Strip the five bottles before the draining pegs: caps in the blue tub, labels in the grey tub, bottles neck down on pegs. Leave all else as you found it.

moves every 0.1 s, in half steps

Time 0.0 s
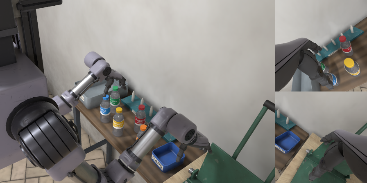C538 R568709431500600500577500564096t515488623i526605624m505606625r484606622l460602603e490702382 L490719532500600500423500436096t515512623i526395624m505394625r484394622l460398603e424702461

hold
R500494500 L500494500
R500480500e500482500 L500480500e500482500
R500464500e500464500 L500464500e500464500
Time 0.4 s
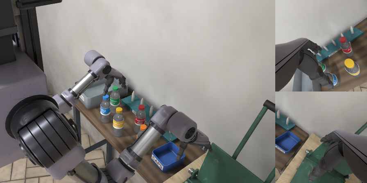C538 R568706430500600500577500564096t515488623i526605624m505606625r484606622l460602603e490701382 L490715532500600500423500436096t515512623i526395624m505394625r484394622l460398603e424701461

R502456501e500456500 L502456501e500456500
R500458500e500458500 L500458500e500458500
R500466500e497460498 L500466500e498460499
R500484500e497478498 L500484500e497478498
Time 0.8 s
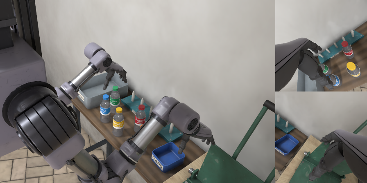C538 R568697431500600500577500564096t515488623i526605624m505606625r484606622l460602603e490691382 L491707532500600500423500436096t515512623i526395624m505394625r484394622l460398603e424691461

hold
L498502499
hold
hold
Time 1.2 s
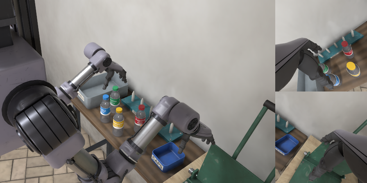C538 R568697431500600500577500564096t515488623i526605624m505606625r484606622l460602603e490691382 L490707532500600500423500436096t515512623i526395624m505394625r484394622l460398603e424691461

R487498502507506511500t500501500i500499500m500499500r500499500l500499500 L501506494499512502500t500499500i500501500m500501500r500501500l500501500
R471498506516512528500t500504501i500496501m500495500r500496500l501497502 L505518484498528503500t500496501i500504501m500505500r500505500l501503502
R452496511526520547500t500507501i499493501m500492500r501492500l501495503 L505532471498548503500t500493501i499507501m500508500r501508500l501505503
R436492514531526562500t500508501i499491501m500490500r501490500l502493504 L504542461499564502500t500491501i499509501m500510500r501510500l502507504
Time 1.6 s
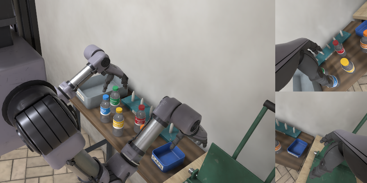C538 R559697433475596516582512555091t515493624i525599626m505600625r484600622l461598605e491691379 L491712528497600500409498459091t515507624i525401626m505400625r484400622l461402605e422691462

R427492518534530573500t500507500i499495500m500490500r501490500l501493503 L501548454498572499500t500489500i499510500m500510500r501510500l501507503
R422492522535532578500t500505500i500496500m500495500r500495500l501497502 L498548452499572497500t500489500i499510500m500511500r501510500l502507503
R424494523532530576500t500505500i500496500m500496500r500496500l500498501 L497534461500554496500t500489500i499510500m500511500r501510500l502508502
R427494522529528573500t500502500i500501500m500499500l500498501 L496522475499536495500t500494500i500504500m500505500r500505500l502509502
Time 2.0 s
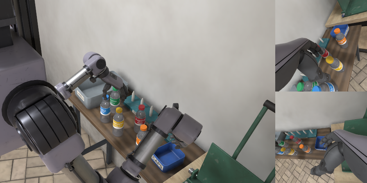C538 R541694439437562547577546543077t515500624i525593626m505592625r485592622l462592608e493693367 L491721519499600501400499504065t515493624i524413626m505413625r486413622l463412609e417692464

R443492518521522559500t500510501i500497501m500497500 L498510487498518496500t500494500i500504500m500505500r500505500
R462494510514514540500t500501500i500499500m500499500 Li500504500m500504500r500504500l501503500
R484496504506506522500t500503500i500499500 L502500501500500500500t500489500i500505500
Rt500510500i500496500m500497500 Lt500499500i500500499m500501500r500501500
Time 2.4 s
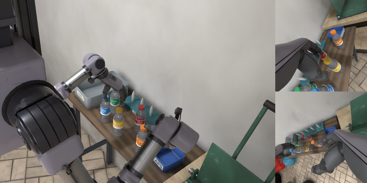C538 R533692441428540557567562541072t515505625i525592626m505591625r485591622l463591608e491694359 L491722518500600500400500509053t515485624i524418626m505418625r486417622l464417609e415693465

R500498500t500498500i500499500m500501500 Lt500497500i500502500m500502500r500501500
Rm500501500 Lt500504500i500500499m500501500
Ri500501499 Li500501500m500499500 B500500499
Lm500499500 B501497490
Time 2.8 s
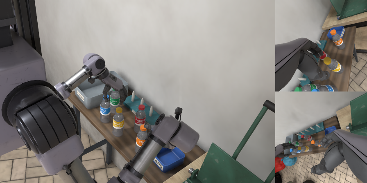C538 R534692441428540557567561541073t515503625i525591626m505591625r485591622l463591608e491694358 L491722518500600500400500510055t515488624i524418625m505418625r486418622l464417609e416693465

B502493473
B502488455
B503485444
B503484440
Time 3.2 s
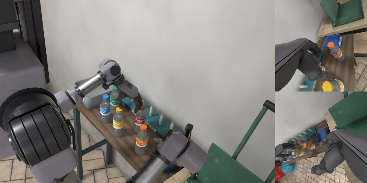C538 R543692421437540567572561531074t515502625i525591625m505591625r485591622l463591608e490694347 L512722503500600500403500524056t515488624i524418625m505418625r486418622l464417609e428693462

B503485445
L497500501 B502488456
B501492472
hold
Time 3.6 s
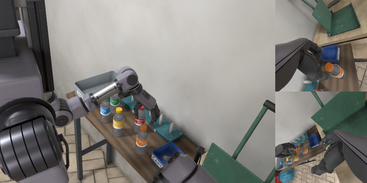C538 R549692403445540574576561523074t515502625i525591625m505591625r485591622l463591608e487694334 L528722488500600500406500535056t515488624i524418625m505418625r486418622l464417609e441693456

hold
hold
hold
hold
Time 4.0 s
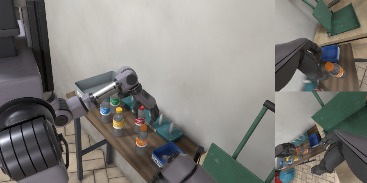C538 R549692404445540573575561523074t515502625i525591625m505591625r485591622l463591608e487694335 L527722489500600500406500534056t515488624i524418625m505418625r486418622l464417609e441693456

hold
R492496502501502510500 L500516500t500499500i500501500m500501500r500501500
R483490502502502524500 L501532498t500496500i500504500m500504500r500504500l501504500
R470484503502504545500 L500544496t500495500i500505500m500505500r500505500
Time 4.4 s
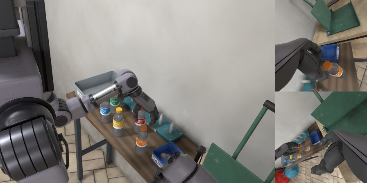C538 R546690404441532574567570523074t515502625i525591625m505591625r485591622l463591608e488694334 L527727489500600500406500534051t515487624i523420625m505420625r486420622l465419609e440693456

R460476505503506562500 L502548497t500495500i500505500m500505500r500505500l501504500
R452470507503506571500 L500540500t500496500i500505500m500505500r500505500l501504500
R449468508501506577500 L500526500t500496500i500504500m500505500r500505500l501504500
R453468510501506574500 L500512500t500496500i500505500m500505500r500505500l501504500
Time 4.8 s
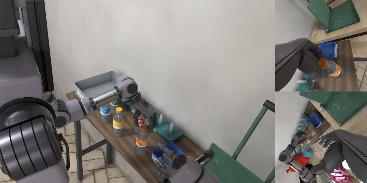C538 R536682406438497578523595522074t515502625i525591625m505591625r485591622l463591608e491692328 L527734488500600500406500534040t515481624i523426625m505426625r487426622l466424609e439693455

R457468507501506570500 Lt500496500i500504500m500505500r500505500l501504500
R467476504499504553500 Lt500496500i500504500m500505500r500505500l501504500
R478486501500502535500 L500500500t500496500i500504500m500505500r500505500l501505500
R490494501502500517500 Lt500496500i500504500m500505500r500505500l501505500
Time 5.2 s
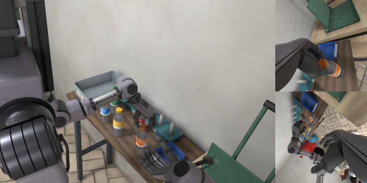C538 R529677407445476580490597522074t515502625i525591625m505591625r485591622l463591608e490691324 L527734488500600500406500534030t515477624i522431625m505432625r487432622l467430609e439693455

L500498500t500496500i500504500m500505500r500505500l501505500
L500482500t500495500i500504500m500502500r500505500l501505500
L497460498498500499500t499500500i500504500m500500499r500505500l501505500
L485432489485498489500t500497499i500501500m500502499l501505500
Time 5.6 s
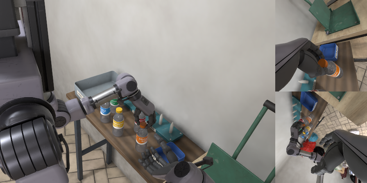C538 R530677407444476580489597522074t515502625i525591625m505591625r485591622l463591608e490691324 L527728487502600498406503534027t515476625i522435626m505433625r488438622l468436609e439693455

L473410475471496478500t501481495i499508498m500507498
R497500501 L461404459460498470500t504464486i499516494m500511496
L459408446451500465500t506455478i498523490m500514494l500501500
L460408437448500465500t506458479m500516493
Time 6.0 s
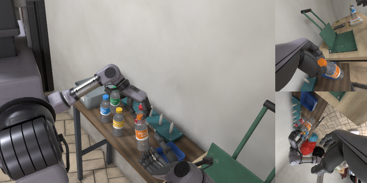C538 R529677407444476579489597522074t515502625i525591625m505591625r485591622l463591608e490691324 L520708477524592469410533527022t514471623i522435625m505432626r488440622l469439609e422695464

L463410437447502467500t506460480i498524490m500518493r500501500l500501500
L465410438447502467500m500519493
L464410442448502470500
L461410443448502470500
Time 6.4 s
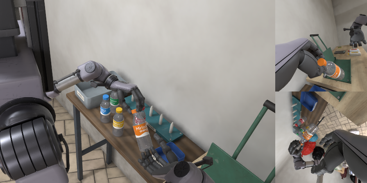C538 R529677407444476579489597522074t515502625i525591625m505591625r485591622l463591608e490691324 L513687463542567439421560511022t514470623i522435625m505432626r488440622l469439609e401692473

L459412444448500470500
L453412445450498471500
R500500500 L455420451452496475500t508461481m500520491
L464436463462496482500
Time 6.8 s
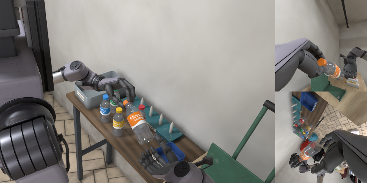C538 R529677407444476579489597522074t515502625i525591625m505591625r485591622l463591608e490691324 L503668451553533422434574486022t514470623i522435625m505432626r488440622l469439609e384686477

L476460477474496489500
L488480488485498494500
hold
Lt505467485i498520492m500517493
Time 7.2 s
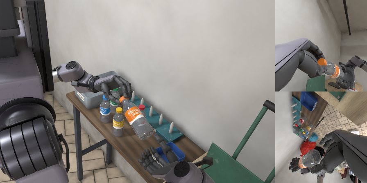C538 R530677407444476580489597522074t515502625i525591625m505591625r485591622l463591608e490691324 L501664448556524420437574479022t515470623i522435625m505432626r488440622l469439609e380684478

L500500500t505472489i499517494m500516494
R498500503t500501500i500497500m500498500r500498500l500498501
R490500517501502503500t500504500i499494500m500495500r500495500l501496501
R478498534504502505500i499494500l501496501
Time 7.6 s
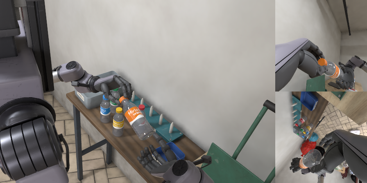C538 R528677410446474580488597523068t515504625i524587625m505588625r486588622l463588609e489692325 L501664448555524420437575479022t517471624i522435625m505433626r488440622l469439609e380683478

R469496545505502503500t500504500i499494500m500495500r500495500l501496500
R468492546503502502500t500504500i499494500m500495500r500495500l501495500
R477490535t500504500i499495500m500495500r500495500l501495500
R485492521t500504500i499495500m500495500r500495500l501495500 Lt502471489m500514495
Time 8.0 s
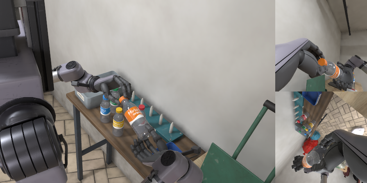C538 R522675419447472580487596525057t515509625i524580625m505582625r486582622l465582609e482696338 L501664448555524420437575479022t517471624i522435625m505433626r488440622l469439609e380684478

R494496510t500504500i500495500m500495500r500495500l501495500
R497500505t500504500i500495500m500495500r500495500l501495500
Rt500499500i500500501m500495500r500495500l501495500
Rt500499500i500501500m500495500r500495500l501495500
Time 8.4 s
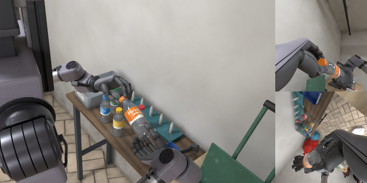C538 R522675420447472580487596525053t515510625i523578626m505577625r487576622l466576609e481696341 L501664448555524420437575479022t516472624i522435625m505433626r488440622l469439609e380683478

Rt500504500i500498500m500499500r500495500l501496500
Rt501515499i499493499m500499499
Rt501524497i499489499m500497499
Rt501524496i499488498m500494498
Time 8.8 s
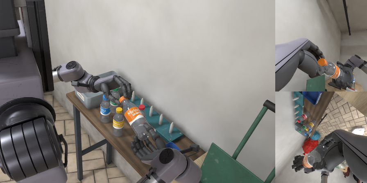C538 R522675420447472580487596525048t515514624i523577626m505578625r487572622l467573609e481696341 L501664448555524420437575479022t516472624i522435625m505433626r488440622l469439609e380683478

Rt502523496i499485497m500490498r500499500l500499500
Rt502522496i499484497m500489498r500497500l501496500 Lt502471489m500515494
Rm500489498r500497500 Lt501478493i499513496m500511496
Rt503522496 Lt500492498i500504499m500504499
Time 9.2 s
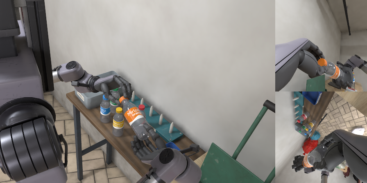C538 R522675420447472580487596525045t514515624i523575625m505576625r487569622l467569609e481696341 L501664448555524420437574479023t515472624i522435625m505433626r488440622l469439609e380683478

L499498502t501500500i500499500m500499500
L498498503t501500500r500499500l500499500
L498498503t501500500i500499500m500499500r500498500l500498500
R500500500 L493498508t500500499
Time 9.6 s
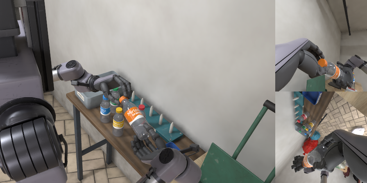C538 R522675420447472580487596525045t515515624i523575625m505575625r487569622l467569609e481696341 L501663449555524420437575479027t516474624i522433625m505431627r488439622l469438609e380682480

L492498514498504503500t500502500i500497500m500497500r500496500l499496500
L494498526492522514500t500507500i501494500m500494499r499492500l498492500
L498498536488542525500t499509500i501491500m500492499r499486500l498490500
L503498534488554544500t499508500i501492500l498489500
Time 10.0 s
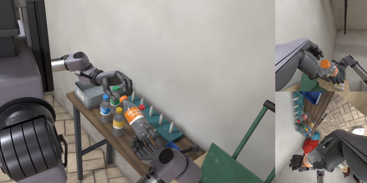C538 R522675420447472580487596525045t515515624i523575625m505575625r487569622l467569609e481696341 L499663455533525409424564489041t516481624i523425625m505424626r487428622l467429610e383675493

L507502527492560562500i500496500r499491500l498491500
L503502518499550581500
L496494514509538596500r500498500
L484480504520516602500
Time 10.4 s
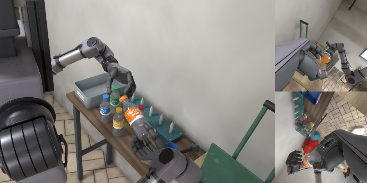C538 R522675420447472580487596525045t515515624i523575625m505575625r487569622l467569609e481696341 L497662458483531406402505519046t515484624i523423625m505422626r486422622l465422610e402678497

L476466490527496601500
L474460478528482591500
L482462471526474566500
L488474477518480541500
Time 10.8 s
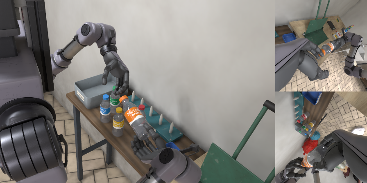C538 R522675420447472580487596525045t515515624i523575625m505575625r487569622l467569609e481696341 L492654454476537410415447500046t515484624i523423625m505422626r486422622l465422610e415677499

L494488490
L499498497501500503500
L500500500
Lt500499500i500502500m500502500r500496500l500502500
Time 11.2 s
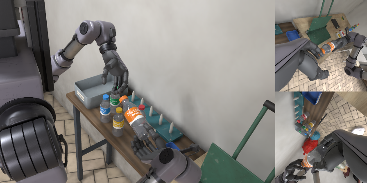C538 R522675420447472580487596525045t515515624i523575625m505575625r487569622l467569609e481696341 L491654454477538410417444498046t515484624i523423625m505422626r486422622l465422610e419677498

Lt501490500m500511501r498481500l503514500
Lm500518494l503516499
Lm500517493r499484499l503516498
Lm500517492r499492500l503515496
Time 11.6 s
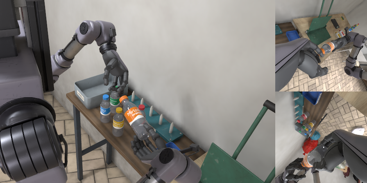C538 R522675420447472580487596525045t515515624i523575625m505575625r487569622l467569609e481696341 L491654453476537410417444498027t516475624i523425625m505441620r485402622l469440608e419677498

Lm500515491l503515495
Lm500515490r500498500l503514494
Lm500514489l503513493
Lm500512488l503513492
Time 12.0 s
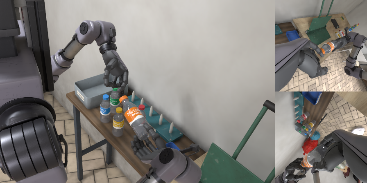C538 R522675420447472580487596525045t515515624i523575625m505575625r487569622l467569609e481696341 L491654453476537410417444498017t516474624i523425625m505460608r484399622l473458600e419677498

Lm500511487l502512491
Lm500507489l502509492
Lm500504491l501505494
Lm500501493l500503495
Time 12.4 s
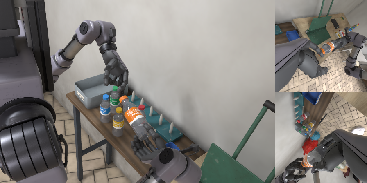C538 R522675420447472580487596525045t515515624i523575625m505575625r487569622l467569609e481696341 L491654453476537410417444498012t516474624i523425625m505469594r484399622l475469591e419677498

Lm500500494l500501495
L502502497m500499494l500501496
L506504490497502501500m500499494l500501495
L512508484496504500500m500499494l500501495
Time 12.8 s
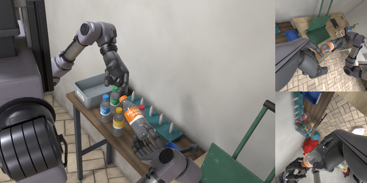C538 R522675420447472580487596525045t515515624i523575625m505575625r487569622l467569609e481696341 L492654452475536410417444500013t516474624i523425625m505468586r484399622l475471585e420679496

L516510481497504498500m500499496l500501495
L515508479l500500495
L514506480l500500495
L508504486l500500495
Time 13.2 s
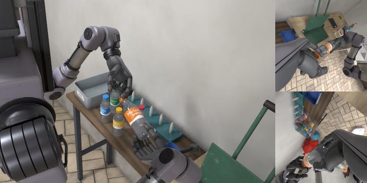C538 R522675420447472580487596525045t515515624i523575625m505575625r487569622l467569609e481696341 L495656448475535410417444502013t516474624i523425625m505467583r484399622l475471578e428685486

L505504491l500500495
Ll500499496
Ll500499497
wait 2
Lr500502500
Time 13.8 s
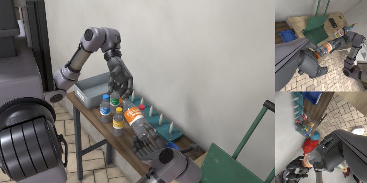C538 R522675420447472580487596525045t515515624i523575625m505575625r487569622l467569609e481696341 L496657447475535410417444502013t516474624i523425625m505467583r484399622l475470572e429686484

Lr501515501
Lr502519501
Lr502519500
Li500497500r502519499
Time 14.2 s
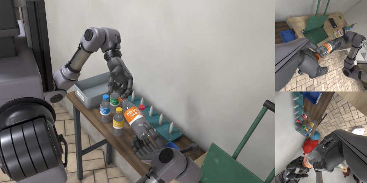C538 R521675420447472580487596525045t515515624i523575625m505575625r487569622l467569609e481696341 L496657447474535410417445502011t516474624i523428625m505467583r485409622l475470572e429686483

Li501493501r502519499
Li501490501r502519499
Li501486501
Li502483501r502518498
Li502482501
R501500498
Li502484500
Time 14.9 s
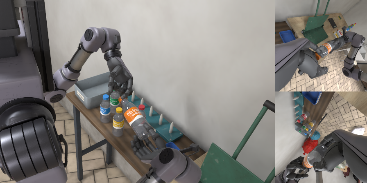C538 R522675420447472580487596525045t515515624i523575625m505576626r487569622l467569609e481696341 L496656447475535410417445502012t516474624i523427626m505467583r485411622l475470572e429686484

L501502503499502502500i501485500
L502506508487512495500i501486499
L505510515474522489500i501487499
L507510516471524490500i501487499
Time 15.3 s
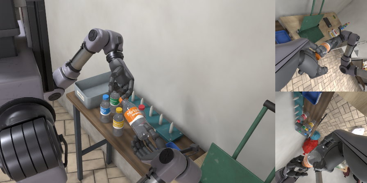C538 R522675420447472580487596525045t516515624i523575625m505575625r487569622l467569609e481696341 L496657448467527409415449516013t516474624i523425625m505467583r486412622l475470572e427685486

L509508512474524494500i501487500
L509510508475528495500
L509512508472530493500i501490501
Rt499523496m500492498 L510510506472526493500i501494502
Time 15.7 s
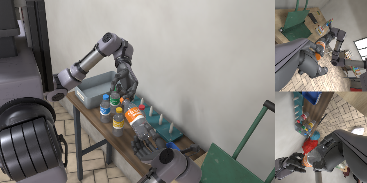C538 R522675419447472580487596525045t517515624i523575625m505575625r487569622l467569609e481696340 L497659451450510414419460543014t516474624i523423625m505467583r486417622l475470572e432685484

L508508502476520493500i500497502
L504506500482514494500i500499501
L503504499490508497500i500501500
Li500503498
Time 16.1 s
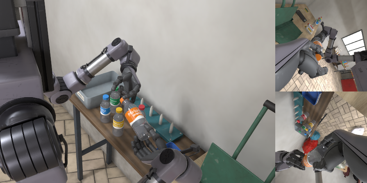C538 R522675419447472580487596525045t516515625i523575625m505575625r487569622l467569609e481696340 L498660452441502420423470556014t516474624i523423627m505467583r486420621l475470572e436685482

L502500497498500499500i500501498
hold
Li500502498
L501500498i500505499r501515498
Li499508500r501514499
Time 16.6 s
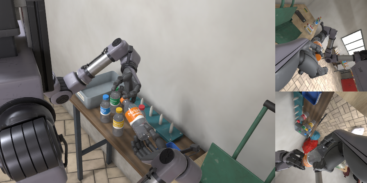C538 R522675419447472580487596525045t516515625i523575625m505575625r487569622l467569609e481696341 L498660452440502420423471556013t516474624i523425624m505467583r486422621l475470572e436685481

Li499510501
Li499510501r501512499
hold
Li499509498
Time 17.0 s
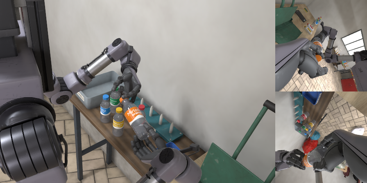C538 R522674420447472580487596525045t515515625i523574625m505575625r487569622l467569609e481696341 L498660452440502420423470556012t516474624i523428627m505467583r487424622l475470572e436685481

Li500504498
Li500499499
Li500496498
Li500496498
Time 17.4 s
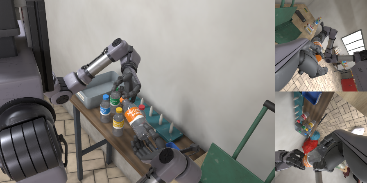C538 R522675420447472580487596525045t515515625i523574625m505575625r487569622l467569609e481696341 L498660452440502420423471556012t516474624i523427626m505467583r487424622l475470572e436685481

hold
Li500499499
Li500501501
L500500500499500502500i500503502
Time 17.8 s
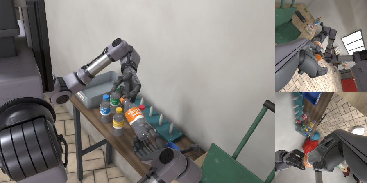C538 R522675420447472580487596525045t515515625i523574625m505575625r487569622l467569609e481696341 L498660452441502420423471556013t516474624i523426625m505467583r487423622l475470572e436685481

R499498502507502492500 L500502500497498505500i499507502
R500498500512506484500 L500502500494496510500
R498500499519510472500 L500502500487494518500i499507500
R498500499526514460500 L502502501482492527500i499507498
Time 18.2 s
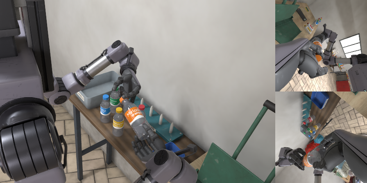C538 R522674420446472580504594535045t516515625i523574625m505575625r487569622l467569609e478697339 L498660452444491418424467556012t516474624i523428627m505467583r487424622l475470572e434686481

R498500499539520444500 L501504503477488535500i500502498
R500498500549526431500 L500506504472484544500i500497499
R498498499550530425500 L500506504468482546500i500496498
R496498500550530425500 L500506504468482546500i500498498
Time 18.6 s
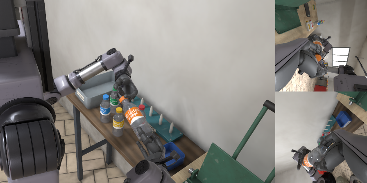C538 R522674419447473580555561557044t514515625i523574625m505575625r487569622l467569609e462699335 L499659453462458418430455556013t516474624i523426625m505467583r487424622l475470572e425688481

R496498500553528425500 L500508504470482547500i500499498
R498500499553528425500 L501508503469482549500i500502500
R498500499548526429500 L499506502469484545500i500503501
R498500499547524430500 L499506502470484543500i499507502
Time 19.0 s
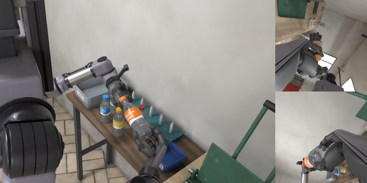C538 R521674419448473581584498554044t514515625i523574625m505575625r487569622l467569609e453698330 L500660454492431428441445559013t516474624i523426625m505467583r487424622l475470572e411689481

R497502501549524431500 L497506501472484544500i499508501
R498502499546526432500 L497506501473486542500i499509501
R498500499549526427500 L497506501470484543500i499509500
R500500500550526425500t503523496 L496506500471482546500i499509498
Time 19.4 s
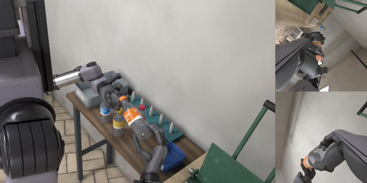C538 R521674419448472581574439526044t514515625i523574625m505575625r487569622l467569609e459698331 L501661454525420445453441565012t516474624i523427627m505467583r487425622l475470572e397688480

R500500500551528423500 L496504500470482547500i500503498
R500500500551528423500 L495504501471484546500i500497499
R500500500551528423500 L494504499469484545500i500495498
R499500502552528422500 L494504499467482548500
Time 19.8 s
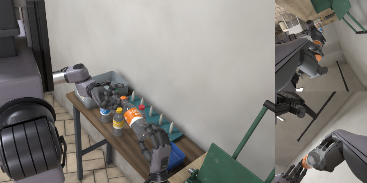C538 R521675419449471581528406483045t514515625i523574625m505575625r487569622l467569609e474698341 L501661455559425469465442574014t516474624i523424625m505467583r487425622l475470572e382684480

R499500502548524429500 L490502501472484544500i500499498
R499500502541520438500 L490500506476488537500i500504499
R499500502527514458500 L492498507483492525500i499510500
R500500500513506482500 L496500502491496511500i499511500
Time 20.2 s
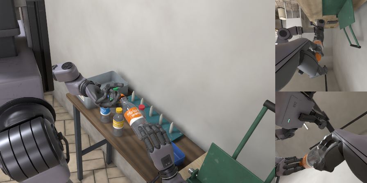C538 R521675419449470580488410458045t514515625i523574625m505576626r487569622l467569609e487694349 L500662457577438485472447580013t516474624i523425625m505467583r487433620l475470572e373677482

R499502502503500495500 Li499507500r500501500
Rt504522495m500491497 Li499506499r500498501
R500500500 Li499508499r500497502
R505502491 Li499509499
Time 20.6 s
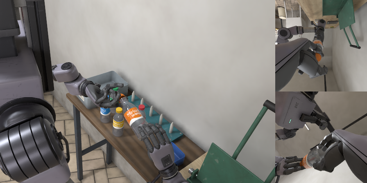C538 R521675419448470580487410458044t516515624i523574625m505575625r487569622l467569609e488693350 L500662457577438486472447580014t516474624i523424626m505467583r487432621l475470572e373677482

R516508477497500501500 L499500502i499510499r500499501
R523512481486492513500 L498502511507500500500i499511498r500502500
R524514498468480532500 L499508522516500496500i499512498
R522512518457472542500 L508526535539502485500i499513498r500500501
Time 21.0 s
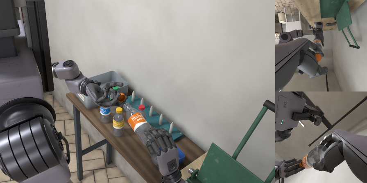C538 R525678417444475579505404473044t516515624i523574625m505575625r487569622l467569609e489693346 L500663460575438479471440574014t516474624i523424626m505467583r488434621l475470572e373674487

R519512523455470546500t501523496 L523550536563506474500r500497501
R521512524454470547500 L536568533578510469500i499514498r499495501
R522512526453470549500 L545580526583512469500i499515497r499495501
R523512527455470550500 L551588520583512472500
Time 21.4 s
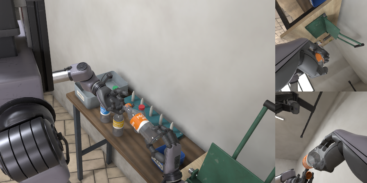C538 R530680422434479573542410512044t515515624i523574625m505575625r487569622l467569609e487694346 L507679465558446439457416534014t516474624i523424626m505467583r487432621l475470572e385683483

R525514524456472548500 L553590517582514474500i499516497
R526516522453470549500 L556592514583520472500r500496502
R528516519454470547500 L560586512581522473500i499516497
R528516519453472549500 L561582510582524471500
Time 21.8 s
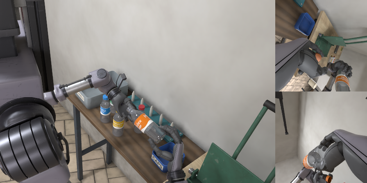C538 R535684427427477564563441551044t515515624i523574625m505575625r487569622l467569609e488694346 L519701467537484409440421490013t516474624i523425626m505467583r487429623l475470572e408693472

R525516517454472547500 L561576510580528470500
R522518518454472547500 L561572510579530467500r500501500
R521516519454474547500 L566570510577530466500i500499500r501512498
R515514518461480542500 L566574510579530467500i502486503r500514498
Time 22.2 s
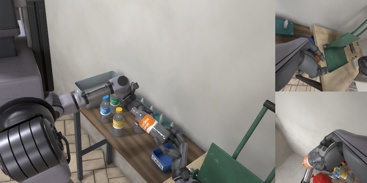C538 R540688430424470557563487577044t515515624i523574625m505575625r487569622l467569609e490693347 L533719469517533407418453468005t516474624i521442622m505467583r486422624l475470572e431694465

R511508513473486531500 L562574513580528470500i502483504r500515498
R507504508484492516500 L559574514581528473500i502483503r501517497
L559574514583530477500i502485502r501520497
L556574512585530480500i502488502r501522496
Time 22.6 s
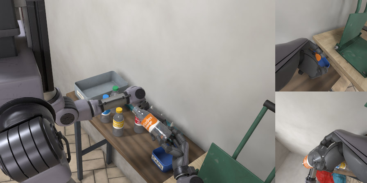C538 R541688432424467557560502580044t515515624i523574625m505575625r487569622l467569609e491693349 L545737473509578438405489472014t516474624i523423626m505467583r487429624l475470572e447690456

L551572509585530485500i502495501r501520496
L548570500584532487500i501510500r499500500
L547570490583534488500i501510499r498488504
L536570486563526491500i501510499r498484504
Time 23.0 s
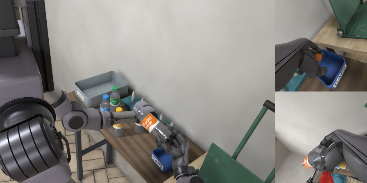C538 R541688432424468557560502580044t515515624i523574625m505575625r487569622l467569609e491693349 L556754474508599491400508497017t516474624i524418626m505467583r488441622l475470572e458686445

L519574490534512494500i501512499r498485504
L503564502511502497500i501516499r497487503
L497546505i501518499r497487503
L498526503i500520498r497486502
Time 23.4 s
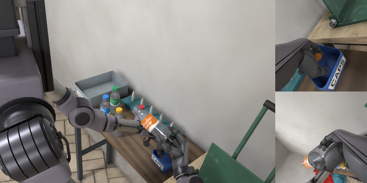C538 R541688432424468557560502580044t515515624i523574625m505575625r487569622l467569609e490693349 L557766474510600500400510501017t516474624i524417627m505467583r488437623l475470572e464682446

Li500521498r497484502
Li500522497r496483502
Li500524497r496482503
Li499505500r501508497
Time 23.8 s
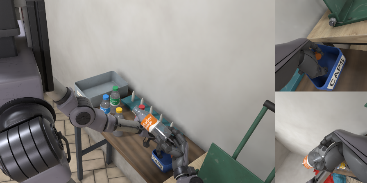C538 R541688432424468557560502580044t515515624i523574625m505575625r487569622l467569609e491693349 L557766474510600500400510501016t516474624i524419627m505467583r487429624l475470572e464681447

Li501488500r501516495
Li502484499r501516495
Li502481497r501508497
Li501490498r500506497
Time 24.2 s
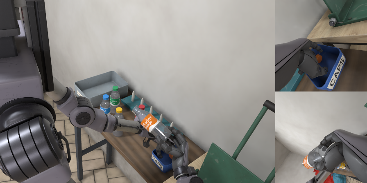C538 R541688432424468557560502580044t515515624i523574625m505575625r487569622l467569609e491693349 L557766474510600500401510501025t516474624i525401625m505467583r489448618l475470572e464681447

Li500501500
Li499507501
hold
Li500504500
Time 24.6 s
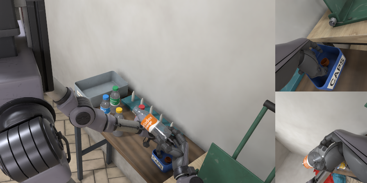C538 R541688432424468557560502580044t515515624i523574625m505575625r487569622l467569609e491693349 L557766474510600500401510501023t516474624i525406626m505467583r489450616l475470572e464681447

hold
hold
hold
hold
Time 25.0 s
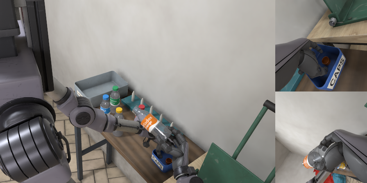C538 R541688432424468557560502580044t515515624i523574625m505575625r487569622l467569609e491693349 L557766474510600500401510501022t516474624i525407626m505467583r489450616l475470572e464681447

L500486500t499511501i499515500m500487524r498479505l499492519
L500464500498502499500t499514500i499511499m500452542r498472505l492458537
L496432502490504501500t499516500i500505499m500450537r497470504l489446533
L490406506479510500500t500513500i501494500m500464517r498482501
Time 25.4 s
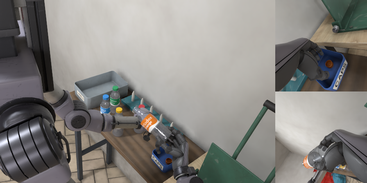C538 R541688432424468557560502580044t515515624i523574625m505575625r487569622l467569609e491693349 L556755474510599494401510502054t515489624i524417625m505423624r486421622l466426611e460684445

L483390506461526491500t500508500m500482503r499487500l495477500
L476386498448542481500
L468386491450550471500
L461388484452548463500l500498500
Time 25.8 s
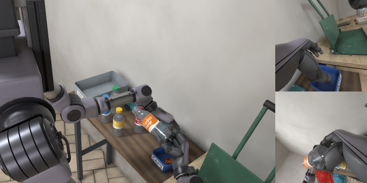C538 R541688432424468557560502580044t515515624i523574625m505575625r487569622l467569609e491693349 L551730471518589458408531526068t515495624i524412626m505412625r486412622l463412609e453687457

L450396478454544459500
L445404475454538459500
L441404470451536460500
L440404472448532463500
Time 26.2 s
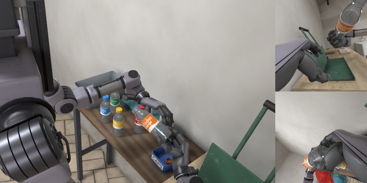C538 R541688432424468557560502580044t515515624i523574625m505575625r487569622l467569609e491693349 L539708464524563426431565533068t515495624i524412626m505412625r486412622l463411609e443688470

L443402478448530463500
L446402485449528461500
L452406484450524462500
L460416477456520465500
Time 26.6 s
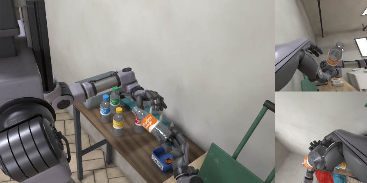C538 R541688432424468557560502580044t515515624i523574625m505575625r487569622l467569609e491693349 L527686459520526406458590516068t515495624i524412626m505412625r486412622l463411609e438687476

L480450467470512476500
L498484464
L503500474
hold
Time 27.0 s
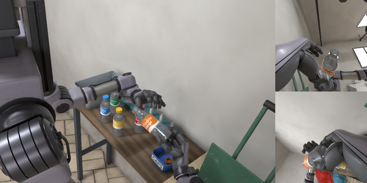C538 R541688432424468557560502580044t515515624i523574625m505575625r487569622l467569609e491693349 L526682453519516403466594509068t515495624i524412626m505412625r486412622l463411609e439689472

hold
hold
L501504478t500499500m500502500r500502500l500501500
L502510457t500495500i500504500m500505500r500505500l501505500
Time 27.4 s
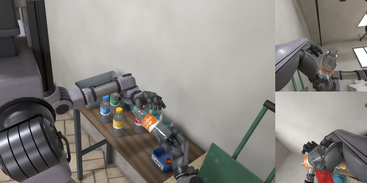C538 R541688432424468557560501580044t515515624i523574625m505575625r487569622l467569609e491693349 L526682450519516403466594509067t515494624i524412626m505412625r486413622l463412609e438690470

L504510454t500492500i499507500m500508500r501508500l502508500
L506506462t500489500i499510500m500510500l502509500
L504504477t500496500i500504500m500505500r500505500l501504500
Lt500501500i500504500m500501500r500505500l501503500
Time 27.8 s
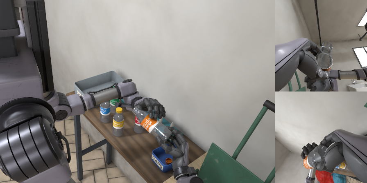C538 R541688432424468557560502580044t515515624i523574625m505575625r487569622l467569609e491693349 L527684443519516403466594509052t515487625i523420626m505420626r486420622l465421609e438692464

Lt500493499i500504499m500503499r501506500l501504500
Rt504523496m499492498 L500500500t502474495i499513498m500507498
Lt503458487i498521495m500512497
R501500498 Lt504456485i498523495m500513497
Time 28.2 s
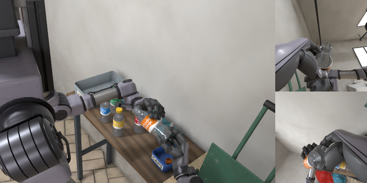C538 R541688432424468557560502580044t516515624i523574625m505575625r487569622l467569609e491693349 L527684443519516403466594509048t514483624i523421625m505420625r487425622l466425609e438692464

R508504493 L492496507t504459487i498524495m500516497r500501500
R520508486 L481492512t504464490i498522496m500516497r500503500l501502500
R532514477 L470486524t505470493i499518497m500513498
R540516470 L461482531t504478496i499514498m500510498
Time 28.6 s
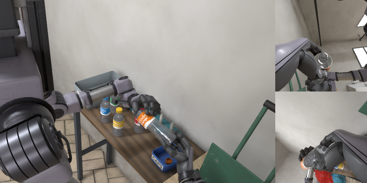C538 R546691428424468557560502580044t516515624i523574625m505575625r487569622l467569609e495691347 L522681447519516403466594509048t514484624i523421625m505420626r487427622l466427609e434692466

R540518470t501522495i500487497m499492498 L459482531t504484498i499510499m500508499
R537516473 L464486530500502500500t502489499i499508499m500507499
R521506487495498488500 L484490535512502507500t501491499i499506499m500506499
R509496505491496472500 L510498543529500517500t501491499r500501500
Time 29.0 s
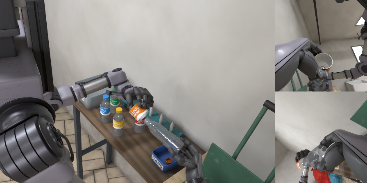C538 R552693424422474557559500581044t515515624i523574625m505575625r487569622l467569609e503687345 L517679454517523404462591516050t516486625i523422625m505421626r487428622l467427609e428691474

R503488518488490449500 L538520545550492529500t501486498i499507499r500502500
R506484522483486430500 L560544544567484539500t501480497i499510499m500507498
R512482523480486423500 L576566528567474539500t501477496i499512499m500508498
R512484523479486421500 L585582510561464538500r500500499
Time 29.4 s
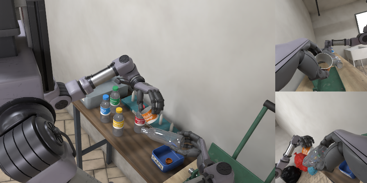C538 R554692429416525549546483587044t515515624i523574625m505575625r487569622l467569609e508683351 L531692463517568429435562544049t515485624i523422626m505421626r487429622l467427609e436688476

R511486525479484421500 L580588498556458539500i499512498
R513486529481482422500 L573586498550456541500t502479496i499511498r500501500
R515486530481482424500 L553566501540462535500t502481496i499510498r500502500
R513488529480482426500 L532546500527472525500
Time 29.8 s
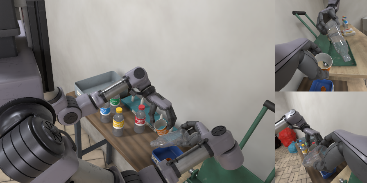C538 R558691434441574531521477595044t515515624i523574625m505575625r487569622l467569609e510678364 L544709464510591459411526536049t515485624i523422625m505421626r487429622l467427609e450689456

R510492522484486440500 L514528499517484515500
R509492512489490459500 L505510499
R507496504494494478500 Lt502478496i499511498r500501500
L501500498500500500500
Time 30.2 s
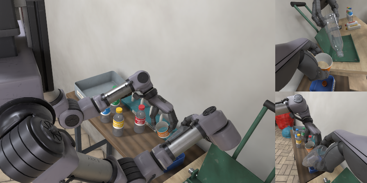C538 R561690436461589523509479597044t515515624i523574625m505575625r487569622l467569609e508676373 L545712465508593464408521533049t515485624i523422625m505421626r487429622l467427609e453688451

hold
hold
hold
B502505505
L498500499 B507514514
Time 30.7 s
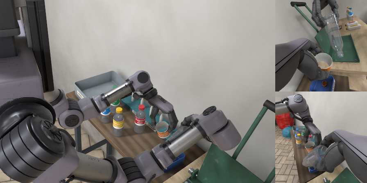C538 R560690437461589522509480598044t515515624i523574625m505575625r487569622l467569609e508676374 L545712465508593464408521532049t515485624i523422625m505421626r487429622l467427609e452688452

B512524525
B516534535
B519543544
R498500503 B522550551
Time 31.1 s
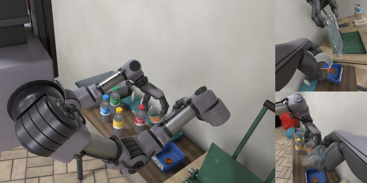C538 R554690465459589518499479598044t515515624i523574625m505575625r487569622l467569609e508676398 L536712492512593465405521523049t515485624i523422625m505421626r487429622l467427609e445688469

B524554555
B526559560
B527561562
B526558560
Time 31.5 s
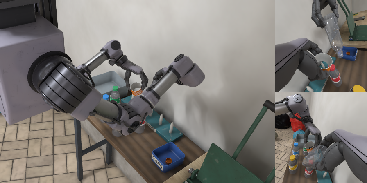C538 R536690515456589511481479596044t515515624i523574625m505575625r487569622l467569609e504676440 L514711538518593468402521505049t515485624i523422625m505421626r487429622l467427609e429688499

B524555557
B523552553
B520545546
B517537539
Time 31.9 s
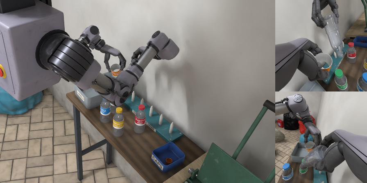C538 R513690557455589503466479592044t515515624i523574625m505575625r487569622l467569609e493676477 L487712576523593471403521489049t515485624i523422625m505421626r487429622l467427609e409688523

B513528529
B509519519
B504508508
hold
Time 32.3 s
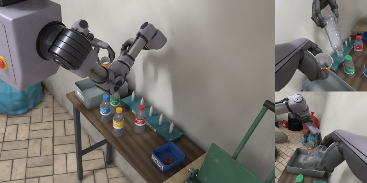C538 R501690572455589500460479589044t515515624i523574625m505575625r487569622l467569609e486676491 L474712589525593473404521483049t515485624i523422625m505421626r487429622l467427609e400688531

hold
hold
hold
hold
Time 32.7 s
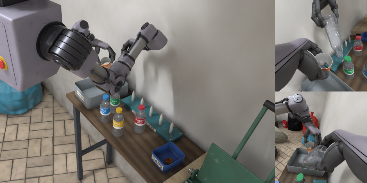C538 R502690571455589501460479589044t515515624i523574625m505575625r487569622l467569609e487676490 L475712588525593473404521484049t515485624i523422625m505421626r487429622l467427609e401688531

R506512506501498494500 L499520502t501478497i499511499m500509498
R513528514503496483500 L500542504501500503500
R523548525505490471500 L498574508501498505500
R532566532507484460500 L497600510500498507500
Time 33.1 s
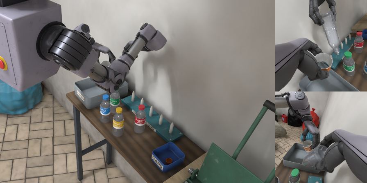C538 R505697574466594501454483587044t515515624i523574625m505575625r487569622l467569609e486674493 L475721589523594473403519483049t515485624i523422625m505421626r487429622l467427609e400689531

R538572534505480456500 L492612509503498506500t501481497i499510499m500508498
R539570532502478457500 L494608510506496506500t501482497
R533556524501480463500 L494586506506496506500t501483497i500509499
R522536513501486475500 L495554504507498504500
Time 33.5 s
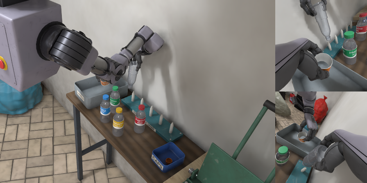C538 R514711580495600500439497579044t515515624i523574625m505575625r487569622l467569609e486667500 L473743591519595476403515482049t515485624i523422626m505421626r487429622l467427609e400688533

R510518506500494488500 L497526501t501484498m500507498r500500499
Lt501483497
L500500500t501481497i500510499m500508498r500501500
Lt501480497
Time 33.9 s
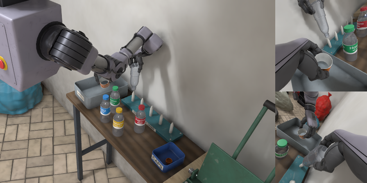C538 R516714581500600499436500577044t515515624i523574625m505575625r487569622l467569609e486666501 L473747591519596478403515482049t515485624i523422626m505421625r487429621l467427609e400688533

L500502500i499511498
R501504498501500498500 L500510500
R502510497504500498500 L500520500
R502518497 L500534500i500510499
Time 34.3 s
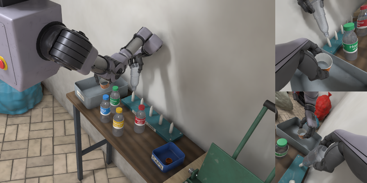C538 R516715581501600501436500577044t515515624i523574625m505575625r487569622l467569609e486667500 L473749591519596478403515482049t515485624i523422625m505421625r487429622l467427609e400688533

R501524498 L500544500
R500534500 L500550500
R500546500 L499548502
R500556500 L500538500
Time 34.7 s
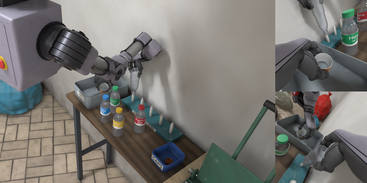C538 R516722580501600501436500577044t515515624i523574625m505575625r487569622l467569609e486667500 L473759591518596477403514482049t515485624i523422626m505421625r487429622l467427609e402685537

R502560501 L500524500
R500550500 L500512500
R501536498 L500504500
R501518498 Lt502481497
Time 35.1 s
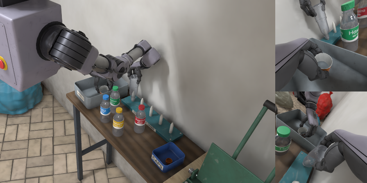C538 R516733580501600501436500577044t515515624i523574625m505575625r487569622l467569609e488665501 L473763591519596478403515482049t515485624i523422626m505421625r487429622l467427609e403684539

hold
R500502500
hold
R500498500498500499500
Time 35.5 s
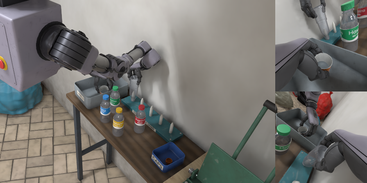C538 R516734581501600501436500577044t515515624i523574625m505575625r487569622l467569609e489665501 L473763591519596478403515482049t515485624i523422626m505421625r487429622l467427609e403684539

hold
R500500500
hold
hold
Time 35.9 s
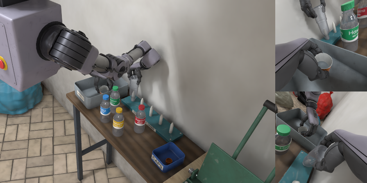C538 R516734581501600501436500577044t515515624i523574625m505575625r487569622l467569609e488665501 L473763591519596478403515482049t515485624i523422626m505421625r487429622l467427609e403684539

hold
hold
R501500498
L503502499
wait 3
R501502498t501517498i500490498m499494499 L501498498t502485498i500507499m500506499
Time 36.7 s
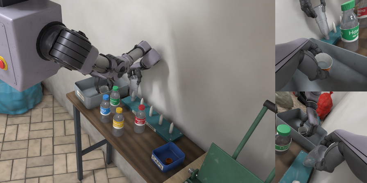C538 R516734580501600501436500577044t515515624i523574625m505575625r487569622l467569609e488665501 L473763591519596478403515482049t515485624i523422626m505421625r487429622l467427609e403684539

Rt500506500i500497500m500498500 Lt501495500i500502500m500502500r500501500
Rt500499500i500501500m500501500 L500498500t500501500i500499500m500499500r500499500
R500498500r500501500l500501500 L500494500l500499500
Ri500501500m500501500r500502500l500502500 L500478500t499500500i500499500m500499500r500498500l500498500
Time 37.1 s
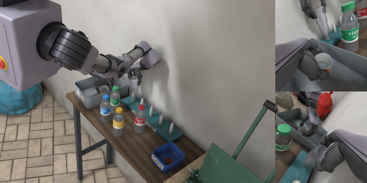C538 R516734580501600501436500577049t515513624i523576625m505577625r487569622l467569609e488665501 L473762591519596478403515482052t515487625i523420626m505420626r487429622l467427609e403684539

R500494500t500500499 L497456501t500501500i500499500m500499500r500498500
R500484500t500498500i500502500m500503500r500504500l499504500 L492422507t500503500i500497500m500497500r500497500l499496500
R500468500t500495500i501507500m500507500r499508500l498508500 L480400514502498504500t500506500i501495500m500494500r499492500l498493500
R498442499499502502500t500492501i501511500m500510500r499514500l497512500 L451406536507496508500t500504500m500496500r499489500l498490500
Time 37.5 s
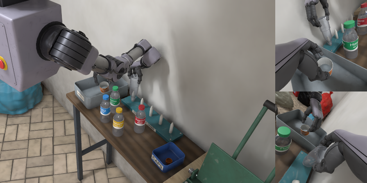C538 R516730580501600501436500577054t515510624i523579625m505580625r487574622l466574609e488666500 L471746593518596479403514481058t515490625i524417626m505417626r487424622l466422610e399688533

R492426493497506510500t500491500i501512500m500511500r499515500l497513500 L424426555509494512500r499490500
R472442477487524530500r499513500l498510500 L410432563513494514500l499496500
R459468460478540550500t500497500 L413432558513494514500
R462482450473548558500l499503499 L413432554514492515500t500499500
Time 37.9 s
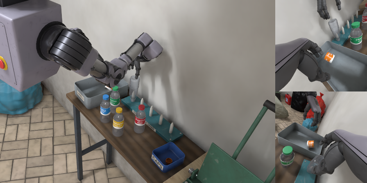C538 R510718575481598494451496587074t515502624i524591625m505591625r485590622l463588609e485672495 L453730605509599488403506477063t515493625i524415626m505415626r486415622l464415610e388690537

R473480452470552559500l499503499 L415432555517490515500
R486472457467552557500t500501500 L436450542514492513500
R496466456465554556500 L456468528509494508500
R507458460466552554500 L480484514505496503500
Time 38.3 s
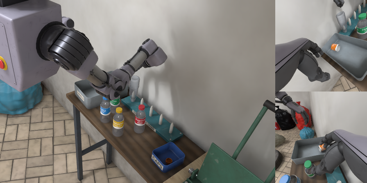C538 R505711565438578490489505599074t515502624i525591625m505591625r485591622l463591608e487680485 L438719615501600499404501472062t515492625i524415626m505414626r486415622l464415610e379689541

R511454460465552556500
R515448462462552557500
R511450465462550557500
R503454467462546557500
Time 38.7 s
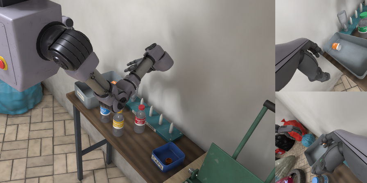C538 R506699557410544503520534592074t515502624i525591625m505591625r485591622l463591608e493685472 L437718616501600500404500471062t515492625i524415626m505414626r486415622l464415610e379689541

R498462468463540555500
R493472475472528544500
R495482485480518530500
R497492494489508515500
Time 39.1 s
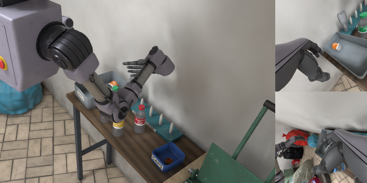C538 R505691552403516518524559577074t515502624i525591625m505591625r485591622l463591608e494688462 L437718616500600500404500471062t515492625i524415626m505414626r486415622l464415610e379689541

R499498497497502505500
hold
hold
B499498497
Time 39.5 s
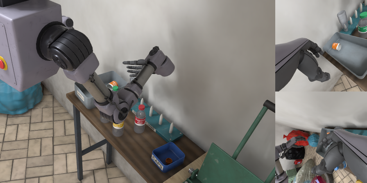C538 R505691552403514519523561576074t515502624i525591625m505591625r485591622l463591608e494689461 L437718616500600500404500471062t515492625i524415626m505414626r486415622l464415610e379689541

B497495488
B493491476
B490486463
B487482451
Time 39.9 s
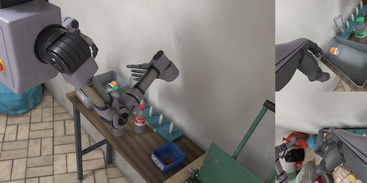C538 R512691541404514525528561574074t515502624i525591625m505591625r485591622l463591608e495688452 L449718610500600500403500477062t515492625i524415626m505414626r486415622l464415610e386689539

B484478442
B481475435
B480473428
B479473425
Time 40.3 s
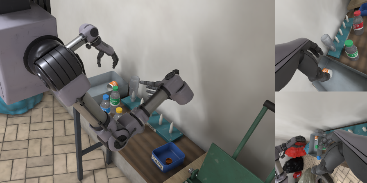C538 R529691507411514544542561567074t515502624i525591625m505591625r485591622l463591608e495689422 L481718586500600500400500497062t515492625i524415626m505414626r486415622l464415610e405689530

B479473426
B479473426
B480474429
B482477436
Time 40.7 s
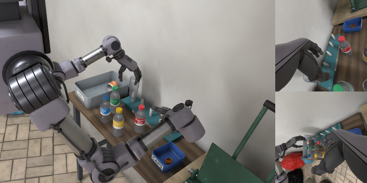C538 R540691464423514563557561556074t515502624i525591625m505591625r485591622l463591608e488689389 L511719552500600500402500520062t515492625i524415626m505414626r486415622l464415610e424689514

B484480444
B487482452
L500500500500500500500 B490486463
R501500503 B494491475
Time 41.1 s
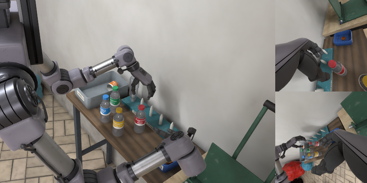C538 R541691435434514573564561547074t515502624i525591625m505591625r485591622l463591608e478689369 L525719526500600500406500534062t515492625i524415626m505414626r486415622l464415610e434689502

B497496489
hold
hold
hold
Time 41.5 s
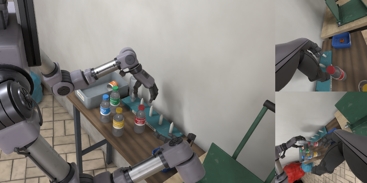C538 R541691432435514575565561546074t515502624i525591625m505591625r485591622l463591608e477689367 L527718523500600500407500536062t515492625i524415626m505414626r486415622l464415610e435689500

L500500500
hold
hold
R485492494498504515500 L496520502t500498500i500502500m500503500r500502500l500501500
R468484488496506535500 L494542506t500496500i500504500m500505500r500505500l501504500
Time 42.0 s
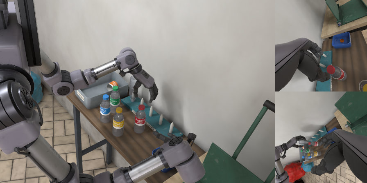C538 R540690432435511575563564545074t515502624i525591625m505591625r485591622l463591608e476689366 L527720524500600500407500536061t515491625i524415626m505415626r486415622l464415610e435690501

R442476480489510558500 L493558505t500496500i500504500m500505500
R426466476485516577500 L495560504t500496500i500505500m500505500r500505500l501503500
R418460473483518585500 L496552502t500496500i500505500m500505500r500505500l501503500
R419462476482514582500 L497536501t500496500i500505500m500505500r500505500l501503500
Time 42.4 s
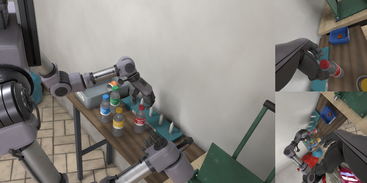C538 R525682427445486582525592532074t515502624i525591625m505591625r485591622l463591608e469691356 L525732525500600500407500536050t515486625i523421626m505422626r486421622l465420610e433690500

R438470483484510563500 L500516500t500496500i500505500m500506500r500505500l501503500
R458480489489506542500 Lt500496500i499505500m500506500r500505500l501503500
R478490494496502523500 L502500501t500496500i499506500m500506500r500505500l501503500
R494496499499500509500 L502500501t500496500i499506500m500506500r500505500l501503500
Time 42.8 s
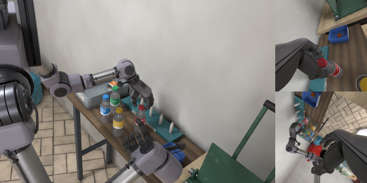C538 R515677425457476587493597523074t515502624i525591625m505591625r485591622l463591608e464691348 L525735525500600500407500536039t515482625i523427626m505429626r487428622l466424610e432691499

Lt500495500i499506500m500506500r500505500l501503500
Lt500495500i499506500m500506500r500505500l501503500
Lt500495500i499506500m500506500r500505500l501503500
L500498500t500495500i499506500m500506500r500505500l501504500
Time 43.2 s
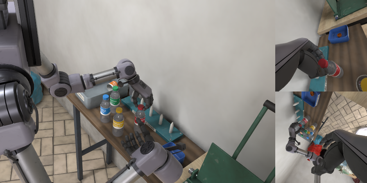C538 R516677425457476587492597523074t515502624i525591625m505591625r485591622l463591608e465691348 L526735525500600500407500536027t515477625i522435626m505435626r488434622l467427610e432691499

L500482500t500498499i500502499m500501499r500505500l501504500
L498462496498500499500t501481495i499509497m500505497r501507500l501506500
L490438478486502492500t503464487i499517494m500509496l502508500
L477424456470504485500t505455479i498524490m500513494l502510500
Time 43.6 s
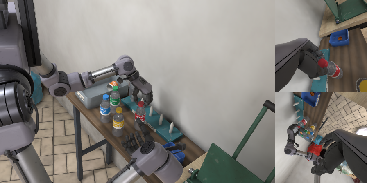C538 R516677425457476587492597523074t515502624i525591625m505591625r485591622l463591608e465691348 L525726522503600496407504536024t514474624i522436626m505436626r488441622l468434610e430691501

L467422441459504479500m500515494
L461424431454504476500i498527488m500518492r500502500l501505499
L459424427452506475500t509460481
L456422428451506476500l500501500
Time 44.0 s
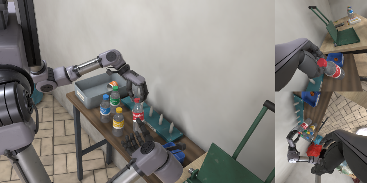C538 R516677425457476587492597523074t515502624i525591625m505591625r485591622l463591608e465691348 L517709507519592465411531534022t512472624i522436626m505434626r488443622l470442609e413691509

L459422432453504477500
L459422435456504477500
L459422435458504478500
L458420434455502478500
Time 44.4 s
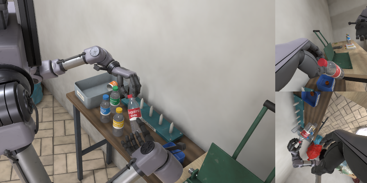C538 R516677425457476587492597523074t515502624i525591625m505591625r485591622l463591608e465691348 L509691492531572438419555523022t514472624i522436626m505435626r488444622l470442610e397688517

L456420433455502478500
L454422432455502478500
L454424436456500479500
L455428442457498482500t508459480
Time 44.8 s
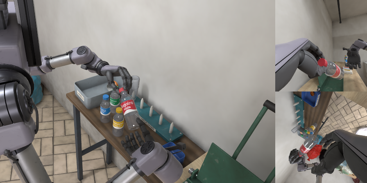C538 R516677425457476587492597523074t515502624i525591625m505591625r485591622l463591608e465691348 L499673476540543419430571503022t514472624i522436626m505435626r488444622l470442610e384684518

L464446458465498489500
L478466474476498493500
L489482487
L496494495
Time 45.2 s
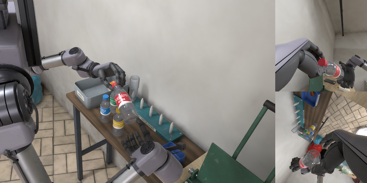C538 R516677425457476587492597523074t515502624i525591625m505591625r485591622l463591608e465691348 L494664469543525413434574489022t515472624i522435626m505435626r488444622l470442610e378684516

L500498500498500499500
L500500500
hold
hold
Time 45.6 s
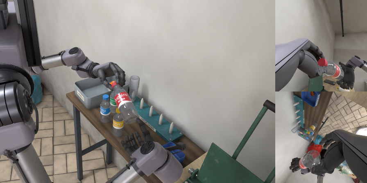C538 R516677425457476587492597523074t515502624i525591625m505591625r485591622l463591608e465691348 L493664469543524413434575488022t515472624i522435626m505435626r488444622l470442610e378684516

hold
R499500502
R501500503 L499500502
hold
hold
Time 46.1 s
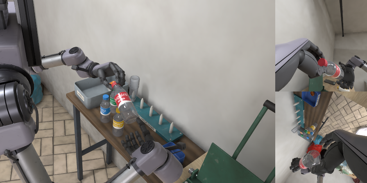C538 R516677425457476587492597523074t515502624i525591625m505591625r485591622l463591608e465691348 L493664470543524413434575488022t515472624i522435626m505435626r488444622l470442610e378683517

hold
R490496517t500502500i500498500m500498500r500499500l500498501
R481492537502502501500t500505500i500495500m500495500r500495500l501496501
R475490548503502502500l501496501
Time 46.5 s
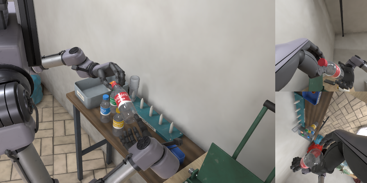C538 R513676430458475587492597524068t515505624i524588625m505588625r486588622l463588609e463693353 L493664470543524413434575488022t515472624i522435626m505435626r488444622l470442610e378683517

R474490549t500505500i500495500m500495500r500495500l501496500 Lt509459480m500519491
R480490539t500504500i500495500m500495500r500495500l501495500
R487492527t500504500i500495500m500495500r500495500l501495500
Rt500504500i500495500m500495500r500495500l501495500 Lt505459480m500516493
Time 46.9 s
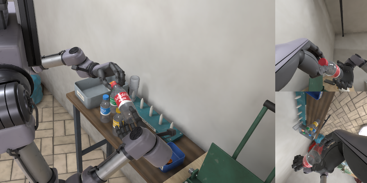C538 R509674438458474587491596525057t515510624i524582625m505582625r486582622l465582609e459696366 L493664470543524413434575488022t519473624i522435626m505437625r488444622l470442610e378683517

R498500503t500504500i500495500m500495500r500495500l501495500
Rt500504500i500495500m500495500r500495500l501495500
Rt500499500i500501500m500495500r500495500l501495500 Lt502458480
Ri500501500m500498500r500495500l501495500
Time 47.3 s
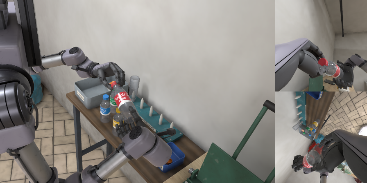C538 R509674438458474587491597525053t514511624i523580626m505577626r487576622l466576609e458696367 L493664470543524413434575488022t518473624i522435626m505437625r488444622l470442610e378683517

Rt501509499i500496499l501497500
Rt502520498i499490499m500497499
Rt502525496i499487498m500495498r500499500
Rm500494498
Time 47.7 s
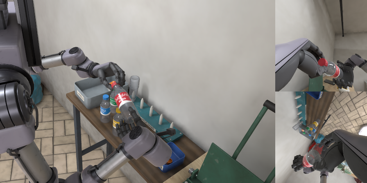C538 R509674438458474587491597525048t514516624i523580625m505577625r487574622l466574609e458696367 L493664470543524413434575488022t516473624i522436626m505436626r488444622l470442610e378683517

Rt502522496i499484498m500491498r500497500l500498500
Lt503468488i498521492m500513494
Lt501488497i499507498m500505498
Rt503521496 L501498503t501500500i500499500m500500501
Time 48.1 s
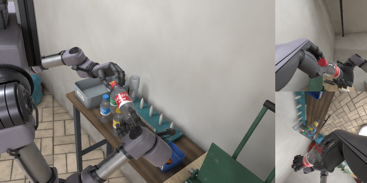C538 R509674438458474587491597525046t514516624i523578625m505576625r487571622l467572609e458696367 L493664470543524413434574488024t515474624i522435626m505435626r488444622l470442610e378683517

L500498504t501500500m500499500r500499500l500499500
L497500505t500500499i500499500r500498500l500498500
R500500500 L495498509t500500499m500499499
L494496515498506503500t500502499i500498499m500497499r500496500l499496500
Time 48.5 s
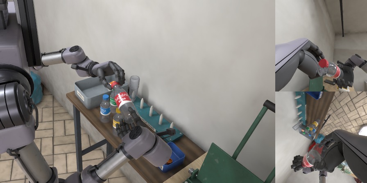C538 R509674438458474587491597525046t514516624i523578625m505576625r487571622l467572609e458696367 L492663471543524413434574488028t516476624i522433626m505433626r488442622l469440610e377680521

L494496526495522513500t500505500i501494499m500494499r499492500l499493500
L498498536491538527500t499506501i501491500m500492500r499487500l498490500
L503498534494550545500t499507501i501491500m500491500r499489500l497485500
L508502523499556562500m500494500r499488500l498489500
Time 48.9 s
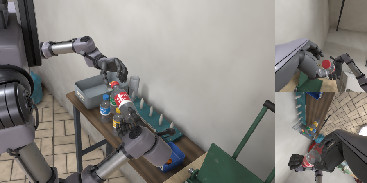C538 R509674438458474587491597525046t514516624i523578625m505576625r487571622l467572609e458696367 L491663477508527404417554508044t515483625i523424625m505424625r487429622l466427610e385673534

L504502516508548578500t500502500i500498500l498492500
L496496514519536590500
L484482507528514595500
L475466495536496597500
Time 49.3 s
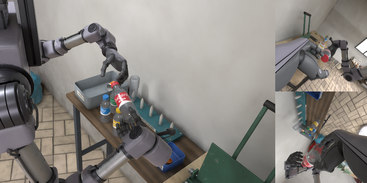C538 R509674438458474587491597525046t514516624i523578625m505576625r487571622l467572609e458696367 L487661480468531411405487529046t515484624i523423625m505422625r487423622l465422610e402675535

Rt504522496 L471460483538482587500
L477462475532474565500
L485472478523478541500
hold
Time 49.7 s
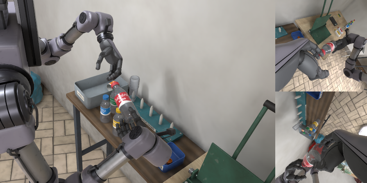C538 R509674438458474587491597525046t515516624i523578625m505575625r487571622l467572609e458696367 L483654476468537413417445507046t515484624i523423625m505422625r487423622l465422610e413674535

L498498496
L498500499
L500500500500500500500
L500500500
Lt501490500i500502500m500509500r499490500l502509500
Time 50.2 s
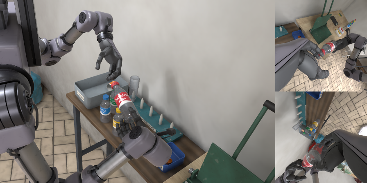C538 R509674438458474587491597525046t515516624i523578625m505575625r487571622l467572609e458696367 L483654476468537413417445507046t515484624i523423625m505422625r487423622l465422610e414674535

Lm500510502r498481500l503515500
Lm500517494r498481500l503516499
Lm500517493r499487500l503515497
Lm500517492r499493500l503515496
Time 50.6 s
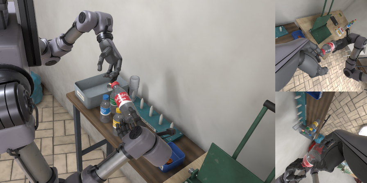C538 R509674438458474587491597525046t515516624i523578625m505575625r487571622l467572609e458696367 L483654476468537413417445507027t516474624i523424625m505440621r485402622l469440609e413674535

Lm500515491l503515495
Lm500515490l503514494
Lm500514489l503513493
Lm500512488l502513492
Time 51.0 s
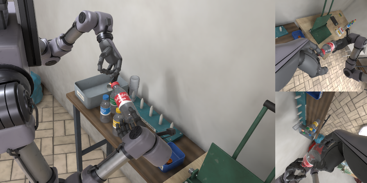C538 R509674438458474587491597525046t515516624i523578625m505575625r487571622l467572609e458696367 L483654476468537413417445507017t516474624i523424625m505459610r484399622l473458601e413674535

Lm500510488l502509492
Lm500506490l501506494
Lm500503492l501503495
Lm500500494l500502495
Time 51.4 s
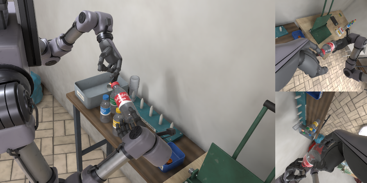C538 R509674438458474587491597525046t515516624i523578625m505575625r487571622l467572609e458696367 L483654476468537413417445507012t516474624i523424625m505469596r484399622l475468593e413674535

L501500498m500500494l500502495
L502502492497500501500m500499495l500502495
L506504485m500499494l500501495
L509508480m500499495l500501495
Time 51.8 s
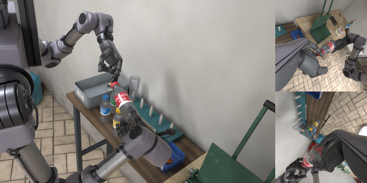C538 R509674438458474587491597525046t515516624i523578625m505575625r487571622l467572609e458696367 L484654474468535412417445508012t516474624i523424625m505468588r484399622l475470586e415677532

L512508475498500499500m500499495l500501495
L511506477m500499496l500500495
L508504482l500500495
L505504487l500500495
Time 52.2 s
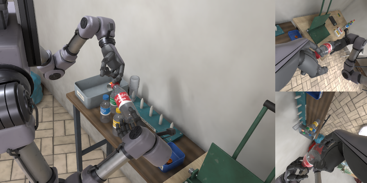C538 R509674438458474587491597525046t515516624i523578625m505575625r487571622l467572609e458696367 L486656469468535412417445509013t516474624i523424625m505467583r484399622l475471579e422684520

L504504493l500500495
Ll500500495
L500500500l500499496
Rt502521496m500494499
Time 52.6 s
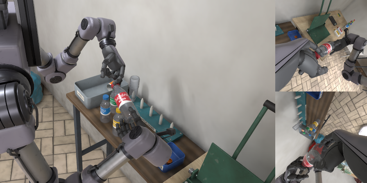C538 R509674438458474587491597525046t515516624i523578625m505575625r487571622l467572609e458696367 L487656468468535412417445508013t516474624i523425625m505467583r484399622l475470573e423686517

hold
Lr501508500
Lr502519501
Lr502519501
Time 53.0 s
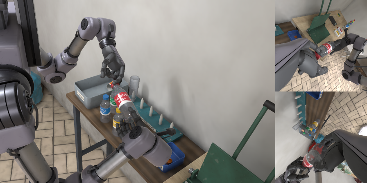C538 R509674438458474587491597525046t515516624i523578625m505576625r487571622l467572609e458696367 L487656468468535412417445509012t516474624i523427625m505467583r485407623l475470572e423686517

Lr502519500
Li500496500r502519499
Li501493500r502519499
Li501489501r502519499
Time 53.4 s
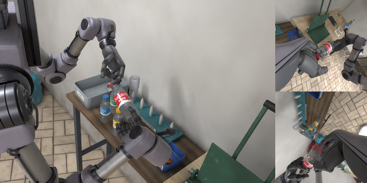C538 R509674438458474587491596525046t516516624i523578626m505575625r487571622l467572609e458696367 L487656468468535412417445509011t516474624i523429625m505467583r486411623l475470572e423686517

Li501484501
Li502481501
Li502481501
Li502481500r502519498
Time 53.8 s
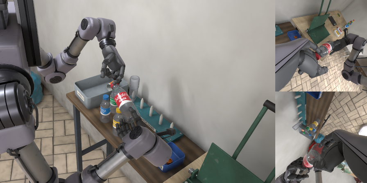C538 R509674438458474587491596525045t516517624i523579626m505575625r487571622l467572609e458696367 L487656468468535412416446509013t516474624i523425626m505467583r485410623l475470572e423686517

Rt500521496 L500500500501500503500i502483500
Li501485499
Li501486499
L501502503497502501500i501487499
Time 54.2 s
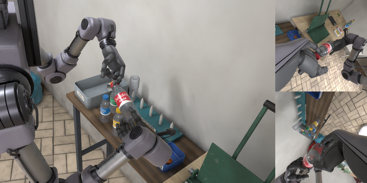C538 R509674438458474587491596525045t516517624i523579626m505575625r487571622l467572609e459696367 L487656468467534412417446510013t516474624i523425625m505467583r485410623l475470572e423686517

L504506509484514495500i501487499
Rt499520496i499484497 L507512516472524493500i501487500
L507510516471526495500
L510508510474526497500i501489501
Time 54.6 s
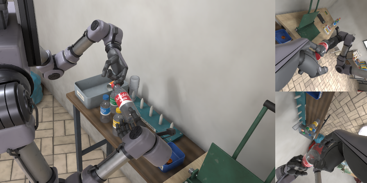C538 R509674438458474587491597524044t515517624i523578625m505575625r487571622l467572609e459696367 L487658471454520414418453533014t516474624i523423625m505467583r486413623l475470572e420684521

L512510507472528496500i501492501
L510512506471528495500i500495502
R499498502 L509512505471526495500i500497501
L508508502475520495500i500499501
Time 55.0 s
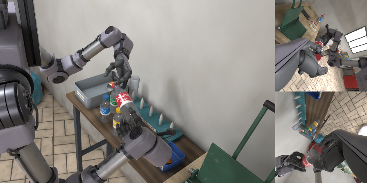C538 R509674438458474587491597524044t515517624i523578625m505575625r487571622l467572609e459696367 L489659473438504422425467558014t516474624i523423627m505467583r486419622l475470572e426685517

L505506499484514495500i500501499
L501504498492508498500i500502498
L501502498496502500500i500499498
Li500499498
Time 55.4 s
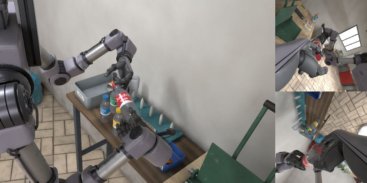C538 R509674438458474587491597524044t515517624i523578625m505574625r487571622l467572609e459696367 L489660473434501425427472563014t516474624i523424625m505467583r486421622l475470572e428686514

Li500501498
Li500503499
Li499506500r501516497
Li499508502r501516498
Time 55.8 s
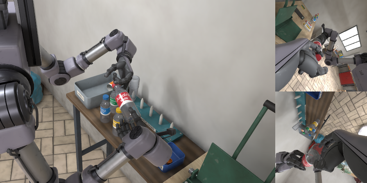C538 R509674438458474587491597524044t515517624i523578625m505574625r487571622l467572609e459696367 L490660473434501425427472563013t516474624i523426625m505467583r486423622l475470572e428686514

Li499508501r501515498
Li499509501
Li499510499
Li499510498
Li500505498
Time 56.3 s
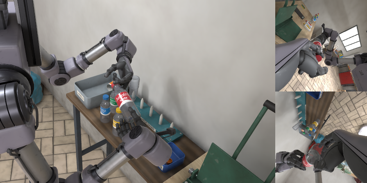C538 R509674438458474587491597524044t514517624i523578625m505574625r487571622l467572609e459696367 L489660473434501425428472563011t516474624i523428627m505467583r487424622l475470572e428686514

Li500501498
Li500498498
hold
Li500500498
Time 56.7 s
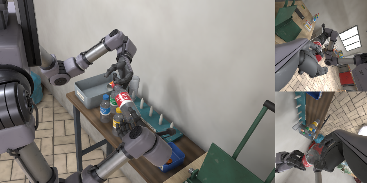C538 R509674438458474587491597524044t514517624i523578625m505574625r487571622l467572609e459696367 L490660473434501425427472563012t516474624i523426625m505467583r487424622l475470572e428686514

Li500502499
Li500503500
R500500500502500497500 Li500505501
R500500500506502490500 L500500500496498507500i499507501
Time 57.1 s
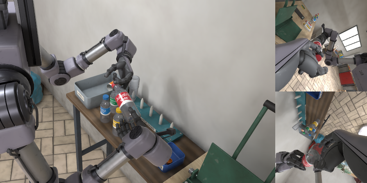C538 R509674438458474587492597525044t514517624i523578625m505574625r487571622l467572609e459696367 L490660473434501425427472563012t516474624i523426625m505467583r487424622l475470572e428686514

R500500500510506483500 L500502500493496512500i499508501
R499502502517510471500 L499504502491494520500
R499502502525516457500 L501502503486492529500i499508499
R497502501535520439500t502520496i499482497m500495499r500498500l500498500 L501504503478488538500i499506498
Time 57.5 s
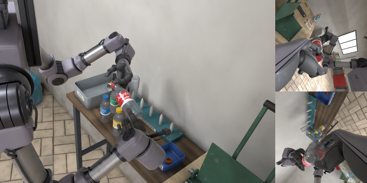C538 R509674438458473587514592536035t513523623i523575625m505570624r487571622l467572609e452697365 L490660473438487422429466562010t516474624i523430627m505467583r487423622l475470572e425687515

R498504499542526425500t504519495i499485497m500495499r500495500l501495500 L501504503474486545500i500499498
R500506500544528421500t502510497i499493499m500493499r501493500l502493500 L501506503474484549500i501492499
R501504503544528421500t501507499i500495500m500494500r501493500l502493500 L500506504474484549500i501489500
R502502501535522439500t499488505i500506503m500502502r500498500l500499500 L501504503478488538500i501485502
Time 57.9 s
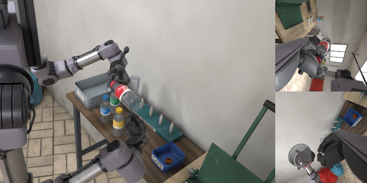C538 R509674438457470585568552552003t516543619i522558622m505563623r488564622l468565609e435698363 L491659474459452422437454562007t516474624i522437622m505467583r486422623l475470572e414688516

R500502500515510474500t499489506i500504503m500500502r500497500l500498500 L499502502491494516500i502482503
Rt499493504i500502502m500498501r500495500l501495500 Li502482503r501516497
Ri500497500l501495500 L500500500500500500500i502482502
R498500499502500501500t500504500i500495500m500495500r501494500l501495500
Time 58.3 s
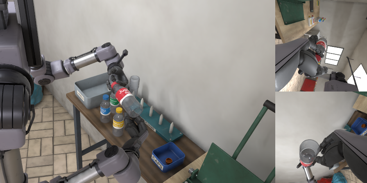C538 R509675438458470585576540552013t515533624i522561625m505562625r488559622l469561609e432698362 L491659474465446423438452562011t516474624i523428624m505467583r486420623l475470572e411688516

Rt500505500m500495500r501494500l501495500 Li501486502
Ri500496500r501494500l501495500 Li501490502r502517497
R500500500t501498500i500502500m500501500r500502500l500501500 L500500500500500500500i501493502
R504500493t501493500i501507500m500506500r499508499l499506500 Li501494501r501517498
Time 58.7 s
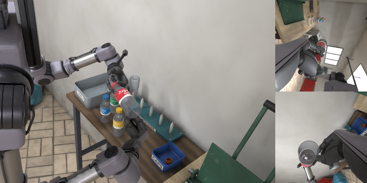C538 R509675438458469585576540552006t514536624i521558625m505557625r489554622l470556609e432698361 L491659474465446424438452562013t516474624i523425626m505467583r486419623l475470572e411689516

R508502486t501488500i501512500m500510500r499514500l498511500 Li500496500
R513504473t501485499i501511500m500511500r499509499 Li500498500
R518506462t501483499i501510500m500511500r499513500l498511500 Li500499499
R521506456498498503500t501482498i501510500m500511500r499512500l498511500 Li500499499
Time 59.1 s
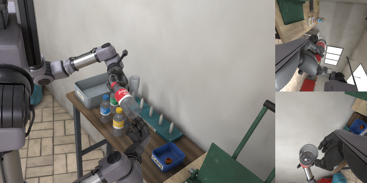C538 R512675433458469585575540552035t515520624i523571625m505570625r487567621l468568610e436697351 L491659474465446424438452562012t516474624i523427626m505467583r486421624l475470572e411689516

R521506459495498509500t500489500i501510500m500511500r499513501l497514500 Li500499498
R517506466490496517500t499493501i501511500m500511500r499512500l497513500 L500498500501500498500i500499499
R511504477485492526500t499495501i501511500m500511500r499512500l497512500 L500498500505500496500i500498500
R507502488481488533500t500493500i501511500m500511500r499511500l498509499 L500498500509502492500i500497502
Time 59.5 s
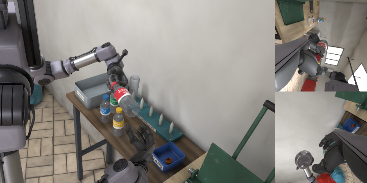C538 R515677425458470586567553551062t515507624i524584625m505584625r486584622l464585610e442693339 L491659474464448423437452561011t516474624i523428624m505467583r486421624l475470572e411688516

R502500497479486536500t500495500 L499496497513504486500i500500502
R500498500477486540500l499503499 L498496496518504481500i500501502
R500500500475486543500 L499494495524504475500i500500502
R499500502475486543500r500501500 L499494495528504472500i500496502
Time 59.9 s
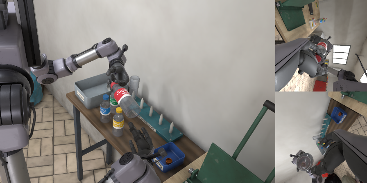C538 R515677424458472586542579546074t515502624i525591625m505591625r485591622l463591609e450692339 L490659473455465418432453557010t516474624i522432626m505467583r486421624l475470572e415687517

R502498501476486541500 L497494494530506471500i501492501
R502498501477486540500 L495494493531506470500i501490499
R502498501478486538500 L497494494529506470500i501492499
R500500500481488533500 L499496495524504475500i501492498
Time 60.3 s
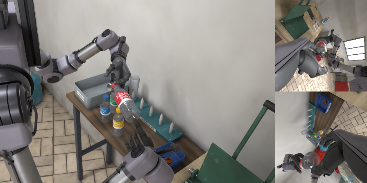C538 R516677425458474587510594533074t515502624i525591625m505591625r485591622l463591609e459692344 L489659471447495415424457549012t516474624i523427625m505467583r486421624l475470572e421686518

R500500500482490527500 L499496495519504479500i501493498
R500498500489492519500 L498498496515502486500i500496499
R500500500493496512500 L498500499509502492500i499509500
R500500500496498507500 L498500499i499512500r500497501
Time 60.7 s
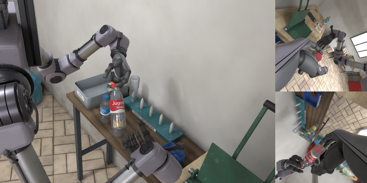C538 R516677425457476587494597524074t515502624i525591625m505591625r485591622l463591609e464691347 L489659471446512417420461546017t516474624i524417624m505467583r488438621l475470572e423686517

R500500500 L499500497501500498500r500495501
L500500500r499494502
L500500500r499493502
hold
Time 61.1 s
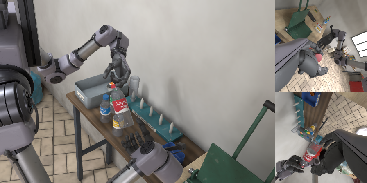C538 R516677425457476587492597523074t515502624i525591625m505591625r485591622l463591609e465691347 L489659471446513417420461546016t516474624i524418625m505467583r488438621l475470572e423686517

Li499510499
Li499511499r499493502
hold
Lr499492502
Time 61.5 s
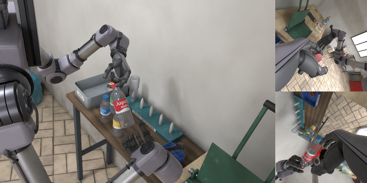C538 R516677425457476587492597523074t515502624i525591625m505591625r485591622l463591609e465691347 L489659471446513417420461546016t516474624i524418625m505467583r488438621l475470572e423686517

Li499512499
hold
hold
R501512505506498501500t500499500i500501500m500501500r500501500 Li499513499
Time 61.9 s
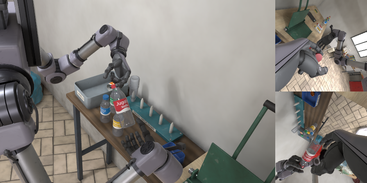C538 R516677425457476587492597523074t515502624i525591625m505591625r485591622l463591609e465691347 L489659471446512417420461546016t516474624i524418625m505467583r488437621l475470572e423686517

R500526512514496504500t500495500i500504500m500505500r500505500l499504498 Lr499492502
R499546522529494505500t500492500i501508500m500508500r499508500l499507497
R498564531540494507500t500490500i501509500m500510500r499509500l498507497 Li499513498
R494570538544498507500l498507497 Li499513498r499491502
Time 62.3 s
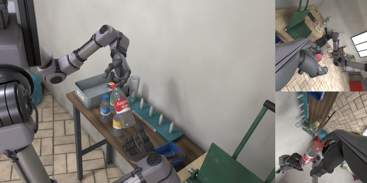C538 R516686429455457578487590542090t515494624i525599625m505599625r485599622l462595607e461694354 L489659470446512417420461546016t516474624i524419625m505467583r488437621l475470572e423686517

R492570542547502507500
R487566543545508506500 Li499513498
R485558542542512504500 Lr499491502
R485544533531510502500 Li499514498r499491502
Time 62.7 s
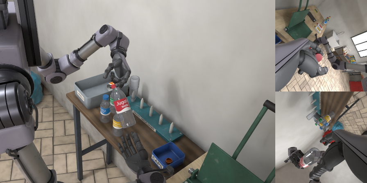C538 R513699437460431560487569571096t515491624i526602625m505602625r484602622l461599605e458696365 L489659471446512417420461546016t516474624i524419625m505467583r488437622l475470572e423686517

R491528523520508502500 Li499514498
R497512510 Li499514498
R499504502500502500500 Li499514498
Li499514498r499490502
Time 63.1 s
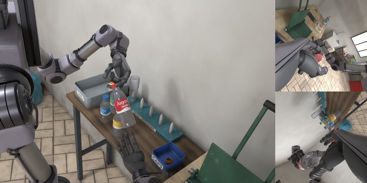C538 R512703440463425555489562578096t515491624i526602625m505602625r484602622l461599605e457696369 L489659470446512417420461546016t516474624i524419625m505467583r488437622l475470572e423686517

Li499514498
Li499514498r499490502
hold
Li499515498r499491502
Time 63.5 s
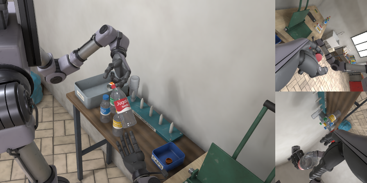C538 R512702440463425555489562577096t515491624i526602625m505602625r484602622l461599605e457696369 L489659471446512417420461546016t516474624i524419625m505467583r488436622l475470572e423686517

R501500498 Li499515498r499491502
Li499515498r499491502
Li499515498r499491502
Li499515498r499491502
Li499515498
R499494502t500504500i500496500m500496500r500498500l501497501 Li499515498
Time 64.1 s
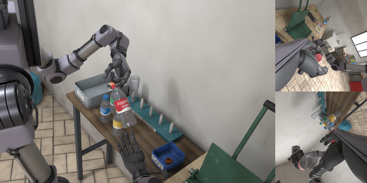C538 R512702440463425555489562577096t515491624i526602625m505602625r484602622l461599605e457696369 L489659471446512417420461546016t516474624i524419625m505467583r488436622l475470572e423686517

R500486504499500497500t500506500i499494500m500495500r500496500l501496502 Li499515498
R498478508496498495500t500506500m500495500l500498501 Li499515498
R497468512494498494500t500505500i500495500m500495500r500496500 Li499515498r499490502
R494462518494498494500t500506500i500495500m500495500r500496500l500498501 Li499515498
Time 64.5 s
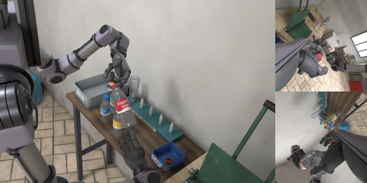C538 R512698442460428557490565576083t515498624i525595625m505597625r485598622l462596606e456697369 L489659470446512417420461546016t516474624i524419625m505467583r488436622l475470572e423686517

R491460520496500495500t500506500i499495500m500495500r500496500l501496502 Li499515498
R489466519498500496500t500506500i500495500m500495500r500496500 Li499515498
R488476516t500506500i500495500m500495500r500496500l501496502 Li499515498r499491502
R491486511t500506500i500495500m500495500r500496500l501497501 Li499515498r499491502
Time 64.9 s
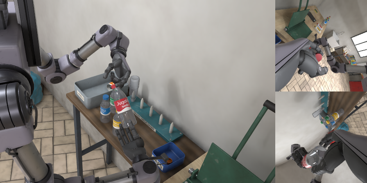C538 R509691446458430558492567574069t515505624i524588625m505590625r485593622l462592608e453697372 L489659471446512417420461546016t516474624i524419625m505467583r488435622l475470572e423686517

R496494507t500505500i500495500m500495500r500496500l501496501 Li499515498r499491502
Rt500505500i500495500m500495500r500496500l501496501 Li499515498r499491502
R500500500t500505500i500495500m500495500r500496500l501496500 Li499515498r499491502
Rt500504500i500495500m500495500r500496500l500499499 Li499515498r499491502
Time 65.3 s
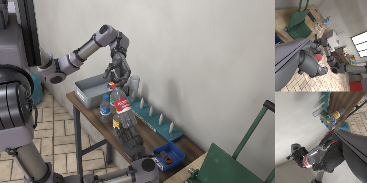C538 R509690447458430558492567574057t515511624i524582625m505584625r486588622l465582611e452697373 L489659471446512417420461546016t516474624i524419625m505467583r488435622l475470572e423686517

Rt500504500i500495500m500495500r500495500l500501499 Li499515498r499491502
Rt500499500i500495500m500495500r500495500l499503498 Li499515498
Ri500501500m500495500r500495500l499503498 Li499515498
Ri500501500m500495500r500495500l499504498 Li499515498
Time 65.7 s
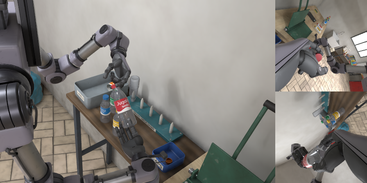C538 R509690447458430558492567574052t515511624i523579625m505578625r486582622l465580611e452697373 L489659471446512417420461546016t516474624i524419625m505467583r488435622l475470572e423686517

R500498500m500495500r500495500l498508498 Li499515498r499491502
Rt500511499i500494499m500498499r501493500 Li499515498r499491502
Rt501523497i499488499m500497499l499506499 Li499515498r499491502
Rt502531494i499484498m500494498 Li499515498r499491502
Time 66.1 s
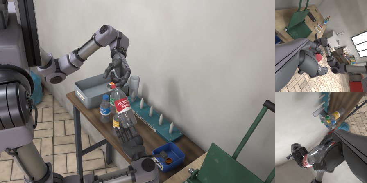C538 R509690447458430558492567574049t515514624i523578625m505577625r487574622l464587610e452697373 L489659471446512417420461546016t516474624i524419625m505467583r488435622l475470572e423686517

Rm500492498 Li499515498r499491502
Rt503527494i499482497m500488498r500497500l500499500 Li499515498r499491502
Rm500488497 Li501486500r501515494
Li502481499r501517493
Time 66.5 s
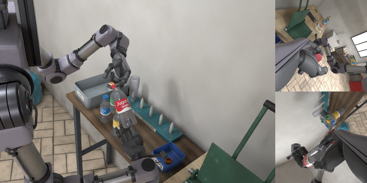C538 R509690447458430558492567574045t515517624i523577626m505577625r487571622l464586610e452697373 L489659471446513417420461546017t516474624i524418625m505467583r488436621l475470572e423686517

Rl500499500 Li502481498
Li501487498r501508496
Li500501500
Li499507501r500501499
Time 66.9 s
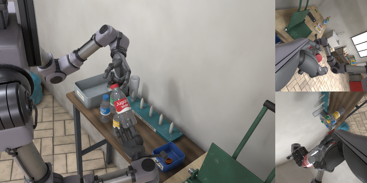C538 R509690447458430558492567574044t514517624i523577626m505576625r487571622l464585610e452697373 L489659471446512417420461546026t516474624i526398624m505467583r489453614l475470572e423686517

Li499509502
hold
hold
hold
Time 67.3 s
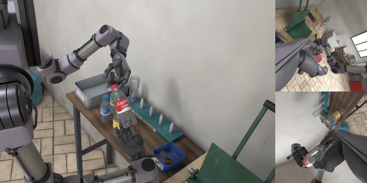C538 R509690447458430558492567574044t514517624i523577626m505576625r487571622l464585610e452697373 L489659471446512417420461546022t516474624i525407626m505467583r489453614l475470572e423686517

L498496503
L495490509
L490484513
R500502500 L487480518
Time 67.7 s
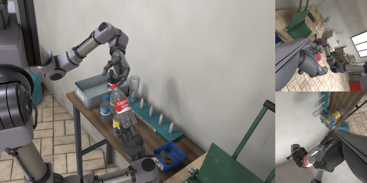C538 R509690447458430558492567574044t514517624i523577626m505576625r487571622l464585610e452697373 L487657473446513417420461546022t516474624i525407626m505467583r489453614l475470572e422684521

L485476521
R501498498497500501500 L485474521
R503484490484496500500 L489482515507494504500
R507466481467494497500 L493494508516488505500
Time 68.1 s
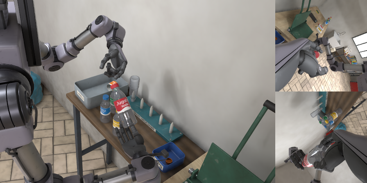C538 R509688445457436563490573568044t514517624i523577626m505576625r487571622l464585610e452697372 L485653476449515416419458542022t516474624i525407626m505467583r489453614l475470572e419678530

R507440465444494497500 L493498505526478506500
R503424455429498498500 L491500504534472508500
R500434461438504496500 L490504501528474507500
R498452471455506497500 L495508497518480506500
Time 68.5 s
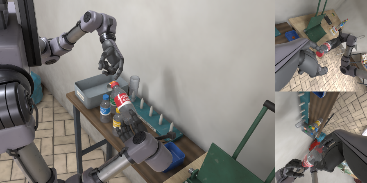C538 R510675438457472585493596528044t514517624i523577626m505576625r487571622l464585610e458696366 L484654477464531412416448516022t516474624i525407626m505467583r489453614l475470572e413673536

R496476486479502500500 L497506498507490504500
R500492496496500500500
hold
hold
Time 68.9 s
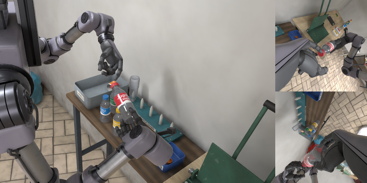C538 R509673437457476587493597523044t514517624i523577626m505576625r487571622l464585610e460696366 L483654477466532412416447513022t516474624i525407626m505467583r489453614l475470572e412673536

R500500500
hold
Li499513500r499484507
Li498516500
Li499515500r499483507
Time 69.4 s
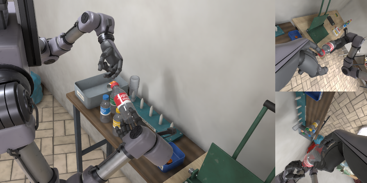C538 R509673437457476587493597523044t514517624i523577626m505576625r487571622l464585610e460696366 L483654477465532412416447513015t516474624i523420626m505467583r488439620l475470572e412673536

Lr498482504
Rt504526494m500490498 Lr498482503
Lr498481502
Lr498481500
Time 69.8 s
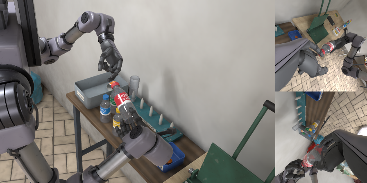C538 R509673437457476587493597523044t515517624i523577626m505576625r487571622l464585610e460696366 L483654477465532412416447513013t516474624i523425626m505467583r486417624l475470572e412674536

Lr498483499
Lr499485497
hold
hold
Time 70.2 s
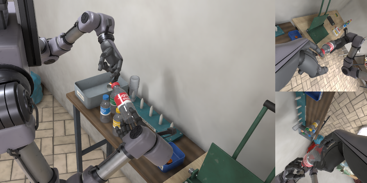C538 R509673437457476587493597523044t515517624i523577626m505576625r487571622l464585610e460696366 L483654477465532412416447513013t516474624i523425626m505467583r484399622l475470572e412674536

hold
L502504492
L506508482501502498500
L510510476
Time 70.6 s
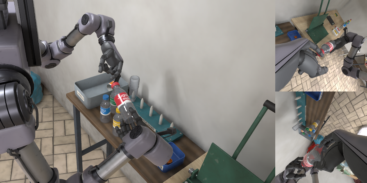C538 R509673437457476587493597523044t515517624i523577626m505576625r487571622l464585610e460696366 L484655474465533412416447514013t516474624i523425626m505467583r484399622l475470572e414677533

L512508475500502500500
L511508477
L510506478
L506504485i500500499
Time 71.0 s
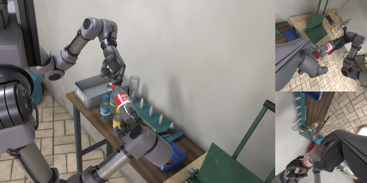C538 R509673437457476587493597523044t515517624i523577626m505576625r487571622l464585610e460696366 L487657469464532412416447514013t516474624i523425626m505467583r484399622l475470572e421684521

L504502493
Li500499499
Li500499499
Li500498500
hold
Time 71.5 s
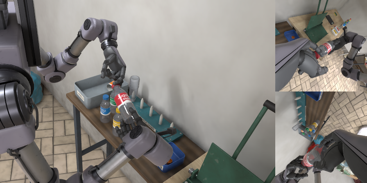C538 R509673437457476587493597523044t515517624i523577626m505576625r487571622l464585610e460695366 L487657469464533412416447514013t516474624i523424625m505467583r484399622l475470572e422686518

Li500499502r501507500
Lr502519501
Li500501502r502519501
Lr502519500
L500500500500500500500i500498500r502519499
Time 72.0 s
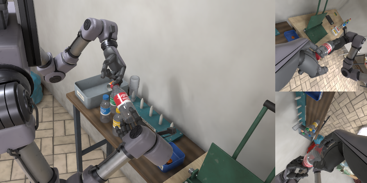C538 R509673437457476587493597523044t516517624i523577626m505576625r487571622l464585610e460696366 L487657469464533412416447515011t516474624i523428627m505467583r485409623l475470572e422686518

Li501494498r502519499
Rt501526494 Li501492498r502519499
Li501492498
Li501488499
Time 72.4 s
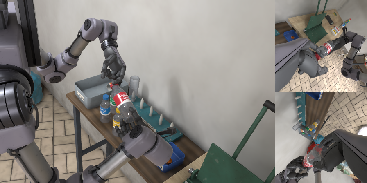C538 R509673437457476587492597523044t517517624i523577626m505576625r487571622l464585610e460696366 L487657468464533413416448515010t516474624i523430624m505467583r485411623l475470572e422686518

Li502484501r502518498
Li502483502
Li501485502
hold
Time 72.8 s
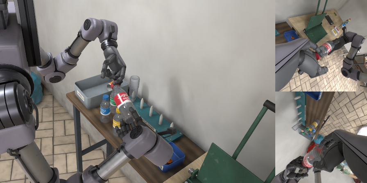C538 R509673437457476587492597523044t517517624i523577626m505576625r487571622l464585610e460695366 L487657469464533413416448515012t516474624i523427624m505467583r485410622l475470572e422686518

L501502503497502501500
Rt499526494i499483496 L505506507488510497500i501488501
L506510513475520495500i501489502
L509510512472524496500
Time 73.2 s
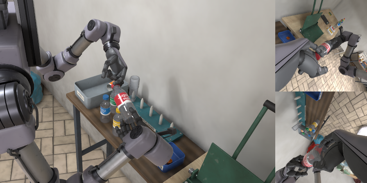C538 R509673437457476587492597523044t516517624i523577625m505576625r487571622l464585610e460695366 L487658470458525413416452527012t516474624i523426625m505467583r485411622l475470572e420685520

L510510510476526498500i501489501
L510510506474528497500i501488500
L511510504471528495500
L510510503471526495500i501488499
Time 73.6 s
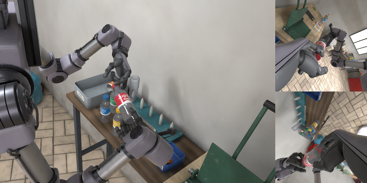C538 R509674437457476587492597523044t516517624i523576625m505575625r487571622l464585610e460695365 L489660472441510420423463553013t516474624i523425626m505467583r486415621l475470572e426685516

L508508502475520495500
L504506500483514497500i501491498
L504504498489508498500i501493499
Rt497527494i499484497 Li500496499
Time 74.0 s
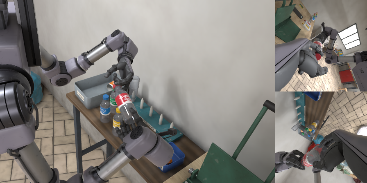C538 R510674436457476587492597522044t517517624i523576625m505575625r487571622l464585610e460695365 L490661473432502427429474565014t516474624i523423624m505467583r486418621l475470572e430686513

L501500498498500503500i500498501
Li500500502
Li500503502
Li499505501r501516498
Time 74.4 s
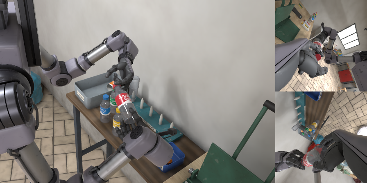C538 R510674437457476587492597523044t515517624i523576625m505575625r487571622l464585610e460695365 L490661473432502427429474566013t516474624i523424626m505467583r486419621l475470572e430686513

Li499508500r501514499
Li499509498
L499500497
Li500504498r501512499
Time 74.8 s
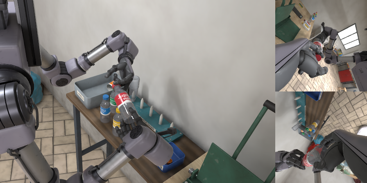C538 R509673437457476587492597523044t514516624i523576625m505575625r487571622l464585610e460695366 L490661473432502427429473566011t516474624i523429626m505467583r486421621l475470572e430686513

Li500501498
Li500500498
Li500499498
Li500499500
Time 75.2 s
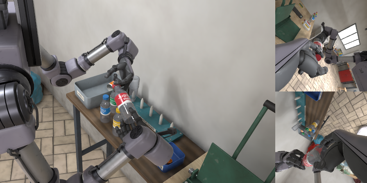C538 R509673437457476587492597523044t514516624i523576625m505575625r487571622l464585610e460695366 L490661473432502427429473565011t516474624i523428624m505467583r486421622l475470572e430686513

Li500499501
Li500499502
Rt501527494 Li500500502
hold
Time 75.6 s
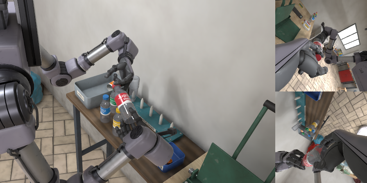C538 R509673437457476587492597523044t514516624i523576625m505575625r487571622l464585610e460695366 L490661473432502427429474565012t516474624i523426627m505467583r486421622l475470572e430686513

R499500502502502497500 Li500502501
R499500502505502491500 L500502500496498507500i500503499
R499498502510504483500 L502502501493496512500i500501498
R497498501515508470500 L502502501489496519500i500497498
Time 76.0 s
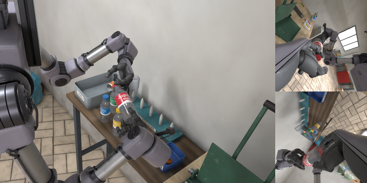C538 R510673437457476587502596527044t515516624i523576625m505575625r487571622l464585610e458696365 L490661473433496426430471565011t516474624i523428626m505467583r486421622l475470572e429686513

R497500501523514456500 L502502501485494526500i500495498
R497500501533518438500 L502504501479488536500i500496498
R497500501538522427500 L501506503476486546500i500496499
R497498501530518441500 L499506502480490539500i500497501r501512499
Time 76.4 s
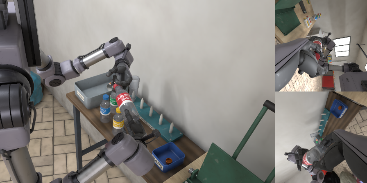C538 R509674437458477588546578543044t517517625i523577625m505574625r487571622l464585610e445698362 L491660473444469423434462564012t516474624i523427624m505467582r486422622l475470572e423688514

R499498502522512458500 L502504501486492529500i500498502m500498501
R499498502519510467500t497527493i499483497m500492498 L502504501490494522500i500502502m500497501r501512499
R499498502519508472500 L502504501490494517500i500503502m500497502r501513499
R500500500500500500500 L500500500500500500500m500497504
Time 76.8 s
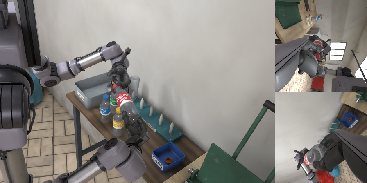C538 R509674436458476588564561547044t518517624i523577625m505574625r487571622l464585610e437698361 L491661474452457424436457564012t516474624i523427627m505467581r486422622l475470572e418689514

R500500500 Li500503500m500497505
Rt496527493m500493498 Li500503498m500497506
Li500500498
Li500499498
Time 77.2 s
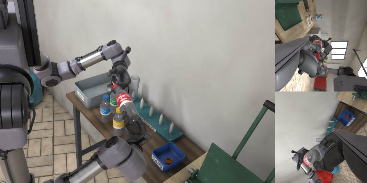C538 R509674436458477588560566545044t515517624i523577625m505575625r487571622l464585610e439698362 L491660474450461423435458564013t516474624i523426626m505467584r487422623l475470572e419688514

Li500501498
Rt498529492i499481496m500491498l500499500 Li500503498m500497501
Rt498530492i499481496 Li500504499m500498499
Ri499481496 Li500504501m500498498r501514498
Ri499481496 Li500504502m500499498
Li499505502
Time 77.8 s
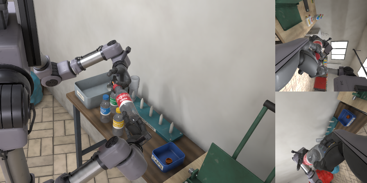C538 R509674436458477588559566545044t515517624i523577625m505575625r487571622l464584610e439698362 L491660474449461423435458564012t516474624i523427626m505466580r487423623l475470572e419688514

Li500504501m500500502
L500500500m500500506
Li500504498m500499508
R500500500503500495500 Li500500498m500498509
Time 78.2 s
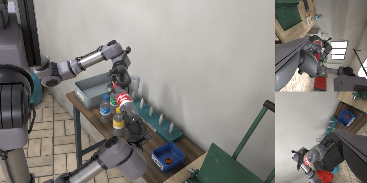C538 R509674437458477588559566546044t515517624i523577625m505575625r487571622l464584610e439698362 L491660474449461423436458564011t516474624i523427627m505468583r487423623l475470572e419688514

R500500500506502490500 L500500500496498507500i500497498m500496506
R500500500511506481500 L500502500492496514500i500497498m500495503
R499500502517510466500 L499504502487494522500i500499498m500495498
R497500501522512458500 L500504500484492528500i500500499m500496497
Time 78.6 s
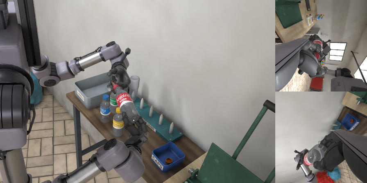C538 R510674436459477588570554547044t514517624i523577625m505575625r487571622l464584610e435698361 L491660474455453424438455564012t516474624i523427624m505466585r487422623l475470572e417689514

R497500501522510462500 L500502500485492526500i500500501m500497496
R499500502519510467500 L500502500487494522500i500502502m500499496
R501500503516510468500 L500502500488496521500i499505502m500501498
R499500502515508470500 L500502500489496519500m500504501
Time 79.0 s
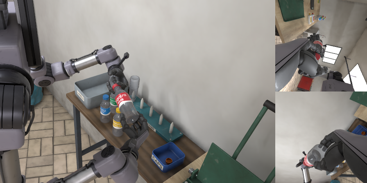C538 R509674437459476588584528547044t514517624i523577625m505575625r487571622l464584610e430698360 L492660474467441427442451565012t516474624i523428626m505465579r487424622l475470572e411689514

R500502500514508471500 L498502499489494519500i500503501m500504502r501513499
R500500500517512466500 L499502502489492523500i500501500m500503504
R500500500527516449500 L499504502483490534500i500499498m500501503
R500500500498498503500 L500500500502500497500i501493499m500499502
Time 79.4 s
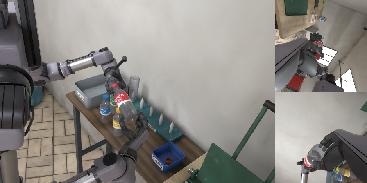C538 R509674437458475587591498542044t514518624i523577625m505575625r487571622l464584610e429698358 L492661474482430431448447567010t516474624i523429626m505469583r487426623l475470572e405689514

Li501492498m500498500
Rt506528493i499481496m500488497l500499500 Li501493498m500498499
Li500496498
Rt509528493i499481496 L498502499499502502500i500498501r501512498
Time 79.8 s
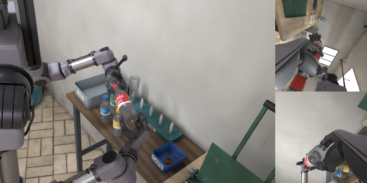C538 R509674436459476588588512545043t509518624i523577625m505576625r487571622l464583610e429698358 L492661474475435428444449566013t516474624i523426623m505467582r487426623l475470572e407689515

Rt508530492i499480495 Li500503502
Rt508532491 Li499508501r501513498
Rl500499500 Li499508501
Ri499479495 Li499508501m500499501
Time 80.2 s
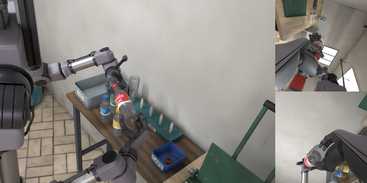C538 R509674437458476588588512545043t512518624i523577625m505576625r487571622l464583610e429698358 L492661474475435429445449566011t516474624i523428625m505467581r487427624l475470572e408689514

Lm500498502
Li499506500m500498503
Li500505498m500497504
Rt508532491 L500498500500500500500i500502498m500497504
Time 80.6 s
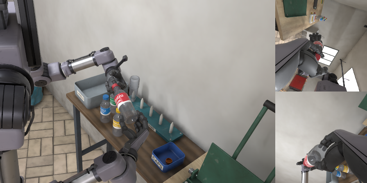C538 R509674437458476587588512545043t512518624i523577625m505576625r487571622l465582610e430698358 L492661474475435429445449566011t516474624i523428627m505467582r487427624l475470572e408689514

R500500500504504493500 L498500499498498503500i500499498m500496504
R500500500509506484500 L498502499494498510500i500499498
R500500500514510471500 L498502499489496519500
R501500503522514458500 L498502499487494527500i500501499m500498501
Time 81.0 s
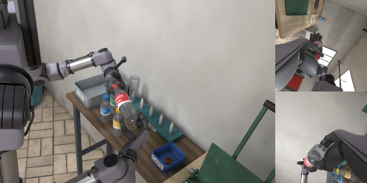C538 R509674436459475588591498542043t516517624i523577625m505574625r487571622l465582610e429698357 L492661474482430431447447567013t516474624i523427624m505466584r487427624l475470572e405689515

R498502503530516441500 L496504500482490536500i500501501m500499500
R501502503536520431500 L496504500478488542500i500504502m500500499r501513498
R502500501540524424500 L497504498476488549500i499507501m500501499r501513498
R503498502544528417500 L494506499473488554500i499508501m500501500
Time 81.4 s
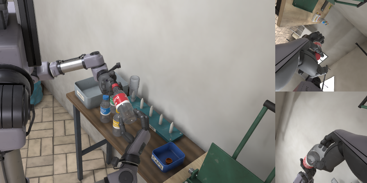C538 R509674437457475587580445523043t516517624i523577625m505574625r487571622l465582610e437698358 L493661475511420441458443570012t516474624i523427626m505467581r487428624l475470572e393688515

R503498502547530412500 L493506500472486556500i499508500m500500502
R503498502548528410500 L493506500472484556500m500499503
R503498502549526413500 L494506499472484556500i499507498m500498504
R503498502551528409500t502532491 L492506498471484557500i500503498m500496505
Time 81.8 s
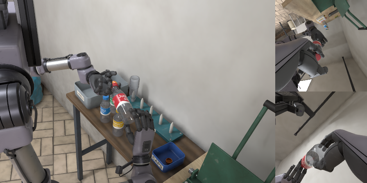C538 R509674437458474587528405485043t516518624i523577625m505574625r487571622l465582610e454697367 L493662476550423462473444578011t516474624i523428627m505468582r487429624l475470572e378683517

R502496501547526416500 L490504501473486554500i500499498m500495504
R502496501541522426500 L490500506477486547500i500498498m500494504
R501498503528514447500 L492498507484490532500i500499498m500494502
R500498500514506476500 L495498504492496514500i500502499m500496501
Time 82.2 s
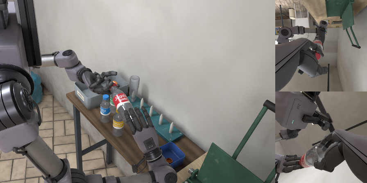C538 R510674437458473587473413460043t514518624i523577625m505575626r487571622l465582610e469692374 L492663477577439479483449585014t516474624i523425624m505464584r487426625l475470572e369678519

Li500505500m500499499
Li499508502m500503499
L500500500498500499500m500506498r501515498
Li499508501m500507498
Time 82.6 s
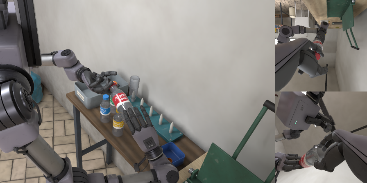C538 R509674438458473587470414459043t514518624i523577625m505575626r487571622l465582610e470692375 L492663477578440480483450585013t516474624i523425626m505466582r487427625l475470572e368677519

Li499512499m500503499
R501500494502500497500 L500500500499502502500i499514498m500499501
R499498495502504492500 L500500500495504504500i499513497m500497501
R497494494504508486500 L499502502492504507500i499510497
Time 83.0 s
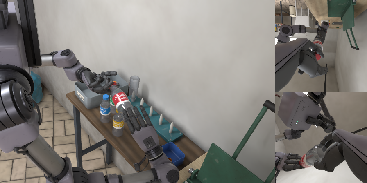C538 R509673438458474587466415458043t514518624i523577625m505575626r487571622l465582610e470692375 L492663477579441481485452586011t516474624i523428626m505468582r487427625l475470572e368677519

R493490492504512477500 L498502503491504508500i499506497
R490486490505514471500t505532491 L497500505487506511500i500504498
R488486488506516466500 L497500505485506514500i500504498
R487486490505516464500 L499500506485506514500i500504499
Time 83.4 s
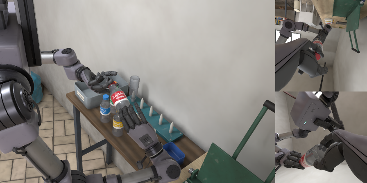C538 R507671437462479590446426460043t515518624i523577625m505575626r487571622l465582610e469692372 L492663478583446484491459591011t516474624i523427624m505467582r487427625l475470572e368674524

R487484490505516464500 L498500503485508514500i500504500
R486484492504514465500 L498498503485508514500i500505501
R485486494502514464500 L497498505485508514500i499506501
R486486492503516463500 L498498503485510514500i499507501
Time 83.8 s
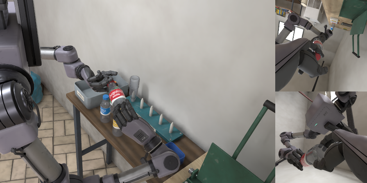C538 R503667436468486594424445466043t516518624i523577625m505575625r487571622l465582610e468693368 L491663479588454486499470595012t516474624i523426626m505467582r487432625l475470572e369669530

R485486494503516463500 L500498504486510515500i499509500m500499500
R483484497502514464500t503529492i499480495m499491497 L500498504486510515500i499515498m500498501
R482484499501512463500t503530491 L498498503486510515500i499517497m500497502r500497501
R482486499500512465500t503532491i499479495m500490497 L499498502488510516500m500497504r500495501
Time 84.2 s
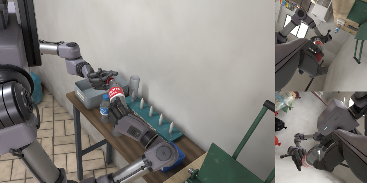C538 R500664435475493597408470474043t515518624i523577625m505574625r487571622l465582610e467693363 L491663480592464484510480598014t516474624i523423627m505467581r488444622l475470572e372664537

R482486499500512468500 L498500503489510515500i499515498m500497504r499494502
R485488498500510472500 L498500503491508511500m500498504r499493502
R491492499500506479500 L499498502495506509500i499515498m500499503
R496496500500504488500 L500498500497504505500i499516497m500500501
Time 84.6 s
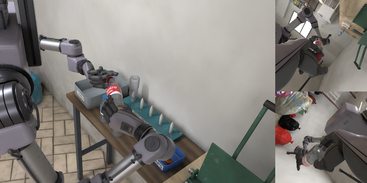C538 R497662435481498598402490481043t515518624i523577625m505575625r487571622l465582610e465693360 L491663480594471480517487598015t516474624i523423627m505466584r488442622l475470572e374660541

R497498501 Lm500501499
R498500499500500500500 Lm500502497
Lm500502496
Lm500501496
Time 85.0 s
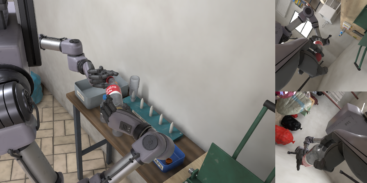C538 R497662435482498598402491482043t515518624i523577625m505575625r487571622l465582610e465693360 L491663480594472479518488598013t516474624i523424627m505468582r488443622l475470572e374659541

Lm500500497
R503500488 L499500502m500499499r499493502
R505498471502500504500 Li499516498m500498503
R508496470512498523500 L502504513505500496500m500497506
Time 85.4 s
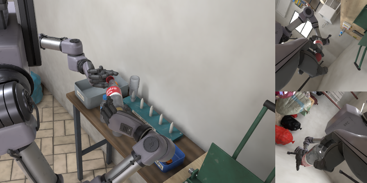C538 R498662432482497598402490482043t515518624i523577625m505575625r487571622l465582610e466693356 L491663481594472479518488598013t516474624i523424627m505467580r488443622l475470572e374659541

R512492484523498548500 L505510524509498489500m500497508
R517496503521498563500 L511526532527498469500i499517497m500497508
R522502510515496569500 L519546532548500449500m500498505
R527510513508492570500 L530564524560502440500m500499501
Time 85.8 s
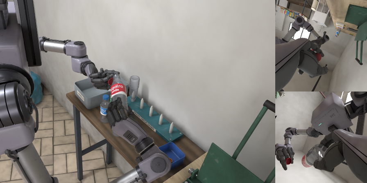C538 R501660431486476596415453476043t515518624i523577625m505575625r487571622l465582610e461694356 L493669486585456472512465593014t516474624i523424627m505465587r488442622l475470572e375664538

R529518517497488568500 L537574517565504443500m500501496
R528522519490482566500 L543582509568504447500m500501492
R526528522486478564500 L547584507569504450500m500502490
R524532523482474563500 L554584503571506449500m500501491
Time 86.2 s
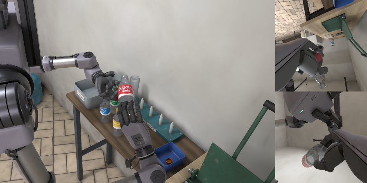C538 R508665435487474596453416471043t515518624i523577625m505575625r487571622l465582610e457696363 L501686488561445443489423563014t516474624i523424627m505467579r488443622l475470572e386684520

R520530521479470560500 L557580501570510451500m500501496r499493502
R520530521477466559500 L559576497570514448500m500501503
R518530520477464556500 L561568494566516446500m500500507
R518530520473462554500 L563566491565518443500m500499506
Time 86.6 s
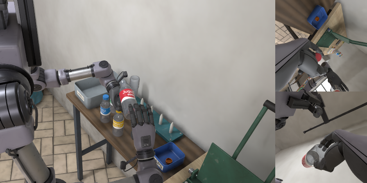C538 R512672440472481594502402481043t515518624i523577625m505575625r487571622l465582610e456697368 L513704486534463414458412522013t516474624i523424627m505468579r488443622l475470572e407693507

R518526517473462551500 L565562487564518445500m500498506
R518526517472462553500 L565560484564520445500m500496506
R519524516471462555500 L567562481566522446500m500496506
R521522515469462554500 L568564479568522447500m500496504
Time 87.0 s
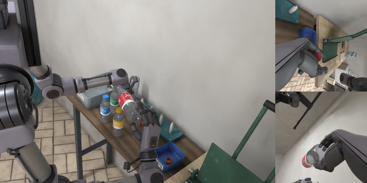C538 R515678443452485586543410508043t515518624i523577625m505575625r487571622l465582610e457696370 L527719483509499400425434493014t516474624i523424627m505466585r488442622l475470572e427693497

R523522511470464552500 L567564476570522448500m500498501
R526522511467466553500 L564564477572522452500m500499498
R530520508467468553500 L561566475572522456500m500501495
R534518506465472556500 L561566475575522458500m500503494
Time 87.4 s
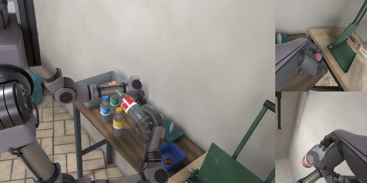C538 R520683446437481575568440542043t515518624i523577625m505575625r487571622l465582610e461695371 L540735478501548412405473485014t516474624i523424627m505465583r488442622l475470572e442689487

R536518505463474555500 L557562473576522461500m500504494
R539518504463476555500 L553562473576524465500m500505496
R542518504466480554500 L551564472571524470500m500503500
R532516505474484545500 L534568481550516478500m500500504
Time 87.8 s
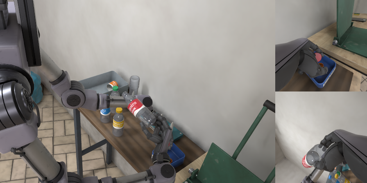C538 R529686446433472569574485566043t515518624i523577625m505575625r487571622l465582610e466693371 L553751473505586450400505498012t516474624i523424627m505470578r488442622l475470572e453684475

R517514507484488532500 L514570492522506490500m500497504
R504508509492494518500 L501558503506500497500m500497503
R500504504 L500538504m500497502
L499518502m500497503
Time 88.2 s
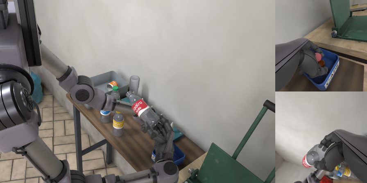C538 R531688447434467568571502570043t515518624i523577625m505575625r487571622l465582610e468693372 L555763472508591459401510502013t516474624i523424627m505468581r488442622l475470572e461678477

L499506502m500496503
Lm500496503
Lm500497503
Li500503500r501510497
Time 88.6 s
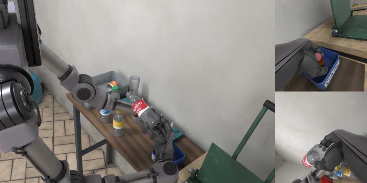C538 R531688447434467568571502570043t515518624i523577625m505575625r487571622l465582610e468693372 L555764472508591459401510502015t516474624i523424627m505465583r488441622l475470572e462677478

Li501486500m500501501r501517492
Li502481499m500503500
Li502481498m500505497r501508494
Li501488498m500502497r500504497
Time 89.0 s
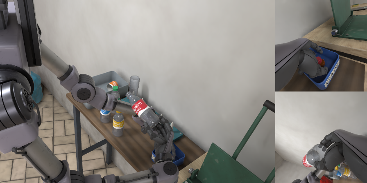C538 R531688447434467568571502570043t515518624i523577625m505575625r487571622l465582610e468693372 L554764472508591459401510502022t516474624i525405626m505467584r490458614l475470572e462677478

Li500499499m500500498
Li500504500m500498500
Li500505500
hold
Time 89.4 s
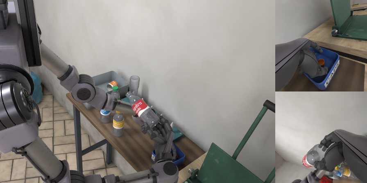C538 R531688447434467568571502570043t515518624i523577625m505575625r487571622l465582610e468693372 L554764472508591459401510501023t516474624i525406625m505467582r490460613l475470572e462677478

hold
L500490500t499511500i499515500m500480531r498474508l498486525
L500474500t499515500i499511500m500453543r497460509l490450537
L497446501498502499500t499516500i500505500m500458534l491452532
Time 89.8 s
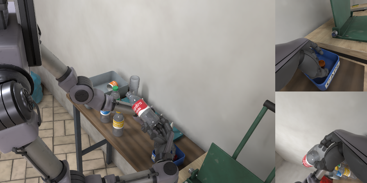C538 R531688447434467568571502570043t515518624i523577625m505575625r487571622l465582610e468693372 L554761472508591459400510502034t516482625i524417626m505449612r488438620l472455599e459680476

L491420504492506498500t499513500i501495500m500464514r498474502l492461512
L477404508476520493500t500508500m500482503r499486500l496482500
L462396510462538485500
L455390513458544473500m500496500l499495499
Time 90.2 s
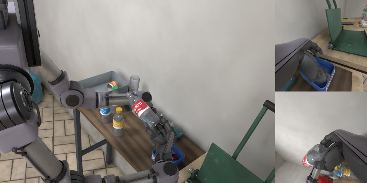C538 R531688447434467568571502570043t515518624i523577625m505575625r487571622l465582610e468693372 L550741473506583444402517514067t515494625i524412626m505412626r486412622l464414610e450686479

L455390511458542464500
L451394509461538459500
L447394508462532457500
L442398508461528456500
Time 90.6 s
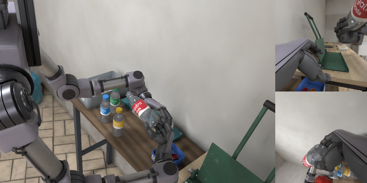C538 R531688447434467568571502570043t515518624i523577625m505575625r487571622l465582610e468693372 L539717474508562422419549531068t515495625i524412626m505412626r486412622l463411609e442689493

L439398506458528457500
L442400508460526458500
L445398512459524455500
Ri499479495m499491498 L447404508460522454500
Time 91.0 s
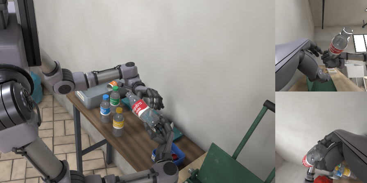C538 R531688447434467568571502570043t515518624i523577625m505575625r487571622l465582610e468693372 L526694474507535407446580526068t515495625i524412626m505412626r486412622l463411609e436688503

L452412500463518456500
L472448481475512472500
L491484467488506488500
L501498475
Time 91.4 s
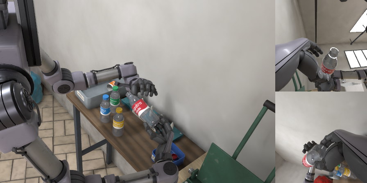C538 R531688447434467568571502570043t515518624i523577625m505575625r487571622l465582610e468693372 L519681471504517402467593515068t515495625i524412626m505412626r486411622l463411609e435689502

hold
hold
hold
L501500478t500499500i500501500m500502500r500502500l500501500
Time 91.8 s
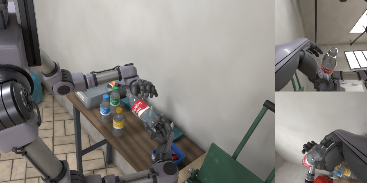C538 R531688447434467568571502570043t515518624i523577625m505575625r487571622l465582610e468693372 L519681470504516401467593514068t515495625i524412626m505412626r486411622l463411609e435689501

L501500459t500495500i500505500m500505500r500505500l501505500
L501502454t500492500i499508500m500508500r501508500l502508500
L502504462t500490500i499510500m500510500r501510500l502509500
L501504478t500496500i500505500m500505500r500505500l501504500
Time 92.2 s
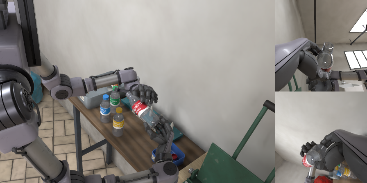C538 R531688447434467568571502570043t515518624i523577625m505575625r487571622l465582610e468693372 L519682461504516401467593514053t515488625i524420626m505419626r486419622l465420609e435691495

Lt500502500i500504500m500504500r500504500l501503500
Lt501485498i499507499m500504499r500504500l501504500
Lt502466492i499516497m500508498
L501500498t504453484i498522494m500512496
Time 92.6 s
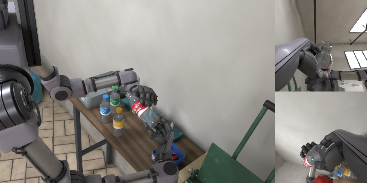C538 R531688447434467568571502570043t514518624i523577625m505575625r487571622l465582610e468693372 L519682460504516401467593514049t515485624i523422625m505421626r487425622l466424609e435691494

R501500498 L500500500t504460487i498521495
R507504492 L493496508t503466491m500515497r500505499l501503500
R516508484 L484492516t503475494i499517497m500514497r500505499
R528512472 L472488528t502484497i499512498m500509498r500503499
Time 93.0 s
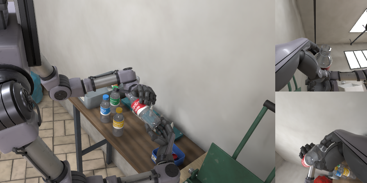C538 R532689445434467568571502570043t514518624i523577625m505575625r487571622l465582610e470692371 L518681462504516401467593514048t515484624i523422625m505420625r487426622l467427609e433692495

R537516464 L464482534t502491499i499508499m500506499r500501500
R537518464 L463482536t501499500i500503500m500504500r500499500l500501500
R531514470498500499500 L469488533500500500500t500497500
R530506485485498494500 L481506533510498506500t500491499i500505499m500505499r500501500
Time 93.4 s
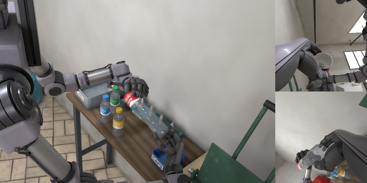C538 R540693438434467568571502570043t514518624i523577625m505575625r487571622l465582610e478688367 L510678469504517401467593514051t515487624i523422625m505421626r487426621l467428609e425692503

R531496502469498486500 L495530532521496515500t501482498i499508499m500506499
R544482512449498477500 L517560531532490525500t502473495i499513498m500508498r500502500
R558474511430502469500 L534586525541482533500t502471494i499514498m500509498r500503500
R565468508422508464500 L554594506541476533500t502473494m500510498
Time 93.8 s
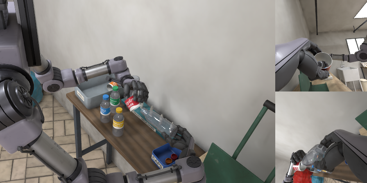C538 R550691439431505573572517567043t514518624i523577625m505575625r487571622l465582610e485684370 L513691476507540409450580532048t515485624i523423625m505421626r487427622l467429609e423691507

R561470506421512461500t505532491m499490498 L568594486533472531500t502476495i499513498
R557470501424516460500 L574588464530470529500t502478496i499512498m500509498
R554470499427520462500 L571578453527470525500t501481497i499511499
R537478496444516470500 L555554458521478519500t501483497i499510498m500508498
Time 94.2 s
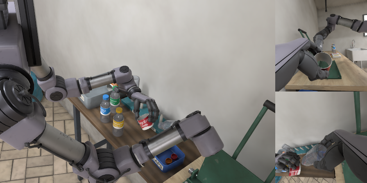C538 R564687439450562560586527544043t515518624i523577625m505575625r487571622l465582610e491677385 L529711470513561422427559534048t515485624i523423625m505421626r487428622l467429609e430693493

R522482499462510478500 L536536466515484514500t501485498i499509499
R510492499479504488500 L519518479509492508500t501486498i499508499m500507498
Rt504529493i499480496m499491498 Lm500506499
R497502501500500500500t504522495i499484497m499493498 Lt501484498
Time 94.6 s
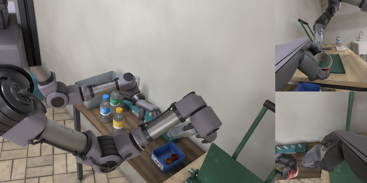C538 R567685438459577550590525535043t515518624i523577625m505575625r487571622l465582610e491675393 L534716466514568428421551533049t515486624i523423625m505421625r487428622l467429609e433694485

Ri499484497m499493498 Lt501483498m500507499
Rt503522495i499484497m499494498 Li499509499
Rt502526494i499482496m499493498 L500500500
Rt502530492i499480496m499492498
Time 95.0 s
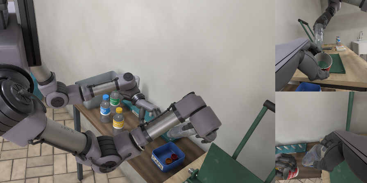C538 R567685438460577550590525535044t516517624i523577625m505575625r487571622l465582610e491675393 L533716466514568428421552533049t515486624i523423625m505421626r487428622l467429609e433694485

R499502502t503533491i499478495m499491498
Ri499479495m499491498
Rm499491498 Lt501485498i500508499
Rm499490498
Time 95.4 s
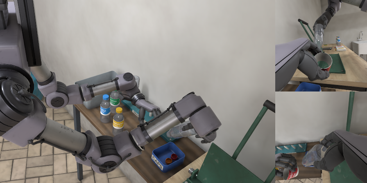C538 R567685438459577550590525535043t515518624i523577625m505575625r487571622l465582610e491675393 L533716466514568428421552533049t515486624i523423625m505422626r487428622l467429609e433694485

Li500507499m500506498
hold
B500503503
Lt501483498i500508499 B500511513
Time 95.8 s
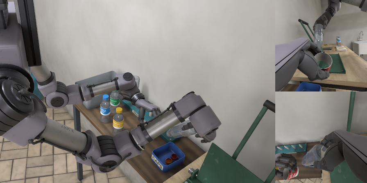C538 R566685440459577549590525535043t515518624i523577625m505575625r487571622l465582610e490675394 L533716467514568428421552532049t515486624i523423625m505422625r487428622l467429609e432694485

Lt501482498i500509499m500507499 B500522528
Lt501481497 B499534542
B498544554
Lt501483498 B498550562
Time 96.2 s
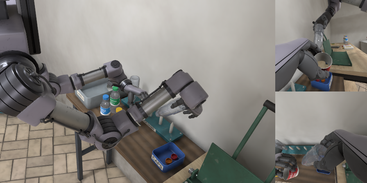C538 R557685476453577543584525547043t515518624i523577625m505575625r487571622l465582610e489675416 L520716499524568430417552521049t515486624i523423626m505421626r487428622l467429609e420694500

B497555569
B497558571
Lt501485498i500508499 B497558571
Li500507499m500506499 B497556570
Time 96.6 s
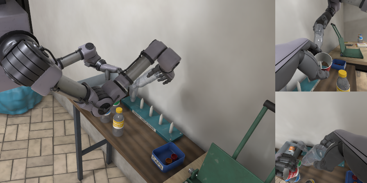C538 R532685530444577532572525565043t515518624i523577625m505575625r487571622l465582610e478675456 L491716544539568437414552503049t515486625i523423626m505422626r487428622l467429609e393694523

B497551563
Li500507499 B498543553
B499533542
B499522529
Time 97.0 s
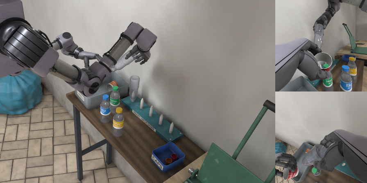C538 R507685564440577523561525575043t515518624i523577625m505575625r487571622l465582610e464675485 L464716572548568444415552490049t515486625i523423625m505421626r487428622l467429609e369694537

B499511514
hold
hold
hold
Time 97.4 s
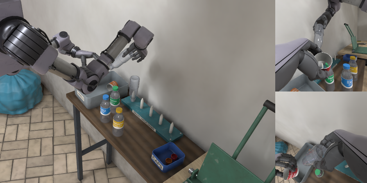C538 R505685566440577523560525576043t515518624i523577625m505575625r487571622l465582610e462675489 L462716573549568445415552488049t515486625i523423625m505421626r487428622l467429609e365694538

hold
hold
hold
R515514497493504489500 L507516508503498506500
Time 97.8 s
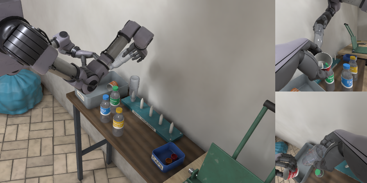C538 R505686566441577522561525575043t515518624i523577625m505575625r487571622l465582610e462675489 L462717574548568445415551489049t515486625i523423625m505421626r487428622l467429609e365694539

R534532494484508477500 L513534517510494515500
R556554484474510462500 L523560532517490526500
R572570475467512449500 L531582541525486537500
R576584484469510442500 L534592545529484542500
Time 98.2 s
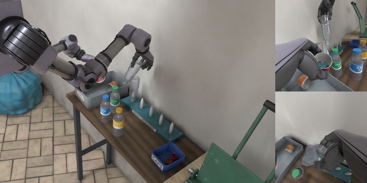C538 R519699562469595509574518565043t515518624i523577625m505575625r487571622l465582610e459674492 L467732582535584459406533487049t515486625i523423625m505421626r487428622l467429609e374691539

R570588499474508441500 L529590545531482541500
R548572514486502453500 L519570534528486532500
R525552521497496466500 L513546521520490521500
R510526515501496482500 L507522511512494512500
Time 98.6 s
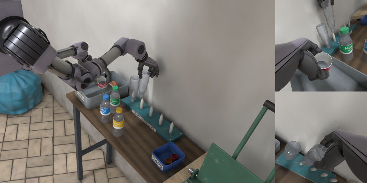C538 R529713564499600500577501564043t515518624i523577625m505575626r487571622l465582610e454675493 L470746589519595476403515482049t515486625i523423625m505421626r487428622l467429609e385686539

hold
R502500501
hold
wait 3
R501498498 L501502498
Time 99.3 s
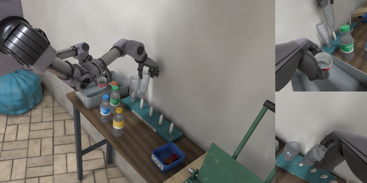C538 R530714564500600500577500564043t515518624i523577625m505575626r487571622l465582610e453675493 L470746589519596478403515482049t515486625i523423625m505421626r487428622l467429609e386686539

Rt503532491i499479495m499490497
hold
hold
R500516500499500497500 L500508500
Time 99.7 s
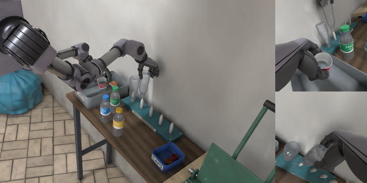C538 R530713564500600500577500564043t514518624i523577625m505575625r487571622l465582610e453675493 L470747589519596478403515482049t515486625i523423625m505421626r487428622l467429609e386686539

R500534500 L500520500
R497544501498500499500 L499536502
R500548500 L499546502
R500556500 L502548501
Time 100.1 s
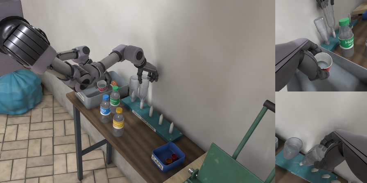C538 R530722564501600499577500564043t514518624i523577625m505575625r487571622l465582610e453676492 L470754589519596478403515482049t515486625i523423625m505421626r487428622l467429609e387684541

R500560500 L501548498
R500552500 L500538500
R500536500 L499526502
R498518499 L499514502
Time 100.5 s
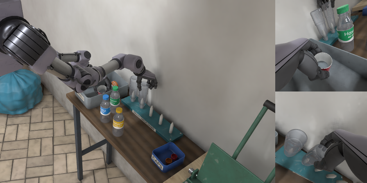C538 R530733564501600499577499564043t514518624i523577625m505575625r487571622l465582610e454676492 L470762589519596478403515482049t515486625i523423625m505421626r487428622l467429609e390680546

L500504500
hold
hold
R500502500t504525494i499484497m499492498 Lt501489499i500505500m500505499
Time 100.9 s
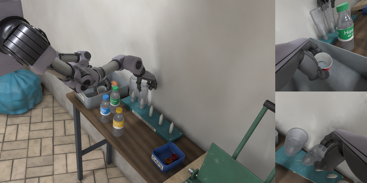C538 R530734564501600500577499564043t514518624i523577625m505575625r487571622l465582610e454676492 L470763589519596478403515482049t515486625i523423625m505421626r487428622l467429609e390680547

Rt501508499i500494500m500497500 L500498500t500496500i500502500m500502500r500501500
R500500500t500499500i500501500m500501500 L500496500t500501500i500499500m500499500r500499500
Rr500501500l500501500 L500494500l500499500
R500498500m500501500r500502500l500502500 L500484500i500499500m500499500r500498500l500498500
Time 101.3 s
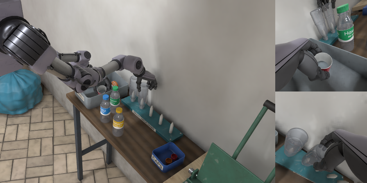C538 R530734564501600500577499564048t514515624i523579625m505577626r487571622l464583610e454676492 L470762589519596478403515482052t515488625i523421626m505420626r487428622l467428609e390681546

R500496500t500501500i500501500 L500468500t500501500i500499500m500499500
R500484500t500499500i500502500m500503500r500504500l499503500 L497438501t500503500i500497500m500497500r500497500l499496500
R500468500t500494500i501506500m500506500r499508500 L489414503t500506500i501494500m500494500r499492500l498492500
R498444499502502501500t501490499i501510499m500511499r499513500l499505499 L454424512496504502500t500504500r499489500l498489500
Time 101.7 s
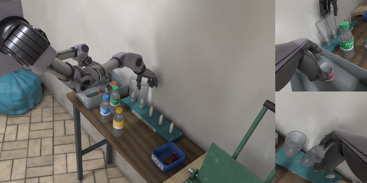C538 R530729564501600500577499564056t514511625i524584625m505581626r486578622l464587610e454676492 L468747589519596478403515482061t515492625i524417626m505416626r486422622l465421610e386686539

R494426494503506506500t501490500i501511500m500511500r499514500l498509497 L416444521495508504500t500502500m500497500r499491500l499493500
R479434481513518529500t501492500i501508500m500508500r499512500l498510496 L395458522498512503500t500499500l499496500
R465452465525530552500t500496500i500503500 L391464516500516500500r500498500l500498500
R453464454530536564500i500499500l500502499 L389460512504518500500m500501499
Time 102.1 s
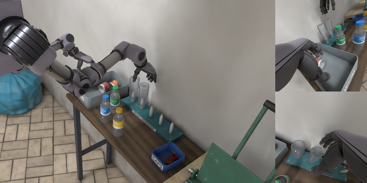C538 R523715559476596515585513551075t515502624i525593625m505591626r485591622l461596606e453679488 L446737594515596476401513491062t515492625i524415626m505414626r486415622l464415610e370692540

R444470453530534568500i500498500 L390456510510518503500
R439472453528532572500l501498501 L393456512515518506500
R437470449527532573500 L393458512520514509500
R433468447526532575500l501498501 L391460513523512511500
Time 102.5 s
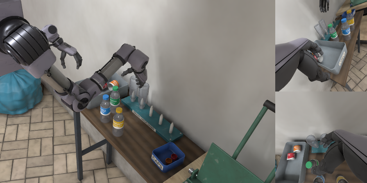C538 R508707550440567544580548536074t515502624i525591625m505591626r485592622l462595607e454687474 L422727597508599489400508504062t515492625i524415626m505415625r486415622l464415610e349695542

R432470449522532573500l500498501 L399466511521510512500
R435472453521530572500l501498501 L424474507516508512500
R437474457520528569500l501497501 L450482503511506509500
R453480466513520554500 L477492500504504505500
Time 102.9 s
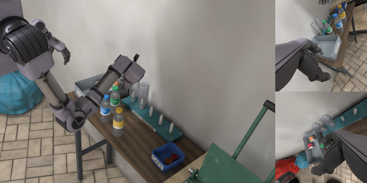C538 R493700541429524566555578531074t515502624i525591625m505591626r485592622l463591608e453694452 L407722598501600500400501510062t515492625i524415626m505415625r486415622l464415610e333693544

R466486478508512537500
R484492491505506519500
Rl500499501 L502500501500500500500
R500500500
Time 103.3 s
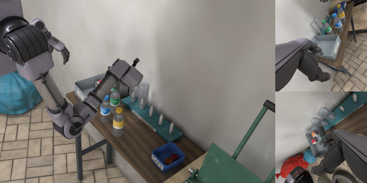C538 R490698540429514569547583531074t515502624i525591625m505591626r485592622l463591608e453695444 L407722599500600500401500510062t515492625i524415626m505415625r486415622l464415610e332693545

Rl500500501
hold
B500498498
B500491490
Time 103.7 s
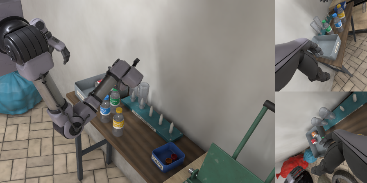C538 R491698539430513570547583531074t515502624i525591625m505591626r485592622l463589609e453695444 L408722598500600500401500511062t515492625i524415626m505415625r486415622l464415610e332693545

B499480477
B498468462
B498458449
B497450439
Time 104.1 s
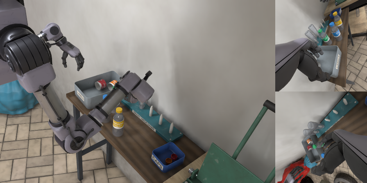C538 R508698514439514578550583525074t515502624i525591625m505591626r485592622l463589609e458695427 L433722583500600500403500523062t515492625i524415626m505415625r486415622l464415610e349693540

L501500498 B496444432
B496441428
B496441429
B496444432
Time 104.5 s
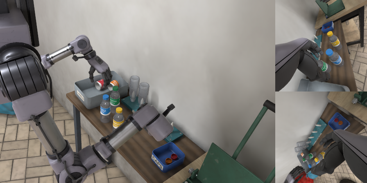C538 R532698465457514589554583513074t515502624i525591625m505591626r485592622l463589609e464695392 L473722548500600500410500543062t515492625i524415626m505415625r486415622l464415610e381693525

B496449438
B497456446
B498465458
B499477472
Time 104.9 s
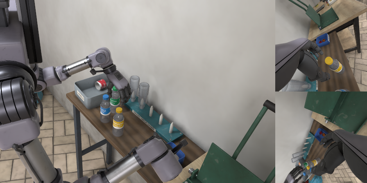C538 R541698428471514595556583505074t515502624i525591625m505591626r485592622l463589609e462695364 L496722520500600500418500557062t515492625i524415626m505415625r486415622l464415610e403693510

B499489486
hold
hold
hold
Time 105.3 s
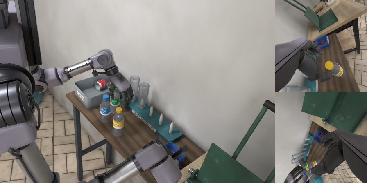C538 R541698426472513595556583505074t515502624i525591625m505591626r485592622l463589609e461695360 L497722518500600500418500558062t515492625i524415626m505415625r486415622l464415610e406693507

hold
hold
hold
R487490502504498509500 L501516498t500498500i500502500m500502500r500502500l500502500
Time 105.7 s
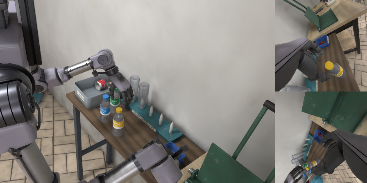C538 R540697426472513595555583505074t515502624i525591625m505591626r485592622l463589609e462695361 L497722518500600500418500558061t515492625i524415626m505415625r486415622l464415610e406693507

R471476502508494523500 L500532496t500496500i500504500m500505500r500505500l501504500
R448460502512488539500 L500544493l501504500
R429444503514482552500 L500548496t500496500i500505500m500505500r500505500l501504500
R421436505513478561500 L501540498t500496500i500505500m500505500r500505500l501504500
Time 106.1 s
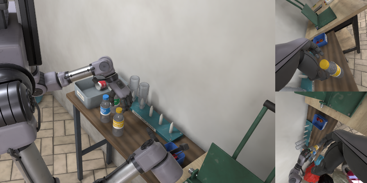C538 R527687426462494592525595517074t515502624i525591625m505591626r485592622l463589609e463693354 L497732516500600499418500558052t515487625i523420626m505421625r486420622l465420610e406694503

R423436506511476560500 L500526500t500496500i500505500m500505500r500505500
R440450504508480546500 L502512501t500496500i500505500m500505500r500505500l501504500
R460468502505486531500 Lt500496500i499506500m500505500r500505500
R481484501503492515500 Lt500496500i499506500m500505500r500505500l501504500
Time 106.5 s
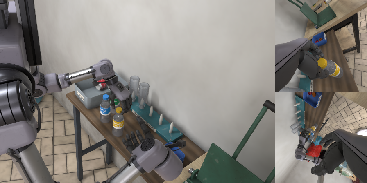C538 R516677427456476586493597523074t515502624i525591625m505591626r485592622l463589609e465691349 L497735516500600500418500558040t515483625i523427626m505427625r487427622l466424610e406695502

R496496500 L500500500t500495500i499506500m500505500r500505500l501503500
Lt500495500i499506500m500505500r500505500l501504500
Lt500495500i499506500m500505500r500505500l501504500
Lt500495500i499506500m500505500r500505500l501504500
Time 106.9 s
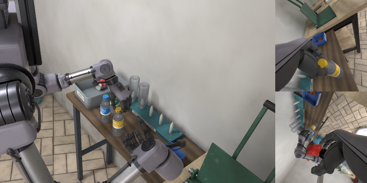C538 R516677427455476586492597523074t515502624i525591625m505591626r485592622l463589609e466691349 L497735516500600500418500558028t515477625i522434626m505433625r487433622l467429610e406695502

L500498500t500495500i499507500m500505500r500505500l501504500
L500482500t500498499i500502499m500500499r501506500l501505500
L499460497498500499500t501481495i499509497m500503499r501506500l502508500
L500434479486498492500t503464487i499517493m500507497l502507500
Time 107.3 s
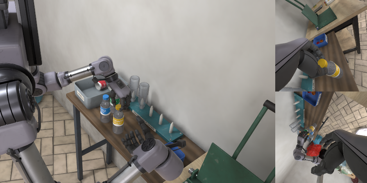C538 R516677427455476586492597523074t515502624i525591625m505591626r485592622l463589609e466691349 L498728515501600498418502557024t515475624i522436626m505434625r488440622l469437610e405694503

L501418459471496483500t505455478i498524489m500512495
L497412441458494478500t506458480i498525489m500514494
L496414431447494476500i498527488m500517493r500501500l500502500
L495412430443494478500i498528488
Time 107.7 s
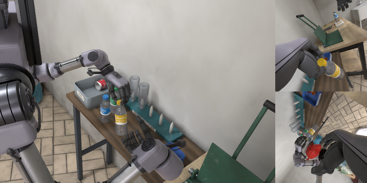C538 R516677427455476586492597523074t515502624i525591625m505591626r485592622l463589609e466691349 L498709501517593467419532548022t512471624i522435626m505432626r488441622l469440610e395690513

L494410434442492480500t509460481m500518493r500501500
L492408438442492480500
L491408439442494480500
L490410441444494481500
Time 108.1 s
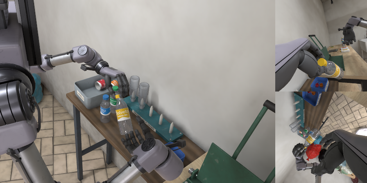C538 R516677427455476586492597523074t515502624i525591625m505591626r485592622l463589609e466691349 L496688486531568434423559525022t514472624i522435626m505433626r488442622l469441610e385684521

L489410440445494479500
L486408441445494479500
L484416449448492481500
L487434462457494487500
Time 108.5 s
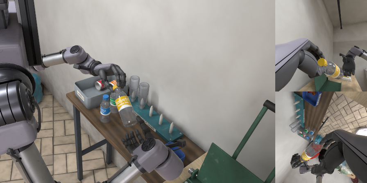C538 R516677427455476586492597523074t515502624i525591625m505591626r485592622l463589609e466691349 L493668474542534416432573495022t514472624i522435626m505433626r488442622l469441610e378683519

L491456476470496492500
L497478489484496495500
L498492496
hold
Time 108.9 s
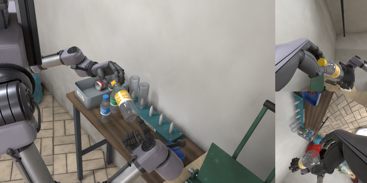C538 R516677427455476586492597523074t515502624i525591625m505591626r485592622l463589609e466691349 L493663471545524414434574487022t514472624i522435626m505433626r488442622l469441610e376684516

hold
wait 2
R499500502
R498500503 L499500502
hold
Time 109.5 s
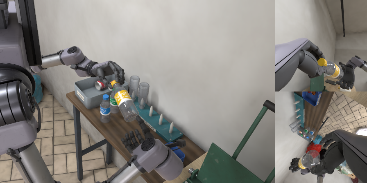C538 R515677427455476586492597523074t515502624i525591625m505591626r485592622l463589609e466691350 L493663471545524414434574487022t514472624i522435626m505433626r488442622l469441610e376683517

Lt508459480
hold
hold
R493496519502500501500t500505500i500496500m500497500r500498500l501497500
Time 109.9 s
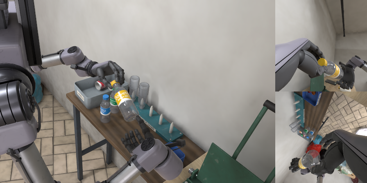C538 R515677427455476586492597523074t515502624i525591625m505591626r485592622l463589609e466691350 L493663472545524414434574487022t516472624i522435626m505434625r488442622l469441610e376683517

R485492538503502502500t500506500i499494500m500495500r500496500l501496500
R477490551t500506500l501496500
R475488550501500503500t500506500i499494500m500495500r500496500l500499499
R481490540t500505500i499495500m500495500r500496500l500502498
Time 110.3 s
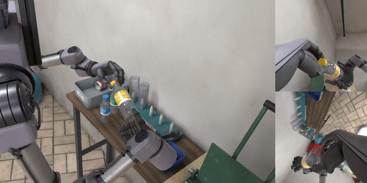C538 R511675437456474586491596525062t515509624i524585625m505586626r486588622l465581611e462695363 L492663472545524414434574487022t517472624i522435626m505434625r488442622l469441610e376683517

R488492525500500500500t500505500i499495500m500495500r500496500
R493496512t500504500i500495500m500495500r500496500
Rt500504500i500495500m500495500r500495500l500498499
Rt500499500i500499500m500495500r500495500l501495500
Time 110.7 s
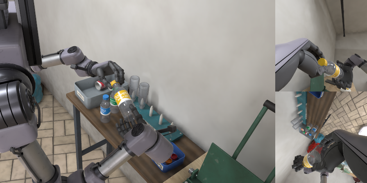C538 R509674441456474586491596525052t515512624i523579625m505580626r486583622l464583609e460696369 L492663472545524414434574487022t517472624i522435626m505434625r488442622l469441610e376683517

Rt500505500i500498500m500499499r500494500l501493500
Rt501519498i499492499m500496499r501493500l501494500
Rt502532493i499485497m500493498
Rt503534492i499482497m500490498 Lt505459480m500516493
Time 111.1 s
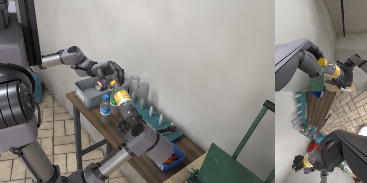C538 R509674441456474586491596525048t515516624i523579625m505580625r487575622l466575609e460696369 L492663472545524414434574487022t517472624i522435626m505434625r488442622l469441610e376683517

Rt503533491i498480496m500487497l500499500
Ri498479496m500486497r500497500l501497500
hold
Rt504531491 Lt503468488i498522492m500513495
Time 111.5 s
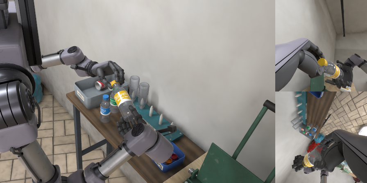C538 R509674441456474586491596525044t514519624i523577625m505579625r487572622l467573609e460696369 L492663472545524414434574487022t516472624i522435626m505434625r488442622l469441610e376683517

Lt501489497i499508498m500504498
L499500502t500501500i500499500m500499500
Lr500499500l500499500
R499500502 L498498503i500499500m500499500r500498500l500498500
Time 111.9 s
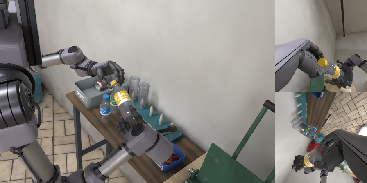C538 R509674441456474586491596525044t514519624i523577625m505579625r487571622l467572609e460696369 L492663472545524414434574487027t516475624i522433626m505432626r488442622l469441610e376682518

L495496509500502500500t500500499m500499500
L494496518499506502500t500502500i500497500m500497500r500496500l499496500
L497496529495522513500t500506499i501494499m500494499r499492500l499493500
L502496536491540527500t499508500i501492499m500491499r499490500l497487500
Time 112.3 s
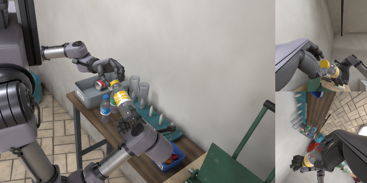C538 R509674441456474586491596525044t514519624i523577625m505579625r487571622l467572609e460696369 L491663476532525409428569493035t516478624i523429625m505428625r488435622l468435610e378675529

L506498534493552544500t499508500i501492500m500491500r499486500l497487500
L509504524499558562500t499504500m500496500r499489500l498490500
L504502516509550579500t500502500
L497494512522538594500m500501500
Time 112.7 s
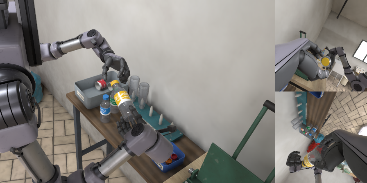C538 R509674441456474586491596525044t514519624i523577625m505579625r487571622l467572609e460696369 L490663481481530406407524527047t515484624i523423626m505422625r487423622l466423610e395677533

L484480504532516600500
L474464494539494597500
L472458484541480584500
L479462476534474564500
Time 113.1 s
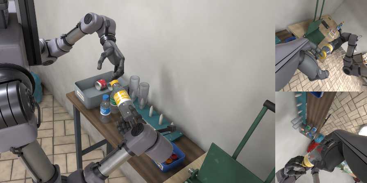C538 R509674441456474586491596525044t514519624i523577625m505579625r487571622l467572609e460696369 L484656480465536414413454517047t515484624i523423626m505423625r487423622l466422610e410675535

Rt505531491 L487474479520480537500
L494490490508492514500
hold
L498500499
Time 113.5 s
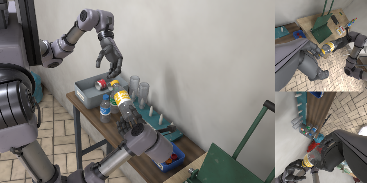C538 R509674441456474586491596525044t515519624i523577625m505578625r487571622l467572609e460696369 L483654478466538414417444508047t515484624i523423626m505423625r487423622l466422610e416676533

hold
Li500502499m500502500r500497500l500502500
Lt501490501i500502500m500510502r498482500l503515500
Lm500517494r498481500l503516499
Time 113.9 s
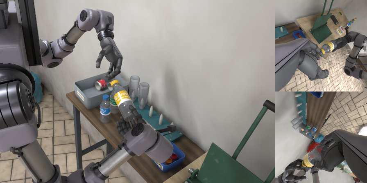C538 R509674441456474586491596525044t515519624i523577625m505578625r487571622l467572609e460696369 L483654478466537414417444508039t516480624i523424625m505428626r486412622l467431610e416676533

Lm500517493r498483499l503516498
Lm500517492r499491499l503515496
Lm500515491l503515495
Lm500514490l503514494
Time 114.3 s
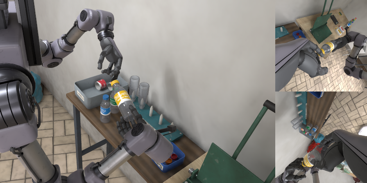C538 R509674441456474586491596525044t515519624i523577625m505578625r487571622l467572609e460696369 L483654478466537414417444508022t516475625i523425626m505451614r484400621l471451605e416676533

Lm500514489l503514493
Lm500512488l503513492
Lm500511488l502511492
Lm500508489l501507493
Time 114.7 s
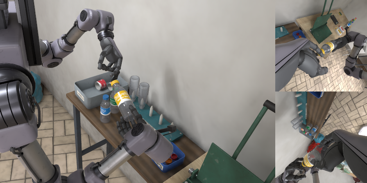C538 R509674441456474586491596525044t515519624i523577625m505578625r487571622l467572609e460696369 L483654478466537414417444508014t517474625i523425626m505466599r484399621l474466595e416676533

Lm500504491l501504495
Lm500502493l500502495
Lm500500494l500501496
L502502497499500502500m500499494l500501496
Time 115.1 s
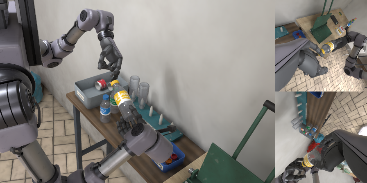C538 R509674441456474586491596525044t515519624i523577625m505578625r487571622l467572609e460696369 L483654478466537414417444508013t517474625i523425626m505469590r484399621l475469589e416676533

L505506491496502500500m500499495l500501495
L509508484494502499500m500499495l500501495
L509510480496502500500m500499496l500501495
L510508478m500499497l500501495
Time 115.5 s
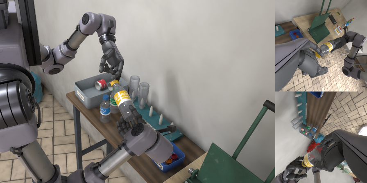C538 R509674441456474586491596525044t515519624i523577625m505578625r487571622l467572609e460696369 L485655474465534413418445512013t517474625i523425626m505467584r484399621l475471583e419681527

L509506480l500500495
L509504484m500500499l500500495
L506504490l500500495
Ll500500495
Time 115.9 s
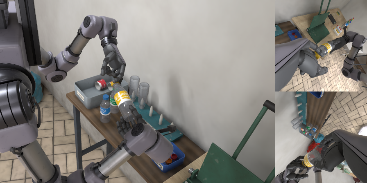C538 R509674441456474586491596525044t515519624i523577625m505578625r487571622l467572609e460696369 L487656471465534413418445512013t517474625i523425626m505467582r484399621l475471576e424685519

Ll500499495
hold
hold
Lr501510500
Lr502519501
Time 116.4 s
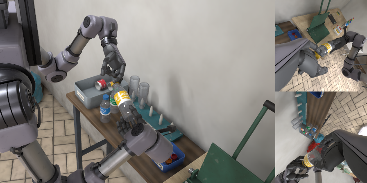C538 R509674441456474586491596525044t515519624i523577625m505578625r487571622l467572609e460696369 L486656471465534413418445511013t517474625i523425626m505467582r485403621l475470572e424685518

Lr502519501
Li500499499r502519500
Rt502531491 Li500495499r502519499
Li501492500r502519499
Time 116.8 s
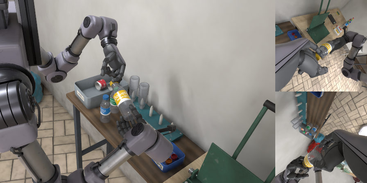C538 R509673441456473586491596525044t516519624i523577625m505578625r487571622l467572609e460696370 L486656471465534413417445512011t517474625i523429624m505467582r485411622l475470572e424685518

Li501487501
Li502483501r502518498
Li502481501
Li502481501
Rt500531491 Li502482500
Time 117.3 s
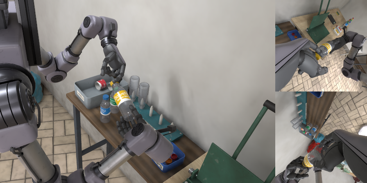C538 R509674441456473586490596525044t517519624i523577625m505578625r487571622l467572609e460696369 L486656471465534413417445512013t517474625i523426625m505467582r485409622l475470572e424685518

Li502482500
Li502482500
hold
L502504504493506500500
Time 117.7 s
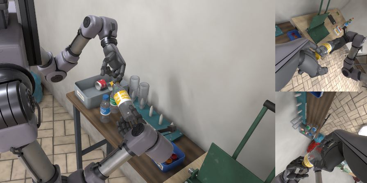C538 R509674441456474586490596525044t516519624i523577625m505578625r487571622l467572609e460696369 L486656471465535413417445512014t516475625i523424626m505467582r485408622l475470572e423685518

L506508510477516496500i501484500
L508510514471524495500i501485500
L509510512474526497500i501488499r502520499
L509510508474526497500i501491499
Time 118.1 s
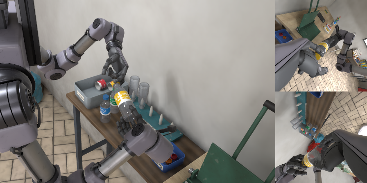C538 R509674441456474586490596524044t516519624i523577625m505578625r487571622l467572609e460696369 L488658474451520415419453535015t516475625i523423626m505467582r485412622l475470572e422684521

L510510506471528497500i501493498
L511510504471526497500i501494499
L510510503472522496500i500496499
L506508501477518496500i500498500
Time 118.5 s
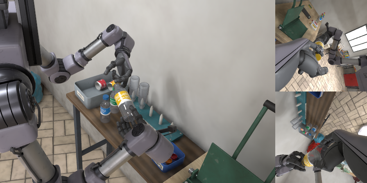C538 R509674440456474586490597524044t516519624i523577625m505578625r487571622l467572609e460696369 L489659476436506423427466559015t516475625i523422625m505467582r486417621l475470572e428685516

L503506499485510498500i500501501
L501502498493504500500i500504502
Rt499531491 L499500497497502501500i499506501
Li499507500
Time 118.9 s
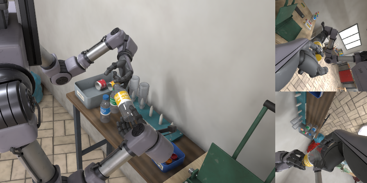C538 R509674441456474586490596524044t516519624i523577625m505578625r487571622l467572609e460696369 L489660476432502426429471564014t516475625i523424627m505467582r486420621l475470572e430685514

L501500498i499508499
Li499506498
Li499507498r501515499
Lr501514499
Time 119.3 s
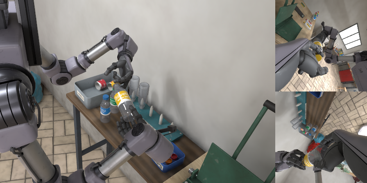C538 R509674441456474586490597524044t515519624i523577625m505578625r487571622l467572609e460696369 L489660476432502427429471564014t516475625i523425626m505467582r486421621l475470572e430685514

Li499509498
Li499510497
Li499511497
Li499512497
Li499513497
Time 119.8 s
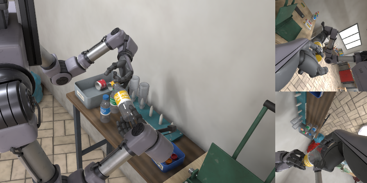C538 R509674441456474586490596524044t515519624i523577625m505578625r487571622l467572609e460696369 L489660476432502426429471564013t516475625i523426625m505467582r486422622l475470572e430685514

Li499514497
Li499515496
Li499516496
Li499517496
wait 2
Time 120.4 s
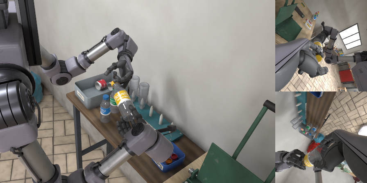C538 R509673441456474586490596524044t515519624i523577625m505578625r487571622l467572609e460696369 L489660476432502426429471564012t516475625i523427625m505467582r487423622l475470572e430685514

R501500498505504491500 L500500500496498507500
R501500498511506481500 L502500501493496512500
R499502497515510470500 L499502502489494519500
R499500497522514458500 L501502503484492528500
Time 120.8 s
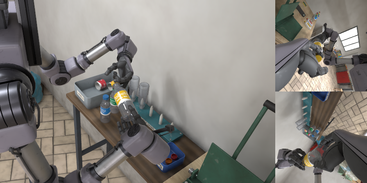C538 R509673441456474586503595531044t515519624i523577625m505578625r487571622l467572609e456697368 L490660476434494425430467563012t516475625i523428625m505467582r487423622l475470572e428686514

R497502498533520438500 L501504503478488538500
R497502498540526424500 L500506504473484547500i499515496
R495502497543528418500t503531491i499482496r500496499 L499506506473482551500
R497502498546528418500 L500506504473482551500
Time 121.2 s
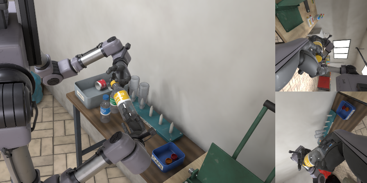C538 R509673441457473586555568548044t512519624i523576625m505578625r487571622l467572609e439699366 L490660476450462422436456563012t516475625i523428625m505467582r487424622l475470572e419688516

R498502496545528419500 L501506503474482549500i499516496
R498504496543530418500 L500506504473482551500
R497504498542528420500t504531491r500498499 L500506504474482549500
R498506499541526426500 L500506504476484546500
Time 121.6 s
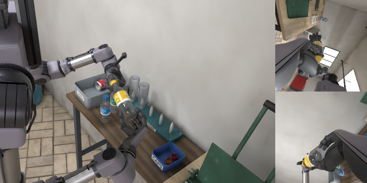C538 R508674441458472586589506545043t513519624i523576625m505578625r487571622l467572609e429698362 L491660477481434428447445565012t516474625i523428625m505467582r487424622l475470572e405689517

R501506498540524428500 L499504502477484544500r501509498
R501504498539526425500t504531491i499481496r500496499 L496504502475482543500
R501502498540526424500 L496506502476482546500
R501504498542526420500 L496506502474482549500
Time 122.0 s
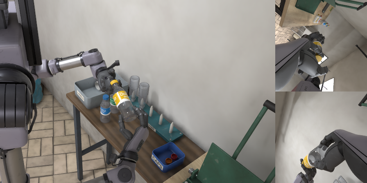C538 R508674441458471586581446521044t514519624i523576625m505578625r487570621l467572609e436698362 L492660478515421441459441569012t516474625i523428625m505467582r487424622l475470572e391687518

R503504499545526419500i499481496r500498500 L496504502474482549500
R503502499547528416500 L495504501474482549500
R503502499545528415500 L493504500475482550500
R505502499544528417500 L494504499475482550500
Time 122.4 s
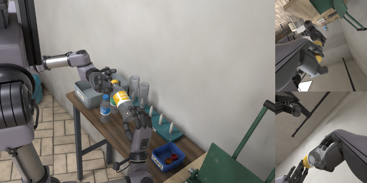C538 R508675441458470586535407485044t514519624i523576625m505578625r487570622l467572609e452697371 L493661479551424460473441576011t516474625i522431625m505467582r487423622l475470572e378682520

R504500500541524422500t505532491r500499500 L492500502476482546500i499511497r501511498
R502500501534520434500 L492498507480486539500i501492503r501514498
R502500501523514456500 L492498507487490527500i501485505r501515497
R502498501509504480500 L496498502494496510500i502483505r501517497
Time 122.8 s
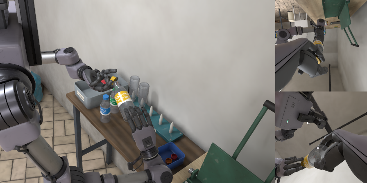C538 R509675441457469585485410460044t514519624i523576625m505578625r487570622l467572609e467693377 L492662480575438477481446582004t516474625i521444622m505467582r487423623l475470572e369676523

R500498500 Li502484504r501519496
R500500500 L500500500500500500500i502484503r501521495
Li502484503r501523495
Li502484503r501524494
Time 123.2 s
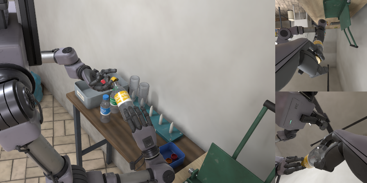C538 R508675441456470585483410459044t514519624i523576625m505578625r487570622l467572609e468693377 L492662480576438478481447583007t516474625i522438623m505467582r487422623l475470572e368675523

R506502490 Li502485503r502525493
R514508476499500502500 L499500502i502485503r502527493
R520512477489492515500 L501504510506500497500i502484502r502528492
R522512494471480534500 L503508523514500492500i502484502r502529492
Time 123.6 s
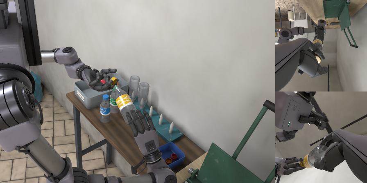C538 R511677437456471585487408462044t514519624i523576625m505578625r487570622l467572609e470692375 L492662481575438477481446582008t516474625i522436624m505467582r487423624l475470572e369674525

R523512511461472547500 L514528531533500480500i502484502r502529491
R523512520459470550500 L532556528556504463500i502485502r502530491
R525512521460470553500 L550582518573508454500i502486502r502530490
R525510521459472555500 L558596508579510456500i502488502
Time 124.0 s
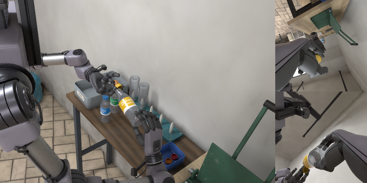C538 R516680441446477581529405492044t514519624i523576625m505578625r487570622l467572609e468693373 L497673486558435450466425557016t516475625i523420626m505467582r488437621l475470572e377681521

R525512521460472553500 L563600499577512459500i501505500r500510497
R526514520460472553500 L566600494575514458500i498522496r499487506
R529514517462472554500 L571592490575516455500r499486507
R530518515459472555500 L573590489574518453500i499515497r499491504
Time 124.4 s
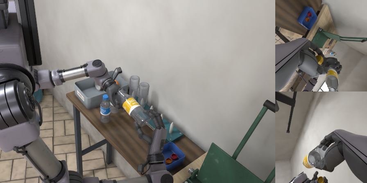C538 R521683445438477575562427529044t514519624i523576625m505578625r487570622l467572609e466694372 L511696484532460414443420516009t516475625i522433625m505467582r488442620l475470572e401694505

R530516513460472553500 L573582489572520452500i499509498r500495502
R528516512460472553500 L574578488573520450500i500502499
R526516515458472552500 L577578487574520448500
R523516516460474553500 L577578487575518451500
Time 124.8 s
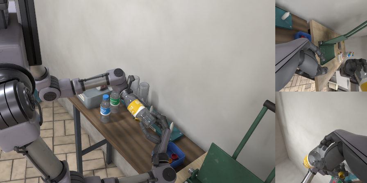C538 R527686447432473568574469560044t514519624i523576625m505578625r487570622l467572609e468693372 L526716480509503400416446490005t516474625i521442622m505467582r488438622l475470572e425694495

R520512514467480545500 L574580488577518455500
R513508510476486533500 L573582487578518457500
R508504507486492520500 L570582483581520459500
Rt505532490r499500500 L565578480582520467500
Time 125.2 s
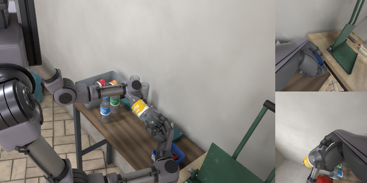C538 R531688450433467566570501572044t514519624i523576625m505578625r487570622l467572609e469692374 L542735478504555417402485485005t516474625i522442622m505467582r488437622l475470572e442689485

L559580474582520471500
L554576467578522474500
L539576472558518480500
Rr500498499 L520576486528508491500
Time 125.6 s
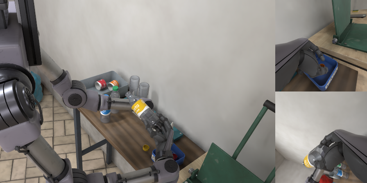C538 R531688449433467566570501572043t516519624i523577625m505578625r487571622l467572609e469692374 L554754472507589455400508501005t516474625i522442622m505467582r488438622l475470572e455682475

L502562504509500496500
L497542505
L497522501
L499508502502498501500
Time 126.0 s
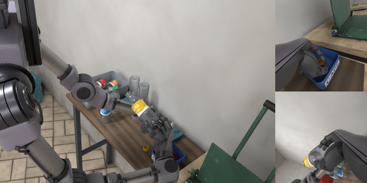C538 R531688450433467566570501572043t516519624i523577625m505578625r487570621l467572609e469692374 L554764472509591459401510502005t516474625i522442622m505467582r488438622l475470572e462676478

hold
hold
Lt499499499i500495502m500499504r500497500l500500503
L501490498t499502499i501488503m500469541r499492500l496478531
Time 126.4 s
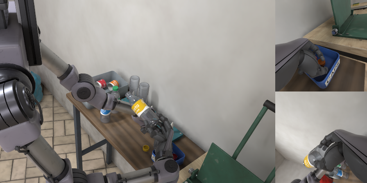C538 R531688450433467566570501572043t516519624i523577625m505578625r487570621l467572609e469692374 L554764473508591460400510501005t516474625i522441623m505467583r488437622l475470573e462676478

L501478498t499506500i501486503m500465540r499489500l492461536
L500458500t499509500i501486501m500467527r499489500l492459528
L497442510t499511500i501488500m500478508r499489500l494473509
L482448536508498498500t500508500m500484504l497487501
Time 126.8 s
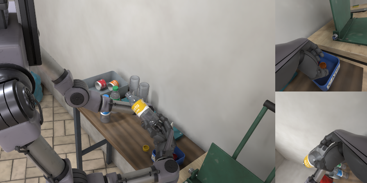C538 R531688450433467566570501572043t516519624i523577625m505578625r487570621l467572609e469692374 L554755473508591460400510501040t515482624i523423625m505430623r487424622l467429610e455682474

Rt502531490r500498500 L464466562518496497500l498491500
L442494572522494501500i500499500
L429516567525496505500m500499500l499496500
Ri499481496r500499500 L431542543520498505500
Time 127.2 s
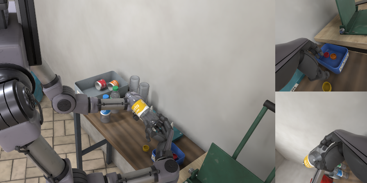C538 R531688450433467566570501572043t515519624i523576625m505578625r487570622l467572609e469692374 L543752488509596475400509499053t515487624i524419625m505420626r486420622l465420610e441690473

L444558525516498505500
L468556511
R500500500 L491540504503500502500
L499522502
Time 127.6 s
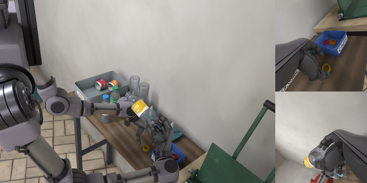C538 R531688450433467566570501572043t515519624i523577625m505578625r487570622l467572609e469692374 L535763492507598482400507499053t515487624i524419625m505420626r486420622l465419609e436692473

hold
hold
hold
L503512499t500498500i500502500m500502500r500502500l500501500
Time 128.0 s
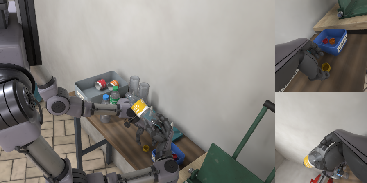C538 R531688450433467566570501572043t515519624i523577625m505578625r487570622l467572609e469692374 L534764492507598483400507499053t515487624i524419625m505420626r486420622l465419609e437692473

L502526501t500494500i500505500m500505500r500505500l501504500
L501530503m500505500
L499530502t500495500i500505500m500505500r500505500l501505500
L500524500t500496500i500504500m500505500r500505500l501504500
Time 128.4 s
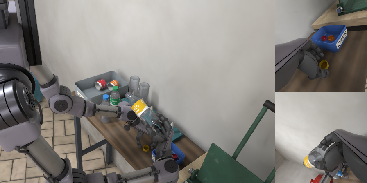C538 R530688450433467566570501572043t515519624i523577625m505578625r487570622l467572609e469692374 L535771492507598482400507499042t515482624i523424625m505425626r487425622l466423609e439691475

L500514500t500496500i500504500m500505500r500505500l501504500
L500506500t500496500i500504500m500505500r500505500l501504500
Lt500496500i500504500m500505500r500505500l501505500
L500502500t500496500i500504500m500506500r500505500l501505500
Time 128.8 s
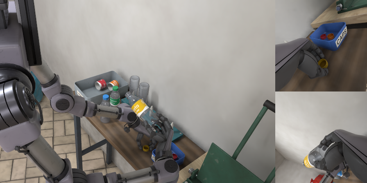C538 R530688450433467566570501572043t515519624i523577625m505578625r487570622l467572609e469692374 L535773492507598482400507499032t515477624i523430625m505431626r487431622l467429609e440691476

Lt500495500i500504500m500506500r500506500l501505500
Lt500495500i500504500m500506500r500506500l501505500
Lt500500499i500504500m500500499r500506500l501505500
Lt500500499i500504500m500500499r501506500l501505500
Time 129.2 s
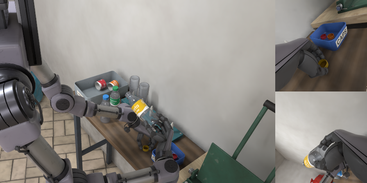C538 R531688450433467566570501572043t515519624i523577625m505578625r487570622l467572609e469692374 L535772492507598483400507499027t515476625i522434625m505435626r488438622l468435609e441691476

L499500497t500497499i500499500m500502499r500503500l501505500
Rt504531491r500499500 L498482499t500490498i500502499m500505499
L501456498498500499500t501483497i500505499m500506499
L512424495495502497500t501480496i499508498m500507498
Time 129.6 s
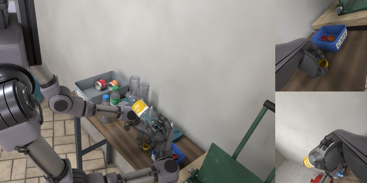C538 R530688450433467566570501572043t515519624i523577625m505578625r487570622l467572609e469692374 L535768492507598482400507499025t515474624i522434625m505435626r488441622l469440609e438692474

L526404487488504493500t501482496i499509498
L553422468479508485500i499510497m500509497
L579452449470512476500
L588486433478512471500
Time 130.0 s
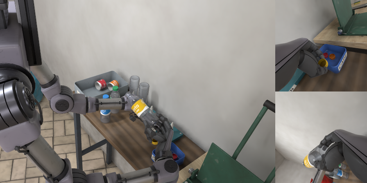C538 R530688450433467566570501572043t515519624i523577625m505578625r487570622l467572609e469692374 L546752484516593467402518503024t515473624i522434625m505434626r488441622l469440609e442690475

L574516428491506472500
L546544446495502481500
L519560476
L504550500501500498500
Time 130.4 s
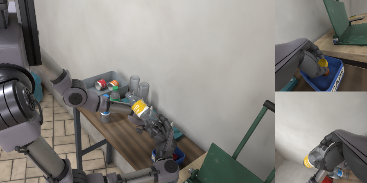C538 R530688450433467566570501571043t515519624i523577625m505578625r487570622l467572609e469693374 L557759473528588462405532505024t515473624i522434625m505434626r488441622l469440609e455682478

L501530503
hold
L499504502
L497502501
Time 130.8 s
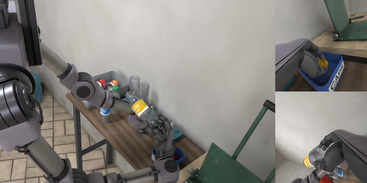C538 R530688450433467566570501572043t515519624i523577625m505578625r487570622l467572609e469692374 L557763473528588462405532505024t515473624i522434625m505434626r488441622l469440609e461677482

hold
L500500500
Lt502487497i499507498m500507497
Lt501496499i500502499m500502499
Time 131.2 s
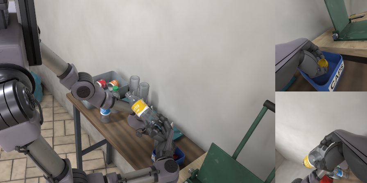C538 R531688450433467566570501572043t515519624i523577625m505578625r487570622l467572609e469692374 L557763473528588462405532505024t515474625i522434625m505435626r488441622l469440609e461677482

Lt500501500i500499500m500499500
Lr500499500l500499500
Li500499500m500499500r500498500l500498500
Lt500501500i500499500m500499500r500498500
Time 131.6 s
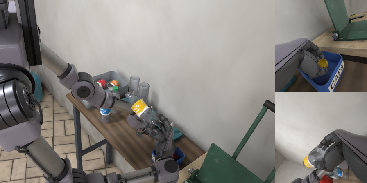C538 R531688450433467566570501572043t515519624i523577625m505578625r487570622l467572609e469692374 L557763473528588462405532505028t515475625i522433625m505433626r488440622l469439609e461677482

Lt500503500i500497500m500497500r500496500l499496500
Lt500506499i501493500m500492499r499492500l498492500
Lt500508500i501491500m500491499r499487500l497488500
Lt500509500i501489500m500490499r499489500l497485500
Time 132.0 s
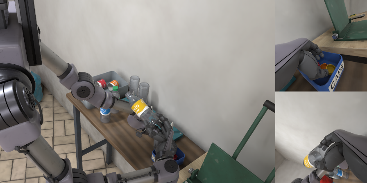C538 R530688450433467566570501572043t515519624i523577625m505578625r487570622l467572609e469692374 L557763473528588462405532505043t515482624i523425625m505424625r487429622l467429610e461677482

Lt500509500i501489500m500490500r499488500l497486500
Lt500510500i501489500m500490500r499486500l497487500
Lt500509500i501492500m500492500r499487500l498491500
Li500496500m500495500
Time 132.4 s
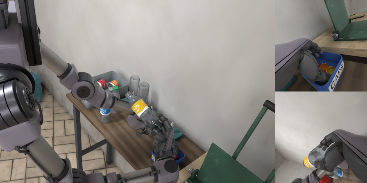C538 R530688450433467566570501572043t515519624i523577625m505578625r487570622l467572609e469692374 L557763473528588462405532505066t515493624i524412625m505413625r486414622l463412609e461677482

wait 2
Ll500499500
hold
L500498500
hold
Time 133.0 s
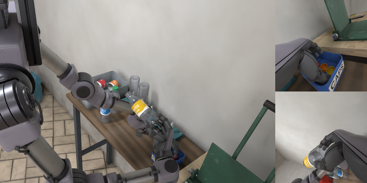C538 R531688450433467566570501572043t515519624i523577625m505578625r487570622l467572609e469692374 L557763473528588462405532505068t515495624i524412625m505412625r486412622l463412609e460678481

L500498500
L501490498
L501476498
L498452499498500499500
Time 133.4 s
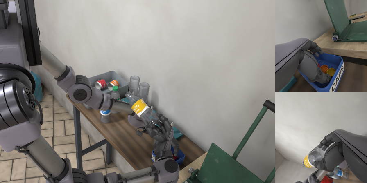C538 R531688450433467566570501572043t515519624i523577625m505578625r487570622l467572609e469692374 L558760473528588462405532505068t515495624i524412625m505412625r486412622l463412609e457681479

L493426505494504499500
L475406511478518494500
L459398515464534486500
L450392517462542478500
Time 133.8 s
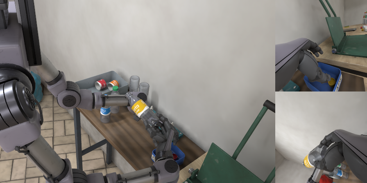C538 R531688450433467566570501572043t515519624i523577625m505578625r487570622l467572609e469692374 L552741474526580447408538512068t515495624i524412625m505412625r486412622l463412609e446688480

L445390514464544470500
L443392511467540465500
L440394511467536462500
L438398510466532466500
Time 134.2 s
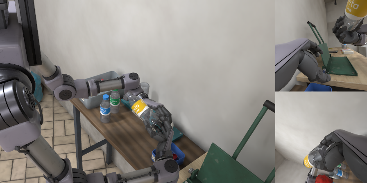C538 R530688450433467566570501572043t515519624i523577625m505578625r487570622l467572609e469692374 L540717476523559423426562525068t515495624i524412625m505412625r486412622l463412609e438690494

L438396510464530467500
L437396512464530467500
L441400514464530467500
L441400510464532463500
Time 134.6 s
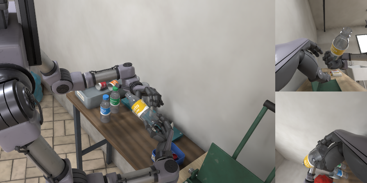C538 R530688450433467566570501572043t515519624i523577625m505578625r487570622l467572609e469692374 L526694477515533407449583521068t515495624i524412625m505412625r486412622l463412609e433689504

L449412500467528465500
L469444482476518477500
L490480469489506491500
L499496474495502497500
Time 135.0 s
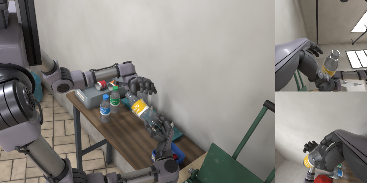C538 R531688450433467566570501572043t515519624i523577625m505578625r487570622l467572609e469692374 L518681474506516401467593513068t515495624i524412625m505412625r486412622l463412609e434689503

hold
hold
hold
L500506479t500498500i500502500m500502500r500501500l500502500
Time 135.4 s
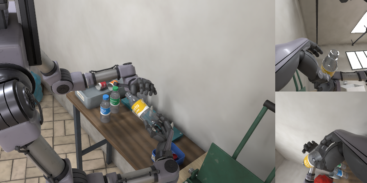C538 R530688450433467566570501572043t515519624i523577625m505578625r487570622l467572609e469692374 L518681473506515401467594512068t515495624i524412625m505412625r486412622l463412609e434689503

L503510460t500495500i499505500m500505500r500505500l501505500
L504510454t500492500i499509500m500509500r501508500l502508500
L503508460t500490500i499506500m500506500r501510500l501504500
L501504478t500496500i500505500m500505500r500505500l501504500
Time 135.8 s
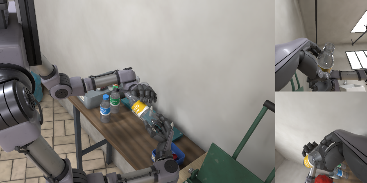C538 R531688450433467566570501572043t515519624i523577625m505578625r487570622l467572609e469692374 L519683464506515401467594512054t515488624i524419625m505419626r486419622l465419610e434691496

L500502493t500497500i500504500m500504500r500504500l501504500
L500500500t501493499m500503499r500504500l501506500
Lt502474495i499513498m500506498
Lt504458487i498521495m500511497
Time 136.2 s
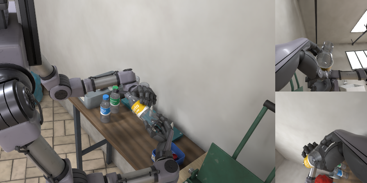C538 R530688450433467566570501572043t515519624i523577625m505578625r487570622l467572609e469692374 L519684463506515401467594512049t515485624i523421625m505421625r487425622l466425610e434691495

R501500498 Lt504457486i498524495m500512497
R507504492 L492496507t504460488i498525495m500515497
R516508484 L482492515t504468491i498520496m500513497r500503500l501503500
R527514474t504531491i499481495m499489498r500500499 L472486528t504477495i499516497m500510498
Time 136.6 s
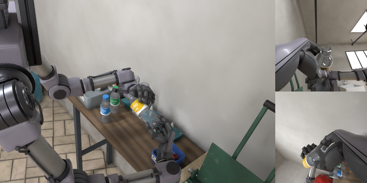C538 R532689448433467566570501572043t515519624i523577625m505578625r487570622l467572609e471692373 L517683464506515401467594512048t513483624i523420625m505420625r487426622l466426610e432692496

R536518466 L465482535t504485498i499511499m500508499
R537518464i499481496r500499499 L463482536t503494499i499507499m500505499
R534514469496500500500i499481496r500496499 L468488532500500500500t501501500i500502500m500503500
R529502487485498494500 L482506531509500508500t500498500i500503500
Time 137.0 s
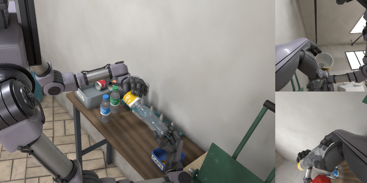C538 R540693440433468567570502572044t515519624i523577625m505578626r487570621l467572609e480688369 L509679472506516401467593513050t515486624i523421625m505421625r487428622l467428610e424692504

R529488503471496486500 L498528531520498517500t500492500i500505500m500503500
R540470514450496475500 L517556538534490529500t501482498i499509499m500505499
R551460516434498466500i499481496r500498500 L534578541545482538500t502472494i499514498m500508498
R558458520425506461500 L553588533549474540500t502470493i499516497m500509498
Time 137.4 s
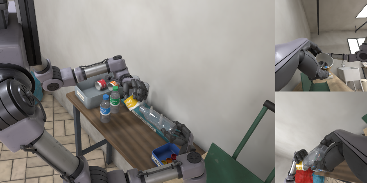C538 R548689442428504570569515570044t515519624i523577625m505578626r487570621l467572609e486684372 L512692480507540409447579531049t515485625i523421626m505421626r487428622l467428610e422690509

R560466524423512457500 L569590521546468536500t502473494
R562476525425516454500i499481496r500499500 L576588512543464534500t503478496i499514498r500501500
R560484524433520456500 L575580507537462531500t503481496i499512498m500508498
R546488520448516465500 L558562504530468524500t503484498i499511499m500507499
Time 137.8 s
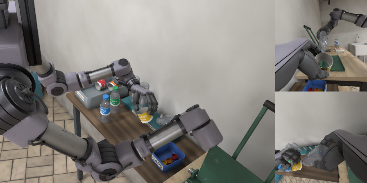C538 R563685447447561559584524549044t515519624i523577625m505578626r487570622l467572609e492676390 L528712485513568428421551534048t514485624i523421626m505421626r487429622l467428610e429692500

R528492512463510476500 L537544503520476517500t502486498i499509499m500506499
R513498505479504488500 L518522501511486509500t502487498
L504506498
R499502502 Lt501486498
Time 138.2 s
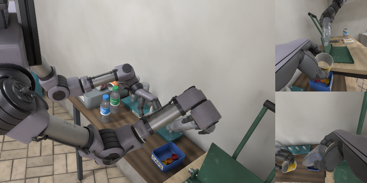C538 R567685448457576549588523541044t515519624i523577625m505578626r487570622l467572609e492673398 L533718485515576437414541529049t515485624i523421626m505422626r487429622l467428610e432692494

Lt501483498i499510499m500506499
Lt501481497i499512498m500507498
hold
B500504504
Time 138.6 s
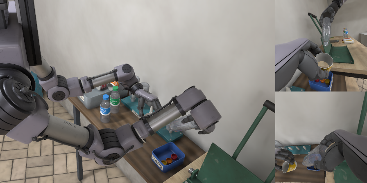C538 R567685448457576549588523541044t515519624i523577625m505578626r487570622l467572609e492673398 L533718485515576437414541529048t515485624i523422625m505422625r487429622l467428610e431692494

Lt502482497i499511499 B499514514
B498527528
B498540541
B497550552
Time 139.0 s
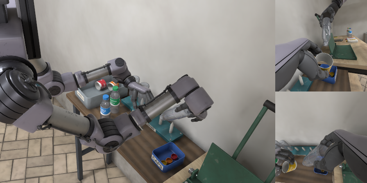C538 R561685469454576546585523548044t515519624i523577625m505578626r487570622l467572609e490673415 L524718504520576438412542523049t515485624i523421626m505422625r487429622l467428610e422692505

B495557560
Lt502484498i499510499m500506499 B494560563
B495559563
B496555558
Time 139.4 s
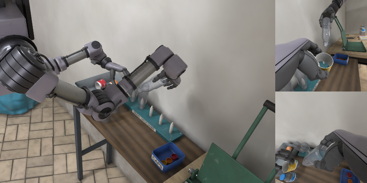C538 R538685520446576536574523563044t515519624i523577625m505578626r487570622l467572609e479673453 L496718547531576443409541506049t515485624i523421626m505422626r487429622l467428610e395692529

B496546549
L502502497t502485498 B497535537
B499522524
Rt502531491i499481495m500488497
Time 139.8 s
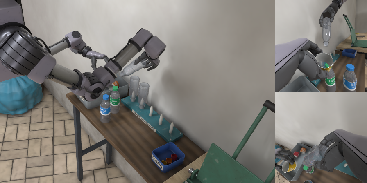C538 R518685550442576529566523571044t515519624i523577625m505578626r487570622l467572609e468673476 L473718572538576447409541495049t515485624i523421626m505422626r487429622l467428610e376692542

Ri499481495
Ri499481496
hold
hold
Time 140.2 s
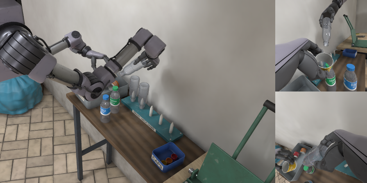C538 R519685550442576530566523571044t514519624i523576625m505578626r487570622l467572609e468673476 L474718572538576447409542495049t515485624i523421626m505422626r487429622l467428610e376692542

hold
hold
R513516498492502491500 L499516509504496505500
R528536496483504478500 L500534521507492511500
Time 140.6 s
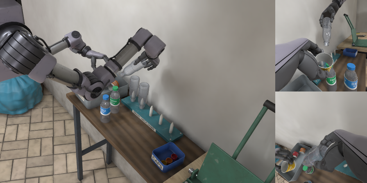C538 R520686549444578528567523570044t514519624i523576625m505578626r487570622l467572609e468672476 L474719573537577449409540494049t515485624i523421626m505422626r487429622l467428610e376692542

R547558486470506464500 L498558536513486517500
R563576479459508451500 L494578550520480525500
R568588491462504441500 L491590555524478530500
R565588508471500439500 L490588552527480529500
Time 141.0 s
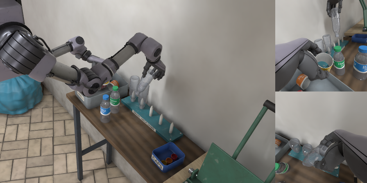C538 R534702546474596508577516562044t514519624i523576625m505578626r487570622l467572609e464671481 L472735583529588463404525486049t515485624i523421626m505422626r487429622l467428610e380691541

R544570521485498450500 L491570536525486524500
R521546528495494465500 L493546519518492517500
R507524520499496481500 L497522510510496510500
hold
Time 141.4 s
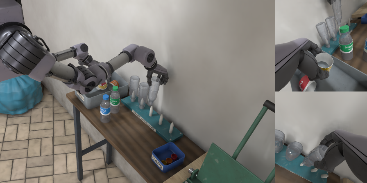C538 R541713550500600500577500564044t514519624i523576625m505578626r487570622l467572609e460671483 L470747589519595477403515482049t515485624i523421626m505422626r487429622l467428610e384691539

L502500501
Lt500485498
R502500501
hold
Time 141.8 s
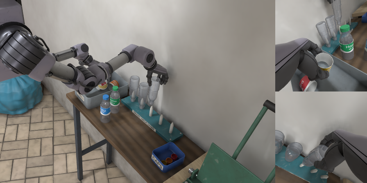C538 R541714550501600501577499564044t514519624i523576625m505578626r487570622l467572609e460671483 L470747589518596477403514482049t514485624i523421626m505422626r487429622l467428610e384691539

Rt504531491i500481496
L501500498
Lt502486498i500509498
hold
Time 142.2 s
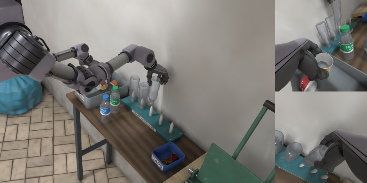C538 R541714550501600501577499564044t515519624i523577625m505578626r487570622l467572609e460671483 L471747589518596477403514482049t514486624i523422625m505422626r487429622l467428610e384691539

hold
R500516500498500499500 L500510500t502482498i499510499
R500532500497500498500 L500522500t502480497i499511499
R499544497497500498500 L500534500
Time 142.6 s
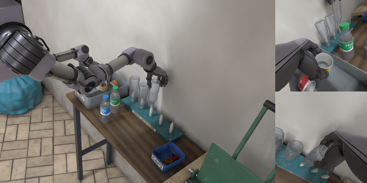C538 R541718550502600499577499564044t515519624i523577625m505578626r487570622l467572609e460671483 L471750589518596477403514482049t514485624i523421625m505422626r487429622l467428610e385690539

R498548499 L499544502t502481497m500507499
R500556500 L500550500t502482497
R500562500 L500550500
R501550498 L500538500t502484498i499510499m500506499
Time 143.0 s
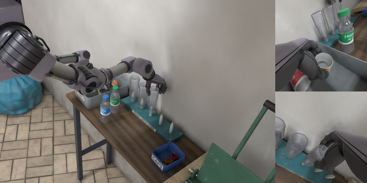C538 R541730550502600499577499564044t515519624i523577625m505578626r487570622l467572609e461671482 L471761589518596477403514482049t514485624i523421626m505422626r487429622l467428610e387689542

R498536499 L500526500
R498518499 L500512500t502485498
hold
Li499509499
R500500500
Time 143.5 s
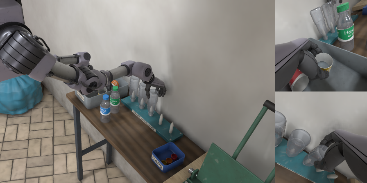C538 R541734550502600499577499564044t515519624i523577625m505578626r487570622l467572609e462671482 L471763589518596477403514482049t515485624i523421626m505422626r487429622l467428610e389688543

hold
Rt503524494i500486497m499491498r500499500 Lt501489499i500507499m500504499
R500502500t501508499i500495500m500497500r500499500 Lt500496500i500502500m500501500
Rt500499500i500501500m500501500r500501500 L500498500t500501500i500499500m500499500
Rl500501500 Lr500499500l500499500
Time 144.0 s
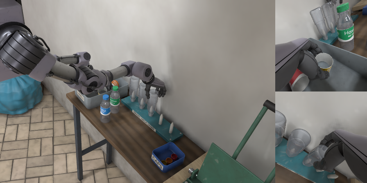C538 R541734550502600499577499564048t515516624i523578625m505580626r487571622l467572609e463670482 L471763589518596477403514482052t514487625i523420626m505421626r487429622l467428610e388688543

R500498500m500501500r500502500l500502500 L500494500i500499500m500499500r500498500l500498500
R500496500t500501500i500501500 L500480500t500501500i500499500m500499500
R500494500t500499500i500502500m500502500r500503500l499504500 L498460499t500503500i500497500m500497500r500496500l499496500
R498482499t500494500i501506500m500506500r499508500l498507500 L494432499498500499500t500507500i501494500m500494500r499492500l498492500
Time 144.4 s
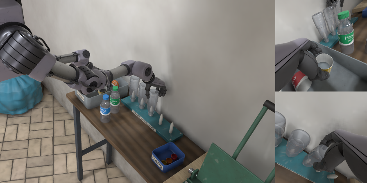C538 R541733550502600499577499564052t515515624i524581625m505582626r487573622l466576609e462670482 L470756589518596477403514482056t514489625i524418626m505418626r487426622l466425610e387689541

R498464499t500489500i501511500m500510499r499514500l497512500 L481414501495498497500t501505500i500495500r499490500l498492500
R496436495504504505500t500488500i501511500m500511499r499515500l498512500 L443428502491498492500t501502500i500498500r499490500l498491500
R489420487509512517500i501508500r499512500l498509499 L408456500487502486500l499496500
R470430469521524540500i500503500m500503500 L385468498489504482500t500499500m500500499l499497500
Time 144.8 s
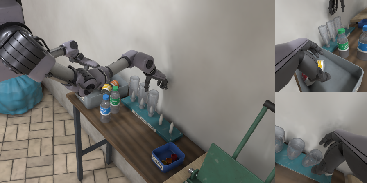C538 R539719548493600505581503558075t515503624i525593625m505593625r485590622l463589609e460673481 L456742589525592472404521481063t515492625i524414626m505414626r486415622l464415610e371694540

R454452452529534561500t500499500i500499500m500499500l500502499 L385468498496504484500
R441460442534538573500 L387466495504506486500
R431456444534536577500l499504499 L387462492510508490500
R428450442533534579500 L388460490515510497500
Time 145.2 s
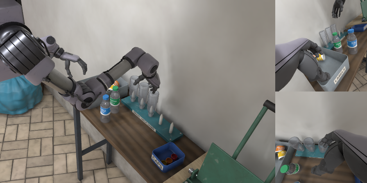C538 R524708538450579536585535540075t515502624i525591625m505592625r485591622l463589609e460681470 L432734588532591475405529487062t515492625i524414626m505414625r486414622l464414610e339692543

R428444437530536580500 L389460488521512503500
R429442435526536582500 L391464485525512512500
R430444438524536581500 L393468484525512521500
R428442437522536582500 L394470483524514530500
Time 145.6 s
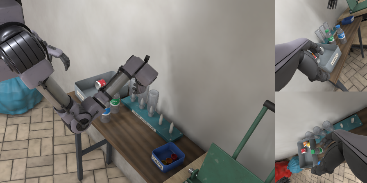C538 R507694525431532565562572530074t515502624i525591625m505592625r485592622l463591608e460690448 L408726585519598491402519500062t515492625i524414626m505414625r486414622l464414610e309675550

R424446444518530580500 L404474481520514533500
R438456459513520565500 L431480483514512527500
R457470475506512545500 L457488487510510519500
R479484488502504524500 L480494495505506512500
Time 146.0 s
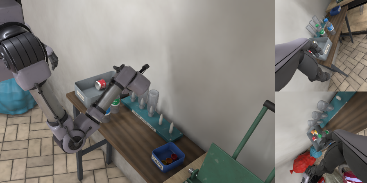C538 R495684518435499576533590529074t515502624i525591625m505592625r485592622l463591608e457694426 L394722582501600500400501510062t515492625i524414626m505414625r486414622l464414610e296653560

R496496495
hold
hold
hold
hold
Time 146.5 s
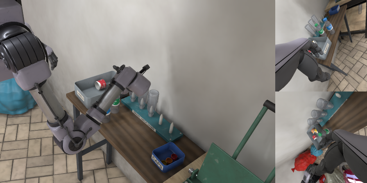C538 R495684518435498576531590530074t515502624i525591625m505592625r485592622l463591608e458693424 L394722582500600500400500510062t515492625i524414626m505414625r486414622l464414610e296652560

R503500499
hold
R503500499
hold
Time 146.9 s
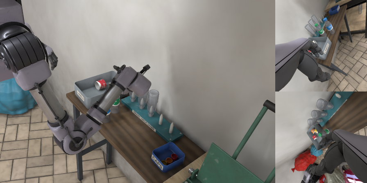C538 R496684518435497576531590530074t515502624i525591625m505592625r485592622l463591608e458693424 L394722582500600500400500510062t515492625i524414626m505414625r486414622l464414610e296652560

hold
hold
B501498496
B503494486
R501500498 B506487472
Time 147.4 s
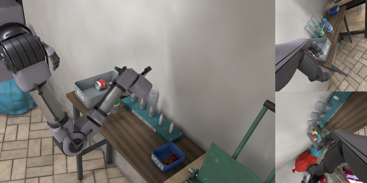C538 R498684514437497577532590529074t515502624i525591625m505592625r485592622l463591608e459693423 L398722581500600500401500513062t515492625i524414626m505414625r486414622l464414610e299652561

B509481458
B512476446
B514473438
B515469430
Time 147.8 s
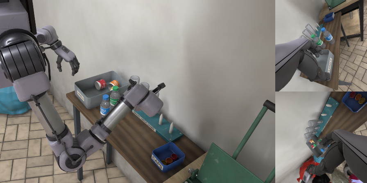C538 R516684488451498587536590523074t515502624i525591625m505592625r485592622l463591608e461693407 L429722572500600500404500530062t515492625i524414626m505414625r486414622l464414610e324652569

B515468428
B515469429
B514471434
B513473440
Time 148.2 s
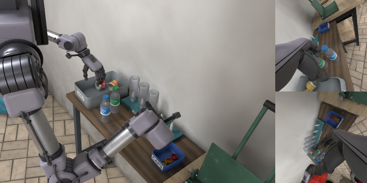C538 R532684453471498596540590515074t515502624i525591625m505592625r485592622l463591608e460693384 L465722553500600500413500549062t515492625i524414626m505414625r486414622l464414610e362652572

B510478451
B508484463
B505490476
hold
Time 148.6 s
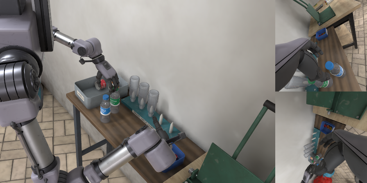C538 R536684435480498598542590510074t515502624i525591625m505592625r485592622l463591608e458693372 L479722541500600500418500558062t515492625i524414626m505414625r486414622l464414610e383652571

hold
hold
hold
hold
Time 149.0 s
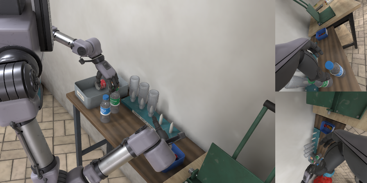C538 R536684436480498598541590511074t515502624i525591625m505592625r485592622l463591608e458693372 L479722542500600500418500557062t515492625i524414626m505414625r486414622l464414610e383652571

hold
R485494503503496511500 L501516498t500499500m500502500r500501500l500501500
R466488506507488525500 L500532496t500496500i500504500m500505500r500505500l501504500
R443480506510480543500 L501544491
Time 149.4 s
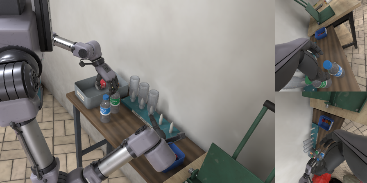C538 R531682436475491597529594516074t515502624i525591625m505592625r485592622l463591608e458693371 L479727541500600500418500557058t515490625i524416626m505417625r486417622l464417610e381659566

R428472512512476555500 L503546495t500496500i500504500m500505500r500505499l501503500
R437476509509478549500 L502540497t500496500i500504500m500505500r500505499l501503500
R458484505507484532500 L499526497t500496500i500505500m500505500r500505500l501503500
R477490503504490516500 L499512502t500496500i500505500m500505500r500505500l501503500
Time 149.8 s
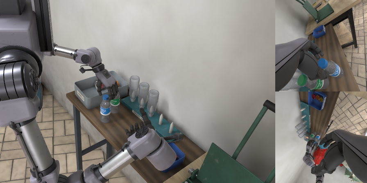C538 R519677438468476592496597524074t515502624i525591625m505592625r485592622l463591608e459691367 L479734540500600500418500557048t515485625i523422626m505423625r487423622l465421610e381671555

Lt500496500i500505500m500505500r500505500l501503500
Lt500496500i499506500m500505500r500505500l501503500
L500500500t500496500i499506500m500505500r500505500l501503500
L500502500t500496500i499506500m500505500r500505500l501503500
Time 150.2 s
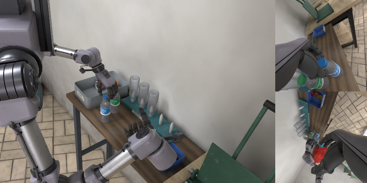C538 R518677438467476591495597524074t515502624i525591625m505592625r485592622l463591608e459691367 L479734540500600500418500557036t515481625i523429626m505429625r487429621l466424610e381671555

Lt500495500i499506500m500505500r500505500l501503500
Lt500495500i499507500m500505500r500505500l501503500
L500498500t500495500i499507500m500505500r500505500l501503500
L500482500t500498499i499507499m500505500r500505500l501504500
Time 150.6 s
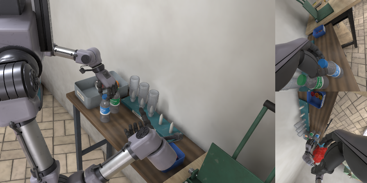C538 R518677438467476591495597524074t515502624i525591625m505592625r485592622l463591608e459691367 L479734540500600500418500557027t515477625i522435626m505435625r488436621l467428610e381671555

L502464497498500499500t500491498m500502499r500505500l501505500
L512444475487498495500t502473491i499513495m500505497r500505500l501507500
L525430450475498492500t505458483i498520492m500509496l502509500
L535428432465496489500t506456479i498524489m500512495l502508500
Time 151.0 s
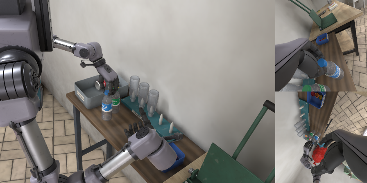C538 R518677438467476591495597524074t515502624i525591625m505592625r485592622l463591608e459691367 L483721532504599487418511556022t514472623i522436626m505433626r488441621l469437610e382663563

L539434425458496485500t506458480i498526489m500515494
L538436423453496485500t507460481m500517493r500501500
L538432427453496485500
L537426429453496485500
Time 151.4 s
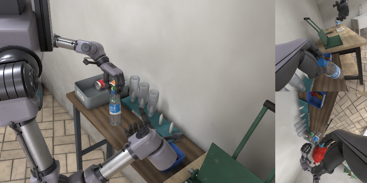C538 R518677438467476591495597524074t515502624i525591625m505592625r485592622l463591608e459691367 L491706515516588455419537545022t513472623i522436626m505433626r488442621l469440610e385665563

L533424431453496485500
L528422435452496484500
L524418435449498484500
L520416438451498485500
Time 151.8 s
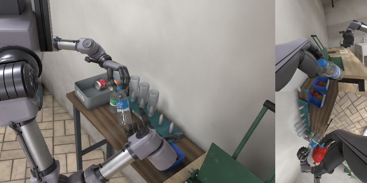C538 R518677438467476591495597524074t515502624i525591625m505592625r485592622l463591608e459691367 L498687499526564428423559525022t513472623i522436626m505433626r488442621l469440610e388671559

L516414440451498485500
L514412444450498482500
L513418450454498483500
L509436464464500486500
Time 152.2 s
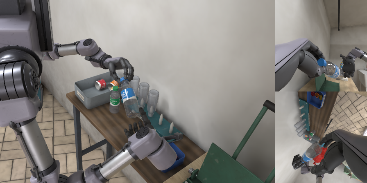C538 R518677438467476591495597524074t515502624i525591625m505592625r485592622l463591608e459691367 L501668487533532411431573501022t513472623i522436626m505433626r488442621l469440610e390680548

L506458478477500491500
L502478492489500496500t509460481
hold
hold
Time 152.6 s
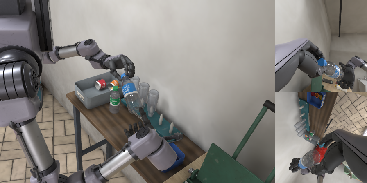C538 R518677438467476591495597524074t515502624i525591625m505592625r485592622l463591608e459691367 L501663485533524409433574495022t516472624i522436626m505434626r488442621l469440610e392683545

hold
hold
hold
R499500502
R498500503 L500502500
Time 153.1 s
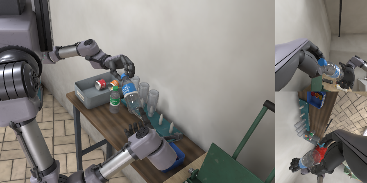C538 R518677438467476591495597524074t515502624i525591625m505592625r485592622l463591608e459691367 L501663485533524409433574495021t517472624i522436626m505434626r488442621l469440610e392683545

hold
hold
hold
R493500519502500501500t500504500i500496500m500496500r500497500l501497501
R488498541503502502500t500505500i500495500m500495500r500495500l501495501
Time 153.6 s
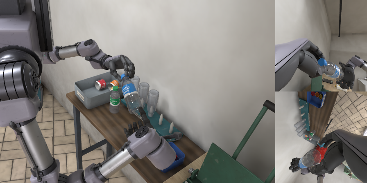C538 R517677440467476591495597524073t515503624i524590625m505591625r485591622l463590609e458692370 L501664485533524409433574495021t517472624i522436626m505434626r488442621l469440610e392683545

R482494554505502503500t500505500i500495500m500495500 Lt504460481m500517492
R480492553t500505500i500495500m500495500r500495500l501496500
R486492540t500505500i500495500m500495500r500495500l501496500
R492492525t500505500i500495500m500495500r500495500l501496500
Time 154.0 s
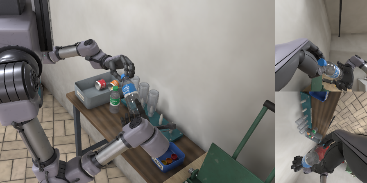C538 R514675451468473591494596526060t515509624i524583625m505584625r486585622l464584609e455696384 L501664485533524409433574495021t515472624i522437626m505433625r488442621l469440610e392683545

R497494512t500505500i500495500m500495500r500495500l501496500 L500500500
R500498504t500504500i500495500m500495500r500495500l501496500
R499500502t500504500i500499500m500495500r500495500l501496500
Rt500499500m500495500r500495500l501496500
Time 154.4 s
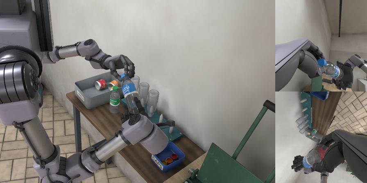C538 R514675452468473591494596526052t515512624i523580625m505579625r486578622l465578610e455696387 L501664485533524409433574495021t515472624i522437626m505433625r488442621l469440610e392683545

Rt501506500i500497500m500499500r500496500l501496500
Rt501520497i499490499m500496499
Rt502533492i499484497m500494498
Rt503534492i499482497m500491498r500499500
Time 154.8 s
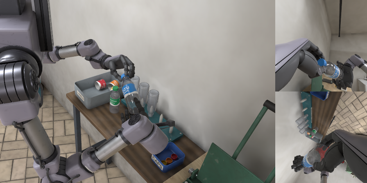C538 R513675452468473591494596526048t514516624i523579625m505579625r487575622l466575610e455696387 L501664485533524409433574495021t514472624i522437626m505433625r488442621l469440610e391683545

Rt504533491i498479496m500487497r500498500l500499500
Ri498478496m500486497r500496500l501497500
Lt506469488i498520492m500514494
L499498502t502489497i499507498m500505498
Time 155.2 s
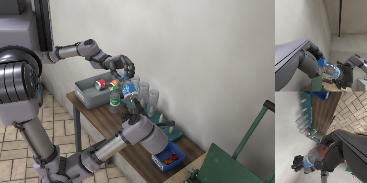C538 R513675452468473591494596526044t514518624i523578625m505577625r487571622l467572610e455696387 L501664485533524409433574495022t514472624i522437626m505433625r488442621l469440610e392683545

Lt500501500i500499500m500499500
L500500504r500499500l500499500
R500500500 L500500504m500499500r500498500l500498500
L497498510t500499500i500500499m500499500
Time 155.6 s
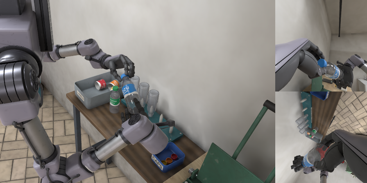C538 R513674453468473591494596526044t514518624i523578626m505577625r487571622l467572610e455696388 L501664486533524409433574496026t514474624i522435626m505431626r488441621l469440610e392682547

L495496516498504503500t500502500i500498500m500497500r500496500l499496500
L501498531496522514500t500506500i501492500m500494500r499491500l499493500
L507500539496542528500t501508500i501489500m500491499r499489500l497487500
L512500535500554544500t501508500i501490499m500492499r499489500l497487500
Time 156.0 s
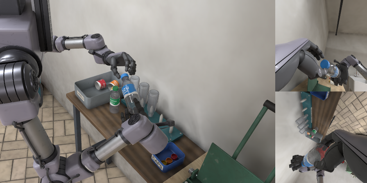C538 R513674453468473591494596526044t514518624i523578626m505577625r487571622l467572610e455696388 L500663491516525404426567505038t514479624i523428626m505425626r487433621l468432610e398674559

L512504523507558560500m500496500r499490500l498490499
L507502516519548576500t500502500i500498500
L501496514532536588500m500502500
L486482508543518592500
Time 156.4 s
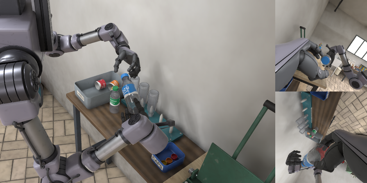C538 R513674453468473591494596526044t514518624i523578626m505577625r487571622l467572610e455696388 L500663496465531411410517541047t515484624i523422625m505421625r487423622l465422609e417677558

L474466497552498593500m500501500
L470460487550482578500
L474460480542474559500
L483472481529480538500
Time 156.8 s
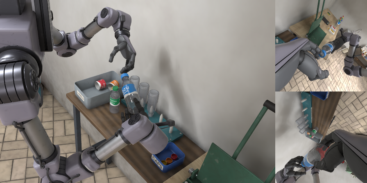C538 R513674453468473591494596526044t514518624i523578626m505577625r487571622l467572610e455696388 L494656494454536419417451525046t515484624i523422625m505422625r487423622l465422609e430675557

L492488491512492516500
hold
L498500499
L501500498500500500500
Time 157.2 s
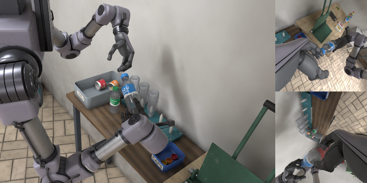C538 R513674453468473591494596526044t514518624i523578626m505577625r487571622l467572610e455696388 L493654493454538419420444519046t515484624i523422625m505422625r487423622l465422609e433676556

hold
Li500501500m500501500r500498500l500501500
Lt502490500i500503500m500511501r498483500l503513501
Lm500518494r498481500l503516499
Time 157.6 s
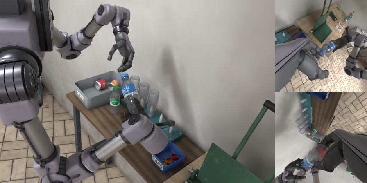C538 R513674453468473591494596526044t514518624i523578626m505577625r487571622l467572610e455696388 L493654493454538419420444519043t515482624i523423625m505425626r486418622l466425609e434676555

Lm500517494r499484500l503516498
Lm500517492r499490500l503515497
Lm500515491l503515495
Lm500515490l503514494
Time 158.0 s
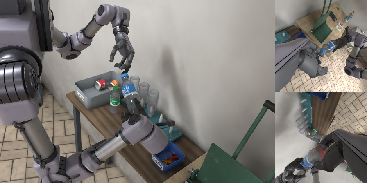C538 R513674453468473591494596526044t514518624i523578626m505577625r487571622l467572610e455696388 L493654493454538419420444519022t517474624i523425625m505448617r484400622l471447606e434676555

Lm500514489l503514493
Rt505531491i498479495m500488497 Lm500512488l503513492
Lm500511487l502512491
Lm500507489l502509492
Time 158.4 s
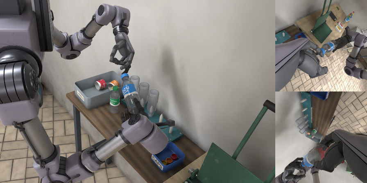C538 R513674453468473591494596526044t515518624i523578625m505577625r487571622l467572610e455696388 L493654493454538419420444519014t517474624i523425625m505465601r484399622l474464596e433676555

Lm500504491l501506493
Lm500501493l501503494
Lm500500494l500502495
L502502497m500499494l500501495
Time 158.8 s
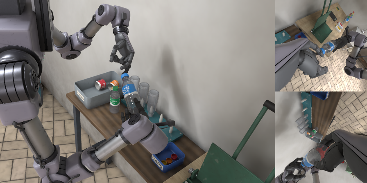C538 R513674453468473591494596526044t515518624i523578625m505577625r487571622l467572610e455696388 L493654493454538419420444519012t517474624i523425625m505468591r484399622l475470588e433676555

L503504490497502501500m500499494l500501495
L506506482496502500500m500499494l500501495
L507508476497502498500l500500495
L507508476m500499497l500500495
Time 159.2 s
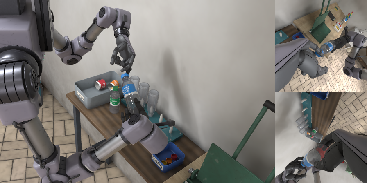C538 R513674453468473591494596526044t515518624i523578625m505577625r487571622l467572610e455696388 L494656490453536419420444521012t517474624i523425625m505467583r484399622l475471581e436681548

L507506476l500500495
L506504482l500500495
L504504489l500499495
Ll500499496
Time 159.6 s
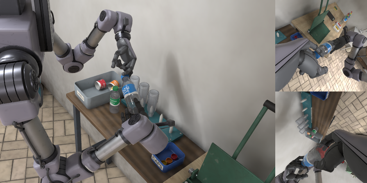C538 R513674452468473591494596526044t515518624i523578625m505577625r487571622l467572610e455696388 L495657486453536419420445522013t517474624i523425625m505466582r484399622l475471574e440685539

hold
hold
L500500500r501508500
Lr502519501
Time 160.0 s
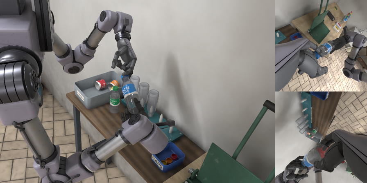C538 R513674453468473591494596526044t515518624i523578625m505577625r487571622l467572610e455696388 L495657486453536419420445522013t517474624i523426625m505466582r485403622l475470572e440685539

Li500499500r502519501
Lr502519500
Li501494500r502519499
Li501491501r502519499
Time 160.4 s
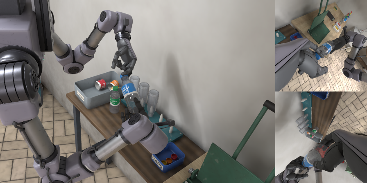C538 R513674453468473591494596527044t516518624i523578625m505577625r487571622l467572610e455696388 L495657485453536419419445522011t517474624i523429625m505466582r485411623l475470572e440686538

Li501487501r502519498
Li502483501
Li502481500
Li502481500
Li502481500
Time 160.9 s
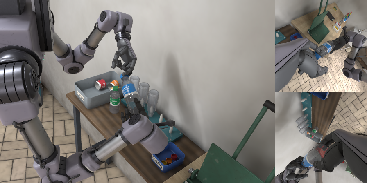C538 R513674453468473591493596527044t516518624i523578625m505577625r487571622l467572610e455696388 L495657486453536419419445522013t517474624i523425625m505466582r485411623l475470572e440685539

hold
L502502501497502501500
Rt502531492 L505506507484512500500
L508510514471522497500
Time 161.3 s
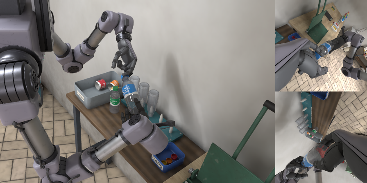C538 R513675452468473591493596526044t516518624i523578625m505577625r487571622l467572610e455696387 L496657486450532419420447528014t517474624i523424626m505466582r485411623l475470572e438685541

L511510513470526499500i501485500
L512510507474526501500i501488500
L512510503474528501500i501491500
L511512504469530501500i501494500
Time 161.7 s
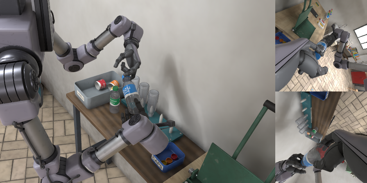C538 R514675452468473591493596526044t516518624i523578625m505576625r487571622l467572610e455696387 L497659489434515426428456555014t517474624i523422626m505466582r486415622l475470572e441684540

L511510502470526499500i500496500
L509510501473520498500i500498499r501513499
L505506499482514499500i500500499
Rt501531491 L504504498490508501500i500500499
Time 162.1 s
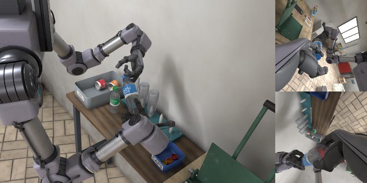C538 R513675452468473591493596526044t517518624i523577625m505576625r487571622l467572610e455696387 L499660490423503436438470572014t517474624i523424625m505466582r486421622l475470572e445685535

Li500501499
Li500502500
L499500497i500502501
hold
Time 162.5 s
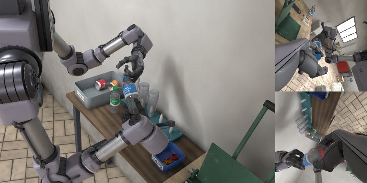C538 R514675452468473591493596526044t516518624i523577625m505576625r487571622l467572610e455696387 L499660490423502437439471574013t517474624i523425625m505466582r486422622l475470572e446685535

Rt500531491m500490497 Li500504501r501516497
Li499507500r501515498
Li499508499
Li499508498
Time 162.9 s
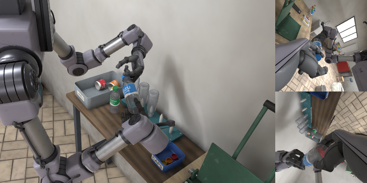C538 R513674452468473591493596526044t516518624i523577625m505576625r487571622l467572610e455696387 L499660490423502437439470574012t517474624i523428626m505466582r487425622l475470572e446685534

hold
Li500505498
Li500503498
Li500502498
Li500501498
Rt499531491i499480496 Li500500499
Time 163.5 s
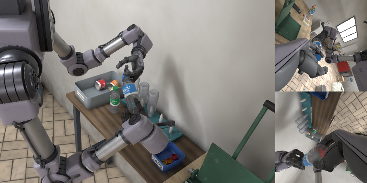C538 R513674452468473591493596526044t516518624i523577625m505576625r487571622l467572610e455696388 L499660490423502437439470573011t517474624i523428624m505466582r487425622l475470572e446685534

Li500500501
Li500501502
Li500503502
R500500500502502497500 Li500502501
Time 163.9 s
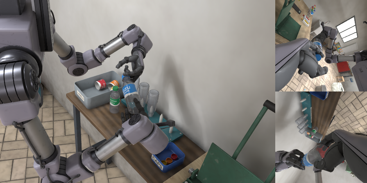C538 R513675452468473591493596526044t514518624i523577625m505577625r487571622l467572610e455696387 L499660490423502437439470574012t517474624i523427626m505466582r487425622l475470572e446685534

R500500500503504490500 L500500500497500505500i500503500
R497498501507506481500 L500502500496498511500
R497498501512510468500 L502502501492494521500i500503498
R497500501517514454500 L502502501489490531500i500500498
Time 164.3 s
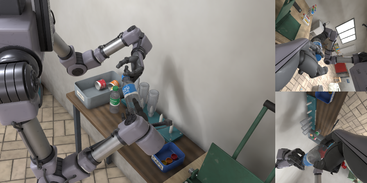C538 R513674452468473591507595531044t514518624i523577625m505577625r487571622l467572610e451697387 L499660490424495435440468573012t517474624i523427626m505466582r487425622l475470572e444686535

R497500501524522435500 L501504503485486542500i500498498
R497500501529526422500t504530492i499480496m500488497 L501506503482484550500i500500498
R496500500531528414500 L501508503483484553500i500501499
R497500501532528412500 L502508504482482554500i500502501
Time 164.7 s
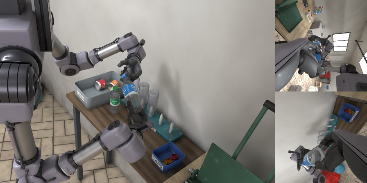C538 R513675452470473591561568540044t511519624i523577625m505577625r487571622l467572610e434699387 L500660490439462430445456571012t517474624i523427624m505466582r487426622l475470572e435688537

R497500501531528414500t506530492 L500508504482482554500i500504502
R495502501531528414500 L500508504482482554500i499506501
R497502501532528417500 L501506503481484552500i499506501
R500502500530526420500 L501506503482484550500
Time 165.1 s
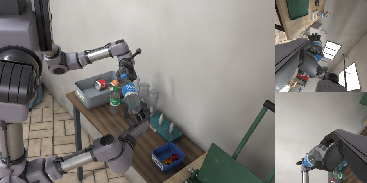C538 R512675452471472592595506532044t513518624i523577625m505577625r487571622l467572610e423698385 L501660491470434431456446572012t517474624i523428626m505466582r487427622l475470572e421689540

R500504500529526422500 L499506502484484548500
R499504502529526422500 L497506501484486548500i500506498
R500502500527526421500t505531491 L497506501484486548500i500502498
R502500501529526415500 L496504502484484551500i500499498
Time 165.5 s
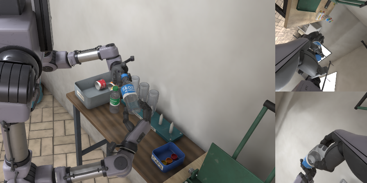C538 R512675452472470591584446508044t513518624i523577625m505577625r487571622l467572610e430698384 L502661491505421439469441575012t517474624i523427626m505466582r487427622l475470572e408688543

R502500501530528413500 L495504501483482553500i500499498
R503500502532528412500 L493504500482482554500i500501498
R503500502531528414500 L494506499481484552500i500504499
R502500504530528413500 L493504500481484552500i499505500
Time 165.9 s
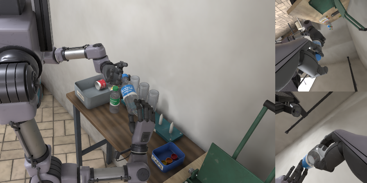C538 R513676452472469591532408478044t513518624i523577625m505577625r487571622l467572610e448697390 L503662492545424454483442579013t517474624i523426624m505466582r487428622l475470572e394683547

R501498503528524419500 L491502504484486548500i499507501
R501498503525520429500t506531491 L491500508487488543500i499508501
R502500501515514453500 L493500508490492529500i499508501
R500502500508506479500 Li499512500
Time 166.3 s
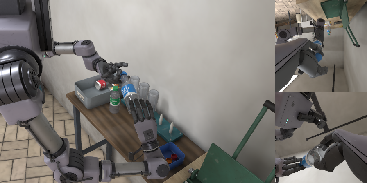C538 R513676453471468590480410461044t515519624i523578625m505577625r487571622l467572610e463693394 L502662494570438466492446584015t517474624i523421627m505466582r488440619l475470572e386676552

L500500500i499515499r500496502
L502498501500500500500r499493502
hold
R500500500 Lr499492503
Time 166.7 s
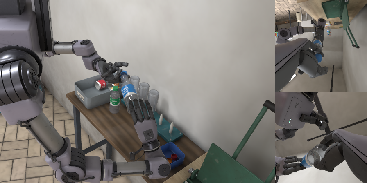C538 R513676453470468590478411460044t515518624i523578625m505576625r487571622l467572610e464693395 L502662494571438467493447584014t517474624i523423628m505466582r488441618l475470572e386676552

R503502490 Li499514498r499492503
R511508474497498501500 L499500502i499515498
R517512475489490515500 L501504510506500494500r499492502
R523512492476480537500 L504508521514500487500i499516498r499491503
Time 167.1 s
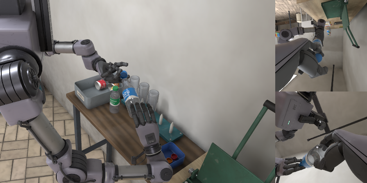C538 R515677449468470590483409463044t515518624i523578625m505576625r487571622l467572610e466693392 L502662495570438466492445583014t517474624i523423628m505466582r488441619l475470572e386674554

R525512508468472551500 L514524524532502472500
R525510517467468557500 L529548517550504453500i499517498
R527510518466468559500 L543572502562508441500r499491503
R527512518467470557500 L546586492566510441500i499518498
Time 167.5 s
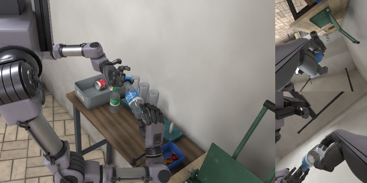C538 R520680452459477588528405488044t515518624i523578625m505576625r487571622l467572610e463693391 L507672497548434442473426562014t517474624i523422628m505466582r488440619l475470572e394681548

R528512516469472558500 L550596485568512442500i499518498r499490503
R530514515469472558500 L555598481568514442500
R530514513469470558500 L555594477566516441500
R532514512468470560500 L558588476563518439500i499518497r499489503
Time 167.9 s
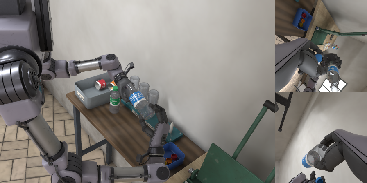C538 R526683455449476583566427520044t515518624i523578625m505576625r487571622l467572610e462694390 L517695492514459410442423526014t517474624i523423628m505466582r488440619l475470572e413694529

R529516510467472557500 L556580475561518438500i499519497
R529516510467472557500 L558576476561520436500i499519497
R529514510466472559500 L561576475561522436500i499519497
R526514511467472557500 L563576474561522436500i499519497r499489503
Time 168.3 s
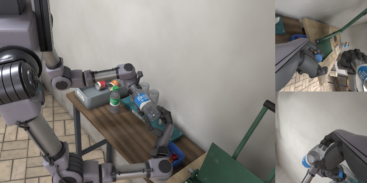C538 R533686457443472577581470550044t515518624i523578625m505576625r487571622l467572610e463693390 L529714487488502401413451509014t517474624i523423628m505466582r488440619l475470572e433695517

R519512511473478547500 L561576475564520438500i499519497
R513508510482486536500 L561576475565520440500i499519497
R509504505490492522500 L563576472568524442500r499488503
R503502502495498509500 L560574468571526449500i499520497
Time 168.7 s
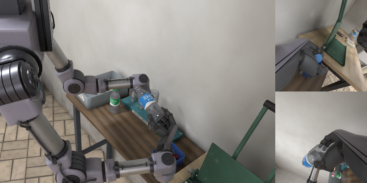C538 R536688458442467574578500562044t515518624i523578625m505576625r487571622l467572610e466692391 L543733481484553416401490512014t517474624i523423628m505466582r488439619l475470572e449691506

L556574463572528452500i499520497
L549574459571530458500i499520497
L535574467555522469500r499490503
L517574482528512484500r499490503
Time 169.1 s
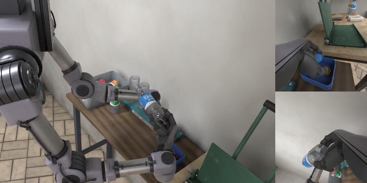C538 R536688458442467575579502562044t515518624i523578625m505576625r487571622l467572610e465693391 L554750474493589454406509533014t517474624i523423628m505466582r488438619l475470572e460685493

L504566498510504494500r499490503
L501546503
L501526503501498498500
hold
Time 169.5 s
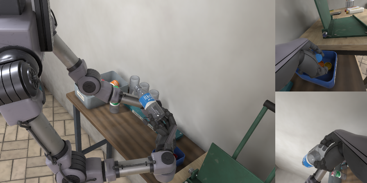C538 R536688459442467575579502562044t515518624i523578625m505576625r487571622l467572610e465693391 L554761474494591458407510536014t517474624i523423628m505466582r488438620l475470572e466681495

L499502502
hold
Li499511499r500503500
Li501491500r501516492
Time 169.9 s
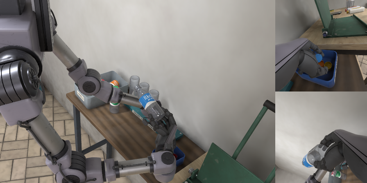C538 R536688459442467575579502562044t515518624i523578625m505576625r487571622l467572610e465693391 L554761474494591458407510535014t517474624i523422628m505466582r488439619l475470572e466681495

Li502484499
Li502481498r501510494
Li501486497
Li500497499r500502499
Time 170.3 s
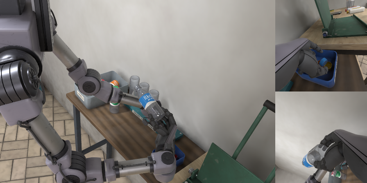C538 R536688459442467575579502562044t515518624i523578625m505576625r487571622l467572610e465693391 L554761474494591458407511535024t517474624i525404627m505466582r489454612l475470572e466681495

Li500501499
Li500504500
hold
hold
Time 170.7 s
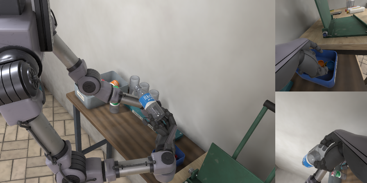C538 R536688459442467575579502562044t515518624i523578625m505576625r487571622l467572610e465693391 L554761474494591458407511535022t517474624i525407626m505466582r489455611l475470572e466681495

L500484500t498511500i499515499m500488524r498478509l499492519
L500460500497500501500t498515500i499511499m500453543r497465509l492458537
L493428505489506498500t498517500i500504499m500451537r497469507l491452534
L484400512477514496500t499513500i501494500m500464517r498481503l490453516
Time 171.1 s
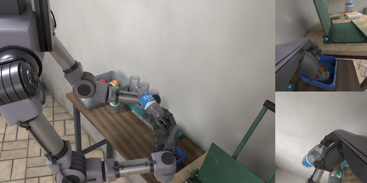C538 R536688458442467575579502562044t515518624i523578625m505576625r487571622l467572610e465693391 L553749475494588453408514537055t515489624i524416625m505423624r486422621l467429610e461685494

L474388522462526490500m500482503r499487501l495476501
L466386527451534481500
L461386531450534471500l499497499
Rt503531491 L459386531450532466500
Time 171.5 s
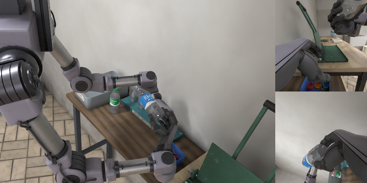C538 R536688459442467575579502562044t515518624i523577625m505576625r487571622l467572610e465693391 L546724479494570429423542548068t514495624i524412625m505412625r486412621l464414610e455688507

L455388529451526465500
L453388528450520462500
L449388528448520463500
L451390529447520464500
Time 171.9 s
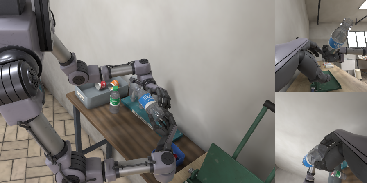C538 R536688459442467575579502562043t514519624i523577625m505577625r487571622l467572610e465693391 L535698484496542409448577537068t514495624i524412625m505412625r486412621l464413610e449689521

L454394527449518464500
L457404519452514463500
L469440494466510475500
L488480470484504491500
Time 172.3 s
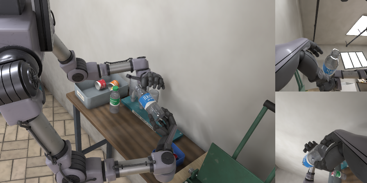C538 R536688459442467574579502562043t514519624i523577625m505577625r487571622l467572610e465693391 L527681485493517402468593518068t514495624i524412625m505412625r486412621l464413610e447688526

L497496473
Rt506531491 L499500490498500499500
hold
hold
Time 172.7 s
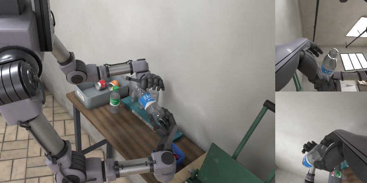C538 R536688459442467575579502562043t515518624i523578625m505576625r487571622l467572610e465693391 L527681483494515401469594517068t514495624i524412625m505412625r486412621l464413610e447689523

L501502478t501497500i500502500m500502500r500502500l500500499
L500506456t501494500i500505500m500505500r501506500l501503500
L499508451t500490500i499508500m500508500r501509500l501506499
L498506460t500495500i499510500m500505500r500505500l501507499
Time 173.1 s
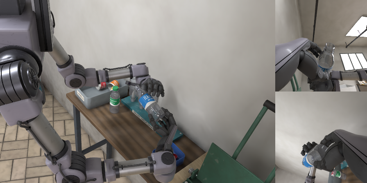C538 R536688458442467575579502562043t515518624i523578625m505576625r487571622l467572610e465693391 L527682474493515401469594516055t515488624i524418625m505418625r486419621l465420611e446691518

L500502477t500496500i500505500m500505500r500505500
Lt500501500i500500499m500502500r500504500l500499499
Lt501483498i500507499m500504499r500505500l500501500
L500502500t503465492i499517497m500508498
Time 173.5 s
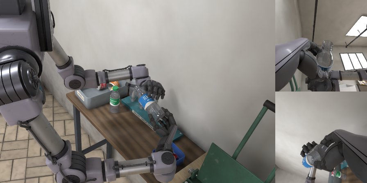C538 R536688459442467574579502562043t515518624i523578625m505576625r487571622l467572610e465693391 L527683472494515401469594517050t515485624i523420625m505421625r487424621l466422609e446691515

Lt504454485i498524496m500512497
R501500498 L498500499t504459486i498524495
R507504492 L493496508t504462488i498526495m500515497r500503500l501503500
R513508482t503531491 L485490517t505468491i498523496m500515497l501504500
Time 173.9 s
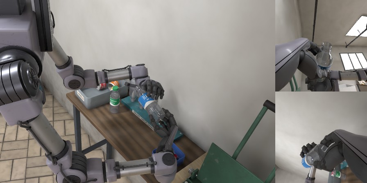C538 R537689457442467574579502562043t515518624i523578625m505576625r487571622l467572610e466692390 L526682473494515401469594517047t513482624i524419625m505420625r487426621l466425610e445691516

R524514470 L475486532t505476494i499518497m500510498
R532518461 L468482539t504484497i499513498m500507498
R532516461 L470482540t503493499i499508499m500505499
R529512466498498499500 L471484538502502501500t501501500i500503500m500502500
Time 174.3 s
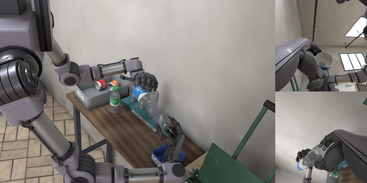C538 R543692449442467574578502562043t514518624i523577625m505576625r487571622l467572610e473689386 L519678482494516401469594517049t515485624i523420625m505421625r487427621l467427610e439692523

R520494493489494491500 L469494537509504505500t501497500i500505500m500503500
R514472520476490481500 L470508540518506508500t500490499i499507500m500504500
R526452536455488469500 L468542544539504516500t501479497i499511499m500506499
R543442537436492458500 L470578543561500522500t502469493i499516497m500508498
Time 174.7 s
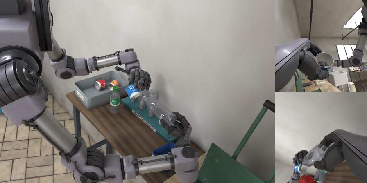C538 R548686453433497574574505567043t514519624i523577625m505576625r487571622l467572610e480685388 L512685491489537408461584538049t514485624i523421626m505422626r487427621l467427610e432690533

R561454519427504458500 L487600530568492523500i499517497m500509498
R574470499423516457500 L505616519566484522500t503472494r500501500
R576484481424524460500 L515618514562480520500t504476495i499515498
R571488477428526460500 L516612516561476519500t504479496i499513498m500508498
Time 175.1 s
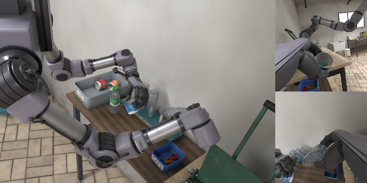C538 R565682452451557566585515550043t514519624i523577625m505576625r487571622l467572610e489678399 L513712496489574434443550566048t514484624i523421626m505421626r487428621l467427610e428692531

R552492479446520469500 L508584514549480515500t503482497i499512498m500506498
R531492486464514479500 L501558510536484514500t502485498i499510499m500506499
R514496492480508491500 L500530504521492508500t502486498
L499508502
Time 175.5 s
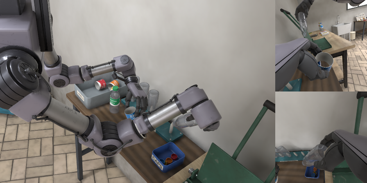C538 R571681449465577554591514538043t514519624i523577625m505576625r487571622l467572610e492674408 L514723499488586451434529569049t515485624i523421626m505421626r487428621l467427610e427695523

Lt502485498
hold
Lt501484498i499511499
hold
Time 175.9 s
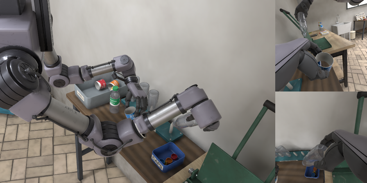C538 R571682449465577554591514539043t514519624i523577625m505576625r487571622l467572610e492674408 L513723499488587451434529569049t515485625i523421626m505422626r487428621l467427610e427695522

B499503504
B496512516
B491523532
B486535547
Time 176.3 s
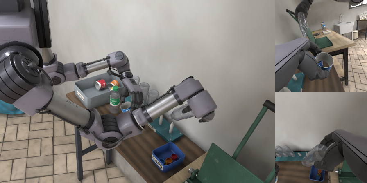C538 R567682465461577552588514545043t514519624i523577625m505576625r487571622l467572610e491674416 L506723511491586451429530564049t515485625i523421626m505422626r487428621l467427610e421695527

R497502505 B483543559
B481548566
B480549568
B480548566
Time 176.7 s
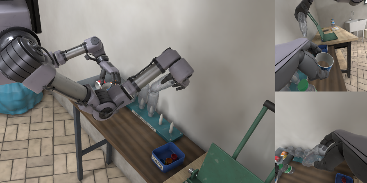C538 R547682514452576543578515561043t514519624i523577625m505576625r487571622l467572610e482674450 L478723547501587450418529549049t515485625i523421626m505422626r487428621l467427610e392695545

Rt505531491m499489497 B483542558
B487534547
B491523532
B496510515
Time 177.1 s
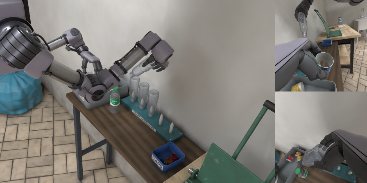C538 R529682543447577536569515571043t515518624i523577625m505576625r487571622l467572610e472674474 L456723567508586450412530538049t515485625i523421626m505422626r487428621l467427610e369695555

hold
hold
hold
hold
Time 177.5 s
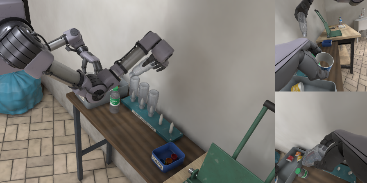C538 R529682542447577536569515571043t515518624i523577625m505576625r487571622l467572610e471674474 L457723566507586450412530538049t515485625i523421626m505422626r487428621l467427610e368695555

hold
hold
R507512495492500493500 L499512509
R517528487482498487500 L499530518
R530548476469498477500 L497552533499502502500
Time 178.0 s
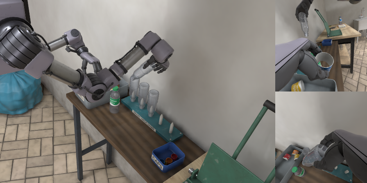C538 R531685541450581531570516570043t515518624i523577625m505576625r487571622l467572610e471673475 L457726568507586450412530538049t515485625i523421626m505422626r487428621l467427610e369695556

R546562464459498467500 L493572544
R555568460459498462500 L489578551
R562572465464500458500 L488574549t503484498
R562576485475502455500 L491558539503498499500
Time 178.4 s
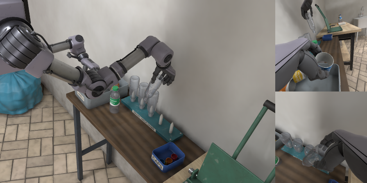C538 R544700532474596505574516566043t515518624i523577625m505576625r487571622l467572610e470672478 L455742578506586449413529539049t515485625i523421626m505422626r487428621l467427610e373692563

R556574507487502455500 L492538525
R539556516495502465500 L495518513
R522538518501502478500
R509518512503500488500
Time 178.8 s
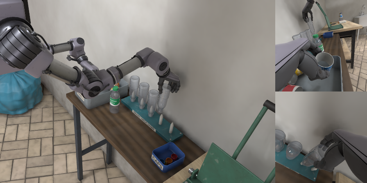C538 R554713534498600500577501564043t515518624i523577625m505576625r487571622l467572610e466674480 L454747582507586450412529538049t516485625i523421626m505422626r487428621l467427610e375691565

R502506504
hold
hold
Lt501483498
hold
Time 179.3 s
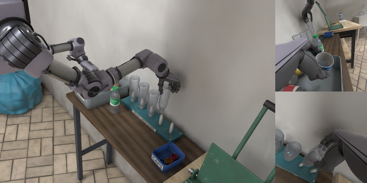C538 R554714534501600500577499564043t515518624i523577625m505576625r487571622l467572610e466674480 L454747582507587450412529539049t516485625i523421626m505422626r487428621l467427610e375691565

L501500498
R503500499
L501498498
hold
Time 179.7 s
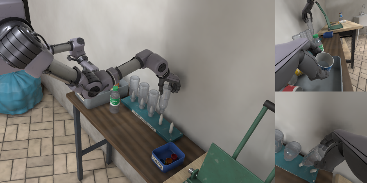C538 R554714534501600500577499564043t515518624i523577625m505576625r487571622l467572610e466674480 L454747582507587451412529539049t515485625i523421626m505422626r487428621l467427610e375691564

R500500500 L500500500t501484498i499510499
hold
R500508500 L502506501
R500524500 L500514500
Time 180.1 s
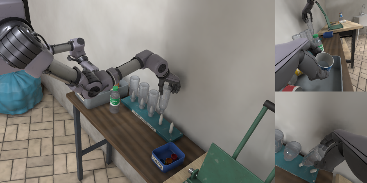C538 R555715534501600500577499564043t515518624i523577625m505576625r487571622l467572610e466674480 L454748582507587450412529539049t515485625i523421626m505422626r487428621l467427610e375691565

R501540498499500497500 L500526500
R501548498 L500542500
R500554500 L500550500
R500558500 L502550501
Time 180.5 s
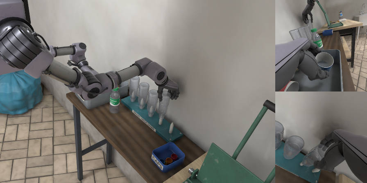C538 R555726534502600500577499564043t515518624i523577625m505576625r487571622l467572610e466675479 L454757582507586450412529538049t514485625i523421626m505422626r487428621l467427610e380690565

R497558501 L500544500
R500542500 L500530500t502485498i499509499m500505499
R500528500 L500520500
hold
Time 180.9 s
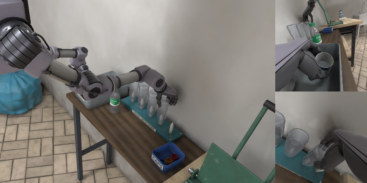C538 R555734534502600500577499564043t515518624i523577625m505576625r487571622l467572610e467674478 L454763582507586450412529538049t515485625i523421626m505422626r487428621l467427610e385687567

R498502499
hold
hold
R500502500t502516497i500489498m500494498 Lt501492499i500505499m500503499
Rt500499500i500499500m500499500 L498498499t499500500i500501500m500501500
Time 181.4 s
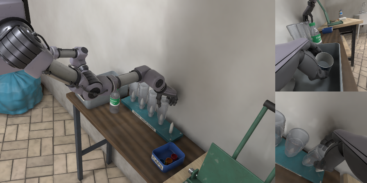C538 R555734534502600500577498564044t515518624i523578625m505576625r487571622l467572610e467674478 L454763582507587450412529539049t515485625i523421626m505422626r487428621l467427610e385687567

R500500500i500501500m500501500r500501500l500501500 Lt500501500i500499500m500499500r500499500l500499500
R500498500 L500494500
R500496500t500501500i500501500m500501500r500502500l500502500 L502480501t501500500i500499500m500499500r500498500l500498500
R500494500i500501500m500501500r500502500l500502500 L499464502t500501500i500499500m500498500r500498500l500498500
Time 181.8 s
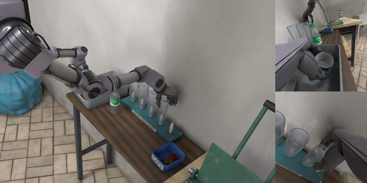C538 R555734534502600500577498564049t515515624i523580626m505579625r487572622l467573610e467674478 L454761582507587451412529539052t515487625i524419626m505420626r487427621l466426610e383688566

R500484500t500497500i500504500m500505500r500505500l499505500 L494434506500498500500t500505500i501495500m500495500r499494500l499495500
R500468500t501492500i501508500m500509500r499512500l498509500 L486408513501494498500t500506500i501494500m500494500r499490500l498490500
R497442501501502503500t501489500i501511500m500512500r499514500l497513500 L456418532502486497500t500504500i500496500m500496500r499490500l498492500
R490424497504506509500t500489500i501510500m500511500r499514500l497513499 L422438554506478497500i500500499l499495500
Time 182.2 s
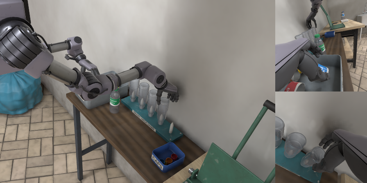C538 R555726534501600500577499564065t515508625i524588626m505587625r486583622l464583610e466675478 L450745585510587453411529534063t515492625i524414626m505415626r486418621l464417610e367691566

R472430488520520530500t500494500i501505500m500505500 L405448567514476496500i500501500r500497500l499497500
R455446478534532550500i500501500m500501500 L405450567520478498500t500499500
R446458473538536562500i500498500m500499500 L410450563528482504500
R442460473538536566500m500499500 L412446564535486511500
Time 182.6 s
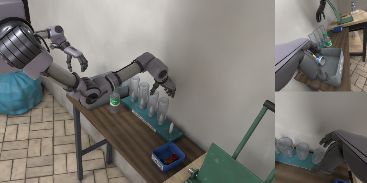C538 R545713531473593524587513548076t515502625i525592626m505592625r485591622l463591609e465679473 L430733600517594469406525524062t515492625i524415626m505415626r486415621l464414610e337680576

R439456474536536569500 L412448564538490518500
R437454473534536568500 L419456559537492524500
R438452471533538570500 L439464545529494522500
R437456473532536572500 L463476527518498513500
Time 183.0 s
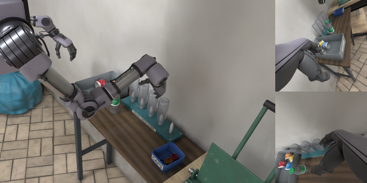C538 R530702527444560557583547531075t515502625i525591626m505592625r485591622l463591609e464685459 L413724614503600496402504522062t515492625i524415626m505415626r486415621l464414610e318656588

R439460474530534571500 L483488513509500508500
R441466477528530567500
R452474484523522553500 L500500500
R467482490516514537500
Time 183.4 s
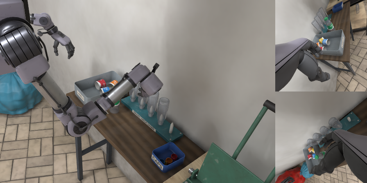C538 R517693523441519578561574528075t515502625i525591626m505592625r485591622l463591609e459691442 L411722615500600500402500522062t515492625i524415626m505415626r486415621l464414610e317652590

R486492496507506520500
R497498498503502506500
hold
hold
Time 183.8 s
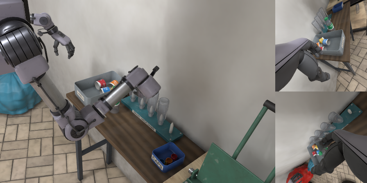C538 R515691522442512581555578529075t515502625i525591626m505592625r485591622l463591609e458692439 L411722616500600500402500522062t515492625i524415626m505415626r486415621l464414610e317652590

hold
hold
hold
hold
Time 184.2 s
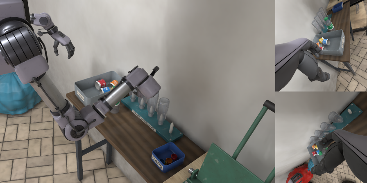C538 R515691522442512580555578529075t515502625i525591626m505592625r485591622l463591609e458692439 L411722616500600500402500522062t515492625i524415626m505415626r486415621l464414610e317652590

hold
hold
hold
hold
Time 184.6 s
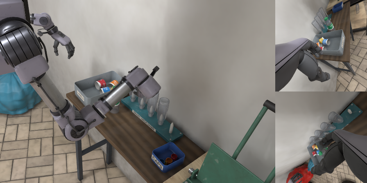C538 R515691522442512580555578529075t515502625i525591626m505592625r485591622l463591609e458692439 L411722616500600500402500522062t515492625i524415626m505415626r486415621l464414610e317652590

hold
B500499499
B502495493
B505485480
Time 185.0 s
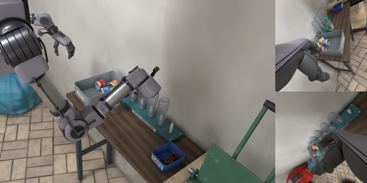C538 R516692521442511581555578528075t515502625i525591626m505592625r485591622l463591609e459692438 L412722615500600500403500523062t515492625i524415626m505415626r486415621l464414610e318652590

B508473464
B511462450
B513454440
B514449433
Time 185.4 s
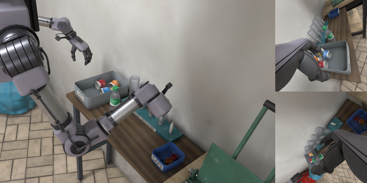C538 R533691492455511588559578520075t515502625i525591626m505592625r485591622l463591609e464692417 L443722599500600500407500536062t515492625i524415626m505415626r486415621l464414610e347652588

B513449433
B512452436
B511457443
B510466455
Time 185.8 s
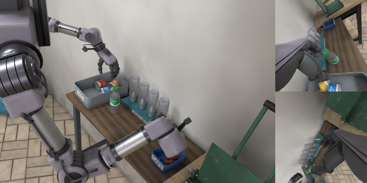C538 R548691446472512595562578508075t515502625i525591626m505592625r485591622l463591609e466692388 L481722570500600500416500554062t515492625i524415626m505415626r486415621l464414610e384652578

B507478470
B503491486
hold
hold
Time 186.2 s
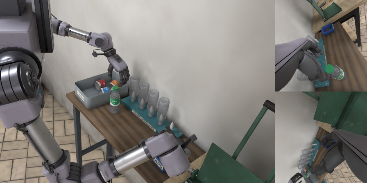C538 R551691433478511597562578505075t515502625i525591626m505592625r485591622l463591609e466692379 L491722560499600500419500558062t515492625i524415626m505415626r486415621l464414610e395652574

hold
hold
hold
hold
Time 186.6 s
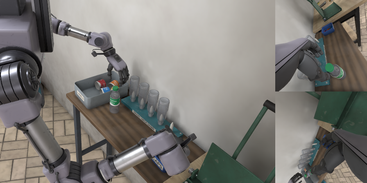C538 R551691434478511597562578505075t515502625i525591626m505592625r485591622l463591609e466692380 L491722561500600500419500558062t515492625i524415626m505415626r486415621l464414610e395652574

hold
hold
R497498501501500503500 L500502500t500501500i500499500m500501500l500499500
R483492502506498510500 L497516501t500498500i500502500m500504500r500504500l501502500
R462486501509496521500 L496532502t500497500i500503500m500505500r500505500l501504500
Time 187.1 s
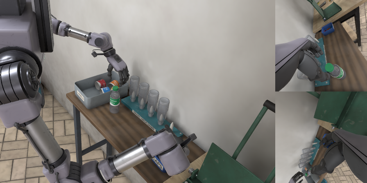C538 R550690434477509597559580507075t515502625i525591626m505592625r485591622l463591609e466692379 L491723561500600500419500558062t515492625i524415626m505416626r486416622l464414610e394654573

R432474502513492542500 L497544501m500505500r500505500
R409462505515488557500 L497546501t500497500i500504500m500506500r500505500l500502499
R398458505516484565500 L497540501t500497500i500504500m500506500r500505500l501503500
R399460506514482564500 L499528502t500496500i500504500m500506500r500505500l501504500
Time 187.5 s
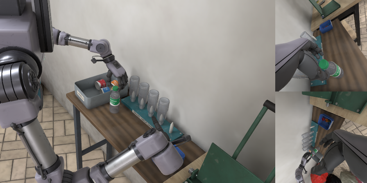C538 R531682435470488595524595519075t515502625i525591626m505592625r485591622l463591609e461692370 L490733561500600499419500558052t515488625i524419626m505423626r486422622l465419609e394664566

R423466506508484551500 L502512501t500496500i500505500m500506500r500505500l501505500
R450478503504488533500 L500504500t500496500i499505500m500506500r500505500
R474488501503494515500 Lt500495500i499506500m500506500r500505500l501503500
R491496499501496505500 Lt500495500i499506500m500506500r500505500l501504500
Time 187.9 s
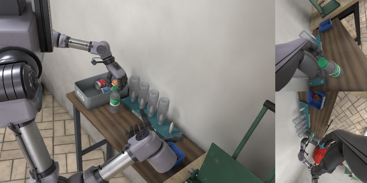C538 R519677436468476592496597524075t515502625i525591626m505592625r485591622l463591609e458691365 L490735561500600500419500558040t515483625i523425626m505430626r487429622l466424609e395666564

Lt500495500i499506500m500506500r500505500l501504500
R502500501500500500500 Lt500495500i499507500m500506500r500505500l501504500
Lt500494500i499507500m500506500r500505500l501504500
L500498500t500497499i499507499m500502499r500505500l501505500
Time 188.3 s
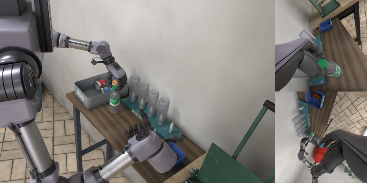C538 R519677436468476592495597524075t515502625i525591626m505592625r485591622l463591609e459691365 L490734561500600500419500558028t515478625i522434626m505436626r488435622l467429610e395666564

L500484500t500499499i499507499m500501499r500505500l501505500
L501464494498500499500t500496499i500502499m500503498r500505500l501505500
L508446470489500496500t502479495i499508498m500507498r501506500l501507500
L516438440478498494500t504463487i499515494m500511496l502509500
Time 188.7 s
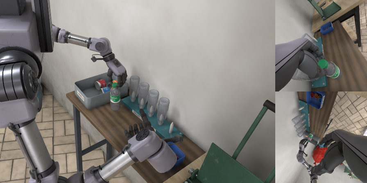C538 R519677436468476591495597524075t515502625i525591626m505592625r485591622l463591609e459691366 L491727558501600496419503558025t515477624i522437625m505437625r488441622l468436610e394659569

L521440420469496494500i499517494
L525444410464496491500t504464486i498520492m500514494
L526444408460498489500t504461483i498523490m500516493
L526442408459498488500t505458480i498525489m500517492
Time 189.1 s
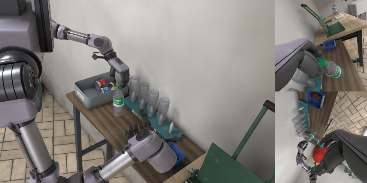C538 R519677436468476591495597524075t515502625i525591626m505592625r485591622l463591609e459691366 L496714538508595471418523553023t515474624i522436625m505436626r488444622l470443610e394657571

L524440415460496489500
L522436414458496489500
L518432413459496488500m500518492
L514432416459496488500
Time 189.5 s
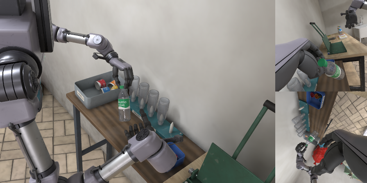C538 R519677436468476591495597524075t515502625i525591626m505592625r485591622l463591609e459691366 L501700518517582445420544540022t513473624i522436625m505436626r488444622l470443610e395662567

L510430415457498487500
L508430419457498487500
L502428420455498486500
L499426423456498484500
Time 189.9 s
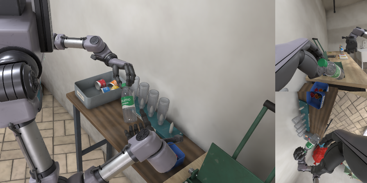C538 R519677436468476591495597524075t515502625i525591626m505592625r485591622l463591609e459691366 L503683499525557422425562522022t513473624i522436625m505436626r488444622l470443610e394671560

L497422426456496484500
L496424435458496485500t508458480i498525489
L497442454468498488500
L497460473480498491500
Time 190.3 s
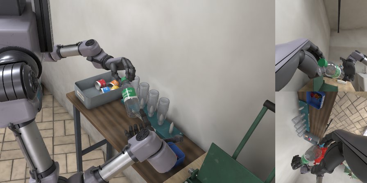C538 R519677436468476591495597524075t515502625i525591626m505592625r485591622l463591609e459691366 L502666485532529410432573500022t514473624i522436625m505436626r488444622l470443610e393682546

L498480487490500494500
Lt506465485i498522491m500516492
Lt506470489i498519493m500515494
L500500500
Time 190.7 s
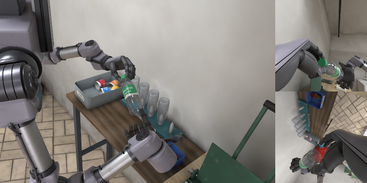C538 R519677436468476591495597524075t515502625i525591626m505592625r485591622l463591609e459691366 L502664483533524409434575496023t516474624i522436625m505436626r488444622l470443610e393684544

Lm500514494
hold
R499500502
L499500502t502469489
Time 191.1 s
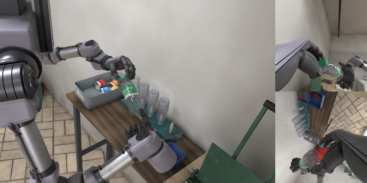C538 R518677436468476591495597524075t515502625i525591626m505592625r485591622l463591609e459691366 L502664483532524409434575496023t517474624i522436626m505437626r488444622l470443610e393684544

R499500502
hold
L500500500
hold
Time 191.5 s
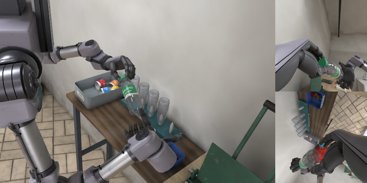C538 R518677436468476591495597524075t515502625i525591626m505592625r485591622l463591609e459691366 L502664483532524409434575496023t517475624i522436625m505437626r488444622l470443610e393683544

R498498511t500502500i500498500m500497500r500497500l501497501
R494496531503498499500t500504500i500496500m500495500r500496500l501496501
R489494547504496500500m500495500r500496500l501496501 Lt501469489m500513495
R485492554t500504500i500496500m500495500r500496500l501495500
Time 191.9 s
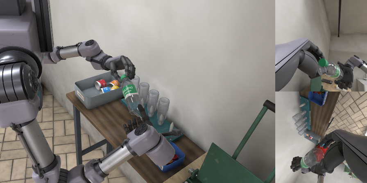C538 R517676444466474590495596526067t515505625i524588626m505587625r486587622l464586610e458694374 L502664483532524409434575496023t515474624i522436625m505437626r488444622l470443610e393683544

R485490547502498501500t500504500i500496500m500495500r500495500l501496500
R487490534502500501500t500504500i500496500m500495500l501497500
R493494519t500504500i500496500m500495500r500495500l501496500
Rt500504500i500496500m500495500r500495500
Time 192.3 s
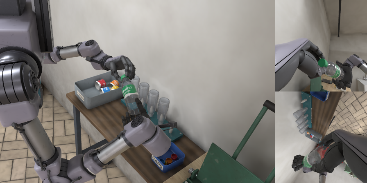C538 R514674450466473590494596527057t515510625i524583626m505581625r486581622l465581610e457695385 L502664483532524409434575496023t514474624i522437625m505436626r488444622l470443610e393683544

R499500502t500504500i500495500m500495500r500495500l501497500
Rt500504500i500495500m500495500r500495500l501497500
R499500502t500499500i500495500m500499500r500495500l501497500
Ri500495500r500495500l501497500
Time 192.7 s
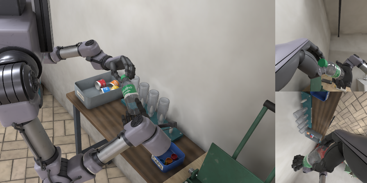C538 R514674450466473590494596527052t515511625i523577626m505578626r487575622l466577610e456696386 L502663483532524409434575496023t514474624i522437625m505436626r488444622l470443610e393683545

Ri499494500m500501500r500494500l501497500
Ri499494500r501494500l501497500
Rt500508499i500497499m500498499r500498500l501496500 Lt505469489m500514493
Rt501523497i499492498m500494499
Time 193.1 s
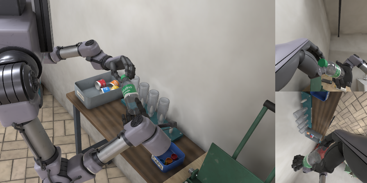C538 R514674450466473590494596527050t515511624i523574626m505578625r487570622l467573610e456696386 L502663483532524409434575496023t514474624i522437625m505436626r488444622l470443610e393683545

Rt502535493i499486496m500491498
Rt501515499i499492499m500496500l500500499
Rt500495500i500499500m500501500r500499500l500501500
Rr500499500l500502500
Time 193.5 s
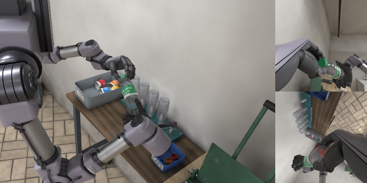C538 R514674450466473590494596527049t515513624i523575626m505578625r487570622l467572609e456696386 L502664483532524409434575496023t515474624i522437625m505437626r488444622l470443610e393683545

Rt500494500i500500501m500502500r500501500l499503501
Ri500501500m500502500
Rt500497500i500502500m500502500r500502500l500502500
Rt500495500i500505500m500506500r500505500l499505500
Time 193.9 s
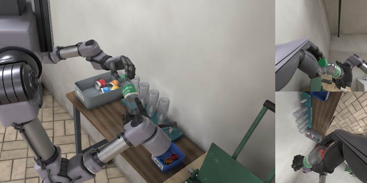C538 R514674450466473590494596527055t515508624i523576626m505580625r487572622l466575610e456696386 L502663483532524409434575496023t515475624i522437625m505437626r488444622l470443610e393683544

Rt500494500i501510500m500508500r499510500l498508500
Rt500497500i501510500m500506500r499512500l498511500
Rr499512500
Rt500502500
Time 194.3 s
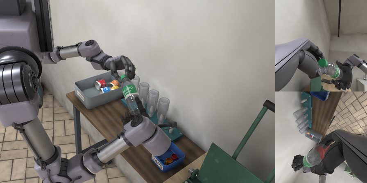C538 R514674450466473590494596527068t515504624i524587626m505587625r486586622l464587610e456696386 L502664483532524409434575496023t515475624i522437625m505437626r488444622l470443610e393683544

Rt500502500
Rt500502500
R498498499
R497498498
R495498497
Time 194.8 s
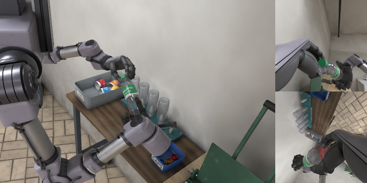C538 R514674450466473590494596527066t515506624i524587626m505587625r486588622l464587610e456696385 L502664483532524409434575496023t515475624i522437625m505437626r488444622l470443610e393683544

hold
hold
hold
R502500501t500504500i500499500m500496500r500497500l500498500
R503502502t500505500i500497500m500495500r500496500l501497500
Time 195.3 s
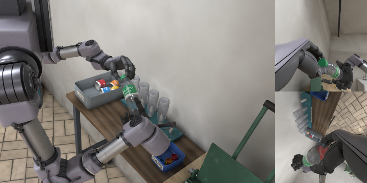C538 R514674450466473590494596527063t515508624i524587626m505585625r486587622l464585610e456696385 L502664483532524409434575496023t515475624i522437625m505437626r488444622l470443610e393683544

R503502502t500505500m500495500r500496500l501498499
R503502502t500505500i500497500m500495500r500495500
Rt500504500i500497500m500495500r500495500
Rt500504500i500496500m500495500r500495500l500498499
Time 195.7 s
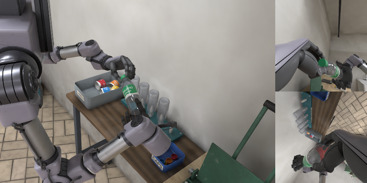C538 R514674450466473590494596527054t515512624i524583626m505580626r486581622l464584609e456696386 L502663483532524409434575496023t515475624i522437625m505437626r488444622l470443610e393683544

Rt500499500m500499500r500495500l501495500
Ri500496500r500495500l501494500
R499498502i500495500m500501500r500494500l501494500
Ri500495500r501494499l501494500
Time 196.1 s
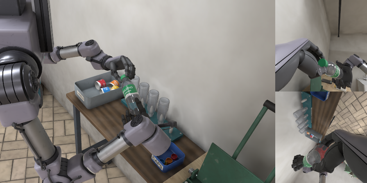C538 R514674451466473590494596527053t515511624i523579626m505580626r487574622l466576609e456696386 L502663483532524409434575496023t515475624i522437625m505437625r488444622l470443610e393683544

Rt500507499i500497499m500498499r500498499l501497500
Rt501522497i499492498m500494498
Rt502533493i499485497m500491498
Rt503534492i499482497m500490498
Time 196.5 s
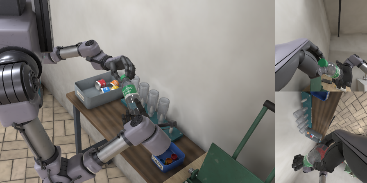C538 R514674451466473590494596527047t515517624i523578625m505579625r487573621l466574609e456696386 L502664483532524409434575496023t515475624i522437625m505437626r488444622l470443610e393683544

Rt503533492i498479496m500487498l500499500
Ri498478495m500486497r500497500l501497500
Lt502476493i499514495m500510496
Rt504532491 Lt500492499i500505499m500503499
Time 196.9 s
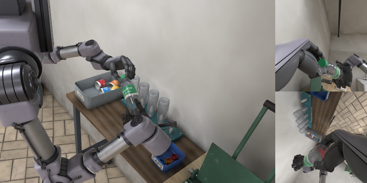C538 R514674451466473590494596527044t514518624i523577625m505577625r487571621l467571609e456696386 L502664483532524409434575496023t515475624i522437625m505437626r488444622l470443610e393683544

L499500502t500501500i500499500m500499500
L498498503r500499500l500499500
L499498506i500499500m500499500r500498500l500498500
L497498510499500502500t500500499i500499500
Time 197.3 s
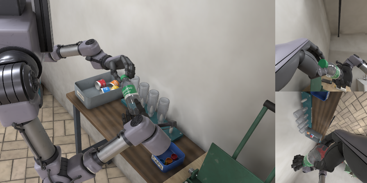C538 R514674451466473590494596527044t514518624i523577625m505577625r487570621l467571609e456696386 L501663484532524409433575496028t515477624i522435626m505435626r488442622l470441610e393681547

L495498516500504504500t500502500i500497500m500497500r500496500l499496500
L496498528496522514500t500504499i501494499m500493499r499491500l499493500
L500498535496540528500t500506500i501491500m500490499r499487500l498491500
L507500532499550546500t500506500i501491500m500490499r499489500l497486500
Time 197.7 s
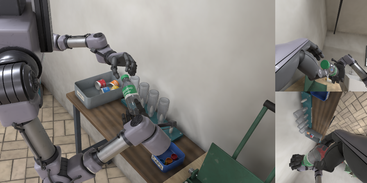C538 R514674451466473590494596527044t514518624i523577625m505577625r487570621l467571609e456696386 L500663490509526404423563510040t515482624i523427625m505427625r487432622l468433610e399673559

L510504522506554561500t500503500m500494500r499488500l497487500
L506502517519548576500t500501500
L499494513530536587500i500499500
L484482507539514592500
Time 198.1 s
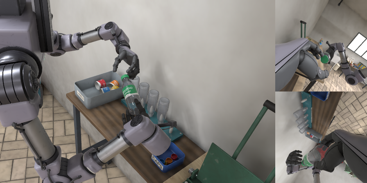C538 R514674451466473590494596527044t514518624i523577625m505577625r487570621l467571609e456696386 L499663494462531413409507542046t515484624i523423625m505423625r486422622l465422610e416676558

L474466497549494591500
L469460489549482579500
Rt505532491i498480496 L475462479539474560500
L482472480526478538500
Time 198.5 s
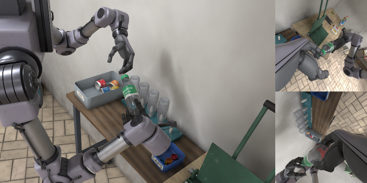C538 R514674451466473590494596527044t515518624i523577625m505577625r487570621l467571609e456696386 L493655491457536417417448521046t515484624i523423625m505423625r486422622l465422610e427674559

L493488489512490516500
L498498496
hold
hold
hold
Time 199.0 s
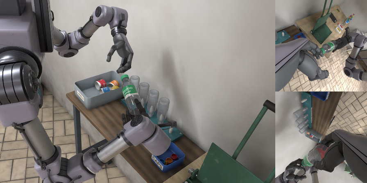C538 R514674451466473590494596527044t515518624i523577625m505577625r487570621l467571609e456696386 L492654491457537418419444517046t515484624i523423625m505422625r486422622l465422610e431675557

Lt501492500i500502500m500509500r499490500l502508500
Lt502490501m500509502r498481500l503514500
Lm500517494r498482500l503516499
Lm500517493r499487500l503515497
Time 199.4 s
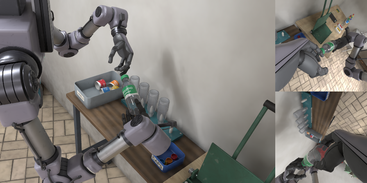C538 R514674451466473590494596527044t515518624i523577625m505577625r487570621l467571609e456696386 L492654491457537418419444517029t517475625i523425625m505437623r485404622l469437609e431675557

Lm500517492r499493500l503515496
Lm500515491l503515495
Lm500514490l503514494
Lm500514489l503513493
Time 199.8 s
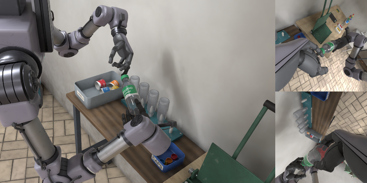C538 R514674451466473590494596527044t515518624i523577625m505577625r487570621l467571609e456696386 L492654491457537418419444517018t517474625i523425625m505457611r484399622l472456602e431675557

Lm500512488l502513492
Lm500510488l502510492
Lm500506490l501507493
Lm500503492l501504495
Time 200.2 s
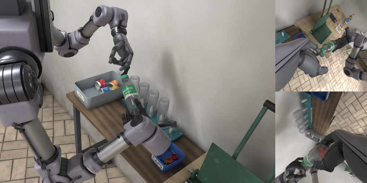C538 R514674451466473590494596527044t515518624i523577625m505577625r487570621l467571609e456696386 L492654491457537418419444517012t517474625i523425625m505468597r484399622l475468593e431675557

Lm500501494l500502495
L503502495497502501500m500500494l500501496
L505506487m500499494l500501496
L509508480497502501500m500499495l500501495
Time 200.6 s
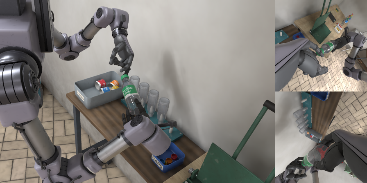C538 R514674451466473590494596527044t515518624i523577625m505577625r487570621l467571609e456696386 L493655489456536417419444519012t517474625i523425625m505468589r484399622l475470587e432677554

L511508477498502499500m500499495l500501495
L511506477498502499500m500499495l500501495
L508506479m500499496l500501495
L504504486l500500495
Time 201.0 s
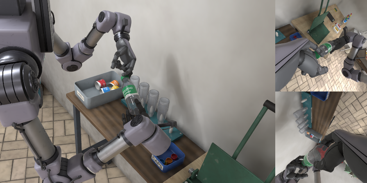C538 R514674450466473590494596527044t515518624i523577625m505577625r487570621l467571609e456696386 L495656484455535417419445521013t517474625i523425625m505467583r484399622l475471580e437684542

L502504492l500500495
Ll500500496
Ll500499495
Ll500499496
hold
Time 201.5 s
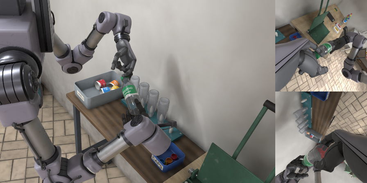C538 R514674451466473590494596526044t515518624i523577625m505577625r487570621l467571609e456696386 L495657483455535418419445521013t517474625i523425625m505467583r484399622l475470573e438686539

Lr501507500l500500499
Lr502518501
Lr502519501
Li500498500r502519500
Li500495500r502519499
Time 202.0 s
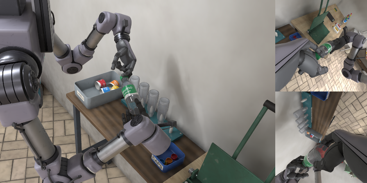C538 R514674451466473590494596527044t516518624i523577626m505577625r487570621l467571609e456696386 L495657483455535418419445521011t517474625i523429625m505467583r485408623l475470572e438686539

Li501491500r502519499
Li501487501r502519499
Li502483501
Li502481501
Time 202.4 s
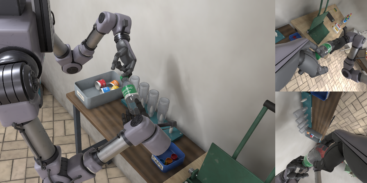C538 R514674451466473590494596527044t516518624i523577626m505577625r487570621l467571609e456696386 L495657483455535417419445521012t517474625i523427625m505467583r485409623l475470572e438686539

Li502481500
Li502481500
hold
hold
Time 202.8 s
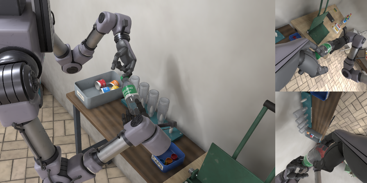C538 R514674451466473590494596527044t517518624i523577626m505577625r487570621l467571609e456696386 L495657483455535417419446521013t517474625i523425626m505467583r485408623l475470572e438686539

L505506507485512498500i502484499
L508512514470524496500i501485499
Rt501531491 L511510513469526498500i501486499
L512508507474526501500i501489500
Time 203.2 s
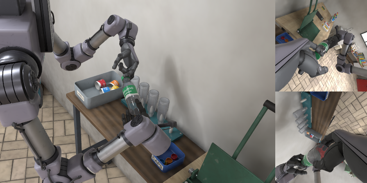C538 R514674450466473590494596526044t517518624i523577626m505577625r487570621l467571609e456696386 L496658486443520421423453544014t517474625i523423625m505467583r486412623l475470572e436684543

L513510505474528501500i501492500
L511512504470530499500i501494501
L510510503470526499500i500496501
L509508501473522498500i500497501
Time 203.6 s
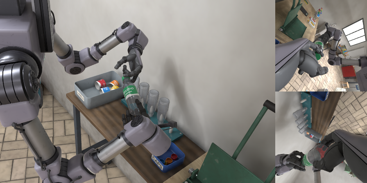C538 R514674450466473590494596526044t517518624i523577626m505577625r487570621l467571609e456695386 L498660487428505431434466567014t517474625i523423626m505467583r486417622l475470572e442685537

Rt499531491 L505506499482514499500i500499500r501512499
L504504498489506498500i500500499
Li500501499
L499500497497502501500i500501498
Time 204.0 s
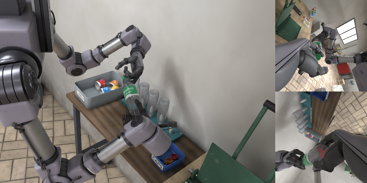C538 R514674450466473590494596526044t516518624i523577626m505577625r487570621l467571609e456695386 L499660488424502435437472572013t517474625i523425625m505467583r486420622l475470572e444686535

hold
hold
Li500503500r501516497
Li500505501r501515498
Li499507501
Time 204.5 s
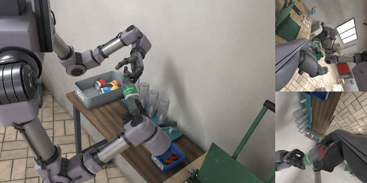C538 R514674450466473590494596526044t516518624i523577626m505577625r487570621l467571609e456695386 L499660488424502435437472573012t517474625i523427625m505467583r486422621l475470572e444686535

Li499507501r501513499
Li499506501
Li500505500
Li500504498
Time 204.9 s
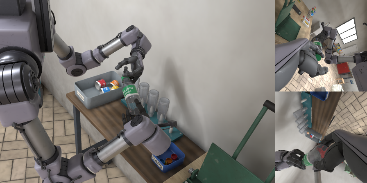C538 R514674450466473590494596526044t515518624i523577626m505577625r487570621l467571609e456696386 L499660487424502435437471573012t517474625i523428627m505467583r487423622l475470572e444686534

Li500498498
Li501494498
Li501494498
Li500496498
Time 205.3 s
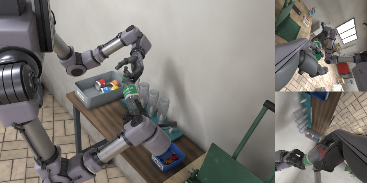C538 R514674450466473590494596526044t515518624i523577626m505577625r487570621l467571609e456696386 L499660487424502435437472573013t517474625i523426625m505467583r487423622l475470572e444686534

Li500498500
R499500502502500497500 Li500499502
R499500502503502490500 L501502498499498506500i499505502
R499498502506506482500 L502502501496496514500i499507501
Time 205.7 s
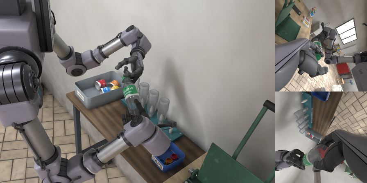C538 R514674450466473590497596527044t515518624i523577626m505577625r487570621l467571609e456696386 L499660487424500435437471572012t517474625i523427625m505467583r487424622l475470572e444686534

R497498501511510469500 L502502501492494521500i499507501
R497500501517514454500 L502502501490492529500
R498500499524518435500 L502502501486488540500i500504499
R498500499528524419500t497532491i499480496 L501502503482484550500i500500498
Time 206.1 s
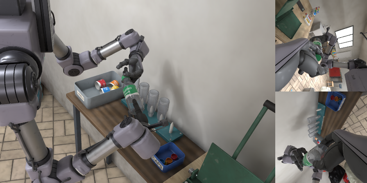C538 R514674450466474590531588537044t517518624i523577626m505576625r487570621l467571609e446698385 L500660487431480431440463571011t517474625i523429627m505467583r487425622l475470572e439687536

R496500500531528411500 L502504504480482553500i501494498
R496500500531528411500 L502506504479484555500i501493498
R496500500533528411500t504531491i499481496m500486496 L502506504481484556500i501495498
R497502501531526414500 L501506503483484553500i500497499
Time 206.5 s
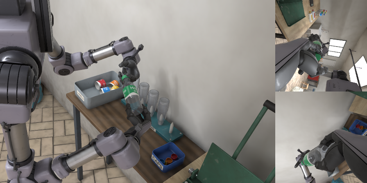C538 R514674450468476592583539539044t511518624i523577626m505578625r487570621l467571609e428698384 L501659488455446429449450570013t517474625i523426624m505467583r487425622l475470572e428688538

R497502501530526416500t506531491i499481496 L501506503483484553500i500498501m500500499
R497502501529524418500 L501506503482484550500i500503502
R497502501530522420500 L499504502484484548500i499508501
R499502502528522419500 L499504502482486550500i499508501
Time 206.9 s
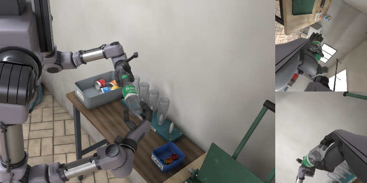C538 R513675450470475592594475524044t513518624i523577625m505577625r487570621l467571609e426698381 L502660489488426433462441571012t517474625i523427625m505467582r487425622l475470572e414688541

R502502501528524417500 L499504502482486550500i499508501
R500502500529526415500 L499504502481484552500
R500502500531526411500 L497504501482482554500i499507499
R502502501531526411500t505531491i499481496 L496506502483484553500i500505498
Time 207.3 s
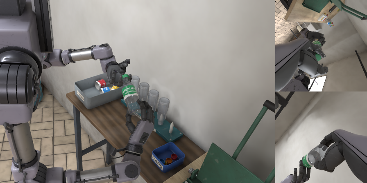C538 R513675451472474592561421496044t513518624i523577625m505577625r487570621l467571609e438698384 L503660490527421445477439576012t517474625i523428627m505467582r487426622l475470572e401685545

R503502502530526413500 L496504502481484552500i500500498
R502502501531526411500 L497504501482484554500i500497498
R502500501528524417500 L494502503484486551500i500498498
R503500502523520428500 L492500509485488542500i500501498
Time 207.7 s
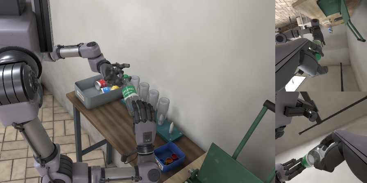C538 R514675450473471592498405470044t514518624i523577626m505577625r487570621l467571609e457695390 L504661491562433460491443582014t517474625i523423625m505467582r487427622l475470572e390679548

R501500503515512453500 L495500509489492526500i499507499
R500500500506504478500 L498500503495496513500i499512500r501509498
Lr501511498
L498500499r500498501
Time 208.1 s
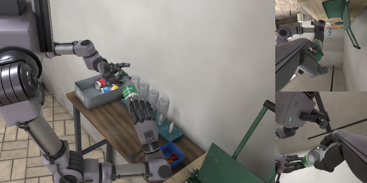C538 R514675451472471592476410464044t514518624i523577625m505577625r487570621l467571609e463693392 L504662492572439466495446584015t517474625i523421626m505467582r488438619l475470572e387677550

Li499513499m500500501r499493502
R500500500500500500500 Li499513498r499490503
R503504490t505532491i499481496 Li499515498m500499502r499490503
R510508476497500501500 L501500503i499516498m500499501
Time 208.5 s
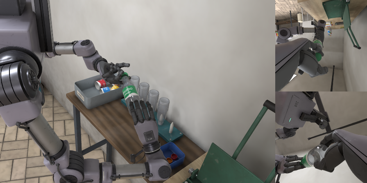C538 R514675450472471591477410464044t514518624i523577625m505577625r487570621l467571609e463693391 L503661492572439466495446584015t517474625i523422626m505467583r488436620l475470572e387676551

R517512475488492516500 L503502511507500495500i499518498m500500499r499491502
R524512491478480538500 L506508522514500487500i499519497m500500499r499491502
R526512511470472552500 L515526525530502471500r499490502
R527512518468470555500 L532548521551504451500i499520496r499489502
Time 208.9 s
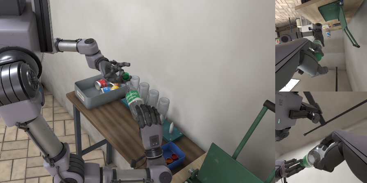C538 R518678448466477591503403476044t515518624i523577626m505577625r487570621l467571609e464693388 L505664496565437458489437577015t517474625i523422626m505466582r488435621l475470572e390674555

R528512516468470560500 L543568509562506441500i499520496r498488502
R527512518470472559500 L548582498565508440500i499521496r498488502
R527514518469470561500 L550594490569512441500i499521496
R529514514469470561500 L554598483568514442500i499522496
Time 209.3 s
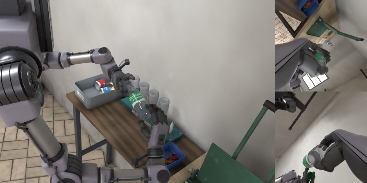C538 R524681452455480587548413505044t515518624i523577626m505577625r487570621l467571609e462694388 L513682495532443424459420543014t517474625i523424626m505466582r487430622l475470572e404688539

R530514513469472561500 L557596478566518441500
R529516510469472558500 L556588475563520439500i501500500r500510499
R529516510469472558500 L558584476562520437500i502486504m500501500r499514499
R530514508469472558500 L558578476561520436500i503482504r499515499
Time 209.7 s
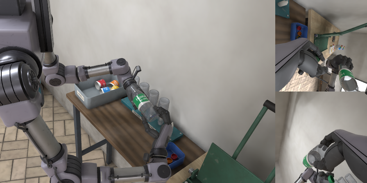C538 R530685454446476581577447536044t515518624i523577626m505577625r487570621l467571609e462694388 L525704489499479402427434515005t517474625i522441623m505467582r486419624l475470572e425695523

R527516509469472558500 L558576476561522436500i503484503r500517498
R525516512469474558500 L558576476562522437500i503487502r500520497
R521514512474478549500 L559576479564522438500i503489502r500522496
R513510510482486536500 L557576478565522440500i503491501m500499500r500521496
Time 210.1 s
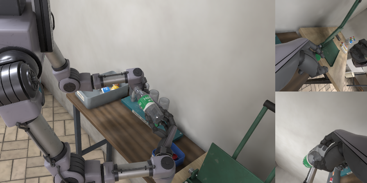C538 R535688456441470575580491559044t515518624i523577626m505577625r487570621l467571609e465693389 L537723484484529406405471508012t517474625i523427626m505467582r487424624l475470572e443693511

R509504505490494522500 L555574477566522446500i503495500r500518496
L553578473570526448500i502509499r498498501
R500500500 L551578465572528452500i502510500r498487504
L547578458572530456500i502511500r497485504
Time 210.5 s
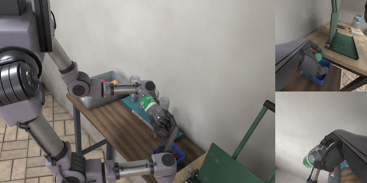C538 R537688457443467575579502561044t515518624i523577626m505577625r487570621l467571609e465693390 L549742479488576436402503522017t517474625i524418626m505466582r488440621l475470572e455689498

L532578468555524469500i502513500r497488503
L516576484527512486500i502515499r497492502
L504564498i502515499r497496501
L499546502i502516499r498498501
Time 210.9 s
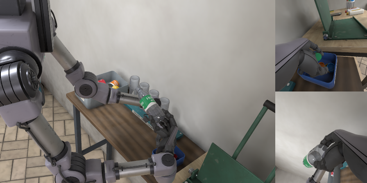C538 R537688457443467575579502561044t515518624i523577626m505577625r487570621l467571609e465693390 L554758475494591458407510535016t517474625i524419627m505466582r487433623l475470572e463683493

L499524502501498498500i501516499r498499501
L499510502i501516498r498497501
Li501517498r497493502
Li501518498r497492502
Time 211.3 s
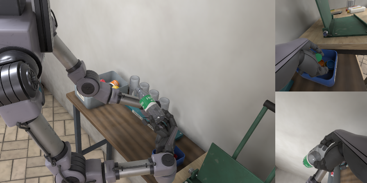C538 R536688457443467575579502561044t515518624i523577626m505577625r487570621l467571609e465693390 L554761475495591458407510534015t517474625i523422627m505466582r488437623l475470572e465683494

Li499506500r501510496
Li501486500r501517493
L500500500i502481498
Li502481498r501508496
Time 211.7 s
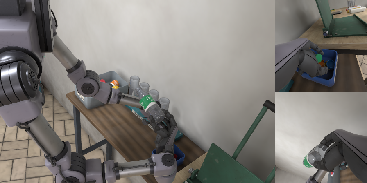C538 R536688457443467575579502561044t515518624i523577626m505577625r487570621l467571609e465693390 L554761475495591458407510534021t517474625i524411627m505466582r489452617l475470572e465683494

Li501490498r500504497
Li500501499r500503498
Li500503500
Li500505500
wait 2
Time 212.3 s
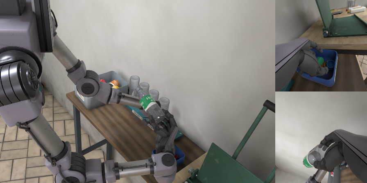C538 R536688457443467575579502561044t515518624i523577626m505577625r487570621l467571609e465693390 L554761475495591458407510534023t517474625i525407626m505466582r489456614l475470572e465683494

hold
L500482500t498509499i498516499m500488524r498479507l499491519
L500460500498502499500t498513500i499513500m500453543r497465508l492457537
L495428504489508498500t498515500i499506500m500451538l491454534
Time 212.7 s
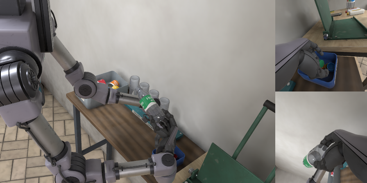C538 R536688456442468575579502561044t515518624i523577626m505577625r487570621l467571609e465693390 L554755475494590457407511535038t515483625i524419625m505441618r487431621l471447604e462684493

L487398511479514497500t499513500i501494500m500465517r498476502l491455516
L476386521465526489500t500509499i501493500m500482502r499485500l495476501
L468384523452536479500
L463386527450536471500l499496499
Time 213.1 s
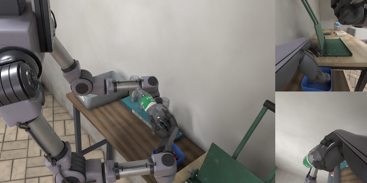C538 R537688457443468575579502561044t515518624i523577626m505577625r487570621l467571609e465693389 L548730478493576436418533548066t515494624i524412626m505413625r486412622l464413610e456688502

L462382526450532466500t500501500
L458388524451526465500
L455386522449522464500
L452388523447520464500
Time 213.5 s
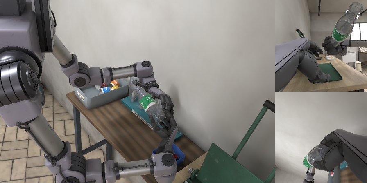C538 R536688457443468575579502561044t515518624i523577626m505577625r487570621l467571609e465693389 L539704482496551414441568543068t515495624i524412626m505412625r485411622l463412609e451689517

L451392525444520465500
L454396524447520464500
L459406515452518463500
L471442490468510475500
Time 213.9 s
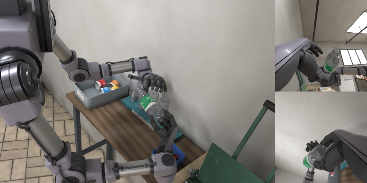C538 R537688457443468575579502561044t515518624i523577626m505577625r487570621l467571609e465693390 L529682485492520402467592521068t515495624i524412626m505412625r485411622l463412609e449687525

L486480469484504491500
L496498472
hold
L502500501500500500500
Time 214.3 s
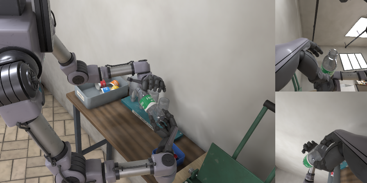C538 R537688457443467575579502561044t515518624i523577626m505577625r487570621l467571609e465693390 L528681481492516402469594517068t515495624i524412626m505412625r485411622l463412609e448689522

hold
L499500497t500497500i500501500m500502500r500502500l500501500
L498504480t500494500i500505500m500505500r500505500l501505500
L497508461t500491500i499508500m500508500r501508500l502507500
L497508454t500495500i499510500r501510500l502509500
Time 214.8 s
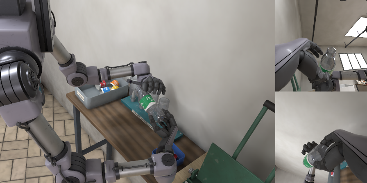C538 R536688457443467575579502561044t515518624i523577626m505577625r487570621l467571609e465693390 L527682476492516402469594518058t515489624i524417626m505417625r486416622l464417610e448690519

L498506460t500496500i500505500m500505500r500505500l501504500
L500504477t500496500i500504500m500505500r500504500l501503500
L500502493t501491500i500504500m500501500r500504500l501503500
Lt502474495i499514498m500505499
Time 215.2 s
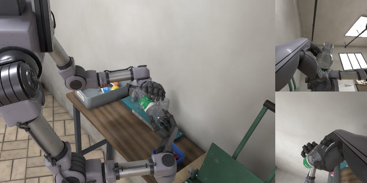C538 R537688456442468575579502561044t515518624i523577626m505577625r487570621l467571609e465693389 L527683471492516402469594517051t515487624i523421626m505421625r487423622l466423610e447691514

Lt504458487i498522495m500510497
L499500497t504457486i498525494m500512497
R500500500 L498500499t504462488i498526494m500514497r500501500l500501500
R507504492 L493496508t503471493i498521496m500512498r500503500l501503500
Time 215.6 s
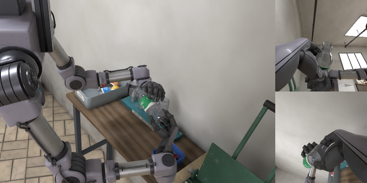C538 R537688456442468575579501561044t515518624i523577626m505577625r487570621l467571609e465693389 L527683471492516402469593518048t514483624i523420626m505420625r487426622l466425610e447691514

R515508483 L485492517t503479496i499516498m500508499
R524514470500500500500 L476486530t503486498i499512498m500506499
R532518461 L468482539t503493499i499508499m500504499
R534518457 L469482542t502501500i500504500m500502500
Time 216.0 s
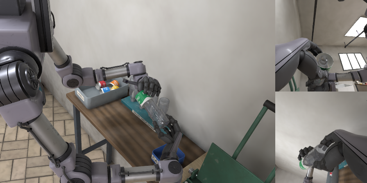C538 R541691450442467575579501562044t515518624i523577626m505577625r487570621l467571609e471690386 L522680477492516402469593518049t515485624i523421626m505421625r487428622l467428610e442692520

R528514468498500499500 L472484537t501497500i499505500m500503500
R516500496489496491500 L474490533502502501500t501490499i499508499m500503500
R509484528478492482500 L474498533506506501500t501479497i499511498m500505499
R514468555458490469500 L465514544516508505500t502469493i499516497m500507498
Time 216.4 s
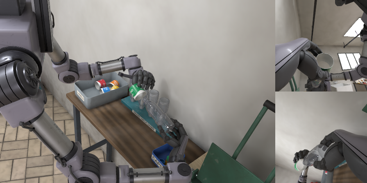C538 R545692449438478575577502564044t515518624i523577626m505577625r487570621l467571609e477687386 L516678485490518402469593520049t515486624i523422626m505422625r487428622l467428610e437691528

R527458564441492459500 L456534555529506510500
R543466546434506459500 L465560552538502510500t503474494m500508498r500501500l500501500
R553480520435518465500 L480582542543498509500t503477496i499515498
R550490494448520474500 L489590531543496509500t503480497i499514498m500507499
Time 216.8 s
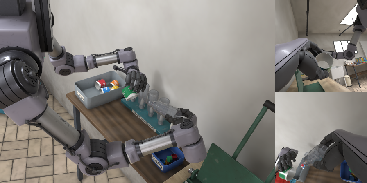C538 R554687458442532575580509559044t515518624i523577626m505577625r487570621l467571609e483683398 L508692496486543411463582545048t514485624i523421626m505422625r487429622l467428610e430688538

R535498488467516485500 L493582528542494508500t503482497i499512498
R518502489483510493500 L491564523531494506500t502485498i499511499m500506499
R505502496495504497500 L493542517520496505500t502486498i499510499m500505499
L498520508511500502500t501487498
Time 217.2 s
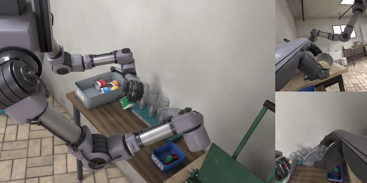C538 R559687456450547573585512550044t515518624i523577626m505577625r487570621l467571609e484682401 L507707501487562422457567560049t515485624i523421626m505422625r487429622l467428610e427688539

hold
Lt501486498
Lt501483498i499511499
Lt502481497i499512498m500506499 B500501501
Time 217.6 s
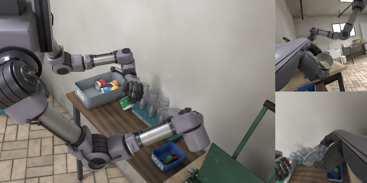C538 R559687456450547573585512551044t515518624i523577626m505577625r487570621l467571609e483682401 L507707502487563423458566562049t515486624i523421626m505422625r487429622l467428610e427688539

B498509509
Lt502482497 B496523523
B493538537
B491548548
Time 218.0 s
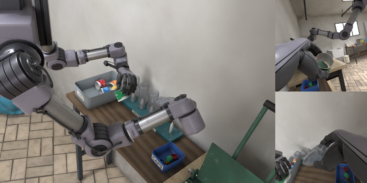C538 R554687480444547568581512558044t515518624i523577626m505577625r487570621l467571609e483682414 L498707521493563423453566558049t515486624i523422626m505422625r487429622l467428610e418688548

R498500503 B490553553
Rt503532491i499481497m499488497 B490552553
Ri499481497m499488497 B491546547
Ri499481496m499487497 B493536536
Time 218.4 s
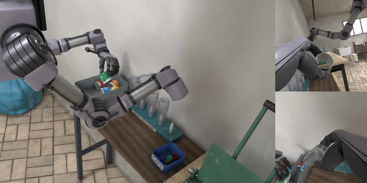C538 R538687522434547559571512569044t515518624i523577626m505577625r487570621l467571609e478682446 L476707553505563422444566550049t515486624i523422626m505422625r487429622l467428610e393688569

Rt503528492i499483496m499488496 B496521521
Rt502521495i500486497m499490497
Ri500487497m499490497 L504500493500500500500
Rt503526494i500485497m499490497
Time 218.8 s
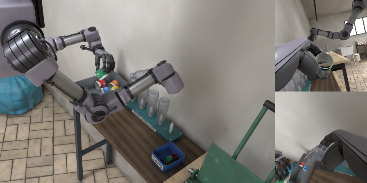C538 R535687527433547558570512571045t515517624i523576625m505577625r487570621l467571609e476682454 L473707557507563422443566549049t515486624i523422626m505422625r487429622l467428610e386688573

Rt503530492i500484497m499489497
Rt504533491i499482497m499488497
Ri499482496m499488497
Ri499482496m499488497
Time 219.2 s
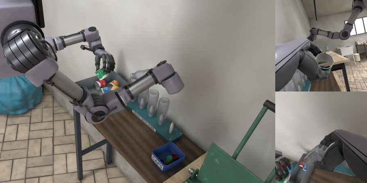C538 R535687527433547558570512571044t515518624i523577626m505577625r487570621l467571609e476682453 L473707557507563423443566549049t515486624i523422626m505422625r487429622l467428610e386688573

Ri499481496m499487497
hold
hold
R511508493490498490500 L495514509503502502500
R527520481478498478500 L486532520508504507500
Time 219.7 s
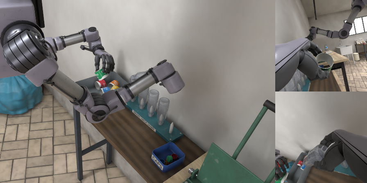C538 R537689526436554555570512571044t515518624i523576626m505577625r487570621l467571609e476681454 L472710558505564424443565551049t515486624i523422626m505422625r487429622l467428610e386688573

R548534465460498465500 L476556537515504514500
R564546454446498454500 L464576551519506518500
R575550451441498447500 L457588558523506520500
R580556458442500445500 L459588559525506521500
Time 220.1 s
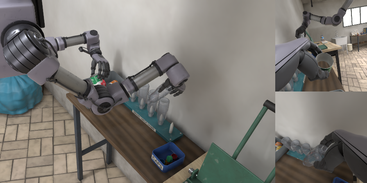C538 R552700515460588526574514566044t515518624i523576626m505577625r487570621l467571609e480676460 L463727570493575434437548561049t515486624i523422626m505422625r487429622l467428610e388687575

R577562487448502442500 L458586556525504521500
R571564518456502440500 L460582553523502520500
R544550535473498452500 L469560542519502516500
R523530536487496467500 L479538527513502510500
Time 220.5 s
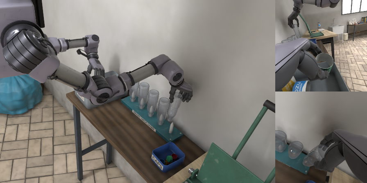C538 R566712517495600501577503564044t515518624i523576626m505577625r487570621l467571609e477673470 L455742581482582445433530568049t515486624i523422626m505422625r487429622l467428610e392686576

R510514522497498482500 L491518511507502504500
L496506502
L500502500503500499500
hold
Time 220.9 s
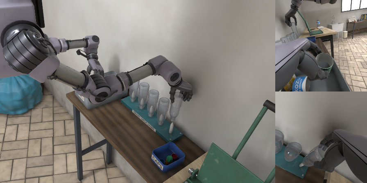C538 R567713519500600500577500564044t515518624i523576626m505577625r487570621l467571609e475673472 L454744582481583448433528569049t515486624i523422626m505422625r487429622l467428610e393686576

hold
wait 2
L501498498
R501500498
L503500499
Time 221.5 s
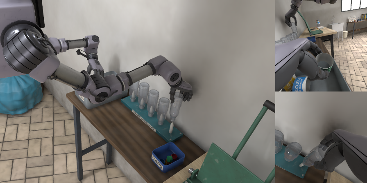C538 R567714519500600500577500564044t515518624i523576626m505577625r487570621l467571609e475673472 L454744582481583448433528569049t515486624i523422626m505422625r487429622l467428610e393686576

hold
hold
hold
R500516500498500499500 L498510499
R500532500 L500520500
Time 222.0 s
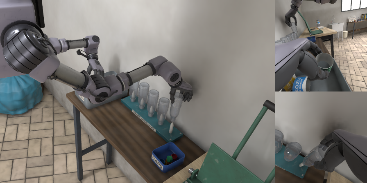C538 R567715519500600500577500564044t515518624i523576626m505577625r487570621l467571609e475673472 L455745582481583448433528569049t515486624i523422626m505422625r487429622l467428610e393686576

R500544500497500501500t505532491i499482496m499487496 L500534500
R501548498 L500546500
R500556500 L502550501
R498562499 L500550500
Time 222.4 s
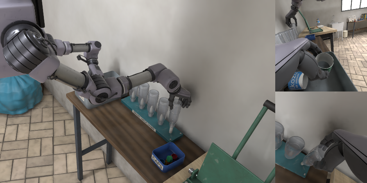C538 R567726519500600499577501564044t516517624i523577626m505576625r487570621l467571609e476673471 L455754582481583447433528569049t515486624i523422626m505422625r487429622l467428610e401685575

R498550499 L500538500
R498536499 L500524500
R500520500 L500514500
L500504500
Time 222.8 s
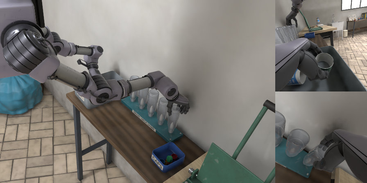C538 R567734519500600499577500564044t516517624i523576626m505576625r487570621l467571609e477673471 L455760582481583447433528569049t515486624i523422626m505422625r487429622l467428610e408683576

Ri499482496m499488497
hold
Rt502525494i500486498m499491498 Lt502487499i499508499m500504499
Rt501509499i500495500m500497500 Lt501496500i500503500m500501500
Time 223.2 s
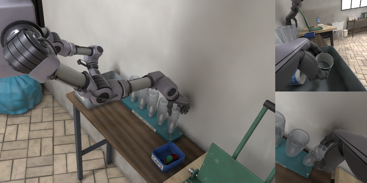C538 R567734519500600499577500564044t516517624i523577626m505576625r487570621l467571609e477673471 L455760582481583448433528569049t515486624i523421626m505422625r487429622l467428610e408683576

R498502499t500499500i500501500m500501500 L500498500t500501500i500499500m500499500
Rr500501500l500501500 L500496500r500499500l500499500
R500498500r500502500l500502500 L498496499i500499500m500499500r500498500l500498500
Rt500501500i500501500m500500499 L500490500t500501500i500499500m500499500
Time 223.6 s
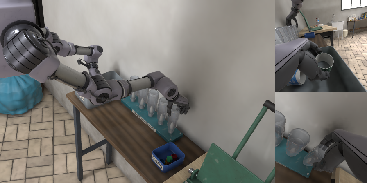C538 R567734519500600499577501564050t516514624i523579626m505579625r487571621l467572609e477673471 L455760582481583448433528569052t515488624i523420626m505421626r487428622l467428610e407683575

R500494500t500499500i500502500m500502500r500504500l499504500 L501476503t500503500i500497500m500497500r500496500l499496500
R500484500t500494500i501506500m500507500r499509500l498508500 L499452502t500506500i501494500m500494500r499492500l498492500
R498468499t500491499i501510499m500511500r499513500l498511500 L497430498t500504500i500496500r499489500l498490500
R497442498t500490499i501510499m500512500r499514500l497513500 L491414492r499490500l499494500
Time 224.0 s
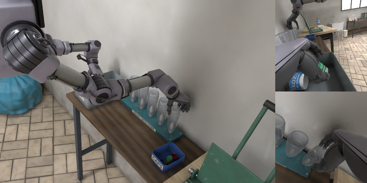C538 R567730519500600499577501564061t516509624i524585626m505585625r486580621l465580609e476673471 L455749582481583448433528569062t515492624i524415626m505416626r486420622l465419610e396686575

R491420495t500492500i501507500r499511500l498510499 L483406485l499495500
R480408483t500496500i500503500m500503500 L474402480
R468410475m500499500r500503500l500502499 L472406477t500499500
R472432477 L479430481
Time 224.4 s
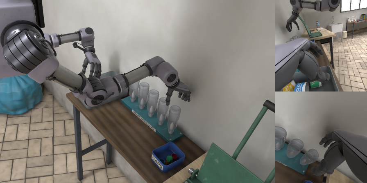C538 R563711515501600499577500564075t515502624i525592625m505593625r485591621l464587610e471676471 L450729578481584449433527570063t515492624i524415626m505415626r486414622l464414610e378684579

R481454484 L486456487
R491476492 L494478494
L497492498
hold
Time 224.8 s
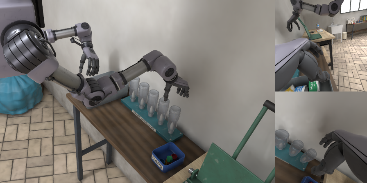C538 R560705513500600499577500564075t515502624i525592625m505591625r485591621l463587610e470677472 L448723576481583448433528569062t515492624i524415626m505415626r486414622l464414610e373682582

hold
hold
hold
hold
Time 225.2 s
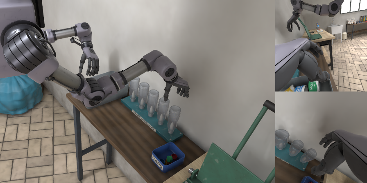C538 R560705513500600499577501564075t515502624i525592625m505591625r485591621l463587610e470677472 L448723576481583448433528569062t515492624i524415626m505415626r486414622l464414610e373682582

hold
hold
hold
hold
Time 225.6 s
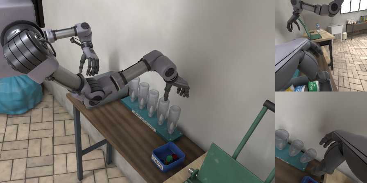C538 R560705513500600499577501564075t515502624i525592625m505591625r485591621l463587610e470677472 L448723576481583448433528569062t515492624i524415626m505415626r486414622l464414610e373682582

hold
hold
hold
hold
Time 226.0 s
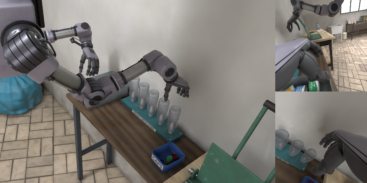C538 R560705513500600499577501564075t515502624i525592625m505591625r485591621l463587610e470677472 L448723576481583448433528569062t515492624i524415626m505415626r486414622l464414610e373682582

done
